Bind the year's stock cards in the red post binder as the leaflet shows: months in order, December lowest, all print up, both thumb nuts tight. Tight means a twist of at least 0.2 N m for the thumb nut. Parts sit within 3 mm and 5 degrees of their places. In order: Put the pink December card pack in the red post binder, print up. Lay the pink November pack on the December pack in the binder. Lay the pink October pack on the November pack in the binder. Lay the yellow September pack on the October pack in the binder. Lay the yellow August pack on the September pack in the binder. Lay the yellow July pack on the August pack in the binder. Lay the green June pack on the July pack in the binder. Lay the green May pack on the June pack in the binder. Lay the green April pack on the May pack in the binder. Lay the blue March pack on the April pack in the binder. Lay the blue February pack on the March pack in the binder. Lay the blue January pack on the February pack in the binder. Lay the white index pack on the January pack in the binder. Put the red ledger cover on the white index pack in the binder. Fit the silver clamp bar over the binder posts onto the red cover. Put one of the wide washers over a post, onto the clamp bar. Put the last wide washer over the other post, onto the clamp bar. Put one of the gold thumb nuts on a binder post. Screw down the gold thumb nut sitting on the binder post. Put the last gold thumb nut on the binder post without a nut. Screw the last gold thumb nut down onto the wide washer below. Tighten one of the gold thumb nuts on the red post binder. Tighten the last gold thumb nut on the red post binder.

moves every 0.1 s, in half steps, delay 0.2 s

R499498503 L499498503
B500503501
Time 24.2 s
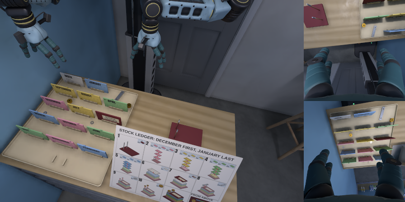C554 R407614380500600500593500464112t519434631i519566631m481566631r481434631e398585452 L504624397500600500407500536112t519566631i519434631m481434631r481566631e578572416

B500511504
B500523507
B499535511
R515498500 B499545514
B498552517
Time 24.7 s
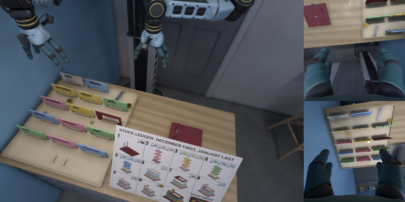C554 R418614375501600500594499466112t519434631i519566631m481566631r481434631e407585448 L514624395501600500406500534112t519566631i519434631m481434631r481566631e587572415

B498557519
B498559520
B499559519
B499555518
B499550516
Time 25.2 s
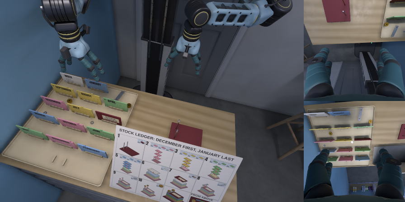C554 R452614363500600500596500472112t519434631i519566631m481566631r481434631e437585434 L547624388500600500404500528112t519566631i519434631m481434631r481566631e619572413

B499542514
L495498505 B499533510
B499521507
hold
hold
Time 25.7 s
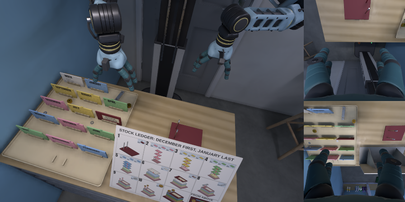C554 R478614355499600500597501476112t519434631i519566631m481566631r481434631e458585426 L571624384499600500403499524112t519566631i519434631m481434631r481566631e641573412

hold
hold
hold
hold
hold
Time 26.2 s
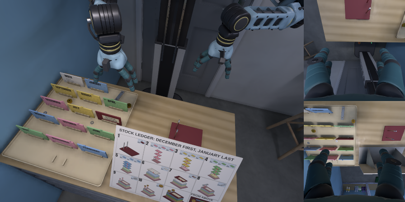C554 R476614355500600500597500476112t519434631i519566631m481566631r481434631e459585425 L570624384500600500403500524112t519566631i519434631m481434631r481566631e641572412

hold
hold
hold
hold
hold
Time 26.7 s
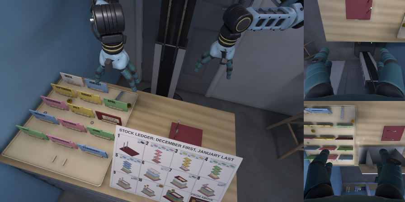C554 R477614355500600500597500476112t519434631i519566631m481566631r481434631e459585425 L570624384500600500403500524112t519566631i519434631m481434631r481566631e641572412

hold
R498500502
R495502497494506503500
R489506486485514509500
R482512473470524514500
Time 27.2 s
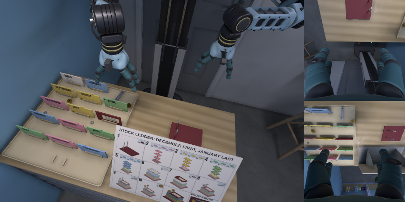C554 R477614355499600499597501475112t519434631i519566631m481566631r481434631e459585425 L571624384500600500403500524112t519566631i519434631m481434631r481566631e641572413

R477514458455536519500e483518520
R475512444439544522500e475522527
R479504433420548520500e470528534
R492490426403546515500e466534545
R512468426385538504500e462538554
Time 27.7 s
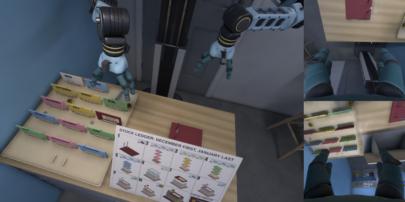C554 R473616346485595474589501454112t519434631i519566631m481566631r481434631e456588429 L570624384500600500403500524112t519566631i519434631m481434631r481566631e641572413

R538436432368524493500e455536562
R552392443357506485500e447528563
R556348461353486486500e442518560
R544322485359472497500e440508557
R526324509373460519500
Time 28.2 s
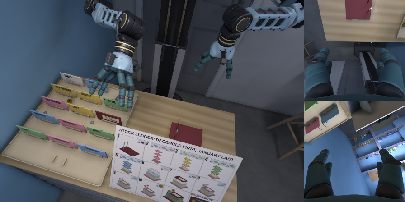C554 R478599330478540411580455460112t519434631i519566631m481566631r481434631e448594439 L570624384500600500403500524112t519566631i519434631m481434631r481566631e641572413

R510358520394448551500
R503422518423436588500e432488560
R514484511451424615500e432474548
R548524515472412628500e436458527
R590536535488398625500
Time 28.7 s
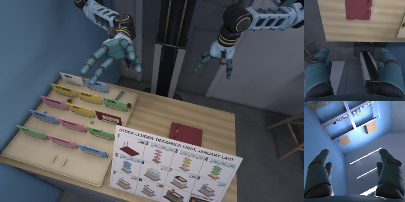C554 R481577331513482403597485516112t519434631i519566631m481566631r481434631e436593449 L570624384500600500403500524112t519566631i519434631m481434631r481566631e641572412

R622542562505390619500e442414475
R613558586526392615500e446396464
R568580599545408618500e450384461
R496600596558434619500
R423602586562462620500
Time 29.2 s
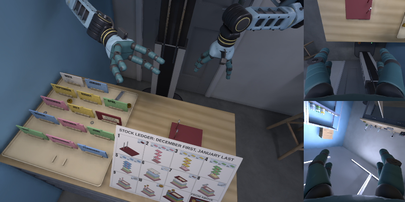C554 R501586342570515431560540569112t519434631i519566631m481566631r481434631e424578447 L570624384500600500403500524112t519566631i519434631m481434631r481566631e641572412

R363590571560488619500
R326564558555508614500e475406495
R310536549547524605500e479410498
R311510543536532593500e484420501
R328490538528534580500
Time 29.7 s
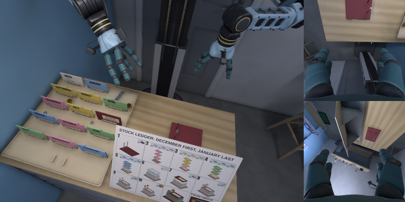C554 R480604356541581457520538590112t519434631i519566631m481566631r481434631e418559445 L570624384500600500403500524112t519566631i519434631m481434631r481566631e641572412

R354480533521534565500
R385476526516528550500
R420480520509522535500
R454486513506514521500
hold
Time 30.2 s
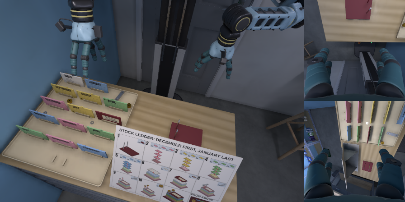C554 R452602362497594466524534591112t519434631i519566631m481566631r481434631e415550447 L570624384500600500403500524112t519566631i519434631m481434631r481566631e641572412

hold
hold
hold
hold
hold
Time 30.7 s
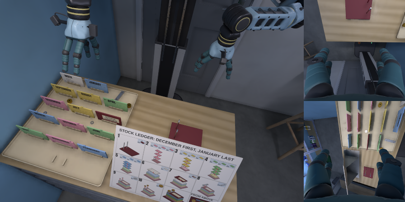C554 R449601362491594467525534591112t519434631i519566631m481566631r481434631e416549447 L570624384500600500403500524112t519566631i519434631m481434631r481566631e641572412

hold
R501498504
hold
hold
R501498504
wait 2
R464498513t500510500i500491500m500491500r500510500 L486480491505504503500t500495500i500505500m500505500r500495500
R427500522t500512500i500488500m500488500r500512500 L471460477512510508500
R388500534t500511500i500489500m500489500r500511500e470494567 L452434462519516515500t500495500i500505500m500505500r500495500
R367502540t500511500i500489500m500489500r500511500e469492579 L437414451526520517500t500495500i500505500m500505500r500495500
R354502545t500511500i500489500m500489500r500511500e473492581 L428402445529522521500t500495500i500505500m500505500r500495500e426488425
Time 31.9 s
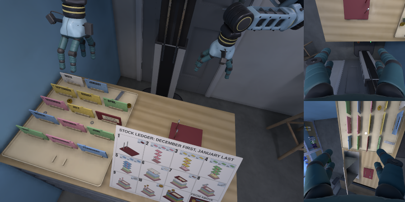C554 R439601365491594467525534591093t519446631i519555631m481555631r481445631e413549452 L566618381496600506404494529106t519561631i519439631m481439631r481561631e638573409

R350500546t500511500i500489500m500489500r500511500e478494578 L423398442530524521500t500499500i500501500m500501500r500499500e425462417
R350500546498500502500t500511500i500489500m500489500r500511500 L425396441531524523500t500492501i500513502m500513502r500487502e425438417
R355500542t500511500i500489500m500489500r500511500 L425396439531524523500t500499500i500501500m500501500r500499500e421422420
R377500538t500511500i500489500m500489500r500511500 L427394439529524523500t500491501i500513502m500513502r500487502e419416428
R402500531t500512500i500489500m500489500r500511500 L427396439529522523500t500503500i500496499m500496499r500504499e410410434
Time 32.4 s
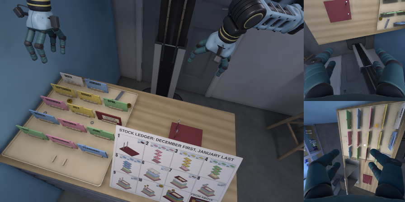C554 R414601372491594467525534591064t519461631i519541632m481541632r481459632e408548467 L553601371486596526411477539090t519554632i519448632m481448632r481552632e625567395

R433498523t500512500i500489500m500489500r500511500 L425396441529522523500t500503500e401410444
R456498517t500512500i500488500m500488500r500512500 L427398441529522523500t500505499e393406454
R475498509t500506499i500488499m500488499r500512499 L437410447524520520500e395414465
R489498506t500504499i500494499m500494499r500506499 L449426457520516517500e402430476
Ri500498499m500498499r500502499 L468450472e430454487
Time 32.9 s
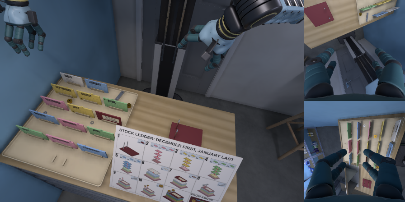C554 R399602376491594467524535591029t519478631i519524631m481524631r481476631e408547472 L537580359479585549423455545096t519556631i519444632m481444632r481556632e606550384

Rt500507499i500492498m500492498r500507498
Rt500501500i500497500m500497500r500502500
Rt500506498i500489497m500489497r500511497 L502496502500500502500
Rt500498501i500501501m500501501r500499501
Rt500498501
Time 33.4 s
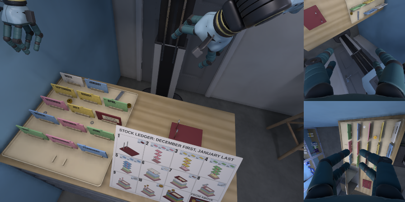C554 R399601377491594466525535590020t519482630i519518630m481518630r481481630e408548472 L534576356478582553426451546096t519556631i519444632m481444632r481556632e598544382

hold
Rr500498501
hold
L507498505
L507498507
R504498501
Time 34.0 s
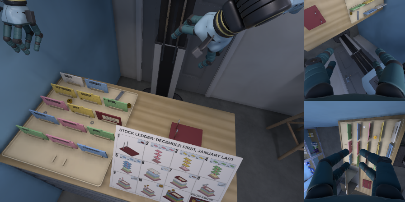C554 R398601377491594467525535591023t519480631i519520631m481520631r481480631e408548472 L534576356478582553426450546096t519556631i519444632m481444632r481556632e598544382

R504498501
L505500503
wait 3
R505504503e501506494 L505506503e494506499
R505514503e501516494 L503516504e494516499
R503528504e501530494 L503528504e494528499
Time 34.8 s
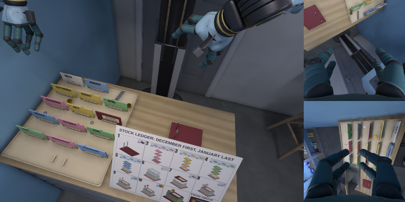C554 R399601377491594467525535591023t519480631i519520631m481520631r481480631e408548472 L534576356478582553426450546096t519556631i519444632m481444632r481556632e599545382

R502540502e501544494 L502542502e494542499
R502552502e501556494 L502554502e494554499
R502562502e501564494 L502564502e496564499
R502570502e501564494 L505572503e496566499
R502566502e501562494 L505568503e496564499
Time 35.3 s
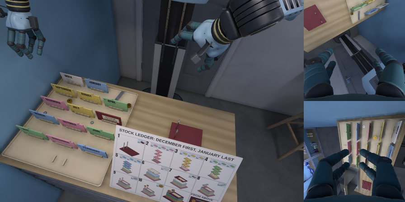C554 R399608377491594467525535591023t519480631i519520631m481520631r481480631e408556472 L534583356478582553426450546096t519556631i519444632m481444632r481556632e599552382

R504566501e501560494 L505566503e496562499
R504560501e501560494 L503562504e496560499
R505558503e501560494 L503558504e494558499
R503558504e501560494 L502558502e494560499
R503556504e501558496 L502556502e494558499
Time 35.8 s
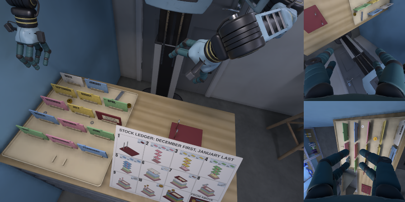C554 R399621377491594467525535590023t519480631i519520631m481520631r481480631e408567472 L534596356478582553426450546096t519556631i519444632m481444632r481556632e599564382

R502550502e501554494 L502552502e494552499
R502546502e501548494 L503548504e494546501
R502544502e501546494 L505544503e496544499
R502542502e501544494 L505544503e496544501
R502538502e501544494 L505540503e496542499
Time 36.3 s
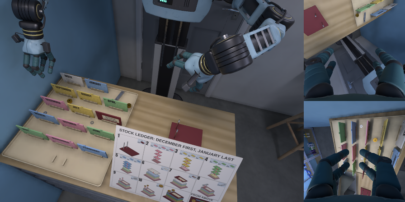C554 R399632377491594467525535591023t519480631i519520631m481520631r481480631e408577472 L534606356478582553426450546096t519556631i519444632m481444632r481556632e599574382

R502538502e499544496 L502540502e496544499
R502544502e501548496 L502546502e494548499
R504546501e499548494 L502546502e496550499
R505552503e501552496 L503552504e496552499
R504548501e501550496 L503548504e494548501
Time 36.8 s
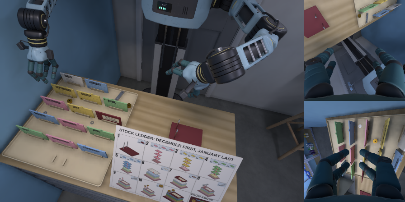C554 R399640377491594467525535590023t519480631i519520631m481520631r481480631e408585472 L534614356478582553426450546096t519556631i519444632m481444632r481556632e599583382

R503544504e501550496 L503546504e494546501
R502546502e501550496 L504546501e494548501
R502546502e501550496 L504546501e494548501
R502548502e501550494 L502550502e496550499
R502544502e501548496 L503548504e494546501
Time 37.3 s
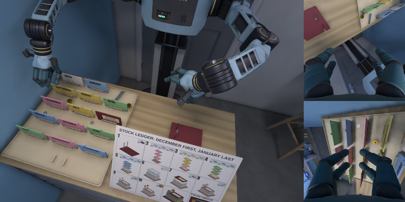C554 R399650377491594467525535591023t519480631i519520631m481520631r481480631e408595472 L534624356478582553426450546096t519556631i519444632m481444632r481556632e599592382

R502542502e501546496 L503544504e494546501
R502540502e501546494 L503542504e494544501
R502544502e501548496 L502546502e494548501
R502546502e501550494 L502546502e494548501
R502546502e501550496 L502546502e494548501
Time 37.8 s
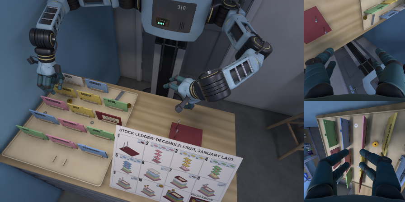C554 R399658377491594467525535591023t519480631i519520631m481520631r481480631e408604472 L534632356478582553426450546096t519556631i519444632m481444632r481556632e599601382

R502540502e501548496 L504540501e494544501
R502530502e499540496 L505530503e494538499
Re503528493 L503518504
L503508504
hold
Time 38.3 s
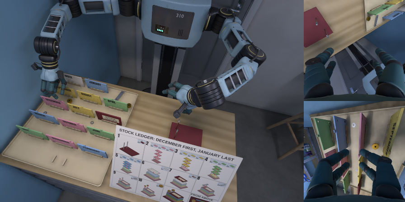C554 R399666377491594467525535591023t519480631i519520631m481520631r481480631e408612472 L534640356478582553426450546096t519556631i519444632m481444632r481556632e599608382

hold
hold
hold
B500504500
B500510500
B500512500
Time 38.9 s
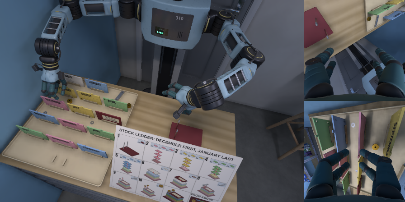C554 R399666377491594467525535591023t519480631i519520631m481520631r481480631e408613472 L534640356478582553426450546096t519556631i519444632m481444632r481556632e599609382

hold
hold
hold
hold
hold
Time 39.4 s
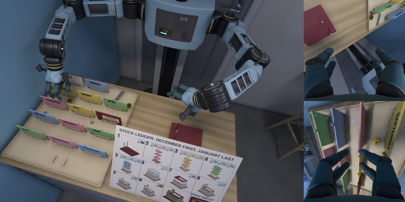C554 R403666375490594467524535591023t519480631i519520631m481520631r481480631e411613471 L539641355477582553426450546096t519556631i519444632m481444632r481556632e602609382

hold
R504502499508500498500
R496512501517500495500
R490522500529500492500
R485528499537500491500
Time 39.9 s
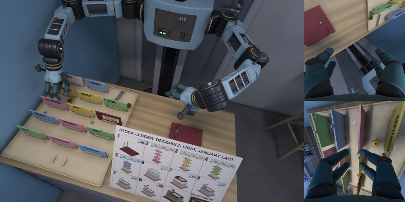C554 R402667376491594468525533591023t519480631i519520631m481520631r481480631e411613469 L538640356477582553426450546096t519556631i519444632m481444632r481556632e602609382

R487532496541500490500
R489532498543500490500
R494536499535500491500
R496538501526500495500
R498542502514500497500
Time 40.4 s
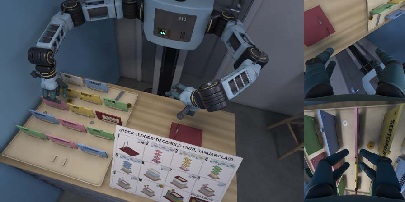C554 R399673375498600492526509596023t519480631i519520631m481520631r481480631e415614454 L537641356478582553426450546096t519556631i519444632m481444632r481556632e602609382

R500542502
R500532502
R502518502
hold
hold
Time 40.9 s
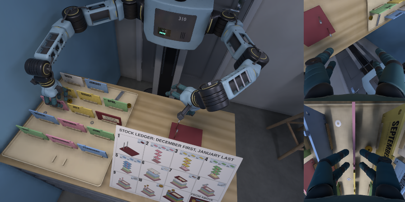C554 R399680376500600500526500597023t519480631i519520631m481520631r481480631e417617450 L538640356477582553426450546096t519556631i519444632m481444632r481556632e602609382

hold
R501498504t500505500i500495500m500495500r500505500
R499500504
Rt500505500i500495500m500495500r500505500
Rt500505500i500495500m500495500r500505500
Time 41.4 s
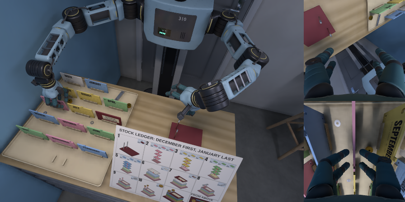C554 R398681376500600500526500597016t519484631i519516631m481516631r481484631e417617450 L538640356477582553426450546096t519556631i519444632m481444632r481556632e602609382

Rt500505500i500495500m500495500r500505500
Rt500505500i500495500m500495500r500505500
Rt500505500i500495500m500495500r500505500
Rt500505500i500495500m500495500r500505500
Rt500505500i500495500m500495500r500505500
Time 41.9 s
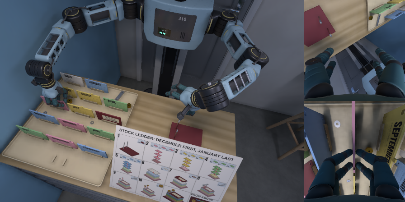C554 R398681376500600500526500597004t519491631i519510631m481510631r481490631e417617450 L538641356477582553426450546096t519556631i519444632m481444632r481556632e602609382

Rt500502499i500498499m500498499r500502499
Rt500506497i500491496m500491496r500508496
Rt500510494i500484491m500484491r500515492
Rt500513493i500480489m500480489r500519490
Rm500481490
R502494502t500514493i500478488m500479488r500521488 L501498504
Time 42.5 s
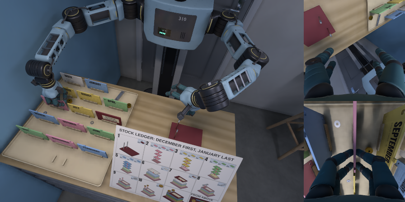C554 R398681376500600500526500597000t519493631i519508631m481508631r481493631e417617450 L537641356478582553426450546096t519556631i519444632m481444632r481556632e602609382

R502476502t500519489i500472482m500472482r500527482 L485500507
R502450502i500471481r500528482 L467500510
R502414502m500471481 L454502513
R505386503 L450500514
R519368504496498499500i500471481 L463500511
R542370506493494495500
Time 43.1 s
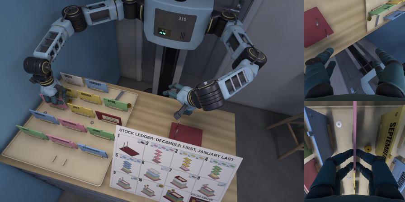C554 R398671376500600500526500597000t519494630i519508631m481507630r481493630e416614451 L532641357478582553426450546096t519556631i519444632m481444632r481556632e598609381

R581398507484486491500
R614434510479478486500
R639466512472474483500
R651482513470470479500
R655490513469470477500e488504551
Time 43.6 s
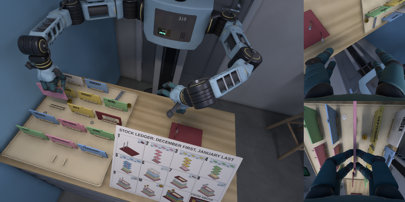C554 R410654376504600491519508598000t519494630i519508631m481507630r481493630e414610458 L529641358478582553426450546096t519556631i519444632m481444632r481556632e596609381

R660490514469470477500
R660492514469470477500 L502500502
R662492513469470477500
R660494514467470478500
R660494514467468478500
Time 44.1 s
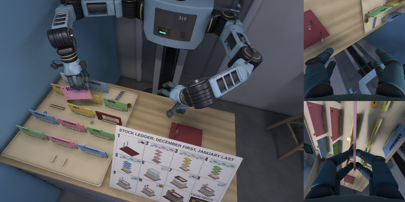C554 R439652378519595474503526596000t519494630i519508631m481507630r481493630e412611467 L529641358478582553426450546096t519556631i519444632m481444632r481556632e596608381

R660494514467468478500
R659492512467468478500
R659492512467470478500e502506481
R659492512467470478500
R659494512467470478500
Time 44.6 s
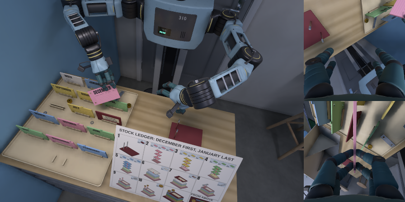C554 R471651379539583459488548587000t519494630i519508631m481507630r481493630e412612468 L529641358478582553426450546096t519556631i519444632m481444632r481556632e596608381

R660494514467468478500
R657494512467468478500
R658494514467468478500
R659494512467468478500
R657494512467470478500
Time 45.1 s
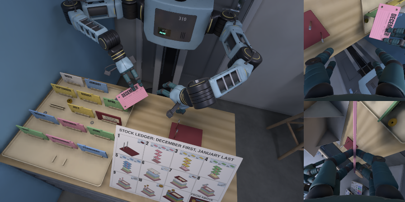C554 R501649380557567453480567571000t519494630i519508631m481507630r481493630e414615459 L529641358478582553426450546096t519556631i519444632m481444632r481556632e596609381

R641494511471474479500e535534426
R616494512476478482500
R580494511483484487500
hold
hold
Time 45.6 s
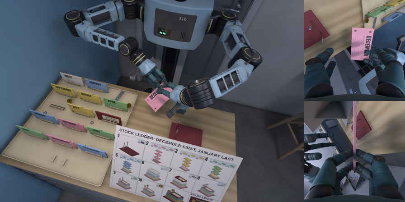C554 R524648382571553453478580556000t519494630i519508631m481507630r481493630e420621446 L529641357477582553426450546096t519556631i519444632m481444632r481556632e596609381

hold
R504500501
hold
R502500502
hold
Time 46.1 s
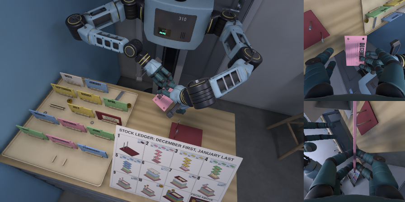C554 R528648382574549454478582553000t519494630i519508631m481507630r481493630e421622445 L529641357477582553426450546096t519556631i519444632m481444632r481556632e596609381

hold
R498500502 L500498502
L498498502
hold
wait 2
Rt500518490i500470480
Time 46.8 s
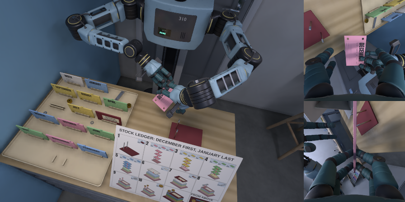C554 R528648382574549454478582553000t519494630i519508631m481507630r481493630e420622445 L528641357477582553426450546096t519556631i519444632m481444632r481556632e595609381

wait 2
L494522520t500495500i500504500m500504500r500496500
L487546537
L479566551
L480572555t500497500i500504500m500504500r500496500
L483562548502502502500t500490501i500515501m500515501r500485501
L487548537t500496500i500505500m500505500r500495500
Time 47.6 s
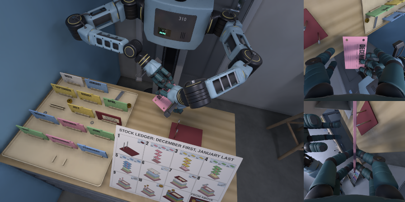C554 R528648382574549454478582553000t519494630i519508631m481507630r481493630e420622445 L526649363478582553426450546088t519552631i519448631m481448631r481552631e598613381

L492530524t500502499i500498499m500498499r500502499
Lt500506499i500493499m500493499r500507499
Li500494499m500494499
Li500497500m500497500
hold
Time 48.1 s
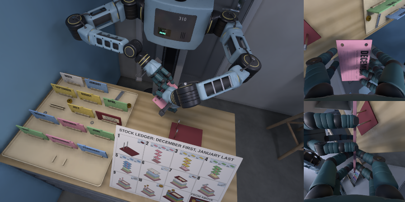C554 R528648382574549454478582553000t519494630i519508631m481507630r481493630e420622445 L524655368478581554427450546084t519551631i519450631m481450631r481550631e599617382

hold
Lt500493500i500506500m500506500r500494500
Lt500498500i500502500m500502500r500498500
Lt500493501i500509501m500509501r500491501
Lt500494500i500505500m500505500r500495500
Lt500495500
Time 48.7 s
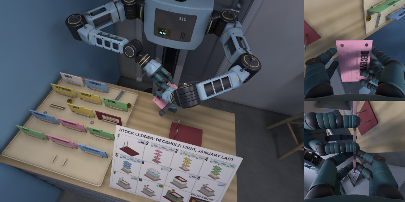C554 R528648382574549454478582553000t519494630i519508631m481507630r481493630e420622445 L524655368478581554427449546080t519548631i519452631m481452631r481548631e599617382

Lt500500499i500499499m500503499r500502499
Lt500497500i500506500m500505500r500495500
Lt500491500i500514500m500513500r500486500
Lt500485500i500522499m500521499r500478499
hold
Lt500486499
hold
hold
Lt500487499
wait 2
R502500502t500509496i500483492m500484492r500515493 L502500502
R498498502t500501500i500501500m500499500r500499500 L506502499
R480486512t500498500i500502500m500502500r500498500 L520510490498502500500
R453476521500504502500t500496500i500504500m500504500r500496500 L535518479496504501500
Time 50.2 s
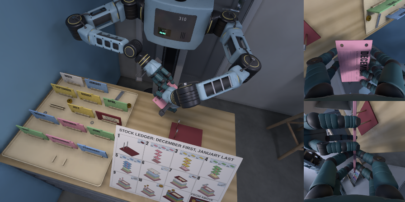C554 R528648382574549454478582553000t519493631i519508631m481508631r481492631e420622445 L524655368478581554427449546071t519543631i519456631m481456631r481543631e600617382

R420476509505512505500t500490499i500510499m500510499r500490499 L543522471490516502500
R396488488510520510500t500489500i500510500m500511500r500489500 L541520472487526505500
R380502460513528514500i500508500m500508500 L537516472481534506500
R372512441515534515500 L533512473479538508500
R371520431518538517500 L532510474477540509500
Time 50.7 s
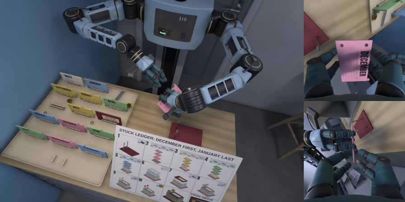C554 R514646381568554450480579558021t519481631i519519631m481519631r481482631e415618455 L531659363481584551433451556071t519543631i519456631m481456631r481543632e601617382

R370522429518540517500e496484513 L532508475477540509500
R370522428518540519500e497484505 L530508476477540507500
R370522428518540519500e501482494 L530508476477540507500
R370524428518540519500e504492487 L530510476479540506500
R369522426518540519500e506490478 L530510476479540508500
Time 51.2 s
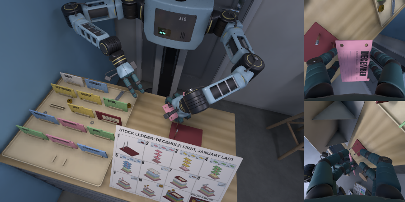C554 R489650368549566443487570570024t519480631i519520631m481520631r481480631e414615459 L537661357489590542453458578071t519543631i519456631m481456631r481543632e603616382

R369522426518540519500e510496469 L532510475479540508500
R371524425518540521500e512494465 L532510475477540509500
R369524426516540521500 L532508475477540509500
R371524425516540521500 L530508476477540507500
R371522425516542519500 L530510476479540506500
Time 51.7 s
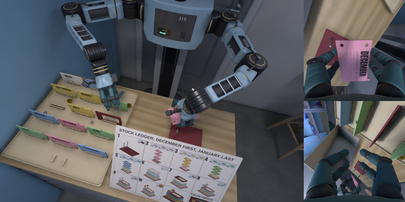C554 R463655353526577442499560580024t519480631i519520631m481520631r481480631e415614454 L542663352494595531478468592071t519543631i519456631m481457631r481543632e606615382

R371522425516542519500 L530510476479540506500
R369522426518542519500 L532510477479540508500
R371524425516540519500 L532510477477540509500
R382534425516536519500 L532510477477540509500
R394544429514532518500 L530510478479538508500
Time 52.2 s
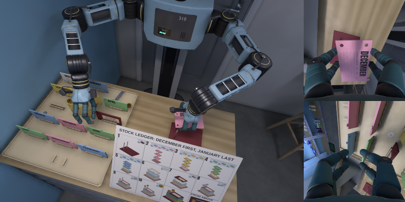C554 R438660339502585448514551585024t519480631i519520631m481520631r481480631e421614443 L548665347495598519505482598071t519543631i519456631m481457631r481543632e611615383

R423554440509524513500 L525520481483530505500
R450556453504516509500 L518528488489522504500
R473546468 L511528494
R488530482 L506520499496508501500
R494516491
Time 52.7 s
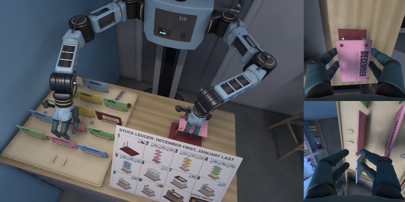C554 R423669327489589455523547586024t519480631i519520631m481520631r481480631e431616429 L552670343494599509524492597071t519543631i519456631m481457631r481543632e616616385

hold
hold
hold
hold
R503498504
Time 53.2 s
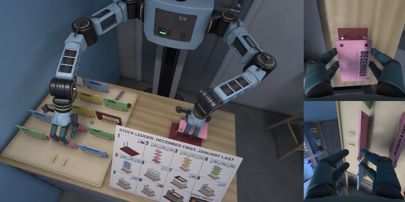C554 R422671326488588454523547585024t519480631i519520631m481520631r481480631e433617428 L552671343494599509526493596071t519543631i519456631m481457631r481543632e616617385

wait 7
R503510504502500500500 L494498503
R503522504504500499500 L489498506
R505532503 L485500507500502498500
R505538503504500499500 L485500507
R505538503504500499500 L487504507
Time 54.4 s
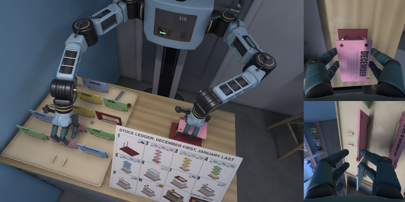C554 R423674326488589456523546586024t519480631i519520631m481520631r481480631e434618427 L551671343495599509526493596071t519543631i519456631m481457631r481543632e616617385

R505536503504500499500 L493506503
R505526503 L496508503
L500508502
L500510502
L500512502
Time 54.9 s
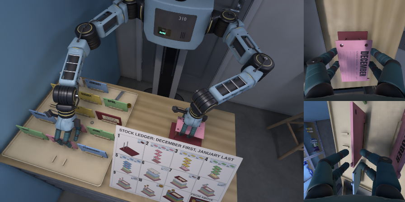C554 R423680326489590458523544587024t519480631i519520631m481520631r481480631e437621425 L549672343495600509526493596071t519543631i519456631m481457631r481543632e614617384

L500516502
L500518502
L502514502
hold
L501504504
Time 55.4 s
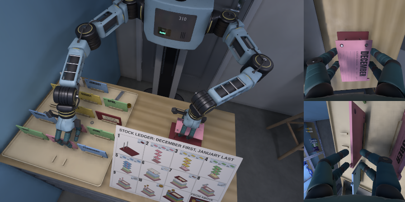C554 R423681326489590458523544587024t519480631i519520631m481520631r481480631e437621425 L549675343495600509526493596071t519543631i519456631m481457631r481543632e614619384

hold
hold
hold
R500500502t500504500i500495500m500495500r500504500 L502504502
L504510499
Rt500504500r500504500 L504518499
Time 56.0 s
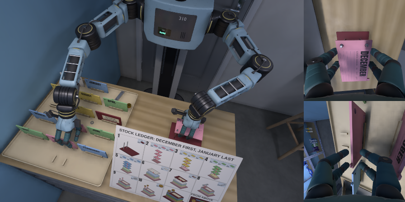C554 R423681326489590458523544587024t519480631i519520631m481520631r481480631e437621425 L549676344495600509526493596071t519543631i519456631m481457631r481543632e614619385

Rt500504500i500495500m500495500r500504500 L504528501
R503498504t500504500i500495500m500495500r500504500 L502546502497500496500
Rt500504500r500504500 L501562504495500493500
Rt500504500i500495500m500495500r500504500 L501576504492500491500
Rt500504500i500495500m500495500r500504500 L499576504490500492500
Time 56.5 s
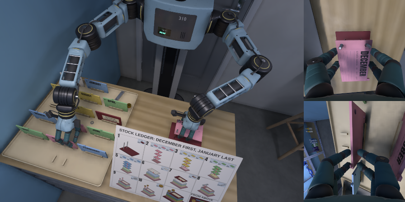C554 R423681326489590458523544587009t519487631i519512631m481512631r481486631e437621425 L549682343497600508526493596071t519543631i519456631m481457631r481543632e613621385

Rt500504500r500504500 L501558504493500493500
Rt500499500i500501500m500501500r500504500
Rt500503499i500495498m500495498r500504499
Rt500508496i500487494m500487494r500511495 L500504502
Rt500512494i500481490m500481490r500517491
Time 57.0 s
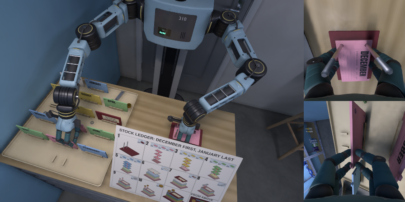C554 R423681326489590458523544587005t519489631i519510631m481510631r481489631e437621425 L549693344501600504526496596071t519543631i519456631m481457631r481543632e611625385

Rt500512494i500481490m500481490r500518490
Ri500482491
Rm500483491r500517491
hold
hold
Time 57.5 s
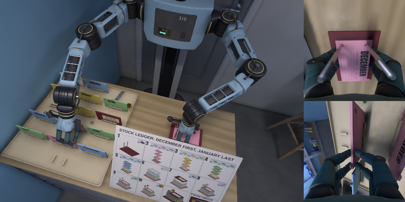C554 R423681326489590458523544587001t519491630i519508630m481507630r481491630e437621425 L549693344501600504526496596071t519543631i519456631m481457631r481543632e611625385

hold
R503476504t500516491i500475485m500475485r500525485 Lt500493500i500510500m500510500r500490500
R504452509500500500500t500518490i500473483m500473483r500527483 Lt500501500i500501500m500501500r500501500
R506418521i500472482r500528482 Lt500502500i500498500m500498500r500502500
R511394535m500473483 Lt500504500i500496500m500496500r500504500
R519378547r500526484 L500494502t500511500i500489500m500489500r500510500
R531374557498494498500t500516492 L500484502t500513500i500486500m500485500r500513500
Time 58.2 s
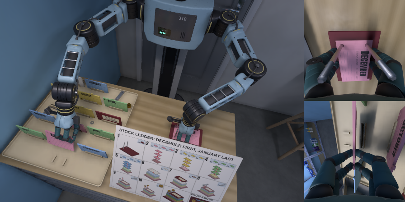C554 R424672328489590458523544587000t519493629i519507630m481507630r481493629e433617428 L549693344501600504526496596075t519545631i519454631m481455631r481546632e611625385

R562398565493486493500 L500458502t500509500i500491500m500486499r500508500
R591428570489476488500e448478567 L502428502t500503500i500497499m500495499r500504499e499486496
R616458573487468484500e452492568 L502394502m500501499e507454495
R630476572484464483500 L500372502i500501500m500503500
R636486571484462481500 L495370505504490499500
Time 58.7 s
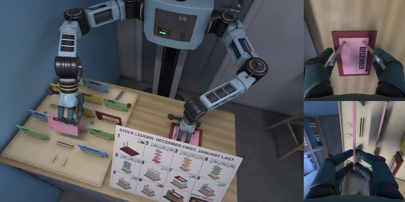C554 R435654338496588452517548586000t519493629i519507630m481507630r481493629e422610440 L549684344501600504526496596097t519557631i519444631m481442631r481556631e612622385

R638490571482460481500 L487380509509480496500
R640492571482460481500 L480406514517470495500
R640494571482460481500i500472482m500472482 L475430517521462494500
R640494571482460481500 L473450519524458495500
R640494571482458481500 L473460519524454495500
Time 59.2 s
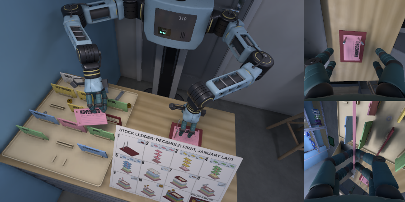C554 R461652351518581444502557582000t519493629i519507630m481507630r481493629e417612450 L547663345502599510514490599097t519557631i519444631m481444631r481556631e609613383

R640492571482458479500 L473462519524454495500
R640492571482458479500e498510509 L471464520523454493500
R640492571482460481500 L471464520525454493500
R640494569482460481500 L471466520525452493500
R640494569482460481500 L471466520526452495500
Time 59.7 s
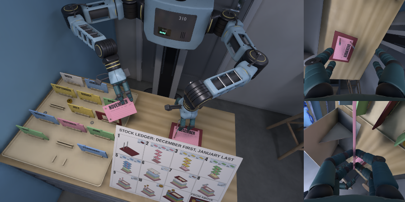C554 R488650363542570442489567574000t519493629i519507630m481507630r481493629e415615454 L541656349500597526483474595097t519557631i519444631m481444631r481556631e602611382

R642494568482460481500 L471466520524454495500
R640492569482460481500 L473466519524454495500e476478501
R638492569482460481500 L474464521524454495500e477476498
R624494561482464483500 L474464521524454495500
R604494551485470485500e522524465 L472464522524454495500
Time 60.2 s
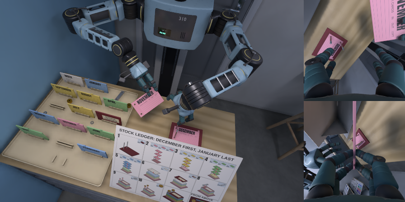C554 R514649375563558448480577561000t519493629i519507630m481507630r481493629e418619449 L535650352493591540455461580097t519557631i519444631m481444631r481556631e596609381

R570496535490480490500e515512475 L471464520524454495500
Rt500515493r500525485 L473466519524454495500
L477470519522460496500
L483476516518466497500
L488484512512478498500
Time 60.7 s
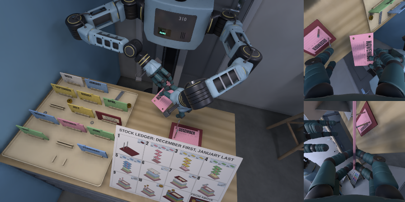C554 R527648382573550454478582553000t519493629i519507630m481507630r481493629e421622444 L530643356482585550432452556097t519557631i519444631m481444631r481556631e595607381

R503498504 L493490507508486498500
hold
hold
L501498504
hold
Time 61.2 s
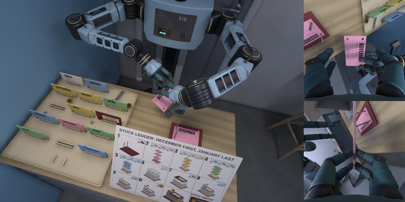C554 R528648382573550454478582553000t519493629i519507630m481507630r481493629e421622444 L528641357478582553426450546097t519557631i519444631m481444631r481556631e595607381

hold
hold
R500500502
hold
L503498504
Ri500471481m500472481
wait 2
L494522520t500495500i500504500m500504500r500495500
L486546533502500502500
L481566549t500499500i500501500m500502500r500498500
L481572550505500503500t500494501i500510501m500511501r500489501
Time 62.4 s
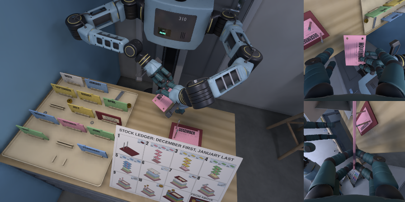C554 R528648382573550454478582553000t519493629i519507630m481507630r481493629e421622444 L527643359478582553427450546091t519553631i519446631m481446631r481554631e596608381

L484562546t500499500i500501500m500501500r500498500
L488548535t500493501i500509501m500510501r500490501
L492528522t500501499i500498499m500497499r500503499
Lr500504500
Li500496499
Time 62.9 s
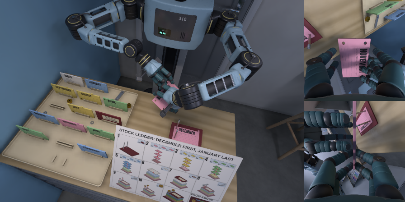C554 R528648382573550454478582553000t519493629i519507630m481507630r481493629e421622444 L524654366477581555427449545081t519549632i519452632m481453632r481547632e599615381

Lt500502500m500497500r500503500
L503500504
hold
hold
Lt500494500i500506500m500506500r500495500
Lt500498500i500502500m500502500r500498500
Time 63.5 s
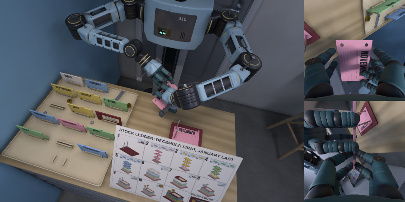C554 R528648382573550454478582553000t519493629i519507630m481507630r481493629e421622444 L524655367477580555427448545087t519552631i519449631m481448631r481551631e599615381

Lt500494501i500510501m500510501r500491501
Lt500495500i500505500m500505500r500496500
Lr500496500
Lt500496499i500498499m500499499r500502499
Lt500498500i500505500m500505500r500496500
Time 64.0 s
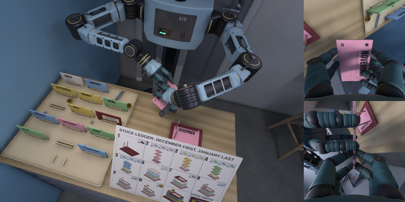C554 R528648382573550454478582553000t519493629i519507630m481507630r481493629e421622444 L524655367477580555427448545074t519545631i519455631m481455631r481546632e599615381

Lt500493500i500515500m500514500r500487500
Lt500488500i500524499m500522499r500479499
Lt500487499i500522498m500522498r500479498
Lm500520498
Rt500514493i500471480m500471480r500524486
hold
Lm500520498
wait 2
R502500502t500507497i500484492m500484492r500513494
R501498504t500501500i500501500m500499500r500500499 L506502499
R482488514t500498500i500502500m500502500r500498500 L518510490498502500500
R458476523502502502500t500496500i500504500m500504500r500496500 L535520481496506501500
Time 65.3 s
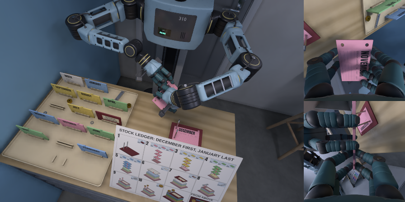C554 R528648382573550454478582553000t519493629i519507630m481507630r481492630e421622444 L524655367477580555427448545071t519544631i519457631m481457631r481544631e599615381

R425476515509510504500t500491500i500510500m500510499r500491500 L544524473490516502500
R400484497518518511500t500490501i500510500m500511500r500490501 L543520471485526505500
R386500477525524515500m500509500r500492501 L537516472481534506500
R378510460530530519500i500504500 L535512473479538508500
R379516452532532520500 L533510473477540507500
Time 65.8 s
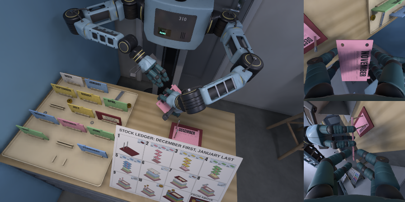C554 R517645383569554452479578558018t519483630i519517631m481517630r481483630e415617454 L530659363480583553432449553071t519544631i519457631m481457631r481544631e601616382

R378518448535534522500 L532510475477540509500
R378518448535534522500 L532508475477540507500
R378520448535534522500e504480487 L532508475477540507500
R378520448535534524500 L532508475477540507500
R378520448535536524500 L532508475477540507500
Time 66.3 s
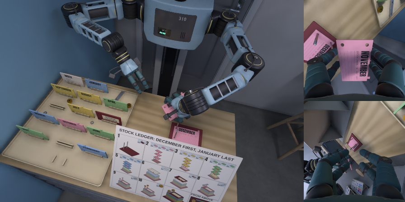C554 R493649374552572453483562577023t519480631i519520631m481520631r481480631e414614457 L536661358488589544451456575071t519544631i519457631m481457631r481544631e603615382

R378520446535536524500 L532508475477540509500
R378520446533536524500 L534508477477540509500
R376520447533536524500 L534510477477540509500
R376520447533536524500 L532510477477540507500
R378520446533536524500 L532510475477540507500
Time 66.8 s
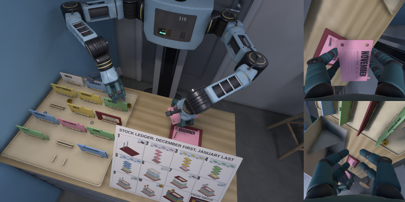C554 R467654363529589464496539592023t519480631i519520631m481520631r481480631e416611451 L543663352494595532478468592071t519544631i519457631m481457631r481544631e606614382

R378520446533534524500 L532508475477540507500
R378520446533534524500 L534508475477540509500
R378524446533534524500 L534508477477540509500
R386534449531534523500 L534510477477540509500
R399548454529530521500 L532512477479538506500
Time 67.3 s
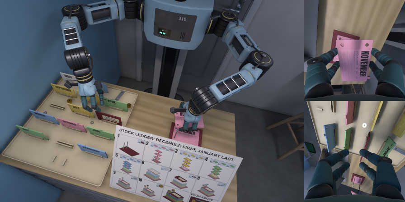C554 R446658353511597478511520597023t519480631i519520631m481520631r481480631e423610439 L548665347496598520502481598071t519544631i519457631m481457631r481544631e612614384

R426558467520522517500 L525520483483530505500
R453564479512514512500 L518528488486522503500
R476552490 L511528494
R489536498 L506520499496508501500
hold
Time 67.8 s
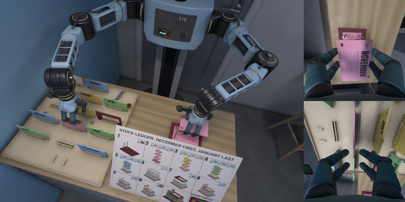C554 R429667346500600493525507597023t519480631i519520631m481520631r481480631e434612427 L553669343495599509523493597071t519544631i519457631m481457631r481544631e617615385

hold
hold
hold
hold
hold
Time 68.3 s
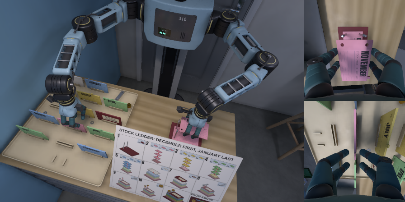C554 R428671346498600493526507596023t519480631i519520631m481520631r481480631e435613426 L553671342495600508526494596071t519544631i519457631m481457631r481544631e617615385

hold
R500512502 L493498503498500500500
R500524502 L485498507
R502536502 L479500508498500498500
R501540504 L479500508
R503542504 L485504505
R501540504 L491506504
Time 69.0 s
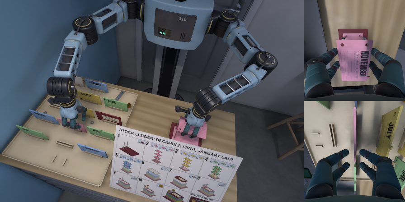C554 R428675345498600494526507596023t519480631i519520631m481520631r481480631e435615426 L551671343495600507526495596071t519544631i519457631m481457631r481544631e616616385

R503528504498502500500 L494508503
L498508502
R501506504 L501510504
L501512504
R500500502500500500500 L501516504
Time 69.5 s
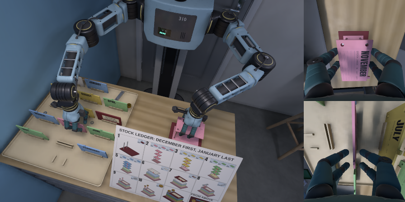C554 R428681346498600493527507596023t519480631i519520631m481520631r481480631e435617426 L549673343495600507526495596071t519544631i519457631m481457631r481544631e615616384

L500518502
L500514502
R503498504
hold
hold
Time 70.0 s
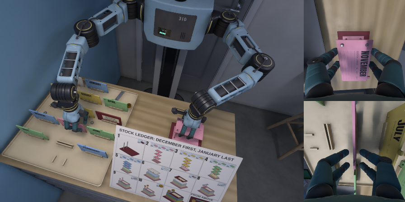C554 R428681345498600493527507596023t519480631i519520631m481520631r481480631e436617426 L549676343495600507526495596071t519544631i519457631m481457631r481544631e614617385

L502500502
hold
Rt500504500i500496500m500496500r500504500
L502504502
L504510501
R501498504t500504500i500496500m500496500r500504500 L504520501
Rt500504501i500496501m500496501r500504501 L504530501498500500500
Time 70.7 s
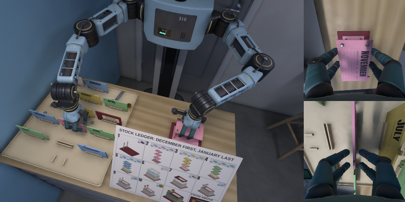C554 R428681346498600493527507596017t519483631i519517631m481517631r481483631e435617426 L550676343495600507526495596071t519544631i519457631m481457631r481544631e615618385

L502546502495500497500
Rt500504500i500496500m500496500r500504500 L500562502493500495500
Rt500506500i500495500m500495500r500505500 L501576504490500492500e485520499
Rt500506500i500494500m500495500r500506500 L501578504488500492500
Rt500505500i500495500m500495500r500505500 L499558504
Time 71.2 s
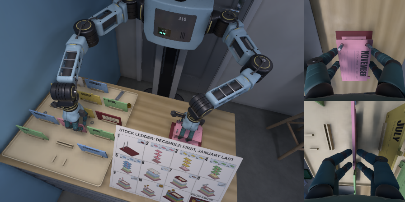C554 R428681346498600493527507596005t519490631i519511631m481512631r481489631e435617426 L550685343497600505525496597071t519544631i519457631m481457631r481544631e614621385

Rt500500499i500499500m500495500r500505500 L501534504
Rt500505497i500492496m500493497r500506497
Rt500510495i500485493m500486493r500513493
Rt500514493i500480489m500481489r500519489
hold
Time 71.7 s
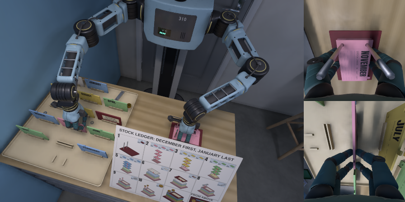C554 R428681346498600493527507596001t519492631i519509631m481509632r481492632e435617426 L550693343500600501525499597071t519544631i519457631m481457631r481544631e613623385

R502494502t500515493i500478488m500479488r500521488 Lt500490500i500515499m500515499r500485499
R503476504t500519489i500472482m500473483r500527482 Lt500497500i500505500m500505500r500495500
R503452504t500520489i500471481m500472482r500528481 Lt500501500i500499500m500499500r500501500
R501418506 Lt500503500i500497500m500497500r500503500
R504392509500498500500 Lt500505500i500495500m500495500r500505500
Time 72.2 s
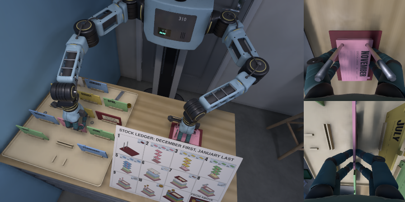C554 R428679346498600493527507596000t519494630i519508631m481508631r481493630e435616426 L550693343500600501525500597073t519545631i519456631m481456631r481545631e613623385

R513372514498496498500 L500492502t500513500i500487500m500487500r500513500
R529370521493492495500 L500482502t500511500i500489500m500489500r500510500
R561396531486484491500e459458543 L500456502t500506500i500492500r500507500
R592430541479478486500 L500426502
R613462549472470481500 L500394502m500499500
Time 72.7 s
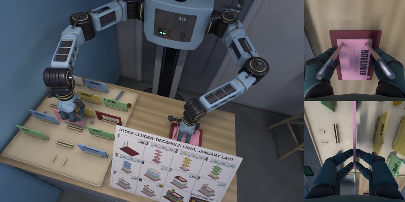C554 R431659347499600491525509597000t519494630i519508631m481508631r481493630e430608430 L550692343500600500525500597095t519557631i519445632m481445632r481556631e613622385

R626480553469468477500 L501372504502498500500
R631488556469466476500 L495370507506490497500
R633490556469466476500 L488380511511480496500
R635492555469464477500 L480406514517470495500
R635492553467464476500 L475432517522462496500
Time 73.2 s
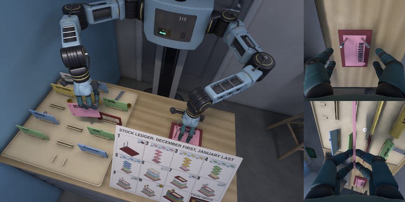C554 R454652356515595472507527596000t519494630i519508631m481508631r481493630e420608443 L549669344500600502522498598097t519556631i519444631m481444631r481557631e614614384

R635494553467464476500 L471450520526458495500
R634492551467464476500 L471460520526454495500
R635492553467464476500 L471462520526454495500
R633492554467464476500e495518515 L471464520526454495500
R632492552467466476500e499516506 L471464520526454495500
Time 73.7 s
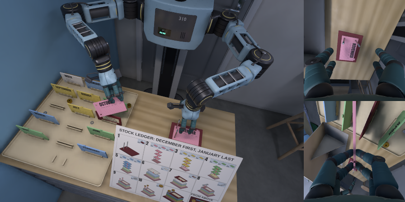C554 R477651364533585459492545589000t519494630i519508631m481508631r481494630e417612450 L544659347501599516498484599097t519556631i519444631m481444631r481557631e606610382

R634494551467466476500e502520500 L472466522526454495500
R634494551467464476500e506524491 L472466522526454495500
R634494551467464476500e509526484 L471464520526454495500
R635494553467464478500 L471464520526454495500
R632494552467466478500 L473464519526454495500
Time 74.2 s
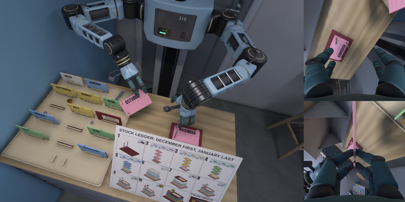C554 R502649373554569453482565574000t519494630i519508631m481508631r481494630e417615451 L538653351497595532468469589097t519556631i519444631m481444631r481557631e599609381

R619494546470468479500 L474466521526454495500
R599494540474474483500 L474466521526454495500
R567496528483482487500t500518490i500470480m500471481 L474466521526454495500
L474466521526454495500
L477470519522460496500
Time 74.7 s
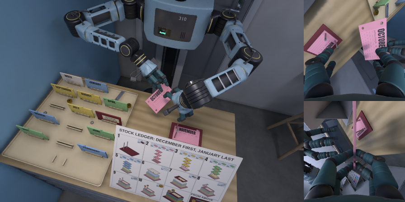C554 R525648381571553454477580556000t519494630i519508631m481508631r481494630e420621445 L533646354488588546442457569097t519556631i519444631m481444631r481557631e595608381

L481474516518466497500
L488482512512478498500
L493490507508486498500
hold
hold
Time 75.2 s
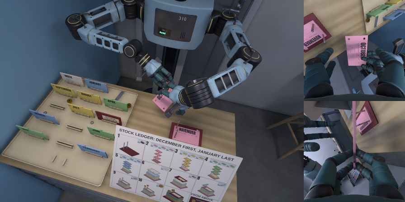C554 R528648382574549454478582553000t519494630i519508631m481508631r481494630e420622445 L529641357479583552427451548097t519556631i519444631m481444631r481557631e595608381

L501498504
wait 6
R502500500
hold
hold
hold
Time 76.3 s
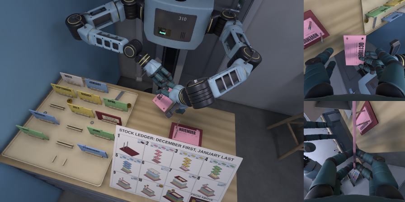C554 R528648382574549454478582553000t519494630i519508631m481508631r481494630e421622445 L528641358478582553426451546097t519556631i519444631m481444631r481557631e595608381

hold
L493522518500500502500t500495501i500504500m500504500r500496500
L486546533501498504500
L481568547t500496500r500496500
L482574552503496504500t500498500i500503500m500503500r500497500
L484564546t500491500i500515501m500515501r500485501
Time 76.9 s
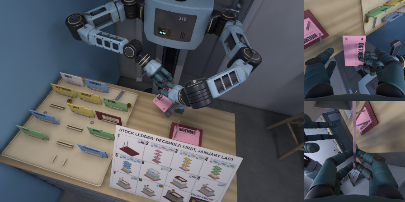C554 R528648382574549454478582553000t519494630i519508631m481508631r481494630e421622445 L527645360477582553426450545090t519552632i519446631m481446631r481554631e597611381

L489548537t500497500i500505500m500505500r500495500
L492530524t500502499i500499499m500499499r500501499
L496516513500500500500t500505500
Li500495499m500494499
Lm500497500r500503500
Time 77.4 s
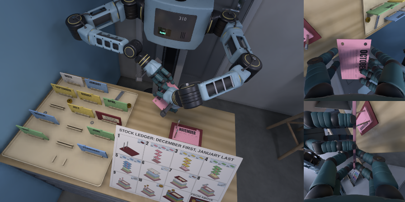C554 R528648382574550454478582553000t519494630i519508631m481508631r481494630e421622445 L524655367476581554426449544081t519549631i519452631m481452631r481548631e600617382

Lm500499500
hold
Lt500495499i500507500m500507500r500493500
Lt500489499i500511500m500512500r500488500
Lt500493500i500501500m500506500r500494500
Li500508500m500508500r500493500
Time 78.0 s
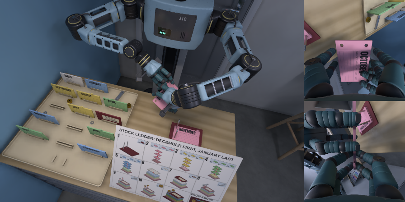C554 R528648382574549454478582553000t519494630i519508631m481508631r481494630e421622445 L524655367476581554426449544074t519545631i519454631m481454631r481545631e600617382

Lt500494501i500515500m500514500r500488500
Lt500488500i500523499m500522499r500480499
Lm500522499r500479499
Lt500488499
Lm500520498
hold
Lm500521498
hold
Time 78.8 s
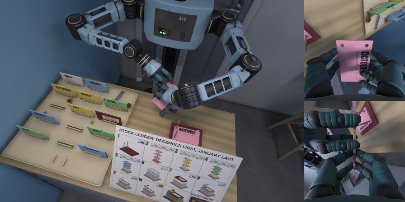C554 R528648382574549454478582553000t519493630i519508631m481508631r481493630e421622445 L524655367476581554426449544071t519543631i519457631m481456631r481543631e600617382

hold
R502500502t500509496i500483491m500484491r500515492 L502498502
R501498504t500499500i500499500m500501500r500501500 L506502499
R480486514t500498500i500502500m500502500r500498500 L520510490498502500500
R452476524502502502500t500496500i500504500m500504500r500496500 L535520481496506501500
R412474519509508506500t500490500i500510500m500510500r500489500 L544524473491516504500
R383484508516516511500t500489500i500511500m500510500r500488500 L544520473485528505500
R362498494525522515500i500508500m500508500r500491500 L538514474481534506500
R353510486530526519500 L535512473479540506500
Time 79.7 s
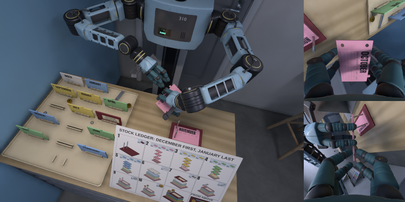C554 R515645384570554453478579558019t519482631i519518631m481518631r481483631e416618454 L530659363479583552431450553071t519544631i519457631m481457631r481544631e602617382

R346516485532530520500m500501500e480470567 L532510475477540507500e500486498
R345518489535532522500 L532510475477542507500
R345518498537532521500 L532508475477540507500
R345518508537532523500 L532508475477542507500
R344518516537534523500 L534508475477540507500
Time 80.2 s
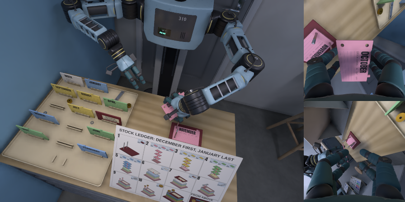C554 R486649381553572455482562577024t519480631i519520631m481520631r481480631e412613467 L536661358487589543451456575071t519544631i519457631m481457631r481544631e603615382

R343520522538534525500 L534508475477542507500
R345520528539534525500 L534508475477540509500
R345522530539534525500 L532508477477540509500
R345520532539534523500 L532510477477540509500
R345520532539536523500 L532510477477540507500
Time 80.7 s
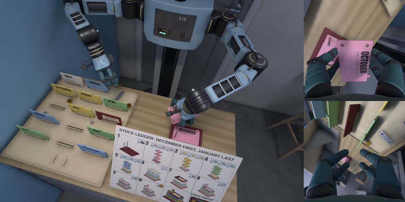C554 R456653386533588465493539592024t519480631i519520631m481520631r481480631e411611476 L542663352493594532475467591071t519544631i519457631m481457631r481544631e606615382

R347520532539536525500 L534510475477542507500
R346522534539536525500 L534508475477542507500
R348522534538534525500 L534508475477542507500
R348524534538534525500 L534508477477540507500
R355534530538532525500e501498471 L534510477477540507500
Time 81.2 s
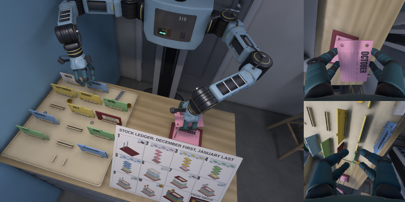C554 R429657391515597480509518598024t519480631i519520631m481520631r481480631e411611478 L548665348495598521500479598071t519544631i519457631m481457631r481544631e611614383

R369546528533530522500 L532512477479538506500
R402560521526522517500 L527520482483530505500
R440566516517514513500 L520530488489522504500
R469556510 L513528493
R489538506 L508522498496508501500
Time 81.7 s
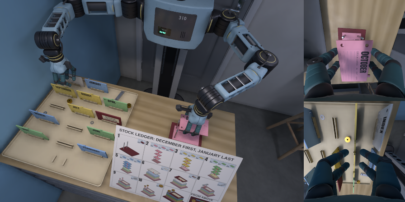C554 R405667396502600499525501597024t519480631i519520631m481520631r481480631e411612473 L553669343495599508524493597071t519544631i519457631m481457631r481544631e617614385

R496518503 L504510499
hold
hold
hold
hold
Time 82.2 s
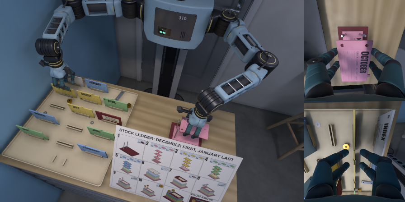C554 R404671396500600500526500597024t519480631i519520631m481520631r481480631e411613473 L554671343495600507526494596071t519544631i519457631m481457631r481544631e618615385

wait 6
R503510504 L493500503
R503524504500502500500 L485500507500498500500
R503536504 L479500508
R502540502 L479500508
R502540502 L485502505
R502538502 L491506504
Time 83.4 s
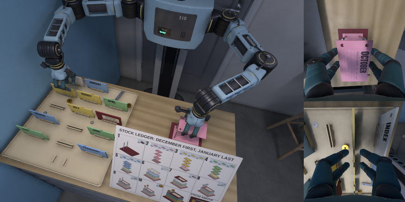C554 R404675396500600500526500596024t519480631i519520631m481520631r481480631e411613473 L551671343495600507525494597071t519544631i519457631m481457631r481544631e616616385

R502528502 L496508503
L498508502
L500510502
L502514502
L502518502
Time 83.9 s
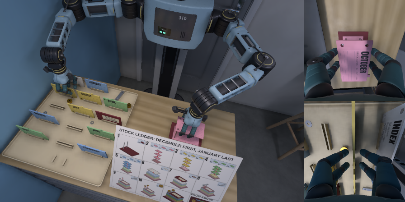C554 R404681396500600500526500596024t519480631i519520631m481520631r481480631e411615472 L549673344495600507525494597071t519544631i519457631m481457631r481544631e615616385

L502520502
hold
hold
hold
L503500504
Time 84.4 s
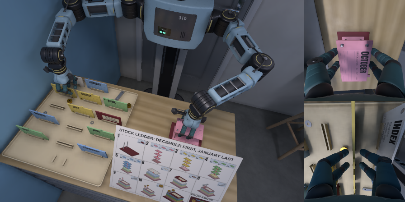C554 R404681396500600500526500596024t519480631i519520631m481520631r481480631e411615472 L549676344495600507525494597071t519544631i519457631m481457631r481544631e614617385

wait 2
Rt500504500i500495500m500495500r500504500 L504504499
L504510499
Rt500504500i500495500m500495500r500504500 L504520499
Rt500504500i500495500m500495500r500504500 L504528501498500498500
Rt500504500i500495500m500495500r500504500 L502544502495500497500
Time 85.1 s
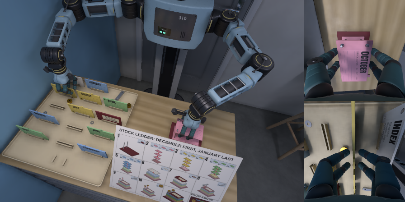C554 R404681396500600500526500596016t519483631i519516631m481516631r481483631e411615472 L549677343495600507525494597071t519544631i519457631m481457631r481544631e614618385

Rt500504500i500495500m500495500r500504500 L503558504493500493500
Rt500504500i500495500m500495500r500504500 L501570504490500492500
Rt500504500i500495500m500495500r500504500 L499570504488500492500
Rt500504500i500495500m500495500r500504500 L501554504
Rt500504500i500495500m500495500r500504500
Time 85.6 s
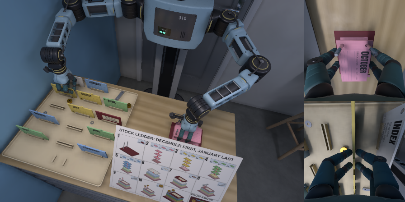C554 R404681396500600500526500596003t519490631i519509631m481509631r481489631e411615472 L549689343499600502525498597071t519544631i519457631m481457631r481544631e613622385

Rt500501500i500498499m500499499r500501500
R502500502t500504498i500491496m500492496r500508497
R502500502t500509496i500484492m500485492r500515493
Rt500512494i500480489m500481490r500519490
R502494502t500514493i500478487m500479488r500521488 Lt500491500i500514499m500515499r500484499
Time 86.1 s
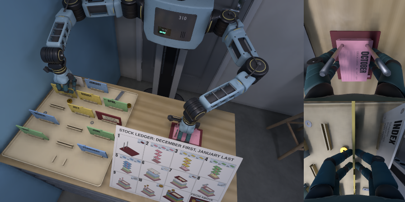C554 R404681396500600500526500596000t519491631i519507631m481507631r481491631e411615472 L549692344500600501525499597071t519544631i519457631m481457631r481544631e613623385

R502476502t500518490i500472482m500473483r500527483 Lt500497500i500505500m500505500r500495500
R502452502t500518489i500472481m500472481r500528482 Lt500501500i500499500m500499500r500501500
R502418502 Lt500503500i500497500m500497500r500503500
R504390501t500518490 Lt500505500i500495500m500495500r500505500
R516372499496496499500 L502494502t500513500i500487500m500487500r500513500
R534370495493494495500 L502484502t500510500i500489500m500489500r500510500
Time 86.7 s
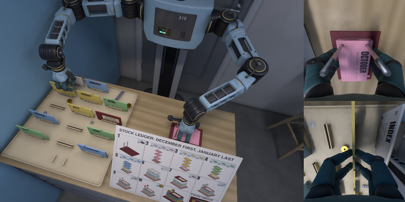C554 R404674396500600500527500596000t519492630i519506631m481506630r481492630e411613473 L549692344500600501525499597075t519546631i519454631m481454631r481546631e613623385

R569398491486486491500 L502458502i500493500m500493500
R603432484479480486500 L502428502t500501500
R630464479472474483500 L500396502
R644480476470470479500 L500374502500498500500
R650488475467468478500 L493372507506490499500
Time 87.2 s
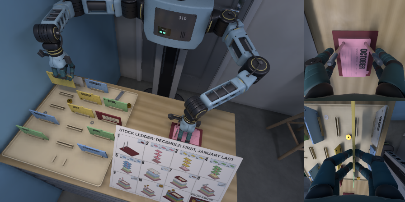C554 R414654394504600492520507598000t519492630i519506631m481506630r481492630e411610475 L549685344500600501525499597096t519556631i519444631m481444631r481556632e614620385

R652490475467468478500 L488384511511480496500
R652492475467470478500 L480410514519468494500
R652494475467470478500e500498492 L475434517524460495500e465480488
R652494475467470476500 L473452518526456495500e453484489
R652494475467468476500 L473462519526454495500e455488490
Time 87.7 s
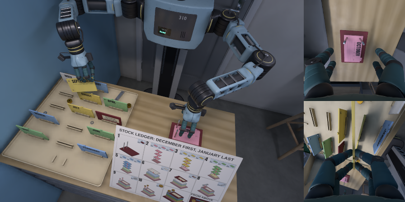C554 R442652389520595474502526597000t519492630i519506631m481506630r481492630e411611476 L547664345501600506514494599096t519556631i519444631m481444631r481556631e610612383

R652492477465468478500 L473464519526454495500
R652492477465468478500 L473464519526454495500
R653494478465468478500 L473464519526454495500
R653494480465470476500 L471464520526456495500
R654494486467470476500e509512443 L473466519526456495500
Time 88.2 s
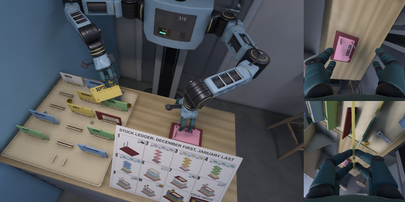C554 R473651382540582460487548587000t519492630i519506631m481506630r481492630e411612470 L541656349499597525481475595096t519556631i519444631m481444631r481556631e603610382

R655492490467470478500 L473466519526456495500
R655492498467468478500 L473466519526454495500
R655492502465468478500 L474464521526454495500
R654494509465470478500 L474464521526454495500
R651494513467470478500 L474464521526454495500
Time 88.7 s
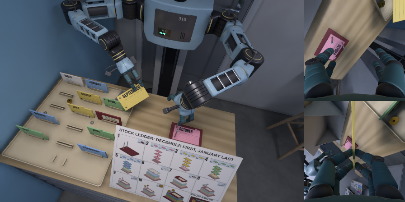C554 R499649380557569454480565573000t519492630i519506631m481506630r481492630e414615458 L536650352493592538456463582096t519556631i519444631m481444631r481556631e597609381

R636494516472474481500 L474466521526454495500
R613496517477478484500 L475466519524456495500
R576496514484486489500 L477472519522460496500
R545498510 L481476516518468497500
R520498506 L488484512512478498500
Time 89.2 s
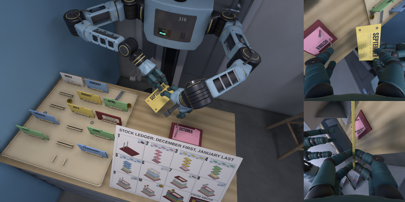C554 R526648381572552454477580555000t519492630i519506631m481506630r481492630e420621445 L530643356482585550432453556096t519556631i519444631m481444631r481556631e595609381

L493490507508488498500
L497494505504494499500
hold
L501498504
hold
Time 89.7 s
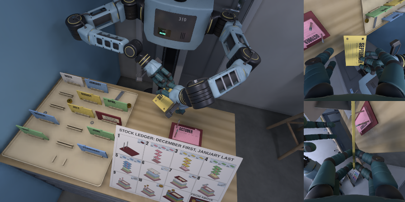C554 R528648382574550454478582553000t519492630i519506631m481506630r481492630e421622444 L528641357478582553426451546096t519556631i519444631m481444631r481556631e594609381

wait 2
L494524520t500495500i500504500m500504500r500496500
L486548535
L483568548500500502500
L483570550t500497500i500504500m500504500r500496500e527534503
L486558541t500491501i500514501m500514501r500487501
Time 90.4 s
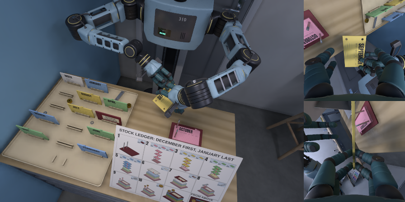C554 R528648382574550454478582553000t519492630i519506631m481506630r481492630e421622444 L527645360478582553426451546089t519552631i519447631m481447631r481553631e596612381

L490542531t499500500i500501500m500501500r500499500
Rt500517492i500472481r500528482 L494526520t500502500
Li500494499m500494499
hold
hold
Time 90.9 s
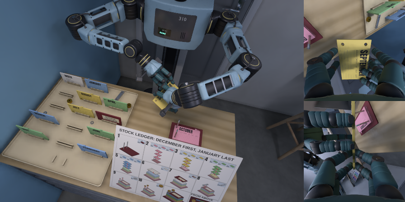C554 R528648382574550454478582553000t519492630i519506631m481506630r481492630e421622444 L524654366478582553427450546083t518550631i519451632m481451632r481549632e599616381

hold
Lt500495500i500506500m500506500r500495500
Lt500489500i500511500m500511500r500489500
Lt500496500i500501500m500501500r500499500
Lt500496500i500507500m500507500r500494500
Lt500493500i500514500m500514500r500488500
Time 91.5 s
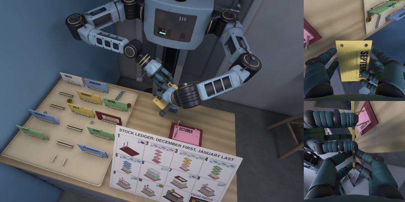C554 R528648382574550454478582553000t519492630i519506631m481506630r481492630e421622444 L524655367477582553427450546075t519545631i519454631m481454631r481546632e599616381

Lt500487499i500523498m500523498r500479498
Lm500521499
Li500520499
hold
Lr500482499
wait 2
R502500502t500509496i500485492m500485492r500515492 L502500502
R500498502t500499500i500501500m500499500r500501500 L506502501498500500500
R480488514t500498500i500502500m500502500r500498500 L521510492498502500500
R456476523502502502500t500496500i500504500m500504500r500496500 L535520481496506501500
R426476516509508506500t500490500i500512500m500512500r500490500 L544524473491516504500
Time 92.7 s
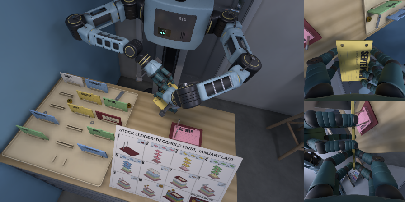C554 R528648382574550454478582553002t519490630i519508631m481508631r481490631e420622445 L525655366477582553427450546071t519544631i519457631m481457632r481544632e600616382

R405484502518516511500i500512500m500512500 L541520472487526505500
R393500486527524515500m500509500 L538514474481534506500
R390510477532530520500i500504500e481466538 L533512473479538506500
R390516477535532522500 L532510475479540506500
R390516481537532523500 L532510475479540506500
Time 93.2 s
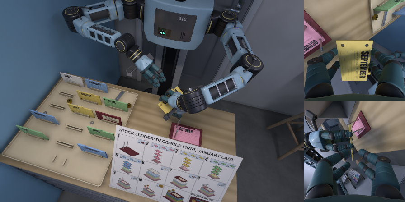C554 R511646382565559453479574564024t519480630i519520631m481519631r481481631e415616455 L532659361483586549436452561071t519544631i519457632m481457632r481544632e602617382

R392518488537532523500 L532510477479540506500
R391518495537534523500t500500501 L532510477477540509500
R392520501537534523500 L532510477477542509500
R393520506537534523500 L532510477477542509500
R394520512537534523500 L532510475479542506500
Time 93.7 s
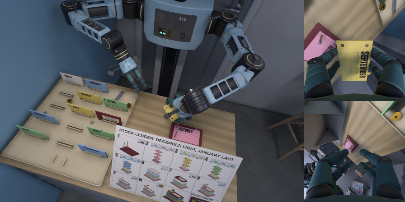C554 R492650379548576457484556581024t519480631i519520631m481520631r481480631e413612460 L538661356490591541455459579071t519544631i519457632m481457632r481544632e604616382

R395520514537534523500 L532510475479540506500
R395520516537534523500 L530508478479540506500
R396522518537532523500 L532508477477540509500
R396522518537532523500 L532508477477540509500
R398520518537532523500 L532510477479540508500
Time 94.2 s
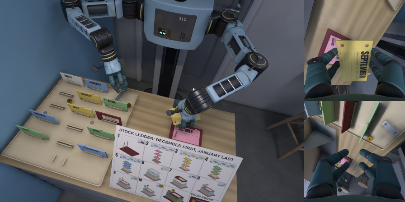C554 R469654382526592470499531595024t519480631i519520631m481520631r481480631e413611462 L544663351495596528483471594071t519544631i519457632m481457632r481544632e607615383

R396520518538534525500e504490487 L532510477479540506500
R397522516538534525500e505490483 L532510477479540506500
R399534516535532524500 L532510477479540506500
R409548516533530522500 L532512477479538506500
R431562511523522516500 L525522483483530505500
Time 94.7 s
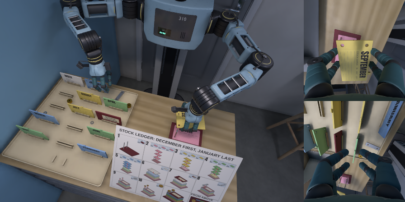C554 R451658385510599487515512598024t519480631i519520631m481520631r481480631e413609461 L549665346496598517508483598071t519544631i519457632m481457632r481544632e613615384

R457566508516514511500 L518530488489522504500
R479554506 L511528494493514503500
R491536504 L507520497
R496518503
hold
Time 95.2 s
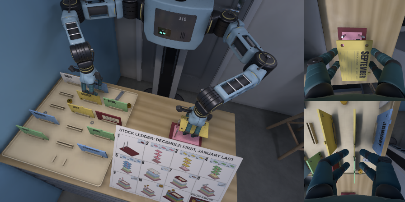C554 R440669386501600500526500597024t519480631i519520631m481520631r481480631e413612459 L553670343495599509525493597071t519544631i519457632m481457632r481544632e617617385

hold
hold
Li500519498m500518498r500480499
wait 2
R503512504 L491498506500500498500
R503524504 L483500507
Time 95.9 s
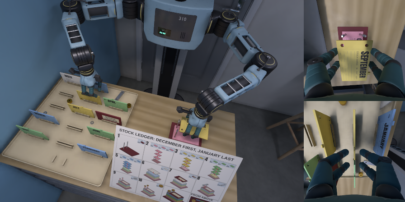C554 R439671386501600500526500597024t519480631i519520631m481520631r481480631e413612459 L553671343495600508526493596071t519544631i519457631m481457631r481544632e617617385

R503536504500500502500 L477500507
R500542502 L479500506500500498500
R500542502 L483502505
R500540502 L491504504
R503528504 L496506503
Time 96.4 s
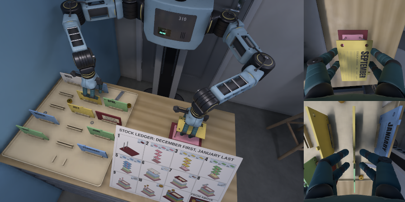C554 R439677387500600500526500597024t519480631i519520631m481520631r481480631e414614458 L550671343496600508526493596071t519544631i519457631m481457631r481544632e614617384

R503516504 L498508502
L500510502
L500514502
L502518502
L502520502
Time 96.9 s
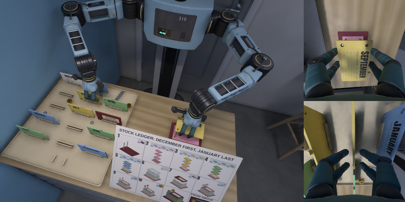C554 R439681387500600500526500597024t519480631i519520631m481520631r481480631e414615458 L549673343496600508526493596071t519544631i519457631m481457631r481544632e613618384

hold
hold
L501502504
hold
hold
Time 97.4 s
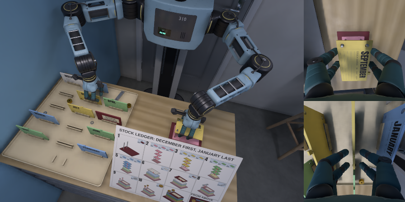C554 R439681387500600500526500597024t519480631i519520631m481520631r481480631e414615458 L549676344496600508526493596071t519544631i519457631m481457631r481544632e613619384

hold
Rt500506500i500495500m500495500r500504500 L504504501
R500498500 L504510499
Rt500506500i500495500r500504500 L504518499
Rt500506499i500495500m500495500r500504500 L502528500498500498500
Rt500506500i500495500m500495500r500504500 L502542502495500497500
Rt500506500i500495500r500504500 L501554504493500493500
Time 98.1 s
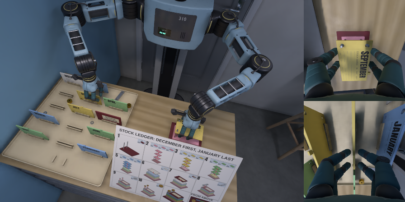C554 R439681387500600500526500597013t519486631i519515631m481515631r481484631e414615458 L549677343496600508526493596071t519544631i519457631m481457631r481544632e613620384

R502500502t500505500i500495500m500495500r500504500 L501562504490500492500
Rt500506500i500495500m500495500r500504500 L499564504490500492500
Rt500501500i500499500m500495500r500504500 L499548504
Rm500501500r500504501 L501526504493500497500
Ri500500499r500504500 L501510504
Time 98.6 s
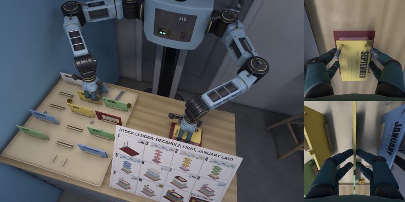C554 R439681387500600500526500597001t519492632i519510632m481510631r481489631e414615458 L549688343501600504525496597071t519544631i519457631m481457631r481544632e612623385

Rr500502500
Rt500507497i500491496m500490496r500506496
Rt500511495i500483493m500482492r500512493
R502494502t500515492i500477488m500475487r500519489 Lt500491500i500514499m500514499r500486499
R502476502t500520489i500470482m500470482r500527483 Lt500497500i500505500m500505500r500495500
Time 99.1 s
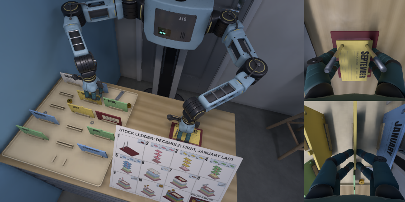C554 R439681387500600500526500597000t519493631i519510631m481509631r481492631e414615458 L549690344502600501525498597071t519544631i519457631m481457631r481544632e612624385

R502452502t500521488m500470481r500528482 Lt500501500i500499500m500499500r500501500
R502418502 Lt500503500i500497500m500497500r500503500
R504390501 Lt500505500i500495500m500495500r500505500
R515372501496498499500i500471481e500462502 L502494502t500513500i500488500m500487500r500513500
R528370499491494496500 L502484502t500510500m500489500r500510500
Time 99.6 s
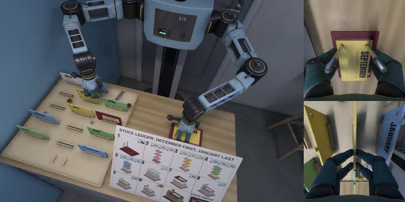C554 R439674387500600500526500597000t519494631i519508631m481507630r481493630e413613459 L549690344502600501525498597076t519546631i519454631m481454631r481546632e612624385

R556396495484486489500 L502460502i500493500m500493500
R582432494477476484500 L502430502t500501500r500502499
R602462490470470481500 L500398502
R612480490468468480500 L500376502502498500500
R616488490465468478500 L493376507508488498500
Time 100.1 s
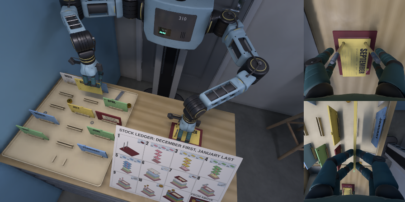C554 R448654385505599491519508598000t519494631i519508631m481507630r481493630e413608460 L549684344501600501525498597096t519556631i519444631m481444632r481556631e613620384

R616492490465468476500 L486390511514476497500
R616492490463468477500 L479416516520466496500
R616492488462466475500 L475440517524460495500
R618492487463466477500 L473454519524456495500
R618492487463466477500e505508483 L471462520524454495500
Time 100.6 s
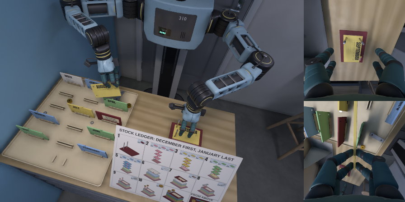C554 R469652382522594472501528596000t519494631i519508631m481507630r481493630e413610460 L547664345502600508514492599096t519556631i519444631m481444632r481556631e609613383

R618494489465468476500 L473464519524454495500
R617494492465468476500 L473464519526454495500
R617494496465466476500 L473466519526456495500
R618492499463466477500 L471466520526454495500
R619492503463466477500 L473466519524454495500
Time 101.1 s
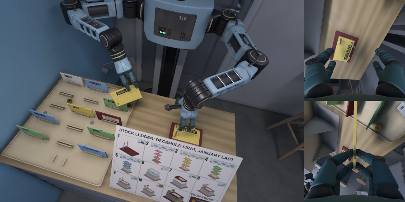C554 R494650379544579458486552584000t519494631i519508631m481507630r481493630e415612455 L541656349500597526481474595096t519556631i519444631m481444632r481556631e601611382

R618492508462466475500e516526466 L471466520524454495500e471478499
R619492514462466475500e517528464 L474466521524456495500e475478499
R617494516463468477500e519532462 L473466519524456495500
R605494518467470478500e525532461 L473464519524454495500
R589496519472476483500e524530465 L473464519526454495500
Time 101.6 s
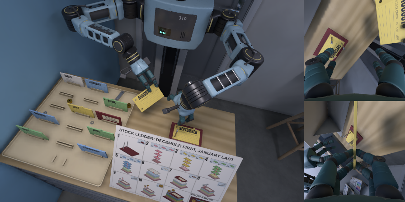C554 R514649379562563453479571567000t519494631i519508631m481507630r481493630e418617449 L536650352494592539456463581096t519556631i519444631m481444632r481556631e596608381

R562496514481482487500 L474466521526454495500
L476468521524456497500
L479472518522460498500
L483476516518468499500
L488484512512478498500
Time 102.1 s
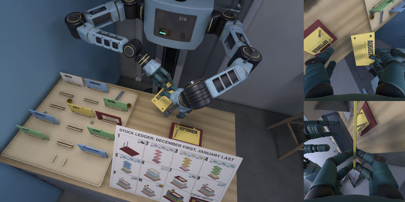C554 R528648382574550454478581554000t519494631i519508631m481507630r481493630e420620444 L530644356483585550433453558096t519556631i519444631m481444632r481556631e595607381

L493490507
L497494507504494499500
hold
hold
hold
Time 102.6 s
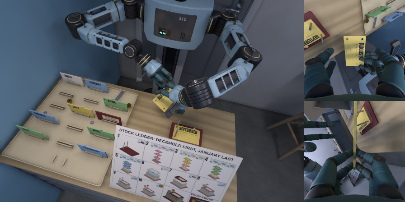C554 R528648382574550455478582553000t519494631i519508631m481507630r481493630e420621444 L528641357478582553426450546096t519556631i519444631m481444632r481556631e595608381

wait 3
R500500502
hold
hold
R500500502 L495522517t500495500i500504499m500504499r500495500
L488546533502500500500
L484568546504500501500r500496500
L481574550t500494501i500508501m500508501r500490501
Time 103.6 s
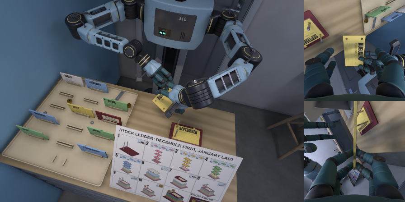C554 R528648382574550455478582553000t519494631i519508631m481507630r481493630e420621444 L527645360478582553426450545088t519552631i519448631m481448631r481553631e596609381

L484564546t499500500i500501500m500501500r500499500
L489550537t500501500r500501500
L494530524502498500500i500497500
Lm500498500
hold
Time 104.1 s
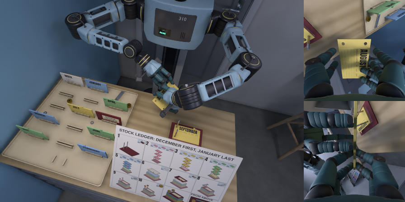C554 R528648382574550455478582553000t519494631i519508631m481507630r481493630e420621444 L524655367477580555426449544086t519551631i519449631m481450631r481551631e599615381

Rt500520489m500471482r500528481 L501500504500500500500
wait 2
Lt500494500i500506500m500506500r500494500
Lt500489500i500512500m500512500r500489500
Lt500499500i500501500m500502500r500498500
Lt500496500i500508500m500508500r500492500
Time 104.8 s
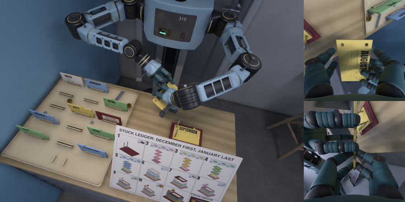C554 R528648382574550455478582553000t519494631i519508631m481507631r481493630e420621444 L524655367477580555426449544083t519549631i519450631m481450631r481549631e599616381

Lt500491500i500514500m500514500r500485500
Lt500484499i500523498m500523498r500477498
hold
Lt500488499
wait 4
R502500502t500510495i500484492m500484492r500516492 L502500502
R500498502t500499500i500499500m500501500r500501500 L506502499
R480488514500502500500t500498500i500502500m500502500r500498500 L520512490498502500500
R456476523502504502500t500496500i500504500m500504500r500496500 L535520479496506503500
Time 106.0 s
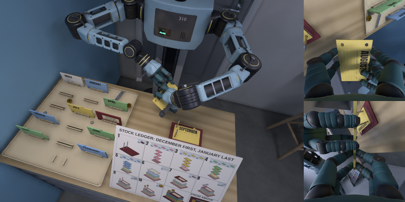C554 R528648382574550455478582553001t519492631i519509631m481509631r481492631e420621444 L524656367477580555426449544071t519543631i519457631m481457631r481543631e599616381

R425476523509510506500t500489499i500510499m500510499r500489499 L544524473491516504500
R403484513519518513500t500488500i500511500m500511500r500489500 L543518471485526507500
R391500497528524517500t500491500i500508500m500508500r500492500 L538514474481536506500
R387510485532528520500 L535512473479538506500
R386516477535530522500 L532510474477540507500
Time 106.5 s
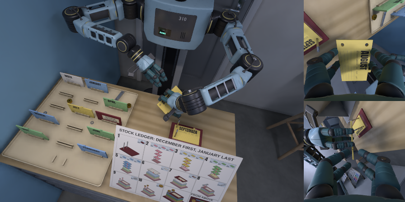C554 R512646384567558453479575562024t519480631i519520631m481519631r481481631e415616455 L532659362482584552435451557071t519543631i519457631m481457631r481544631e601616382

R385518475537532521500 L532508475477540509500
R385518475537534523500e496478511 L532508475477542509500
R385520475537534523500e498478502 L532508475477540509500
R387520475537534523500 L532508475477540509500
R387520475537534523500 L532508475477540509500
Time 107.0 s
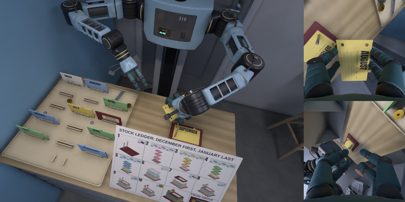C554 R492649379550575456484558580025t519480631i519520631m481520631r481481631e413612460 L537661357489589544453457577071t519543631i519457631m481457631r481544631e602615382

R385520473537534523500 L532508475477540509500
R385520473535534524500 L532508475475540507500
R385520473537532523500 L532508475475540507500
R385520473537534523500 L532508475477542509500
R387520473538534525500 L532508475477540509500
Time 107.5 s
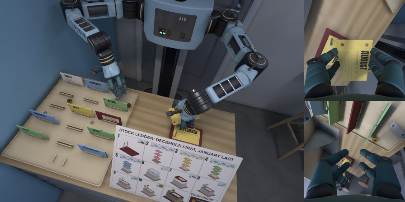C554 R470654374530589467496536593025t519480631i519520631m481520631r481480631e414610458 L543663352494595532478468592071t519543631i519457631m481457631r481544631e606614382

R387522473536534526500 L532510477477540509500
R387522473536534526500 L534510477477540509500
R387522473535532524500 L532510477477540509500
R391534476535532524500 L534508475477540509500e532492508
R400546479533530522500e531500441 L532510475479538506500e528496509
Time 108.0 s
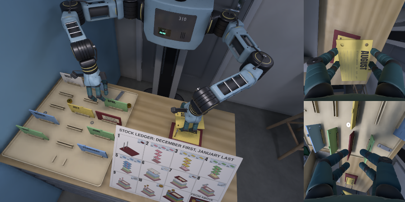C554 R448658369511598485513514598025t519480631i519520631m481520631r481480631e417609450 L549665346495598518505482598071t519543631i519457631m481457631r481544631e612614384

R426560484524522518500e525504452 L525518483483532505500e524500508
R453564491514514511500 L518528488489522504500
R477554496 L511528496493514503500
R490538500 L508522498
hold
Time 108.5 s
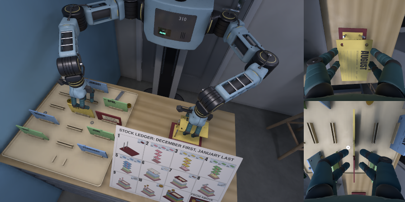C554 R434669366501600500526500597025t519480631i519520631m481520631r481480631e421610442 L553669342494599509524493597071t519543631i519457631m481457631r481544631e617614385

hold
hold
hold
hold
hold
hold
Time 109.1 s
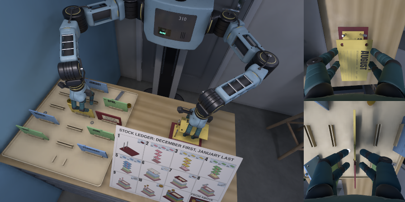C554 R434671366500600500526500596025t519480631i519520631m481520631r481480631e421611442 L554671342494599508526494596071t519543631i519457631m481457631r481544631e618615385

R501510504 L493498505500500498500
R503524504 L483498507
R503534504 L479498508499500496500
R503540504 L479500508
R503540504 L485502507
R503538504500500502500 L489504506
R502528502 L495506505
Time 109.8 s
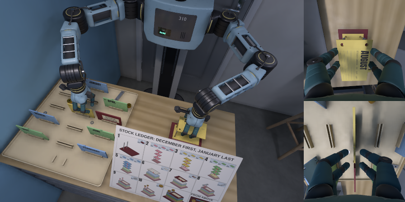C554 R434676366500600500526500596025t519480631i519520631m481520631r481480631e421613442 L551671343495600508526493596071t519543631i519457631m481457631r481544631e615615384

R500516502 L498506502
L500510502
L502512502
L502518502
L502518502
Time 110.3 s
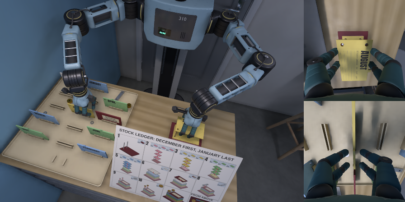C554 R434681366499600500526500596025t519480631i519520631m481520631r481480631e422615441 L549673343496600508526493596071t519543631i519457631m481457631r481544631e614616384

L502514502
L500508502
hold
hold
hold
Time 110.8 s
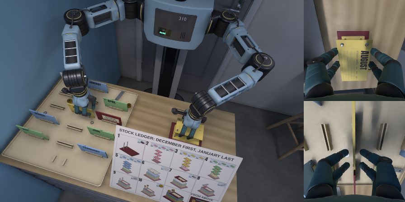C554 R434681366499600500526500596025t519480631i519520631m481520631r481480631e422615441 L549675343496600508526493596071t519543631i519457631m481457631r481544631e614617384

R502498502500502498500t500505500i500495500m500495500r500504500 L502504502
L504510499
L504518499
Rt500505500i500495500m500495500r500504500 L504528501
Rt500505500i500495500m500495500r500504500 L502540502495498497500
Rt500505500 L501550504493498495500
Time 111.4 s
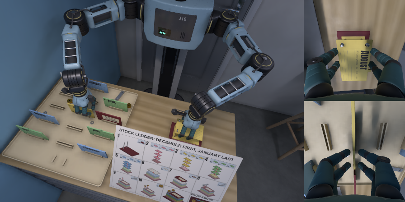C554 R434681366500600500527500596015t519484631i519516631m481515631r481484631e422615441 L549677343495600508526493596071t519544631i519457631m481457631r481544631e614618384

Rt500505500i500495500m500495500r500504500 L501556504491498494500
Rt500505500i500495500m500495500r500504500 L499556504491500494500
Rt500505500m500495500 L501542504491500494500
Rt500500499i500495500m500499500r500504500 L501526504
Rt500499500i500501500m500501500r500504501 L501510504
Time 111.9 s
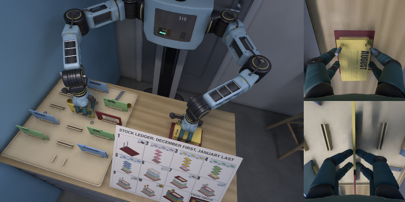C554 R434681366500600500527500596002t519491631i519509631m481509631r481489631e422615441 L549687343499600504525496597071t519544631i519457631m481457631r481544631e613621385

Ri500501500r500502501
Rt500507498i500493497m500491497r500505498
Rt500512495i500484493m500483493r500512493
R500494502t500516493i500477488m500477488r500520488 Lt500490500i500515499m500515499r500484499
R501476504t500520489i500471482m500471482r500527482 Lt500497500i500505500m500505500r500495500
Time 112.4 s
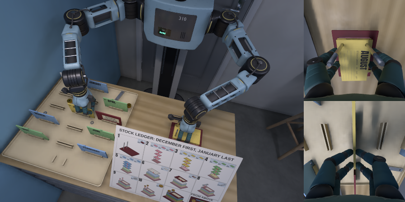C554 R434681366500600500527500596000t519492631i519508631m481508631r481492631e422615441 L549689343500600502524498597071t519544631i519457631m481457631r481544631e613622385

R503452504t500520488i500471481m500471481r500527482 Lt500501500i500499500m500499500r500501500
R503418504m500471481r500527482 Lt500503500i500497500m500497500r500503500
R505388503 Lt500505500i500495500m500495500r500505500
R515370503498496498500m500471481 L502494502t500513500i500487500m500487500r500513500
R532368508493492495500 L502484502t500511500i500489500m500489500r500511500
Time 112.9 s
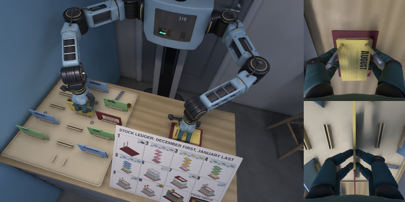C554 R434671366500600500527500596000t519493630i519507631m481507631r481493630e421611442 L549689344500600502524498597077t519547631i519454631m481454631r481546631e613622385

R560398515484484491500 L502460502t500507500i500493500m500493500r500507500
R589432519475476485500 L500432502t500501500
R609464524470470481500 L500398502
R619480526467468478500e481504538 L498378502502498500500
R623488527465468478500 L491380508508488498500
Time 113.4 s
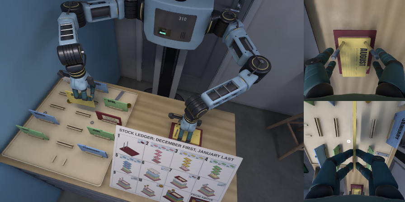C554 R443654368505599491519508598000t519493630i519507631m481507631r481493630e418607447 L549683343500600501524499597097t519557631i519444631m481444631r481556631e614618384

R626492529465466476500 L486396511514476497500
R626494529465466476500 L478422514520464496500
R625494527465466476500t500519489i500470480r500526483 L473442518524460495500
R625494527465466476500 L471456518526456495500
R627494526465466476500 L471462520526456495500
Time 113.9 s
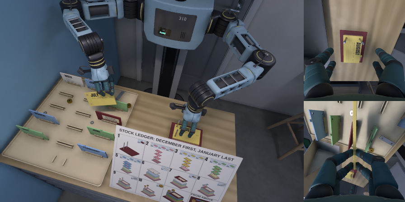C554 R468651372524592470499531595000t519493630i519507631m481507631r481493630e415609454 L547662345501600510510490599096t519556631i519444631m481444631r481556631e610612383

R627492526463466477500 L471464520526454495500
R627492526463466477500 L473466519524456495500
R625492527462466475500e505518493 L473466519524456495500
R625494527464466474500e504516489 L473466519524456495500
R625494527465466476500 L471466520526454495500
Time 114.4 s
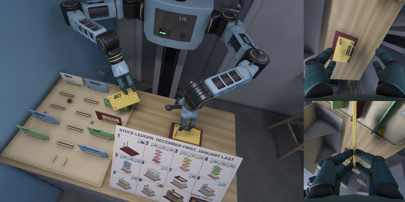C554 R492650376544579457486553584000t519493630i519507631m481507631r481493630e415612454 L541656349498597526480474595096t519556631i519444631m481444631r481556631e602610382

R627494526465466476500 L471466520526454495500
R627494526463466477500 L473466519526454495500
R625494527465466476500 L473466519524456495500
R611494525467470478500 L474466521524456495500
R594496521472474481500 L474466521524456495500
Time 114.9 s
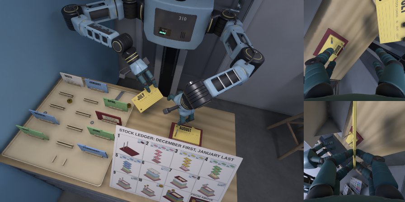C554 R515649380564561453478573565000t519493630i519507631m481507631r481493630e417616449 L535649352492591540453461579096t519556631i519444631m481444631r481556631e597609381

R562496514 L474466521526456495500
R537498511 L473466519526456495500
L477470519522462496500
R507500505498498498500 L481476516518468497500
L488484512512478498500
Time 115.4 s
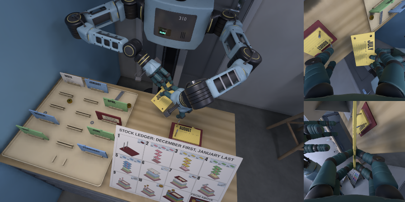C554 R527648382573550454478582553000t519493630i519507631m481507631r481493630e420621445 L530643356481584550432452555096t519556631i519444631m481444631r481556631e595608381

hold
hold
Ri500470479m500470480r500526484
hold
hold
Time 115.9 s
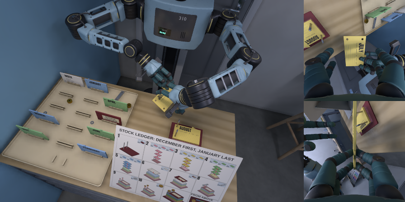C554 R528648382574550454478582553000t519493630i519507631m481507631r481493630e420621445 L528641357477582553426450546096t519556631i519444631m481444631r481556631e595609381

L494520520t500495500i500504500m500504500r500496500
L486544535502500500500
L481564549t500498500i500503500m500503500r500497500
L480570553t500490501i500515501m500515501r500485501e516534501
L482562546502500500500t500496501i500505501m500505501r500495501e513528502
L489548537t500489501i500514501m500514501r500486501
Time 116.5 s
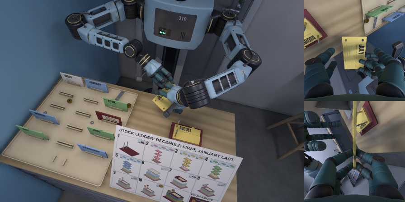C554 R528648382574550454478582553000t519493630i519507631m481507631r481493630e420621445 L525649363478582553426450546086t519551631i519449632m481449632r481551632e597613381

L494530524t500504499i500494499m500494499r500506499
hold
Li500490498m500491498
R502498502 Li500495499m500495499
Lm500498500
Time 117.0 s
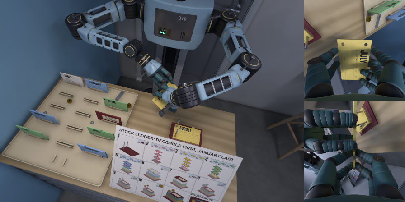C554 R528648382574550454478582553000t519493630i519507631m481507631r481492630e420621445 L524655367478581554426450545082t519550631i519451632m481451632r481549632e599616381

Li500501500
Lt500493500i500506500m500507500r500494500
Lt500498500i500503500m500503500r500498500
Lt500493501i500509501m500510501r500491501
Lt500494500i500505500m500505500r500495500
Lt500495500i500505500
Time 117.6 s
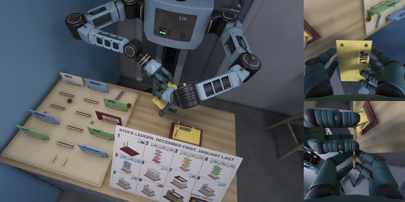C554 R528648382574550454478582553000t519493630i519507631m481507631r481492630e420621445 L524655367478581554426450545080t519547631i519451631m481451631r481548631e599616381

Lt500501500i500499500m500498500r500497500
Lr500496500
Lt500496500i500506500m500506500r500495500
Lt500489500i500515500m500515500r500487500
Lt500484499i500523498m500523498r500479498
Li500523498m500523498r500479498
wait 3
R502500502t500510495i500483491m500484491r500514493 L502500502
R500498502t500501500i500501500m500500501r500499500 L506502499
R482488512t500498500i500502500m500502500r500498500 L520510490498502500500
R459476520502502502500t500496500i500504500m500504500r500496500 L535520479496506501500
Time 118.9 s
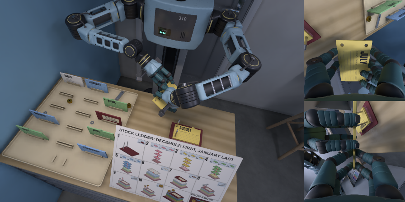C554 R528648382574550454478582553000t519493630i519507631m481507631r481492631e420621445 L524655367478581554426450545071t519542631i519456631m481455631r481542632e599616381

R435476511509510506500t500490500i500510500m500511499r500490500e471464548 L544522473491516504500
R423486491519518513500t500489500i500511500m500512499r500490500e478460535 L543520471485526505500
R420500467526526517500t500492500i500508500m500509500 L540516474481534506500
R423510448530530519500 L535512473479538506500
R425514439532534520500 L533510473477540507500
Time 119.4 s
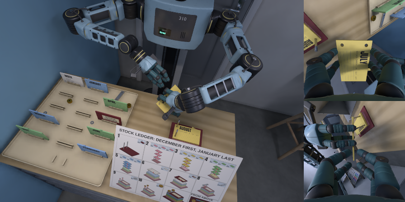C554 R517646382568556453478577560022t519481631i519519631m481519631r481481631e416616451 L531659363481584551433451556070t519542631i519456631m481456631r481542632e601617382

R427516437532534520500 L534510475477540509500
R427518437535534522500 L532510477477540509500
R427518437533534522500 L532508477477540509500
R426518435533534522500 L532508475477540507500
R426520435533534522500 L532508475477540507500
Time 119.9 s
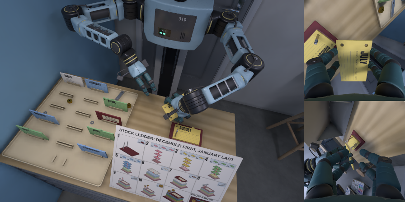C554 R502649370549574454484559579023t519480631i519520631m481520631r481480631e418613447 L537661357489590542452458577070t519542631i519456631m481456631r481542632e603616382

R426520435533534522500 L532510475477540507500
R428520435533534522500 L532510477477540509500
R428520435533534524500 L534510477477540509500
R428520435533534524500 L534508477477540509500
R428520435533536524500e557478436 L534508475477540507500
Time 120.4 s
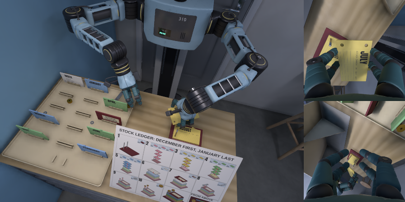C554 R489653358532587463495541591023t519480631i519520631m481520631r481480631e424610437 L542663352493595531474468591070t519542631i519456631m481456631r481542632e607615382

R426520435531536523500 L532508475477540507500
R426520435531536523500 L532510475477540507500
R426522433531534523500 L532510477477540509500
R431534436531532523500 L532510477477540509500
R438548441527528521500 L532510477479538508500
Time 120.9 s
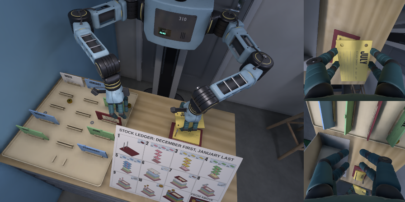C554 R474658346512597479512520597023t519480631i519520631m481520631r481480631e436607425 L548665347495598518501482598070t519542631i519456631m481456631r481542632e613615384

R453562458520522517500 L527520482483530505500
R470566473511514512500 L518528490487520505500
R484552489 L509528496492512502500
R491536496 L504520499
hold
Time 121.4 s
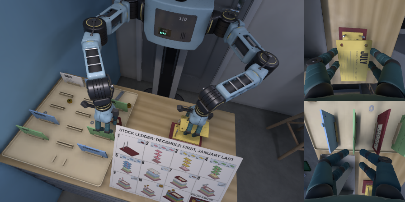C554 R464668336499600494526506596023t519480631i519520631m481520631r481480631e451610416 L554670343493600507523494597070t519542631i519456631m481456631r481542632e618616386

hold
hold
hold
R501500504
hold
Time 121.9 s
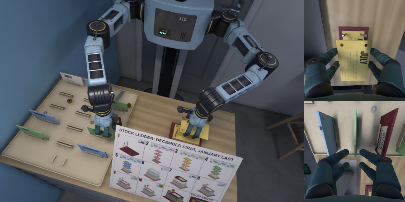C554 R464671336498600493526507596023t519480631i519520631m481520631r481480631e451611416 L554671342494600507524495597070t519542631i519456631m481456631r481542632e618616386

hold
hold
hold
R499498506 L498498502
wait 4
R501512504 L491498506
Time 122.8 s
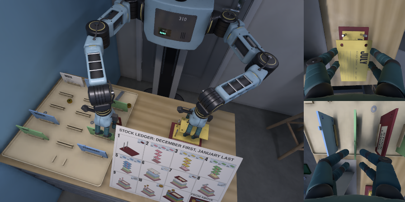C554 R463671336498600493526507596023t519480631i519520631m481520631r481480631e451611416 L554671342494600507524495597070t519542631i519456631m481456631r481542632e618616386

R501524504 L482498510
R501536504 L476498511498502500500
R501540504 L476500511
R501542504500502500500 L481502508
R501540504 L489504506
R501530504 L494506503
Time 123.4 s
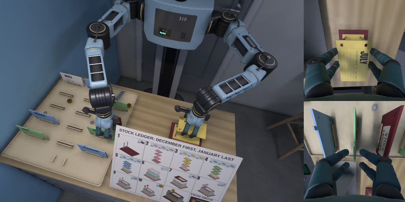C554 R464676336498600493526507596023t519480631i519520631m481520631r481480631e451614416 L550671344494600506525496597070t519542631i519456631m481456631r481542632e616617385

L498506502
L498510502
L499512504
L499516504
L500518502
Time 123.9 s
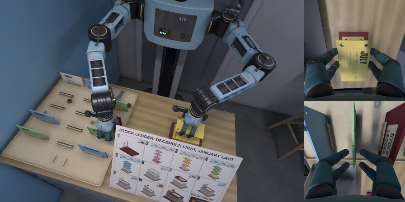C554 R464681336498600493527507596023t519480631i519520631m481520631r481480631e452616415 L549672344493600506525496597070t519542631i519456631m481456631r481542632e616617385

L500514502
hold
hold
hold
hold
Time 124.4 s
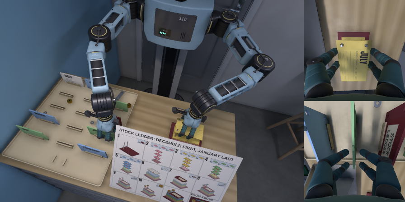C554 R464681336498600493527507596023t519480631i519520631m481520631r481480631e452616415 L549675344493600506525496597070t519542631i519456631m481456631r481542632e616618385

Rt500504500i500495500m500495500r500505500 L502504502
L502510500
Rt500504500 L502520500
Rt500504500i500495500m500495500r500505500 L500528502500500498500
Rt500504500i500495500m500495500r500505500 L500538502497500496500
Rt500504500i500495500m500495500 L499544504493498493500
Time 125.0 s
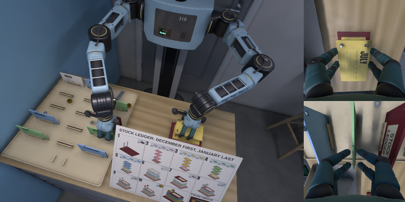C554 R464681336498600493527507596014t519485631i519515631m481515631r481485631e452616415 L549678344494600506525496597070t519542631i519456631m481456631r481542632e615619385

Rt500504500i500495500m500495500r500505500 L499548504490498492500e489508498
Rt500504500i500495500m500495500r500505500 L497548507488498492500
Rt500504500i500495500m500495500r500505500 L499536504
Rt500504500i500495500m500495500r500505500 L499520504495500497500
Rt500503498i500494497m500494497r500506497
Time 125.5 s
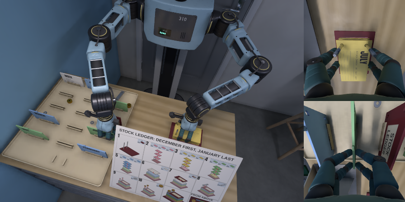C554 R464681336498600493527507596002t519490631i519508632m481509632r481491632e452616415 L549687344498600501524500597070t519542631i519456631m481456631r481542632e614621385

Rt500508496i500487493m500487493r500513493
Rt500511494i500481489m500481489r500519489
hold
R501494504t500513493i500480488m500479488r500521488 Lt500489499i500516499m500516499r500484498
R501478504t500517491i500473483m500473483r500527483 Lt500496500i500506500m500505500r500495500
R501454504t500518490i500473482m500472482r500528482 Lt500501500i500499500m500499500r500501500
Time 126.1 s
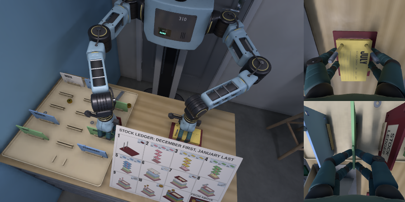C554 R464681336498600493527507596000t519492630i519507631m481507631r481492631e452616415 L549688344499600500524500597070t519542631i519456631m481456631r481542632e614621385

R503420506 Lt500503500i500497500m500497500r500503500
R504392509500498498500i500473482 Lt500505500i500495500m500495500r500505500
R511372516497496496500 L500492502t500514500i500487500m500488500r500513500
R519370525493492495500 L500482502t500512500i500490500m500490500
R540396537486484491500 L500452502t500507500i500494500m500494500r500508500
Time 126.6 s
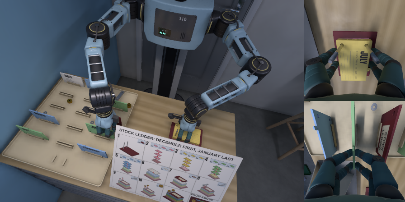C554 R464669337498600493527507596000t519492630i519506630m481507630r481492630e449609416 L549688344499600501524500597079t519547631i519452631m481452631r481546631e614621385

R559430550477476486500 L500420502
R573460559472470481500 L497386505502496498500
R580480566470468479500 L493370505504490497500
R582486568469466477500 L483384509512480498500
R584492567469466477500 L478410512520468496500
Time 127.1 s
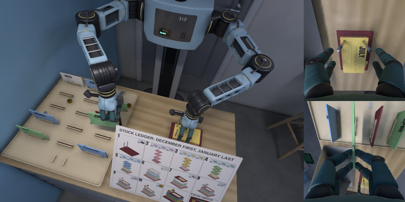C554 R475653344508597479514520597000t519492630i519506630m481507630r481492630e436605425 L549673344499600501522500598096t519556631i519444631m481444631r481556632e615616384

R584492567467464476500 L472438516526460495500
R584494565467464476500 L469454518527454495500
R584494567467464476500e460520546 L467460519527452493500
R584492565467464478500 L467462519527452493500
R586494565467466478500 L467462519527452493500
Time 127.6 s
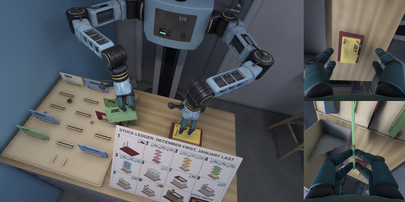C554 R489652355526590464498538593000t519492630i519506630m481507630r481492630e426608435 L544661346500599514501486599096t519556631i519444631m481444631r481556632e607611382

R586494565467466478500 L467464519526452495500
R586494565467466478500 L467464519526452495500
R586494565467464478500 L469464518526452495500
R586494565467464478500 L469464520527454495500
R586494563467464476500 L469464518527452495500
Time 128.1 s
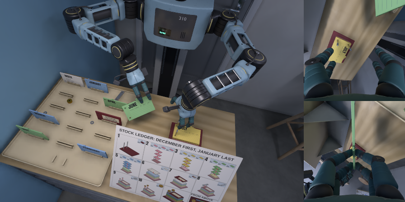C554 R505650366546576454485558580000t519492630i519506630m481507630r481492630e421612442 L538654350497595530469470590096t519556631i519444631m481444631r481556632e598610381

R586494563467464476500 L469464520527452495500
R583494561467466478500 L469464518527452495500
R574494557472468481500e499522504 L469464520527452495500
R562494547477474484500 L471466520526454495500
R543496532484482489500 L475470517524460495500
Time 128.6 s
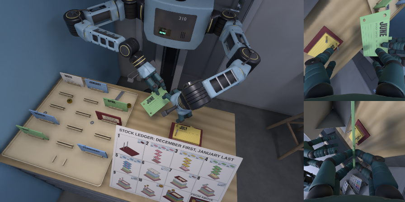C554 R522649378567556452478577560000t519492630i519506630m481507630r481492630e420618444 L531646354487588546440456567096t519556631i519444631m481444631r481556632e593609381

Rt500516491m500472481 L480474514520466496500
L486482511
L491490508508486498500
hold
hold
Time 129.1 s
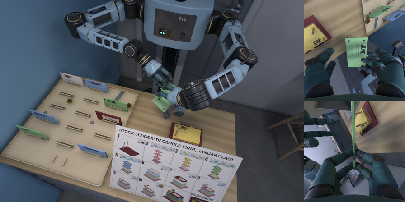C554 R528648382574550454477582553000t519492629i519506630m481507630r481492630e420620444 L527642356479583553427451548096t519556631i519444631m481444631r481556632e591609381

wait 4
R502500502
L505500503
hold
hold
R502498502
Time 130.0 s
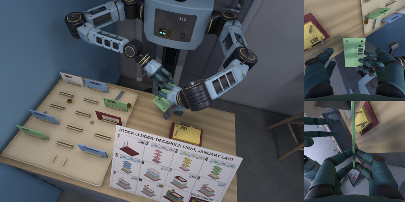C554 R528648382574550454477582553000t519492629i519506630m481507630r481492630e420620444 L527641356478582553426451546096t519556631i519444631m481444631r481556632e592609381

hold
hold
L496524519498498502500t500496500i500504500m500504500r500497500
L488548535499498504500
L482568546i500504500m500504500
R502500502 L483572548499498504500t500497500i500504500m500504500r500496500
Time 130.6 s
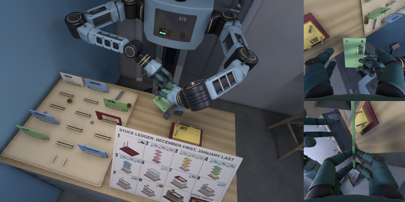C554 R528648382574550454477582553000t519492629i519506630m481507630r481492630e421620444 L526644358478582553426451546091t519553631i519446631m481446631r481554632e594611381

L486560541t500490501i500515501m500515501r500485501
L490544531t500497500i500505500m500505500r500496500
Rt500516492r500528481 L494526520t500502500i500498500m500498500r500502500
Li500493499m500493499r500507499
L499506506i500494499m500494499r500505499
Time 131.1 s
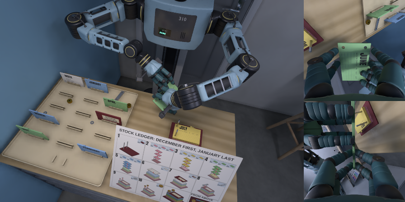C554 R528648382574550454477582553000t519492629i519506630m481507630r481492630e421620444 L523655365476582552427450546078t519548632i519454632m481454632r481547632e598617381

L501502504
Lm500499500
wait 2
Lt500489500i500512500m500512500r500489500
hold
Lt500493500i500501500m500505500r500495500
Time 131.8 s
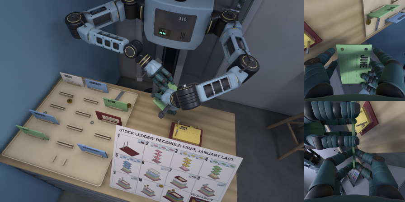C554 R528648382574550454477582553000t519492630i519506630m481507630r481493630e421620444 L523656365476582552427449546087t519551631i519448631m481449631r481551631e598618382

Li500506500m500505500r500495500
Lt500494500i500514500m500513500r500488500
Lt500489500i500524499m500522499r500480499
Lt500488499
Li500520498
Lr500480498
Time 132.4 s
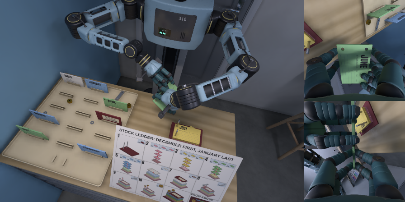C554 R528648382574550454477582553000t519492630i519506630m481507630r481493630e421620444 L523656365476582552427449546071t519543631i519457631m481457631r481543631e598618382

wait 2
R502500502t500508496i500485492m500484491r500515492
R498498502t500501500i500501500m500501500r500501500 L504500501
R480486514t500498500i500502500m500502500r500498500 L517508493
R453476521500502500500t500496500i500504500m500504500r500496500 L530516486498504502500
R416476516503510504500t500490500i500511500m500511500r500490500 L539520478494512503500
R388486499505518507500t500490501i500512500m500511500r500489500 L540520476489522504500
R370500480508524509500t500493501i500509500m500508500r500492500 L536514477485528505500
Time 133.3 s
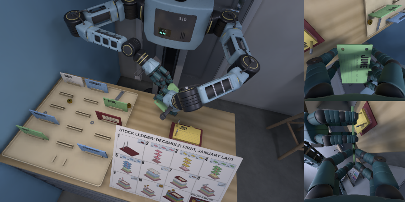C554 R522646383573550453478582553008t519487630i519511631m481512631r481488631e417618450 L526658363476582552428449547071t519544631i519457631m481457632r481544631e600618382

R361510466510528510500i500504500m500504500r500496500 L530512478482532503500
R355516457511532512500 L527508481481534506500
R355518455511534514500 L527508481480534504500
R352520453511534514500 L527506482481534506500
R354520453511534514500 L527506482481534506500e504488499
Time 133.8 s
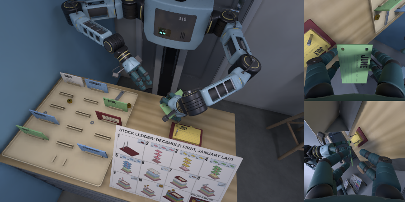C554 R496647377560557444483577561023t519480631i519520631m481520631r481480631e412615465 L532660359483587547441453566071t519544631i519457631m481457632r481544631e600618382

R354520453511534514500 L527506482481534506500e506486499
R354520453509534515500 L527508482481536506500
R352520453509534515500 L527508482481536506500
R352518453509534515500 L527506482481536506500
R354518451511536514500 L527506482481534506500
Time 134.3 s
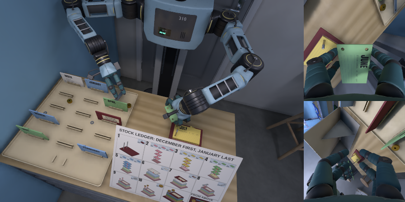C554 R468652368542566438491572569023t519480631i519520631m481520631r481480631e411614471 L537662355489592539460460582071t519544631i519457631m481457632r481544631e602616382

R354520451511536514500e501496484 L527506482481534506500
R354520451511536514500e503494473 L527506482481534506500
R354520451509534517500 L527506482481534506500
R354518451509534517500 L527506482481534506500
R354518453509536517500 L527508482480534504500
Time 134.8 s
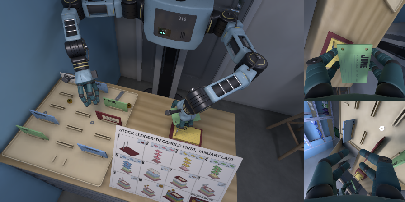C554 R437656357521573435502566575023t519480631i519520631m481520631r481480631e411613469 L542664350494596528484472594071t519544631i519457631m481457632r481544631e606615382

R356520453509536515500 L529508482480534504500
R356520451509536515500 L527508482481534506500
R354520451509536517500 L529506482481536506500
R356520451511534516500 L527506482481536506500
R365528447509532515500 L527508482481534506500
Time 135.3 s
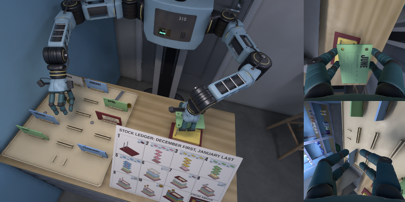C554 R412660349502578438512562578023t519480631i519520631m481520631r481480631e413614460 L546665347495598518504483598071t519544631i519457631m481457632r481544631e611615383

R381538446509528513500 L526510485483532505500
R412548446504522511500 L522520488487524505500
R444552452 L517528493490516502500
R471542465501508506500 L510526498494510501500
R486528478 L506518501
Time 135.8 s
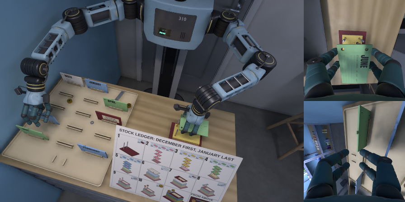C554 R389668338487581443521559578023t519480631i519520631m481520631r481480631e420617444 L551669343495600508524494597071t519544631i519457631m481457632r481544631e616616385

L502508502
hold
hold
hold
hold
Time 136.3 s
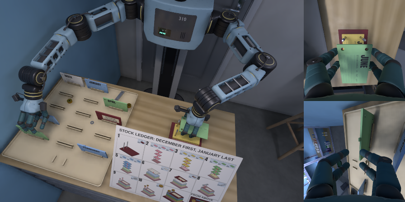C554 R388671336485581443521559578023t519480631i519520631m481520631r481480631e424618438 L551671343495600507526495597071t519544631i519457631m481457632r481544631e616617385

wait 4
R505496503
hold
hold
hold
R503510504 L494500503
R503524504 L487500505
R503536504 L481500506
R503540504 L479500508498500498500
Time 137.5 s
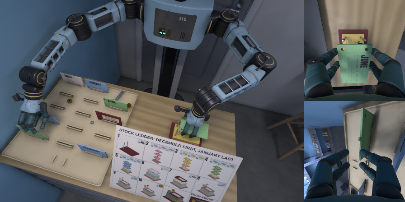C554 R388672336485581443521559578023t519480631i519520631m481520631r481480631e424619438 L551671343495600507526495597071t519544631i519457631m481457632r481544631e616617385

R502540502 L485504507
R505538503500502500500 L491508506
R505528503 L496510503
R505516503 L498510502
L500510502
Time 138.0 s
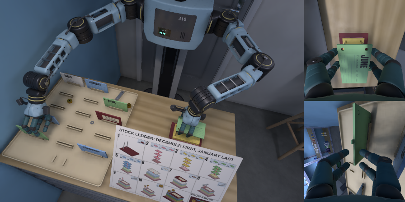C554 R388680335485581443521559578023t519480631i519520631m481520631r481480631e426622437 L547672344495600506525495597071t519544631i519457631m481457632r481544631e614617384

L501512504
L503516504
L502520502
hold
hold
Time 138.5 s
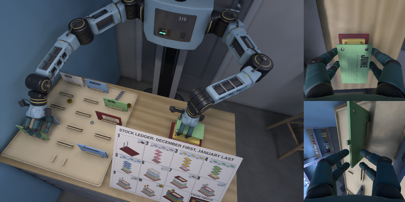C554 R388681336485581443522559578023t519480631i519520631m481520631r481480631e426623437 L547674344495600506525495597071t519544631i519457631m481457632r481544631e613618384

hold
hold
hold
Rt500504500i500496500m500495500r500504500 L502504502
R502496502498500502500 L504510501
Rt500504500i500496500 L504520501
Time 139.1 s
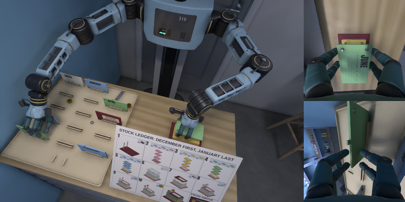C554 R388681336485581443522559578022t519481631i519519631m481520631r481481631e426623437 L547676344495600506525495597071t519544631i519457631m481457632r481544631e613619384

Rt500504500i500496500m500495500r500504500 L504530501m500518498
Rt500504500i500496500m500495500r500504500 L503548504493502495500
R503496504500498500500t500504500i500496500m500495500r500504500 L501562504488502490500
Rt500504500i500496500m500495500r500504500 L501552504488502490500
Rt500504500i500496500m500495500r500504500 L501534504
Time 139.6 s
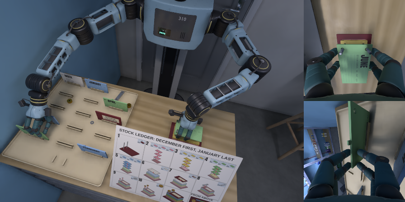C554 R388681335484581443521559578010t519487631i519513631m481512631r481487631e426623437 L547682344497600504526497597071t519544631i519457631m481457631r481544631e613621384

R503498504500500500500t500499500i500496500m500500499r500504500 L501514504495500497500
Rt500503498i500496498m500494497r500504498
Rt500508496i500489495m500487494r500511495 L502500502
Rt500513494i500483491m500481491r500517491
Ri500483491m500481491r500517491
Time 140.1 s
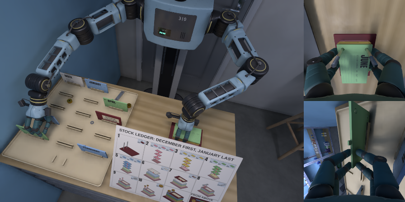C554 R388681336485581443521559578005t519489630i519511631m481510631r481489631e426623437 L547687344500600500526500597071t519544631i519457631m481457631r481544631e612622384

hold
Rr500516492
hold
hold
L502498500
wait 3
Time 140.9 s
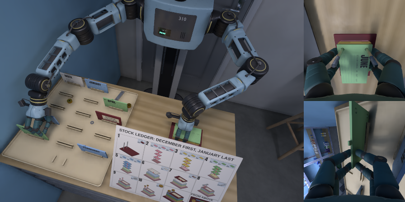C554 R388681336485581444521558578002t519491630i519509630m481509630r481490630e426623437 L547687344500600500526500597071t519544631i519457631m481457631r481544631e612622384

R505474505t500512494i500481490m500479489r500519490 Lt500491500i500514499m500514499r500485500
R506450511t500517491i500474485m500473484r500526485 Lt500497500i500505500m500505500r500495500
R509416527i500473484m500472483r500527484 Lt500501500i500499500m500499500r500501500
R517392544t500517491e452446566 Lt500503500i500497500m500497500r500503500
R528376558498498500500 L502492502t500505500i500495500m500495500r500505500e498494498
R542374569498496498500r500524485 L503482504t500512500i500487500m500487500r500512500
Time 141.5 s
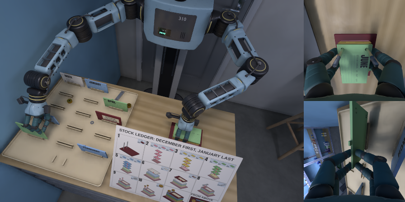C554 R389672338484581443521559578000t519493628i519508629m481507630r481493629e421618443 L547687344500600500526500597074t519546631i519455631m481455631r481546631e612622384

R574398567497488493500 L503452504t500510500i500489500m500489500r500510500
R606430563494478491500 L503422504t500506500r500507500
R633460554493472487500 L498388502502496500500i500497500r500502500
R646476547491468487500 L494372503506488499500
R653486544491466485500 L487388507514476497500
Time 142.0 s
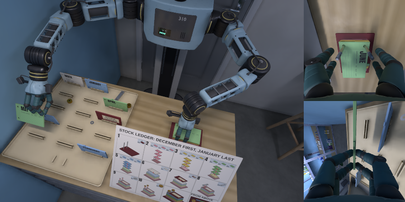C554 R400655349489579440517561577000t519493628i519508629m481507630r481493629e413610460 L547679344500600500526500597096t519556631i519444631m481444632r481556631e613618384

R655490543491464485500 L480416510520466496500
R657492545491464485500 L472444514524458495500
R657492543491464485500 L470458516526454495500
R657492543491464485500 L470462516526452495500
R657492543491464485500 L470464516527452495500
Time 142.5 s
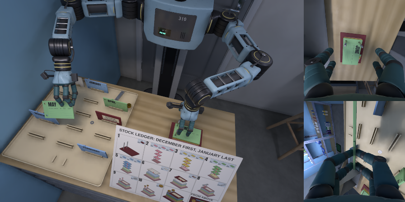C554 R431652357511575435505565576000t519493628i519508629m481507630r481493629e411611469 L543661346501599512505488599097t519556631i519444631m481444631r481556631e606612382

R657492545491466483500t500514493i500474483 L470466516527452495500
R657492545491466483500 L470466516527452495500
R657494543491464485500 L470466516526452495500
R657494543491464485500 L470464516526452495500
R657492543489464486500 L470466516526452495500
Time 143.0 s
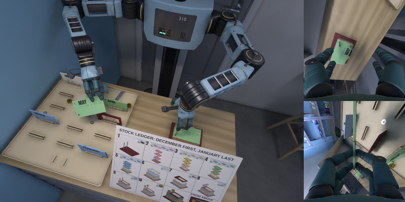C554 R457651364530570435496569572000t519493628i519508629m481507630r481493629e411612470 L538655348499596528476472593097t519556631i519443631m481444631r481556631e597611381

R657494543489464486500e505504464 L470466516526452495500
R657492543489466486500 L470466516526452495500
R657492543491466485500 L470464516526452495500
R657492543491466485500 L470466516527452495500
R657494543491464485500 L473466518526452495500
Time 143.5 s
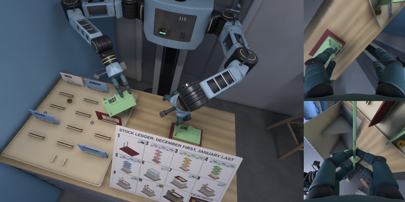C554 R486650371549562439487575565000t519493628i519508629m481507630r481493629e412614464 L531649351491590542448459575097t519556631i519443631m481444631r481556631e591609381

R657492543489464486500 L477470517524456495500
R655494543489466486500e531520419 L480474514520464496500
R640492538489470486500 L487482509514476499500
R616494532491474487500 L493490507508486500500
R578496524 L499496504
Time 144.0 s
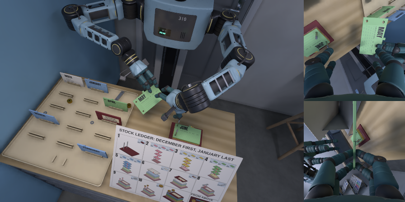C554 R518648379568553449480580556000t519493628i519508629m481507630r481493629e417617450 L526642354479583552427451549097t519556631i519443631m481444631r481556631e589609381

R544498516
hold
hold
R505498503500498500500t500513494m500473483
hold
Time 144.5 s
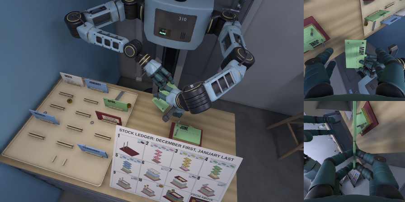C554 R528648382574549453479582553000t519493628i519508629m481507630r481493629e420619444 L525642354477582553426450546097t519556631i519443631m481444631r481556631e589609381

hold
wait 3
R500500502 L501498504
L501498506
R500502500
hold
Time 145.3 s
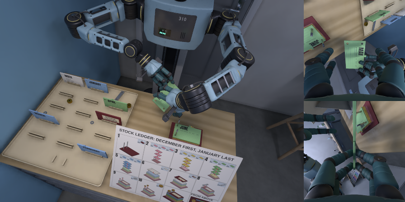C554 R528648382574549454478582553000t519493629i519508629m481507630r481493629e420619444 L525642354478582553426450546097t519556631i519443631m481444631r481556631e589609381

R500500502
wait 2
L493524518502500502500t499495500i500504500m500504500r500496500
L486548533
L481568547505500503500i500504500r500496500
L481574550t500497501i500505501m500504501r500495501
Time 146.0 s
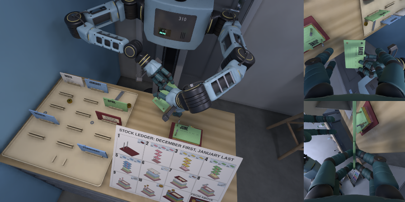C554 R528648382574549454478582553000t519493629i519508629m481507630r481493629e420619444 L525643355477582553426450546093t519554631i519445631m481445631r481555631e590611381

Ri500473482 L484564544t500491501i500514501m500514501r500486501
L488548535t501500500i500501500m500501500r500499500
L492528524t500502499i500498499
Lm500494499r500506499
hold
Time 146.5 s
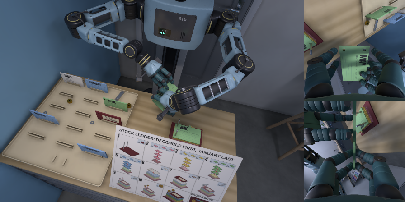C554 R528648382574549454478582553000t519493629i519508629m481507630r481493629e420619444 L521655363477580555427448545078t519548632i519453632m481453632r481546632e594618381

hold
hold
L502500502t500493500i500506500m500505500r500495500
Lt500489500i500511500m500511500r500489500
Lt500494500
Lt500495500i500505500m500504500r500496500
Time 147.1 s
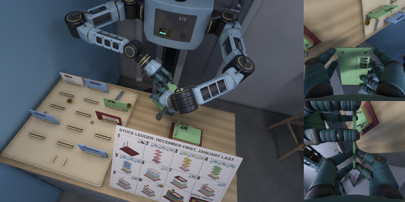C554 R528648382574549454478582553000t519493629i519508629m481507630r481493629e420619444 L521657364476580555427448545081t518548631i519451631m481450631r481549631e594619382

Li500504500m500502500r500497500
Lt500491500i500512500m500510500r500489500
Lt500486500i500520499m500519499r500480499
Lt500485499i500523498m500522498r500478498
hold
Rt500512495m500473482
Lr500480498
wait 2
R502500502t500506497i500485492m500485492r500513493
R498498502t500500499i500499500m500499500r500499500 L506502499
R480488514t500498500i500502500m500502500r500498500 L520512490498502500500
R459476522502504502500t500496500i500504500m500504500r500496500 L535520481496506501500
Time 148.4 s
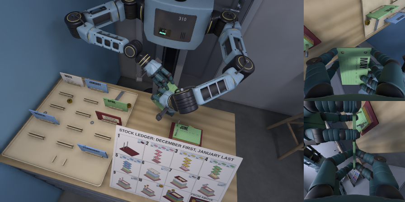C554 R528648382574549454478582553000t519492629i519508630m481508630r481492629e420619444 L521657364476580555427448545070t518542631i519456631m481456631r481543631e594619382

R440476516511510506500t500492501i500509500m500510500r500492501 L544524475491516504500
R433486501521518512500t500490501i500510500m500510500r500491501 L542518476485526505500
R434500484528526517500i500508501m500508501 L537514479481534506500
R438510473532530520500t500496501r500495501 L533510479477540507500
R440514473535532522500e504472487 L531508480477540507500
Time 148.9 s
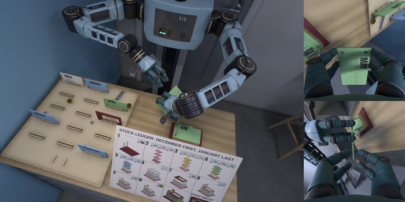C554 R518646383568556453479577560020t519482630i519518630m481518630r481483630e417615451 L528660360480583552433450555070t518542631i519456631m481456631r481543631e596619382

R440516475535532524500t500499501e508474480 L531506480477542507500
R441516481535532524500m500501500e510472480 L531504480477540507500
R442518485535532524500 L531506480477540507500
R443518489535532522500 L531506480475540509500
R444518493535532522500 L531508482477540509500
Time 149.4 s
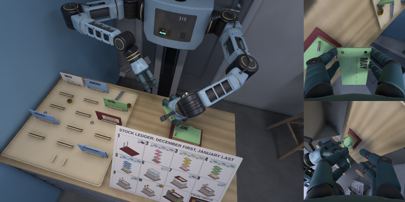C554 R505650378547577456485556582023t519480631i519519631m481520631r481480631e418610448 L534662355489590542456458579070t518542631i519456631m481456631r481543631e598617382

R444518497537532521500 L531506482477540507500
R443520499537534523500 L531506482477540507500
R443520501537534523500 L531506482477540507500
R443520501535532524500 L531506482477542507500
R443520501535532524500 L531506480477540507500
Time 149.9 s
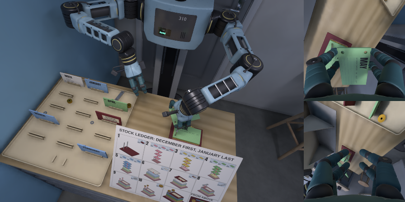C554 R494653377530590467496536593023t519480631i519519631m481520631r481480631e420607445 L539664351494595531478468592070t518542631i519456631m481456631r481543631e603616382

R443520501535532524500 L531506480477540507500
R443520501535532524500 L531506480477540509500
R443522501535532524500 L531506482477540509500
R445534499535532522500 L531508482477540507500
R449548500532530520500 L530510484477538507500
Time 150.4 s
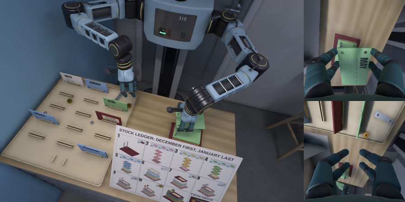C554 R483658377511598485513514598023t519480631i519519631m481520631r481480631e423605440 L545665346495598518505483598070t518542631i519456631m481456631r481543631e609616383

R461562499523522516500e519508474 L524518487481532506500
R476566501514514511500 L517528491487522505500e520508506
R488554502 L511526496e511508504
R494534503 L506520499496506501500e504500501
R496518503
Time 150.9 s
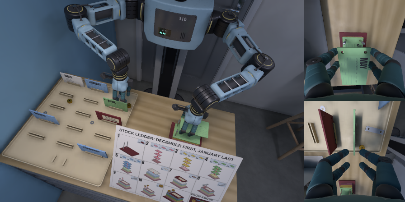C554 R475668377500600499526501597023t519480631i519519631m481520631r481480631e426607436 L549669343494600507525494597070t518542631i519456631m481456631r481543631e614617385

R498506502500500500500
hold
hold
hold
hold
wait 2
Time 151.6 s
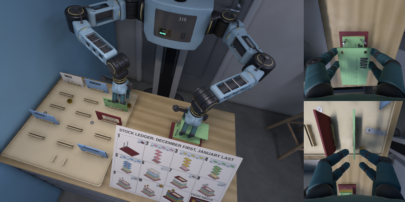C554 R475671377500600500526500597023t519480631i519519631m481520631r481480631e426608435 L549671343494600506526495597070t518542631i519456631m481456631r481543631e615617385

R500512502 L493498505
R500526502 L485500509498502500500
R500538502 L480500510
R498542502 L480500510
R499544504 L483502509498500500500
R499540504 L489506508
R501530504 L495508505
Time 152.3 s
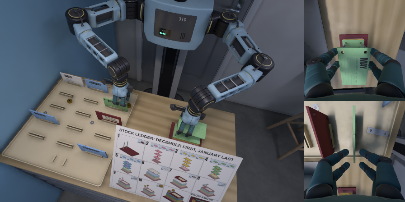C554 R475678377500600500526500597023t519480631i519519631m481520631r481480631e426610435 L546671344494600505526496596070t518542631i519456631m481456631r481543631e613617384

L499508504
L500510502
L500514502
L500518502
L500520502
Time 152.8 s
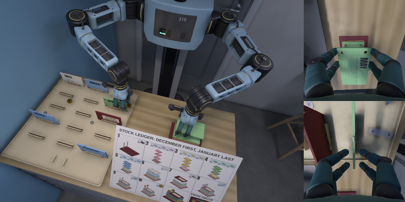C554 R475681377500600500526500597023t519480631i519519631m481520631r481480631e426612435 L545673345494600505526497596070t518542631i519456631m481456631r481543631e613618384

hold
hold
hold
hold
hold
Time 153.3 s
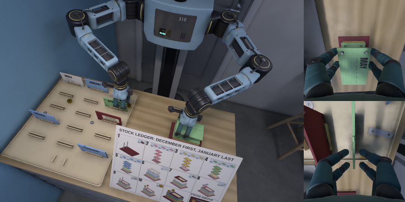C554 R475681377500600500526500597023t519480631i519519631m481520631r481480631e426612435 L545675345494600505526497596070t518542631i519456631m481456631r481543631e613619384

R500498500500502500500t500506500i500496500m500495500r500505500 L502504502
L502510502
Ri500496500m500495500 L502520502
R502500502500500498500t500506500i500496500m500495500r500505500 L502530502498500498500
R502500502t500506500i500496500m500495500r500505500 L500544502493500493500
Rt500506500i500496500m500495500r500505500 L499554504489500488500
R500498502500500500500t500506500i500496500m500495500r500505500 L499544504489500488500
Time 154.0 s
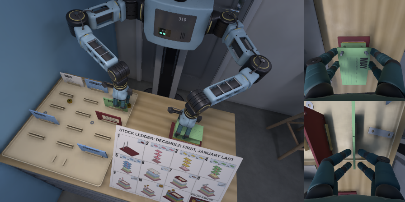C554 R475681377500600500527500596011t519487631i519515631m481514631r481486631e426612435 L545679345494600505526497596070t518542631i519456631m481456631r481543631e613620384

R500498502t500506500i500496500m500495500r500505500 L499528504
Rt500501500i500496500m500497500r500505500
Ri500498500m500500499r500505500
Rt500507497i500493497m500491496r500506497
Rt500512494i500487493m500484492r500512493
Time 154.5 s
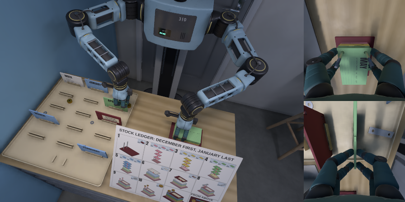C554 R475681377500600500527500596002t519492632i519511631m481510632r481492632e426612435 L545685345500600500526500597070t518542631i519456631m481456631r481543631e611622384

Rt500515492i500481490m500479489r500517489
Rt500514493m500480490r500517491
R500496502t500515492i500479489m500477488r500519489 Lt500489499i500517499m500516499r500485499
R500478502t500519489i500473483m500471482r500525484 Lt500496500i500506500m500505500r500495500
R500454502t500520488i500472482m500470481r500526483 Lt500501500i500499500m500499500r500501500
R500418502 Lt500503500i500497500m500497500r500503500
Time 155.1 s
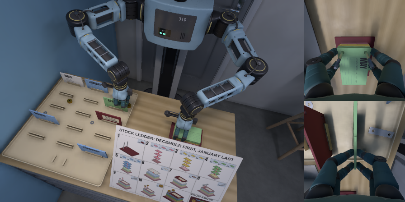C554 R475681377500600500526500596000t519495631i519509630m481509631r481494630e426612435 L545685345500600500526500597071t518543631i519456631m481456631r481543631e611622384

R502390502 Lt500505500i500495500m500495500r500505500
R509372504496498499500i500472482 L501492504t500514500i500487500m500487500r500513500
R519368504491492496500 L500482502t500512500i500490500m500489500r500511500
R536396505484484489500 L500454502t500507500i500493500m500493500
R550432507475476485500 L500422502i500498500r500503500
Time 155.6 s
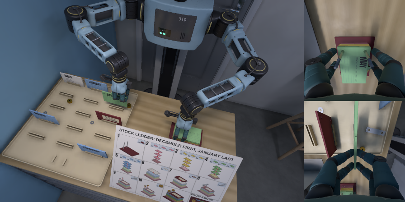C554 R476661377501600498526502597000t519495630i519509630m481508631r481494630e425605437 L545685345500600500526500597094t518555631i519445631m481445632r481553632e611622384

R560464507470472481500e489494516 L499392504502494500500
R565482508468468480500 L493378507508488498500
R567488507465468478500 L488394511514476497500
R569492507465468478500 L480420514520464496500i500501500
R569492507465468478500 L479444516526458495500
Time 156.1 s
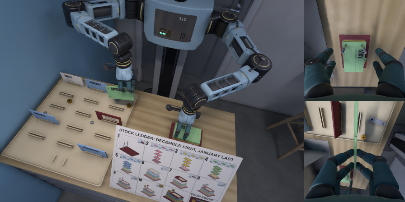C554 R485653377512598483511516598000t519495630i519509630m481508631r481494630e423603440 L545669345500600501523499597097t518556631i519443631m481444631r481556631e610615383

R569492507465468478500 L477456519527454495500
R569494507463466477500 L477460519527452495500
R569494507463466477500 L478462521526452495500
R571494507463466477500 L476462521526452495500
R569492509463468477500 L478464521526452495500
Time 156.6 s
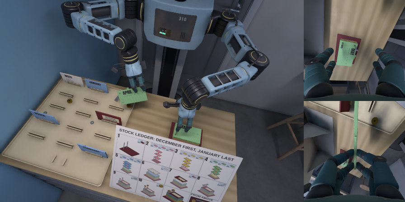C554 R500651378532588464493540592000t519495630i519509630m481508631r481494630e421607443 L540658349500598519491481598096t518556631i519444631m481444631r481556631e603612382

R569494509465468476500e493520507 L477464519527452495500e467484496
R569494511465468478500e495520507 L477464519527452495500e467482498
R570494513465466478500 L477464519527452495500e476480501
R568494515463466479500 L478464521526452495500e477488498
R568494515463466477500 L479462520526452495500
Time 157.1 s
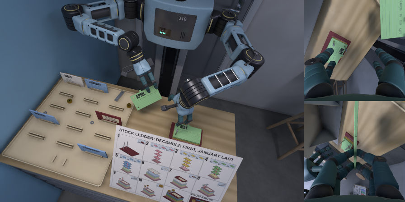C554 R513650379552572455482561577000t519495630i519509630m481508631r481494630e420611444 L535651352495593536461465585096t518556631i519444631m481444631r481556632e597609381

R567494518463468477500 L479464520526452495500
R562496516468470480500 L478464521527452495500
R552496516472476483500 L479464520526454495500
R537498511481484487500 L481468518524460495500
R520498508 L487474515520466496500
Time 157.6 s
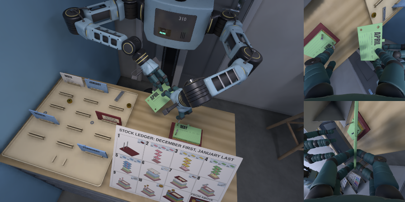C554 R524648381569556453478577559000t519495630i519509630m481508631r481494630e420616444 L531645356486587547438455564096t518556631i519444631m481444631r481556632e595608381

L490482512514476497500
R503498504498498498500
hold
hold
hold
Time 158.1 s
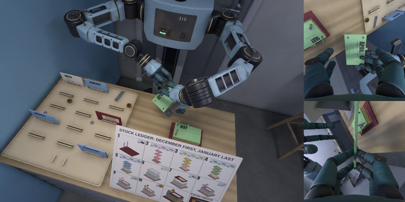C554 R528648382574549454478582553000t519495630i519509630m481508631r481494630e420618444 L528641358479582553427451547096t518556631i519444631m481444631r481556631e595608381

Rt500519489i500471481
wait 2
L492524520502500502500t500495500i500504500m500504500r500496500
L485550536
L477572549504502499500t500496500
L478576553t500497500i500504500m500504500r500497500
L482564544t500491501i500513501m500513501r500488501
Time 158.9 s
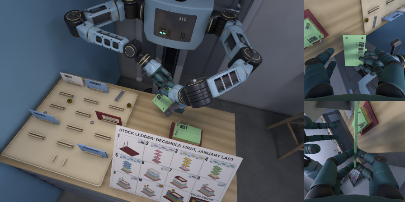C554 R528648382574549454478582553000t519495630i519509630m481508631r481494630e420618444 L527645361478582553427450546089t518552631i519447631m481446631r481554631e597611381

L488546533t500501500i500501500m500501500r500499500
L496526521t500502500i500498500
L498514513
hold
hold
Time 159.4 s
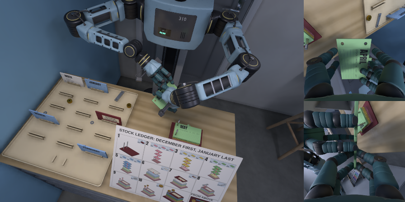C554 R528648382574549454478582553000t519495630i519509630m481508631r481494630e420618444 L524655367479581554427450546084t518550631i519451632m481450632r481550632e598616381

hold
hold
Lt500489500i500511500m500511500r500490500
hold
Lt500495500r500490500
Lt500499500i500504500m500504500r500497500
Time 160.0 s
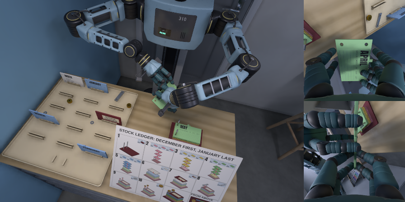C554 R528648382574549454478582553000t519495630i519509630m481508631r481494630e420618444 L524655368479581554427450546073t518544631i519455632m481455632r481546632e598616381

Lt500493500i500512500m500512500r500490500
Lt500487499i500520499m500519499r500482499
Lm500519499
Lr500482499
Lm500519499
Rt500518490 Lr500483499
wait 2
R504500501t500510496i500484492m500484492r500514493 L502500502
R500500502t500501500i500501500m500501500r500501500 L506502499
R480488514t500498500i500502500m500502500r500498500 L518510490
R452476524502502502500t500496500i500504500m500504500r500496500 L531516482498504502500
R414474521507510505500t500488500i500510500m500509500r500489500 L540520476493514503500
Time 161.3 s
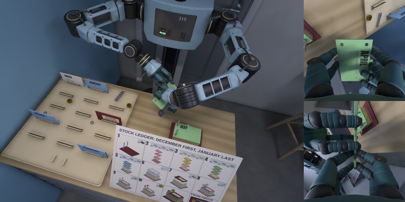C554 R527648382574549454478582553003t519492631i519512631m481511631r481492631e420618445 L525656367479581554427450546071t519543631i519456632m481457632r481544632e599616381

R383484508512518510500t500486499i500511500m500510500r500488500 L542518474487524505500
R364498492519524513500t500490500i500506500m500507500 L538516474483530505500
R353510480521528516500i500502500r500495500 L533512473481534506500
R350516472526530517500 L532510475481536508500
R347518469526532519500 L532508475479538508500
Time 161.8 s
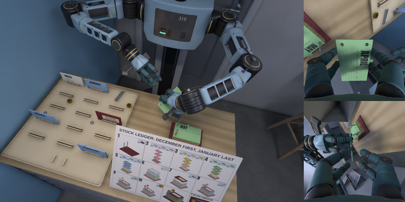C554 R507646383566557450480577561024t519480631i519520631m481520631r481481631e413613461 L531659362483584551435452559071t519543631i519456632m481457632r481543632e601617382

R347518469526532519500 L532508475479538508500
R347516469524534520500 L530508478479538508500
R345518469524534520500 L530508478479536506500
R345518467524534520500 L530508478479536506500
R345518467526534519500 L530508476479536508500
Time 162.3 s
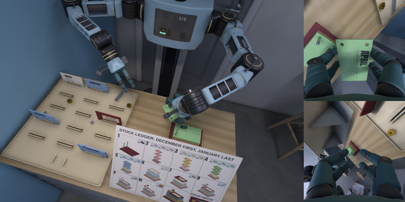C554 R478650376548572449486564576024t519480631i519520631m481520631r481480631e411612470 L537661357490590543455458579071t519543631i519456632m481457632r481543632e602616382

R347518467526534519500e502488489 L530508476479538508500e508498498
R347518467526534519500 L532508475479538508500e519490502
R347518467524534520500 L532508477479538508500
R347520469524534520500e507494464 L532508477479538508500
R347518469524534520500e508490458 L532506477479536506500
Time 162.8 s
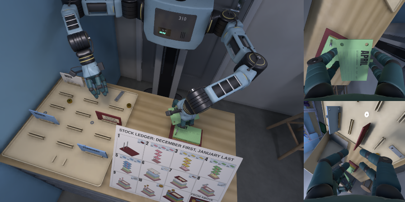C554 R448654370529584454497549587024t519480631i519520631m481520631r481480631e411611469 L543663352495595532478468592071t519543631i519456632m481457632r481543632e606615382

R347518467524534520500 L530508478479536506500
R345518467525534522500 L532508477481536506500
R345520467525534522500 L532510477481538508500
R349522466525534522500 L532508477481538508500
R357530467524534520500 L532508477481536508500
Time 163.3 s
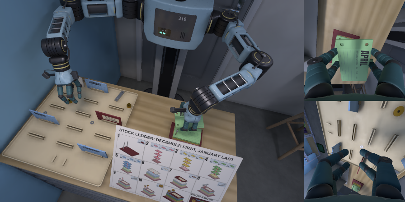C554 R415658363508594465513533593024t519480631i519520631m481520631r481480631e413609460 L549665346496598519505482598071t519543631i519456632m481457632r481543632e611614383

R371542466522530518500 L531510480481534508500
R403554472515522515500 L524520485485528505500
R438562475508514511500 L518528490489520504500
R469552486503508507500 L511526494
R484536493 L506520499
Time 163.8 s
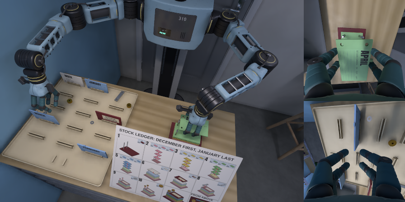C554 R395666357496597476524524594024t519480631i519520631m481520631r481480631e420611444 L553668343495599510524492597071t519543631i519456632m481457632r481543632e617615385

R493518497
hold
L502500502
hold
hold
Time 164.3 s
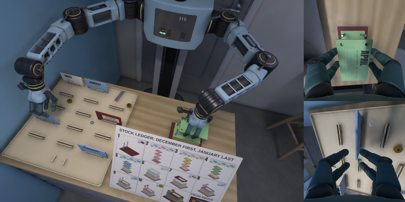C554 R393671356494597477526524594024t519480631i519520631m481520631r481480631e421613441 L554671342495600509526493596071t519543631i519456632m481457632r481543632e617616385

hold
hold
hold
hold
R503496504
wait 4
R503512504 L493498505
R505524503 L483498507498500498500
R505536503 L480500510
R502540502 L479500508
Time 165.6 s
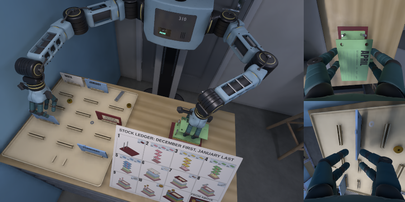C554 R393672356493597477526524594024t519480631i519520631m481520631r481480631e421613442 L553671343495600508526493596071t519543631i519456632m481457632r481543632e617616385

R502542502 L485504507
R502540502 L491506506
R502528502 L495508505
L499508504
L500510502
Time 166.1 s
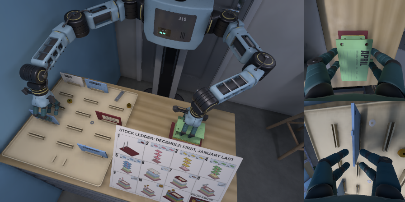C554 R393680356494597477526524594024t519480631i519520631m481520631r481480631e422616441 L550672344496600508526494596071t519543631i519456632m481457632r481543632e615616384

L502514502
L502518502
L502520502
hold
hold
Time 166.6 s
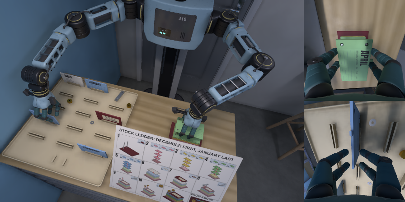C554 R393681356494597477526524594024t519480631i519520631m481520631r481480631e422617441 L550675344496600508526494596071t519543631i519456632m481457632r481543632e614617385

R503498504
hold
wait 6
R502498502t500505500i500496500m500495500r500504500 L504504499
L506510499
Rt500505500r500504500 L506520499
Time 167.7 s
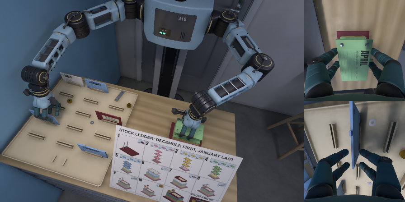C554 R393681356494597477526524594023t519480631i519519631m481519631r481481631e422617441 L550676343496600508526494596071t519543631i519456632m481457632r481543632e614618385

Rt500505500i500496500m500495500r500504500 L504528499498500498500
Rt500505500i500496500m500495500r500504500 L502536502493500493500
Rt500505500m500495500r500504500 L501540504488498490500
Rt500505500i500496500m500495500r500504500 L501532504488498490500
Rt500505500i500496500m500495500r500504500 L501520504491500494500
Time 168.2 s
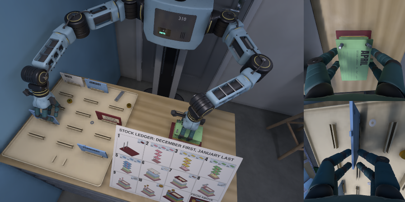C554 R393681356494597477526524594009t519489631i519514631m481512631r481487631e422617441 L550681343498600505525496597071t519543631i519456632m481457632r481544632e614619385

Rt500505500m500495500r500504500
Rt500501500i500496501m500500499r500504501
Rt500500499i500496500m500500499r500504500
Rt500503499i500499500m500497499r500501500
Rt500508497i500493496m500489496r500507496
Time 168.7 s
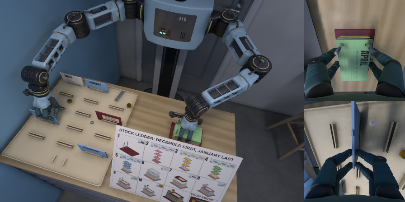C554 R393681356494597477525524594002t519491632i519510632m481510631r481491632e422617441 L550684343501600501525499597071t519543631i519456632m481457632r481544632e614620385

Rt500513494i500486492m500482492r500514492
R502494502t500517491i500478487m500476487r500521487 Lt500491500i500514499m500513499r500487499
R503476504t500521488i500473483m500470481r500527483 Lt500497500i500505500m500504500r500496500
R505452505i500472483m500470481r500527483 Lt500501500i500499500m500499500r500501500
R507418513m500470481 Lt500503500i500497500m500497500r500503500
R510392520 Lt500505500i500495500m500495500r500505500
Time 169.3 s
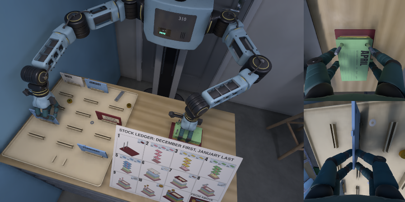C554 R393677356494597477525524594000t519494631i519508630m481508631r481493630e422616441 L550684343501600501525499597074t519545631i519455631m481455632r481545632e614620385

R519374527498498498500i500472482r500527482 L502494502t500513500i500487500m500487500r500513500
R535372532497496496500e479450541 L502484502t500511500i500490500m500490500r500510500
R568396534493488493500 L502456502t500507500
R602430533488480488500 L500426502500498500500t500501500i500498499m500498499
R629460534483474485500 L497398505504492499500
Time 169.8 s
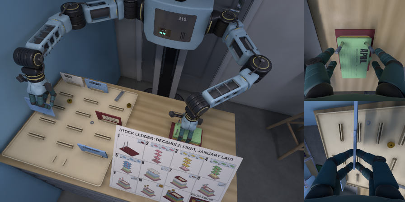C554 R399656360496596474523527594000t519494630i519508630m481507631r481493630e417608449 L550681343501600501525499597096t519557631i519444632m481444632r481556632e614620385

R643478531480472483500 L491386508510484498500
R649488532478470482500 L482402512516474497500
R650492530478470482500 L477426517520464496500
R652494529478468480500 L473448518524458495500
R652492529478468480500 L471458520526454495500
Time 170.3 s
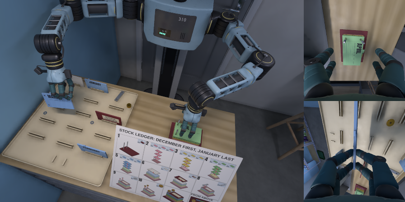C554 R423653365508592463511536593000t519494630i519508630m481507631r481493630e413608462 L548664345501600507514492599096t519556631i519444631m481444631r481556632e611613383

R652492529478468482500 L471462520526452495500
R652492529478468482500e498500519 L471464520526452495500
R652492529478468482500e498500511 L471464520526452495500
R652494529478468482500 L471464520526454495500
R652494529478468480500 L471464520526454495500
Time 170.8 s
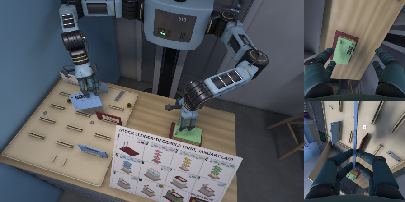C554 R451651369526584453497549587000t519494630i519509630m481507631r481493630e412609467 L542656348500597524483476596096t519556631i519444631m481444631r481556632e603611382

R652494529478468480500 L472464522526454495500
R652494528478468482500 L472464522526454495500
R650494528478468482500 L472466522526452495500e471480497
R652494528478468482500e508510460 L471466520526452495500e478478500
R652494529478468482500e513510451 L471466520526452495500
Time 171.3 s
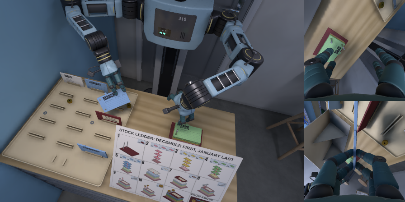C554 R479650374545574449486562578000t519494630i519509630m481507631r481493630e412611465 L536649352493592539455462581096t519556631i519444631m481444631r481556632e597609381

R652492529478470482500e517512442 L472464522526452495500
R652492529478470482500e520516435 L474466521526454495500
R652494529478470482500t500519490i500471481e525518428 L477468519522458496500
R648494528476470482500 L481474516520466496500
R634494527479472484500 L488482512512476498500
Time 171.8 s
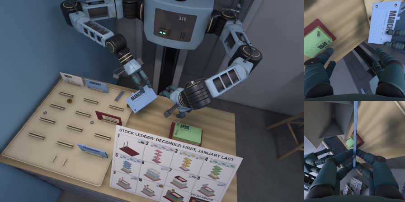C554 R510649379563560451479575563000t519494630i519509630m481507631r481493630e415613455 L529643356481584551430452553096t519556631i519444631m481444631r481556632e595607381

R612494523483476485500
R576496516
R543498512493490493500 L501496504
hold
hold
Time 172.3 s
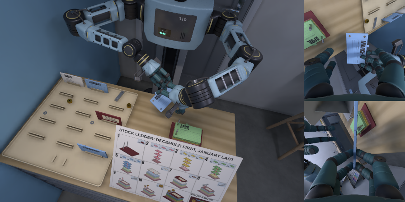C554 R527648382573551454478581554000t519495630i519509630m481507631r481493630e420617444 L528641357478582553426451546096t519556631i519444631m481444631r481556632e595607381

hold
R502498502500500500500
L499504504502500502500t500495500i500505500m500504500r500497499
L491526518505500503500
L482552534509502504500t500496500i500504500m500504500r500496499
R500500502 L479572547509502504500t500497501i500506501m500506501r500496501
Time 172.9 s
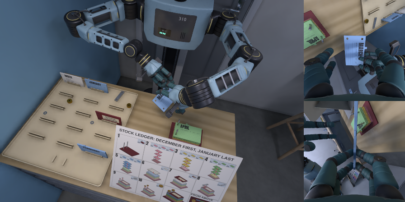C554 R528648382574550454478582553000t519495630i519509630m481507631r481493630e420617444 L528641357478582553426450545092t519554631i519446631m481445631r481555631e595607381

L478578553507500505500t500499500i500501500m500501500r500499500
L482564546505500505500t500501500
L486546535t500501500
L494526522t500501500i500499500
Rt499518490i500470480 L496514513
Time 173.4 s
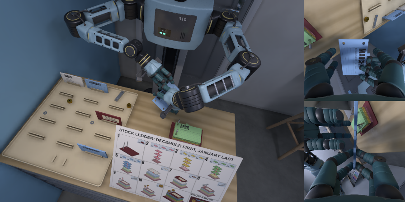C554 R528648382574550454478582553000t519495630i519509630m481507631r481493630e420617444 L524654366476578557428446543086t519552631i519449631m481449631r481552631e598615381

L499508506500500500500
hold
hold
hold
hold
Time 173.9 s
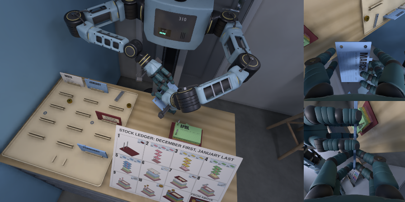C554 R528648382574550454478582553000t518494630i519508630m481507631r481493630e420618444 L523656367476578557428446543087t519552631i519449631m481448631r481552631e598616381

Lt500489500i500511500m500512500r500488500
hold
Lt500499500i500503500m500503500r500497500
Lt500498500i500508500m500508500r500493500
Lt500492500i500516500m500516500r500486500
Lt500487500i500521499m500521499r500479499
L501498504
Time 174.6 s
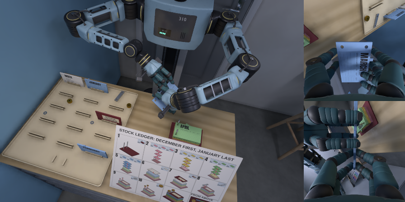C554 R528648382573550454478582553000t518494630i519508630m481508631r481493630e420617444 L523656367476578557428446543072t519544631i519456631m481456631r481544631e598616381

hold
hold
Li500520499
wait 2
R504500501t500509495i500483491m500484492r500514492 L502498502
R500500502t501500500i500499500m500501500r500501500 L506502499
R480486512t500498500i500502500m500502500r500498500 L522512490498502500500
R452476517502504502500t500496500i500504500m500504500r500496500 L539522480494508501500
R424478496505516505500t500489500i500510500m500510500r500489500 L548526472488518502500
R408492465508528511500t500487500i500511500m500510500r500489500e481474540 L545520471483530505500
R401510430511540516500t500491500i500507500m500508500 L539514472477538507500
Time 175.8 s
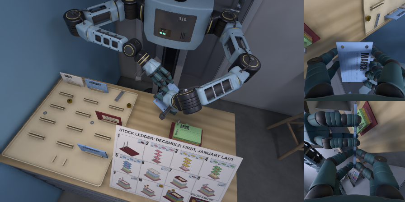C554 R522646383572551453478581554008t519489631i519513631m481512631r481489630e417616449 L527659365477579556430446547071t519544632i519457632m481457631r481544631e600617382

R399522410514546520500i500503500 L537510472475542509500
R399528399514550520500r500498501 L535510473473544509500
R401530397516550519500 L535508473473544509500
R400528395514552522500 L534508475473544507500
R400528395514552522500e522490455 L536508475473544507500
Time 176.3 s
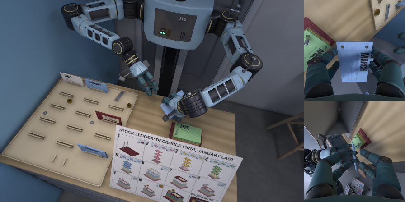C554 R505649369554561442485575565024t519480631i519520631m481520631r481480631e417613450 L534661359485586549446451568071t519544632i519457632m481457631r481544631e601615382

R400528393514552522500e529488448 L536508475473544507500
R400530393514552522500 L536508475473544507500
R400530393514552522500 L536508475473544507500
R400530393514552522500 L536508475473544507500
R400530393514552522500 L536508475473544507500
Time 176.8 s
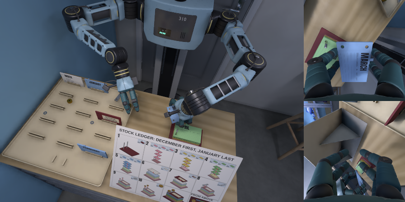C554 R485655348525573436499566575024t519480631i519520631m481520631r481480631e422612440 L540663354493593536471463588071t519544632i519457632m481457631r481544631e605614382

R402530395514552522500 L536508475473542509500
R408538396512548520500 L536508475473542509500
R419546400510542518500 L536508475473542509500
R438554414507530513500 L536508477473544507500
R459554435 L534510477475542507500
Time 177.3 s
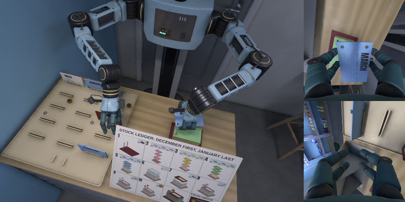C554 R466662328495580441516559579024t519480631i519520631m481520631r481480631e434613427 L547665348496598521499479598071t519544632i519457632m481457631r481544631e612614383

R476544458501510506500 L527520482479534506500
R487528476 L520528488485524505500
L511528494490516502500
L507520497
R500502500 L502510500498504500500
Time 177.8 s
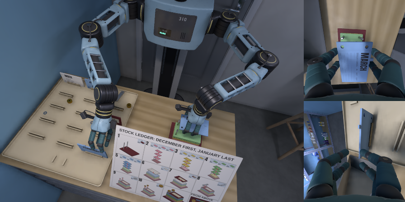C554 R459670317485582444521558579024t519480631i519520631m481520631r481480631e443616420 L553669344495600508523494597071t519544632i519457632m481457631r481544631e618615385

hold
hold
hold
hold
hold
hold
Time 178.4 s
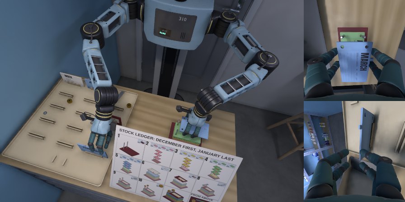C554 R459671316485581444521558578024t519480631i519520631m481520631r481480631e443616420 L553671343494600507525495597071t519544632i519457632m481457631r481544631e618615385

hold
hold
R499498504
hold
hold
R498498502 L499498504
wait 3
R501512504 L491498504
R500524502498500500500 L482500503
R500536502 L476500505500500498500
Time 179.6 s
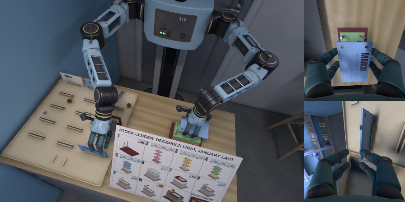C554 R458671316485581444521558578024t519480631i519520631m481520631r481480631e443617420 L553671343494600507525495597071t519544632i519457632m481457631r481544631e618615385

R498542502 L476500505
R498544502 L480502504
R498540502 L487504505
R501528504 L494506503
R501516504 L498508502
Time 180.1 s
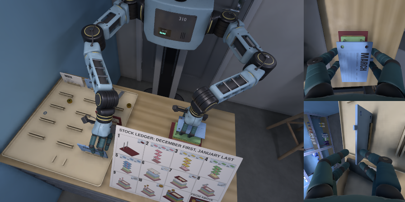C554 R458678316485581443521559578024t519480631i519520631m481520631r481480631e444620420 L549671344495600507526495597071t519544632i519457632m481457631r481544631e614615384

L500510502
L500514502
L499518504
L499518504
L501514504
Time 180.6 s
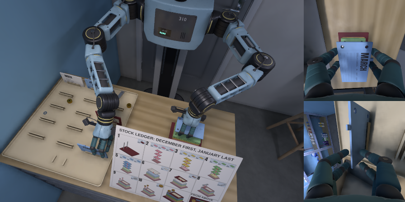C554 R458681316485581443521559578024t519480631i519520631m481520631r481480631e445621420 L548674344495600507525495597071t519544632i519457632m481457631r481544631e614617384

L500508502
hold
L500500502
hold
hold
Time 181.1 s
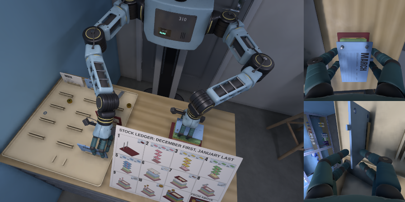C554 R458681316485581443521559578024t519480631i519520631m481520631r481480631e445621420 L548676344495600507525495597071t519544632i519457632m481457631r481544631e614617384

Rt500504500i500496500m500495500r500506500 L502502502
L502508500e496496499
Rt500504500i500496500m500495500r500506500 L502518500
Rt500504500i500496500m500495500r500506500 L500524502498500498500
Rt500504500i500496500m500495500r500506500 L499530504493500495500
Rt500504501i500496501m500495500r500506500 L497528507486500491500
Rt500504501i500496501m500495500r500506500 L497520507
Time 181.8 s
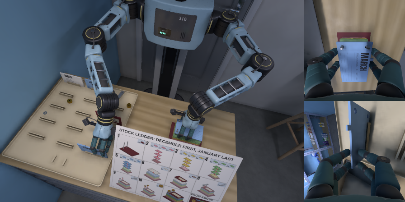C554 R458681316485581443521559578014t519485631i519515631m481514631r481487631e445621420 L548679344496600506525495597071t519544632i519457632m481457631r481544631e614617384

Rt500505500i500495500m500499500r500501499 L499510504491500494500
Rt500506500i500499500
Rt500504498i500494497m500493497r500508497 L500500502
R500498502t500508496i500486494m500485494r500516494
Rt500511494i500479490m500478490r500522490
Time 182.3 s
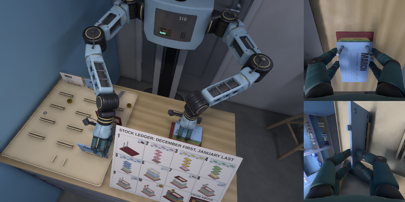C554 R458681316485581443521559578006t519490632i519513632m481513632r481489631e445621420 L548682344500600500525500597071t519544632i519457632m481457631r481544631e613618384

Rt500511494i500479490m500478489
hold
R498494502t500513493i500477487m500476487r500522487 Lt500492500i500514499m500514499r500485499
R501476504t500517491i500471482m500470482r500529482 Lt500497500i500505500m500505500r500495500
R502454510t500518490i500470481m500469481r500530481 Lt500501500i500499500m500499500r500501500
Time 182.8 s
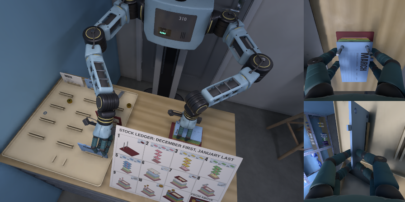C554 R458681316485581444521558578002t519492630i519510631m481510631r481492631e445621420 L548682344500600500525500597071t519544632i519457632m481457631r481544631e613618384

R507422523e472458512 Lt500503500i500497500m500497500r500503500
R512398539i500471483 Lt500505500i500495500m500495500r500505500
R517382556498498500500t500516491 L500494502t500512500i500488500m500487500r500512500
R524376569498494498500r500527482 L501482504t500510500m500489500r500510500
R538392578495484493500 L501456504i500493500m500493500
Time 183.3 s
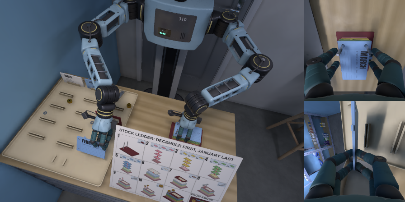C554 R459668321485581443521559578000t519494629i519509630m481509631r481495630e439614423 L548682344500600500525500597083t519550632i519451632m481451631r481549632e613618384

R553418585492472489500 L499428504500498500500t500501499
R566446587491462485500 L493404505504490499500
R572464588488456482500 L487398509510480498500
R576476585488454480500 L480412512518470497500
R578480585486452480500t500515492i500472482m500470480 L476432515522462496500
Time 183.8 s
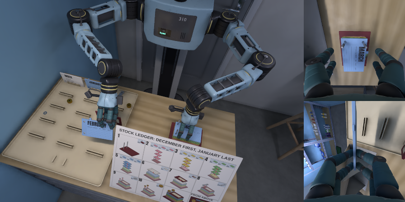C554 R469653335499578437512562577000t519494629i519509630m481509631r481495630e427609434 L548669344500600502521499598095t519556631i519444632m481444632r481556631e613613384

R578484585486452480500 L472452516526458495500
R579484582486452480500e466508554 L470460516526454495500
R579484582486450480500 L471464518526454495500
R579482582486450480500 L471464518526454495500
R579484582486450480500 L471466520526454495500
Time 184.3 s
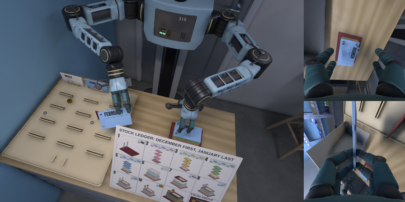C554 R484649350528570435497569573000t519494629i519509630m481509631r481495630e419611445 L542659347500599517494483598095t519556631i519444632m481444632r481556631e605610382

R579484582486452480500 L471466518526454495500
R579484582486452480500 L471466518526454495500
R581484582486452480500 L471466518526454495500
R583484584486452480500 L473466518526454495500
R591488580486454480500t500514493r500526483 L473466519526454495500
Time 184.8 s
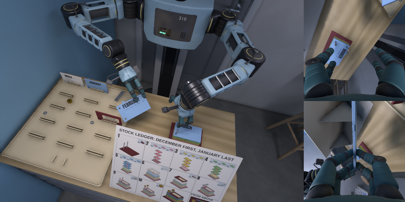C554 R501646367558558443484577562000t519494629i519509630m481509631r481495630e416613453 L536652351495594535462466586095t519556631i519444632m481444632r481556631e598609381

R606498575489462484500e509514482 L473466519526454495500
R619508567492472489500 L473466519526454495500
R619514554495482493500 L473466518526452495500
R604514541 L475466517526454495500
R572510527 L477470517524460495500
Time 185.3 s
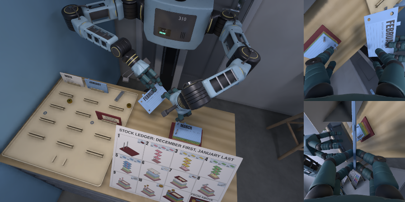C554 R518646379572550453478582553000t519494629i519509630m481509631r481495630e417616450 L531646354487588546440456566095t519556631i519444632m481444632r481556631e593608381

Ri500471481m500469479 L480474514518468497500
L486482511512478498500
L493490507508486498500
hold
L501498504
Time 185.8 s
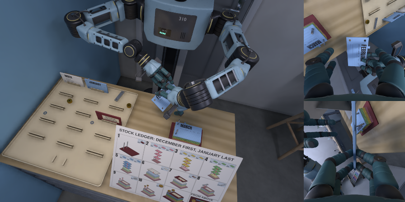C554 R527648382574549454478582553000t519494629i519509630m481509631r481495630e420619445 L527641356479583552426451547095t519556631i519444632m481444632r481556631e592608381

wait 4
R502500502
hold
R502502502
hold
hold
hold
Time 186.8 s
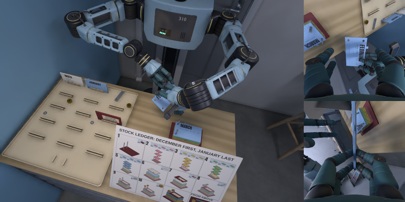C554 R528648382574549454478582553000t519494629i519509630m481509631r481495630e420619444 L527641356478582553426451545095t519556631i519444632m481444632r481556631e592608381

Rt500513494m500469478
hold
L496512513501500504500t500496500i500503499m500504499r500496499
L487536529502500508500
L480560545502498510500i500504500r500496500
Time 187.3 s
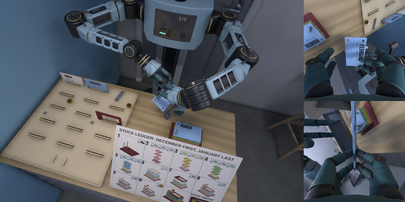C554 R527648382574549454478582553000t519494629i519508630m481509630r481495630e420619444 L526642357478582553426450546092t519554631i519446631m481446631r481555631e592608381

L477572551502498510500t500493501i500507501m500507501r500493501
L479568549502498508500t500499500i500501500m500501500r500499500
L485552540e519528502
L489534527501500504500m500498500e513514504
L495520517
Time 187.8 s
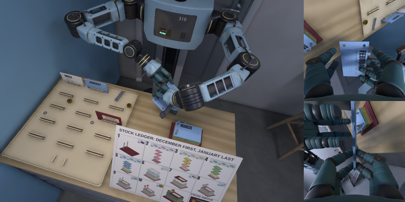C554 R528648382574549454478582553000t519494629i519508630m481509630r481495630e420619444 L522654365473580554428446544085t519550631i519449631m481450631r481551631e598616381

Lm500499500
hold
hold
hold
hold
hold
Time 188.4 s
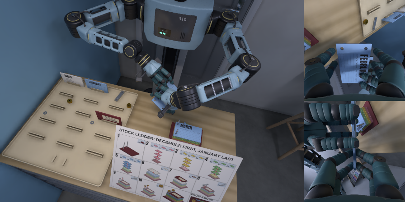C554 R528648382574549454478582553000t519494629i519508630m481509630r481495630e420619444 L522656366473580554429446544086t519551631i519448631m481449631r481552631e599616381

Lt500494500i500511500m500511500r500488500
hold
Rm500468477r500525484 Lt500494500i500510500r500495500
Lt500494500i500499500m500499500
Lt500497500i500503500m500503500r500496500
Lt500492500i500512500m500512500r500486500
Lt500488500i500522499m500522499r500479499
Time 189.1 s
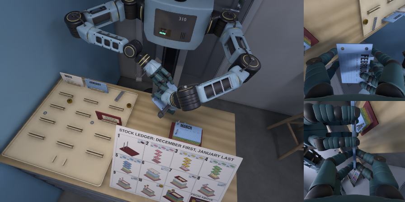C554 R528648382574549454478582552000t519494629i519508630m481509630r481495630e420619444 L522656366473580554429446544073t519544631i519455631m481455631r481544631e599617381

Lt500486500i500525498m500524498r500477498
hold
hold
Lt500487499
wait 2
R504500501t500507497i500484491m500482490r500514493 L502500502
R501498504t500501500i500501500m500499500r500499500 L506502499
R482486514t500498500i500502500m500502500r500498500 L518512490498502500500
R456476523502502502500t500496500i500504500m500504500r500496500 L533522481496506501500
R426476518511510506500t500489500i500509500m500509499r500488500 L542524476490516502500
R403486507521518512500t500489501i500509500m500509500r500487500e468464565 L544520473484526503500
R394498490528524517500m500507500r500490500e477462551 L538514474479534506500
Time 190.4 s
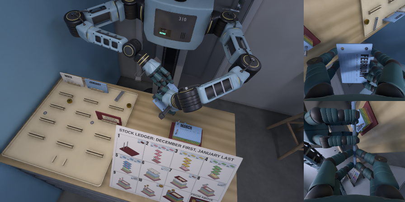C554 R524646383573550454478582553005t519490630i519512630m481512631r481491630e417617449 L524658364473580554430446546070t519543631i519457631m481457631r481543631e600617382

R390508481532528520500 L536512475476538505500
R390516481535530522500r500499500 L532510477476540505500
R391518486537532521500 L532508477476540505500
R393520494537532523500 L532506477474540505500
R395520504537534523500 L533506479474540505500
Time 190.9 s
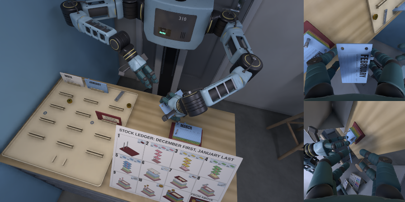C554 R502648381558567454481567572023t519480631i519520631m481520631r481480631e414611458 L532661359483587547446452569070t519543631i519457631m481457631r481543631e601616382

R397520516537534523500 L533508479475540507500
R401520527537534523500 L533508479477540507500
R401518538537534523500 L532508477476540505500
R405520547537532523500 L532508477476540505500
R405520555537532523500 L534508477476540505500
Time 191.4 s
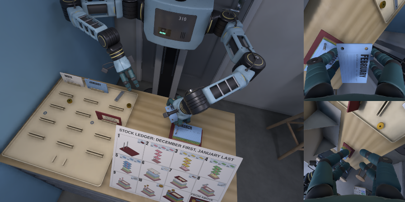C554 R482652384538584461490545589024t519480631i519520631m481520631r481480631e412609464 L538663354490593536469463587070t519543631i519457631m481457631r481543631e604615382

R406520559538532525500 L533508479476540505500
R406520561538534525500 L535508479474540505500
R406520563538534525500 L533508479475540507500
R406522563539534523500 L534508477475540507500
R408524563539532523500 L534508477477540507500
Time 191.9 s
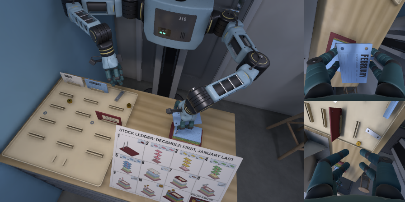C554 R465656393520595475503525597024t519480631i519520631m481520631r481480631e411609471 L544665350494597524492476597070t519543631i519457631m481457631r481543631e609614383

R412534560537532521500 L534508477476540505500
R419548556533528522500 L531510480476538505500
R439562542525522515500 L526518485480532504500
R461566528516514511500 L518528490486522503500
R481554516 L513528495
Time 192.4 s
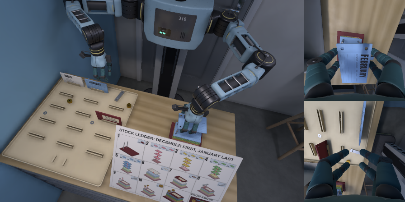C554 R448662404504600494521505598023t519480631i519520631m481520631r481480631e411610476 L550667345495599510518491598070t519543631i519457631m481457631r481543631e615614385

R493536507 L507522497496506501500
hold
R500506502500500502500 L502504502
hold
hold
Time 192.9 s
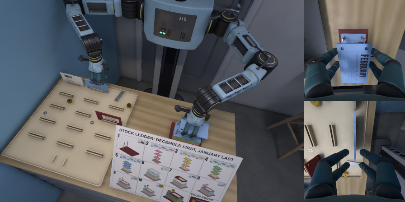C554 R444671407500600500526500597023t519480631i519520631m481520631r481480631e411612476 L552671343495600506526496597070t519543631i519457631m481457631r481543631e617616385

hold
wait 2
R503512504 L493498503
R503526504 L485498505
R503538504500502500500 L479498506
R501542504 L479500506
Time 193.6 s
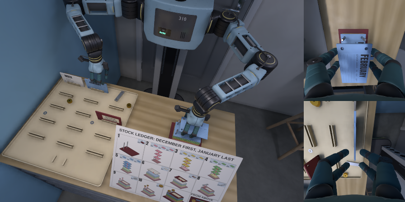C554 R444671407500600500525500597023t519480631i519520631m481520631r481480631e411612476 L551671343494600506525496597070t519543631i519457631m481457631r481543631e616616385

R501542504e498502492 L485502505500502500500
R503540504 L491504504
R503528504 L496506503
L500508502
L500510502
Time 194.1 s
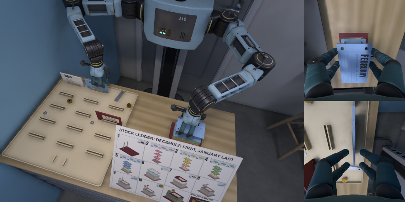C554 R444680407500600500526500596023t519480631i519520631m481520631r481480631e411613475 L548672344495600506526496596070t519543631i519457631m481457631r481543631e614616384

L502514502
L502516502
L502520502
hold
hold
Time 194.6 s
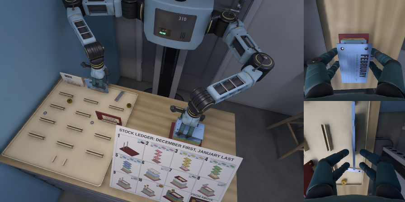C554 R444681407500600500526500596023t519480631i519520631m481520631r481480631e411613475 L547674344495600506526496596070t519543631i519457631m481457631r481543631e614617384

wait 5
L502500502
hold
hold
Rt500504500i500496500m500496500r500504500 L504504501
R502498500 L506510499
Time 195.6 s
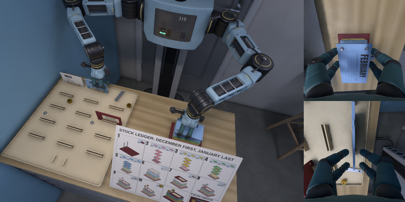C554 R444681407500600500526500596023t519480631i519520631m481520631r481480631e411613475 L548676344495600506526496596070t519543631i519457631m481457631r481543631e614618384

R502498500500502500500t500504500m500496500 L506520499
Rt500504500i500496500m500496500r500504500 L504528501498500498500
Rt500504500i500496500m500496500r500504500 L503530504493500493500
Rt500504500m500496500 L501528504486498489500
Rt500504500i500496500m500496500r500504500 L501518504
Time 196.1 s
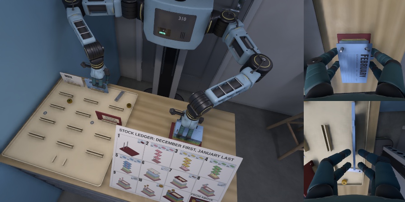C554 R444681407500600500527500596012t519486631i519515631m481515631r481486631e411613475 L548679344495600505526496596070t519543631i519457631m481457631r481543631e614619384

Rt500504500i500496500m500496500r500504500 L501510504
Rt500504500m500496500 L501504504495500497500
Rt500504500i500496500m500496500r500504500 L502500502
Rt500505500i500496500m500495500r500504500
Rt500499500i500498500m500501500 L502498502
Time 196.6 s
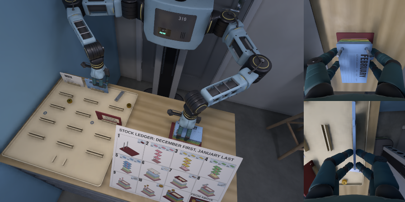C554 R445681407500600500527500596003t519491631i519510631m481510631r481490631e411613475 L548682344500600499525501597070t519543631i519457631m481457631r481543631e613619384

Rt500502499i500497499m500497499r500502499
Rt500507496i500490495m500489495r500509496
R502496502t500513494i500483491m500481491r500516492 Lt500490500i500517499m500517499r500483499
R502478502t500518490i500474484m500473484r500525485 Lt500497500i500506500m500506500r500494500
R502452502t500520489i500472482m500471481r500527482 Lt500501500i500499500m500499500r500501500
R500418502r500527482 Lt500503500i500497500m500497500r500503500
R502388502 Lt500505500i500495500m500495500r500505500
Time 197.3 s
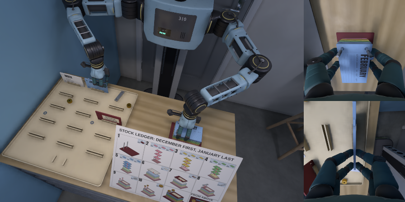C554 R445679407500600500527500596000t519494630i519508630m481508631r481493630e411612475 L548682344500600499525501597073t519544631i519456631m481456631r481544631e613619384

R513372495496496499500i500472482 L502494502t500513500i500487500m500487500r500513500
R528370486491492496500 L502484502t500511500i500489500m500489500r500511500
R554398473484484489500 L502456502t500507500i500493500m500493500r500507500
R577432458477476484500 L500428502500498500500t500501500
R594464449470470481500 L495404505504492499500
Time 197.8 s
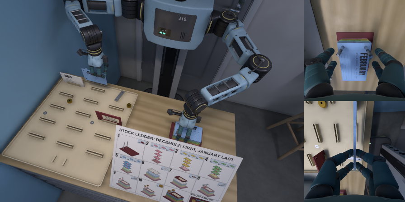C554 R447657405502600496524503597000t519494630i519508630m481508630r481493630e411609475 L548680344500600499525501597096t519557631i519444632m481444632r481556631e613619384

R603480445466468480500e505492462 L487398509510482498500
R607488443463466479500e505494462 L480412510518470497500
R607490443463466477500e506496460 L474434513524462495500
R607492443463466477500e508500458 L472452514526456495500
R607492443463466477500e510502455 L470462514526454495500
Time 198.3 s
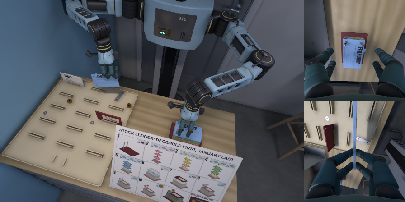C554 R468652393518595476504524597000t519494630i519508630m481508630r481493630e412607468 L545662346501600508510492599096t519556631i519444632m481444632r481556631e610612383

R609492444463468477500 L470466516526454495500
R610492450463468477500 L470466516526454495500
R610492456463468477500 L470464516526454495500
R611494464461466477500 L470466516526454495500
R611494474461466477500 L470466516526454495500
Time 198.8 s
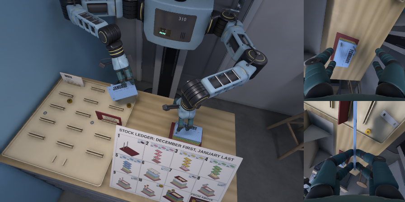C554 R487651383536585463490543590000t519494630i519508630m481508630r481493630e414608459 L539656348500597523483477596096t519556631i519444632m481444632r481556631e600611381

R613494484463466477500 L472466516526454497500
R613492494462466475500 L472466516526454497500
R615492502463466477500e515522462 L473466518526454497500
R614494510463466477500 L470468516526452495500
R613494517463468477500 L471466518526452495500
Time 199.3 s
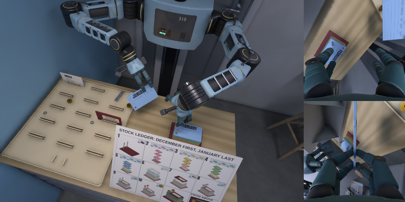C554 R508649379556569454480565573000t519494630i519508630m481508630r481493630e416612451 L533650351493592539454463581096t519556631i519444632m481444632r481556631e594610381

R603494519467470478500 L470468516527452495500
R587496518472476481500 L473468518526454495500
R558496513481484487500 L476472515524460495500
L482476514518468497500
R515498505 L488484511512478500500
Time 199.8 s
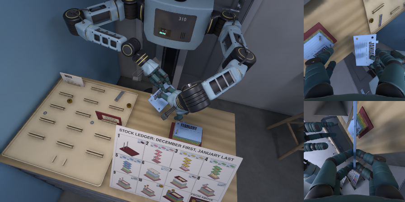C554 R526648382572552454478580555000t519494630i519508630m481508630r481493630e420617445 L528644354482585550432453556096t519556631i519444632m481444632r481556631e590609381

L493490507
L497494505504494501500
hold
hold
hold
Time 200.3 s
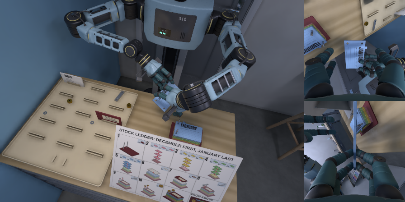C554 R528648382574550454478582553000t519494630i519508630m481508630r481493630e420618444 L526642355478582553426450546096t519556631i519444632m481444632r481556631e590609381

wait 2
L496524519t500495500i500504500m500503500r500496500
L491546536e524520497
L485568550t500496500m500503500e530532498
L484574554502500500500t500497500i500504500m500504500r500495500
L485566548t500491501i500513501m500513501r500486501
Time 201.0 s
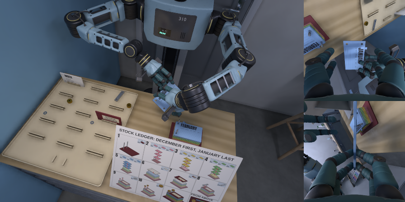C554 R528648382574550454478582553000t519494630i519508630m481508630r481493630e420618444 L524647358478582553426450546089t519552631i519447631m481447632r481553631e592612381

L489550537t500501500i500501500m500501500r500499500
Rt500518490m500471481r500527482 L492530524t500502500
Lm500495499r500506499
hold
hold
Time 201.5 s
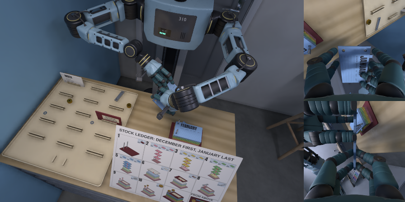C554 R528648382574550454478582553000t519494630i519508630m481508630r481493630e420618444 L522656365478582554426450546084t519550631i519451632m481450632r481549632e595616381

Lr500501500
hold
Lt500494500i500505500m500505500r500494500
Lt500499500i500501500m500501500r500498500
Lt500495501i500507501m500507501r500492501
Lt500496500i500503500m500504500r500496500
Lr500496500
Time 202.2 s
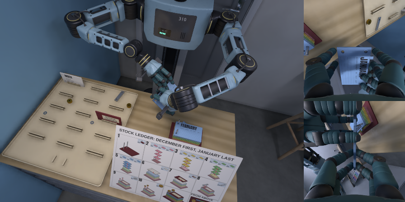C554 R528648382574550454478582553000t519494630i519508630m481508630r481493630e420618444 L522657365478581554426450546081t519548631i519451632m481451631r481548631e595617381

Lt500497499i500502499m500503499r500497499
Lt500501500i500503500m500499500r500496500
Lt500499500i500500499m500501500r500499500
Lt500494500i500508500m500509500r500491500
Lt500488499i500517499m500518499r500483499
Lt500485499i500522499m500522498r500478498
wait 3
Rt500509496i500485492m500484492r500515492 L502500502
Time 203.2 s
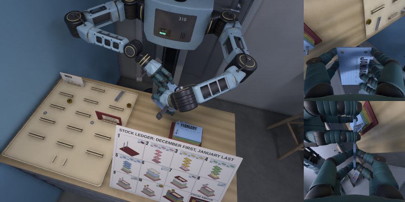C554 R528648382574550454478582553000t519494630i519508630m481508631r481493630e420618444 L522657365478581554426450546071t519543631i519456631m481456631r481543631e595617381

R499498504t499500500i500501500m500500499r500501500 L506502499
R480488514t500498500i500502500m500502500r500498500 L518510490498502500500
R456476523502502502500t500496500i500504500m500504500r500496500 L531516482496504501500
R422474517507506505500t500489500i500510500m500509500r500489500e463464570 L540520476493514503500
R395482504514512509500t500489500m500510500r500489500 L540518476487524505500
R376496490521518512500m500508500 L536514477483532505500
R364506480527524515500 L533512479481536506500
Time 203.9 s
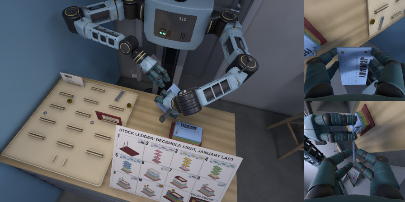C554 R518645384571552453478580556017t519484631i519517631m481516631r481485631e416614452 L527659362480583552429451551071t519543631i519456631m481456631r481543631e597617381

R358512481530528519500 L531508480481536508500
R355514489532528520500 L529506482479536508500
R356516504534530520500 L529506480479536508500
R356516516535530522500 L527506482479538506500
R357518530535532522500 L527506482479538506500
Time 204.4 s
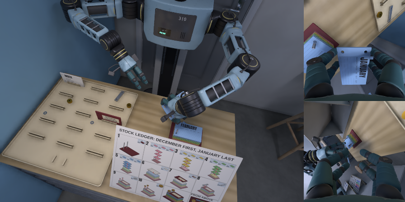C554 R489648381555570454481564575024t519480631i519520631m481520631r481480631e412611466 L533662357487589544448456573071t519543631i519456631m481456631r481543631e599616381

R360520544535532522500 L527506482479538506500
R364520555535532522500 L529506482479538508500
R367518562537532521500 L529506482479536508500
R370518566537532521500 L529506482479536506500
R371518568537532521500 L529506480479536506500
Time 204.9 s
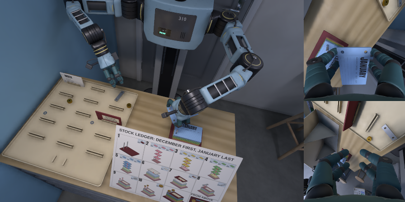C554 R465652388538584461490546588024t519480631i519520631m481520631r481480631e411610479 L537663353492593535468464588071t519543631i519456631m481456631r481543631e602615382

R371520568537530523500 L529506480479538506500
R369520568535530524500 L529506480481538506500
R371520568535530524500 L529506482481538508500
R369520570535532522500 L529506482481536508500
R371520570537532521500 L529506482479536508500
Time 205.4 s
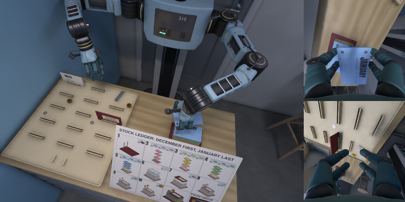C554 R440656401520595475504525597024t519480631i519520631m481520631r481480631e412610489 L543665349496597524492476597071t519543631i519456631m481456631r481543631e606615382

R373522570537532521500 L529506482479536508500
R380532564535530522500 L531508482479536506500
R393546557530526519500 L529510482481536506500
R423558542521518514500 L524520485485528505500
R452564528514512509500 L517528491491520504500
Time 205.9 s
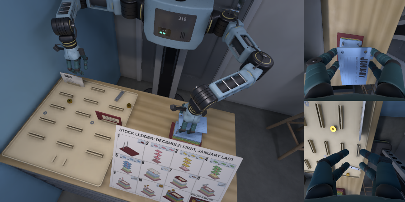C554 R416662414505600494521505598024t519480631i519520631m481520631r481480631e412610494 L548666345495599512517489598071t519543631i519456631m481456631r481543631e613615384

R476552515507506507500 L509526496494510503500
R491536508 L506520499
L504510501498502500500
hold
hold
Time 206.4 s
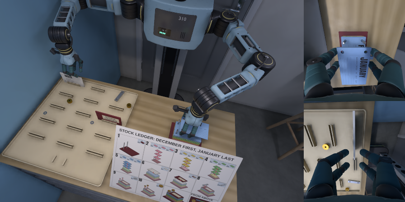C554 R409671417501600500526500597024t519480631i519520631m481520631r481480631e412610494 L550670343494600508525494597071t519543631i519456631m481456631r481543631e615616385

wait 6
R502496502
hold
hold
hold
hold
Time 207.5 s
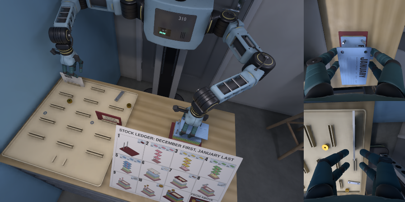C554 R409671417500600500526500597024t519480631i519520631m481520631r481480631e412610494 L550671343494600508525494597071t519543631i519456631m481456631r481543631e615616385

R502512502 L494498503
R504524501 L485498507
R504536499 L479500508500500498500
R504540499 L479500508
R504542499 L485504507
R504540501 L491506506
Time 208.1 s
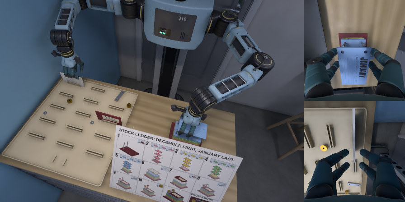C554 R409675417500600500526500597024t519480631i519520631m481520631r481480631e412611493 L547671344495600508525494597071t519543631i519456631m481456631r481543631e613616384

R504528501 L496508503
L500508502
R502506502 L502512502
L502514502
L502518502
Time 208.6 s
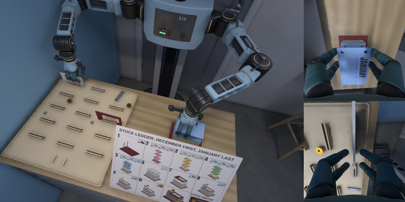C554 R410681417500600500526500597024t519480631i519520631m481520631r481480631e412611492 L545672345495600508525494597071t519543631i519456631m481456631r481543631e612617384

R502498502 L502518502
L502514502
L502508502
hold
hold
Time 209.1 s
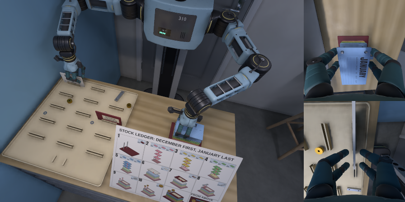C554 R410681417500600500526500597024t519480631i519520631m481520631r481480631e412611492 L546675345495600508525494597071t519543631i519456631m481456631r481543631e612618384

hold
R502498502500500502500t500504500i500496500m500495500r500504500 L504504501
L504510499
L504520499
Rt500504500i500496500m500495500r500504500 L504526501498502498500
Rt500504500i500496500m500495500 L502526502493502495500
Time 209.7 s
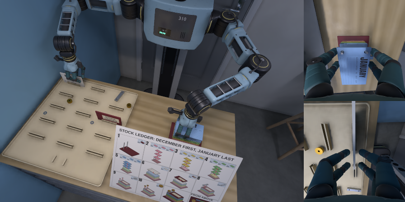C554 R410681417500600500526500596017t519484631i519517631m481516631r481483631e412611492 L546677344495600508525494597071t519543631i519456631m481456631r481543631e612619384

Ri500496500r500504500 L501520504488502490500
Rt500504500i500496500m500495500r500504500 L501512504488500490500
Rt500504500i500496500m500495500 L501506504491500494500
Ri500496500r500504500
Rt500504500i500496500m500495500
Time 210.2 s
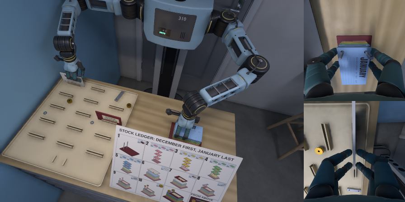C554 R410681417500600500526500597005t519490631i519511631m481509631r481489631e412611492 L545681345500600502526498597071t519543631i519456631m481456631r481543631e611620384

Rt500500501i500496500m500499500r500504500 L502498502
Rt500499500i500496500r500499500
Rt500503499i500497499m500495498r500503499
Rt500508496i500490495m500487494r500511495
R502496502t500514494i500483491m500480490r500519491 Lt500490500i500515500m500516500r500484499
R502478502t500519490i500475484m500473483r500527484 Lt500497500i500505500m500505500r500495500
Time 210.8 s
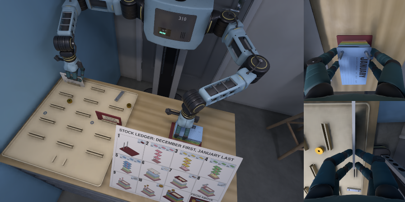C554 R410681417500600500526500597001t519491631i519508631m481507631r481490631e412611492 L545680345500600501526499597071t519543631i519456631m481456631r481543631e611620384

R502452502t500519489i500473482m500471481r500528482 Lt500501500i500499500m500499500r500501500
R502416502t500519489 Lt500503500i500497500m500497500r500503500
R504388501 Lt500505500i500495500m500495500r500505500
R515370495498498498500 L502494502t500514500i500487500m500487500r500513500
R532370488493494495500t500518490 L502484502t500512500i500490500m500490500r500511500
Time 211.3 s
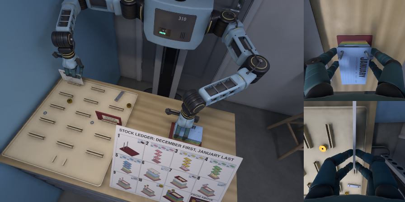C554 R410671417499600500526500597000t519493630i519507630m481506631r481492630e412610493 L545680345500600501526499597077t519546631i519453631m481453631r481546631e611620384

R564398471486486491500 L502458502t500507500i500494500m500494500
R595434455479480486500 L500430502500498500500
R618464445472474483500 L496410503506490499500
R631482438470470479500 L489404506512480498500
R636488435468470480500 L482420510518468497500
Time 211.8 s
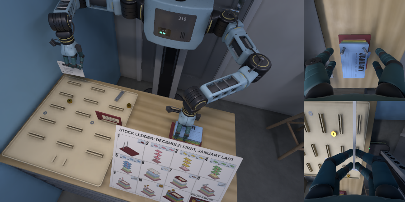C554 R421654410505599491518508598000t519493630i519507630m481506631r481492630e412609491 L545672345500600501525499597096t519556631i519444631m481444631r481556631e611616383

R638492434467470478500 L478438512522460496500
R638492434467470478500 L474454513524456495500
R638492434465470478500 L474462513526454495500
R638492434465470478500 L474466513526454495500
R640492434465468478500e498506439 L474466513526454495500e469496496
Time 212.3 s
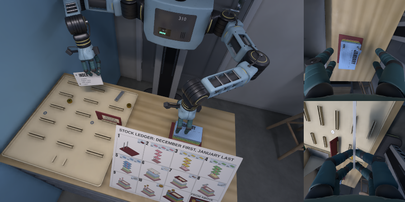C554 R447652397521594473501527596000t519493630i519507630m481506631r481492630e411610484 L541660347501599515500485599096t519556631i519444631m481444631r481556631e604612382

R641494438465468476500e500506435 L474468515526454495500e456490496
R644492444465468476500 L474466515526454495500
R646494453465470478500 L474468513526454495500
R648494463465470478500 L474466513526454495500
R652494473465470478500 L474466513524454495500
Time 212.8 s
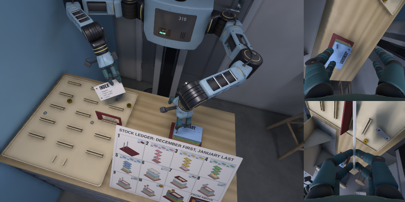C554 R476650384542581459487550586000t519493630i519507630m481506631r481492630e411612472 L535653349496594533468468589096t519556631i519444631m481444631r481556631e596610381

R653494480465470478500 L476466515523454493500
R655492490465470478500 L474468515524454495500
R655494498465470478500e521526429 L474468515526454495500
R656494506465470478500e530530423 L474468515526454495500
R653494511467470478500e534530422 L476468515526456495500
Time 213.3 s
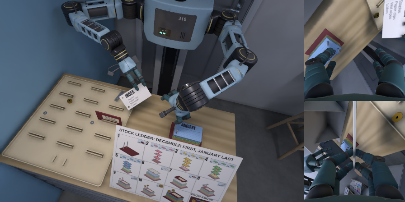C554 R501649380558567454480567571000t519493630i519507630m481506631r481492630e414616458 L530648352488589544444457571096t519556631i519444631m481444631r481556631e591609381

R637494512472474481500 L480472514522460496500
R614494510477478484500 L484476513518468497500
R577496509484486489500 L490484510512478498500
L493490507508486498500
hold
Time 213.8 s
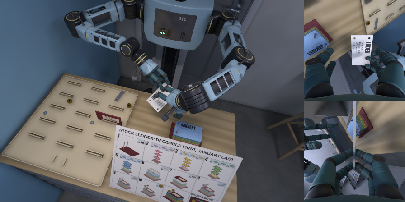C554 R526648382572551454477581554000t519493630i519507630m481506631r481492630e420622446 L526642354479583552427451548096t519556631i519444631m481444631r481556631e589609381

R507500505
hold
hold
hold
hold
hold
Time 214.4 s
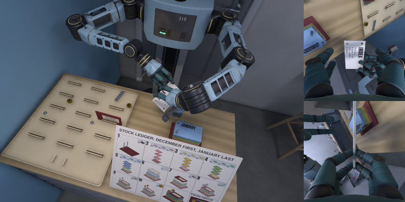C554 R528648382573550454478582553000t519493630i519507630m481506631r481492630e421623445 L525642354478582553426450546096t519556631i519444631m481444631r481556631e589609381

R500500502
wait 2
L495522517500502500500t500495500i500504500m500504500r500495500
L488544533500504498500
L482566546r500496500
L481572550t500494501i500508501m500509501r500492501
L484562546500502500500t500499500i500501500m500501500r500499500
L488548535t500501500
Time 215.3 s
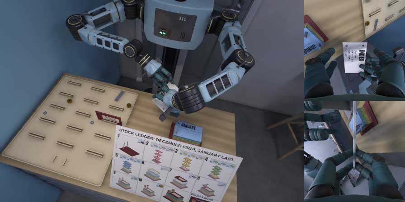C554 R528648382573550454478582553000t519493630i519507630m481506631r481492630e421623445 L523650359480582553426451547086t519551631i519448632m481449631r481551631e591613381

L494528524i500498499
hold
hold
hold
L500500502
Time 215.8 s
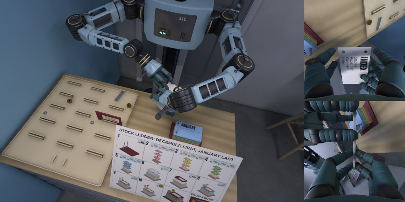C554 R528648382573550454478582553000t519493630i519507630m481506631r481492630e421623445 L521656364480582553427451547087t519552631i519449631m481449631r481551631e593617381

hold
Lt500495500i500506500m500505500r500495500
Lt500499500i500502500m500502500r500498500
Lt500494501i500510501m500509501r500491501
Lt500495500i500505500m500504500r500496500
Lt500496500m500504500r500496500
Lt500497499i500499499m500503499r500502499
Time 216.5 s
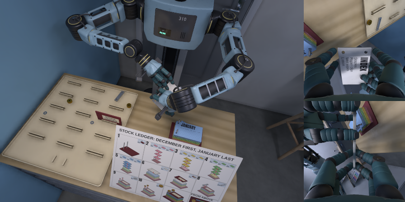C554 R528648382573550454478582553000t519493630i519507630m481506631r481492630e421623445 L521656364480582553427451547075t519546632i519455632m481454632r481546632e593617381

Lt500502500m500503500
Lt500499500i500504500m500502500r500497500
Lt500493500i500512500m500510500r500488500
Lt500487499i500520499m500518499r500480499
Lt500486499i500522498m500521498r500478498
Lm500521498
Li500522498
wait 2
R502500502t500509496i500485492m500484492r500515493 L502500502
R500498502t500499500i500499500m500501500r500501500 L506502499
R482488514t500498500i500502500m500502500r500498500 L520510490498502500500
R458476523502502502500t500496500i500504500m500504500r500496500 L535518481496506501500
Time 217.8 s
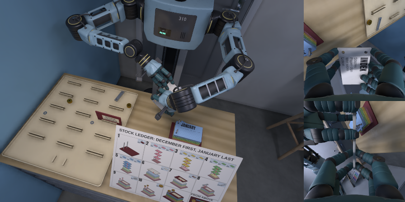C554 R528648382573550454478582553000t519492630i519508630m481507631r481491630e421623445 L521656364480582553427451547071t519543631i519457631m481457631r481544631e593617381

R436476518511510506500t500490500i500510500m500512500r500490500 L544522475491516504500
R425486504521518512500t500490500i500511500r500490500 L542518476485526507500
R428500485528524517500 L537512479481534508500
R429510471532528520500r500496500 L534510477479538508500
R432516464535530522500 L533508479479540506500
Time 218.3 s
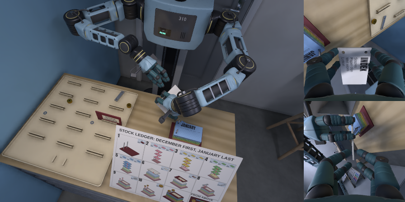C554 R519645384569555453479578559019t519482630i519517631m481518631r481482631e416618452 L527660360482584551432452555071t519544631i519457631m481457631r481544631e596618381

R434518462537532521500 L531508480479540506500
R436518464537534523500t500500501 L529506482477540507500
R436518464535534524500e514472467 L529506482477540509500
R436518464535534524500e519474462 L531506482477540509500
R435518462535532524500 L531506482479540508500
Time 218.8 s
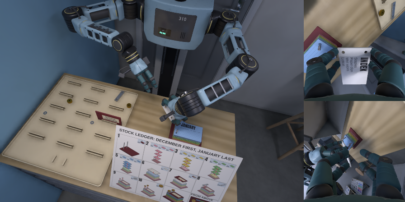C554 R505649377552573456483559579024t519480631i519520631m481520631r481480631e418615448 L533662355490590542451459577071t519544631i519457631m481457631r481544631e598616381

R435518462535532522500 L531506482479540508500
R435520462535532522500 L531506482479540508500
R434520462535532524500 L531506482479540508500
R435520462535532524500 L531506482479540508500
R435518462535534524500 L531508482477540509500
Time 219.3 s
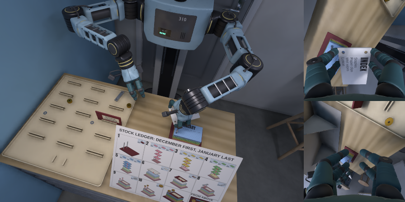C554 R492654369532589466494538593024t519480631i519520631m481521631r481480631e421611442 L539663351494595531476469592071t519544631i519457631m481457631r481544631e603616382

R435520462535534524500 L531508482477540509500
R435520460535534524500 L529508482477540509500
R435522460535532522500 L531508482479540506500
R437534461533530522500 L529508482479540506500
R443548466530528521500 L530508484479538506500
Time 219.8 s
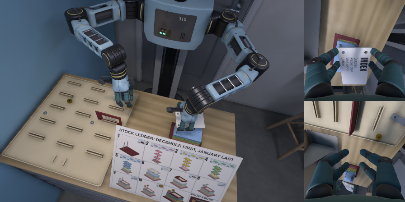C554 R478658361511598486513513598024t519480631i519520631m481521631r481480631e428609432 L545665346495598517506483598071t519544631i519457631m481457631r481544631e609616383

R457562476521522516500 L524518487483532505500
R473566485514514511500 L517526493489522504500
R487554494 L509526496
R494536499 L504520499496506503500
hold
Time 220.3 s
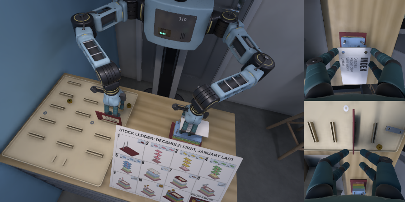C554 R470668357501600500526499597024t519480631i519520631m481521631r481480631e435611426 L549669343494600508525494597071t519544631i519457631m481457631r481544631e614617384

R498508502 L502504502
hold
hold
hold
hold
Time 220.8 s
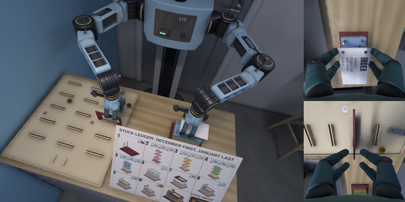C554 R469671356500600500526500597024t519480631i519520631m481521631r481480631e435612425 L550670343493600507526495596071t519544631i519457631m481457631r481544631e615618385

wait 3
L499498504
R499498504
hold
hold
R500498502
hold
hold
R500512502 L491498504500500498500
R501524504 L483498507
R501536504500502500500 L477498509
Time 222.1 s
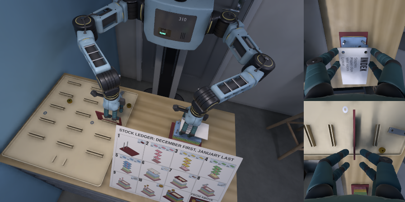C554 R469671356500600500526500597024t519480631i519520631m481521631r481480631e435612425 L549670343493600507526495596071t519544631i519457631m481457631r481544631e615618385

R500542502 L477500509500500498500
R500542502 L483502507
R500540502 L489506506
R500528502 L495506505
L497508505
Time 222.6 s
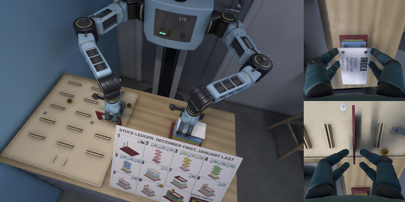C554 R469678356500600501527499596024t519480631i519520631m481521631r481480631e436615425 L546670344495600507526495596071t519544631i519457631m481457631r481544631e612618384

R500506502498500500500 L498510502
L500512502
R500500502 L500516502
L500518502
L500516502
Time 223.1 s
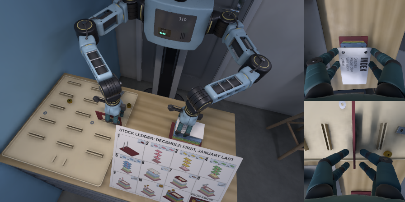C554 R469681356500600500527500596024t519480631i519520631m481521631r481480631e436616425 L545673345495600507526495596071t519544631i519457631m481457631r481544631e612619384

hold
hold
hold
hold
Rt500506500i500496501m500494500r500504501 L502502502
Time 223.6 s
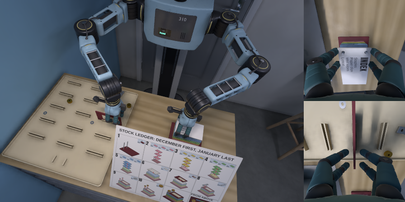C554 R469681356500600500527500596024t519480631i519520631m481521631r481480631e436616425 L545675344495600507526495596071t519544631i519457631m481457631r481544631e611620384

L504508501
Rt500506500i500495500m500494500r500505500 L504516501
Rt500506500i500494500m500494500r500506500 L502520502
Rt500506500i500494500m500494500r500506500
Rt500506500i500494500m500494500r500506500 L502510502498500498500
Rt500506500i500494500m500494500r500506500 L500504502491500496500
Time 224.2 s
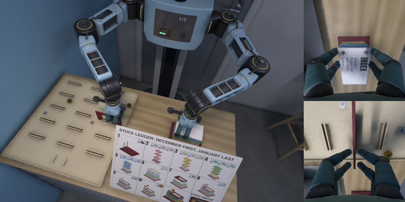C554 R469681356500600500527500596008t519489631i519514631m481512631r481487631e436616425 L545678344495600507526495596071t519544631i519457631m481457631r481544631e612621384

Rt500505500i500494500m500494500r500506500 L499504504486500491500
Rt500500499i500494500m500499500r500506500 L499502504486500491500
Rt500505498i500495498m500494497r500504498
Rt500510495i500488494m500486493r500511494
Rt500515493i500482490m500480489r500517490
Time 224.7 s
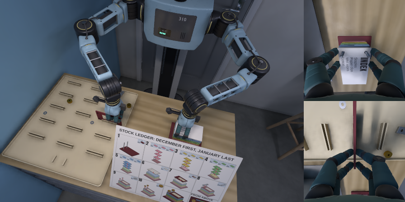C554 R469681356500600500527500596001t519492632i519509632m481510632r481492632e436616425 L545679344499600501526499597071t519544631i519457631m481457631r481544631e611620384

Ri500481489m500479489r500518490
hold
R501494504t500516492i500478487m500477487r500521488 Lt500490500i500516499m500515499r500484500
R501476504t500520489i500472482m500471482r500527483 Lt500497500i500505500m500505500r500495500
R501452504t500521488i500471481m500470480r500528482 Lt500501500i500499500m500499500r500501500
R500418502 Lt500503500i500497500m500497500r500503500
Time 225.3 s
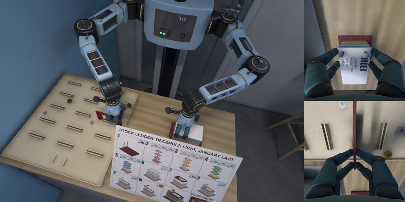C554 R469680356500600500527500596000t519494631i519508631m481508631r481493631e436616425 L545679344500600500526500597072t519544631i519456631m481457631r481545631e611620384

R503390504 Lt500505500i500495500m500495500r500505500
R511370506497496496500 L501494504t500513500i500487500m500487500r500513500
R521370512493492495500 L501484504t500510500i500489500m500489500r500510500
R541398521484484489500e481458520 L500458502i500492500r500507500
R555432530475476485500e469478530 L498432502502498500500t500501500r500502500e493468495
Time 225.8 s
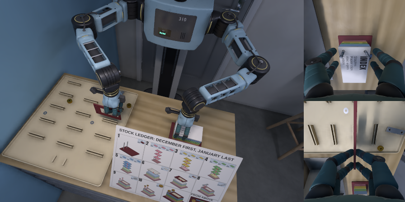C554 R471659357502600497524502597000t519494631i519508631m481508631r481493631e434609426 L545678345500600500526500597095t519556631i519445631m481445632r481555631e611620384

R568464536470472481500 L493416507508488498500m500499500
R573480539468468480500 L488414511514478497500
R575490540467468478500 L481428516520466496500
R575492538465466476500 L479444516524460495500
R577492540465466476500 L477454519524456495500
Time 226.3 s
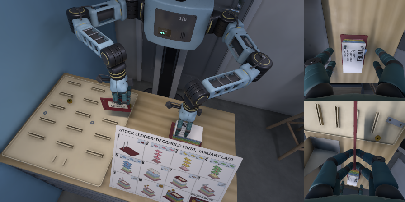C554 R484652363515597479508520598000t519494631i519508631m481507631r481493631e428607433 L543664346500600507514493599097t519556631i519443631m481444631r481556631e609614383

R577492540465466476500 L477462519525454493500
R577492540465468478500 L477464519526454495500
R577492540465468478500 L477464519526454495500
R577494538465466476500i500470480 L479466518526454495500
R577494538465466476500 L479466518526456495500e467486498
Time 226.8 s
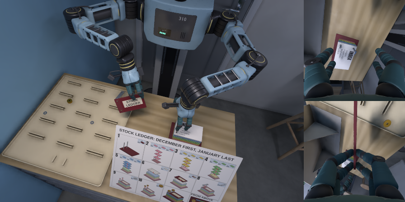C554 R498651369534586463492542590000t519494631i519508631m481507631r481493631e423611439 L539656349499597523484477596097t519556631i519443631m481444631r481556631e601612382

R579494538465466476500e489516518 L479466518526456495500e471478497
R577494538463466477500e490524520 L479466518526454495500e471478497
R577494538463466477500 L479466518526454495500
R577494538463466477500 L479464518526454495500
R577494538465466478500 L479464518524454495500
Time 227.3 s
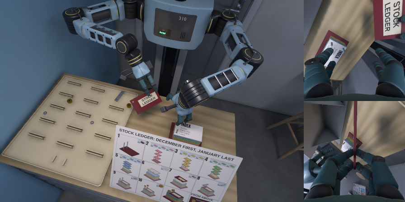C554 R511649375553572455482561577000t519494631i519508631m481507631r481493631e420615444 L535651352494593537459464584097t519556631i519443631m481444631r481556631e596609381

R576494536465468478500 L479466520524454495500
R570494533470470479500 L479466520526454495500
R558496527474476483500 L481468520526456495500
R539498521482484489500 L483470518522462496500
L487476515518468497500
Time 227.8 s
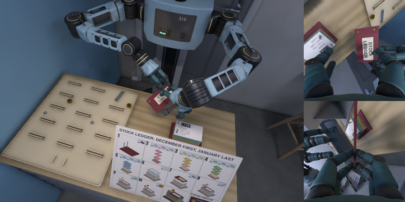C554 R526648381571553454477579556000t519494631i519508631m481507631r481493631e420621444 L530643356483585549433453558097t519556631i519443631m481444631r481556631e595608381

R509498506495496497500 L490482510512478498500
hold
L499496504504494499500
hold
hold
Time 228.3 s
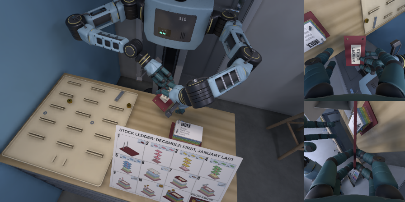C554 R528648382574550455478582553000t519494631i519508631m481507631r481493631e421622444 L528641358478582553426451546097t519556631i519443631m481444631r481556631e595608381

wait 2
L500498502
L496510511t500495500i500505500m500504500r500495500
L491532526502500500500
L486556541
L481570550t500497501i500505501m500504501r500495501
L483568550502500500500t500491501i500513501m500513501r500487501
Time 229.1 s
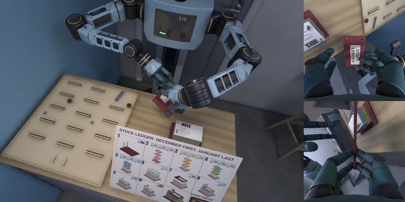C554 R528648382574550455478581553000t519494631i519508631m481507631r481493631e421622444 L527644360478582553426450546088t519552631i519447631m481447631r481552631e596610381

L486556541t499500500i500500499m500501500r500500499
L492538530t500502499i500497499r500503499
Li500494499m500495499r500506499
hold
Lt500501500
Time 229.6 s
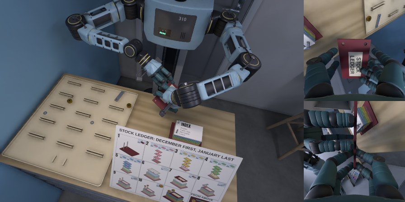C554 R528648382574550455478581553000t519494631i519508631m481507631r481493631e421622444 L524654367479581554426450545084t519550631i519450631m481450632r481550631e599616381

hold
L500500502
hold
Lt500488500i500511500m500511500r500489500
Lt500497501i500505501m500504501r500495501
Lt500492501i500512501m500511501r500488501
Lt500496500i500499500m500499500r500495500
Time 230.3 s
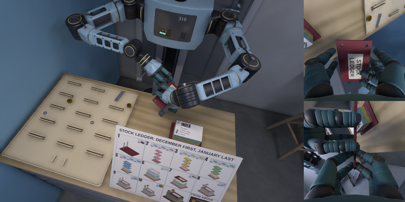C554 R528648382574550455478581553000t519494631i519508631m481507631r481493631e421622444 L524655367478581554426450545075t519545631i519454631m481454632r481546631e599616381

Lt500497499m500497499r500501499
Lt500500499i500504500m500502500r500497500
Rt500519489i500469479m500470481 Lt500496500i500515500m500514500r500489500
Lt500490500i500523498m500521499r500480499
Lt500488500i500523498m500520499r500479498
Li500521498
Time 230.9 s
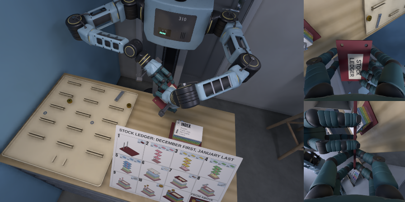C554 R528648382574550455478581553000t519494631i519508631m481507631r481493631e421622444 L524655367479581554426450545071t519544631i519456632m481456632r481543631e599616381

Lm500518499r500479498
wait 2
R502500502t500510495i500483491m500484492r500515492 L502500502
R500500502t500499500i500501500m500499500r500500499 L506502499
R482488512t500498500i500502500m500502500r500498500 L520510490498502500500
R457476521502502502500t500496500i500504500m500504500r500496500 L535520481496506501500
R435472513509510506500t500490499i500510499m500510499r500490499 L544522473490516502500
R424480496519518513500t500488500i500511500m500511500r500489500 L543520471487528505500
R423492480528526517500t500491500i500508500m500509500 L538514474481536506500
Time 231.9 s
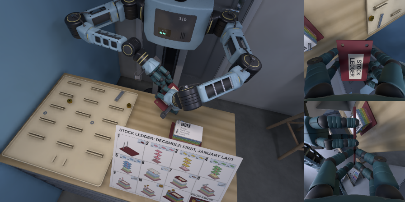C554 R521645384572552454478580556012t519486631i519515631m481514631r481486631e418620449 L529658364480582553428451549071t519544631i519457631m481457632r481543631e600617382

R425500472532530520500m500504500 L535512473479540508500
R428506477535532522500e499468496 L533510473477540509500
R430506487535532522500 L532510475477540509500
R431508499535532522500 L532508475477540507500
R431510509535532522500 L532508477477540507500
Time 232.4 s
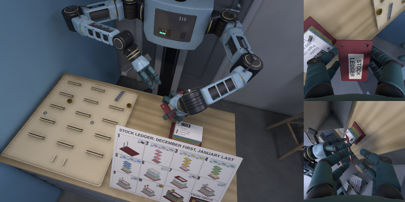C554 R507646380555570454481564575024t519480631i519520631m481520631r481480631e416614451 L535661359488588545446456572071t519544631i519457631m481457632r481543631e601616382

R430510520537532523500 L532508477477540507500
R432510527537532523500 L532508475477540509500
R434510535537532523500 L532508475477540509500
R435510541535534524500 L532508475479540508500
R433512546535534524500 L532508477479540508500
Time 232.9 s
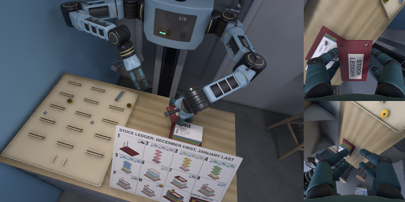C554 R493648384536586463491542590024t519480631i519520631m481520631r481480631e416610453 L541662353494594534470466589071t519544631i519457631m481457632r481543631e605615382

R432512546535534524500 L532510477477540507500
R432512546537532523500 L532510477477540507500
R432510546537532523500 L532510475477540507500
R433512546537532523500 L532508475477540509500
R433514546537532523500e500484502 L532508475477540509500
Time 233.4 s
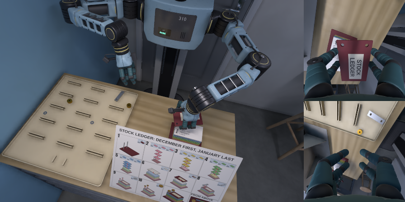C554 R480651392517596479507520598024t519480631i519520631m481520631r481480631e415608455 L547665348497598521496479598071t519544631i519457631m481457632r481543631e609615383

R435526543535532524500e498492502 L532508475477540509500
R439540540533530522500 L532510477479540506500
R453554532525522515500 L525520483483532505500
R472562522516514511500 L518530488489522504500
R486552513 L511528496
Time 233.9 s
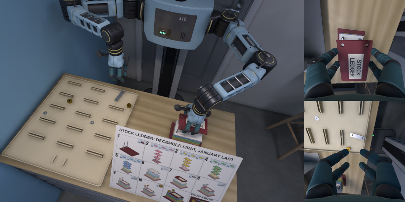C554 R469656399503600496523503597024t519480631i519520631m481520631r481480631e414607456 L552667344496599509520492598071t519544631i519457631m481457632r481543631e616615385

R495534507 L507520497496506501500
R499516504 L504510499
hold
R500502502
hold
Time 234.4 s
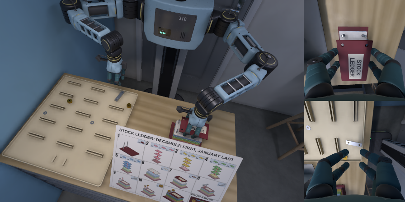C554 R467663401500600500526500597024t519480631i519520631m481520631r481480631e414610456 L553671343495600507525495597071t519544631i519457631m481457632r481543631e617616385

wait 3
L493498505
L483498507
L477500509500498502500
L479500506
L485502505
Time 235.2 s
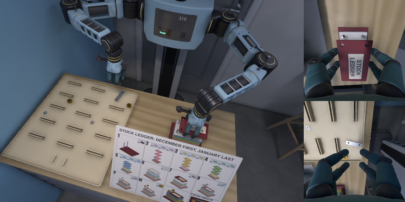C554 R467663401500600500526500597024t519480631i519520631m481520631r481480631e414610456 L552671343495600507525495597071t519544631i519457631m481457632r481543631e616616385

L491502504
L495504505
L499506504
L501510504
L500512502
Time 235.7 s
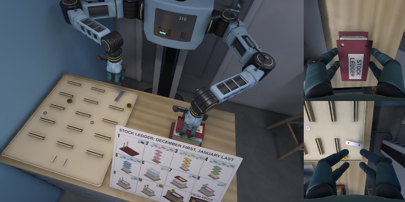C554 R467663401500600500526500597024t519480631i519520631m481520631r481480631e414610456 L549671344494600507524495597071t519544631i519457631m481457632r481543631e615617385

L500516502
L500518502
L502516502
hold
hold
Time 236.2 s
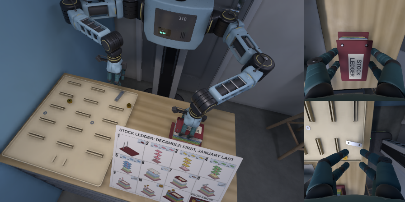C554 R467663401500600500526500597024t519480631i519520631m481520631r481480631e414610456 L549674344494600507524494597071t519544631i519457631m481457632r481543631e615618385

hold
L500498502
hold
L500498502
L502502502
L504508499
L504514499
L502518502
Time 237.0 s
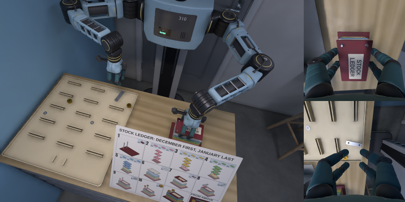C554 R467663401500600500526500597024t519480631i519520631m481520631r481480631e414610456 L549675344494600507524495597071t519544631i519457631m481457632r481543631e615618385

L502516502
hold
hold
hold
L502500502500500500500t500494500i500510500m500509500r500489500
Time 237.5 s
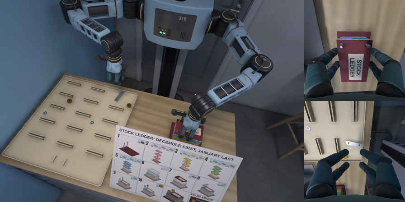C554 R467663401500600500526500597024t519480631i519520631m481520631r481480631e414610456 L549678343495600507524495597071t519544631i519457631m481457632r481543631e614619385

L502498502t500501500i500501500m500501500r500501500
L502496502t500502500i500498500m500498500r500502500
Lt500504500i500496500m500496500r500504500
Lt500506500i500494500m500493500r500506500
Lt500506500i500494500m500493500r500506500
Lt500504500m500497500r500504500
Lt500501500
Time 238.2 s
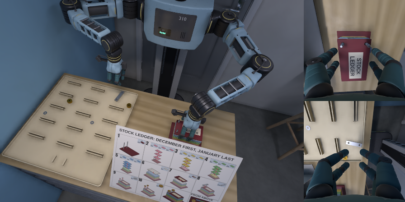C554 R467663401500600500526500597024t519480631i519520631m481520631r481480631e414610456 L550677343495600507524495597083t519550631i519451632m481450632r481549631e615619385

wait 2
Rt500498501i500502501m500503501r500498501
Rt500487503i500513503m500514503r500487503
Rt500474503i500529503m500530503r500471503
Rt500464501i500540500m500539500r500460500
Rt500466497i500535497m500535497r500465497
Ri500523496
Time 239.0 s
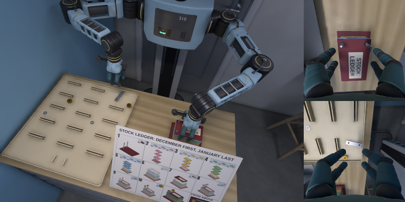C554 R467663401500600500526500597071t519456635i519543635m481543635r481457635e414610456 L550677343495600507524495597086t519551631i519449631m481449632r481551631e615619385

hold
hold
hold
R500502502500496500500t500512500i500488500m500488500r500512500 Lt500505500i500495500m500495500r500505500
R500504502500490500500i500488500m500488500
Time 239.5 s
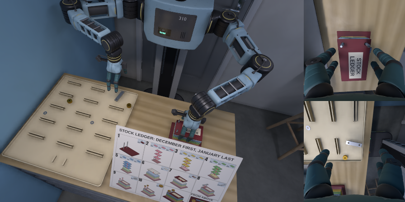C554 R467663401500600500526500597112t519434631i519566631m481565631r481435631e414610456 L549677343495600507524495597086t519551631i519449631m481449632r481551631e615619385

R500510502500480500500t500512500i500489500m500489500r500512500
R500512502500472500500t500511499i500490499m500490499r500511499
R500516502500464500500t500512496i500489499m500489499r500511497 L500494502
R500520502500458500500t500512491i500489495m500489495r500512492 L500486502
R500524502500450500500t500517483i500488488m500488488r500515486 L502462502
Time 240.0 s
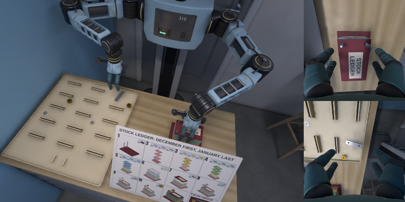C554 R467665401500600500513500599080t519453630i519549631m481549631r481452631e414610456 L550677343495600507524495597096t519556631i519444632m481445632r481555631e615619385

R500528502500444500500t500515484i500483482m500483482r500516483 L509440504500500502500
R500530502500440500500t500512488i500485484m500486484r500513486 L537428513500500512500
R500530502500438500500t500509493i500489488m500489488r500509490 L570432523503500526500
R502530502500436500500t500503497i500491493m500491493r500508494 L605448535505500538500e631492566
R502530502498436500500t500502498r500502497 L628466540507500546500e646498590
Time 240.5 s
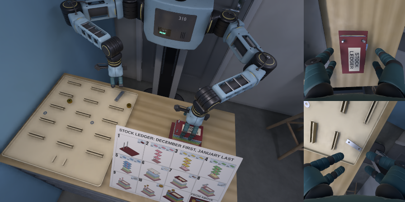C554 R467671401501600500478500598038t519474611i519528613m481529613r481472612e414612456 L553668344490599507525496597096t519556631i519444632m481445632r481555631e620616387

R502530502498436500500t500502499i500497498m500497498r500503498 L639478544507498548500e643496607
R500532502500436500500i500498499m500498499r500502499e503504493 L637484545508498549500
R498532500500436502500t500503499i500497498m500497498r500505498 L622488541508498543500
R498530500500438500500t500501500i500499500m500499500r500501500 L600488533507500537500
R500528500500442500500m500499500r500501500 L568494524505500524500
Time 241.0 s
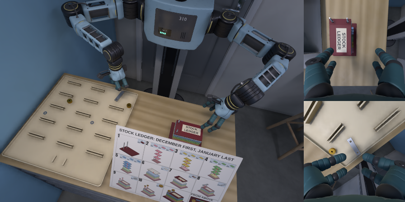C554 R467677400500600501440500580029t519478609i519523609m481523609r481477609e415614456 L576663352461592510525500597096t519556631i519444632m481445632r481555631e647615406

R498526500500448500500 L537496513
R498522500498456500500
R498518502498462500500
R498514502498470500500
R500512502500478500500
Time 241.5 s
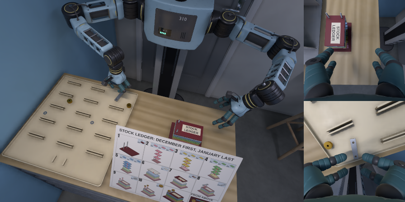C554 R467682400500600500417500555028t519478609i519522609m481522609r481478609e415615455 L585662355452587512525501597096t519556631i519444632m481445632r481555631e652615413

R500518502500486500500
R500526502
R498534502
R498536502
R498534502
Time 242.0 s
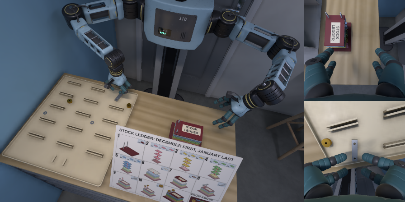C554 R467686400500600501411499546028t519478609i519522609m481522609r481478609e415616454 L585662355452587512525500597096t519556631i519444632m481445632r481555631e652615413

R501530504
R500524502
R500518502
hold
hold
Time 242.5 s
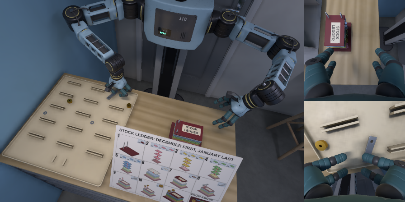C554 R467691400500600501411499546028t519478609i519522609m481522609r481478609e416618454 L585662355452587512525500597096t519556631i519444632m481445632r481555631e652615413

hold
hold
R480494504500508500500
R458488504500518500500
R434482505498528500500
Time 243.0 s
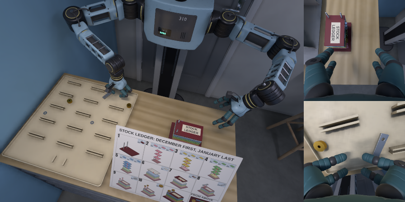C554 R466692400500600500412499547028t519478609i519522609m481522609r481478609e415619454 L585662355452587512525500597096t519556631i519444632m481445632r481555631e652615413

R420480505498534498500
R430492506500530500500
R450506504500522500500
R470516502
R484516501500508500500
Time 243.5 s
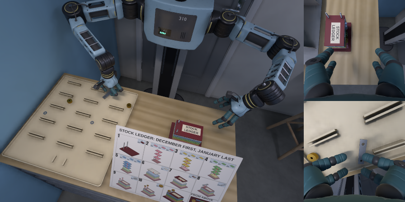C554 R454690401500600500422500563028t519478609i519522609m481522609r481478609e413617463 L585662355452587512525500597096t519556631i519444632m481445632r481555631e652615413

hold
R496506503
R498502502
hold
hold
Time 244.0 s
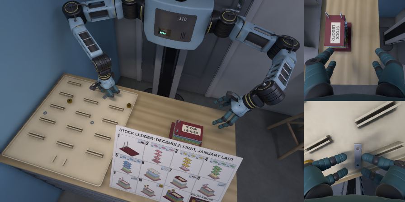C554 R452692401500600500424500565028t519478609i519522609m481522609r481478609e413617464 L585662355452587512525500597096t519556631i519444632m481445632r481555631e652615413

R493514507500498500500i500499500m500499500
R488528511500496500500t500503499i500496498m500496498r500504499
R486540513t500501500i500499500m500499500r500501500
R490542510t500503499i500495498m500495498r500505498
R495534505t500500501i500500501m500500501r500500501
R499524504
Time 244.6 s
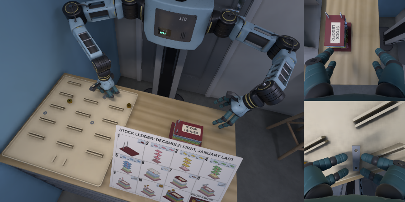C554 R450697402500600500423500563024t519480609i519520609m481520608r481480608e413619464 L585662355452587512525500597096t519556631i519444632m481445632r481555631e652615413

R500514502i500501501
hold
hold
hold
R500498502t500505500i500495500m500495500r500505500
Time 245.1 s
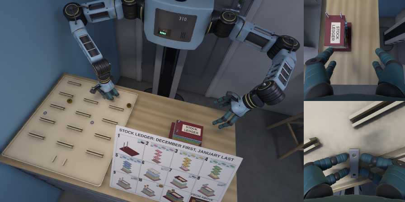C554 R450700402500600500423500563024t519480609i519520609m481519609r481480609e413620464 L585662355452587512525500597096t519556631i519444632m481445632r481555631e652615413

R500496502
Rt500505500i500495500m500495500r500505500
Rt500505500i500495500m500495500r500505500
Rt500501499i500498499m500498499r500502499
Rt500502498i500496497m500496497r500504497
Rt500504496i500493494m500493494r500507494
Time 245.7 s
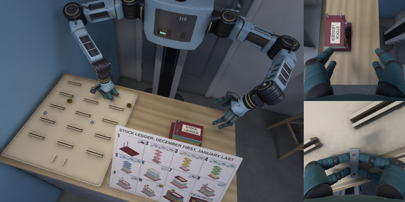C554 R450700402500600500423500563014t519485610i519515610m481515610r481485610e413620464 L585662355452587512525500597096t519556631i519444632m481445632r481555631e652615413

hold
hold
R498490502m500494496r500506496
R498482502i500495497m500496497r500505497e500488498
R498468502t500502500i500497499m500496499
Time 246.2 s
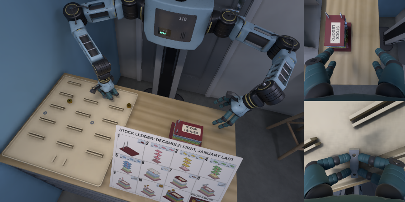C554 R450699402500600500423500563009t519487607i519512607m481512607r481487607e413619464 L585662355452587512525500597096t519556631i519444632m481445632r481555631e652615413

R500452502t500502499i500496499r500505498
R500426502t500503499i500495498m500495498
R500404502r500505497
R500384502
R500378502
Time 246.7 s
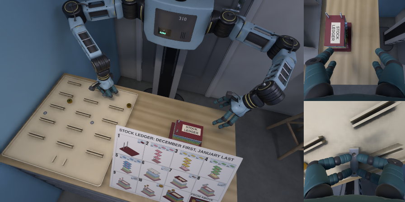C554 R450691402500600500423500563008t519488608i519512607m481512608r481488608e412616466 L585662355452587512525500597096t519556631i519444632m481445632r481555631e652614413

R500388502
R500408502
R500438502
hold
hold
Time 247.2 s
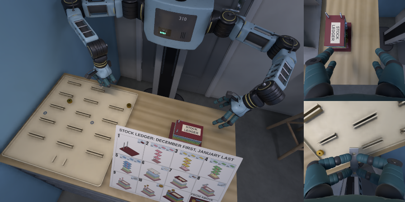C554 R450671402500600499423501563008t519488608i519512608m481512608r481488608e411612468 L585662355452587512525500597096t519556631i519444632m481445632r481555631e652614413

hold
hold
hold
B501500505
B505499519
B510499538
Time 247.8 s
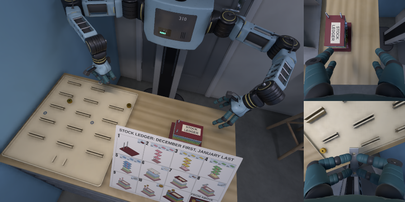C554 R450668402500600500422500563008t519488608i519512608m481512608r481488608e411611468 L585662355452587512524500597096t519556631i519444632m481445632r481555631e652614413

B514499552
B516499558
B515499553
B511499540
B505500520
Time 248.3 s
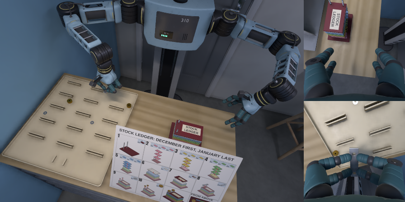C554 R462668383500600500414500551008t519488608i519512608m481512608r481488608e414611440 L602662357451587505509500600096t519556631i519444632m481445632r481555631e660614427

R498498506498500500500
hold
hold
hold
hold
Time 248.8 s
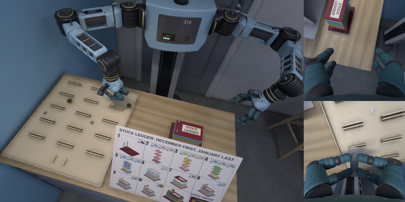C554 R466668378500600500411500546008t519488608i519512608m481512608r481488608e415611435 L608662359450587502504500600096t519556631i519444632m481445632r481555631e662614430

hold
R500498504
hold
hold
hold
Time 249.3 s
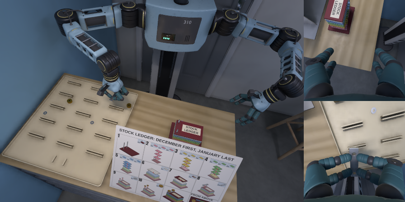C554 R466668378500600500411500546008t519488608i519512608m481512608r481488608e415611435 L608662359450587502504500600096t519556631i519444632m481445632r481555631e662614430

R528500488500498500500
R558502475500494500500
R597502457500490500500
R621502446500488500500
R637502440498486500500
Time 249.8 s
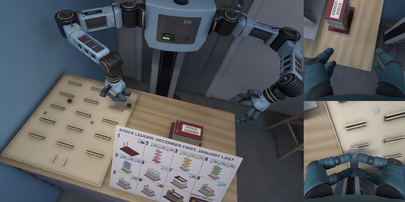C554 R475669373500600500410500543008t519488608i519512608m481512608r481488608e418612428 L608662359451587502504500600096t519556631i519444632m481445632r481555631e662614430

R643504438498486500500
R647504438498486498500e610500386
R647504438498486498500
R647504438498486498500
R647502438498486498500
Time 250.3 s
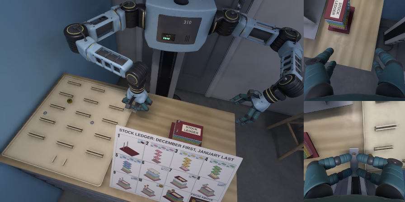C554 R502670361500600501406499535008t519488608i519512608m481512608r481488608e436612405 L608662359451587502504500600096t519556631i519444632m481445632r481555631e662614430

R647502436498486498500
R641504438498486498500
R615510450496488498500
R584514465496490498500
R552516479
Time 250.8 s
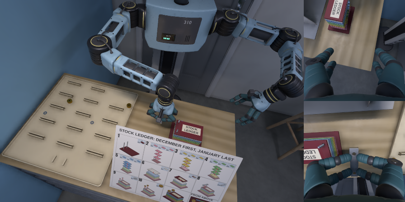C554 R528671349500600501404499527008t519488608i519512608m481512608r481488608e462613392 L608662359450587502504500600096t519556631i519444632m481445632r481555631e662614430

R530512488
R516508494
hold
hold
R500500500
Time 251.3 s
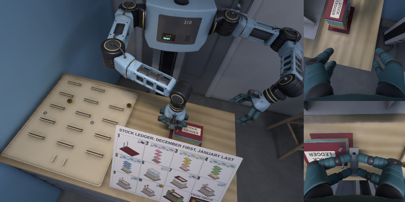C554 R533673347500600500403500525008t519488608i519512608m481512608r481488608e470614390 L608662359450587502504500600096t519556631i519444632m481445632r481555631e662614430

hold
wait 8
R508498500
R520498498502500500500
R530500494
R534500494502500498500
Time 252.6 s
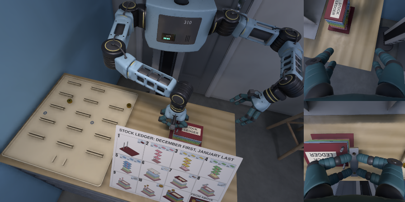C554 R534673346500600500403500525008t519488608i519512608m481512608r481488608e471614390 L608662359450587502504500600096t519556631i519444632m481445632r481555631e662614430

R528502494
R520504496
R512506498
R506506500500500500500
R502506502i500495496r500505497
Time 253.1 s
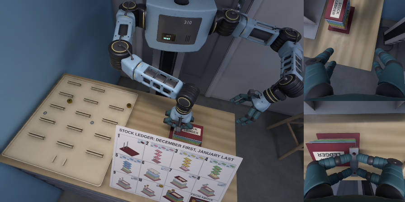C554 R540674345501600501403501525008t519488608i519512608m481512608r481488608e477615389 L608662359450587502504500600096t519556631i519444632m481445632r481555631e662614430

R502506502
R500506502
R498506502
hold
hold
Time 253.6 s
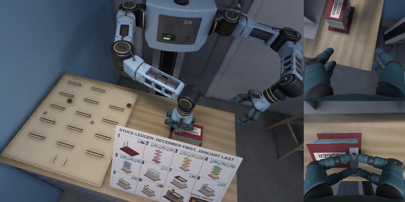C554 R541675345501600501403500525008t519488608i519511607m481512608r481488608e478615390 L608662359450587502504500600096t519556631i519444632m481445632r481555631e662614430

hold
hold
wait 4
R498506504
R498512504
R498520504
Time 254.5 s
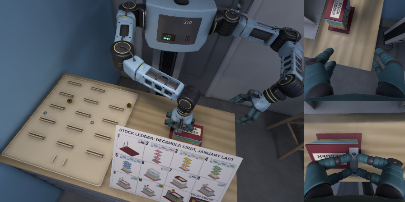C554 R540676345501600501403500525007t519488608i519511607m481511608r481488608e478616390 L608662359450587502504500600096t519556631i519444632m481445632r481555631e662614430

R496522502
R496520502
R496514502
R498510502
R498506502
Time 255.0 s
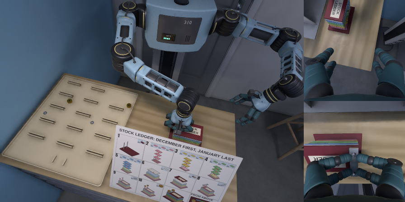C554 R540679345501600501403500525007t519488608i519511607m481511607r481488608e478617390 L608662359450587502504500600096t519556631i519444632m481445632r481555631e662614430

hold
hold
hold
R496504502
R496502500502500498500
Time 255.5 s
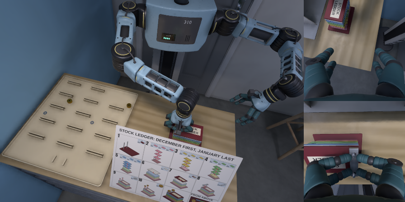C554 R540680345501600501403501525008t519488608i519512607m481512608r481488608e478617390 L608662359450587502504500600096t519556631i519444632m481445632r481555631e662614430

hold
R498500502
hold
R498500504
hold
R496500504
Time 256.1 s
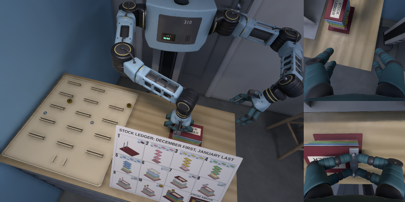C554 R540679345502600502403501525008t519488608i519512607m481512608r481488608e478618390 L608662359450587502504500600096t519556631i519444632m481445632r481555631e662615430

hold
R496500502
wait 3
R496500502500502500500
R496500500
hold
R498500500
R500500502
R500500504
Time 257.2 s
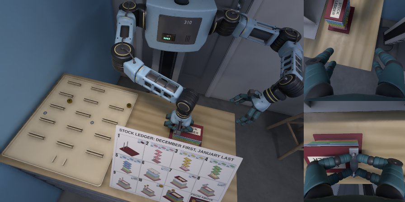C554 R540679345501600502403501525008t519487608i519512607m481512608r481488608e478618390 L608662359450587502504500600096t519556631i519444632m481445632r481555631e662614430

R498500506
Ri500496498m500495496r500506496
R496500504
R494500504
R494500502
R496500502
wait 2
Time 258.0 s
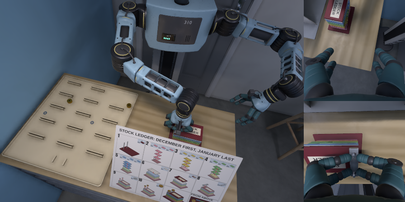C554 R540679345502600502403501525008t519487608i519512607m481512608r481488608e478618390 L608662359450587502504500600096t519556631i519444632m481445632r481555631e662614430

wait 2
R496500500498500500500
hold
R498500500
R500500502
R500500504
R500500506
R498500506
R494500506
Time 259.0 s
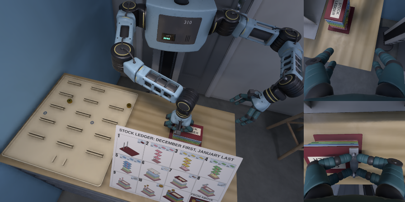C554 R540679345501600501403501525008t519487608i519512607m481512608r481488608e478617390 L608662359450587502504500600096t519556631i519444632m481445632r481555631e662614430

R494500504
R494500502
R496500502
hold
hold
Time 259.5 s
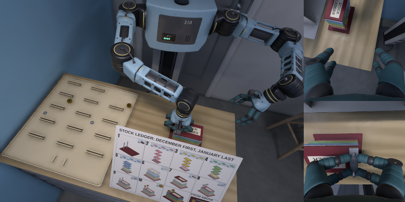C554 R540679345502600501403501525008t519487608i519512607m481512608r481488608e477617390 L608662359450587502504500600096t519556631i519444632m481445632r481555631e662614430

hold
R498498502
hold
R500498500
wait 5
R498500502
R498502502
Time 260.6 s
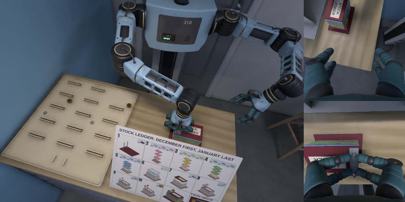C554 R541679345501600501403501525008t519488608i519512607m481512608r481488608e478617390 L608662359450587502504500600096t519556631i519444632m481445632r481555631e662614430

R498504502
R498504502
R498504502
R498504504
hold
hold
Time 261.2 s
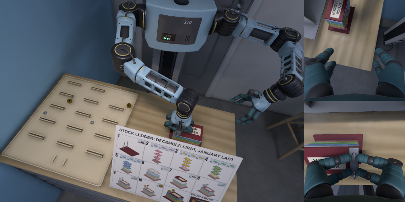C554 R541680345502600501403501525008t519488608i519512607m481512608r481488608e478618390 L608662359450587502504500600096t519556631i519444632m481445632r481555631e662614430

hold
R498498502
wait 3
R498500502t500501499i500497498m500496497r500504497
R498502502t500501500i500499500m500499500r500501500
Rt500498500i500502500m500502500r500498500
Rt500496500i500504500m500504500r500496500
Rt500493500i500507500m500507500r500493500
Rt500493501i500507501m500506501r500494501
Rt500496501m500505501
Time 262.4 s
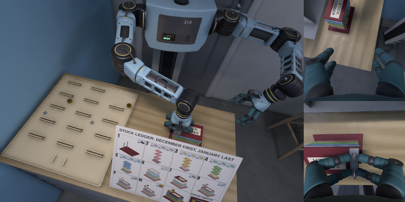C554 R541680345501600501403501525012t519485608i519514607m481514608r481486608e478618390 L608662359450587502504500600096t519556631i519444632m481445632r481555631e662614430

Ri500503501
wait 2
Rr500499500
hold
R498494504
R498482504
R490466504
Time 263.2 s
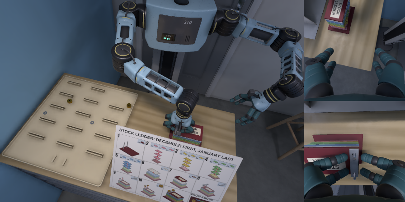C554 R541680345501600501403501525024t519480609i519520609m481520609r481480609e478618390 L608662359450587502504500600096t519556631i519444632m481445632r481555631e662614430

R472444506502496500500
R444440511504490500500
R406456517506482502500
R376482522506476502500
R356500526508472502500
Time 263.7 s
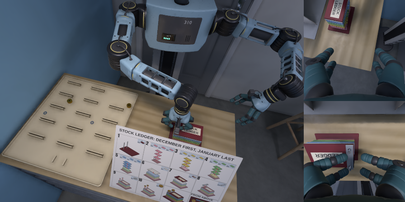C554 R532672346501600502402501520024t519480609i519520609m481520609r481480609e471614390 L608662359450587502504500600096t519556631i519444632m481445632r481555631e662614430

R348510528508470500500
R346514528510468500500
R346514528510468502500
R346514528510468502500
R346516530510470502500
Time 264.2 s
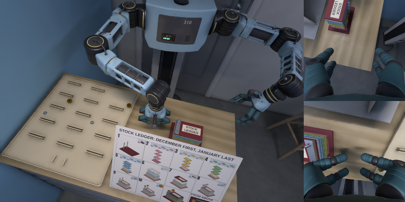C554 R507673350500600506400500503024t519480609i519520609m481520609r481480609e449615397 L608662359450587502504500600096t519556631i519444632m481445632r481555631e662614430

R344516530510470502500
R344516530510468502500
R344514528510468502500
R346514528510468502500
R346514528508470502500
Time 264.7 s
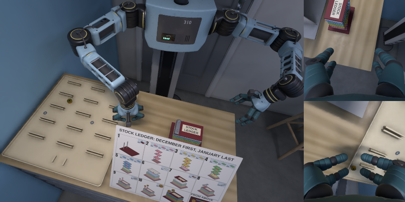C554 R478676355498599511402500482024t519480609i519520609m481520609r481480609e432615409 L608662359450587502504500600096t519556631i519444632m481445632r481555631e662614430

R348516528508470502500
R348516528508470504500
R348514528508470504500
R348514528508470506500
R348514528506470506500e471490548
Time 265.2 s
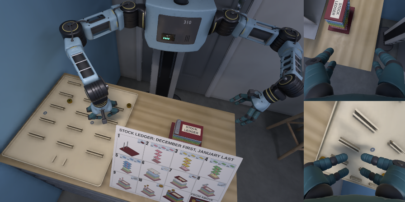C554 R449679360494599516407500463024t519480609i519520609m481520609r481480609e422615421 L608662359450587502504500600096t519556631i519444632m481445632r481555631e662614430

R348514528506470506500
R348514528506468506500
R348514528506468506500
R348514528506468508500
R350512528506470508500
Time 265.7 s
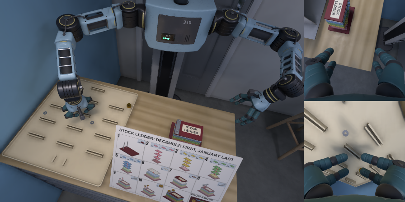C554 R417682365487597518418500443024t519480609i519520609m481520609r481480609e417614430 L608662359450587502504500600096t519556631i519444632m481445632r481555631e662615430

R350512528506470508500
R350512528506470506500
R350514528506468506500
R350514528504468506500
R362516526504472508500
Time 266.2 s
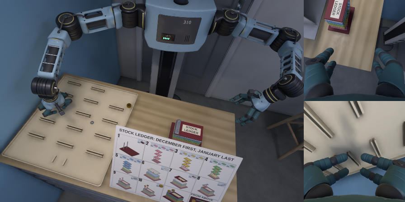C554 R391685370481596519429500430024t519480609i519520609m481520609r481480609e415615433 L608662359450587502504500600096t519556631i519444632m481445632r481555631e662615430

R394522521504478506500
R430526513502484506500
R460524507
R480520504
R490512502
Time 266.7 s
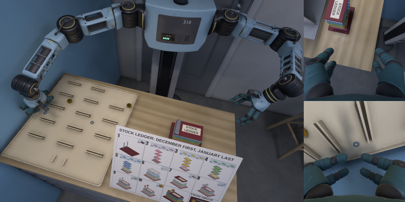C554 R371690373476595518440500420024t519480609i519520609m481520609r481480609e417617430 L607662359450587502504500600096t519556631i519444632m481445632r481555631e662615430

hold
hold
hold
hold
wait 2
R504498502
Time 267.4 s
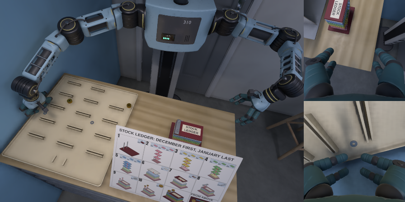C554 R370691373475595518440499420024t519480609i519520609m481520609r481480609e417618430 L608662359450587502504500600096t519556631i519444632m481445632r481555631e662615430

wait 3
R502498502
hold
hold
R504504502500508500500t500498500i500502500m500502500r500498500
R506510502500516500500
R508520502500520500500
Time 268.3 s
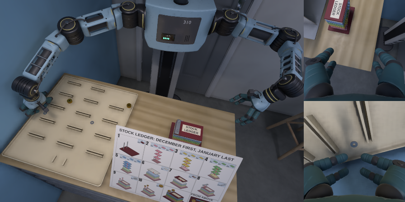C554 R371691373475595518439499421025t519479609i519521609m481520609r481479609e417618430 L608662359450587502504500600096t519556631i519444632m481445632r481555631e662615430

R508528502500520500500
R506532502500516500500
R504534502
R502528502500504500500
R502522502
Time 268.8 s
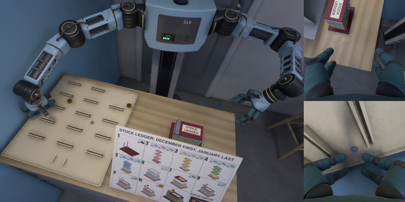C554 R372697373477595521431500428028t519478609i519522609m481522609r481478609e419621426 L608662359450587502504500600096t519556631i519444632m481445632r481555631e662615430

hold
hold
Rt500500501i500500501m500501501
hold
hold
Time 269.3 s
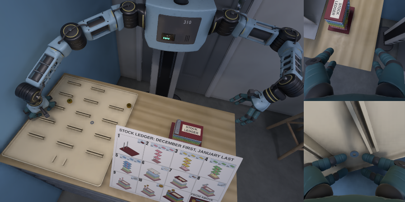C554 R372698373478595521431500428028t519478609i519522609m481522609r481478609e420622425 L608662359450587502504500600096t519556631i519444632m481445632r481555631e662615430

Rt500504501i500495501m500496501r500505501
Ri500495500r500505500
Rt500505500m500495500r500505500
R500502502t500505500i500495500m500495500r500505500
Rt500505500i500495500m500495500r500505500
Rt500505500i500495500m500495500r500505500
R498502502t500505500i500495500m500495500r500505500
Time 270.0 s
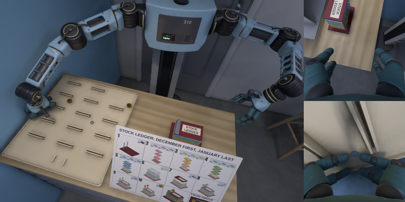C554 R372698373478595521431500428016t519484609i519516609m481515609r481485609e420622425 L608662359450587502504500600096t519556631i519444632m481445632r481555631e662615430

Rt500505500i500495500m500495500r500505500
Rt500505501i500495501m500495500r500505500
Rt500504501i500496501m500495500r500505500
Rt500499500i500501500m500495500r500505500
Rt500501498i500498498m500499499r500501499
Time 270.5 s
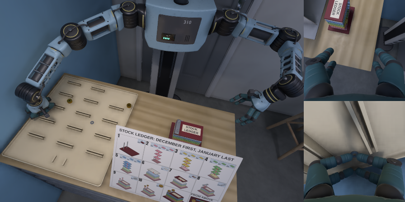C554 R372698373478595521431500428006t519489610i519512610m481509609r481492609e420622425 L608662359450587502504500600096t519556631i519444632m481445632r481555631e662615430

Rt500503497i500495496m500498497r500502497
Rm500498497r500502497
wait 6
R500498502
hold
R500494504
R500486504
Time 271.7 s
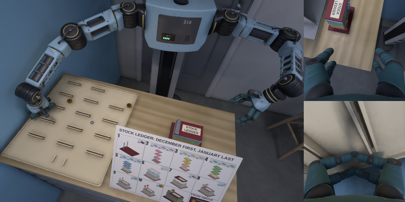C554 R372698373478595521431500428006t519489609i519512609m481507608r481494608e420622425 L608662359450587502504500600096t519556631i519444632m481445632r481555631e662615430

R500470504
R506452502
R524428496500496500500
R548414491500492500500
R582418483500484500500
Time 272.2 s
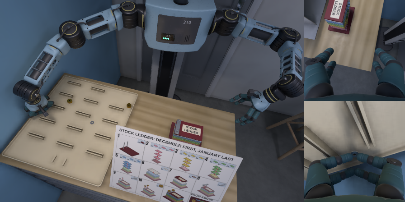C554 R372693373477595521431500427006t519489609i519512609m481507608r481494608e418619427 L607662359450587502504500600096t519556631i519444632m481445632r481555631e662615430

R614434478502480500500
R636452474502476500500
R646460470502474498500
R648464470500472498500
R650464470500472498500
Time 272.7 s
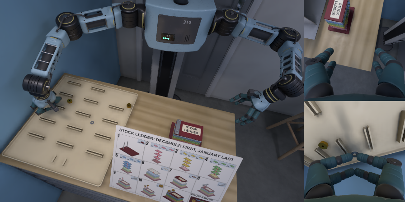C554 R392680368474595518441499419006t519489609i519512609m481507608r481494608e415614434 L608662359450587502504500600096t519556631i519444632m481445632r481555631e662615430

R650464470502472498500
R650466468502472498500
R650466468502472498500e523488448
R650466468500472498500
R650468470500472498500
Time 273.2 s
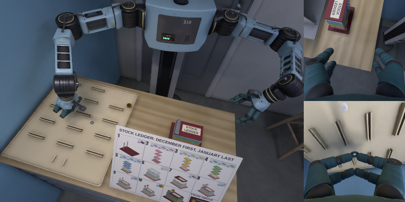C554 R420674362472595513457499410006t519489609i519512609m481507608r481494608e417613429 L608662359450587502504500600096t519556631i519444632m481445632r481555631e662615430

R652470470500472500500
R652476470500472500500
R652480468500472498500t500503499
R652486468500472498500t500502499i500496498m500499500r500501500
R652490468500472498500
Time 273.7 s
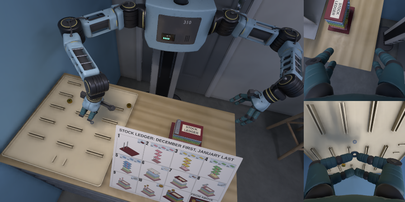C554 R448669355469595508474499403006t519489609i519512609m481507608r481494608e425612416 L608662359450587502504500600096t519556631i519444632m481445632r481555631e662615430

R652496470500472498500i500496497m500499499r500501499
R650500470500472500500m500499499r500501499
R650504470500472500500i500496498
R650506468500470500500
R650506468500470498500
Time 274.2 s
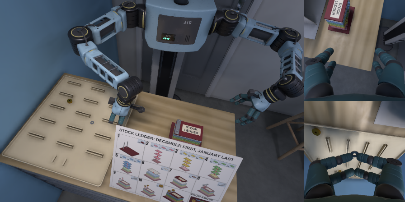C554 R480668348468595502494500400006t519489609i519512609m481507608r481493608e440612402 L608662359450587502504500600096t519556631i519444632m481445632r481555631e662615430

R650506468498470498500t500503498i500495497m500498499r500502499
R650504470498472498500
R650504470498470498500
R650506470498470498500
R644506470498472498500
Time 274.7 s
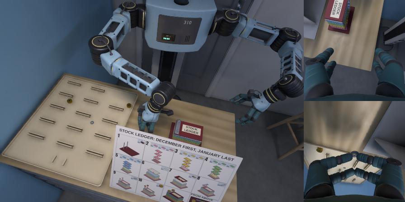C554 R506669342469595497511501401006t519489609i519512610m481507608r481494608e463613391 L608662359450587502504500600096t519556631i519444632m481445632r481555631e662615430

R618512476498476498500
R584516483
R550516491498488498500
R528514494
R514508498
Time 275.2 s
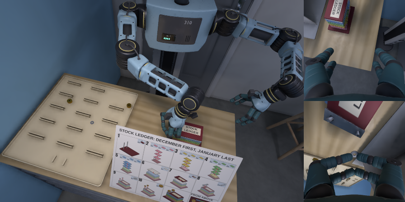C554 R528671337470595493525501403006t519489609i519512610m481507608r481494608e484614390 L608662359450587502504500600096t519556631i519444632m481445632r481555631e662615430

R508504500498498500500i500496497m500499499r500501499
Rt500502499
hold
hold
hold
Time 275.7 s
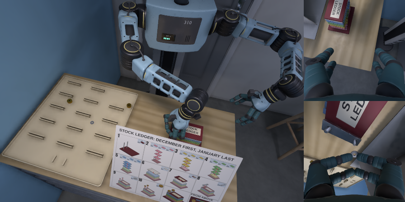C554 R530672337470595492527500404006t519489610i519512609m481507608r481493608e487614390 L608662359450587502504500600096t519556631i519444632m481445632r481555631e662615430

hold
hold
R496500502
R494500502
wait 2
R496498504
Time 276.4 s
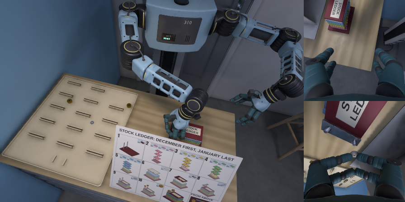C554 R530673337470595492527500404006t519489610i519512609m481507608r481493608e487614390 L608662359450587502504500600096t519556631i519444632m481445632r481555631e662615430

hold
hold
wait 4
R508500504
R518500506
R526502508t500503498i500497498
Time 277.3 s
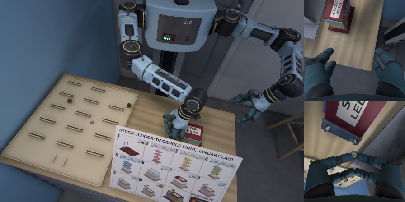C554 R529672337470595492527500404006t519489610i519512609m481507608r481493608e486614390 L608662359450587502504500600096t519556631i519444632m481445632r481555631e662615430

R526502510
R518504508
R510504506
R504506504
R500506502
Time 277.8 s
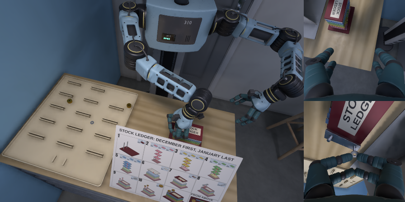C554 R534673338470595492527500404006t519489610i519512609m481507608r481493608e490615390 L608662359450587502504500600096t519556631i519444632m481445632r481555631e662615430

hold
R498504502
hold
hold
hold
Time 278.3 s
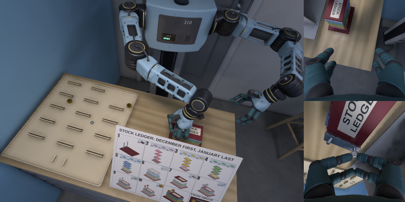C554 R534674338470595492527500404006t519489609i519512609m481507608r481493608e491615390 L608662359450587502504500600096t519556631i519444632m481445632r481555631e662615430

R498498502
R498494502i500496498
R496494502
hold
R494498502
R496502504
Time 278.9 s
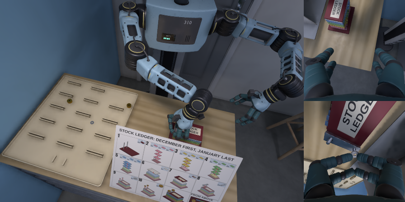C554 R534674338470595492527500404006t519490609i519512610m481507608r481493608e491615390 L608662359450587502504500600096t519556631i519444632m481445632r481555631e662615430

R496504502
hold
R498502502
hold
hold
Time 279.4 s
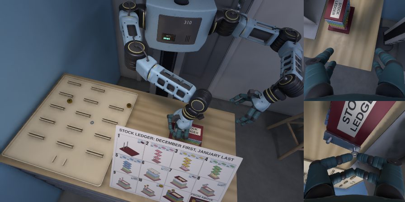C554 R534674338470595492527500404006t519490609i519512610m481507608r481493608e491615390 L608662359450587502504500600096t519556631i519444632m481445632r481555631e662615430

R498498502
R498494504i500495497
R500494504m500498499r500502499
R502496504t500502499i500496498m500499500r500501500
R502498504
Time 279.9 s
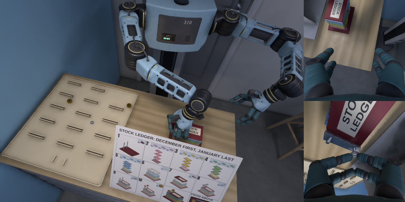C554 R534674338470595492527500404006t519490609i519512610m481507608r481493608e490615390 L608662359450587502504500600096t519556631i519444632m481445632r481555631e662615430

R502502504
R500504504
R498504502
hold
hold
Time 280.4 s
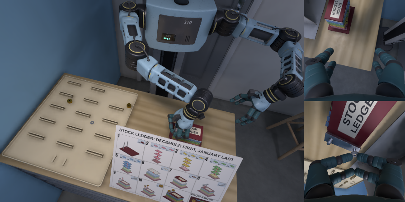C554 R535674338470595492527500404006t519490609i519512610m481507609r481493608e491615391 L608662359450587502504500600096t519556631i519444632m481445632r481555631e662615430

hold
R498498502
R496494502
R496494504i500495497m500499499r500501499
R494494504i500496497
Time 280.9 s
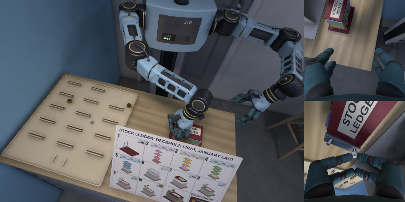C554 R535674338470595492527500404006t519490609i519512610m481507609r481493608e491615391 L608662359450587502504500600096t519556631i519444632m481445632r481555631e662615430

R496498506
R496502504
R498504504
hold
R498502502
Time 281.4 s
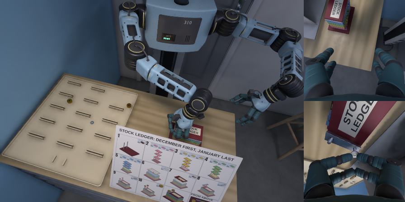C554 R534674338470595492527500404006t519489609i519512610m481507608r481493608e490615390 L608662359450587502504500600096t519556631i519444632m481445632r481555631e662615430

hold
hold
R498500504
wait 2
R498504502
R498508502
R498512502
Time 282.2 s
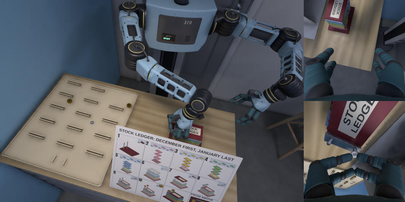C554 R534675338470595492527500404006t519489609i519512610m481507608r481493608e491615390 L608662359450587502504500600096t519556631i519444632m481445632r481555631e662615430

R498514504
R496512504
R496510504
hold
R498502502
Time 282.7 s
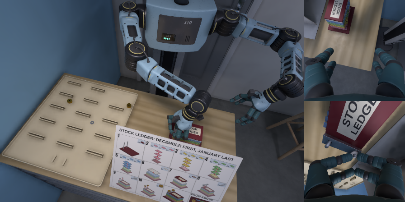C554 R534677338470595492527500404006t519489609i519512610m481507608r481493608e491616391 L608662359450587502504500600096t519556631i519444632m481445632r481555631e662615430

hold
hold
hold
Rt500501499i500497498
Rt500501500i500499499m500500499r500500499
Rt500499500i500501500m500501500r500499500
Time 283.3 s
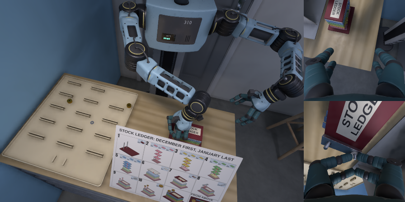C554 R534677338470595492527500404006t519489609i519512609m481507608r481493608e491617391 L608662359450587502504500600096t519556631i519444632m481445632r481555631e662615430

Rt500497500i500504500m500503500r500497500
Rt500494500i500506500m500505500r500495500
Rt500488500i500512500m500514501r500486501
Rt500488500i500510500
Rt500489500i500508500
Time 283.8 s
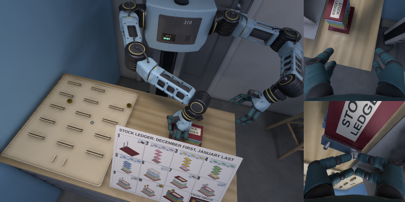C554 R534677338470595492527500404014t519486609i519516609m481510608r481490608e491617391 L608662359450587502504500600096t519556631i519444632m481445632r481555631e662615430

Rt500493499i500501500
Rt500499500
Rt500502500
Rt500502501
Rt500503500
hold
R498496502
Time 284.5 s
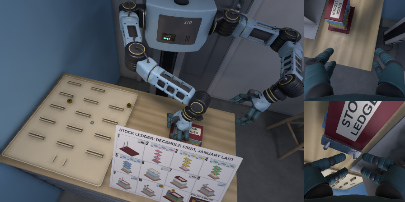C554 R534677338470595492527500404029t519478609i519522609m481522609r481478609e491617391 L608662359450587502504500600096t519556631i519444632m481445632r481555631e662615430

R498484502
R498470504
R492446508500508500500
R484432514500518498500
R472442522500538498500
R458462529500556496500
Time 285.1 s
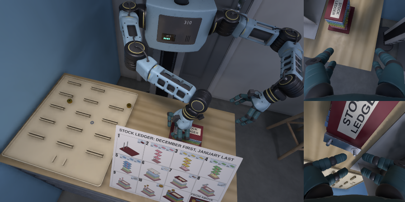C554 R534673338470595492525500403028t519478609i519522609m481522609r481478609e489614390 L608662359450587502504500600096t519556631i519444632m481445632r481555631e662615430

R445482539500576496500
R435490545500588496500e436494495
R429494551500598496500e422486499
R425496553500602496500e414480505 Le500496498
R425496555500604496500e406488511
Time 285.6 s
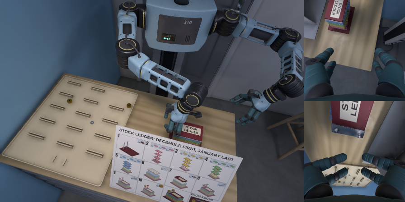C554 R526667344472596503485499401028t519478609i519522609m481522609r481478609e478611389 L608662359450587502504500600096t519556631i519444632m481445632r481555631e662614430

R423498557500604496500e404496515
R423496555500606496500
R423498553498606496500
R421500547498606496500
R421506537498604498500
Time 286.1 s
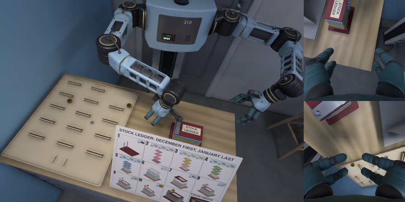C554 R511666355484597519422499437028t519478609i519522609m481522609r481478609e459610392 L608662359450587502504500600096t519556631i519444632m481445632r481555631e662614430

R418512523498604498500
R418520511498604498500
R416524503498604500500
R416526499496604500500
R416526495496604502500
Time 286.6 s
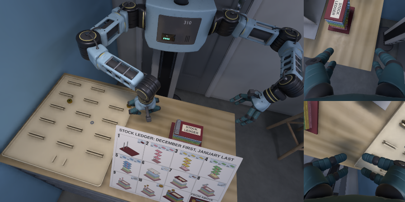C554 R498668360499598522400500494028t519478609i519522609m481522609r481478609e441612401 L608662359450587502504500600096t519556631i519444632m481445632r481555631e662614430

R416528495496604502500
R416528495496602502500
R416528495496602504500
R416526495496602504500
R416526495496602506500
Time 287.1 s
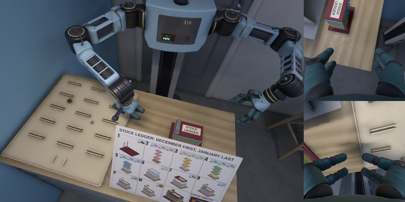C554 R481674358512598515423500564028t519478609i519522609m481522609r481478609e429615412 L608662359450587502504500600096t519556631i519444632m481445632r481555631e662614430

R416526495498604506500
R418528495498604506500
R418528495498604506500
R418526495500602506500
R418526495500602506500
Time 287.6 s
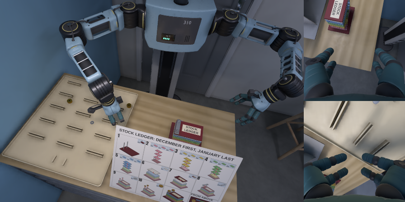C554 R467678357515599505474499596028t519478609i519522609m481522609r481478609e421616422 L608662359450587502504500600096t519556631i519444632m481445632r481555631e662614430

R420526493500602504500
R420526493500602506500
R422526493502600504500
R428524495502592504500
R436522495502580504500
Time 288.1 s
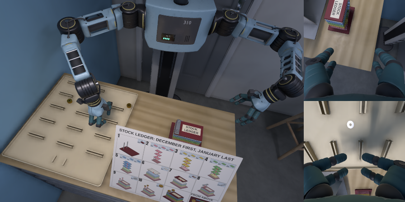C554 R451684355512599496540499592028t519478609i519522609m481522609r481478609e418617429 L608662359450587502504500600096t519556631i519444632m481445632r481555631e662614430

R454526497502560504500
R470530500500540502500
R482528500500522502500
R490522502500512502500
R496514502
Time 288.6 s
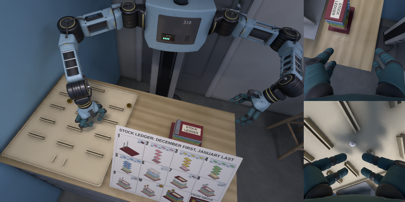C554 R441689354507599493576499565028t519478609i519522609m481522609r481478609e417618430 L608662359450587502504500600096t519556631i519444632m481445632r481555631e662614430

R498508502
hold
hold
hold
hold
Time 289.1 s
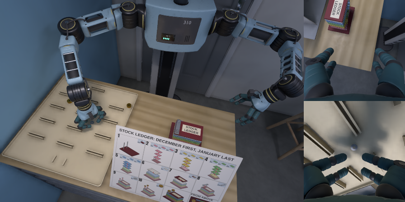C554 R440692354506600492578500563028t519478609i519522609m481522609r481478609e417619430 L608662359450587502504500600096t519556631i519444632m481445632r481555631e662614430

hold
R502498502e502494494
hold
hold
R502500502
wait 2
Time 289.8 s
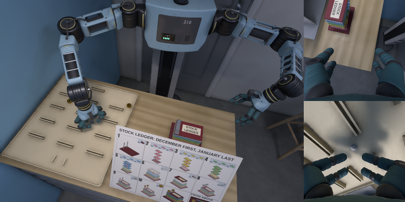C554 R441692354506600493578500563028t519478609i519522609m481522609r481478609e417618430 L608662359450587502504500600096t519556631i519444632m481445632r481555631e662614430

R500514502
R500530502498500498500
R498542502
R498542504
R500534502
R500524504
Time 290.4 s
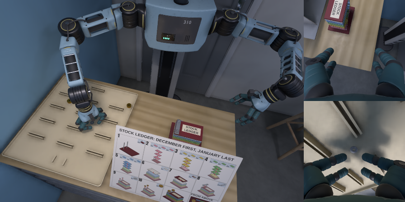C554 R441697353507599492578499563028t519478609i519522609m481522609r481478609e418619429 L608662359450587502504500600096t519556631i519444632m481445632r481555631e662614430

hold
hold
R500502502
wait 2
Rt500505500i500495500m500495500r500505500
hold
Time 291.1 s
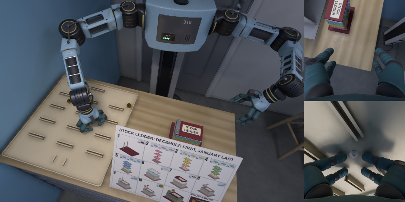C554 R441699354507599492578500563028t519478609i519522609m481522609r481478609e418620428 L608662359450587502504500600096t519556631i519444632m481445632r481555631e662614430

R500500502t500505500m500495500r500505500
Rt500505500i500495500m500495500r500505500
Rt500505500i500495500m500495500r500505500
R500500502t500505500i500495500m500495500r500505500
Rt500505500i500495500m500495500r500505500
Rt500505500i500495500m500495500r500505500
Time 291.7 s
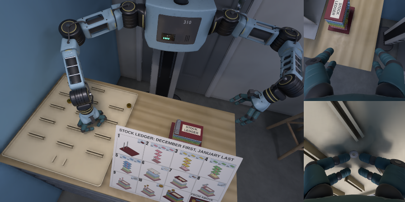C554 R441700354507599492578500563012t519486609i519515609m481514609r481486609e418620429 L608662359450587502504500600096t519556631i519444632m481445632r481555631e662614430

Rt500505500i500495500m500495500r500505500
Rt500499500i500500501m500495500r500505500
Rm500495500r500505500
Rt500502498i500497498m500499499r500501499
Rt500504498i500495497m500498497r500502497
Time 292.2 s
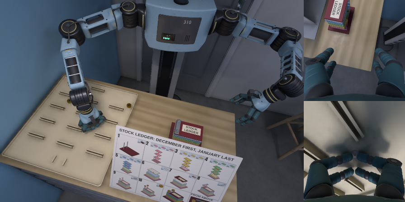C554 R441699354507599492578500563006t519489610i519512610m481508609r481493609e418620429 L608662359450587502504500600096t519556631i519444632m481445632r481555631e662614430

Rm500498497r500502497
hold
hold
R500500502
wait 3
R500498502
R500494502
R500490502
R500482502
R500466502
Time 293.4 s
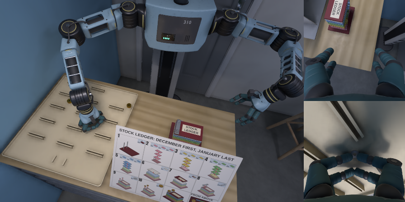C554 R441699354507599492578500563006t519490609i519512610m481507608r481494608e418620429 L608662359450587502504500600096t519556631i519444632m481445632r481555631e662614430

R504448500
R530430498
R562420497500498500500
R600430493
R628446492502496500500
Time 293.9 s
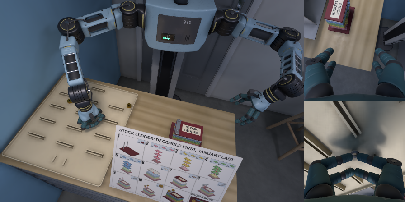C554 R442691353507599491578500563006t519490609i519512610m481507608r481494608e417618430 L608662359450587502504500600096t519556631i519444632m481445632r481555631e662614430

R648464490502496500500
R656472488500494500500
R658476488500494500500e553498423
R658476490
R658476490500494500500
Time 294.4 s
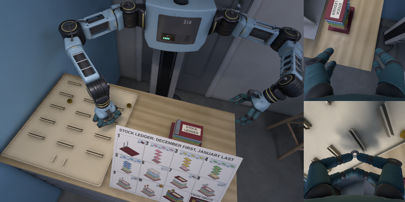C554 R467682351507599492576500564006t519490609i519512610m481507608r481494608e424618418 L608662359450587502504500600096t519556631i519444632m481445632r481555631e662614430

R658478490
R658478490500494498500
R658478490500494498500
R658476490
R658476490498494498500
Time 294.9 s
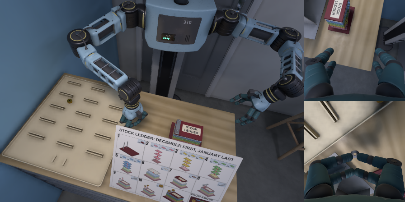C554 R497678349507600493574500567006t519490609i519512610m481507608r481494608e439617403 L608662359450587502504500600096t519556631i519444632m481445632r481555631e662614430

R658476490
R658476490498494498500
R656476490
R652480492498494498500
R624488494
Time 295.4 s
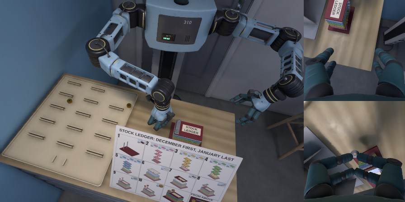C554 R527674346507600493572500570006t519490609i519512610m481507608r481494608e462617392 L608662359450587502504500600096t519556631i519444632m481445632r481555631e662614430

R592498497
R556504499
R532506498
R516506500
R508504500
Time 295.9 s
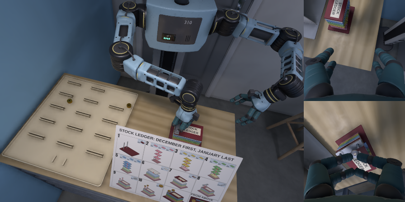C554 R548673345508599493570499571006t519490609i519512610m481507608r481494608e479616390 L608662359450587502504500600096t519556631i519444632m481445632r481555631e662614430

hold
hold
hold
hold
hold
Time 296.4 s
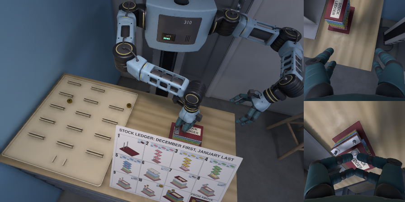C554 R550673345508599493570500571006t519490609i519512610m481507608r481494608e480617390 L608662359450587502504500600096t519556631i519444632m481445632r481555631e662614430

hold
R496498504
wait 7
R490500508
R484500516
R480504520
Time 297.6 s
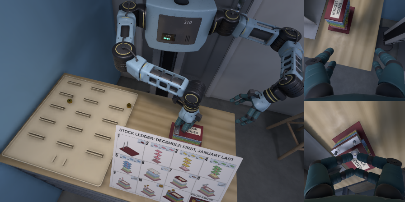C554 R549673345508599493570500571006t519490609i519512610m481507608r481494608e480617390 L608662359450587502504500600096t519556631i519444632m481445632r481555631e662614430

R480506522
R484506516
R490506510
R494506506
R496506504
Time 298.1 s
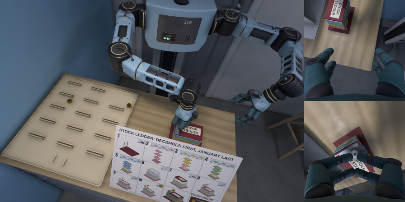C554 R546674348508599492570500571006t519490609i519512610m481507608r481494608e475617390 L608662359450587502504500600096t519556631i519444632m481445632r481555631e662614430

hold
R498504502
R498502502
hold
hold
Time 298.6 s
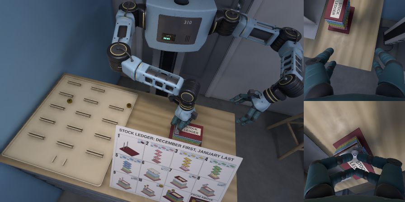C554 R546676348508599493570500571006t519490609i519512610m481507608r481494608e475618390 L608662359450587502504500600096t519556631i519444632m481445632r481555631e662614430

hold
R498502502
R498508502
R498512502
R498514504
R498512504
R498510504
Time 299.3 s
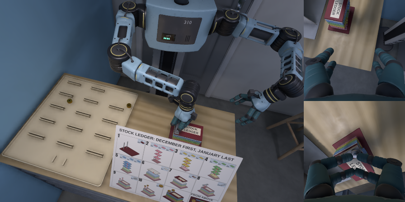C554 R546677348508599493570500571006t519490609i519512610m481507608r481494608e475619390 L608662359450587502504500600096t519556631i519444632m481445632r481555631e662614430

R498506502
hold
hold
hold
Rt500502499i500495497
Rt500501500i500498499m500499500r500501500
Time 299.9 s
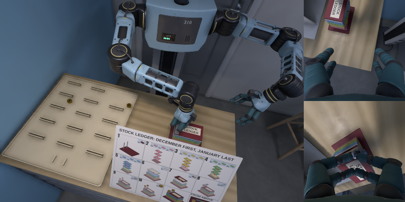C554 R546679348508599493570500571006t519490609i519512610m481507608r481494608e475619390 L608662359450587502504500600096t519556631i519444632m481445632r481555631e662614430

Rt500499500i500501500m500501500r500499500
Rt500497500i500504500m500504500r500496500
Rt500494500i500506500m500506500r500494500
Rt500486500i500514501m500517501r500483501
Ri500513501
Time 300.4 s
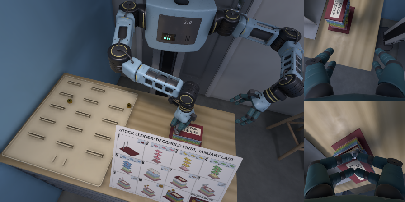C554 R546679348508599493570500571014t519486610i519516610m481511608r481490608e475619390 L608662359450587502504500600096t519556631i519444632m481445632r481555631e662614430

Ri500509500
Ri500503499r500494500
Ri500500499
hold
hold
hold
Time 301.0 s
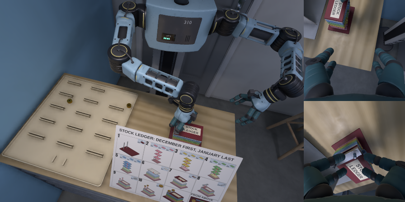C554 R546679348508599493570500571034t519475610i519525610m481525609r481475609e475619390 L608662359450587502504500600096t519556631i519444632m481445632r481555631e662614430

hold
R498496502
R498484502
R494470504e498482498
R478450508500504500500e482470498
R454438513500510502500
R416454523502520502500
R384478530504530502500
R361502536504536502500
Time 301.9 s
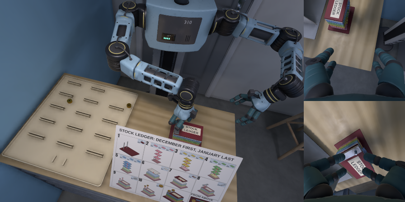C554 R541671349507599492573500568034t519475610i519525610m481525609r481475609e469615390 L608662359450587502504500600096t519556631i519444632m481445632r481555631e662614430

R349512538504538502500
R347518540504538502500
R345520540506538502500
R345520540506538502500
R345520540506538502500
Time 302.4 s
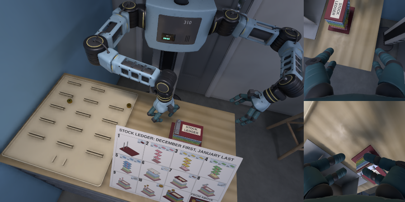C554 R517672355505600492586500551034t519475610i519525610m481525609r481475609e445615399 L608662359450587502504500600096t519556631i519444632m481445632r481555631e662614430

R345520540504540502500
R345520542504540502500
R345520542506540504500
R345520540506538502500
R345520540506538502500
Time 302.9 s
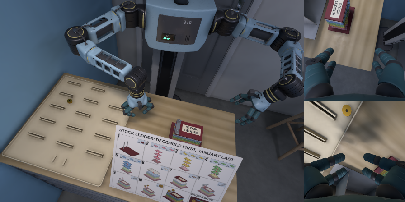C554 R489676362503600493596499528034t519475610i519525610m481525609r481475609e426616416 L608662359450587502504500600096t519556631i519444632m481445632r481555631e662614430

R345520540504538502500
R347520540504540502500
R347520542504540502500
R347520540504540502500
R347520540504538502500
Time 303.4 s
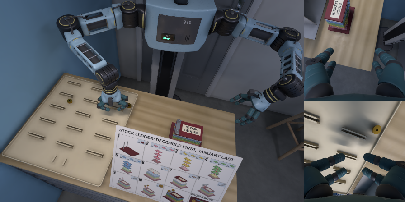C554 R460679369501600496600499503034t519475610i519525610m481525609r481475609e414615436 L608662359450587502504500600096t519556631i519444632m481445632r481555631e662614430

R347520540504538502500
R347518540504538500500
R347518540504538500500
R349518540504538500500
R349518540504538502500
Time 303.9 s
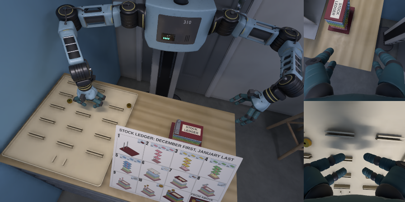C554 R431683376501600498598499478034t519475610i519525610m481525609r481475609e411613451 L608662359450587502504500600096t519556631i519444632m481445632r481555631e662614430

R355520538504538502500
R384524530502530502500
R418530523500522502500
R452528513500512502500
R474524508
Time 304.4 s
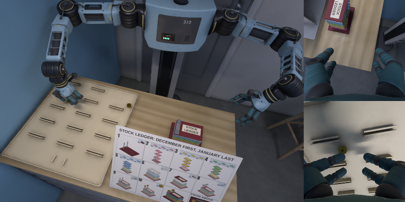C554 R404688383501600500590499456034t519475610i519525610m481525609r481475609e411612456 L608662359450587502504500600096t519556631i519444632m481445632r481555631e662614430

R486514506500504502500
R494508504
hold
hold
hold
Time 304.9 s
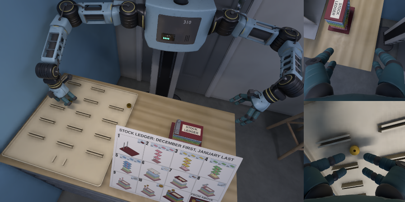C554 R399692384500600500588500452034t519475610i519525610m481525609r481475609e411613456 L608662359450587502504500600096t519556631i519444632m481445632r481555631e662614430

hold
hold
R502498500
R504498500
hold
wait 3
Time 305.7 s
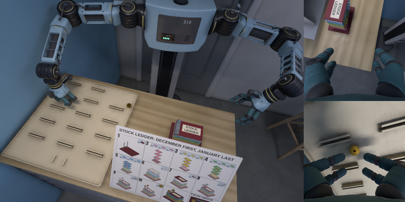C554 R400692384500600500588500452034t519475610i519525610m481525609r481475609e411613456 L608662359450587502504500600096t519556631i519444632m481445632r481555631e662614430

R502514502
R502528502
R502540502
R502540502
R502532502
R502524502
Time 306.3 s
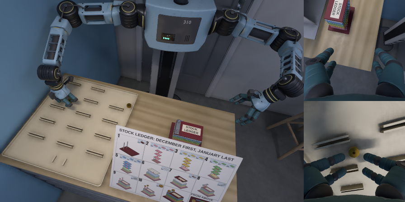C554 R400696384500600500588500452034t519475610i519525610m481525609r481475609e411614454 L608662359450587502504500600096t519556631i519444632m481445632r481555631e662614430

hold
hold
hold
hold
Rt500505500i500495500m500494500r500506500
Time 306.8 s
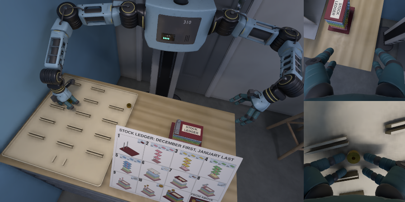C554 R400700384500600500588500452034t519475610i519525610m481525609r481475609e411614453 L608662359450587502504500600096t519556631i519444632m481445632r481555631e662614430

Rt500503500i500498500m500498500r500502500
Rt500504498i500494497m500494497r500506497
Rt500505500i500494500m500495500r500505500
Rt500505500i500495500m500495500
Rt500504501i500496501m500496501r500504501
Rt500501500i500499500m500499500r500501500
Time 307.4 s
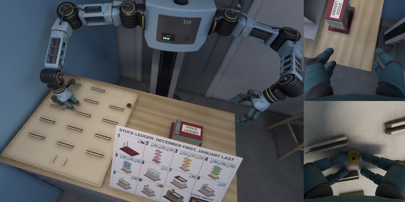C554 R400700384500600500588500452021t519481609i519519609m481518609r481482609e411614453 L608662359450587502504500600096t519556631i519444632m481445632r481555631e662614430

Rt500504497i500494496m500495497r500505497
Rt500507494i500489492m500491493r500509493
Rt500509493i500487491m500489492r500511492
Rt500508495
Rt500509495i500486492m500495498r500505498
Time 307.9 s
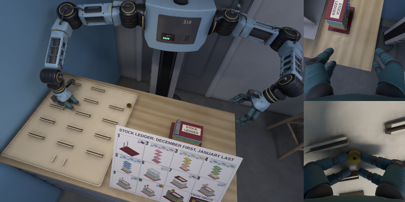C554 R400700384500600500588500452019t519483608i519518608m481512605r481488605e411614453 L608662359450587502504500600096t519556631i519444632m481445632r481555631e662614430

Rm500499501r500502501
Rt500508496m500498500
Ri500487492
Rm500499500
Rt500507496i500488492r500499500
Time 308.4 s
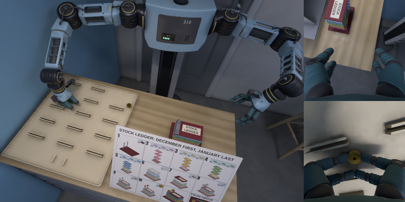C554 R400700384500600500588500452018t519483608i519517609m481507603r481494603e411614453 L608662359450587502504500600096t519556631i519444632m481445632r481555631e662614430

Ri500489494m500501501r500499501
R500492502t500507497
R500482502i500490494r500499501
R500468500t500506497
R500452500
R500426502i500490494m500501501
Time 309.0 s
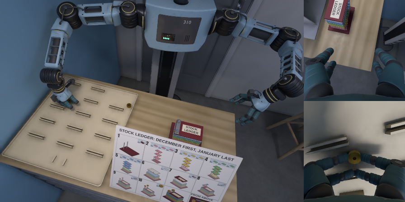C554 R400698384500600500588500452018t519483609i519517609m481508604r481492604e411614454 L607662359450587502504500600096t519556631i519444632m481445632r481555631e662614430

R500402502r500499501
R500384502i500491494
R502378502t500505497
R502388502m500501500r500499500
R502406502
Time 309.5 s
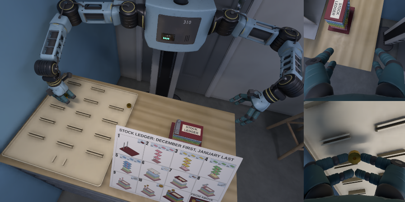C554 R400681384500600500588500452018t519483609i519517609m481508605r481491605e411611458 L608662359450587502504500600096t519556631i519444632m481445632r481555631e662614430

R500438502
R500466502
Rt500507496i500489493m500499499r500501499
Rm500498499r500502499
hold
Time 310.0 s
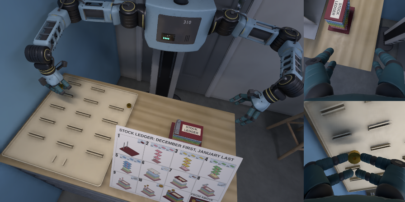C554 R400669384500600500588500452018t519483609i519517609m481509605r481491605e411610460 L608662359450587502504500600096t519556631i519444632m481445632r481555631e662614430

hold
B501504500
B503516500
Rt500506497i500490494m500501501r500499501 B506532500
B509545500
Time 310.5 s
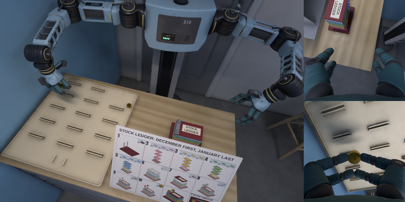C554 R401669383501600500588500452018t519483609i519517609m481508604r481492604e413610459 L609661358451587502504500600096t519556631i519444632m481445632r481555631e664614429

B510552500
Ri500491494r500499500 B510551500
Rm500501500 B508543500
B506528500
hold
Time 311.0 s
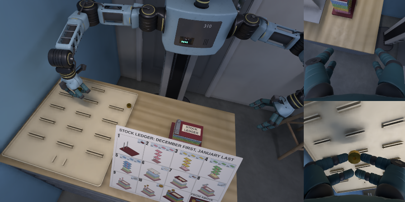C554 R427668377499600500588501452018t519483609i519517609m481508605r481491605e436610453 L635662352450587502504500600096t519556631i519444632m481445632r481555631e687614424

hold
Ri500490493m500499499r500501499
hold
Ri500489493
hold
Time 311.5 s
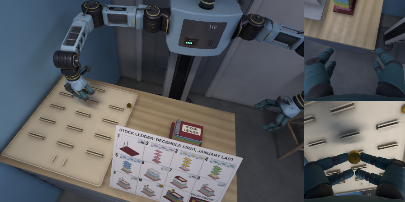C554 R428669377500600500588500452018t519483609i519517609m481509604r481491604e439610453 L635661352451587502504500600096t519556631i519444632m481445632r481555631e690614423

hold
hold
hold
hold
hold
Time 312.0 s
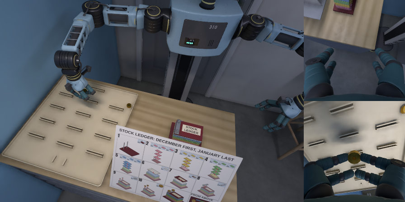C554 R428669377500600500588500452018t519483609i519517609m481508604r481492604e439610453 L636662352450587502504500600096t519556631i519444632m481445632r481555631e690614423

R508498498500490500500
R516498496500476500500
R528500492500458500500
R540500487500440500500i500490494
R550500483500424500500
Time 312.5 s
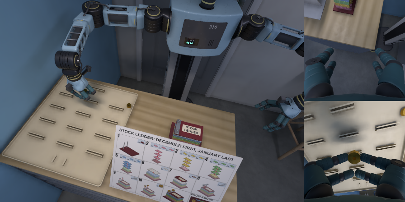C554 R431669376500600500593500464018t519483609i519517609m481508604r481492604e439610452 L636662352450587502504500600096t519556631i519444632m481445632r481555631e690614423

R558500479500410500500
R564500477500402500500
R568500477500398500500
R568500477500398498500
R568500477500396498500
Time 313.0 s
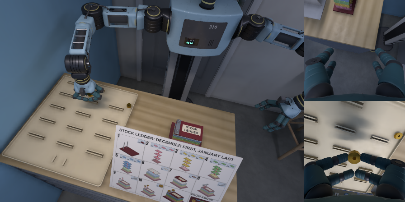C554 R441669372500600500599500516018t519483609i519517609m481508604r481492604e439611449 L636662352450587502504500600096t519556631i519444632m481445632r481555631e690614423

R566500475500396498500
R568500475498396500500
R568500475498396500500
R568500477498396500500
R568500477500396500500
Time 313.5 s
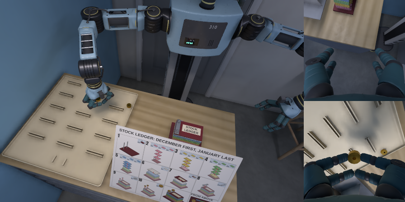C554 R453669367500600500567500574018t519483609i519517609m481508604r481492604e440613443 L636662352450587502504500600096t519556631i519444632m481445632r481555631e690614423

R566500477500396500500
R566500475500396500500e509506454
R566500475500396498500
R568500475500396498500
R568500477500396498500
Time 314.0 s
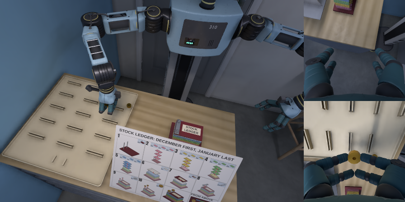C554 R466669362500600500504500600018t519483609i519517609m481508604r481492604e441614435 L636662352450587502504500600096t519556631i519444632m481445632r481555631e690614423

R566500477498396500500
R566500477498396500500
R566500475498396500500
R568500475500396500500
R568500475500396500500
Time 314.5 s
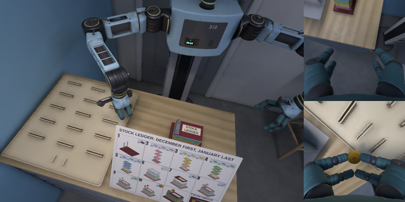C554 R480670357500600500435500576018t519483609i519517609m481508604r481492604e444616426 L636662352450587502504500600096t519556631i519444632m481445632r481555631e690614423

R566500475500396498500
R566500477498396498500
R566500477498396498500e531502448
R566500477498396498500e533498448
R566500475500396500500
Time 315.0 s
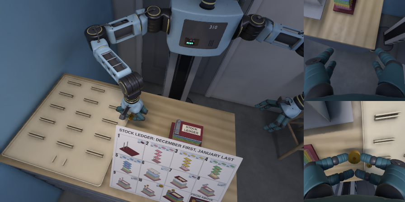C554 R493670352500600500402500517018t519483609i519517609m481508604r481492604e449618416 L636662352450587502504500600096t519556631i519444632m481445632r481555631e690614423

R566500475500396500500
R566500477498396500500
R566500477498396498500
R566500477498396498500
R566500477500396500500
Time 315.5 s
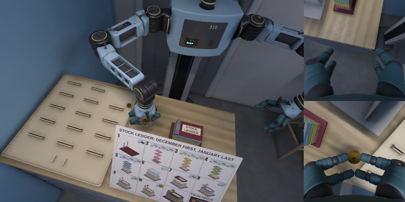C554 R504670347500600500410500457018t519483609i519517609m481508604r481492604e456618407 L636662352450587502504500600096t519556631i519444632m481445632r481555631e690614423

R566500477500394500500
R566500475498394500500
R566500475498396498500
R566500477498396498500
R564500477498398500500
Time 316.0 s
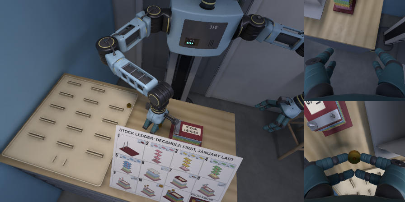C554 R517671342500600500458500409018t519483609i519517609m481508604r481492604e465619398 L636662352450587502504500600096t519556631i519444632m481445632r481555631e690614423

R558500479498406500500
R552502481500418500500
R538506487500440500500
R526512492500458500500
R514514496498476498500
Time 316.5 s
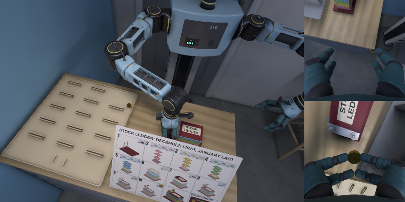C554 R528671338500600501515501401018t519483609i519517609m481508604r481492604e474619392 L636662352450587502504500600096t519556631i519444632m481445632r481555631e690614423

R506512500498486498500
hold
R500504502
R500502502500498500500
hold
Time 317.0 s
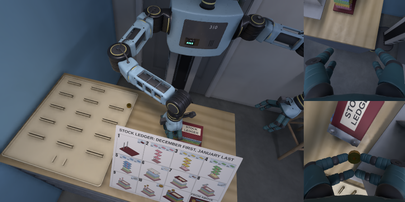C554 R530673337500600500526500404018t519483609i519517609m481508604r481492604e475619391 L636662352450587502504500600096t519556631i519444632m481445632r481555631e690614423

hold
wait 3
R496498504
hold
hold
hold
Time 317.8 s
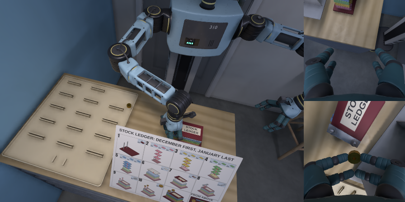C554 R530673337500600500527500404018t519483609i519517609m481508604r481492604e475619391 L636662352450587502504500600096t519556631i519444632m481445632r481555631e690614423

hold
L470502496500502502500
L438506487500506506500
L400512477502510510500
Rt500507496i500491495r500499501 L376516468502512512500
L360518466502514514500
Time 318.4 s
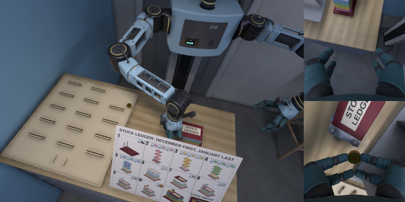C554 R530673337500600500527500404018t519483609i519517609m481508604r481492604e475619391 L630663350449586503507500600096t519556631i519444632m481445632r481555631e688615419

L352518464500514516500
L350518464500514516500e429526409
L348518464500514516500e419524409
L348518464502514516500
L352518464502514516500
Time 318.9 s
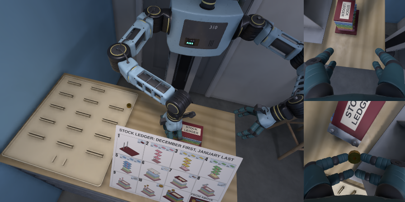C554 R530673337500600500527500404018t519483609i519517609m481508604r481491605e475619391 L603666343441580510516499599096t519556631i519444632m481445632r481555631e677620402

L366516468502512514500
L388514474500510512500
L424508485
hold
hold
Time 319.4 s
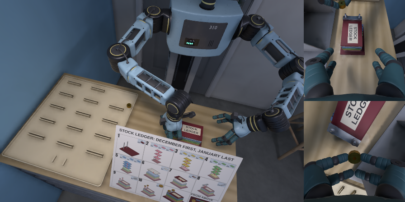C554 R530674337500600500527500404018t519483609i519517609m481508604r481491605e475619391 L578670337436575517525499597096t519556631i519444632m481445632r481555631e661625389

R500498502
hold
hold
L486522506
L470544510
L456562513
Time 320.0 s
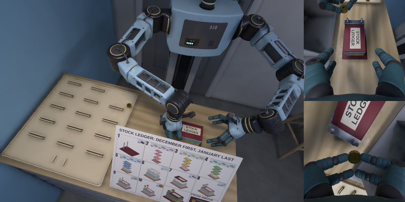C554 R530673337500600500527500404018t519483609i519517609m481508604r481491605e475619391 L577670337435574516525500597096t519556631i519444632m481445632r481555631e659625389

L448566513
L448562515
L452554515
L466538512
hold
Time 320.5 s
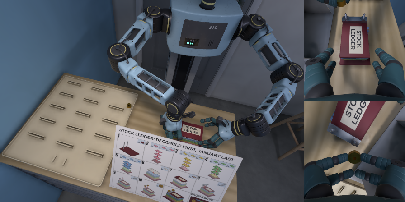C554 R530673337500600500527500404018t519483609i519517609m481508604r481491605e475619391 L568681339435574517525500597096t519556631i519444632m481445632r481555631e653631387

hold
hold
hold
hold
Lt500489500i500511500m500510500r500489500
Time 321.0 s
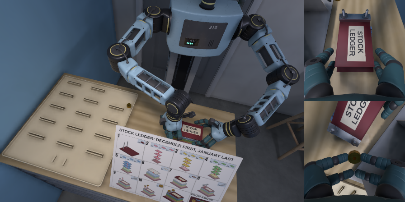C554 R530673337500600500527500404018t519483609i519517609m481508604r481491605e475619391 L565685339435574516524500597096t519556631i519444632m481445632r481555631e652632387

Lm500510500
Lt500489499m500509499r500489499
Lt500490499i500510499m500509499r500490499
Lt500499500i500509500m500509500r500496500
Lt500497500i500503500m500504500r500495500
Lt500490500i500514500m500514500r500485500
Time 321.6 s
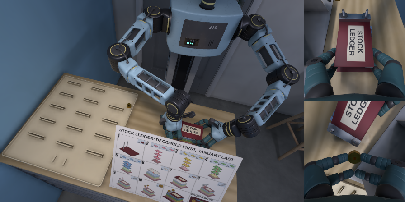C554 R530673337500600500527500404018t519483609i519517609m481508604r481491605e475619391 L565685339435574516525500597073t519544631i519455631m481455631r481544631e652632387

Lt500481499i500523498m500523498r500473497
Lt500480498i500528497m500527497r500470496
hold
Li500528496m500528496
hold
hold
hold
hold
hold
hold
hold
L502498502
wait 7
R502498502
hold
hold
R510500504
R518500506
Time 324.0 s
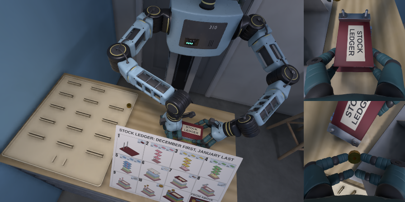C554 R530673337500600500527500404018t519483609i519517609m481508604r481491605e475619391 L565685340435574516525500597070t519542631i519456631m481456631r481542631e652632387

R526500508
R528500510
R526502508
R520504508t500506496m500501501
R514506506
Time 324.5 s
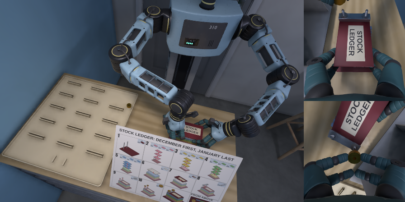C554 R534674338500600500527500404018t519483609i519517609m481508604r481491605e477620390 L565685340435574516525500597070t519542631i519456631m481456631r481542631e652632387

R508506504
R504506502
R502506502
R500506502
R500506502
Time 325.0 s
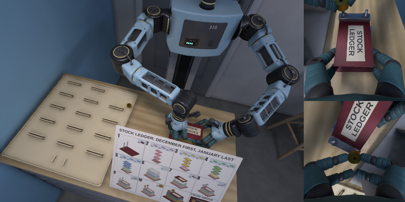C554 R535675338500600500527500404018t519483609i519517609m481509605r481491605e478620390 L565685340435574516525500597070t519542631i519456631m481456631r481542631e652632387

hold
hold
hold
hold
R502502502
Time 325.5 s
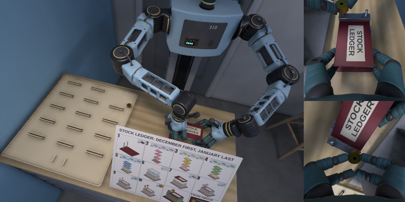C554 R535676338500600500527500404018t519483609i519517609m481509605r481491605e478621390 L565685340435574516525500597070t519542631i519456631m481456631r481542631e652632387

R502504502
R502506502
R502506502
hold
Ri500490494m500499500
hold
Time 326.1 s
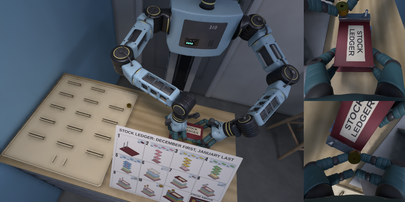C554 R535677338500600500527500404018t519483609i519517609m481509605r481491605e479621390 L565685340435574516525500597070t519542631i519456631m481456631r481542631e652632387

R502500504
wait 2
R502498506500514500500
R502498508500530500500
R502498512500558500500
R502498516500584502500
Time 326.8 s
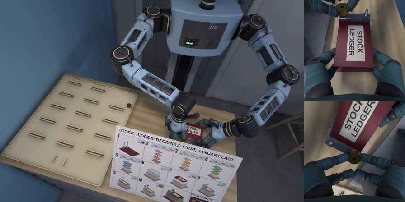C554 R535677338501600500524500403018t519483609i519517609m481508605r481491605e478621390 L565685339435574516525500597070t519542631i519456631m481456631r481542631e652632387

R504500520500612502500
R508500522500634500500
R512500522500648500500
R516500522500654500500
R520498518502656500500
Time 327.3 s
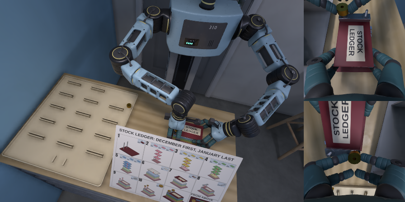C554 R535678341500600500464500407018t519483609i519517609m481508605r481491605e477623391 L565685340435574516525500597070t519542631i519456631m481456631r481542631e652632387

R522500514500658500500
R524500510500658500500
R526500506500658500500
R526500500500658500500
R526500496500658500500
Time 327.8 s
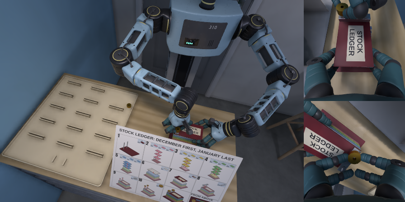C554 R539678344500600500402500482018t519483609i519517609m481508605r481491605e479625391 L565685340435574516525500597070t519542631i519456631m481456631r481542631e652632387

R524500492500658500500
R520500488500656500500
R516500484500656500500
R512500482500656500500
R508500480500658500500
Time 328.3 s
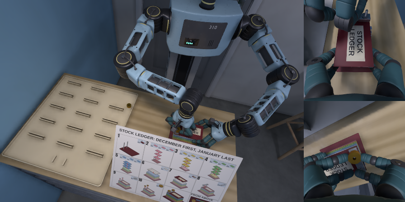C554 R543678342500600500433500575018t519483609i519517609m481508605r481491605e483627389 L565685340435574516525500597070t519542631i519456631m481456631r481542631e652632387

R502500478500658500500
R498500480500656500500
R494500480500656500500
R488500482500656500500
R486500486500656500500
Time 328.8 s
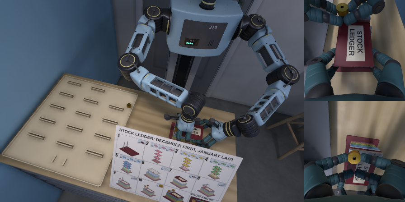C554 R544678338500600500529500596018t519483609i519517609m481508605r481491605e487629389 L565685340435574516525500597070t519542631i519456631m481456631r481542631e652632387

R482500490500656500500
R480500494500656502500
R478500498500656502500
R478500502500650502500m500500499r500501499
R484500504500612502500
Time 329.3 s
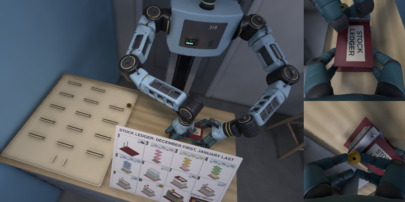C554 R540678335500600501599500515018t519483609i519517609m481508605r481491605e487632389 L565685339435574516525500597070t519542631i519456631m481456631r481542631e652632387

hold
R498500504498530500500
hold
Rt500507496i500490493
R502498502500500500500
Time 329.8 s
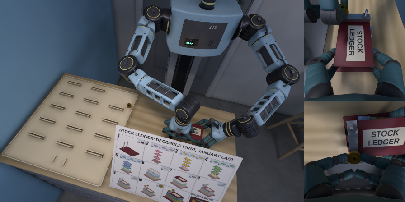C554 R538678335500600500594500467018t519483609i519517608m481508604r481492604e486633390 L565685340435574516525500597070t519542631i519456631m481456631r481542631e652632387

Rm500499500
hold
Rt500506497i500492495
R502500502500496500500t500502499i500497499m500501500
R502498502500488500500t500499500i500501500m500502500r500499500
R506496502500466500500t500497500i500503500m500504500r500497500
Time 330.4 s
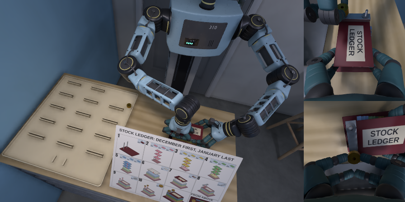C554 R538678335500600500594500466018t519482609i519517608m481507604r481492604e486633390 L565685340435574516525500597070t519542631i519456631m481456631r481542631e652632387

R510492500498438500500t500495500i500505500m500506501r500494501
R516484500498400500500t500494500i500506500m500511503r500489503
R520478502498370500500t500496500i500504501m500510504r500490504
R522480508500348500500t500500499i500501501m500509504r500492504
R522486512500338500500r500495502
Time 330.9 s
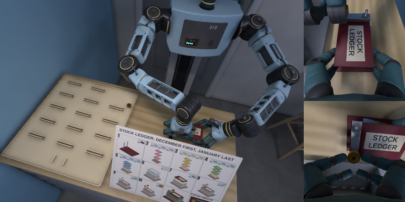C554 R540677335500600500600500500030t519476609i519522609m481515606r481485606e486631389 L565685340435574516525500597070t519542631i519456631m481456631r481542631e652632387

R520494516500334500500t500502500i500499500
R516496520500334500500r500498501
R512498524500334500500
R506498526500334500500
R502498526500334500500
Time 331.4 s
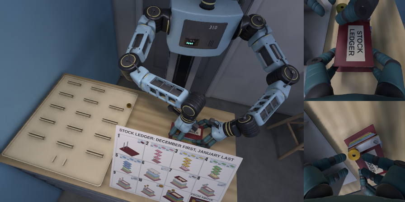C554 R543675338500600500540500592029t519478609i519522609m481522609r481478609e486628388 L565685340435574516525500597070t519542631i519456631m481456631r481542631e652632387

R496500526500334500500
R490498524500334500500
R486500522500332500500
R482498518500332500500
R480500514500332500500
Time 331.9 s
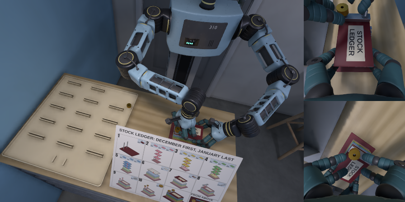C554 R543675342500600500437500578029t519478609i519522609m481522609r481478609e482625389 L565685340435574516525500597070t519542631i519456631m481456631r481542631e652632387

R476498510500334500500
R476498506500334500500
R476498500500334500500
R478500496500332500500
R478498490500332500500
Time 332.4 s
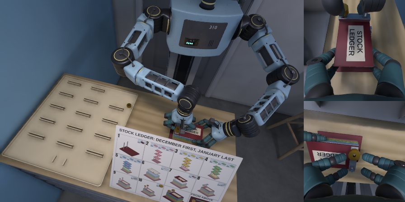C554 R539675344500600500402500480029t519478609i519522609m481522609r481478609e478623391 L565685340435574516525500597070t519542631i519456631m481456631r481542631e652632387

R480500484500332500500
R486502482500334500500
R492508480500334500500
R496514478500334500500
R500520478500340500500
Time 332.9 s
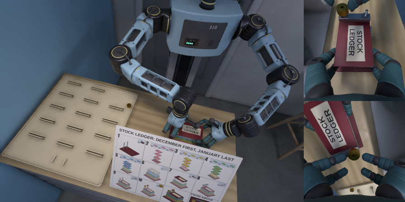C554 R535675341500600500463500407029t519478609i519522609m481522609r481478609e477621391 L565685340435574516525500597070t519542631i519456631m481456631r481542631e652632387

R502516484500382500500
R502510492500428500500
hold
hold
hold
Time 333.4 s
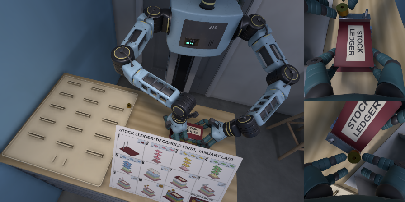C554 R535678337500600501544501410029t519478609i519522609m481522609r481478609e479621390 L565685340435574516525500597070t519542631i519456631m481456631r481542631e652632387

hold
hold
R500498504498514500500t500505500i500495500m500495500r500505500
R500498506498530500500
R498498510500558500500t500505500i500495500r500505500
R498498516500586500500t500501500m500495500r500505500
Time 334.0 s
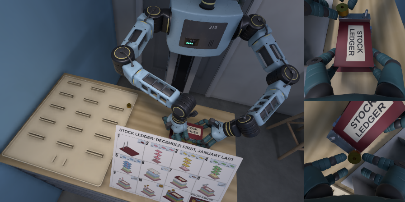C554 R535678338500600500543500410025t519480609i519521609m481520609r481480609e479621390 L565685340435574516525500597070t519542631i519456631m481456631r481542631e652632387

R498498520500616500500t500503498i500495497m500496498r500504498
R502498524500638500500t500506495i500490493m500492494r500508494
R506498526500652500500t500509493i500487490m500490492r500510491
R512498526500658500500m500492494r500508493
R516498524500662500500t500509495i500487491m500494497r500506497
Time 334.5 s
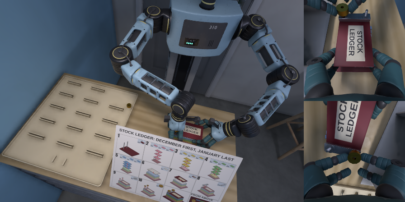C554 R535678340500600500481500402019t519482608i519518609m481512606r481488606e477622391 L565685339435574516525500597070t519542631i519456631m481456631r481542631e652632387

R520498520500664500500m500498500r500502501
R524496516500664500500i500487492m500499501
R526498510500664500500
R526498504500662500500 Lr500473495
R526498498500662500500t500507496i500488493m500499500r500500501
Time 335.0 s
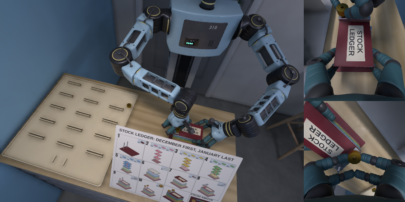C554 R538678344500600500405500469018t519483608i519517609m481507603r481493603e478625391 L565685339435574516525500597070t519542631i519456631m481456631r481542631e652632387

R524498494498662500500m500501500
R522498488498664500500t500507497i500489494r500499501
R520498484498664500500t500506497m500501501
R516498482500664500500i500490494r500499500
R510498480500664500500m500501501
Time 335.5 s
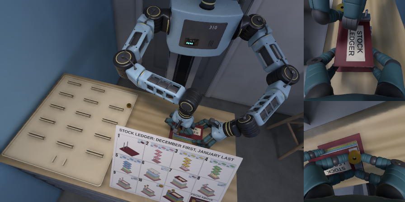C554 R543678342500600500434500575018t519483609i519518609m481508604r481493604e483627389 L565685340435574516525500597070t519542631i519456631m481456631r481542631e652632387

R506498478500664500500i500490494r500499500
R500498478500664500500r500499501
R494498478500662500500i500491494
R490498480500662500500
R486500484500662502500
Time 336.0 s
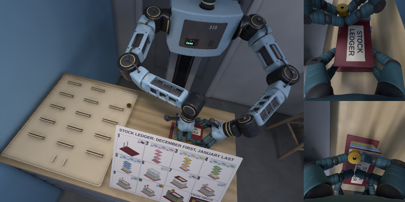C554 R544678338500600501535499594018t519483609i519518609m481509605r481491605e487629388 L565685339435574516525500597070t519542631i519456631m481456631r481542631e652632387

R482500488500664502500
R478500492500664502500
R476498496500664502500e498520508
R476498502500656502500e496524510
R482498504500616502500
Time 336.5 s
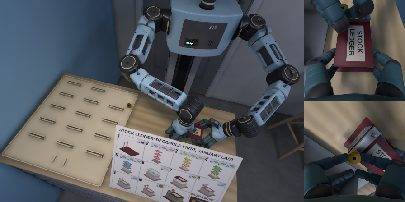C554 R540678335500600501599500515018t519483609i519517609m481509605r481491605e487631389 L565685339435574516525500597070t519542631i519456631m481456631r481542631e652632387

R490498504498570500500
hold
hold
hold
hold
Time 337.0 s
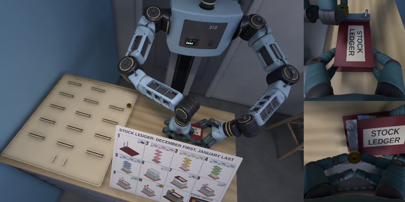C554 R538678335500600500594500465018t519483609i519518609m481509605r481491605e486634391 L565685340435574516525500597070t519542631i519456631m481456631r481542631e652632387

R502498500500498500500t500505498i500493496
R504498500500490500500t500502499i500497499
R506496500500466500500t500499500i500501500m500501500r500499500
R510492500500438502500t500497500i500503500m500503500r500497500
R516484500500400502500t500495499i500505499m500506500r500494500
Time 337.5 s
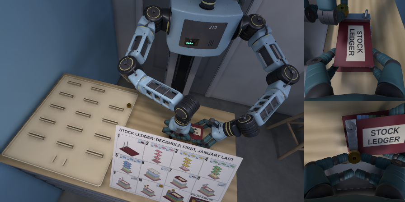C554 R538678335500600500595499469020t519482609i519518610m481509605r481491605e486634390 L565685340435574516525500597070t519542631i519456631m481456631r481542631e652632387

R522478502500368502500t500494499i500506499m500511502r500489502
R526480508500348500500t500497500i500503500m500510503r500490503
R526486512500338500500i500501500m500508503r500492503
R522492518500334500500t500501500i500499500r500495502
R518496520500334500500t500501500m500503502
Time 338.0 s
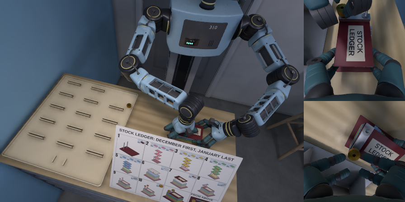C554 R542675336500600500583500556031t519477609i519523609m481520608r481480608e487630388 L565685340435574516525500597070t519542631i519456631m481456631r481542631e652632387

R512498524500334500500
R508498526500334500500
R504498528500332500500
R498498528500332500500
R490500528500332500500
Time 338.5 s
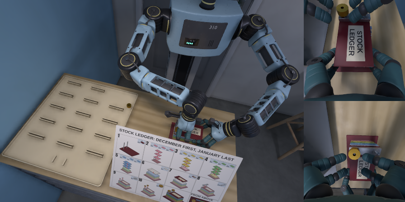C554 R544675340500600500488500599029t519477609i519523609m481522609r481478609e486627388 L565685340435574516525500597070t519542631i519456631m481456631r481542631e652632387

R486498524500334500500
R482500522500334500500
R478498516500334500500
R476500512500332500500
R474498506500332500500
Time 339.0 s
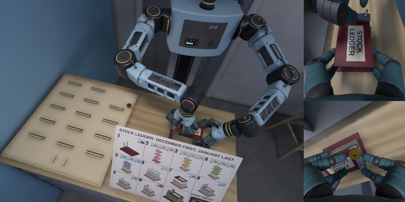C554 R541675344500600500406500535029t519477609i519523609m481522609r481478609e481625390 L565685340435574516525500597070t519542631i519456631m481456631r481542631e652632387

R474498500500332500500
R476498494500334500500
R478500490500334500500
R480500484500334500500
R484504480500332500500
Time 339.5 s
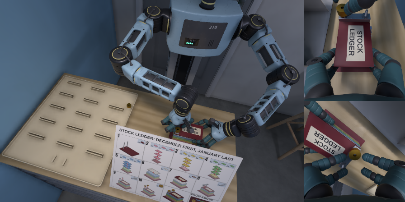C554 R537675343501600500426500433029t519477609i519523609m481522609r481478609e477622391 L565685340435574516525500597070t519542631i519456631m481456631r481542631e652632387

R490508478500332500500
R496514478500332500500
R502518478498340500500
R502516484498382500500
R502508490498430500500
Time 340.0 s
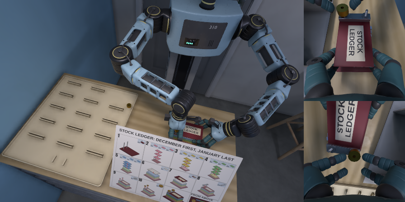C554 R535677339500600501515501401029t519477609i519523609m481522609r481478609e478621390 L565685340435574516525500597070t519542631i519456631m481456631r481542631e652632387

hold
hold
R500500502
hold
R500500502500502500500t500505500i500495500m500495500r500505500
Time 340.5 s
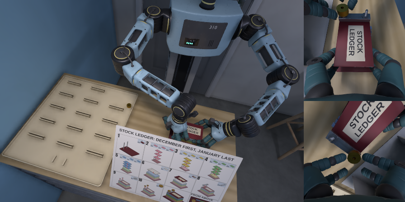C554 R535678337500600500544500410029t519477609i519523609m481522609r481478609e479621390 L565685340435574516525500597070t519542631i519456631m481456631r481542631e652632387

R498500504500512500500
R498498506500530500500t500505500i500495500m500495500
R496498512500556500500t500499500i500495500m500495500r500505500
R498498516500584500500t500502499i500498499m500498499r500502500
R498500522500614500500t500505496i500493495m500494495r500506496
R502500526500638500500t500509494i500489491m500490492r500509493
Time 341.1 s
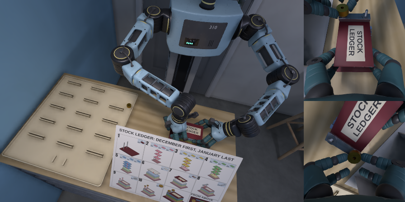C554 R535678338500600500528500404022t519481609i519518610m481516609r481484609e478621390 L565685340435574516525500597070t519542631i519456631m481456631r481542631e652632387

R506500526500652500500t500509494i500487491m500490493r500510493
R512498526500658500500t500509495i500487491
R516498522500660500500i500487492m500497499r500504499
R520498520500662500500m500499501
R524498514500664500500t500508496r500501501
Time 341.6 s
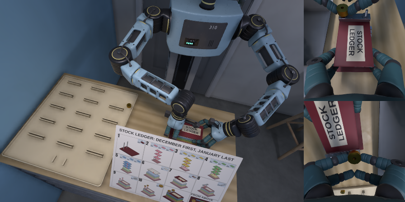C554 R536678342500600500434500425018t519483608i519517608m481507602r481493602e477623391 L565685340435574516525500597070t519542631i519456631m481456631r481542631e652632387

R526498510500664500500
R526498504500664500500
R526498500500662500500t500507496i500488493r500499500
R524498494500662500500i500489493m500501500
R522498488500662500500
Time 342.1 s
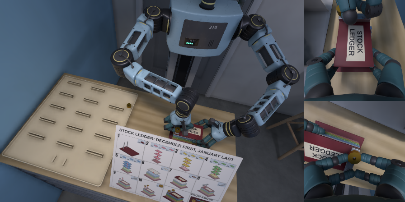C554 R540678344500600500401500512018t519483608i519517609m481507603r481493604e480626390 L565685340435574516525500597070t519542631i519456631m481456631r481542631e652632387

R518498484498662500500t500506497i500490494m500501501
R514498482498662500500
R510500478500662500500i500489493
R504500476500664500500
R500500476500664500500
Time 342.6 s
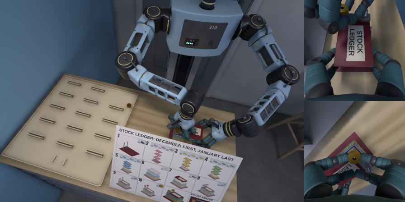C554 R544678341500600500471500596018t519483609i519517609m481508604r481492604e484628389 L565685339435574516525500597070t519542631i519456631m481456631r481542631e652632387

R494498478500664500500e520518498
R488500480500662502500
R484500484500662502500
R480500486500662502500
R478500492500662500500
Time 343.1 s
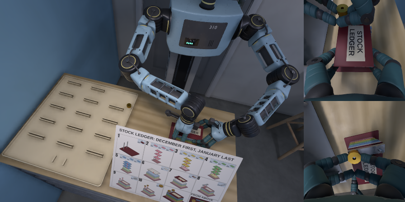C554 R543678336500600500562500578018t519483609i519517609m481508604r481492604e488631389 L565685339435574516525500597070t519542631i519456631m481456631r481542631e652632387

R476498496500662500500
R476500502500654500500
R482500504500616502500
hold
hold
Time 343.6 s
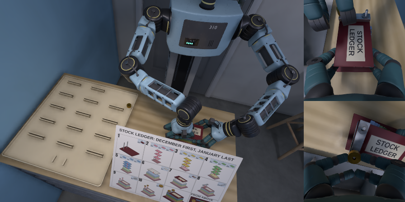C554 R539678335500600501599500486018t519483609i519517609m481508604r481492604e486634390 L565685340435574516525500597070t519542631i519456631m481456631r481542631e652632387

R500498502498510500500
hold
hold
hold
R500498502500498500500t500505498i500492496r500499501
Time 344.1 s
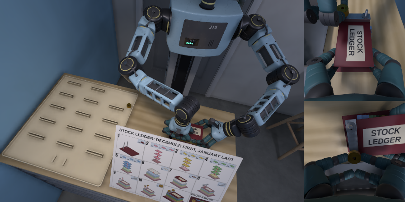C554 R538678335500600500594500466018t519483609i519517609m481508604r481492604e486635391 L565685340435574516525500597070t519542631i519456631m481456631r481542631e652632387

R502498502500490500500t500502499i500497499r500499500
R506496500500466500500t500499500i500501500m500501500
R510492500500438500500t500497500i500503500m500503500r500497500
R516484500500400500500t500495499i500505499m500506500r500495500
R522478504500370500500t500494500i500506500m500511503r500489503
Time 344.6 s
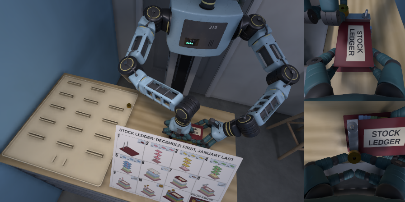C554 R539678335500600500599500484023t519480609i519520609m481509604r481490604e486634390 L565685340435574516525500597070t519542631i519456631m481456631r481542631e652632387

R524478508500350500500t500497500i500503500m500511504r500489504
R524486512500340500500i500501500r500491504
R522492516500336500500t500501500i500499500m500505502
R518498520500334500500m500503501
R512498524500334500500m500502501r500498501
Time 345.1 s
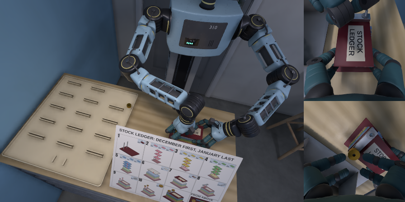C554 R543675336500600500568500573030t519477609i519523609m481521608r481479608e487630388 L565685340435574516525500597070t519542631i519456631m481456631r481542631e652632387

R506498528500334500500
R502498530500332500500
R496498528500332500500
R492500526500334500500
R486498524500334500500
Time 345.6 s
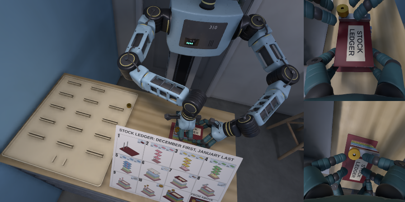C554 R544675341500600500466500594029t519477609i519522609m481522609r481478609e485627389 L565685340435574516525500597070t519542631i519456631m481456631r481542631e652632387

R482498520500334500500
R478498516500334500500
R476498512500334500500
R474500506500334500500
R474498500500334500500
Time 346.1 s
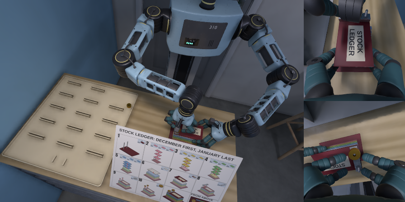C554 R541675344500600500403500525029t519477609i519522609m481522609r481477609e480625390 L565685340435574516525500597070t519542631i519456631m481456631r481542631e652632387

R476498494500332500500
R478498488500332500500
R482500484500332500500
R484502480500334500500
R490508478500334500500
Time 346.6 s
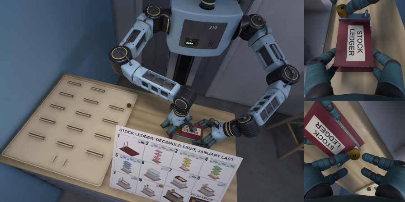C554 R536675342500600500442500418029t519477609i519522609m481522609r481477609e477622391 L565685340435574516525500597070t519542631i519456631m481456631r481542631e652632387

R496514478500334500500
R502518478500342500500
R502516484500382500500
R502510490498428500500
hold
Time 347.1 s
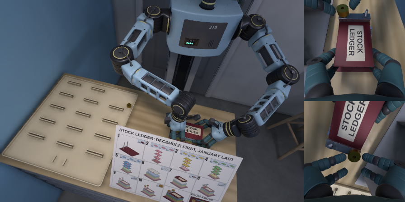C554 R535678338500600501536501407029t519477609i519522609m481522609r481477609e479621390 L565685339435574516525500597070t519542631i519456631m481456631r481542631e652632387

hold
hold
hold
hold
R500498506500514500500t500505500i500495500m500495500r500505500
R498498508500530500500
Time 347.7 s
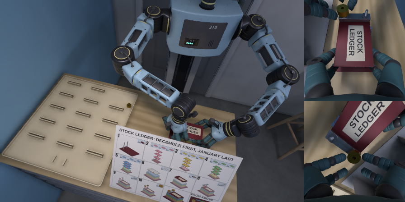C554 R535678337500600500544500410029t519477609i519522609m481522609r481477609e479621390 L565685340435574516525500597070t519542631i519456631m481456631r481542631e652632387

R498498512500558500500t500505500i500495500m500495500
R498498516500586500500t500499500m500495500r500505500
R500500522500616500500t500502499i500497498m500498499r500502499
R502500524500638500500t500505497i500492495m500494496r500506496
R506500526500652500500t500509495i500488492m500491493r500509493
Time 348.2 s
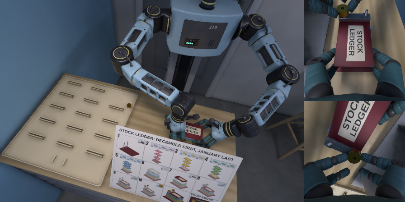C554 R535678339500600500507500400022t519480609i519519610m481516609r481484609e478622391 L565685339435574516525500597070t519542631i519456631m481456631r481542631e652632387

R512498526500658500500t500509494i500487491m500490493r500510493
R516498524500660500500t500509494i500486491m500492495r500508495
R520498520500662500500t500509495m500496498r500504499
R524498516500662500500m500498500
R526498510500664500500
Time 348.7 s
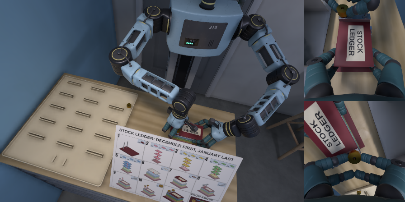C554 R537678343500600500413500450018t519483608i519518609m481506602r481493602e477624391 L565685339435574516525500597070t519542631i519456631m481456631r481542631e652632387

R526498504500664500500
R526498500500664500500t500508496i500487492m500500501r500500501
R524498494500662500500t500507496i500488493e530522492
R522498488498662500500
R520498484498662500500t500507496i500489493m500501500r500499500
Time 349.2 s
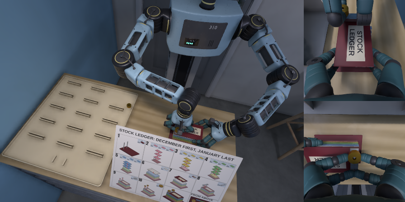C554 R542678343500600500415500552019t519483609i519518609m481507604r481493604e481627390 L565685339435574516525500597070t519542631i519456631m481456631r481542631e652632387

R516498482498662500500r500499500
R510498480498662500500i500489493m500501500
R506500478500662500500t500506497i500489494
R500500478500664500500
R494498478500664500500
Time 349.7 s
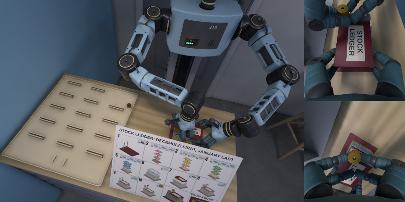C554 R544678340500600500493500600019t519483609i519518609m481508604r481492604e486630389 L565685339435574516525500597070t519542631i519456631m481456631r481542631e652632387

R490498480498664500500
R484500482498662502500
R480500486500662502500
R478500492500662500500
R476500496500664500500
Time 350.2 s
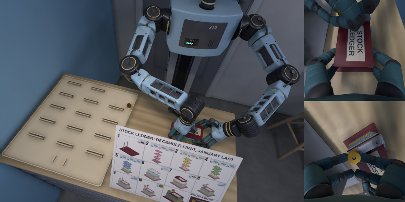C554 R541678335500600500589500545019t519482609i519517609m481508604r481492604e488632389 L565685340435574516525500597070t519542631i519456631m481456631r481542631e652632387

R476500502500656500500
R482500504500616500500
R490500504500570502500
hold
hold
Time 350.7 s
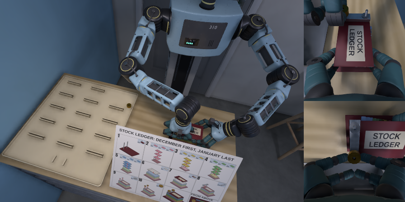C554 R538678335500600500594500467019t519482609i519517609m481508604r481492604e487635391 L565685340435574516524500597070t519542631i519456631m481456631r481542631e652632387

hold
hold
R502500502500496500500t500505497i500492495
R502498500500488500500t500502499i500497499
R506496500500466500500t500499500i500501500m500501500r500499500
R510492500498438500500t500497500i500503500m500503500r500497500
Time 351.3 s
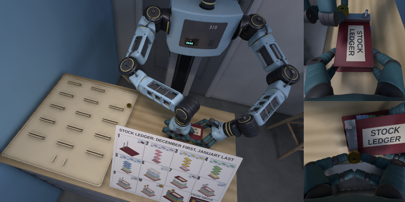C554 R538678335500600501594500466019t519482609i519517609m481508604r481492604e487635391 L565685340435574516525500597070t519542631i519456631m481456631r481542631e652632387

R516484500498400500500t500495500i500505500m500506501r500494501
R520478502500370500500t500494500i500506500m500511503r500489503
R524480506500348500500t500497500i500503500m500511504r500489504
R524486512500340500500t500500499
R520492516500336500500m500505502r500495502
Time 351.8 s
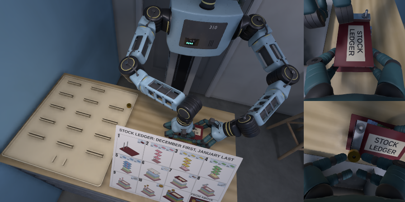C554 R541676335500600500596500527031t519476609i519523610m481517607r481483606e488632389 L565685340435574516525500597070t519542631i519456631m481456631r481542631e652632387

R518496522500334500500t500501500m500503501
R512498524500334500500m500502501r500498501
R508498528500332500500e490494502
R502498528500332500500
R498500528500332500500
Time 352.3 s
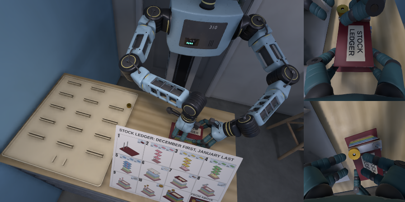C554 R544675338500600500532500595030t519477609i519523610m481522609r481478609e486629388 L565685340435574516525500597070t519542631i519456631m481456631r481542631e652632387

R492500526500334500500
R488500524500334500500
R482498520500334500500
R478498516500334500500
R476498512500334500500
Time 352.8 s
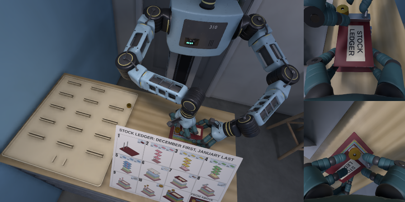C554 R543675342500600499430500572030t519477609i519523610m481522609r481478609e482627390 L565685340435574516525500597070t519542631i519456631m481456631r481542631e652632387

R474498506500334500500
R474498500500332500500
R474500494500332502500
R478500490500332502500
R480500484500334500500
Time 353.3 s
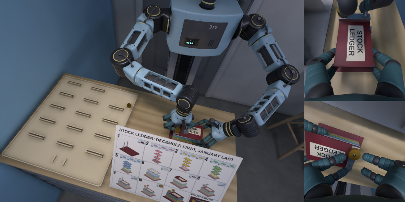C554 R538675344500600500404500471030t519477609i519523610m481522609r481478609e477624391 L565685340435574516525500597070t519542631i519456631m481456631r481542631e652632387

R486502482500334500500
R490506480500334500500
R496514476500332500500
R502518478500340500500
R502516484500382500500
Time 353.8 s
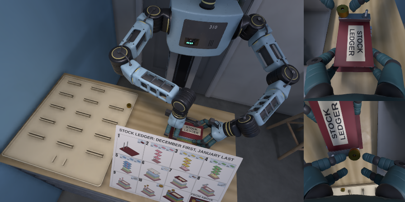C554 R535676340500600500492500400030t519477609i519523610m481522609r481478609e478622391 L565685340435574516525500597070t519542631i519456631m481456631r481542631e652632387

R502510492500430500500
R502504498498468500500
hold
hold
hold
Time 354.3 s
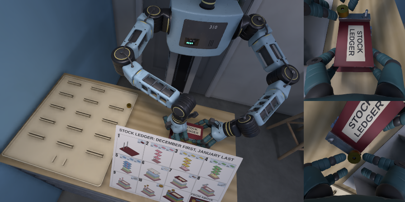C554 R535678337500600500543500410030t519477609i519523610m481522609r481478609e479622390 L565685340435574516525500597070t519542631i519456631m481456631r481542631e652632387

hold
R498498504500514500500t500505500i500494499m500495500r500505500
R498498506500530500500
R496498510500558500500t500505500m500495500r500505500
R496500516500586500500t500501500m500495500r500505500
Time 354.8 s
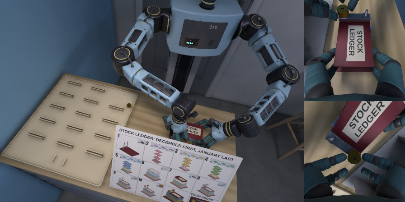C554 R535678338500600500539500408023t519480609i519520609m481519609r481480609e479622390 L565685340435574516525500597070t519542631i519456631m481456631r481542631e652632387

R498500520500616500500t500502499i500497499m500498499r500502499
R502500524500638500500t500505496i500492495m500494496r500506496
R506500526500652500500t500509494i500487492m500490493r500509493
R512500524500658500500t500509494i500487491m500490493r500510493
R516498522500660500500t500509494i500487491m500492495
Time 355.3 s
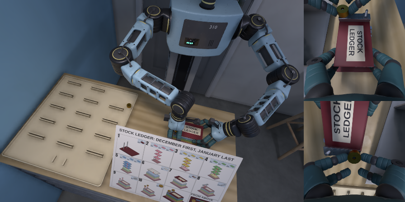C554 R535679341500600500469500405020t519482608i519518609m481512606r481487606e477623391 L565685340435574516525500597070t519542631i519456631m481456631r481542631e652632387

R520498518500662500500t500509495m500496498r500504498
R524498514500662500500i500487492m500499500r500502500
R526498510500662500500
R526498504500662500500
R526498498500662500500
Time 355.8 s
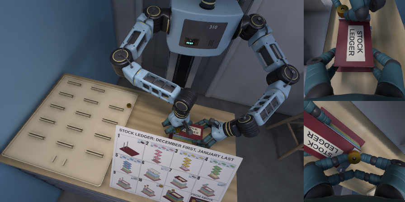C554 R539679344500600500400500491018t519483608i519517609m481507603r481493603e478626391 L565685339435574516525500597070t519542631i519456631m481456631r481542631e652632387

R526498494500664500500r500500501
R522498488498664500500t500508496i500488492m500500501
R518498484498664500500e530520492
R514498480498662500500t500507496i500488493
R510498478500662500500
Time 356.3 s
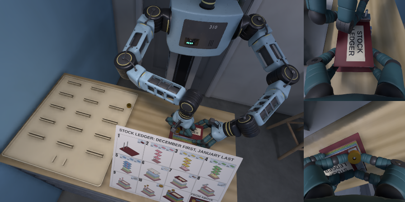C554 R543679342500600500435500576018t519483609i519518609m481507604r481493604e483629390 L565685339435574516525500597070t519542631i519456631m481456631r481542631e652632387

R504498478500662500500t500507496i500489493m500501500r500499500
R500498478500662500500
R494500478500662500500t500506497i500490494
R490500480500662500500
R484500482500662500500
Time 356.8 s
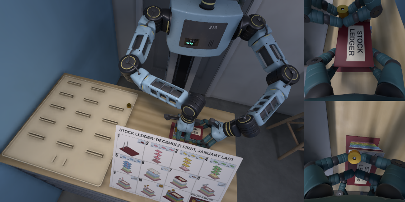C554 R544679337500600500545499589019t519483609i519518609m481508604r481492604e487632389 L565685340435574516525500597070t519542631i519456631m481456631r481542631e652632387

R480500486500662502500t500507496i500489493
R478500492500662502500
R476500496500662502500
R476498502500656502500e500524510
R482498504500616500500
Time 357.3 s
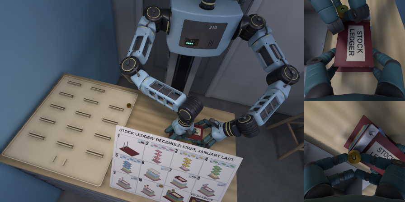C554 R540679335500600500600500505019t519483609i519517609m481508604r481492604e488634390 L565685340435575516525500597070t519542631i519456631m481456631r481542631e652632387

R490498504500570500500
hold
hold
hold
hold
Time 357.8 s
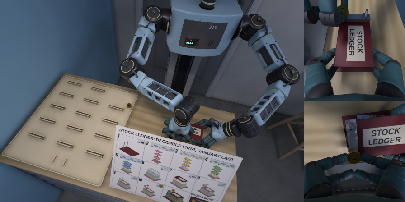C554 R538679335500600501594500465019t519483609i519517609m481508604r481492604e487637391 L565685340435575516525500597070t519542631i519456631m481456631r481542631e652632387

R502500502500498500500t500505497i500492495
R502498500500490500500t500502499i500497499
R506496500500466500500t500499500i500501500m500501500r500499500
R510492498498438500500t500497500i500503500m500503500r500497500 Li501529496m501528496r501474495
R516484500498400500500t500495500i500505500m500506501r500494501 Li501529496m501528496r501474495
R522478504500370500500t500494500i500506500m500511503r500489503 Li501529496m501528496r501474495
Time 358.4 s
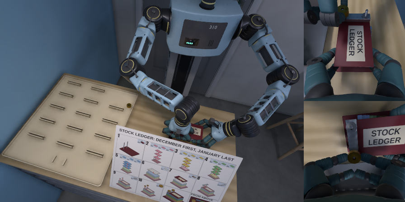C554 R538679335500600501596500473021t519481609i519519609m481508604r481492604e488636391 L565685340435575516524500597070t519542631i519456631m481456631r481542631e652632387

R524480508500350500500t500497500i500503500m500511504r500489504 Li501529497m501528497r501473496
R524486512500340500500t500500499
R522492516500336500500t500501499m500505502r500495502
R518496522500334500500t500501500i500499500
R512498526500334500500m500502501r500498501
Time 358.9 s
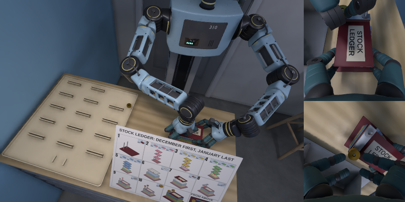C554 R542676335500600500583500556031t519477609i519523609m481520608r481480608e488632389 L565685340435574516524500597070t519542631i519456632m481456631r481542631e652632387

R508498528500334500500
R502498528500334500500
R496498528500334500500
R492500526500334500500
R486500524500334500500
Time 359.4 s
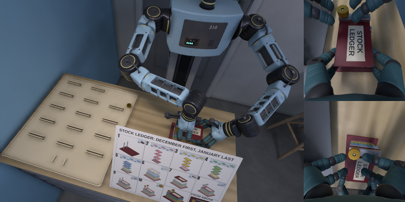C554 R544675340500600500489500599029t519477609i519523609m481522609r481478609e485629389 L565685340435574516524500597070t519542631i519456632m481456631r481542631e652632387

R482500520500334500500
R478498516500334500500
R476498512500334500500
R474498506502334500500
R474498500500334500500
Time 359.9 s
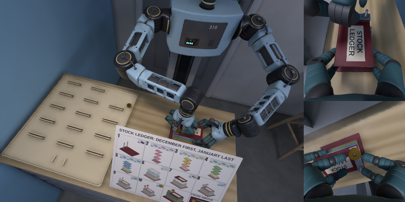C554 R541676343500600500407500536029t519477609i519523609m481522609r481478609e480626390 L565685340435574516524500597070t519542631i519456632m481456631r481542631e652632387

R476500496500334500500
R478500490500334500500
R480500484500334500500
R484502480500334500500
R490506480500334500500
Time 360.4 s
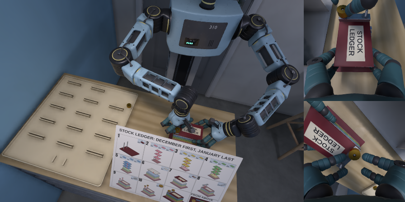C554 R536676342500600500432500427029t519477609i519523609m481522609r481478609e477623391 L565685340435574516524500597070t519542631i519456632m481456631r481542631e652632387

R496514478500334500500
R500518478500342500500
R502516484500382500500
R502510490500428500500
R502504498
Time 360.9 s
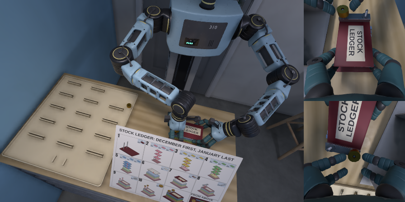C554 R535678338500600501521500402029t519477609i519523609m481522609r481478609e479622390 L565685339435574516524500597070t519542631i519456632m481456631r481542631e652632387

hold
hold
hold
hold
R500498504498514500500t500505500i500495500m500495500r500505500
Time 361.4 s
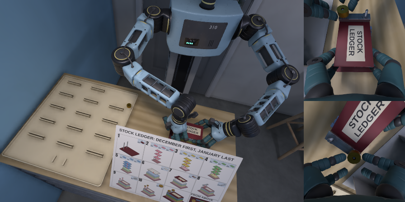C554 R535679337500600501542500409029t519477609i519523609m481522609r481478609e479622390 L565685339435574516524500597070t519542631i519456632m481456631r481542631e652632387

R498498506498530500500
R498498512500558500500t500505500i500495500m500495500r500505500
R498498516500586500500t500499500m500495500r500505500
R500500520500614500500t500502499i500497498m500498499r500502499
R502500524500638500500t500506496i500491494m500494496r500506496
R506500526500652500500t500509494i500487491m500490492r500510492
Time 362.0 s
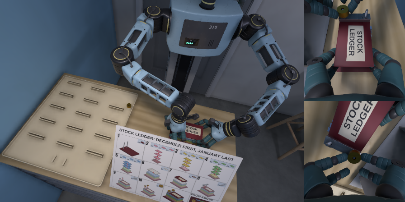C554 R535679339500600500505500400022t519480609i519519610m481516609r481484609e478623391 L565685339435574516524500597070t519542631i519456632m481456631r481542631e652632387

R512498526500658500500
R516498522500660500500t500509495i500487492m500492495r500508495
R520498520500662500500m500496499r500504499e510522500
R524498516500662500500i500487492m500498501r500502501
R526498510500662500500m500499501r500501501
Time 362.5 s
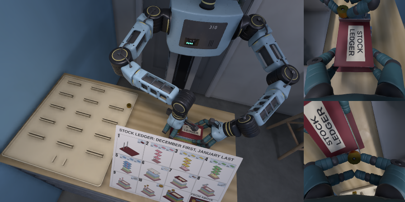C554 R536679343500600500424500435018t519483608i519517608m481507602r481493602e477625391 L565685339435574516524500597070t519542631i519456632m481456631r481542631e652632387

R526498504500662500500
R526498498500662500500t500507496i500488493m500501500r500499500
R524498494500662500500i500489493m500501500r500499500
R522498488498662500500t500506497i500490494m500501501r500499501
R520498484498662500500
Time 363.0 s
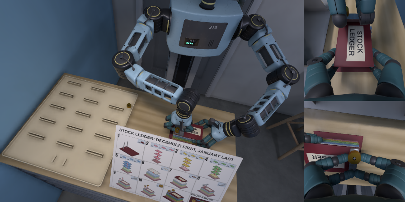C554 R541679344500600500406500534018t519483608i519517609m481507604r481493604e481629391 L565685339435574516524500597070t519542631i519456632m481456631r481542631e652632387

R516498482498662500500
R510498478500662500500
R504498478500664500500
R500498476500664500500 Li501529496m501528497r501473496
R494500478500664502500i500490495m500501500r500499500
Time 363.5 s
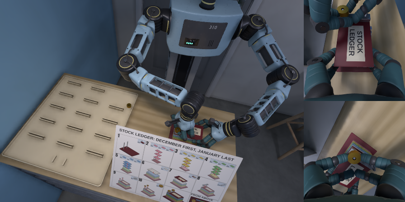C554 R544679340500600500494500600018t519483609i519517609m481508605r481492605e486631389 L565685340435574516524500597070t519542631i519456632m481456631r481542631e652632387

R490498480500662502500
R484498482500662502500e514518502
R482498486500662500500
R478500490498662500500
R476500496498662502500
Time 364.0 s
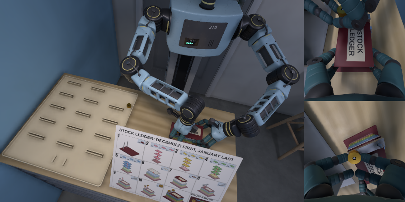C554 R542679336500600501584500554018t519483609i519517609m481509605r481491605e489634389 L565685340435574516524500597070t519542631i519456632m481456631r481542631e652632387

R476500502500656502500
R482500504500616502500
R490500504500570500500
L502498500
hold
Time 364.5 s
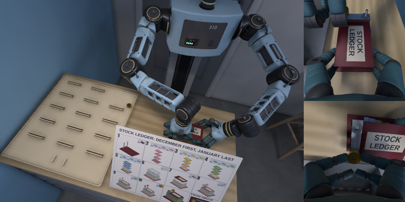C554 R538679335500600500596500473018t519483609i519517609m481509605r481491605e488637391 L565685340435574516524500597070t519542631i519456632m481456631r481542631e652632387

R500498502500498500500 L500498502
hold
hold
hold
hold
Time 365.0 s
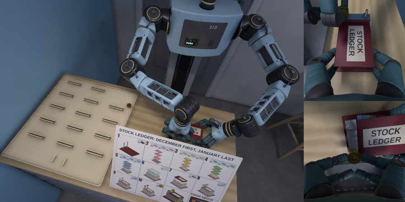C554 R538679335500600500594500467018t519483609i519517609m481509605r481491605e487637391 L565685340435574516524500597070t519542631i519456632m481456631r481542631e652632387

Rt500505498i500493496m500499500r500501500
Rt500501499i500498499m500499500r500501500
R500500502500500500500t500499500i500501500m500501500r500499500
Rt500497500i500503500m500504500r500496500
Rt500495500i500505500m500508501r500492501
Rt500492501i500509500m500513503r500487503
R500498502i500506500m500512504r500488504
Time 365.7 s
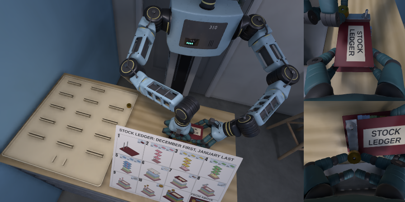C554 R538679335500600500595500468023t519480609i519519610m481510605r481490605e487637391 L565685340435574516524500597070t519542631i519456632m481456631r481542631e652632387

Rt500497500i500503500m500510503r500490503
Rm500506502r500494502
Rt500501499
hold
Rm500501501r500499501
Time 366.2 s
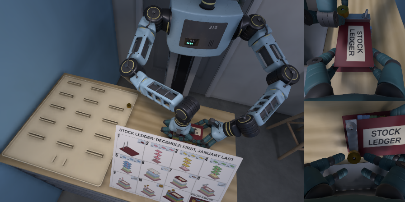C554 R538679335500600500595500467035t519475609i519525610m481524609r481476609e487637391 L565685340435574516524500597070t519542631i519456632m481456631r481542631e652632387

R500496502
R500486502
R498472504
R494450510498494500500
R482438518498484500500
R466454534496468500500
R447482551494452500500
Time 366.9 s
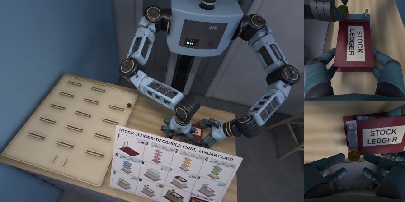C554 R537673336500600499595500470034t519475609i519525610m481525610r481475610e486636391 L565685340435574516524500597070t519542631i519456632m481456631r481542631e652632387

R425510569492434500500
R411526583490420500500
R401532593488410500500
R399534597488406500500
R397536601490404498500
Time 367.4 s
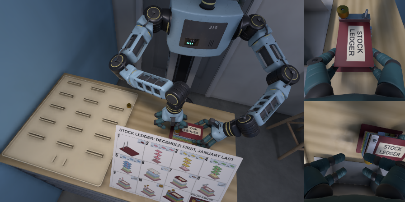C554 R526672345502600494600499504034t519475609i519525610m481525610r481475610e468637401 L565685340435574516524500597070t519542631i519456632m481456631r481542631e652632387

R397536601490404496500
R395536601492404494500 Li501529496m501528497r501473496
R395536599492404492500 Li501529496m501528497r501473496
R397534597492406492500 Li501529496m501528497r501473496
R401532593492408490500 Li501529496m501528497r501473496
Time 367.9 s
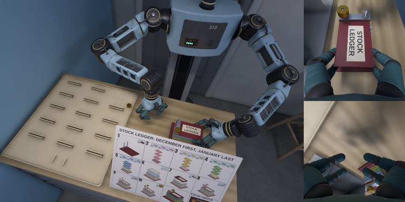C554 R505680365511599489575499566034t519475609i519525610m481525610r481475610e447630427 L565685340435574516524500597070t519542631i519456632m481456631r481542631e652632387

R409528585494418492500 Li501529496m501528497r501473496
R423526571494430492500 Li501529496m501529497r501473496
R445528551496450494500 Li501529496m501529497r501473496
R466530534498468496500 Li501529496m501529497r501473496
R482528520498482498500 Li501529496m501529497r501473496
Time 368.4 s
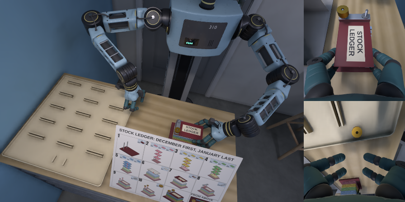C554 R489686380521598493532500595034t519475609i519525610m481525610r481475610e439613448 L565685340435574516524500597070t519542631i519456632m481456631r481542631e652632387

R490522512 Li501529496m501529497r501473496
R494514508 Li501528496m501528497r501473496
R498508504500498502500 Li501528496m501528497r501473496
Li501528496m501528497r501473496
Li501529496m501529497r501473496
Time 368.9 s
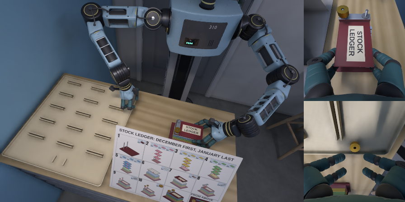C554 R486690383522597494524500597034t519475609i519525610m481525610r481475610e439611449 L565685340435575516524500597070t519542631i519456632m481456632r481542631e652632387

R500500502500500500500 Li501528496m501529497r501473496
Li501528496m501528496r501473496
Li501528496m501528496r501473496
Li501528496m501528496r501473496
R502502502 Li501528496m501528497r501473496
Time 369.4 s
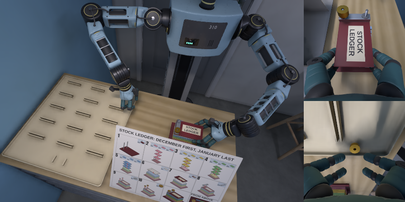C554 R486691383522597494524500597034t519475609i519525610m481525610r481475610e439611449 L565685340435575516524500597070t519542631i519456632m481456632r481542631e652632387

R504514504 Li501528496m501528497r501473496
R504528504 Li501528496m501528496r501473496
R504536504 Li501528496m501528496r501473496
R502538504 Li501528496m501528496r501473496
R502532502 Li501528496m501528497r501473496
R500522502 Li501528496m501528497r501473496
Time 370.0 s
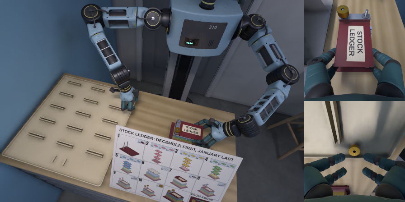C554 R486695383522597495524500597034t519475609i519525610m481525610r481475610e439613448 L565685340435575516524500597070t519542631i519456632m481456632r481542631e652632387

R500512502 Li501528496m501528496r501473496
Li501528496m501528496r501473496
R502502502 Li501528496m501528496r501473496
Li501528496m501528496r501473496
Li501528496m501528496r501473496
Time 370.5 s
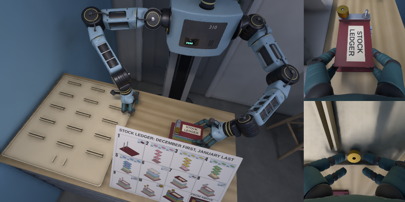C554 R486698383522597494524500597034t519475609i519525610m481525610r481475610e439615447 L565685340435575516524500597070t519542631i519456632m481456632r481542631e652632387

Li501528496m501528496r501473496
Rt500507500i500494499m500493499r500507499 Li501528496m501528496r501473496
Rt500502499i500498499m500498499r500502499 Li501528496m501528496r501473496
Rt500504498i500493497m500494497r500506497 Li501528496m501528496r501473496
Rt500507496i500488494m500489494r500511494 Li501528496m501528496r501473496
Rt500504501i500495501m500495501r500505501 Li501528496m501528496r501473496
R500498502t500499502i500502502m500497502r500503502 Li501528496m501528496r501473496
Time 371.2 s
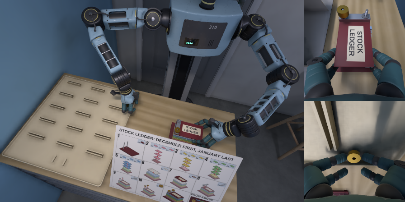C554 R486699383522597494524500597022t519480607i519519607m481519607r481481607e439615447 L565685340435575516524500597070t519542631i519456632m481456632r481542631e652632387

Rt500499501i500500501m500502503r500498503 Li501528496m501528496r501473496
Rt500504498i500494497m500496498r500504498 Li501528496m501528496r501473496
Rt500508495i500489493m500491494r500509494 Li501528496m501528496r501473496
Rt500508495i500487492m500489492r500511492 Li501528496m501528496r501473496
Rm500493494r500507494 Li501528496m501528496r501473496
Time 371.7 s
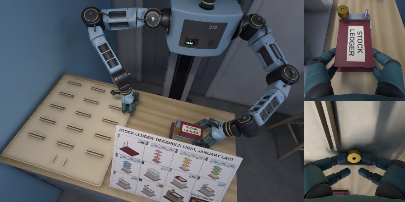C554 R486699383522597494524500597019t519482608i519517608m481513607r481487607e439615447 L565685340435575516524500597070t519542631i519456632m481456632r481542631e652632387

Rt500509496i500487493m500495498r500505498 Li501528496m501528496r501473496
Ri500487492 Li501528496m501528496r501473496
Li501528496m501528496r501473496
Li501528496m501528496r501473496
Li501528496m501528496r501473496
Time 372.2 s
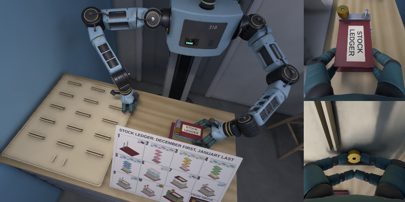C554 R486699383522597494524500597018t519483608i519517609m481506603r481494603e439615447 L565685340435575516524500597070t519542631i519456632m481456632r481542631e652632387

Rt500507496i500488493m500499500r500500501 Li501528496m501528496r501473496
R502496502t500506497i500489494m500501501r500499501 Li501528496m501528496r501473496
R502488502i500490494 Li501528496m501528496r501473496
R502474502 Li501528496m501528496r501473496
R500450502t500506497i500490494m500501500r500499500 Li501528496m501528496r501473496
R502432500500496500500 Li501528496m501528496r501473496
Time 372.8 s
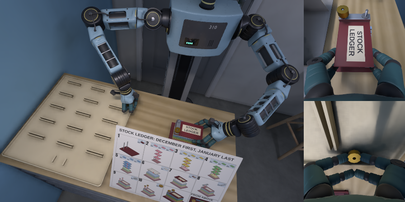C554 R486698383522597494524500597018t519483609i519517609m481507604r481493604e439614448 L565685340435575516524500597070t519542631i519456632m481456632r481542631e652632387

R508424496500482500500 Li501528496m501528496r501473496
R518430490500464500500 Li501528496m501528496r501473496
R528450482502442500500 Li501528496m501528496r501473496
R536466476502424500500 Li501528496m501528496r501473496
R542478471500412500500 Li501528496m501528496r501473496
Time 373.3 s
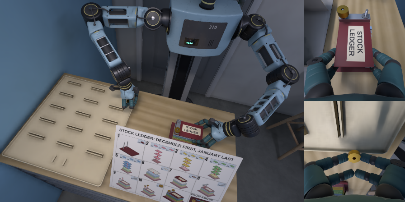C554 R488685382522597497510500600018t519483609i519517609m481508604r481492604e439612448 L565685340435575516524500597070t519542631i519456632m481456632r481542631e652632387

R546482469500404500500 Li501528496m501528496r501473496
R548482469500398500500 Li501528496m501528496r501473496
R550482467500396500500e537564407 Li501528496m501528496r501473496
R552482467500396500500 Li501528496m501528496r501473496
R552482467500396500500 Li501528496m501528496r501473496
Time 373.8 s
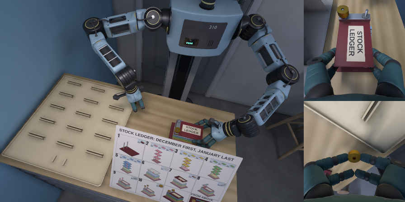C554 R495682376520597510456500590018t519483609i519517609m481508604r481492604e443626434 L565685340435575516524500597070t519542631i519456632m481456632r481542631e652632387

R552482469498396500500 Li501528496m501528496r501473496
R552482469498394500500 Li501528496m501528496r501473496
R552482469498394500500e555510415 Li501528496m501528496r501473496
R552482469500394500500e553486415 Li501528496m501528496r501473496
R552482469498396500500e549464419 Li501528496m501528496r501473496
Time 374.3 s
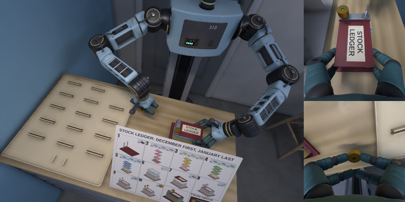C554 R505679370510597521409500542018t519483609i519517609m481508604r481492604e453633417 L565685340435575516524500597070t519542631i519456632m481456632r481542631e652632387

R550482469498396500500e549454423 Li501528496m501528496r501473496
R550482469498396500500e551452429 Li501528496m501528496r501473496
R550482469498396500500e551448435 Li501528496m501528496r501473496
R550482471498396500500e553450441 Li501528496m501528496r501473496
R550482471498396500500e551456449 Li501528496m501528496r501473496
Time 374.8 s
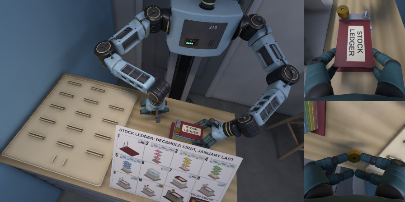C554 R514676364494597522403500474018t519483609i519517609m481508604r481492604e462626402 L565685340435575516524500597070t519542631i519456632m481456632r481542631e652632387

R550482471500396500500e553454453 Li501528496m501528496r501473496
R548482471500396500500e551460459 Li501528496m501528496r501473496
R548482471500396500500 Li501528496m501528496r501473496
R548482473498398500500 Li501528496m501528496r501473496
R544484475498406500500
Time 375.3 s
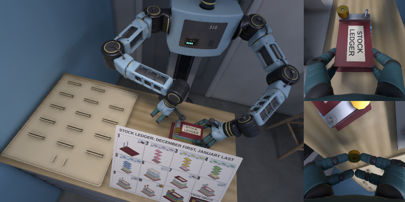C554 R524673358482597514442500419018t519483609i519517609m481508604r481492604e472617393 L565685340435575516524500597070t519542631i519456632m481456632r481542631e652632387

R538488479500420500500
R526498484500440500500
R518506490500460500500
R510510496500476498500
R506510498
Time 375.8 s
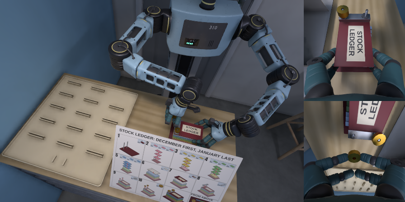C554 R531671353477597502493501400018t519483609i519517609m481508604r481492604e477615390 L565685340435574516524500597070t519542631i519456632m481456632r481542631e652632387

R502506500498494498500
hold
R500500502i500489493m500499500r500501500
hold
R500498502500500500500
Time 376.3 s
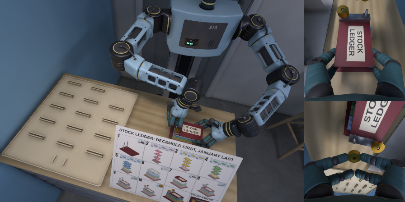C554 R532672352478597500501500400018t519483609i519517609m481508604r481492604e478616390 L565685340435574516524500597070t519542631i519456632m481456632r481542631e652632387

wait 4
R500500502t500505497i500490494m500501500r500499500
hold
hold
hold
R512498502t500506496i500489493m500499499r500501499
R524500502
R532502502t500507496r500502499
R532504502m500499500
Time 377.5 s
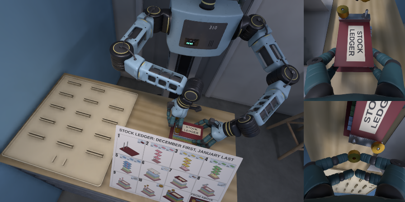C554 R534673352478597500501500400018t519483609i519517609m481508604r481492604e479616389 L565685340435575516524500597070t519542631i519456632m481456632r481542631e652632387

R522506502
R514506502
R506506502
R502506502
R500506502
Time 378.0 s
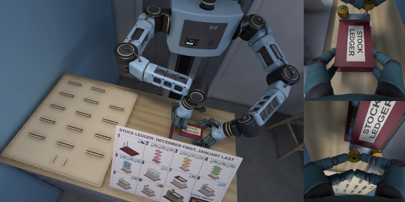C554 R537674352478597500501500400018t519483609i519517609m481507604r481493604e482616388 L565685340435574516524500597070t519542631i519456632m481456632r481542631e652632387

R500506502t500506497r500500501
hold
hold
hold
Ri500490493m500501500
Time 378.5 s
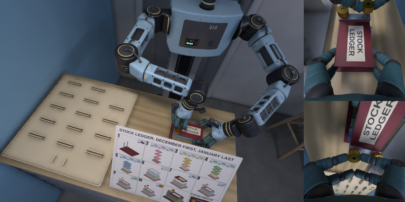C554 R537675352478597500501500400018t519482609i519517609m481507604r481493605e482617388 L565685340435574516524500597070t519542631i519456632m481456632r481542631e652632387

hold
Ri500490494r500499500
hold
R500502502
R500506502
R500508502i500489493m500499500r500501499
R500508502
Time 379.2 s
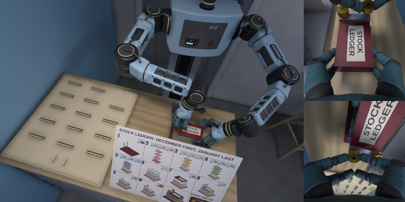C554 R537675352478597500501500400018t519482609i519517609m481508604r481492605e482617388 L565685340435574516524500597070t519542631i519456632m481456632r481542631e652632387

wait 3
Rt500503499i500495497
Rt500500501i500500501
Rt500498500i500502500m500502500r500498500
Rt500496499i500504499m500505500r500495500
Rt500494499i500506499m500511502r500489502
Rt500494500i500506500m500512503r500489503
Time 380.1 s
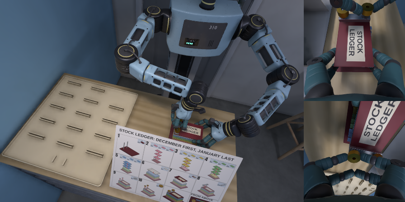C554 R537676352478598500501500400022t519481610i519518609m481508604r481492604e482618388 L565685340435574516524500597070t519542631i519456632m481456632r481542631e652632387

Rt500498500i500502500m500510503r500490503
Rt500501500m500506503r500494503
Rt500502500i500499500r500496502
Rm500502501
R500500502500500496500m500501501
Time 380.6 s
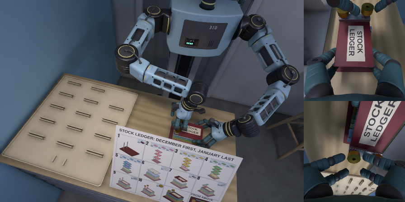C554 R538676352478597500501500400030t519477609i519523609m481521608r481479608e482618388 L565685340435574516524500597070t519542631i519456632m481456632r481542631e652632387

R500500502500500490500
R500502502500500482500
R498504502500500472500
R500504502500500470500
R498504502500500470500
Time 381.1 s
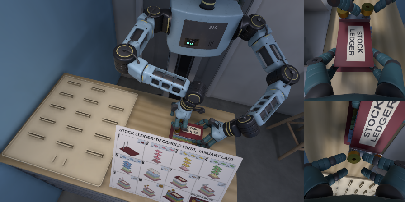C554 R538677352485599500501500400029t519477609i519522609m481522609r481478609e479619389 L565685340435574516524500597070t519542631i519456632m481456632r481542631e652632387

R500502502500500478500 Li501528496m501528496r501473496
R500502502500500486500
R500500502500500492500 Li501528496m501528496r501473496
Li501528496m501528496r501473496
Li501528496m501528496r501473496
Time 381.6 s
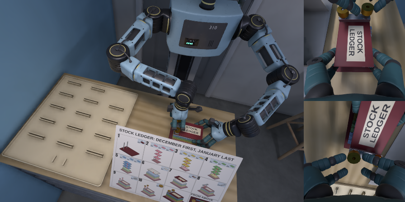C554 R538677352499600500501500400029t519477609i519522609m481522609r481478609e474620392 L565685340435574516524500597070t519542631i519456632m481456632r481542631e652632387

Li501528496m501528496r501473496
Li501528496m501528496r501473496
Li501528496m501528496r501473496
Li501528496m501528496r501473496
Li501528496m501528496r501473496
Li501528496m501528496r501473496
R500500504500506500500t500505500i500495500m500495500r500505500 Li501528496m501528496r501473496
R500500508500520500500 Li501528496m501528496r501473496
R500500510500542500500t500505500m500495500 Li501528496m501528496r501473496
R502498514498570500500t500501500i500495500m500495500r500505500 Li501528496m501528496r501473496
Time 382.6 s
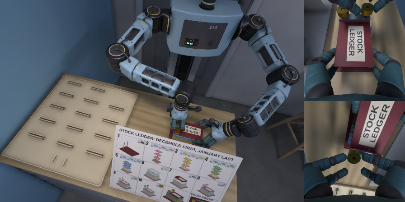C554 R538678352500600501498501400023t519480609i519520609m481519609r481481609e473621393 L565685340435574516524500597070t519542631i519456632m481456632r481542631e652632387

R506498518498600500500t500501499i500497499m500498499r500502499 Li501528496m501528496r501473496
R510498520500626500500t500505496i500492495m500494495r500506496 Li501528496m501528496r501473496
R514500522500644500500t500508494i500488491m500490492r500509493 Li501528496m501528496r501473496
R518500520500656500500t500508495i500487491r500509494 Li501528496m501528496r501473496
R522498518500660500500t500509496m500492496r500507496 Li501528496m501528496r501473496
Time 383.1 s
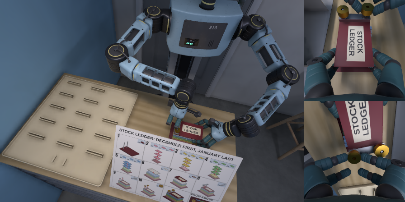C554 R539678355500600500440500420019t519482608i519517609m481512606r481487606e473622393 L565685340435575516524500597070t519542631i519456632m481456632r481542631e652632387

R526498512500662500500i500487492m500496499r500504499 Li501528496m501528496r501473496
R526498506500662500500m500499501r500502500 Li501528496m501528496r501473496
R526498500500662500500 Li501528496m501528496r501473496
R526498496500660500500t500507496i500488492m500500501r500500501 Li501528496m501528496r501473496
R524498492500660500500t500506496i500489493m500501501 Li501528496m501528496r501473496
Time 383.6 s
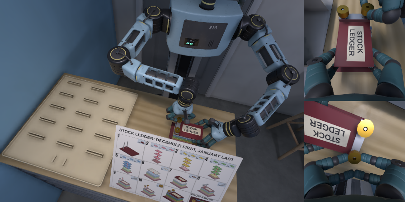C554 R544678356500600501403500523018t519483608i519518609m481506603r481493603e476625392 L565685340435575516524500597070t519542631i519456632m481456632r481542631e652632387

R520498486500660500500t500506497r500499501 Li501528496m501528496r501473496
R516498482500662500500i500490494m500501501 Li501528496m501528496r501473496
R512500480498662502500t500505497r500499500 Li501528496m501528496r501473496
R508500478498662502500m500501501r500499500 Li501528496m501528496r501473496
R502500478500662502500 Li501528496m501528496r501473496
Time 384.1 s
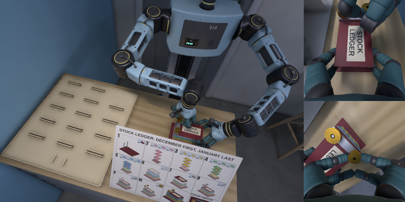C554 R547678354501600501462500593018t519483609i519518609m481508604r481492604e480627391 L565685340435575516524500597070t519542631i519456632m481456632r481542631e652632387

R496500478500662500500m500501500 Li501528496m501528496r501473496
R494500482500636500500 Li501528496m501528496r501473496
R494498488500592500500 Li501528496m501528496r501473496
Rt500507496i500489493m500499499r500501499 Li501528496m501528496r501473496
Li501528495m501528496r501473496
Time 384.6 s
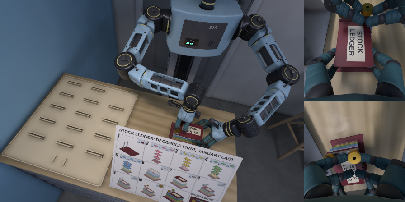C554 R546678349501600500557499582018t519483609i519517609m481508605r481491604e482630390 L565685340435575516524500597070t519542631i519456632m481456632r481542631e652632387

Li501528495m501528496r501473496
Li501528496m501528496r501473496
Li501528496m501528496r501473496
R502498502498498500500t500503498i500494497 Li501528496m501528496r501473496
R502498502498494500500t500499500i500499500 Li501528496m501528496r501473496
R504498504500478500500t500498500i500502500m500502500r500498500 Li501528496m501528496r501473496
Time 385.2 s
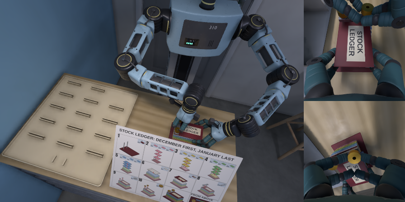C554 R546678349501600500561499579018t519483609i519517609m481508604r481492604e482630390 L565685340435575516524500597070t519542631i519456631m481456632r481542631e652632387

R504496508500452502500t500496500i500504500m500505501r500495501 Li501528496m501528496r501473496
R506490514500418502500t500495500i500506499m500511502r500490502 Li501528496m501528496r501473496
R506480520500388500500t500495500i500506499m500511503r500489503 Li501528496m501528496r501473496
R502478524500366500500t500499500i500502499m500510503r500491503 Li501528496m501528496r501473496
R498482526500352500500i500500501m500506503r500494503 Li501528496m501528496r501473496
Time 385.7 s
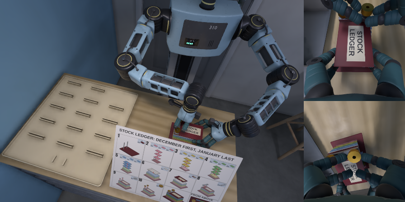C554 R547677350500600500538500592028t519478609i519522609m481514605r481486605e482629390 L565685340435574516524500597070t519542631i519456631m481456632r481542631e652632387

R494490526500348500500i500499500m500504502 Li501528496m501528496r501473496
R492496526500344500500r500498502 Li501528496m501528496r501473496
R488498522500344500500 Li501528496m501528496r501473496
R484498520500344500500r500499501 Li501528496m501528496r501473496
R480498516500346500500 Li501528496m501528496r501473496
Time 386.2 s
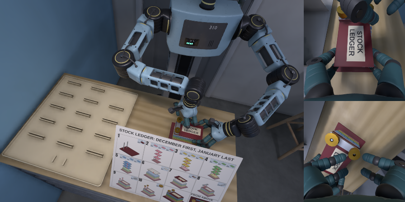C554 R546675355500600500438500578029t519477609i519523609m481522608r481478609e479625391 L565685340435575516524500597070t519542631i519456631m481456632r481542631e652632387

R476498512500346500500 Li501528496m501528496r501473496
R476498506500346500500 Li501528496m501528496r501473496
R476500502500344500500 Li501528496m501528496r501473496
R476500496500344500500 Li501528496m501528496r501473496
R478500492500344500500 Li501528496m501528496r501473496
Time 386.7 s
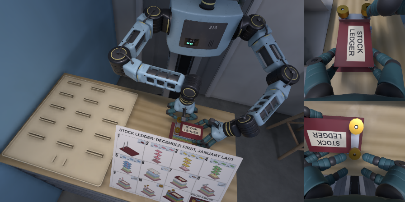C554 R542675357500600500401500489029t519477609i519523609m481522609r481478609e475623392 L565685340435575516524500597070t519542631i519456631m481456632r481542631e652632387

R480500488500344500500 Li501528496m501528496r501473496
R482504484500344500500 Li501528496m501528496r501473496
R486512482500344500500 Li501528496m501528496r501473496
R492518480500346500500 Li501528496m501528496r501473496
R496518482500370500500 Li501528496m501528496r501473496
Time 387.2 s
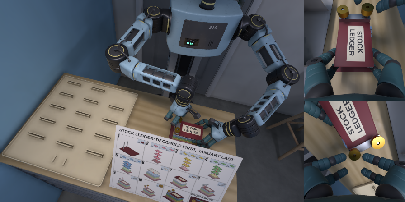C554 R539675354500600500458500409029t519477609i519523609m481522609r481478609e473621393 L565685340435575516524500597070t519542631i519456631m481456632r481542631e652632387

R498512488500412500500 Li501528496m501528496r501473496
R500506494 Li501528496m501528496r501473496
Li501528496m501528496r501473496
Li501528496m501528496r501473496
Li501528496m501528496r501473496
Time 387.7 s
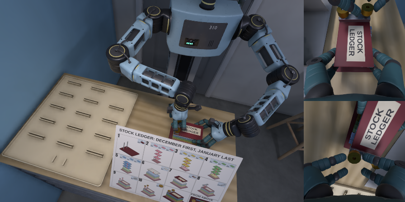C554 R538678351500600501515501401029t519477609i519523609m481522609r481478609e474621393 L565685340435575516524500597070t519542631i519456631m481456632r481542631e652632387

Li501528496m501528496r501473496
R500498504498508500500t500505500i500495500m500496500r500505500 Li501528496m501528496r501473496
R498498506498520500500 Li501528496m501528496r501473496
R498498510500544500500t500505500m500496500r500505500 Li501528496m501528496r501473496
R500498514500570500500t500499500i500495500m500496500r500505500 Li501528496m501528496r501473496
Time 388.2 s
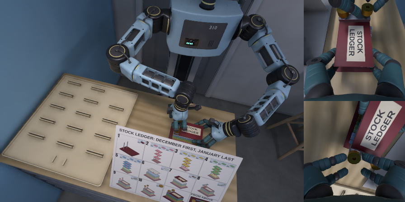C554 R538678351500600500512500401023t519481609i519520609m481520609r481481609e474622393 L565685340435575516524500597070t519542631i519456631m481456632r481542631e652632387

R502500518500598500500t500499500i500501500m500496501 Li501528496m501528496r501473496
R506500520500620500500t500504498i500495497m500497498r500504497 Li501528496m501528496r501473496
R510500522500636500500t500508495i500491494m500493495r500507494 Li501528496m501528496r501473496
R514500520500644500500t500510494i500486491m500490492r500510492e506506498 Li501528496m501528496r501473496
R516498518500648500500 Li501528496m501528496r501473496
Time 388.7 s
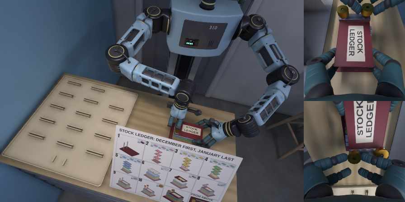C554 R539678354500600500453500412020t519482609i519518609m481515607r481487607e473623393 L565685340435575516524500597070t519542631i519456631m481456632r481542631e652632387

R520498516500650500500t500509495i500487492m500494497r500506497 Li501528496m501528496r501473496
R522498512500650500500i500487492m500498500r500502500 Li501528496m501528496r501473496
R524498508500650500500 Li501528496m501528496r501473496
R524498502500650500500 Li501528496m501528496r501473496
R524498498500650500500 Li501528496m501528496r501473496
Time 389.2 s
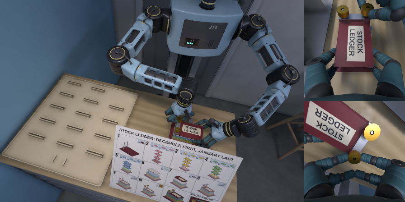C554 R543678357500600500400500499018t519483608i519518609m481507603r481494603e475625393 L565685340435575516524500597070t519542631i519456631m481456632r481542631e652632387

R522498494500650500500t500508496i500488493m500500501 Li501528496m501528496r501473496
R520498490500650500500r500500501 Li501528496m501528496r501473496
R518498486498650500500t500507496i500489493 Li501528496m501528496r501473496
R514498482498650500500t500507496m500501500 Li501528496m501528496r501473496
R510500480498650500500i500490493m500501500r500499500 Li501528496m501527496r501473496
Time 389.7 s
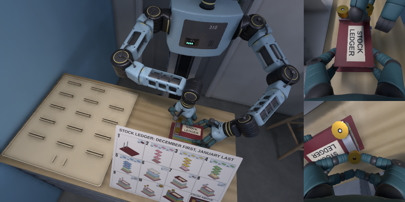C554 R546678354500600501444500583019t519483609i519518609m481508604r481493604e479627391 L565685340435575516524500597070t519542631i519456631m481456632r481542631e652632387

R506500480500650500500t500506497i500490494r500499500 Li501528496m501527496r501473496
R502500478500650500500 Li501528496m501527496r501473496
R496500480500648500500 Li501528496m501528496r501473496
R494500484500626500500 Li501528496m501528496r501473496
R496500490500584502500 Li501528496m501527496r501473496
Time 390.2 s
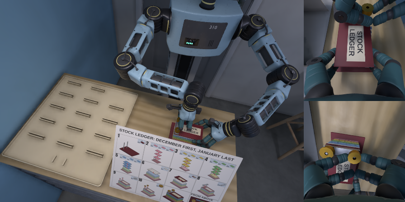C554 R547678351501600500528500596019t519483609i519518609m481509604r481493604e482630391 L565685340435575516524500597070t519542631i519456631m481456631r481542631e652632387

Li501528496m501527496r501473496
Li501528496m501527496r501473496
R502498500498506500500 Li501528496m501528496r501473496
Li501528496m501528496r501473496
Li501528496m501527496r501473496
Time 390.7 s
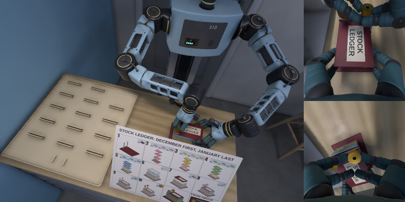C554 R546678349500600500561500580019t519483609i519518609m481509604r481493604e482631391 L565685340435575516524500597070t519542631i519456631m481456631r481542631e652632387

Li501528496m501527496r501473496
R500498502500500500500 Li501528496m501527496r501473496
Li501528496m501527496r501473496
Li501528496m501527496r501473496
Li501528496m501527496r501473496
Li501528496m501527496r501473496
Li501528496m501527496r501473496
Li501528496m501527496r501473496
Li501528496m501527496r501473496
Rt500505498i500492496 Li501528496m501527496r501473496
R502500502500496500500t500501499i500498499 Li501528496m501527496r501473496
R504498504500486500500t500499500i500501500m500501500r500499500 Li501528496m501527496r501473496
R506496506500462500500t500496499i500503499m500504500r500496500 Li501528496m501527496r501473496
R508492510500434500500t500495500i500505500m500507501r500493501 Li501528496m501527496r501473496
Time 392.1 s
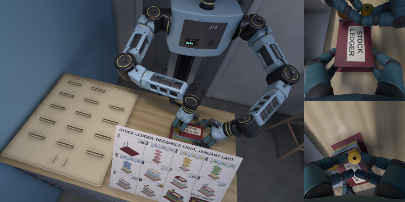C554 R546678349500600500560500580020t519482609i519518609m481509604r481493604e482631391 L565685340435575516524500597070t519542631i519456631m481456631r481542631e652632387

R508484516500400500500t500494500i500506500m500510503r500488503 Li501528496m501527496r501473496
R504478522500374500500t500498500i500503500m500509503r500489503 Li501528496m501527496r501473496
R500480524500356500500i500501500m500507503r500492503 Li501528496m501527496r501473496
R496488526500348500500i500499500m500505502r500495502 Li501528496m501527496r501473496
R492494524500346500500m500503502r500497502 Li501528496m501527496r501473496
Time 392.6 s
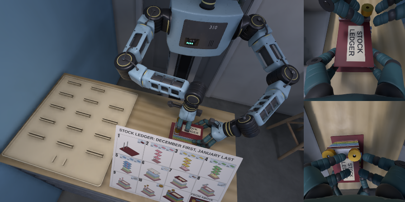C554 R547675352500600500502500600031t519477609i519524609m481519607r481480607e481628390 L565685340435574516525500597070t519542631i519456631m481456631r481542631e652632387

R490496524500344500500 Li501528496m501528496r501473496
R484498520500344500500 Li501528496m501527496r501473496
R482498518500344500500 Li501528496m501527496r501473496
R478498512500346500500 Li501528496m501527496r501473496
R476500508500346500500 Li501528496m501527496r501473496
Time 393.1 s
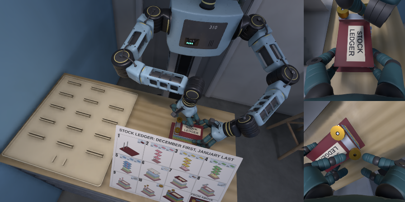C554 R545675355500600500416500554030t519477609i519523609m481522609r481478609e478625391 L565685340435574516525500597070t519542631i519456631m481456631r481542631e652632387

R476500504500346500500 Li501528496m501528496r501473496
R476498500500344500500 Li501528496m501528496r501473496
R478498494500344500500 Li501528496m501527496r501473496
R480500490500344500500 Li501528496m501527496r501473496
R482504484500344500500 Li501528496m501527496r501473496
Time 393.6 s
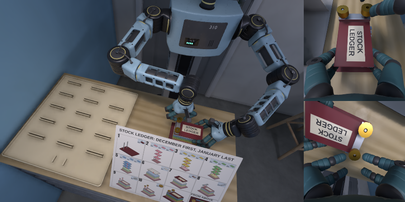C554 R541675356500600500406500467030t519477609i519523609m481522609r481478609e474623393 L565685340435574516525500597070t519542631i519456631m481456631r481542631e652632387

R486508482500344500500 Li501528496m501528496r501473496
R490516480500344500500 Li501528496m501528496r501473496
R494518480500354500500 Li501528496m501527496r501473496
R498516486500394500500 Li501528496m501527496r501473496
Li501528496m501527496r501473496
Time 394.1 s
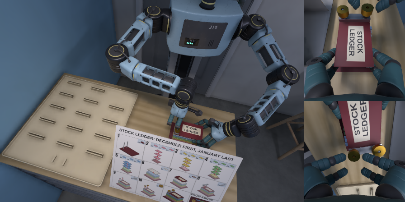C554 R538676353500600500479500402030t519477609i519523609m481522609r481478609e474622393 L565685340435575516524500597070t519542631i519456631m481456631r481542631e652632387

Li501528496m501527496r501473496
Li501528496m501527496r501473496
Li501528496m501528496r501473496
Li501528496m501528496r501473496
R498498504500502500500t500505500i500495500m500495500r500505500 Li501528496m501527496r501473496
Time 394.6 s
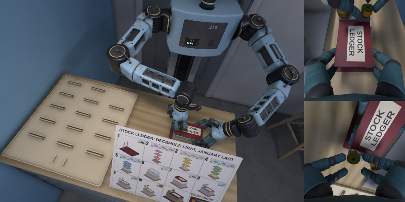C554 R538678351500600500515500401030t519477609i519523609m481522609r481478609e474622392 L565685340435575516525500597070t519542631i519456631m481456631r481542631e652632387

R498498506500514500500 Li501528496m501527496r501473496
R498498510500532500500t500505500i500495500m500495500r500505500 Li501528496m501527496r501473496
R498498512500560500500t500499500i500495500m500495500r500505500 Li501528496m501528496r501473496
R500498516500586500500t500502499i500497499m500498499r500502499 Li501528496m501528496r501473496
R504498520500612500500t500505497i500493495m500494496r500506496 Li501528496m501527496r501473496
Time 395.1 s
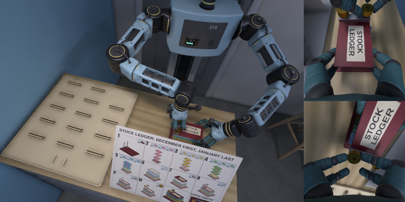C554 R538678352500600500497500400022t519480609i519518610m481516609r481484609e473622393 L565685340435574516525500597070t519542631i519456631m481456631r481542631e652632387

R508500522500630500500t500509494i500489491m500490492r500510492 Li501528496m501527496r501473496
R512498522500642500500t500509494i500488491m500490493r500510493 Li501528496m501527496r501473496
R516498520500648500500t500509494i500487491m500492495r500508495 Li501528496m501527496r501473496
R520498518500650500500t500509495i500487492m500496499r500504499 Li501528496m501527496r501473496
R522498514500650500500 Li501528496m501527496r501473496
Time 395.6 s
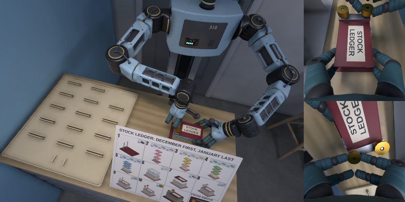C554 R539678355500600501429500430019t519482608i519517608m481507602r481493602e473624393 L565685340435575516525500597070t519542631i519456631m481456631r481542631e652632387

R524498508500650500500 Li501528496m501527496r501473496
R524498504500650500500 Li501528496m501527496r501473496
R524498500500650500500t500508496m500499500r500501500 Li501528496m501527496r501473496
R522498494498648500500t500507496i500488492 Li501528496m501527496r501473496
R522498490498648500500i500488493m500500501r500500501 Li501528496m501527496r501473496
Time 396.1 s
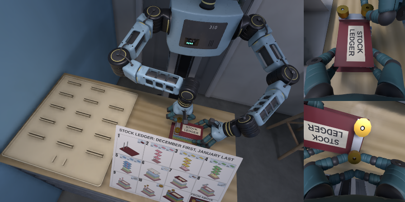C554 R544678356500600501402500520018t519483608i519517609m481506603r481493603e476627392 L565685340435575516525500597070t519542631i519456631m481456631r481542631e652632387

R518498486500650500500t500507496i500489493 Li501528496m501527496r501473496
R516498484500650500500t500506497i500489494m500501500r500499500 Li501528496m501527496r501473496
R512498482500650500500 Li501528496m501528496r501473496
R508498480500650500500i500490494m500501500 Li501528496m501528496r501473496
R502498478500650502500 Li501528496m501527496r501473496
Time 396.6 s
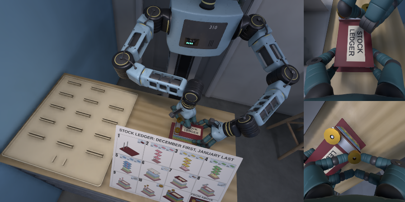C554 R547678354501600500462500593019t519483609i519518609m481507604r481492604e480629391 L565685340435575516525500597070t519542631i519456631m481456631r481542631e652632387

R498500478500650502500 Li501528496m501527496r501473496
R494500480500638502500 Li501528496m501527496r501473496
R494498486498602500500 Li501528496m501528496r501473496
Li501528496m501528496r501473496
Li501528496m501528496r501473496
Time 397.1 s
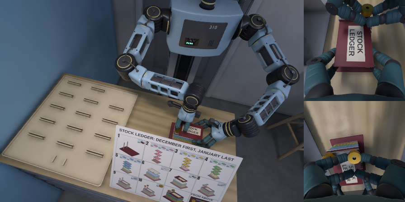C554 R546678349500600500555500584019t519483609i519518609m481508604r481492604e483632391 L565685340435575516524500597070t519542631i519456631m481456631r481542631e652632387

R500498500500508500500 Li501528496m501527496r501473496
Li501528496m501527496r501473496
Li501528496m501528496r501473496
Rt500505498i500492496 Li501528496m501528496r501473496
R502498502500496500500t500501499i500498499 Li501528496m501528496r501473496
R502498504500486500500t500499500i500501500m500501500r500499500 Li501528496m501528496r501473496
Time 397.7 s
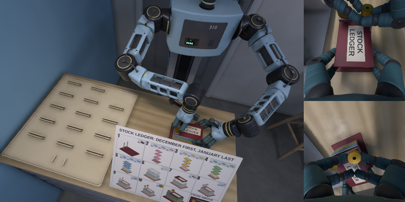C554 R546678349501600500561500579019t519483609i519518609m481508604r481492604e483632391 L565685340435575516524500597070t519542631i519456631m481456631r481542631e652632387

R504496506500462500500t500496499i500503499m500504500r500496500 Li501528496m501528496r501473496
R506492512500432502500t500495500i500505500m500507501r500493501 Li501528496m501527496r501473496
R506484516500400502500t500494500i500506500m500511503r500489503 Li501528496m501527496r501473496
R506476522500374500500t500498501i500503500m500510504r500490504 Li501528496m501528496r501473496
R502480526500356500500i500501500m500508503r500492503 Li501528496m501528496r501473496
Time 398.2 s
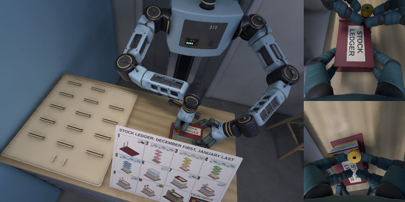C554 R547677350500600500529500596031t519476609i519523609m481515606r481485606e483631391 L565685340435574516525500597070t519542631i519456631m481456631r481542631e652632387

R498486526500348500500i500499500m500505502r500495502 Li501528496m501528496r501473496
R492494526500346500500t500501500 Li501528496m501527496r501473496
R488498524500346500500m500502501r500498501 Li501528496m501528496r501473496
R484498520500346500500 Li501528496m501528496r501473496
R480500516500346500500 Li501528496m501528496r501473496
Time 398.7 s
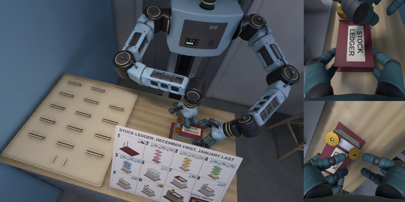C554 R546675355500600500436500577029t519477609i519523609m481522609r481478609e480627391 L565685340435574516525500597070t519542631i519456631m481456631r481542631e652632387

R478500514500344500500 Li501528496m501528496r501473496
R476500508500344500500 Li501528496m501528496r501473496
R476498504500344500500 Li501528496m501528496r501473496
R476498500500344500500 Li501528496m501528496r501473496
R478498494500344500500 Li501528496m501528496r501473496
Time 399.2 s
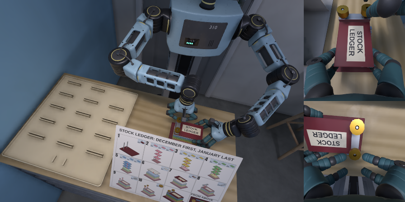C554 R543675356500600500400500496029t519477609i519523609m481522609r481478609e475625392 L565685340435574516525500597070t519542631i519456631m481456631r481542631e652632387

R480500490500346500500 Li501528496m501528496r501473496
R482504486500346500500 Li501528496m501528496r501473496
R484508482500346500500 Li501528496m501528496r501473496
R490514480500344500500 Li501528496m501528496r501473496
R494518480500354500500 Li501528496m501528496r501473496
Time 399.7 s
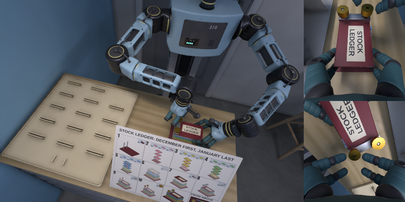C554 R539675354500600500450500413029t519477609i519523609m481522609r481478609e473623393 L565685340435574516525500597070t519542631i519456631m481456631r481542631e652632387

R498516486500394500500 Li501528496m501528496r501473496
R500510494500438500500 Li501528496m501528496r501473496
R500502498 Li501528496m501528496r501473496
Li501528496m501528496r501473496
Li501528496m501528496r501473496
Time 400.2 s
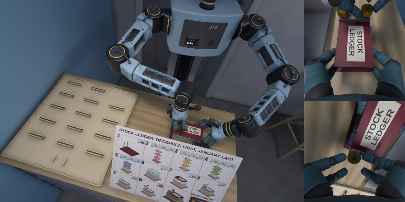C554 R538678351500600501515501401029t519477609i519523609m481522609r481478609e474622393 L565685340435574516525500597070t519542631i519456631m481456631r481542631e652632387

Li501528496m501528496r501473496
R500500502498502500500t500505500i500495500m500495500r500505500 Li501528496m501528496r501473496
R498500504498514500500 Li501528496m501528496r501473496
R498500508500532500500t500505500i500495500m500495500 Li501528496m501528496r501473496
R498498512500560500500t500500499i500495500m500495500r500505500 Li501528496m501528496r501473496
R500498516500588500500t500502498i500497498m500497498r500502499 Li501528496m501528496r501473496
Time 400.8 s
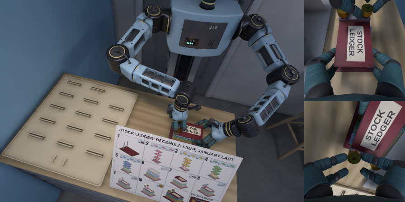C554 R538678351500600500512500401022t519481610i519519609m481519609r481481609e473622393 L565685340435574516525500597070t519542631i519456631m481456631r481542631e652632387

R504500520500614500500t500506496i500492495m500494496r500506496 Li501528496m501528496r501473496
R508500522500632500500t500509494i500488491m500490492r500510492 Li501528496m501528496r501473496
R512500522500642500500t500509494i500488491 Li501528496m501528496r501473496
R514498520500646500500t500509495i500487491m500493496r500508496 Li501528496m501528496r501473496
R518498516500648500500r500503499 Li501528496m501528496r501473496
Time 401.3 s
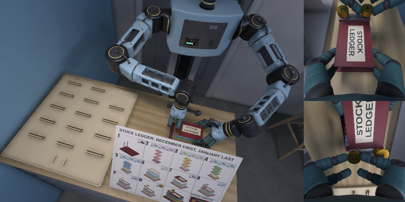C554 R539678354500600500451500413019t519482608i519517609m481510604r481489604e473624394 L565685340435575516525500597070t519542631i519456631m481456631r481542631e652632387

R522498512500650500500i500487492m500499501r500501501 Li501528496m501528496r501473496
R522498508500650500500 Li501528496m501528496r501473496
R524498504500650500500 Li501528496m501528496r501473496
R524498500500650500500 Li501528496m501528496r501473496
R522498496500650500500t500508496i500488492 Li501528496m501528496r501473496
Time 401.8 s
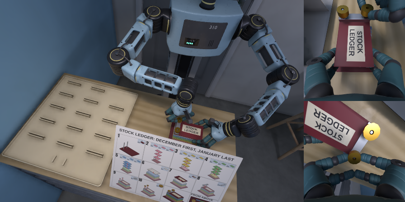C554 R542678357500600500400500491018t519483608i519517609m481507603r481493603e475627393 L565685340435574516525500597070t519542631i519456631m481456631r481542631e652632387

R520498490500650500500r500500501 Li501528496m501528496r501473496
R518498486500650500500t500507496i500489493m500500501 Li501528496m501528496r501473496
R514498484498650500500t500507496r500499500 Li501528496m501528496r501473496
R510498482498650500500m500501500r500499500 Li501528496m501528496r501473496
R506498480498650500500t500507497i500490494m500501500 Li501528496m501528496r501473496
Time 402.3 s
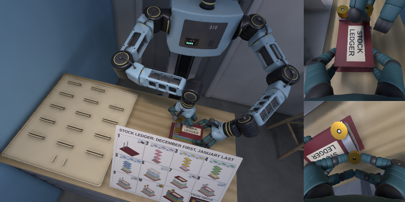C554 R546678355500600501437500578018t519483609i519517609m481507604r481493604e480630391 L565685340435575516524500597070t519542631i519456631m481456631r481542631e652632387

R502500478500650500500 Li501528496m501528496r501473496
R498500478500648500500 Li501528496m501528496r501473496
R494500480500640500500 Li501528496m501528496r501473496
R494498488500602500500t500506497r500499501 Li501528496m501528496r501473496
R496500494 Li501528496m501528496r501473496
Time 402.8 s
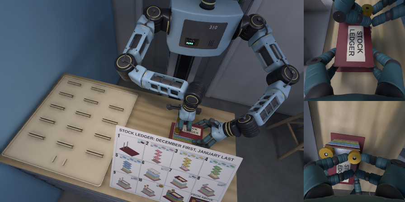C554 R547678351500600500529500596018t519483609i519518609m481508604r481492604e483632391 L565685340435575516524500597070t519542631i519456631m481456631r481542631e652632387

Ri500490494m500501501 Li501528496m501528496r501473496
Li501528496m501528496r501473496
Li501528496m501528496r501473496
Li501528496m501528496r501473496
Rt500504498i500493496 Li501528496m501528496r501473496
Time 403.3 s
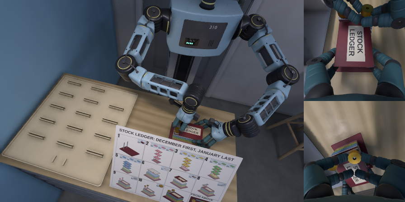C554 R546678349500600500560500580018t519483609i519518609m481509605r481491605e483633391 L565685340435575516525500597070t519542631i519456631m481456631r481542631e652632387

R502498502500496500500t500501499i500498499 Li501528496m501528496r501473496
R502498504500488500500t500499500i500501500m500501500r500499500 Li501528496m501528496r501473496
R504496506500464500500t500497500i500503500m500503500r500496500 Li501528496m501528496r501473496
R506492512500436500500t500495500i500505500m500507501r500493501 Li501528496m501528496r501473496
R506484518500400500500t500494499i500506499m500511502r500490502 Li501528496m501528496r501473496
R504478522500374500500t500497500i500503500m500510503r500491503 Li501528496m501528496r501473496
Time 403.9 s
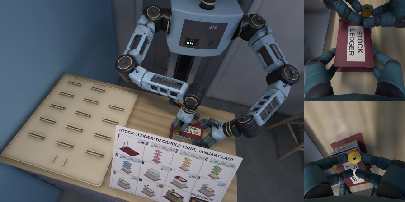C554 R547678350501600500549500587025t519480609i519521609m481511605r481488605e483633391 L565685340435574516525500597070t519542631i519456631m481456631r481542631e652632387

R502480526500356500500i500500499r500493503 Li501528496m501528496r501473496
R498486526500350500500t500501500i500499500m500504502 Li501528496m501528496r501473496
R492494526500346500500r500497501 Li501528496m501528496r501473496
R488496522500346500500m500502501r500498501 Li501528496m501528496r501473496
R484498520500344500500 Li501528496m501528496r501473496
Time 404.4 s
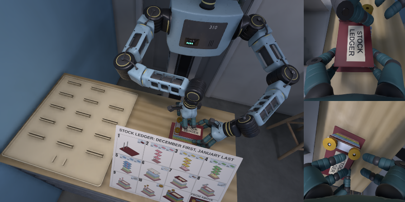C554 R547675354500600500463500593030t519477609i519523609m481521608r481479608e481629391 L565685340435574516525500597070t519542631i519456631m481456631r481542631e652632387

R480498518500344500500 Li501528496m501528496r501473496
R478498514500344500500 Li501528496m501528496r501473496
R476498510500346500500 Li501528496m501528496r501473496
R476500504500346500500 Li501528496m501528496r501473496
R476498498500346500500 Li501528496m501528496r501473496
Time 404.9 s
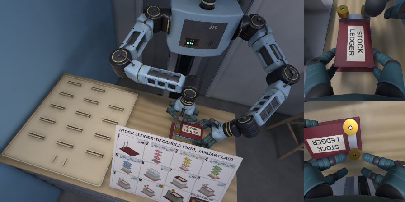C554 R543675357500600500401500517030t519477609i519523609m481522609r481478609e476626392 L565685340435574516525500597070t519542631i519456631m481456631r481542631e652632387

R476498494500344500500 Li501528496m501528496r501473496
R478500490500344500500 Li501528496m501528496r501473496
R482504486500344500500 Li501528496m501528496r501473496
R486508482500344500500 Li501528496m501528496r501473496
R490514480500344500500 Li501528496m501528496r501473496
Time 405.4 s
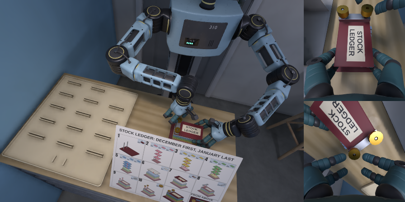C554 R539675355500600500434500425030t519477609i519523609m481522609r481478609e473623393 L565685340435574516525500597070t519542631i519456631m481456631r481542631e652632387

R494518480500356500500 Li501528496m501528496r501473496
R498516484500394500500 Li501528496m501528496r501473496
R500510492 Li501528496m501528496r501473496
Li501528496m501528496r501473496
Li501528496m501528496r501473496
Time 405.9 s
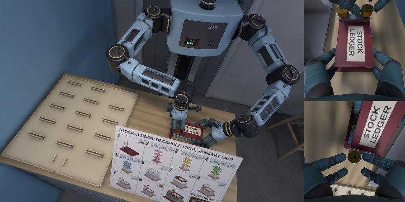C554 R538678351500600500513500401030t519477609i519523609m481522609r481478609e474623393 L565685340435574516525500597070t519542631i519456631m481456631r481542631e652632387

Li501528496m501528496r501473496
Li501528496m501528496r501473496
R500498502500502500500t500505500i500495500m500495500r500505500 Li501528496m501528496r501473496
R500498504500514500500 Li501528496m501528496r501473496
R498498508500532500500t500505500i500495500m500495500r500505500 Li501528496m501528496r501473496
R500498512500560500500t500499500i500495500m500495500r500505500 Li501528496m501528496r501473496
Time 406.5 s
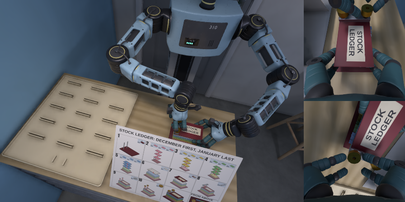C554 R538678351500600500514500401026t519479609i519521609m481521609r481479609e474623393 L565685340435574516525500597070t519542631i519456631m481456631r481542631e652632387

R502498516500588500500t500502499i500497499m500498499r500502499 Li501528496m501528496r501473496
R504500520500614500500t500505497i500493495m500494496r500506496 Li501528496m501528496r501473496
R508500524500632500500t500509494i500489492m500491493r500510493 Li501528496m501528496r501473496
R512500524500642500500t500509494i500488491m500490493r500510493 Li501528496m501528496r501473496
R516498520500646500500t500509494i500487491m500492495r500508495 Li501528496m501528496r501473496
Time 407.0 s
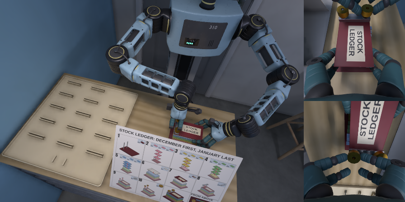C554 R538678354500600500459500409019t519482609i519517609m481513606r481487606e473624394 L565685340435574516525500597070t519542631i519456631m481456631r481542631e652632387

R520498516500648500500t500509495m500496498r500504498 Li501528496m501528496r501473496
R522498514500648500500i500487492m500498500r500502500 Li501528496m501528496r501473496
R524498508500650500500m500499501 Li501528496m501528496r501473496
R524498504500650500500 Li501528496m501528496r501473496
R524498500500650500500 Li501528496m501528496r501473496
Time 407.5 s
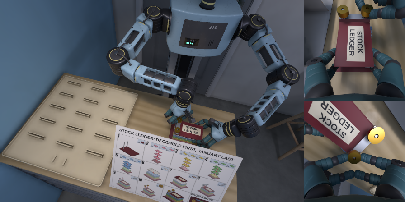C554 R541678356500600501404500472018t519483608i519517608m481507603r481494603e475627393 L565685340435575516525500597070t519542631i519456631m481456631r481542631e652632387

R522498494500650500500t500508496i500488492r500501500 Li501528496m501528496r501473496
R520498490500650500500t500507496i500488493m500500501r500499500 Li501528496m501528496r501473496
R518498486500650500500i500489493 Li501528496m501528496r501473496
R514498484500650500500t500507496m500501500r500499500 Li501528496m501528496r501473496
R510498480498650502500t500507497i500489494 Li501528496m501528496r501473496
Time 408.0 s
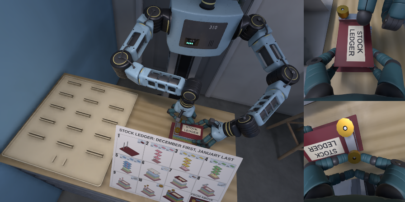C554 R546678355501600501430500571018t519483608i519517609m481507604r481493604e479630392 L565685340435574516525500597070t519542631i519456631m481456631r481542631e652632387

R506500480498648502500t500506497 Li501528496m501528496r501473496
R502500480500648502500 Li501528496m501528496r501473496
R498500480500648500500 Li501528496m501528496r501473496
R494500482500640500500i500490493 Li501528496m501528496r501473496
R494498488498602500500r500500501 Li501528496m501528496r501473496
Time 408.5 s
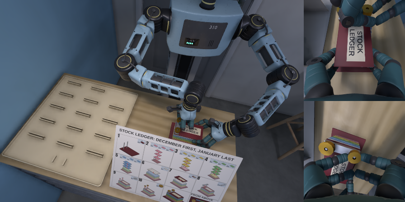C554 R547678351500600500520500598018t519483609i519517609m481508604r481492604e483633391 L565685340435575516525500597070t519542631i519456631m481456631r481542631e652632387

R496498494498560500500 Li501528496m501528496r501473496
Ri500490494 Li501528496m501528496r501473496
Li501528496m501528496r501473496
Li501528496m501528496r501473496
Li501528496m501528496r501473496
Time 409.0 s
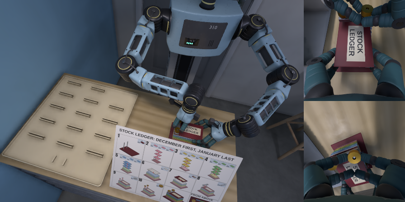C554 R546678349500600500560500580018t519483609i519517609m481508604r481492605e483634391 L565685340435575516525500597070t519542631i519456631m481456631r481542631e652632387

Rt500505498i500493496 Li501528496m501528496r501473496
R502498502500496500500t500501499i500498499 Li501528496m501528496r501473496
R502498504500488500500t500499500i500501500m500501500r500499500 Li501528496m501528496r501473496
R504496508500464500500t500497500i500503500m500504500r500496500 Li501528496m501528496r501473496
R506492512500436500500t500495500i500505500m500507501r500493501 Li501528496m501528496r501473496
R506484516500400500500t500494500i500506500m500511503r500489503 Li501528496m501528496r501473496
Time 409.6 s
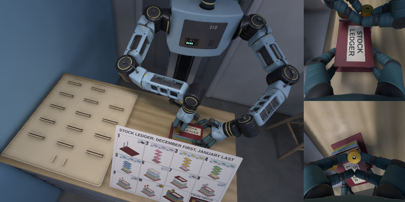C554 R547678349500600500556500583022t519481609i519519609m481509604r481491605e483634391 L565685340435574516525500597070t519542631i519456631m481456631r481542631e652632387

R504478522500374500500t500496500i500503500m500510504r500490503 Li501528496m501528496r501473496
R500480524500356500500t500500499m500508504r500492503 Li501528496m501528496r501473496
R498486526500350500500t500502500i500499500r500495502 Li501528496m501528496r501473496
R492494526500346500500 Li501528496m501528496r501473496
R488498524500346500500m500502501 Li501528496m501528496r501473496
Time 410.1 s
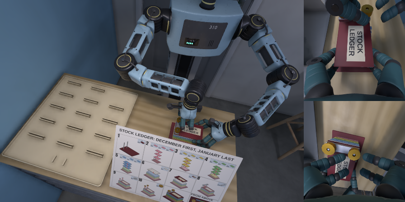C554 R547675353501600500472500596030t519477609i519523609m481521608r481479608e481630391 L565685340435574516525500597070t519542631i519456631m481456631r481542631e652632387

R484498522500344500500 Li501528496m501528496r501473496
R480498518500346500500 Li501528496m501528496r501473496
R478498514500344500500r500499500 Li501528496m501528496r501473496
R476498508500346500500 Li501528496m501528496r501473496
R476500504500344500500 Li501528496m501528496r501473496
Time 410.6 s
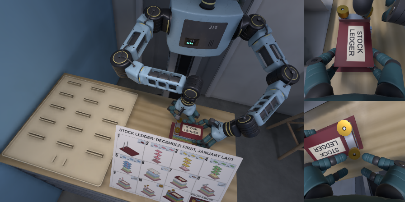C554 R544675356500600500407500537029t519478609i519523609m481522609r481478609e477627392 L565685340435574516525500597070t519542631i519456631m481456631r481542631e652632387

R476500498500344500500 Li501528496m501528496r501473496
R476498492500344500500 Li501528496m501528496r501473496
R478500490500344500500 Li501528496m501528496r501473496
R482504486500346500500 Li501528496m501528496r501473496
R486508482500346500500 Li501528496m501528496r501473496
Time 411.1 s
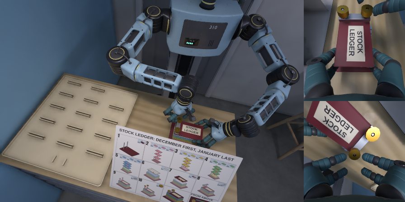C554 R540675356500600500420500440029t519478609i519523609m481522609r481477609e473624393 L565685340435574516525500597070t519542631i519456631m481456631r481542631e652632387

R490514480500346500500 Li501528496m501528496r501473496
R494518480500354500500 Li501528496m501528496r501473496
R498516486500394500500 Li501528496m501528496r501473496
R500510492498438500500 Li501528496m501528496r501473496
Li501528496m501528496r501473496
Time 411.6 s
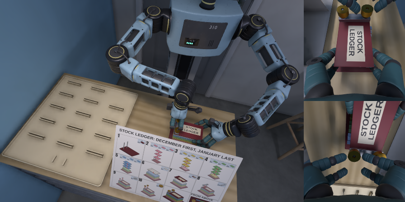C554 R538678352500600501503501400029t519478609i519523609m481522609r481477609e474623393 L565685340435575516525500597070t519542631i519456631m481456631r481542631e652632387

Li501528496m501528496r501473496
Li501528496m501528496r501473496
Li501528496m501528496r501473496
R500498502500502500500t500505500i500495500m500495500r500505500 Li501528496m501528496r501473496
R500498504500514500500 Li501528496m501528496r501473496
R498498508500532500500t500505500i500495500m500495500 Li501528496m501528496r501473496
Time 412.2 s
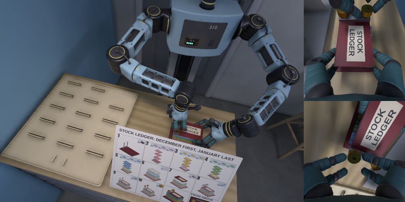C554 R538678351500600500514500401027t519479609i519522609m481522609r481478609e474623393 L565685340435574516525500597070t519542631i519456631m481456631r481542631e652632387

R500498512500560500500t500500499i500495500m500495500r500505500 Li501528496m501528496r501473496
R500500516500586500500t500502498i500497498m500498499r500502499 Li501528496m501528496r501473496
R504500520500612500500t500506496i500492495m500494496r500506496 Li501528496m501528496r501473496
R508500524500632500500t500510494i500488491m500490492r500510493 Li501528496m501528496r501473496
R512498522500642500500i500487491m500490492r500510493 Li501528496m501528496r501473496
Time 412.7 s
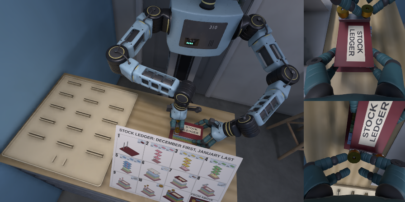C554 R538678353500600500483500401021t519481609i519518610m481516609r481484608e473624393 L565685340435574516525500597070t519542631i519456631m481456631r481542631e652632387

R516498520500648500500t500510494i500486491m500492495r500508495 Li501528496m501528496r501473496
R520498516500648500500t500509495m500496499r500504499 Li501528496m501528496r501473496
R522498512500650500500m500499501r500501501 Li501528496m501528496r501473496
R524498508500650500500 Li501528496m501528496r501473496
R524498504500650500500i500488492m500500501r500500501 Li501528496m501528496r501473496
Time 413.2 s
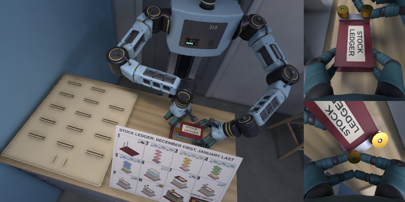C554 R540678356499600500411500454018t519483609i519517609m481506602r481493603e474627393 L565685340435575516525500597070t519542631i519456631m481456631r481542631e652632387

R524498500500650500500t500507496i500489493m500501501r500499500 Li501528496m501528496r501473496
R522498494498650500500r500499500 Li501528496m501528496r501473496
R520498490498650500500t500507497i500490494m500502501r500499501 Li501528496m501528496r501473496
R518498486498650500500r500499501 Li501528496m501528496r501473496
R514498484500650500500t500506497 Li501528496m501528496r501473496
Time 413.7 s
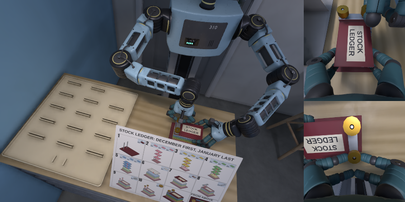C554 R545678356500600501412500548018t519483609i519517609m481507604r481492604e478630392 L565685340435574516525500597070t519542631i519456631m481456631r481542631e652632387

R510500482500648500500 Li501528496m501528496r501473496
R506500480500648500500i500490494 Li501528496m501528496r501473496
R502500480500648500500i500491494r500499500 Li501528496m501528496r501473496
R496498478498650500500 Li501528496m501528496r501473496
R492500482500640500500 Li501528496m501528496r501473496
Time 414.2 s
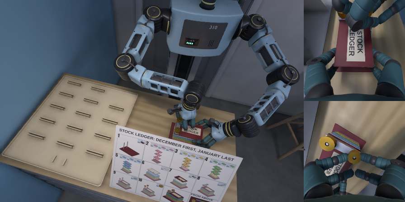C554 R547678352500600500491500600018t519483609i519518609m481509604r481491605e482633391 L565685340435574516525500597070t519542631i519456631m481456631r481542631e652632387

R494498488498602500500 Li501528496m501528496r501473496
R496500494500560500500 Li501528496m501528496r501473496
Li501528496m501528496r501473496
Li501528496m501528496r501473496
Li501528496m501528496r501473496
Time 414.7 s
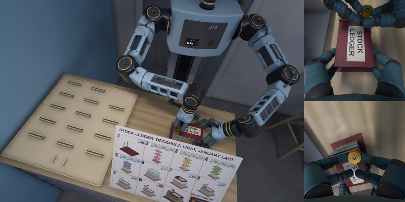C554 R546678349500600500559500581018t519483609i519518609m481509604r481490605e483634392 L565685340435575516525500597070t519542631i519456631m481456631r481542631e652632387

Li501528496m501528496r501473496
Rt500505498i500493496 Li501528496m501528496r501473496
R500498504500496500500t500501499i500498499 Li501528496m501528496r501473496
R502498504500488500500t500499500i500501500m500501500r500499500 Li501528496m501528496r501473496
R504496508500464500500t500496500i500503500m500504500r500496500 Li501528496m501528496r501473496
R506492512498434500500t500495500i500505500m500507501r500493501 Li501528496m501528496r501473496
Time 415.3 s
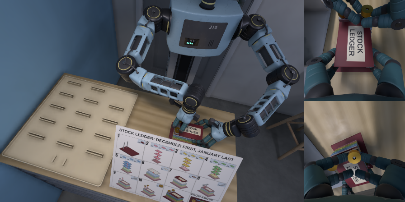C554 R546678349500600500559500581020t519482610i519518610m481509605r481490605e483634391 L565685340435574516525500597070t519542631i519456631m481456631r481542631e652632387

R506482518498400500500t500494499i500506499m500511502r500490502 Li501528496m501528496r501473496
R504476522500374500500t500498499i500503499m500510503r500491503 Li501528496m501528497r501473497
R502480524500358500500m500507503 Li501528496m501528497r501473497
R498488526500350500500t500501500i500499500r500496502 Li501528496m501528496r501472496
R492494526500346500500m500502501 Li501528496m501528497r501472496
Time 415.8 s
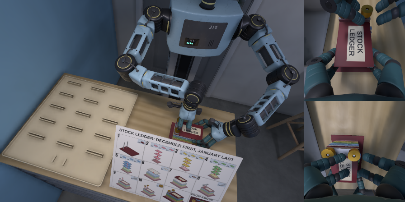C554 R547676352500600500502500600031t519477609i519524609m481520607r481480607e482631391 L565685340435574516525500597070t519542631i519456631m481456631r481542631e652632387

R488496524500344500500m500502501 Li501528496m501528497r501472496
R484498522500344500500r500499501 Li501528496m501528497r501472496
R480498518500344500500 Li501528496m501528497r501472496
R478500514500346500500 Li501528496m501528496r501472496
R476500508500346500500 Li501528496m501528496r501472496
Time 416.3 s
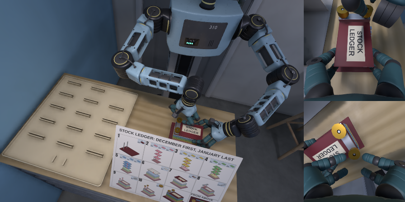C554 R545675356500600500416500554029t519477609i519523609m481522609r481478609e478628392 L565685340435575516525500597070t519542631i519456631m481456631r481542631e652632387

R474498504500346500500 Li501528496m501528497r501472496
R474500498500344500500 Li501528496m501528497r501472496
R476498494500344500500 Li501528496m501528497r501472496
R478500488500344500500 Li501528496m501528496r501472496
R482504486500344500500 Li501528496m501528496r501472496
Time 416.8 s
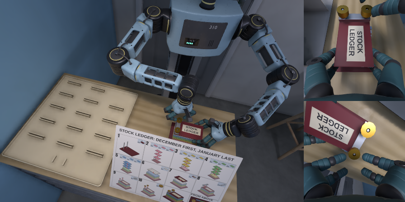C554 R540675356500600500414500448029t519477609i519523609m481523609r481478609e474625393 L565685340435575516525500597070t519542631i519456631m481456631r481542631e652632387

R486508482500344500500 Li501528496m501528497r501472496
R490514480500344500500 Li501528496m501528497r501472496
R494518480500356500500 Li501528496m501528497r501472496
R498516486500394500500 Li501528496m501528496r501472496
Li501528496m501528496r501472496
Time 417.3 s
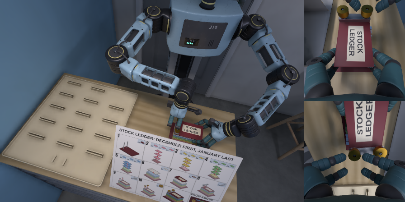C554 R538677353500600500488500401029t519477609i519523609m481523609r481478609e473623393 L565685340435575516525500597070t519542631i519456631m481456631r481542631e652632387

R500504498 Li501528496m501528497r501472496
Li501528496m501528497r501472496
Li501528496m501528497r501472496
Li501528496m501528497r501472496
R500498502498502500500t500505500i500495500m500495500r500505500 Li501528496m501528497r501472496
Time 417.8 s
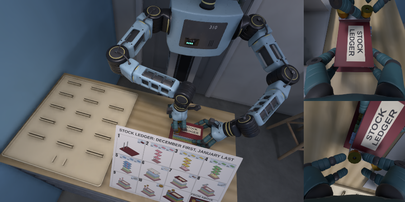C554 R538679351500600500515500401029t519477609i519523609m481523609r481478609e474623393 L565685340435575516525500597070t519542631i519456631m481456631r481542631e652632387

R500498504498514500500 Li501528496m501528496r501472496
R500498506500532500500t500505500i500495500r500505500 Li501528496m501528496r501472496
R500498512500560500500t500505500i500495500m500495500r500505500 Li501528496m501528497r501472496
R502498516500588500500t500502499i500497498m500498499r500502499 Li501528496m501528497r501472496
R504500520500614500500t500505496i500492495m500494496r500506496 Li501528496m501528497r501472496
R508500520500632500500t500507494i500488491m500491493r500510493 Li501528496m501528496r501472496
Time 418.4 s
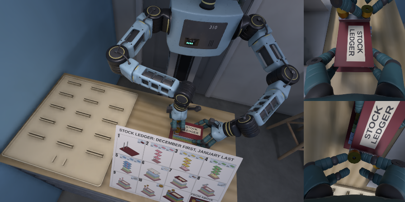C554 R538678352500600500497500400020t519482610i519519610m481517609r481484609e473624393 L565685340435575516525500597070t519542631i519456631m481456631r481542631e652632387

R512500520500642500500t500508494i500487491m500490493r500510493 Li501528496m501528496r501472496
R516498518500646500500t500509495i500486492m500492496r500508495 Li501528496m501528497r501472496
R518498516500648500500i500487492r500504498 Li501528496m501528497r501472496
R522498512500648500500m500498500r500502500 Li501528496m501528497r501472496
R524498508500650500500m500499501r500501501 Li501528496m501528496r501472496
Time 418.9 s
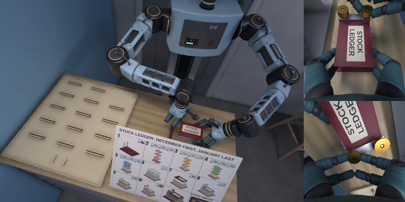C554 R540679356500600500422500438018t519483608i519517609m481507602r481494602e474626394 L565685340435575516525500597070t519542631i519456631m481456631r481542631e652632387

R524498504500650500500 Li501528496m501528496r501472496
R524498498500650500500t500508496i500488493m500500501r500500501 Li501528496m501528497r501472496
R522498494500650500500t500507496i500489493m500501500 Li501528496m501528497r501472496
R520498490500650500500m500501500r500499500 Li501528496m501528497r501472496
R518498486500650500500t500506496i500490494m500501500 Li501528496m501528496r501472496
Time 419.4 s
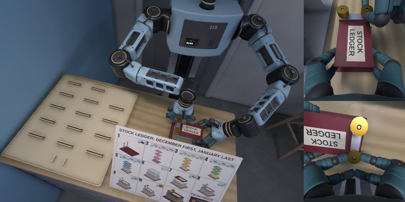C554 R544679356500600500405500530018t519483609i519517609m481507604r481493604e477629393 L565685340435575516525500597070t519542631i519456631m481456631r481542631e652632387

R514498482500650500500t500506497m500501501r500498501 Li501528496m501528496r501472496
R510500480500650500500m500501501 Li501528496m501528497r501472496
R506500478500650500500 Li501528496m501528497r501472496
R502500478498648500500 Li501528496m501528497r501472496
R496500478500648500500 Li501528496m501528496r501472496
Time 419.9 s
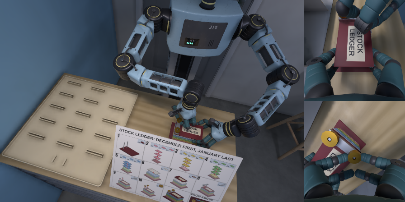C554 R547679353500600501472500596018t519483609i519517609m481509605r481492605e482632392 L565685340435575516525500597070t519542631i519456631m481456631r481542631e652632387

R492500480500638500500e514520502 Li501528496m501528496r501472496
R492498486500602500500 Li501528496m501528497r501472496
Li501528496m501528497r501472496
R498498498 Li501528496m501528497r501472496
Li501528496m501528496r501472496
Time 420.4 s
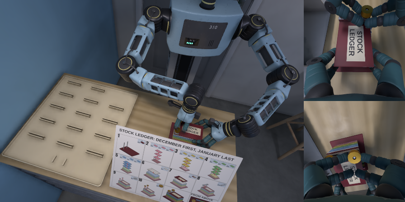C554 R547679349501600500555499584018t519483609i519518609m481509605r481491605e484635392 L565685340435575516525500597070t519542631i519456631m481456631r481542631e652632387

Li501528496m501528496r501472496
Li501528496m501528497r501472496
Rt500504498i500493496 Li501528496m501528497r501472496
R500500502500496500500t500501499i500498499 Li501528496m501528497r501472496
R500498504500488500500t500499500i500501500m500501500r500499500 Li501528496m501528496r501472496
R502496508500464500500t500497500i500503500m500504500r500496500 Li501528496m501528496r501472496
R504492512500434500500t500495500i500505500m500507501r500493501 Li501528496m501528497r501472496
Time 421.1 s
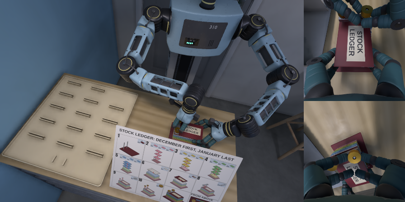C554 R546679349501600500559500581020t519482609i519519610m481509605r481491605e484636392 L565685340435575516525500597070t519542631i519456631m481456631r481542631e652632387

R506484518500400500500t500494499i500506499m500511502r500489502 Li501528496m501528497r501472496
R506478522500374500500t500497500i500503499m500510503r500490503 Li501528496m501528497r501472496
R502480524500358500500i500500499m500507503 Li501528496m501528496r501472496
R498486526500350500500t500501500i500499500m500504502r500496502 Li501528496m501528496r501472496
R492494526500346500500t500501500 Li501528496m501528497r501472496
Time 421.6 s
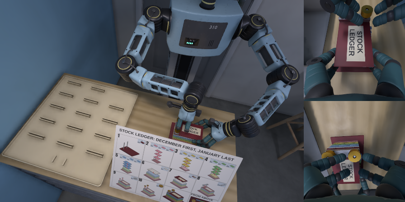C554 R547676352500600500502500600031t519477609i519524609m481520608r481480608e482632391 L565685340435575516525500597070t519542631i519456631m481456631r481542631e652632387

R488498524500344500500 Li501528496m501528497r501472496
R484498522500344500500 Li501528496m501528497r501472496
R480498518500344500500r500499500 Li501528496m501528496r501472496
R478498514500346500500 Li501528496m501528496r501472496
R476498508500346500500 Li501528496m501528497r501472496
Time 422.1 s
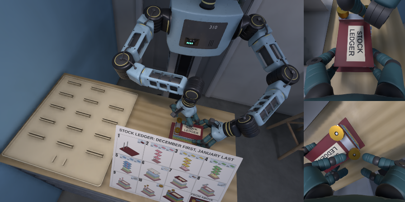C554 R545675356500600500416500554029t519477609i519523609m481522608r481478609e478629392 L565685340435575516525500597070t519542631i519456631m481456631r481542631e652632387

R476500504500346500500 Li501528496m501528497r501472496
R476498498500344500500 Li501528496m501528497r501472496
R476500494500344500500 Li501528496m501528496r501473496
R478500490500344500500 Li501528496m501528496r501472496
R482504484500346500500 Li501528496m501528497r501472496
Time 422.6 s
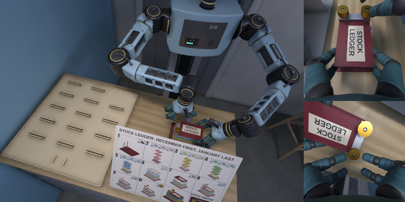C554 R541675356500600500406500467029t519477609i519523609m481522608r481477609e474626393 L565685340435575516525500597070t519542631i519456631m481456631r481542631e652632387

R486508482500346500500 Li501528496m501528497r501472496
R490514480500344500500 Li501528496m501528497r501473496
R494518480500354500500 Li501528496m501528496r501473496
R496516486500394500500 Li501528496m501528496r501472496
R500508492500438500500 Li501528496m501528497r501472496
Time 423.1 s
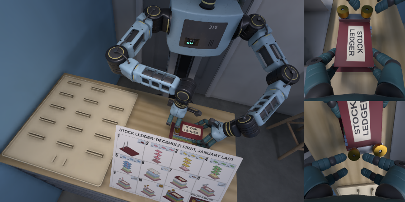C554 R538677353500600500478500402029t519477609i519523609m481522608r481477609e473624393 L565685340435575516525500597070t519542631i519456631m481456631r481542631e652632387

Li501528496m501528497r501472496
Li501528496m501528497r501472496
Li501528496m501528496r501473496
Li501528496m501528496r501473496
R500500504500504500500t500505500i500495500m500496500r500505500 Li501528496m501528497r501472496
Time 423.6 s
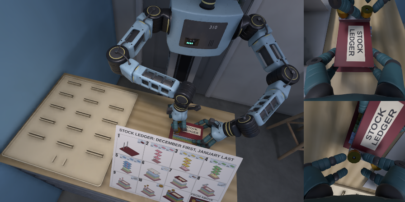C554 R538678351500600500515500401029t519477609i519523609m481522608r481477609e474624393 L565685340435575516525500597070t519542631i519456631m481456631r481542631e652632387

R500500506500514500500 Li501528496m501528497r501472496
R500500508500532500500t500505500i500495500m500496500 Li501528496m501528497r501472496
R500500512500560500500t500501500i500495500m500496500r500505500 Li501528497m501528497r501473496
R502500516500588500500i500499499m500500501r500501500 Li501528497m501528497r501473496
R506500520500614500500t500504497i500494496m500496497r500505497 Li501528496m501528497r501473496
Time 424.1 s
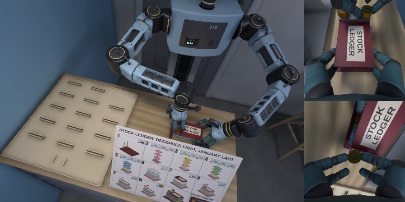C554 R538679352500600500502500400021t519482609i519519610m481518608r481482609e474624393 L565685340435575516525500597070t519542631i519456631m481456631r481542631e652632387

R508500522500630500500t500508495i500490493m500492494r500508494 Li501529496m501528497r501472496
R514498522500642500500t500509494i500487491m500489492r500511492 Li501529496m501528497r501473496
R516498520500646500500m500492495r500508495 Li501529496m501528497r501473496
R520498516500648500500t500509495i500486492m500494498r500505498 Li501529496m501528497r501473496
R522498512500650500500m500498500 Li501529496m501528497r501472496
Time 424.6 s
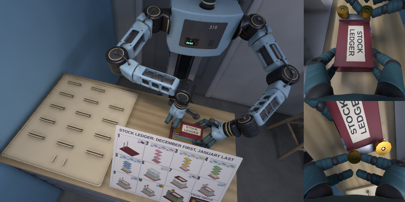C554 R539679355500600501428500430018t519483608i519518608m481508602r481493602e473626394 L565685340435575516525500597070t519542631i519456631m481456631r481542631e652632387

R524498508500650500500r500501501 Li501529496m501528497r501472496
R524498504500650500500m500499500 Li501529496m501528497r501473496
R524498498500650500500i500488492 Li501529496m501528497r501473496
R522498494500650500500t500507496m500500501r500500501 Li501529496m501528497r501473496
R520498490500650500500i500489493m500501501r500499500 Li501529496m501528497r501472496
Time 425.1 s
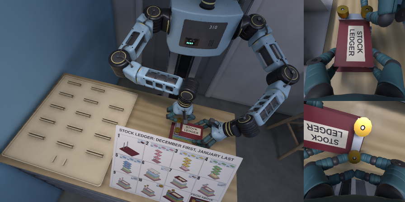C554 R544679356500600501405500530018t519483608i519517609m481507603r481493603e476629393 L565685340435575516525500597070t519542631i519456631m481456631r481542631e652632387

R518498486500650500500r500499501 Li501529496m501528497r501472496
R514500484500650500500t500507497i500490494e528524494 Li501529496m501528497r501473496
R510500480500650500500 Li501529496m501528496r501473496
R506500480500650500500m500501500r500499500 Li501529496m501528496r501473496
R502500480500648502500t500506496 Li501529496m501528497r501473496
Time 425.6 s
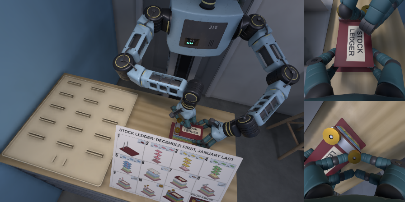C554 R547679353501600500472500596018t519483609i519518609m481508604r481492604e481633392 L565685340435575516525500597070t519542631i519456631m481456631r481542631e652632387

R496500480500648502500r500499500 Li501529496m501528497r501472496
R494500482500640500500t500506497m500501501 Li501529496m501528497r501472496
R494500488500602500500 Li501529496m501528497r501473496
R496500494498560500500t500507496i500489493m500499500r500501500 Li501529496m501528497r501473496
Rr500501499 Li501529496m501528497r501473496
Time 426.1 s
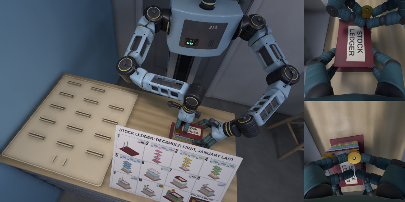C554 R547679350500600500551500586019t519483609i519518609m481509605r481491604e484636392 L565685339435575516525500597070t519542631i519456631m481456631r481542631e652632387

Li501529496m501528497r501472496
R500498502 Li501529496m501528497r501472496
Li501529496m501528497r501473496
Rt500505498i500492496 Li501529496m501528497r501473496
R500500502500498500500t500501499i500498499 Li501529496m501528496r501473496
R502498504500488500500t500499500i500501500m500501500r500499500 Li501529496m501528496r501472496
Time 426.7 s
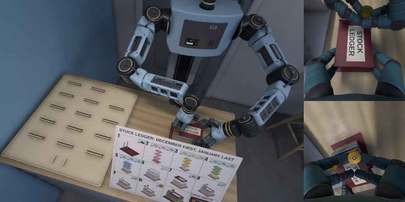C554 R546679349500600500560500580019t519483609i519518609m481508604r481492604e484637392 L565685339435575516525500597070t519542631i519456631m481456631r481542631e652632387

R504496508500464500500t500497500i500503500m500504501r500496501 Li501529496m501528497r501472496
R506492512500434500500t500495500i500505500m500507501r500493501 Li501529496m501528497r501473496
R506484518500400500500t500494500i500506500m500511503r500489503 Li501529496m501528497r501473496
R504478522500374500500t500496500i500503500m500510503r500490504 Li501529496m501528497r501473496
R502480524500358500500t500499500m500508503r500492504 Li501529496m501528497r501472496
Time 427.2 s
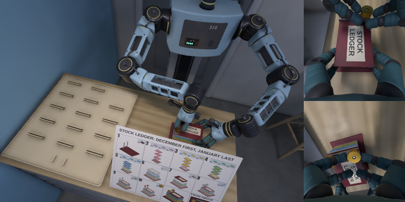C554 R547678351500600500529500596030t519477609i519523610m481516606r481485605e484635392 L565685339435575516525500597070t519542631i519456631m481456631r481542631e652632387

R498486526500350500500t500501500i500499500r500495503 Li501529496m501528497r501472496
R492492526500346500500 Li501529496m501528497r501473496
R488496524500346500500t500501500m500502501r500498501 Li501529496m501528496r501473496
R484498522500344500500 Li501529496m501528496r501473496
R482498518500346500500 Li501529496m501528497r501473496
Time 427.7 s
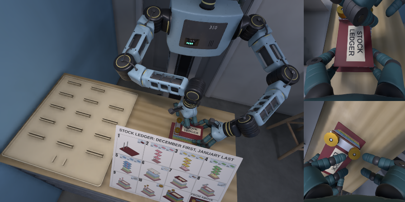C554 R546675355500600500437500577030t519477609i519523609m481522609r481478609e480631392 L565685340435575516525500597070t519542631i519456631m481456631r481542631e652632387

R478500514500344500500 Li501529496m501528497r501473496
R476498508500346500500 Li501529496m501528497r501473496
R474498504500344500500 Li501529496m501528497r501473496
R474498500500346500500 Li501529496m501528497r501473496
R476498494500344500500 Li501529496m501528497r501473496
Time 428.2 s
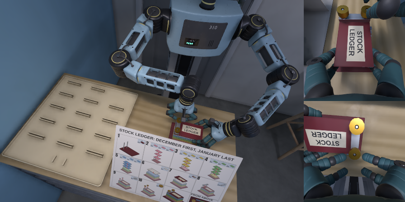C554 R542676357500600500401500487029t519477609i519523609m481523609r481478609e475628393 L565685340435575516525500597070t519542631i519456631m481456631r481542631e652632387

R480500490500344500500 Li501529496m501528497r501473496
R482504486500344500500 Li501529496m501528497r501473496
R486508482500346500500 Li501529496m501528497r501473496
R490516480500346500500 Li501529496m501528497r501473496
R494518480500356500500 Li501529496m501528497r501473496
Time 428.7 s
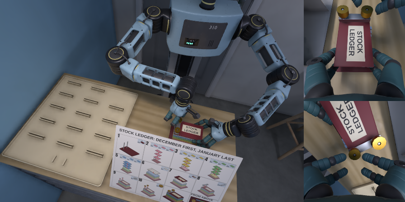C554 R538676354500600500459500409029t519477609i519523609m481523609r481478609e473625394 L565685340435575516525500597070t519542631i519456631m481456631r481542631e652632387

R496516486500394500500 Li501529496m501528497r501473496
Li501529496m501528497r501473496
R500502498498472500500 Li501529496m501528497r501473496
Li501529496m501528497r501473496
Li501529496m501528497r501473496
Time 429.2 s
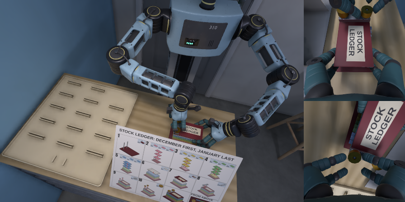C554 R538679351500600500514500401029t519477609i519523609m481523609r481478609e474624393 L565685339435575516525500597070t519542631i519456631m481456631r481542631e652632387

Li501529496m501528497r501473496
Li501529496m501528497r501473496
R500500502500504500500t500505500i500495500m500495500r500505500 Li501529496m501528497r501473496
R500500504500516500500 Li501529496m501528497r501473496
R500500506500534500500t500505500i500495500m500495500r500505500 Li501529496m501528497r501473496
R500498510500560500500t500505500m500495500r500505500 Li501529496m501528497r501473496
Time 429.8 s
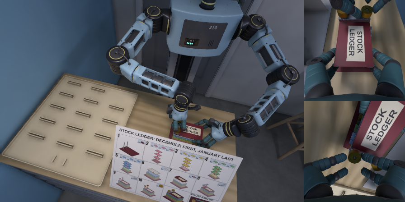C554 R538679351500600500513500401023t519481609i519520610m481520609r481481609e474624393 L565685339435575516525500597070t519542631i519456631m481456631r481542631e652632387

R500498516500586500500t500502498i500496497m500498498r500503498 Li501529496m501528497r501473496
R504500520500612500500t500505496i500491494m500494495r500507495 Li501529496m501528497r501473496
R508500520500632500500t500508493i500487490m500490492r500510492 Li501529496m501528496r501473496
R512500520500642500500i500487491 Li501529496m501528497r501473496
R516498520500648500500t500509495i500486492m500493496r500507496 Li501529496m501528497r501473496
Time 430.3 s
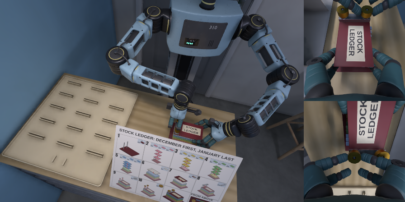C554 R539679354500600500451500413019t519483608i519518608m481511604r481490604e473626394 L565685339435575516525500597070t519542631i519456631m481456631r481542631e652632387

R520498516500650500500m500497499r500503499 Li501529496m501528497r501473496
R522498512500650500500i500487492m500499501r500501501 Li501529496m501528497r501473496
R522498508500650500500 Li501529496m501528497r501473496
R524498504500650500500 Li501529496m501528497r501473496
R524498500500650500500 Li501529496m501528497r501473496
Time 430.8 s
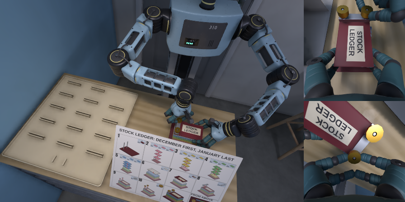C554 R542679357500600500402500482018t519483608i519517609m481507603r481493603e475629394 L565685340435575516525500597070t519542631i519456631m481456631r481542631e652632387

R522498494500650500500t500508495i500488492 Li501529496m501528497r501473496
R520498490500650500500t500508496i500489493m500500501r500500501e528524494 Li501529496m501528497r501473496
R518498486500650500500t500507496 Li501529496m501528497r501473496
R514498484500650500500r500499500 Li501529496m501528497r501473496
R510500480498650500500i500489493 Li501529496m501528497r501473496
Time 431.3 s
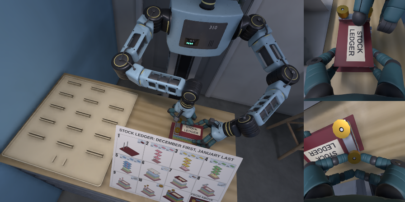C554 R546679355500600501437500578019t519483609i519518609m481508604r481493604e480633392 L565685340435575516525500597070t519542631i519456631m481456631r481542631e652632387

R506500480498650500500m500501500r500499500 Li501529496m501528497r501473496
R502500478498650500500 Li501529496m501528497r501473496
R498498478500650500500 Li501529496m501528497r501473496
R494500480500640500500 Li501529496m501528497r501473496
R494498488500602500500m500499499 Li501529496m501528497r501473496
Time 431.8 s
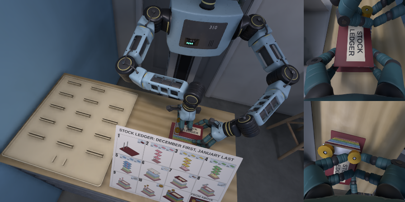C554 R547679350500600500529500596018t519483608i519518609m481508604r481492604e483636392 L565685340435575516525500597070t519542631i519456631m481456631r481542631e652632387

R494500494500560500500 Li501529496m501528497r501473496
Li501529496m501528497r501473496
R500498502500496500500 L500498502i501529496m501528497r501473496
Li501529496m501528497r501473496
R500498504 Li501529496m501528497r501473496
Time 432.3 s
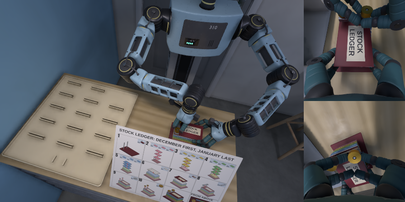C554 R547679349500600500559500581019t518483608i519518609m481508604r481492604e484637392 L565685340435575516525500597070t519542631i519456631m481456631r481542631e652632387

Li501529496m501528497r501473496
Li501529496m501528497r501473496
R500498502500500500500t500505497i500491495 Li501529496m501528497r501473496
R500498504500496500500t500502499i500497498 Li501529496m501528497r501473496
R500498504500490500500t500499500i500501500m500501500r500499500 Li501529496m501528497r501473496
R502496508500466500500t500497500i500503500m500503500r500497500 Li501529496m501528497r501473496
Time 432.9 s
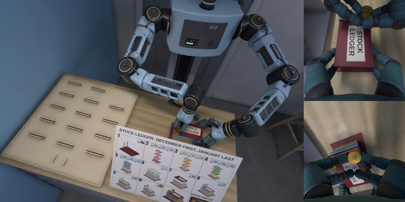C554 R547679349500600500555500584019t518483609i519518609m481508604r481492604e484637392 L565685340435575516525500597070t519542631i519456631m481456631r481542631e652632387

R504492512500440500500t500495500i500505500m500506501r500495501 Li501529496m501528497r501473496
R504484518500406500500t500494500i500506500m500511503r500489503 Li501529496m501528497r501473496
R504478520500382500500t500496500i500503500m500511504r500489504 Li501529496m501528497r501473496
R500484524500366500500t500499500i500500499m500509504r500491503 Li501529496m501528497r501473496
R498496524500358500500t500501500r500494502 Li501529496m501528497r501473496
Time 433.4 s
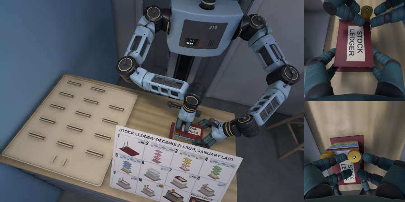C554 R547677351500600500517500599032t518476609i519524610m481517606r481483606e483635392 L565685340435575516525500597070t519542631i519456631m481456631r481542631e652632387

R492510526500354500500m500503502 Li501529496m501528497r501473496
R490516522500360500500i500499500r500498501 Li501529496m501528497r501473496
R490516518500396500500 Li501529496m501528497r501473496
Li501529497m501528497r501473496
R496504506 Li501529497m501528497r501473496
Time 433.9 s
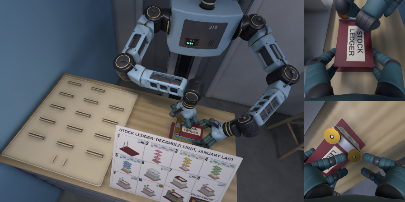C554 R546678355500600500433500575029t518477609i519523609m481522609r481478609e480632392 L565685340435575516525500597070t519542631i519456631m481456631r481542631e652632387

Li501529496m501528497r501473496
Li501529496m501528497r501473496
Li501529496m501528497r501473496
Rt500505500i500495500m500495500r500505500 Li501529496m501528497r501473496
Li501529496m501528497r501473496
Rt500505500i500495500m500495500 Li501529496m501528497r501473496
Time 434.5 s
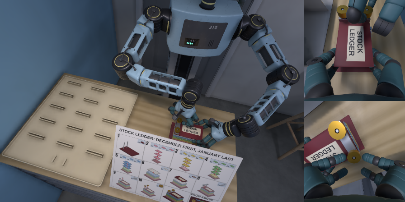C554 R546679356500600500425500567029t518477609i519523609m481522609r481478609e479632392 L565685340435575516525500597070t519542631i519456631m481456631r481542631e652632387

Rt500499500m500495500r500505500 Li501529496m501528497r501473496
Ri500501500m500495500r500505500 Li501529496m501528497r501473496
Rm500495500 Li501529496m501528497r501473496
Rm500495500r500505500 Li501529496m501528497r501473496
Rm500495500r500505500 Li501529496m501528497r501473496
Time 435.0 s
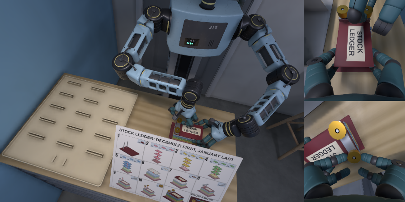C554 R546679356500600500425500567024t518479609i519520609m481514609r481486609e479632392 L565685340435575516525500597070t519542631i519456631m481456631r481542631e652632387

Rm500495500 Li501529496m501528497r501473496
Rm500495500r500505500 Li501529496m501528497r501473496
Rm500495500r500505500 Li501529496m501528497r501473496
Rm500496500 Li501529496m501528497r501473496
Rt500503499i500496498m500497498r500502498 Li501529496m501528497r501473496
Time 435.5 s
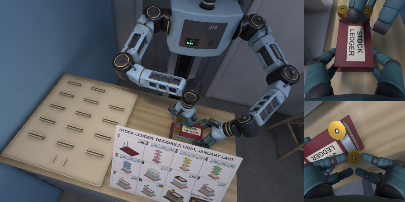C554 R546679356500600500425500567025t518479609i519520609m481508609r481491609e479632392 L565685340435575516525500597070t519542631i519456631m481456631r481542631e652632387

Rt500508495i500488493m500490492r500509492 Li501529496m501528497r501473496
Rt500513491i500481486m500485485r500515485 Li501529496m501528497r501473496
Rt500513490i500481485m500484483r500517484 Li501529496m501528497r501473496
Ri500481486m500484485 Li501529496m501528497r501473496
Rt500512492i500482486r500516486 Li501529496m501528497r501473496
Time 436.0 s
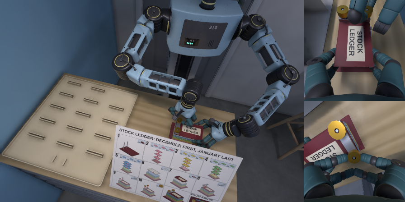C554 R546679356500600500425500567018t519482607i519516608m481504607r481495607e479632392 L565685340435575516524500597070t519542631i519456631m481456631r481542631e652632387

Li501529496m501528497r501473496
Li501529496m501528497r501473496
Li501529496m501528497r501473496
Li501529496m501528497r501473496
Li501529496m501528497r501473496
Li501529496m501528497r501473496
R498496500500504500500 Li501529496m501528497r501473496
R500496498500510500500 Li501529496m501528497r501473496
R500496498500516500500
R500496498500518498500
R500496498500520500500
R502496498500520500500
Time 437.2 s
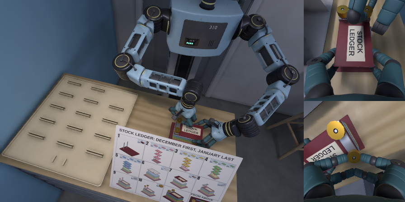C554 R546679356500600501430500572018t519482607i519516608m481504607r481495607e480632392 L565685340435575516525500597070t519542631i519456631m481456631r481542631e652632387

R502496498500520500500
R502498498498518500500
R502498500498518500500
R502498500498518500500
R502498500500518500500
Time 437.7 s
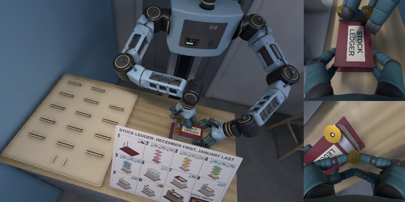C554 R546679355500600500440500580017t518483607i519516608m481504607r481495607e480633392 L565685340435575516524500597070t519542631i519456631m481456631r481542631e652632387

R502498500500520500500t500510494i500484487m500486487r500514488
R502496500500520500500i500483486m500485486r500515487
R502496500500520500500t500511493i500482485m500484485r500515486
R502498498500520500500
R502498498500518500500
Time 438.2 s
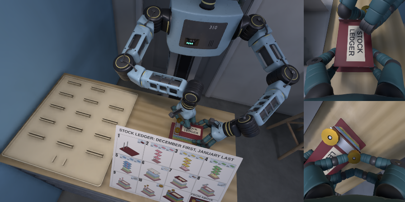C554 R547679354500600501450500587017t518483607i519516608m481504607r481495607e480633392 L565685339435575516525500597070t519542631i519456631m481456631r481542631e652632387

R502498500500516500500
R502498500500512500500
R502498500500510500500
hold
R502498500500508500500
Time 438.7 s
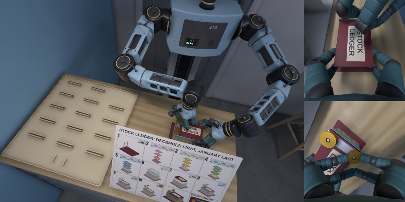C554 R547679354501600501458500591017t518483607i519516608m481504607r481495607e481633392 L565685340435575516525500597070t519542631i519456631m481456631r481542631e652632387

hold
R500498500500508500500
hold
R500498500500508502500
R500498500498508502500
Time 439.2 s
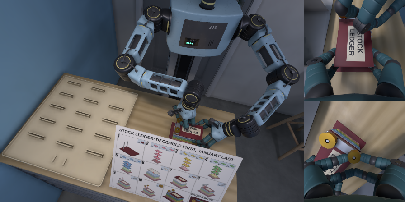C554 R547679354501600501461500592017t518483607i519516608m481504607r481495607e481633392 L565685340435575516524500597070t519542631i519456631m481456631r481542631e652632387

R502498500498508500500
R500498500500508500500
R500498500500508500500
R500498500500508500500
R502498500500508500500
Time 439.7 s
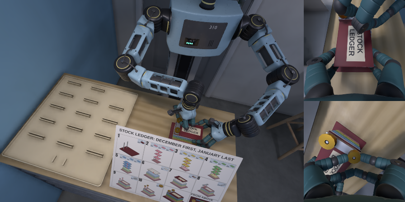C554 R547679354501600500465500594017t518483607i519516608m481504607r481495607e481634392 L565685340435575516524500597070t519542631i519456631m481456631r481542631e652632387

R500498502500498500500
hold
hold
hold
hold
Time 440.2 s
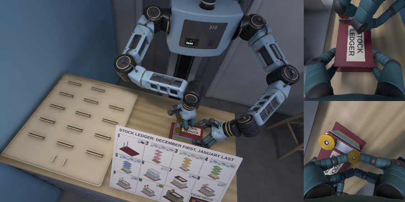C554 R547679354501600501465500594017t518483607i519516608m481504607r481495607e481634392 L565685340435575516525500597070t519542631i519456631m481456631r481542631e652632387

R500498500500510500500
R502498500500516500500
R502498500500516500500
R500498500500512500500
hold
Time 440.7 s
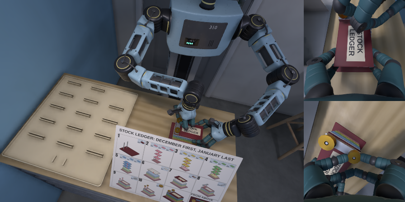C554 R547679354501600501469500595017t518483607i519516608m481504607r481495607e481634392 L565685340435575516525500597070t519542631i519456631m481456631r481542631e652632387

hold
hold
R500500502500504500500t500508496i500486489m500488490r500512490
Rt500503499i500495497m500496497r500504497
R500500500500508500500t500499500i500501500m500501500r500499500
R500500500500510500500t500497500i500503500m500503500r500497500
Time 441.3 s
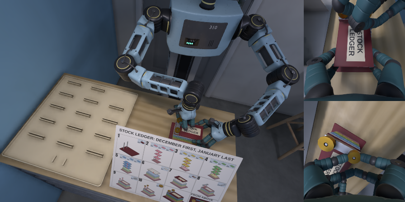C554 R547679353501600501472500596018t518483608i519517608m481504608r481494607e481634392 L565685340435575516524500597070t519542631i519456631m481456631r481542631e652632387

R500500500500512500500t500495500i500505500m500505500r500495500
R502498500500514500500t500492502i500508501m500517500r500485500
R502494500500514500500t500493503i500508502r500485501
R500488500500514500500t500497501i500503501m500513501
R500480500t500501500
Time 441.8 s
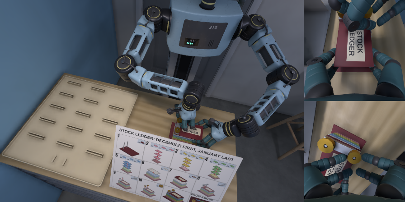C554 R547679353501600501480499598035t518474610i519525609m481519609r481480608e482634392 L565685340435575516525500597070t519542631i519456631m481456631r481542631e652632387

R500472500500510500500i500499499
R496474490500518500500m500502500
R492478474500532500500
R487486452500554500500
R485490432500572500500
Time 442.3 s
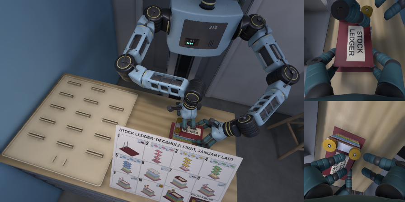C554 R547675351501600501492499600033t518476609i519524609m481524609r481477609e482632391 L565685340435575516524500597070t519542631i519456631m481456631r481542631e652632387

R483496428498578500500
R485504434498572502500
R489518454498552502500
R492528474
R496528490498514500500
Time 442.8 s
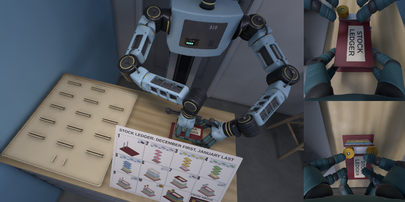C554 R544675338501600501535499594033t518476609i519524609m481524609r481477609e487631389 L565685339435575516525500597070t519542631i519456631m481456631r481542631e652632387

R496520498498506500500
R498510500
hold
hold
hold
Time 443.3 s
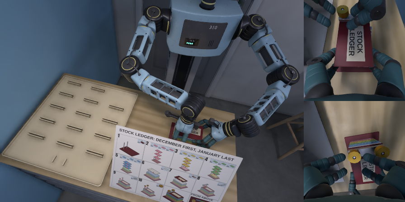C554 R544679337501600500539500592033t518476609i519524609m481524609r481477609e487632389 L565685340435575516524500597070t519542631i519456631m481456631r481542631e652632387

Rt500505499i500495500m500495500r500505500
hold
Rt500505500m500495500
Rt500505500i500495500m500495500r500505500
Rt500505500i500495500m500495500r500505500
Rt500499500i500501500m500495500
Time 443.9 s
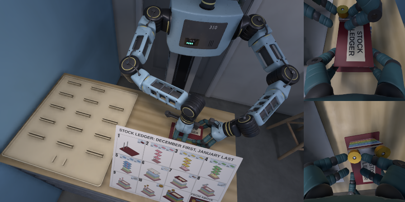C554 R544679337501600500539500592022t518481609i519520609m481519609r481482609e487633389 L565685340435575516525500597070t519542631i519456631m481456631r481542631e652632387

Rt500499500i500501500m500495500r500505500
Rm500495500r500505500
Rm500495501
Rm500495501r500505501
Rm500495500r500505501
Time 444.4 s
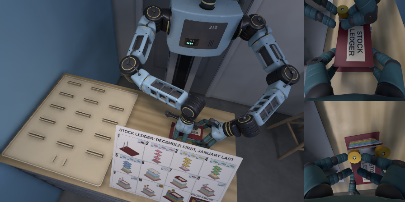C554 R544679337500600500539500592023t518481609i519520609m481512609r481488609e487633389 L565685340435575516525500597070t519542631i519456631m481456631r481542631e652632387

Rm500495500
Rm500495500r500505500
Rt500506497i500492496m500494495r500506495
Rt500511493i500484490m500488488r500512488
Rt500514489i500480484m500484482r500516482
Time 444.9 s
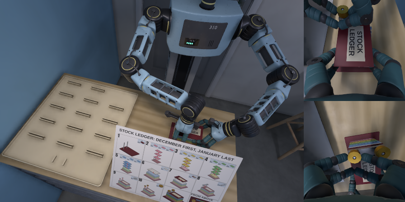C554 R544679337500600500539500592022t518482609i519519609m481506610r481494610e487633389 L565685340435575516525500597070t519542631i519456631m481456631r481542631e652632387

Rt500512490i500481485m500485484r500515484
Rt500513491i500481485m500484486r500516486
Rt500512492
hold
Rm500485486
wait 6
R498496502500506500500
R498496502500512500500
R498496500500516500500
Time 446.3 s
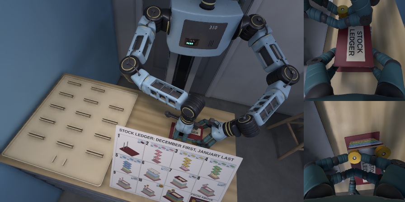C554 R544679337501600500539500592017t518484608i519517608m481505607r481495607e487633389 L565685339435575516525500597070t519542631i519456631m481456631r481542631e652632387

R498496500500518500500
R498496500500518500500
R498496500500520500500
R498496500500520500500
R498496500500520500500
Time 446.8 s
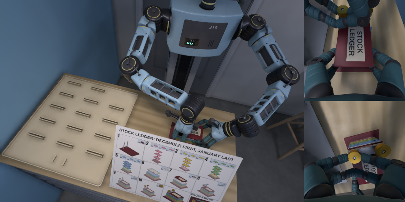C554 R544679337501600500548499588017t518484608i519517608m481505607r481495607e488633389 L565685339435575516525500597070t519542631i519456631m481456631r481542631e652632387

R496496500500520500500
R496496500500520502500
R496496500500520502500
R496496500500518502500
R498496500500518500500
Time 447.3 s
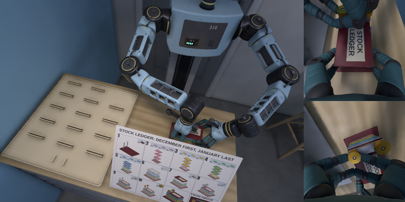C554 R543679336501600500559499581017t518484608i519517608m481505607r481495607e488633389 L565685339435575516525500597070t519542631i519456631m481456631r481542631e652632387

R498496500500518500500
R496496500498520500500
R496496500498520500500
R496496500500520500500
R496496502500518500500
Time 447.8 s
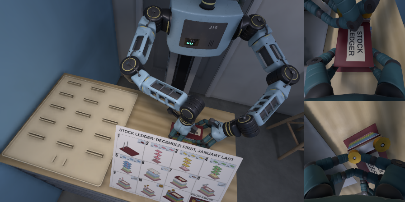C554 R543679336501600500570500572017t518484608i519517608m481505607r481495607e488633389 L565685339435575516525500597070t519542631i519456631m481456631r481542631e652632387

R496496502500518500500
R496496502500518500500
R496496500500520500500
R496496500500520500500
R496496500500520500500
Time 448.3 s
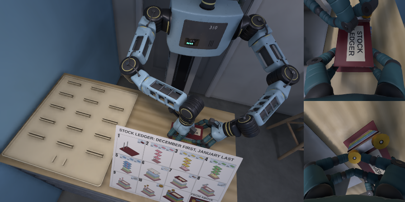C554 R542679336501600500577500564017t518484608i519517608m481505607r481495607e488634390 L565685339435575516525500597070t519542631i519456631m481456631r481542631e652632387

R496496502500518500500
R496496502500518500500
R496496502500518500500
R496496502500520500500
R496496502500520500500
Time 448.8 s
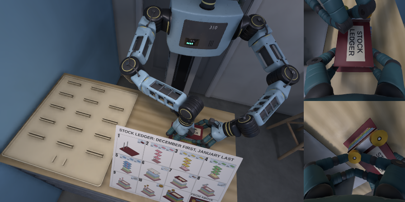C554 R542679335501600500585500553017t518484608i519517608m481505607r481495607e488634390 L565685339435575516525500597070t519542631i519456631m481456631r481542631e652632387

R496496502500520500500
R496496502500520500500
R496496502500518500500
R496496502500518500500
R496496502500518500500
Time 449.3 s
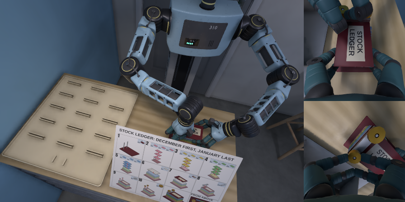C554 R541679335501600500591499541017t518484608i519517608m481505607r481495607e488634390 L565685339435575516525500597070t519542631i519456631m481456631r481542631e652632387

R496496502500520500500
R496496502500520500500t500512492i500481483
R496496502500520500500
R500498502500498500500
hold
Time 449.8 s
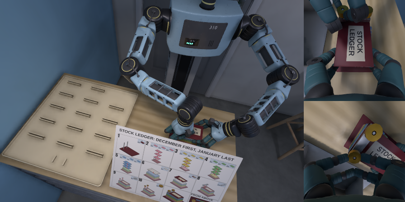C554 R541679335501600499595499532018t518483608i519518608m481505607r481495607e488635390 L565685339435575516525500597070t519542631i519456631m481456631r481542631e652632387

R500498504
hold
hold
R498498502500506500500
R498498502500512500500
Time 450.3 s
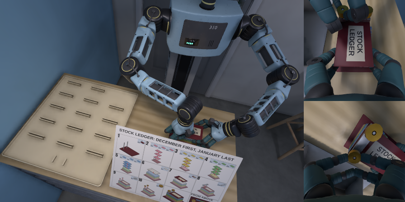C554 R541679335501600499594499535018t518484608i519517608m481505607r481495607e488635390 L565685339435575516525500597070t519542631i519456631m481456631r481542631e652632387

hold
hold
hold
hold
hold
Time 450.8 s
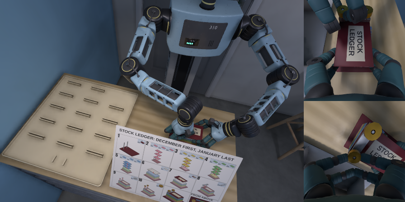C554 R541679335501600499595500531018t518483608i519518608m481505607r481495607e488635390 L565685339435575516525500597070t519542631i519456631m481456631r481542631e652632387

R498498504500508500500
R496498504500514500500
R496498504500518500500
R496498504500520500500
R496498504500520500500
R496498504500520500500
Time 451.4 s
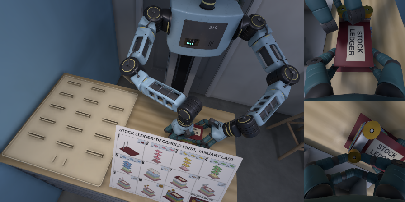C554 R541679334501600500597500524017t518484608i519517608m481505607r481495607e488635390 L565685339435574516525500597070t519542631i519456631m481456631r481542631e652632387

R496498504498520500500
R496498506498520500500
R496496506498520500500i500482485
R496498506500520500500
R496498506500520500500
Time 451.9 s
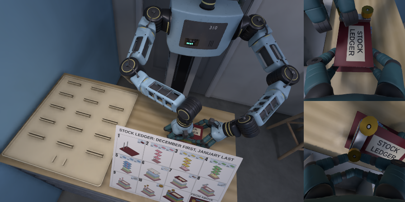C554 R540679334500600499599500511016t518484608i519516607m481505607r481495607e488635390 L565685340435575517525500597070t519542631i519456631m481456631r481542631e652632387

R496498506500520500500
R496496506498520498500
R498496506498520498500
R496498506498520500500
R498498506500520500500
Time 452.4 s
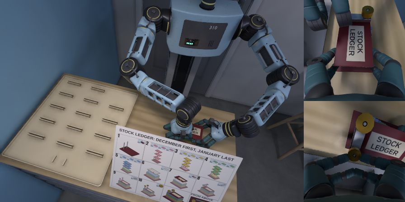C554 R539679334500600499600500499015t518484608i519516607m481505607r481495607e487636391 L565685340436575517526500597070t519542631i519456631m481456631r481542631e652632387

R498498506500520500500
R498498506500520500500
R498498506500520500500
R498498506500520500500
R498496506498520500500i500483487
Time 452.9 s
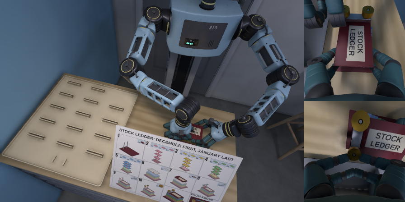C554 R538679334500600499599500486015t518485608i519516607m481505607r481495607e487636391 L565685340436575517526500597070t519542631i519456631m481456631r481542631e652632387

R498496508498520500500
R500496508498520500500t500509495i500486490m500483485r500517485 Li501527497r501473496
R500496508500520500500
R502496508500518500500
R502496508500518500500
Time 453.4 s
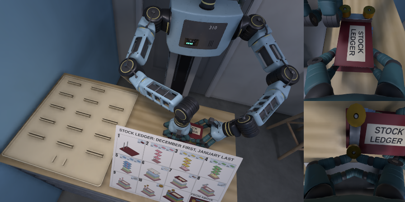C554 R537679334500600499596500472006t518488606i519510605m481505608r481495608e487637391 L565685340436575517527501596070t518543630i519457632m481456632r481542631e652632387

Rt500509494i500487490m500482484r500518484
hold
hold
R506496508
hold
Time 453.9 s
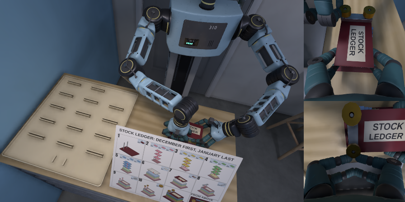C554 R537679334500600500594500466003t518489606i519509605m481504608r481495609e487637391 L565685340436575518527501596070t518543630i519457632m481457632r481543631e652632387

hold
R504496508498510500500
R504496510498518500500
R504496510498520500500
hold
R506496508
hold
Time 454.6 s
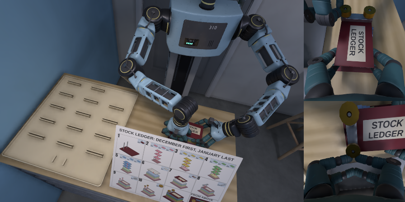C554 R536679335500600499591500459003t518490606i519509605m481504609r481495609e486638392 L565685340436575518527501596070t518544630i519458632m481457632r481543631e652632387

Rt500508495i500489491m500481483r500519483
hold
R502498502t500509494i500488490m500481482r500519482
Ri500490492m500480481r500520481 Li500524497m500526497
hold
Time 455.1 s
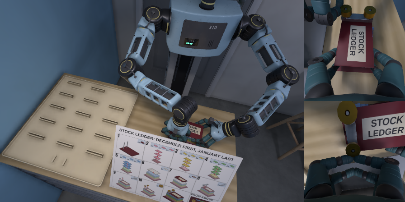C554 R536679334500600499590499457000t518492605i519505604m481504609r481495609e486638392 L565685340436575518528501596070t518544630i519458632m481457632r481543631e652632387

Rt500507495r500521481
Ri500492494m500479481
Rt500506496m500482481r500519481
R508496508500498500500t500502498i500496495m500486484r500514484
R510494510500494500500t500493502i500507501m500500493r500501493
R516492510500474500500t500486504i500519505m500515499r500485499
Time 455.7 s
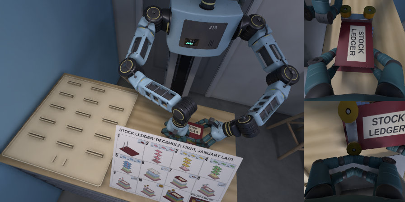C554 R536679334500600499590500457000t518495604i519502604m481505610r481495610e486638392 L565685340436575518527500596070t518544630i519458632m481457632r481543631e652632387

R520490508500448500500t500482505i500521506m500520501r500480501
R524486506500418500500t500483504i500522505r500482502
R524478502498396500500t500488502i500515503m500510501
R522480502498380500500t500497500i500505501r500496500
R522490506500372500500t500501500i500499500r500499500
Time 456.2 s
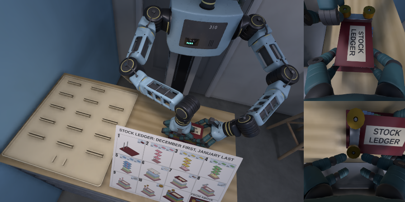C554 R539677335500600499599500490034t518475610i519525609m481523609r481477609e487636390 L565685340436575517527500596070t518544630i519458632m481457632r481543631e652632387

R524504510500368500500t500502500r500501500
R522514514500368500500i500498500m500499500
R518516514500390500500
R510512510500428500500
Rt500501500i500499500m500499500r500501500
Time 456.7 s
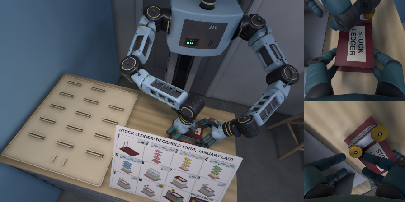C554 R543678337501600500574500567031t518477609i519524609m481524609r481476609e488633389 L565685340436575517527500596070t518544630i519458632m481457632r481543631e652632387

hold
R500500502
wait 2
R500500504500496500500
R500500508500488500500
R500500512500480500500
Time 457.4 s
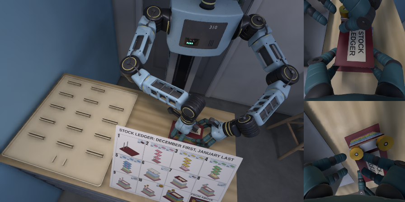C554 R544678337501600500563500578029t518477609i519523609m481523609r481477609e488633389 L565685340436575517526500596070t518544630i519458632m481457632r481543631e652632387

R500500516500472500500
R500500516500470500500
R500500516500472500500
R500500512500478500500
hold
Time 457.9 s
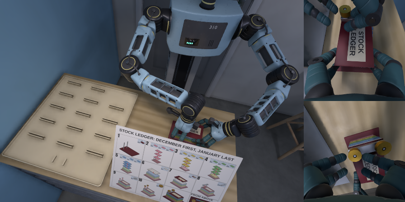C554 R544679339501600500549500587029t518477609i519523609m481523609r481477609e486633390 L565685340436575517526500596070t518544630i519458632m481457632r481543631e652632387

R500500504
hold
hold
hold
hold
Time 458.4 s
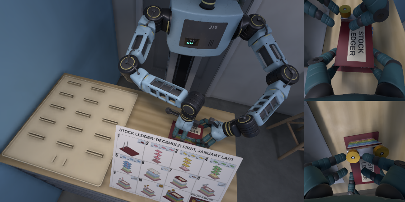C554 R544679340501600500544500590029t518477609i519523609m481523609r481477609e486633390 L565685340436575517526500596070t518544630i519458632m481457632r481543631e652632387

hold
R500502500t500500499
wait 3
Rt500501501i500499500m500499500r500501500
Rt500504501i500495500m500495500r500505500
Rt500505500 Li499525496m499526497r499471496
Rt500500499i500495500m500495500r500505500
Rt500499499i500495500m500495500r500505500
Ri500500499m500495500r500505500
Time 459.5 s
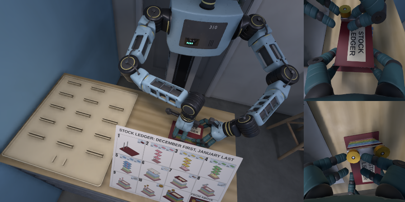C554 R544679340501600500544500590023t518480610i519519609m481519609r481481609e486633390 L565685340436575517527500596070t518544630i519458632m481457632r481543631e652632387

Ri500501500m500495500r500505500
Rm500495500r500505500
Rm500495500r500505500
Rm500495500r500505500
Rm500495500r500505500
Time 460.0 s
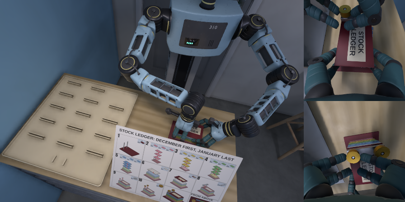C554 R544679340501600500544500590024t518478609i519519609m481512609r481489609e486633390 L565685340436575517527500596070t518544630i519458632m481457632r481543631e652632387

Rm500495500r500505500
Ri500499500m500499500r500501500 Li499525496m499525497r499471496
Rt500506497i500491495m500494495r500506495 Li499525496m499525497r499471496
Rt500511493i500484489m500487488r500513488 Li499525496m499526497r499471496
Li499525496m499526497r499471496
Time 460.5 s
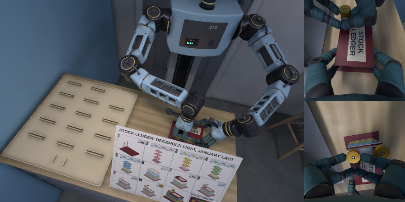C554 R544679340501600500544500590022t518479609i519518609m481507609r481493609e486633390 L565685340436575517526500596070t518544630i519458632m481457632r481543631e652632387

Rm500488491r500511491 Li499525496m499525497r499471496
Rt500510494i500485489m500487489r500513489 Li499525496m499525497r499471496
Rt500511493i500484488m500486488r500514488 Li499525496m499525497r499471496
Rt500512492i500482486m500485486r500515486 Li499525496m499525497r499471496
Li499525496m499525497r499471496
Rt500512492r500515486 Li499525496m499525497r499471496
Li499525496m499525497r499471496
Li499525496m499525497r499471496
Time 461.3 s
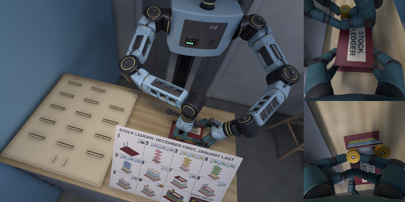C554 R545679340501600500544500590017t519481607i519515608m481505607r481495607e486633390 L565685340436574517527500596070t518544630i519458632m481457632r481543631e652632387

R496496502500504500500 Li499525496m499525497r499471496
R496496502500508500500 Li499525496m499525497r499471496
R496498500500514500500 Li499525496m499525497r499471496
R494498500500518500500 Li499525496m499525497r499471496
R494498500500520500500 Li499525496m499525497r499471496
R494496500500520500500 Li499525496m499525497r499471496
R494496500500520500500 Li498525496m498525497r499471496
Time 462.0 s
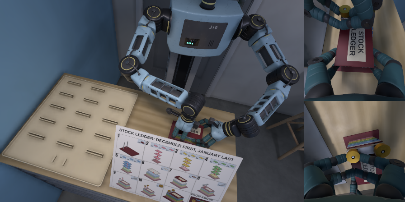C554 R544679339501600500551499586017t519481607i519515608m481505607r481495607e487633390 L565685340436574517527500596070t518544630i519458632m481457632r481543631e652632387

R494496500500520498500 Li498525496m498525497r498471496
R494496500500520498500 Li498525496m498525497r498471496
R494498500498520500500 Li498525496m498525497r498471496
R494498500498520500500 Li498525496m498525496r498471496
R494498500500520500500 Li498525496m498525496r498471496
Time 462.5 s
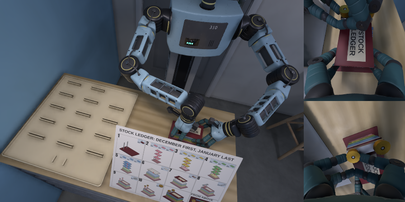C554 R544679339501600500561499579017t519481607i519515608m481505607r481495607e487633390 L565685340436574517527500596070t518544630i519458632m481457632r481543631e652632387

R494496500500520500500 Li498525496m498525497r498471496
R494496502500518500500 Li498525496m498525497r498471496
R494498502500520500500 Lt501480499i498525496m498525497r498471496
R494498502500520500500 Li498525496m498525497r498471496
R494498500500520500500 Li498525496m498525497r498471496
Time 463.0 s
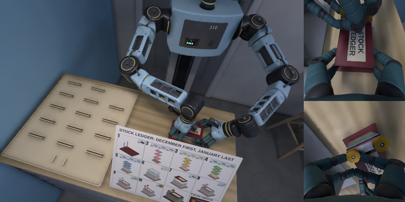C554 R544679338501600500570499571017t518481607i519515608m481505607r481495607e487633390 L565685340436574518527500596070t518544630i519458632m481457632r481543631e652632387

R494498500500520500500 Li498525496m498525497r498471496
R496498500500520500500 Li498525496m498525497r498471496
R496496500498520500500 Li498525496m498525497r498471496
R496496498498520500500 Li498525496m498525497r498471496
R496498500500520500500 Li498525496m498525497r498471496
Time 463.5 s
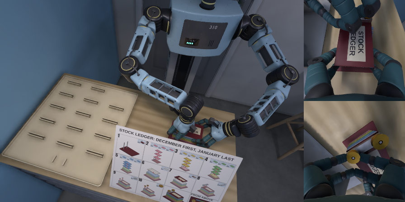C554 R543679338501600500579499561017t518481607i519515608m481505607r481495607e487634390 L565685340436575517527500596070t519543631i519457632m481457632r481543631e652632387

R496498500500520500500 Li498525496m498525497r498471496
R496498500500520500500 Li498525496m498525497r498471496
R496498500500518500500 Li498525496m498525497r498471496
R496498500500520500500 Li498525496m498525497r498471496
R496498500500518500500 Li498525496m498525497r498471496
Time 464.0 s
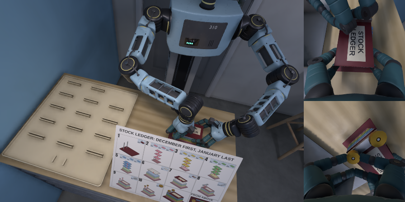C554 R542679338501600499586499551017t518482607i519515608m481505607r481495607e486634390 L565685340436575517526500596070t519543631i519457632m481457632r481543631e652632387

R498498500500514500500 Li498525496m498525497r498471496
R498498500500510500500 Li498525496m498525497r498471496
R498498500500508500500 Li498525496m498525497r498471496
R498498500500508500500 Li498525496m498525497r498471496
R498498500500508500500 Li498525496m498525497r498471496
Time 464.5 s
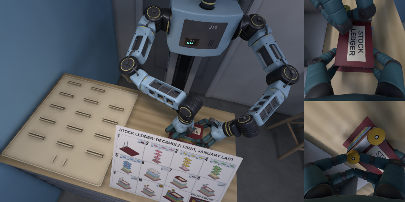C554 R542679337501600499590499544017t518482607i519515608m481505607r481495607e487634390 L565685340436575517526500596070t519543631i519457632m481457632r481543631e652632387

R500500502500498500500 L500500502500500500500i498525496m498525497r498471496
Li498525496m498525496r498471496
Li498526496m498526496r498471496
R500498502500500500500 Li498526496m498526496r498471496
Li498527496m498526496r498472496
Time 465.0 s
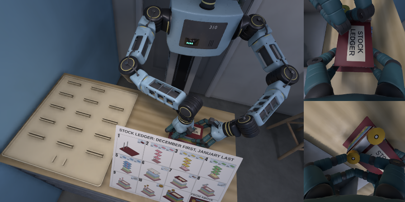C554 R542679337501600499590499544017t518482607i519515608m481505607r481495607e487634390 L565685340436575518527500596070t519543631i519457631m481457631r481543631e651632387

R498498502500506500500 Li498527496m498526496r498472496
R498498500500514500500 Li498527496m498526496r498472496
R496500500500518500500 Li498526496m498526497r498472496
R496500500500516500500 Li498526496m498526497r498472496
Li498527496m498526497r498472496
Li498527496m498526497r498472496
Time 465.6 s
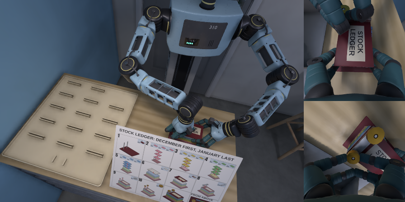C554 R542679337501600499592499539017t518482607i519515608m481505607r481495607e486635390 L565685340436575518527500596070t519543631i519457631m481457631r481543631e651632387

Li498527496m498526497r499472496
Li499527496m498526497r499472496
Li499527496m499526497r499472496
R500498502500504500500t500507496i500488491m500490492r500510492 Li499527496m499526497r499472496
Rt500501500i500498499m500498499r500502499 Li499527496m499526497r499472496
R498498500500506500500t500498500i500502500m500502500r500498500 Li499527496m499526497r499472496
R498500500500508500500t500497500i500504500m500504500r500496500 Li499527496m499526497r499472496
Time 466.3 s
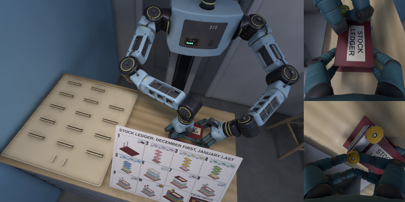C554 R542679337501600500593500537018t518481607i519515608m481505608r481495607e487635390 L565685340436575518527500596070t519543631i519457631m481457631r481543631e651632387

R498500500500510500500t500494502i500507500m500511500r500489500 Li499527496m499526497r499472496
R498500502500512500500t500493504i500508500m500516501r500484501 Li499527496m499526497r499472496
R498496502500514500500t500496503 Li499527496m499526497r499472496
R498492502500514500500t500500499i500503500 Li499527496m499526497r499472496
R498486502500512500500t500502498m500505500r500495500 Li499527496m499526497r499472496
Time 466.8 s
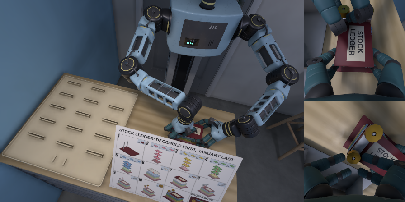C554 R541679337501600500595499531034t518474611i519524609m481519609r481481609e486635390 L565685340436575518527500596070t519543631i519457631m481457631r481543631e651632387

R498478502i500499500 Li499527496m499526497r499472496
R500474504500500500500 Li499527496m499526497r499472496
R502478508500484500500 Li499527496m499526497r499472496
R504484516500460500500 Li499527496m499526497r499472496
R506490526500428500500 Li499527496m499526497r499472496
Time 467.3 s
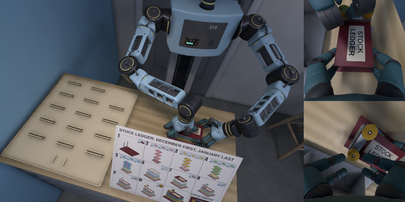C554 R541676337501600500596499528032t518475609i519524609m481524609r481476609e486634390 L565685340436575518527500596070t519543631i519457631m481457631r481543631e651632387

R510492534500402500500 Li499527496m499526497r499472496
R509492540500384500500 Li499527496m499526497r499472496
R511492544500372500500 Li499527496m499526497r499472496
R511492546500368500500
R511494546500366500500
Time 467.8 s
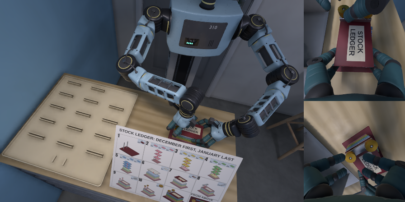C554 R543674344501600500557500582032t518475609i519524609m481524609r481476609e483632391 L565685340436575518527500596070t519543631i519457631m481457631r481543631e651632387

R513498546500366500500
R513502546502366500500
R511504546502366500500
R511504544502372500500
R509504540502386500500
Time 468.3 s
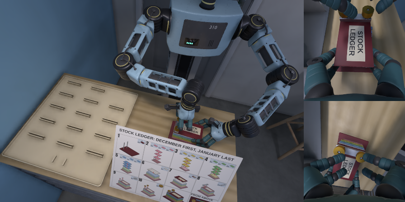C554 R545674352501600500481500598032t518475609i519524609m481524609r481476609e480630391 L565685340436575518527500596070t519543631i519457631m481457631r481543631e651632387

R508508532500408500500
R506520522500440500500
R502528512500466500500
R500526506
R500518502
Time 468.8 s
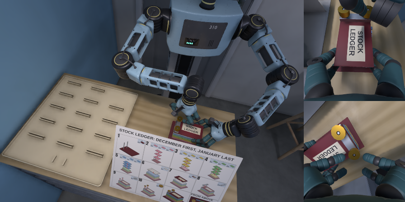C554 R547676357500600501431499572032t518475609i519524609m481524609r481476609e479630392 L565685340436575518527500596070t519543631i519457631m481457631r481543631e651632387

hold
hold
hold
hold
Rt500505500i500495500m500495500r500505500
hold
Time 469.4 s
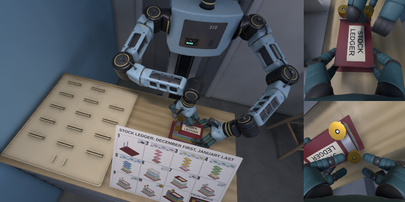C554 R547679357500600501429499571032t518475609i519524609m481524609r481476609e479631392 L565685340436575518527500596070t519543631i519457631m481457631r481543631e651632387

Rt500505500
Rt500505500i500495500m500495500r500505500
Rt500501500i500501500m500495500r500505500
Rt500499500i500501500m500495500
Rm500495501r500505501
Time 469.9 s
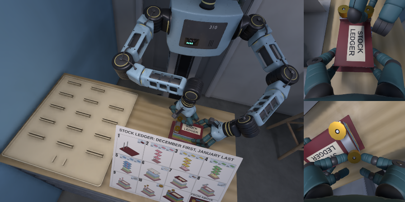C554 R547679357500600501429499571022t518481609i519519609m481518609r481482609e479631392 L565685340436575518527500596070t519543631i519457631m481457631r481543631e651632387

Rm500495501r500505501
Rm500495500r500505500
Rm500495500r500505500
Rm500495500r500505500
Rm500495500r500505500
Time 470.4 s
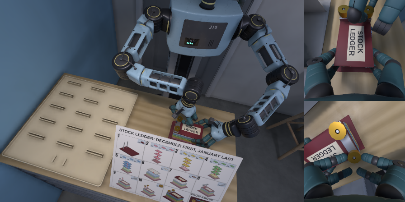C554 R547679357500600501429499571025t518480609i519521609m481511609r481489609e479631392 L565685340436575518527500596070t519543631i519457631m481457631r481543631e651632387

Rm500495500r500505500
Rt500504498i500493497m500495496r500505496
Rt500510494i500485491m500489490r500511490
Rt500514490i500480485m500483483r500516483
Ri500481485r500516484
Rt500513491
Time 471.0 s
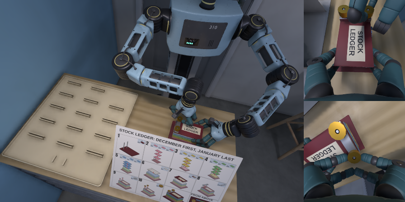C554 R547679357500600501429499571019t518482608i519518608m481505607r481495607e479631392 L565685340436575518527500596070t519543631i519457631m481457631r481543631e651632387

Rt500512492r500515486
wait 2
R500498500500506500500
R500498500500510500500
R500498500500516500500
R500498500500518500500
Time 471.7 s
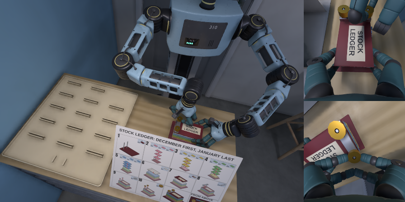C554 R547679357500600501430499572018t518483607i519517608m481504607r481495607e479631392 L565685340436575518527500596070t519542631i519457631m481457631r481543631e651632387

R502498500500518500500t500511493i500483487m500486487r500514487
R502498500500518500500t500508495i500487491m500489491r500511491
R502498500500518500500
R502498500498518500500t500509495i500486490
R502498500498520500500i500485489m500487489r500513489
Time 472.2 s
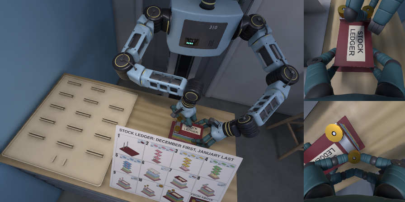C554 R547679357500600502440499580018t518483607i519517608m481505607r481495607e480632392 L565685340436575518527500596070t519543631i519457631m481457631r481543631e652632387

R502498498498520500500t500511493i500483487m500486487r500514487
R502498498500520500500t500512492i500482485m500485485r500516485
R502498498500520500500i500482486r500516486
R502498498500520500500m500484485
R502498498500520500500
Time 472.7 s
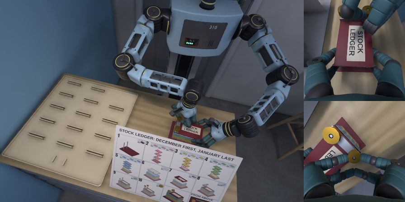C554 R547679356500600501450499587017t518483607i519517608m481505607r481495607e480632392 L565685340436575518527500596070t519542631i519457631m481457631r481543631e651632387

R502498500500518500500
R500498500500518500500
R500498500500516500500
R500498500500512500500
R500498500500510500500
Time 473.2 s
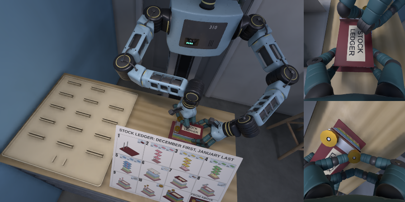C554 R548679356501600501460499592017t518483607i519516608m481505607r481495607e481632392 L565685340436575518527500596070t519543631i519457631m481457631r481543631e652632387

R500498500498508500500
R500498500498508500500
R500498500500508500500
R500498500500508500500
R500500502500500500500 L500498502500500500500
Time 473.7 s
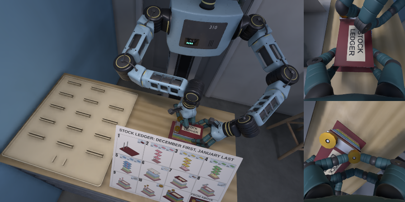C554 R548679355501600501465500594017t518483607i519516608m481505607r481495607e481632392 L565685340436575518527500596070t519542631i519457631m481457631r481543631e652632387

hold
hold
hold
hold
R500498502500502500500
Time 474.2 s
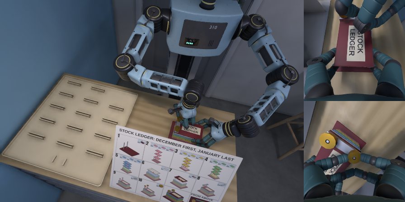C554 R548679355501600501465499594017t518483607i519516608m481505607r481495607e481632392 L565685340436575518528500596070t519542631i519456631m481457631r481543631e651632387

R500498500500510500500
R500498500500516500500
R502498500500516500500
hold
hold
hold
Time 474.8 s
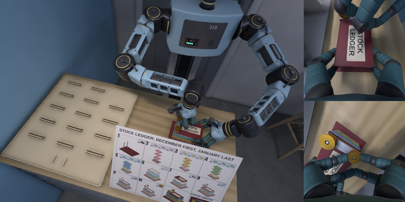C554 R548679355501600501470499596017t518483607i519517608m481505607r481495607e481633392 L565685340436575518528500596070t519542631i519456631m481457631r481543631e651632387

hold
R500500500500504500500t500509495i500486489m500488489r500512489 Lt500486499i500520498m500520498r500478498
R500500500500506500500t500503499i500495497m500496497r500505497 Lt500495500i500507500m500507500r500493500
R500500500500508500500t500499500i500501500m500501500r500499500 Lt500501500i500499500m500499500r500501500
R500500500500510500500t500497500i500503500m500503500r500497500 Lt500503500i500497500m500497500r500503500
R500498500500512500500t500495500i500504500m500505500r500495500 Lt500505500i500495500m500495500r500505500
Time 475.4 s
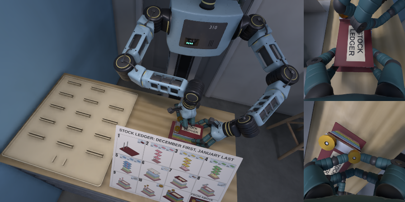C554 R548679355501600501473499596019t518483608i519518608m481506608r481494608e481633392 L565685340436575518528500596072t519543631i519455631m481455631r481543631e651632387

R500498500500514500500t500485508i500514507m500520503r500480503 L502498502t500516500i500485500m500485500r500516500
R500494500500514500500t500486508i500516508m500519504r500481504 L508492500i500487500m500487500r500514500
R500488500500512500500t500495503i500508504m500516503r500484503 L516482498t500509500i500492500m500492500r500510500
R500482502500510500500i500500499 L528466494
R500468502 L542448491
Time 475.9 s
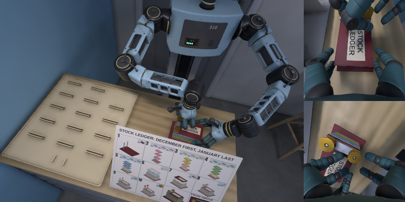C554 R548678355501600501481499598046t519469615i519531615m481524611r481476611e481633392 L566684340436575518527500596101t519559631i519442632m481442632r481558631e652632387

R498442506 L562426487
R494416512i500499499e492446488 L576410483i500500499
R484402534e472424494 L578408483r500499500
R471400558e452414505 L568420487
R461410575e442418517 L546444493
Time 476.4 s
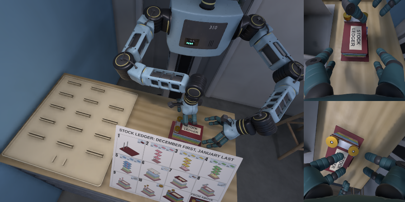C554 R547666357501600500484500599040t519472613i519528612m481527612r481473611e480627391 L579670337436575517527501596100t519558631i519442631m481442632r481558631e659626389

R457422581e440434525
R465448564e458460521
hold
hold
hold
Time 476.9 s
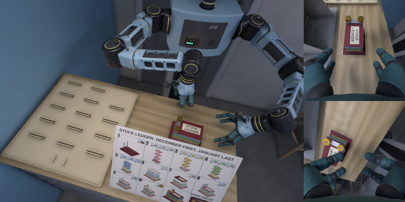C554 R541654368501600500484500599040t519472613i519528612m481527612r481473611e470615394 L583664336436575518527501596100t519558631i519442631m481442632r481558631e662623390

hold
hold
L500498502
hold
hold
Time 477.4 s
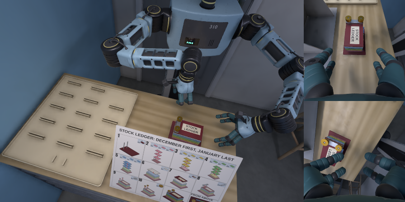C554 R541654369501600501484499599040t518472613i519528612m481527612r481473611e470615394 L583664336436575518527500596100t519558631i519442631m481442632r481558631e662623390

hold
hold
hold
hold
hold
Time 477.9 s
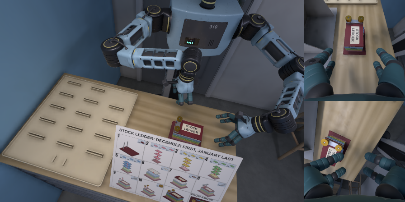C554 R541654369501600501484499599040t519472613i519528612m481527612r481473611e470615394 L583664336436575518527500596100t519558631i519442631m481442632r481558631e661623390

done
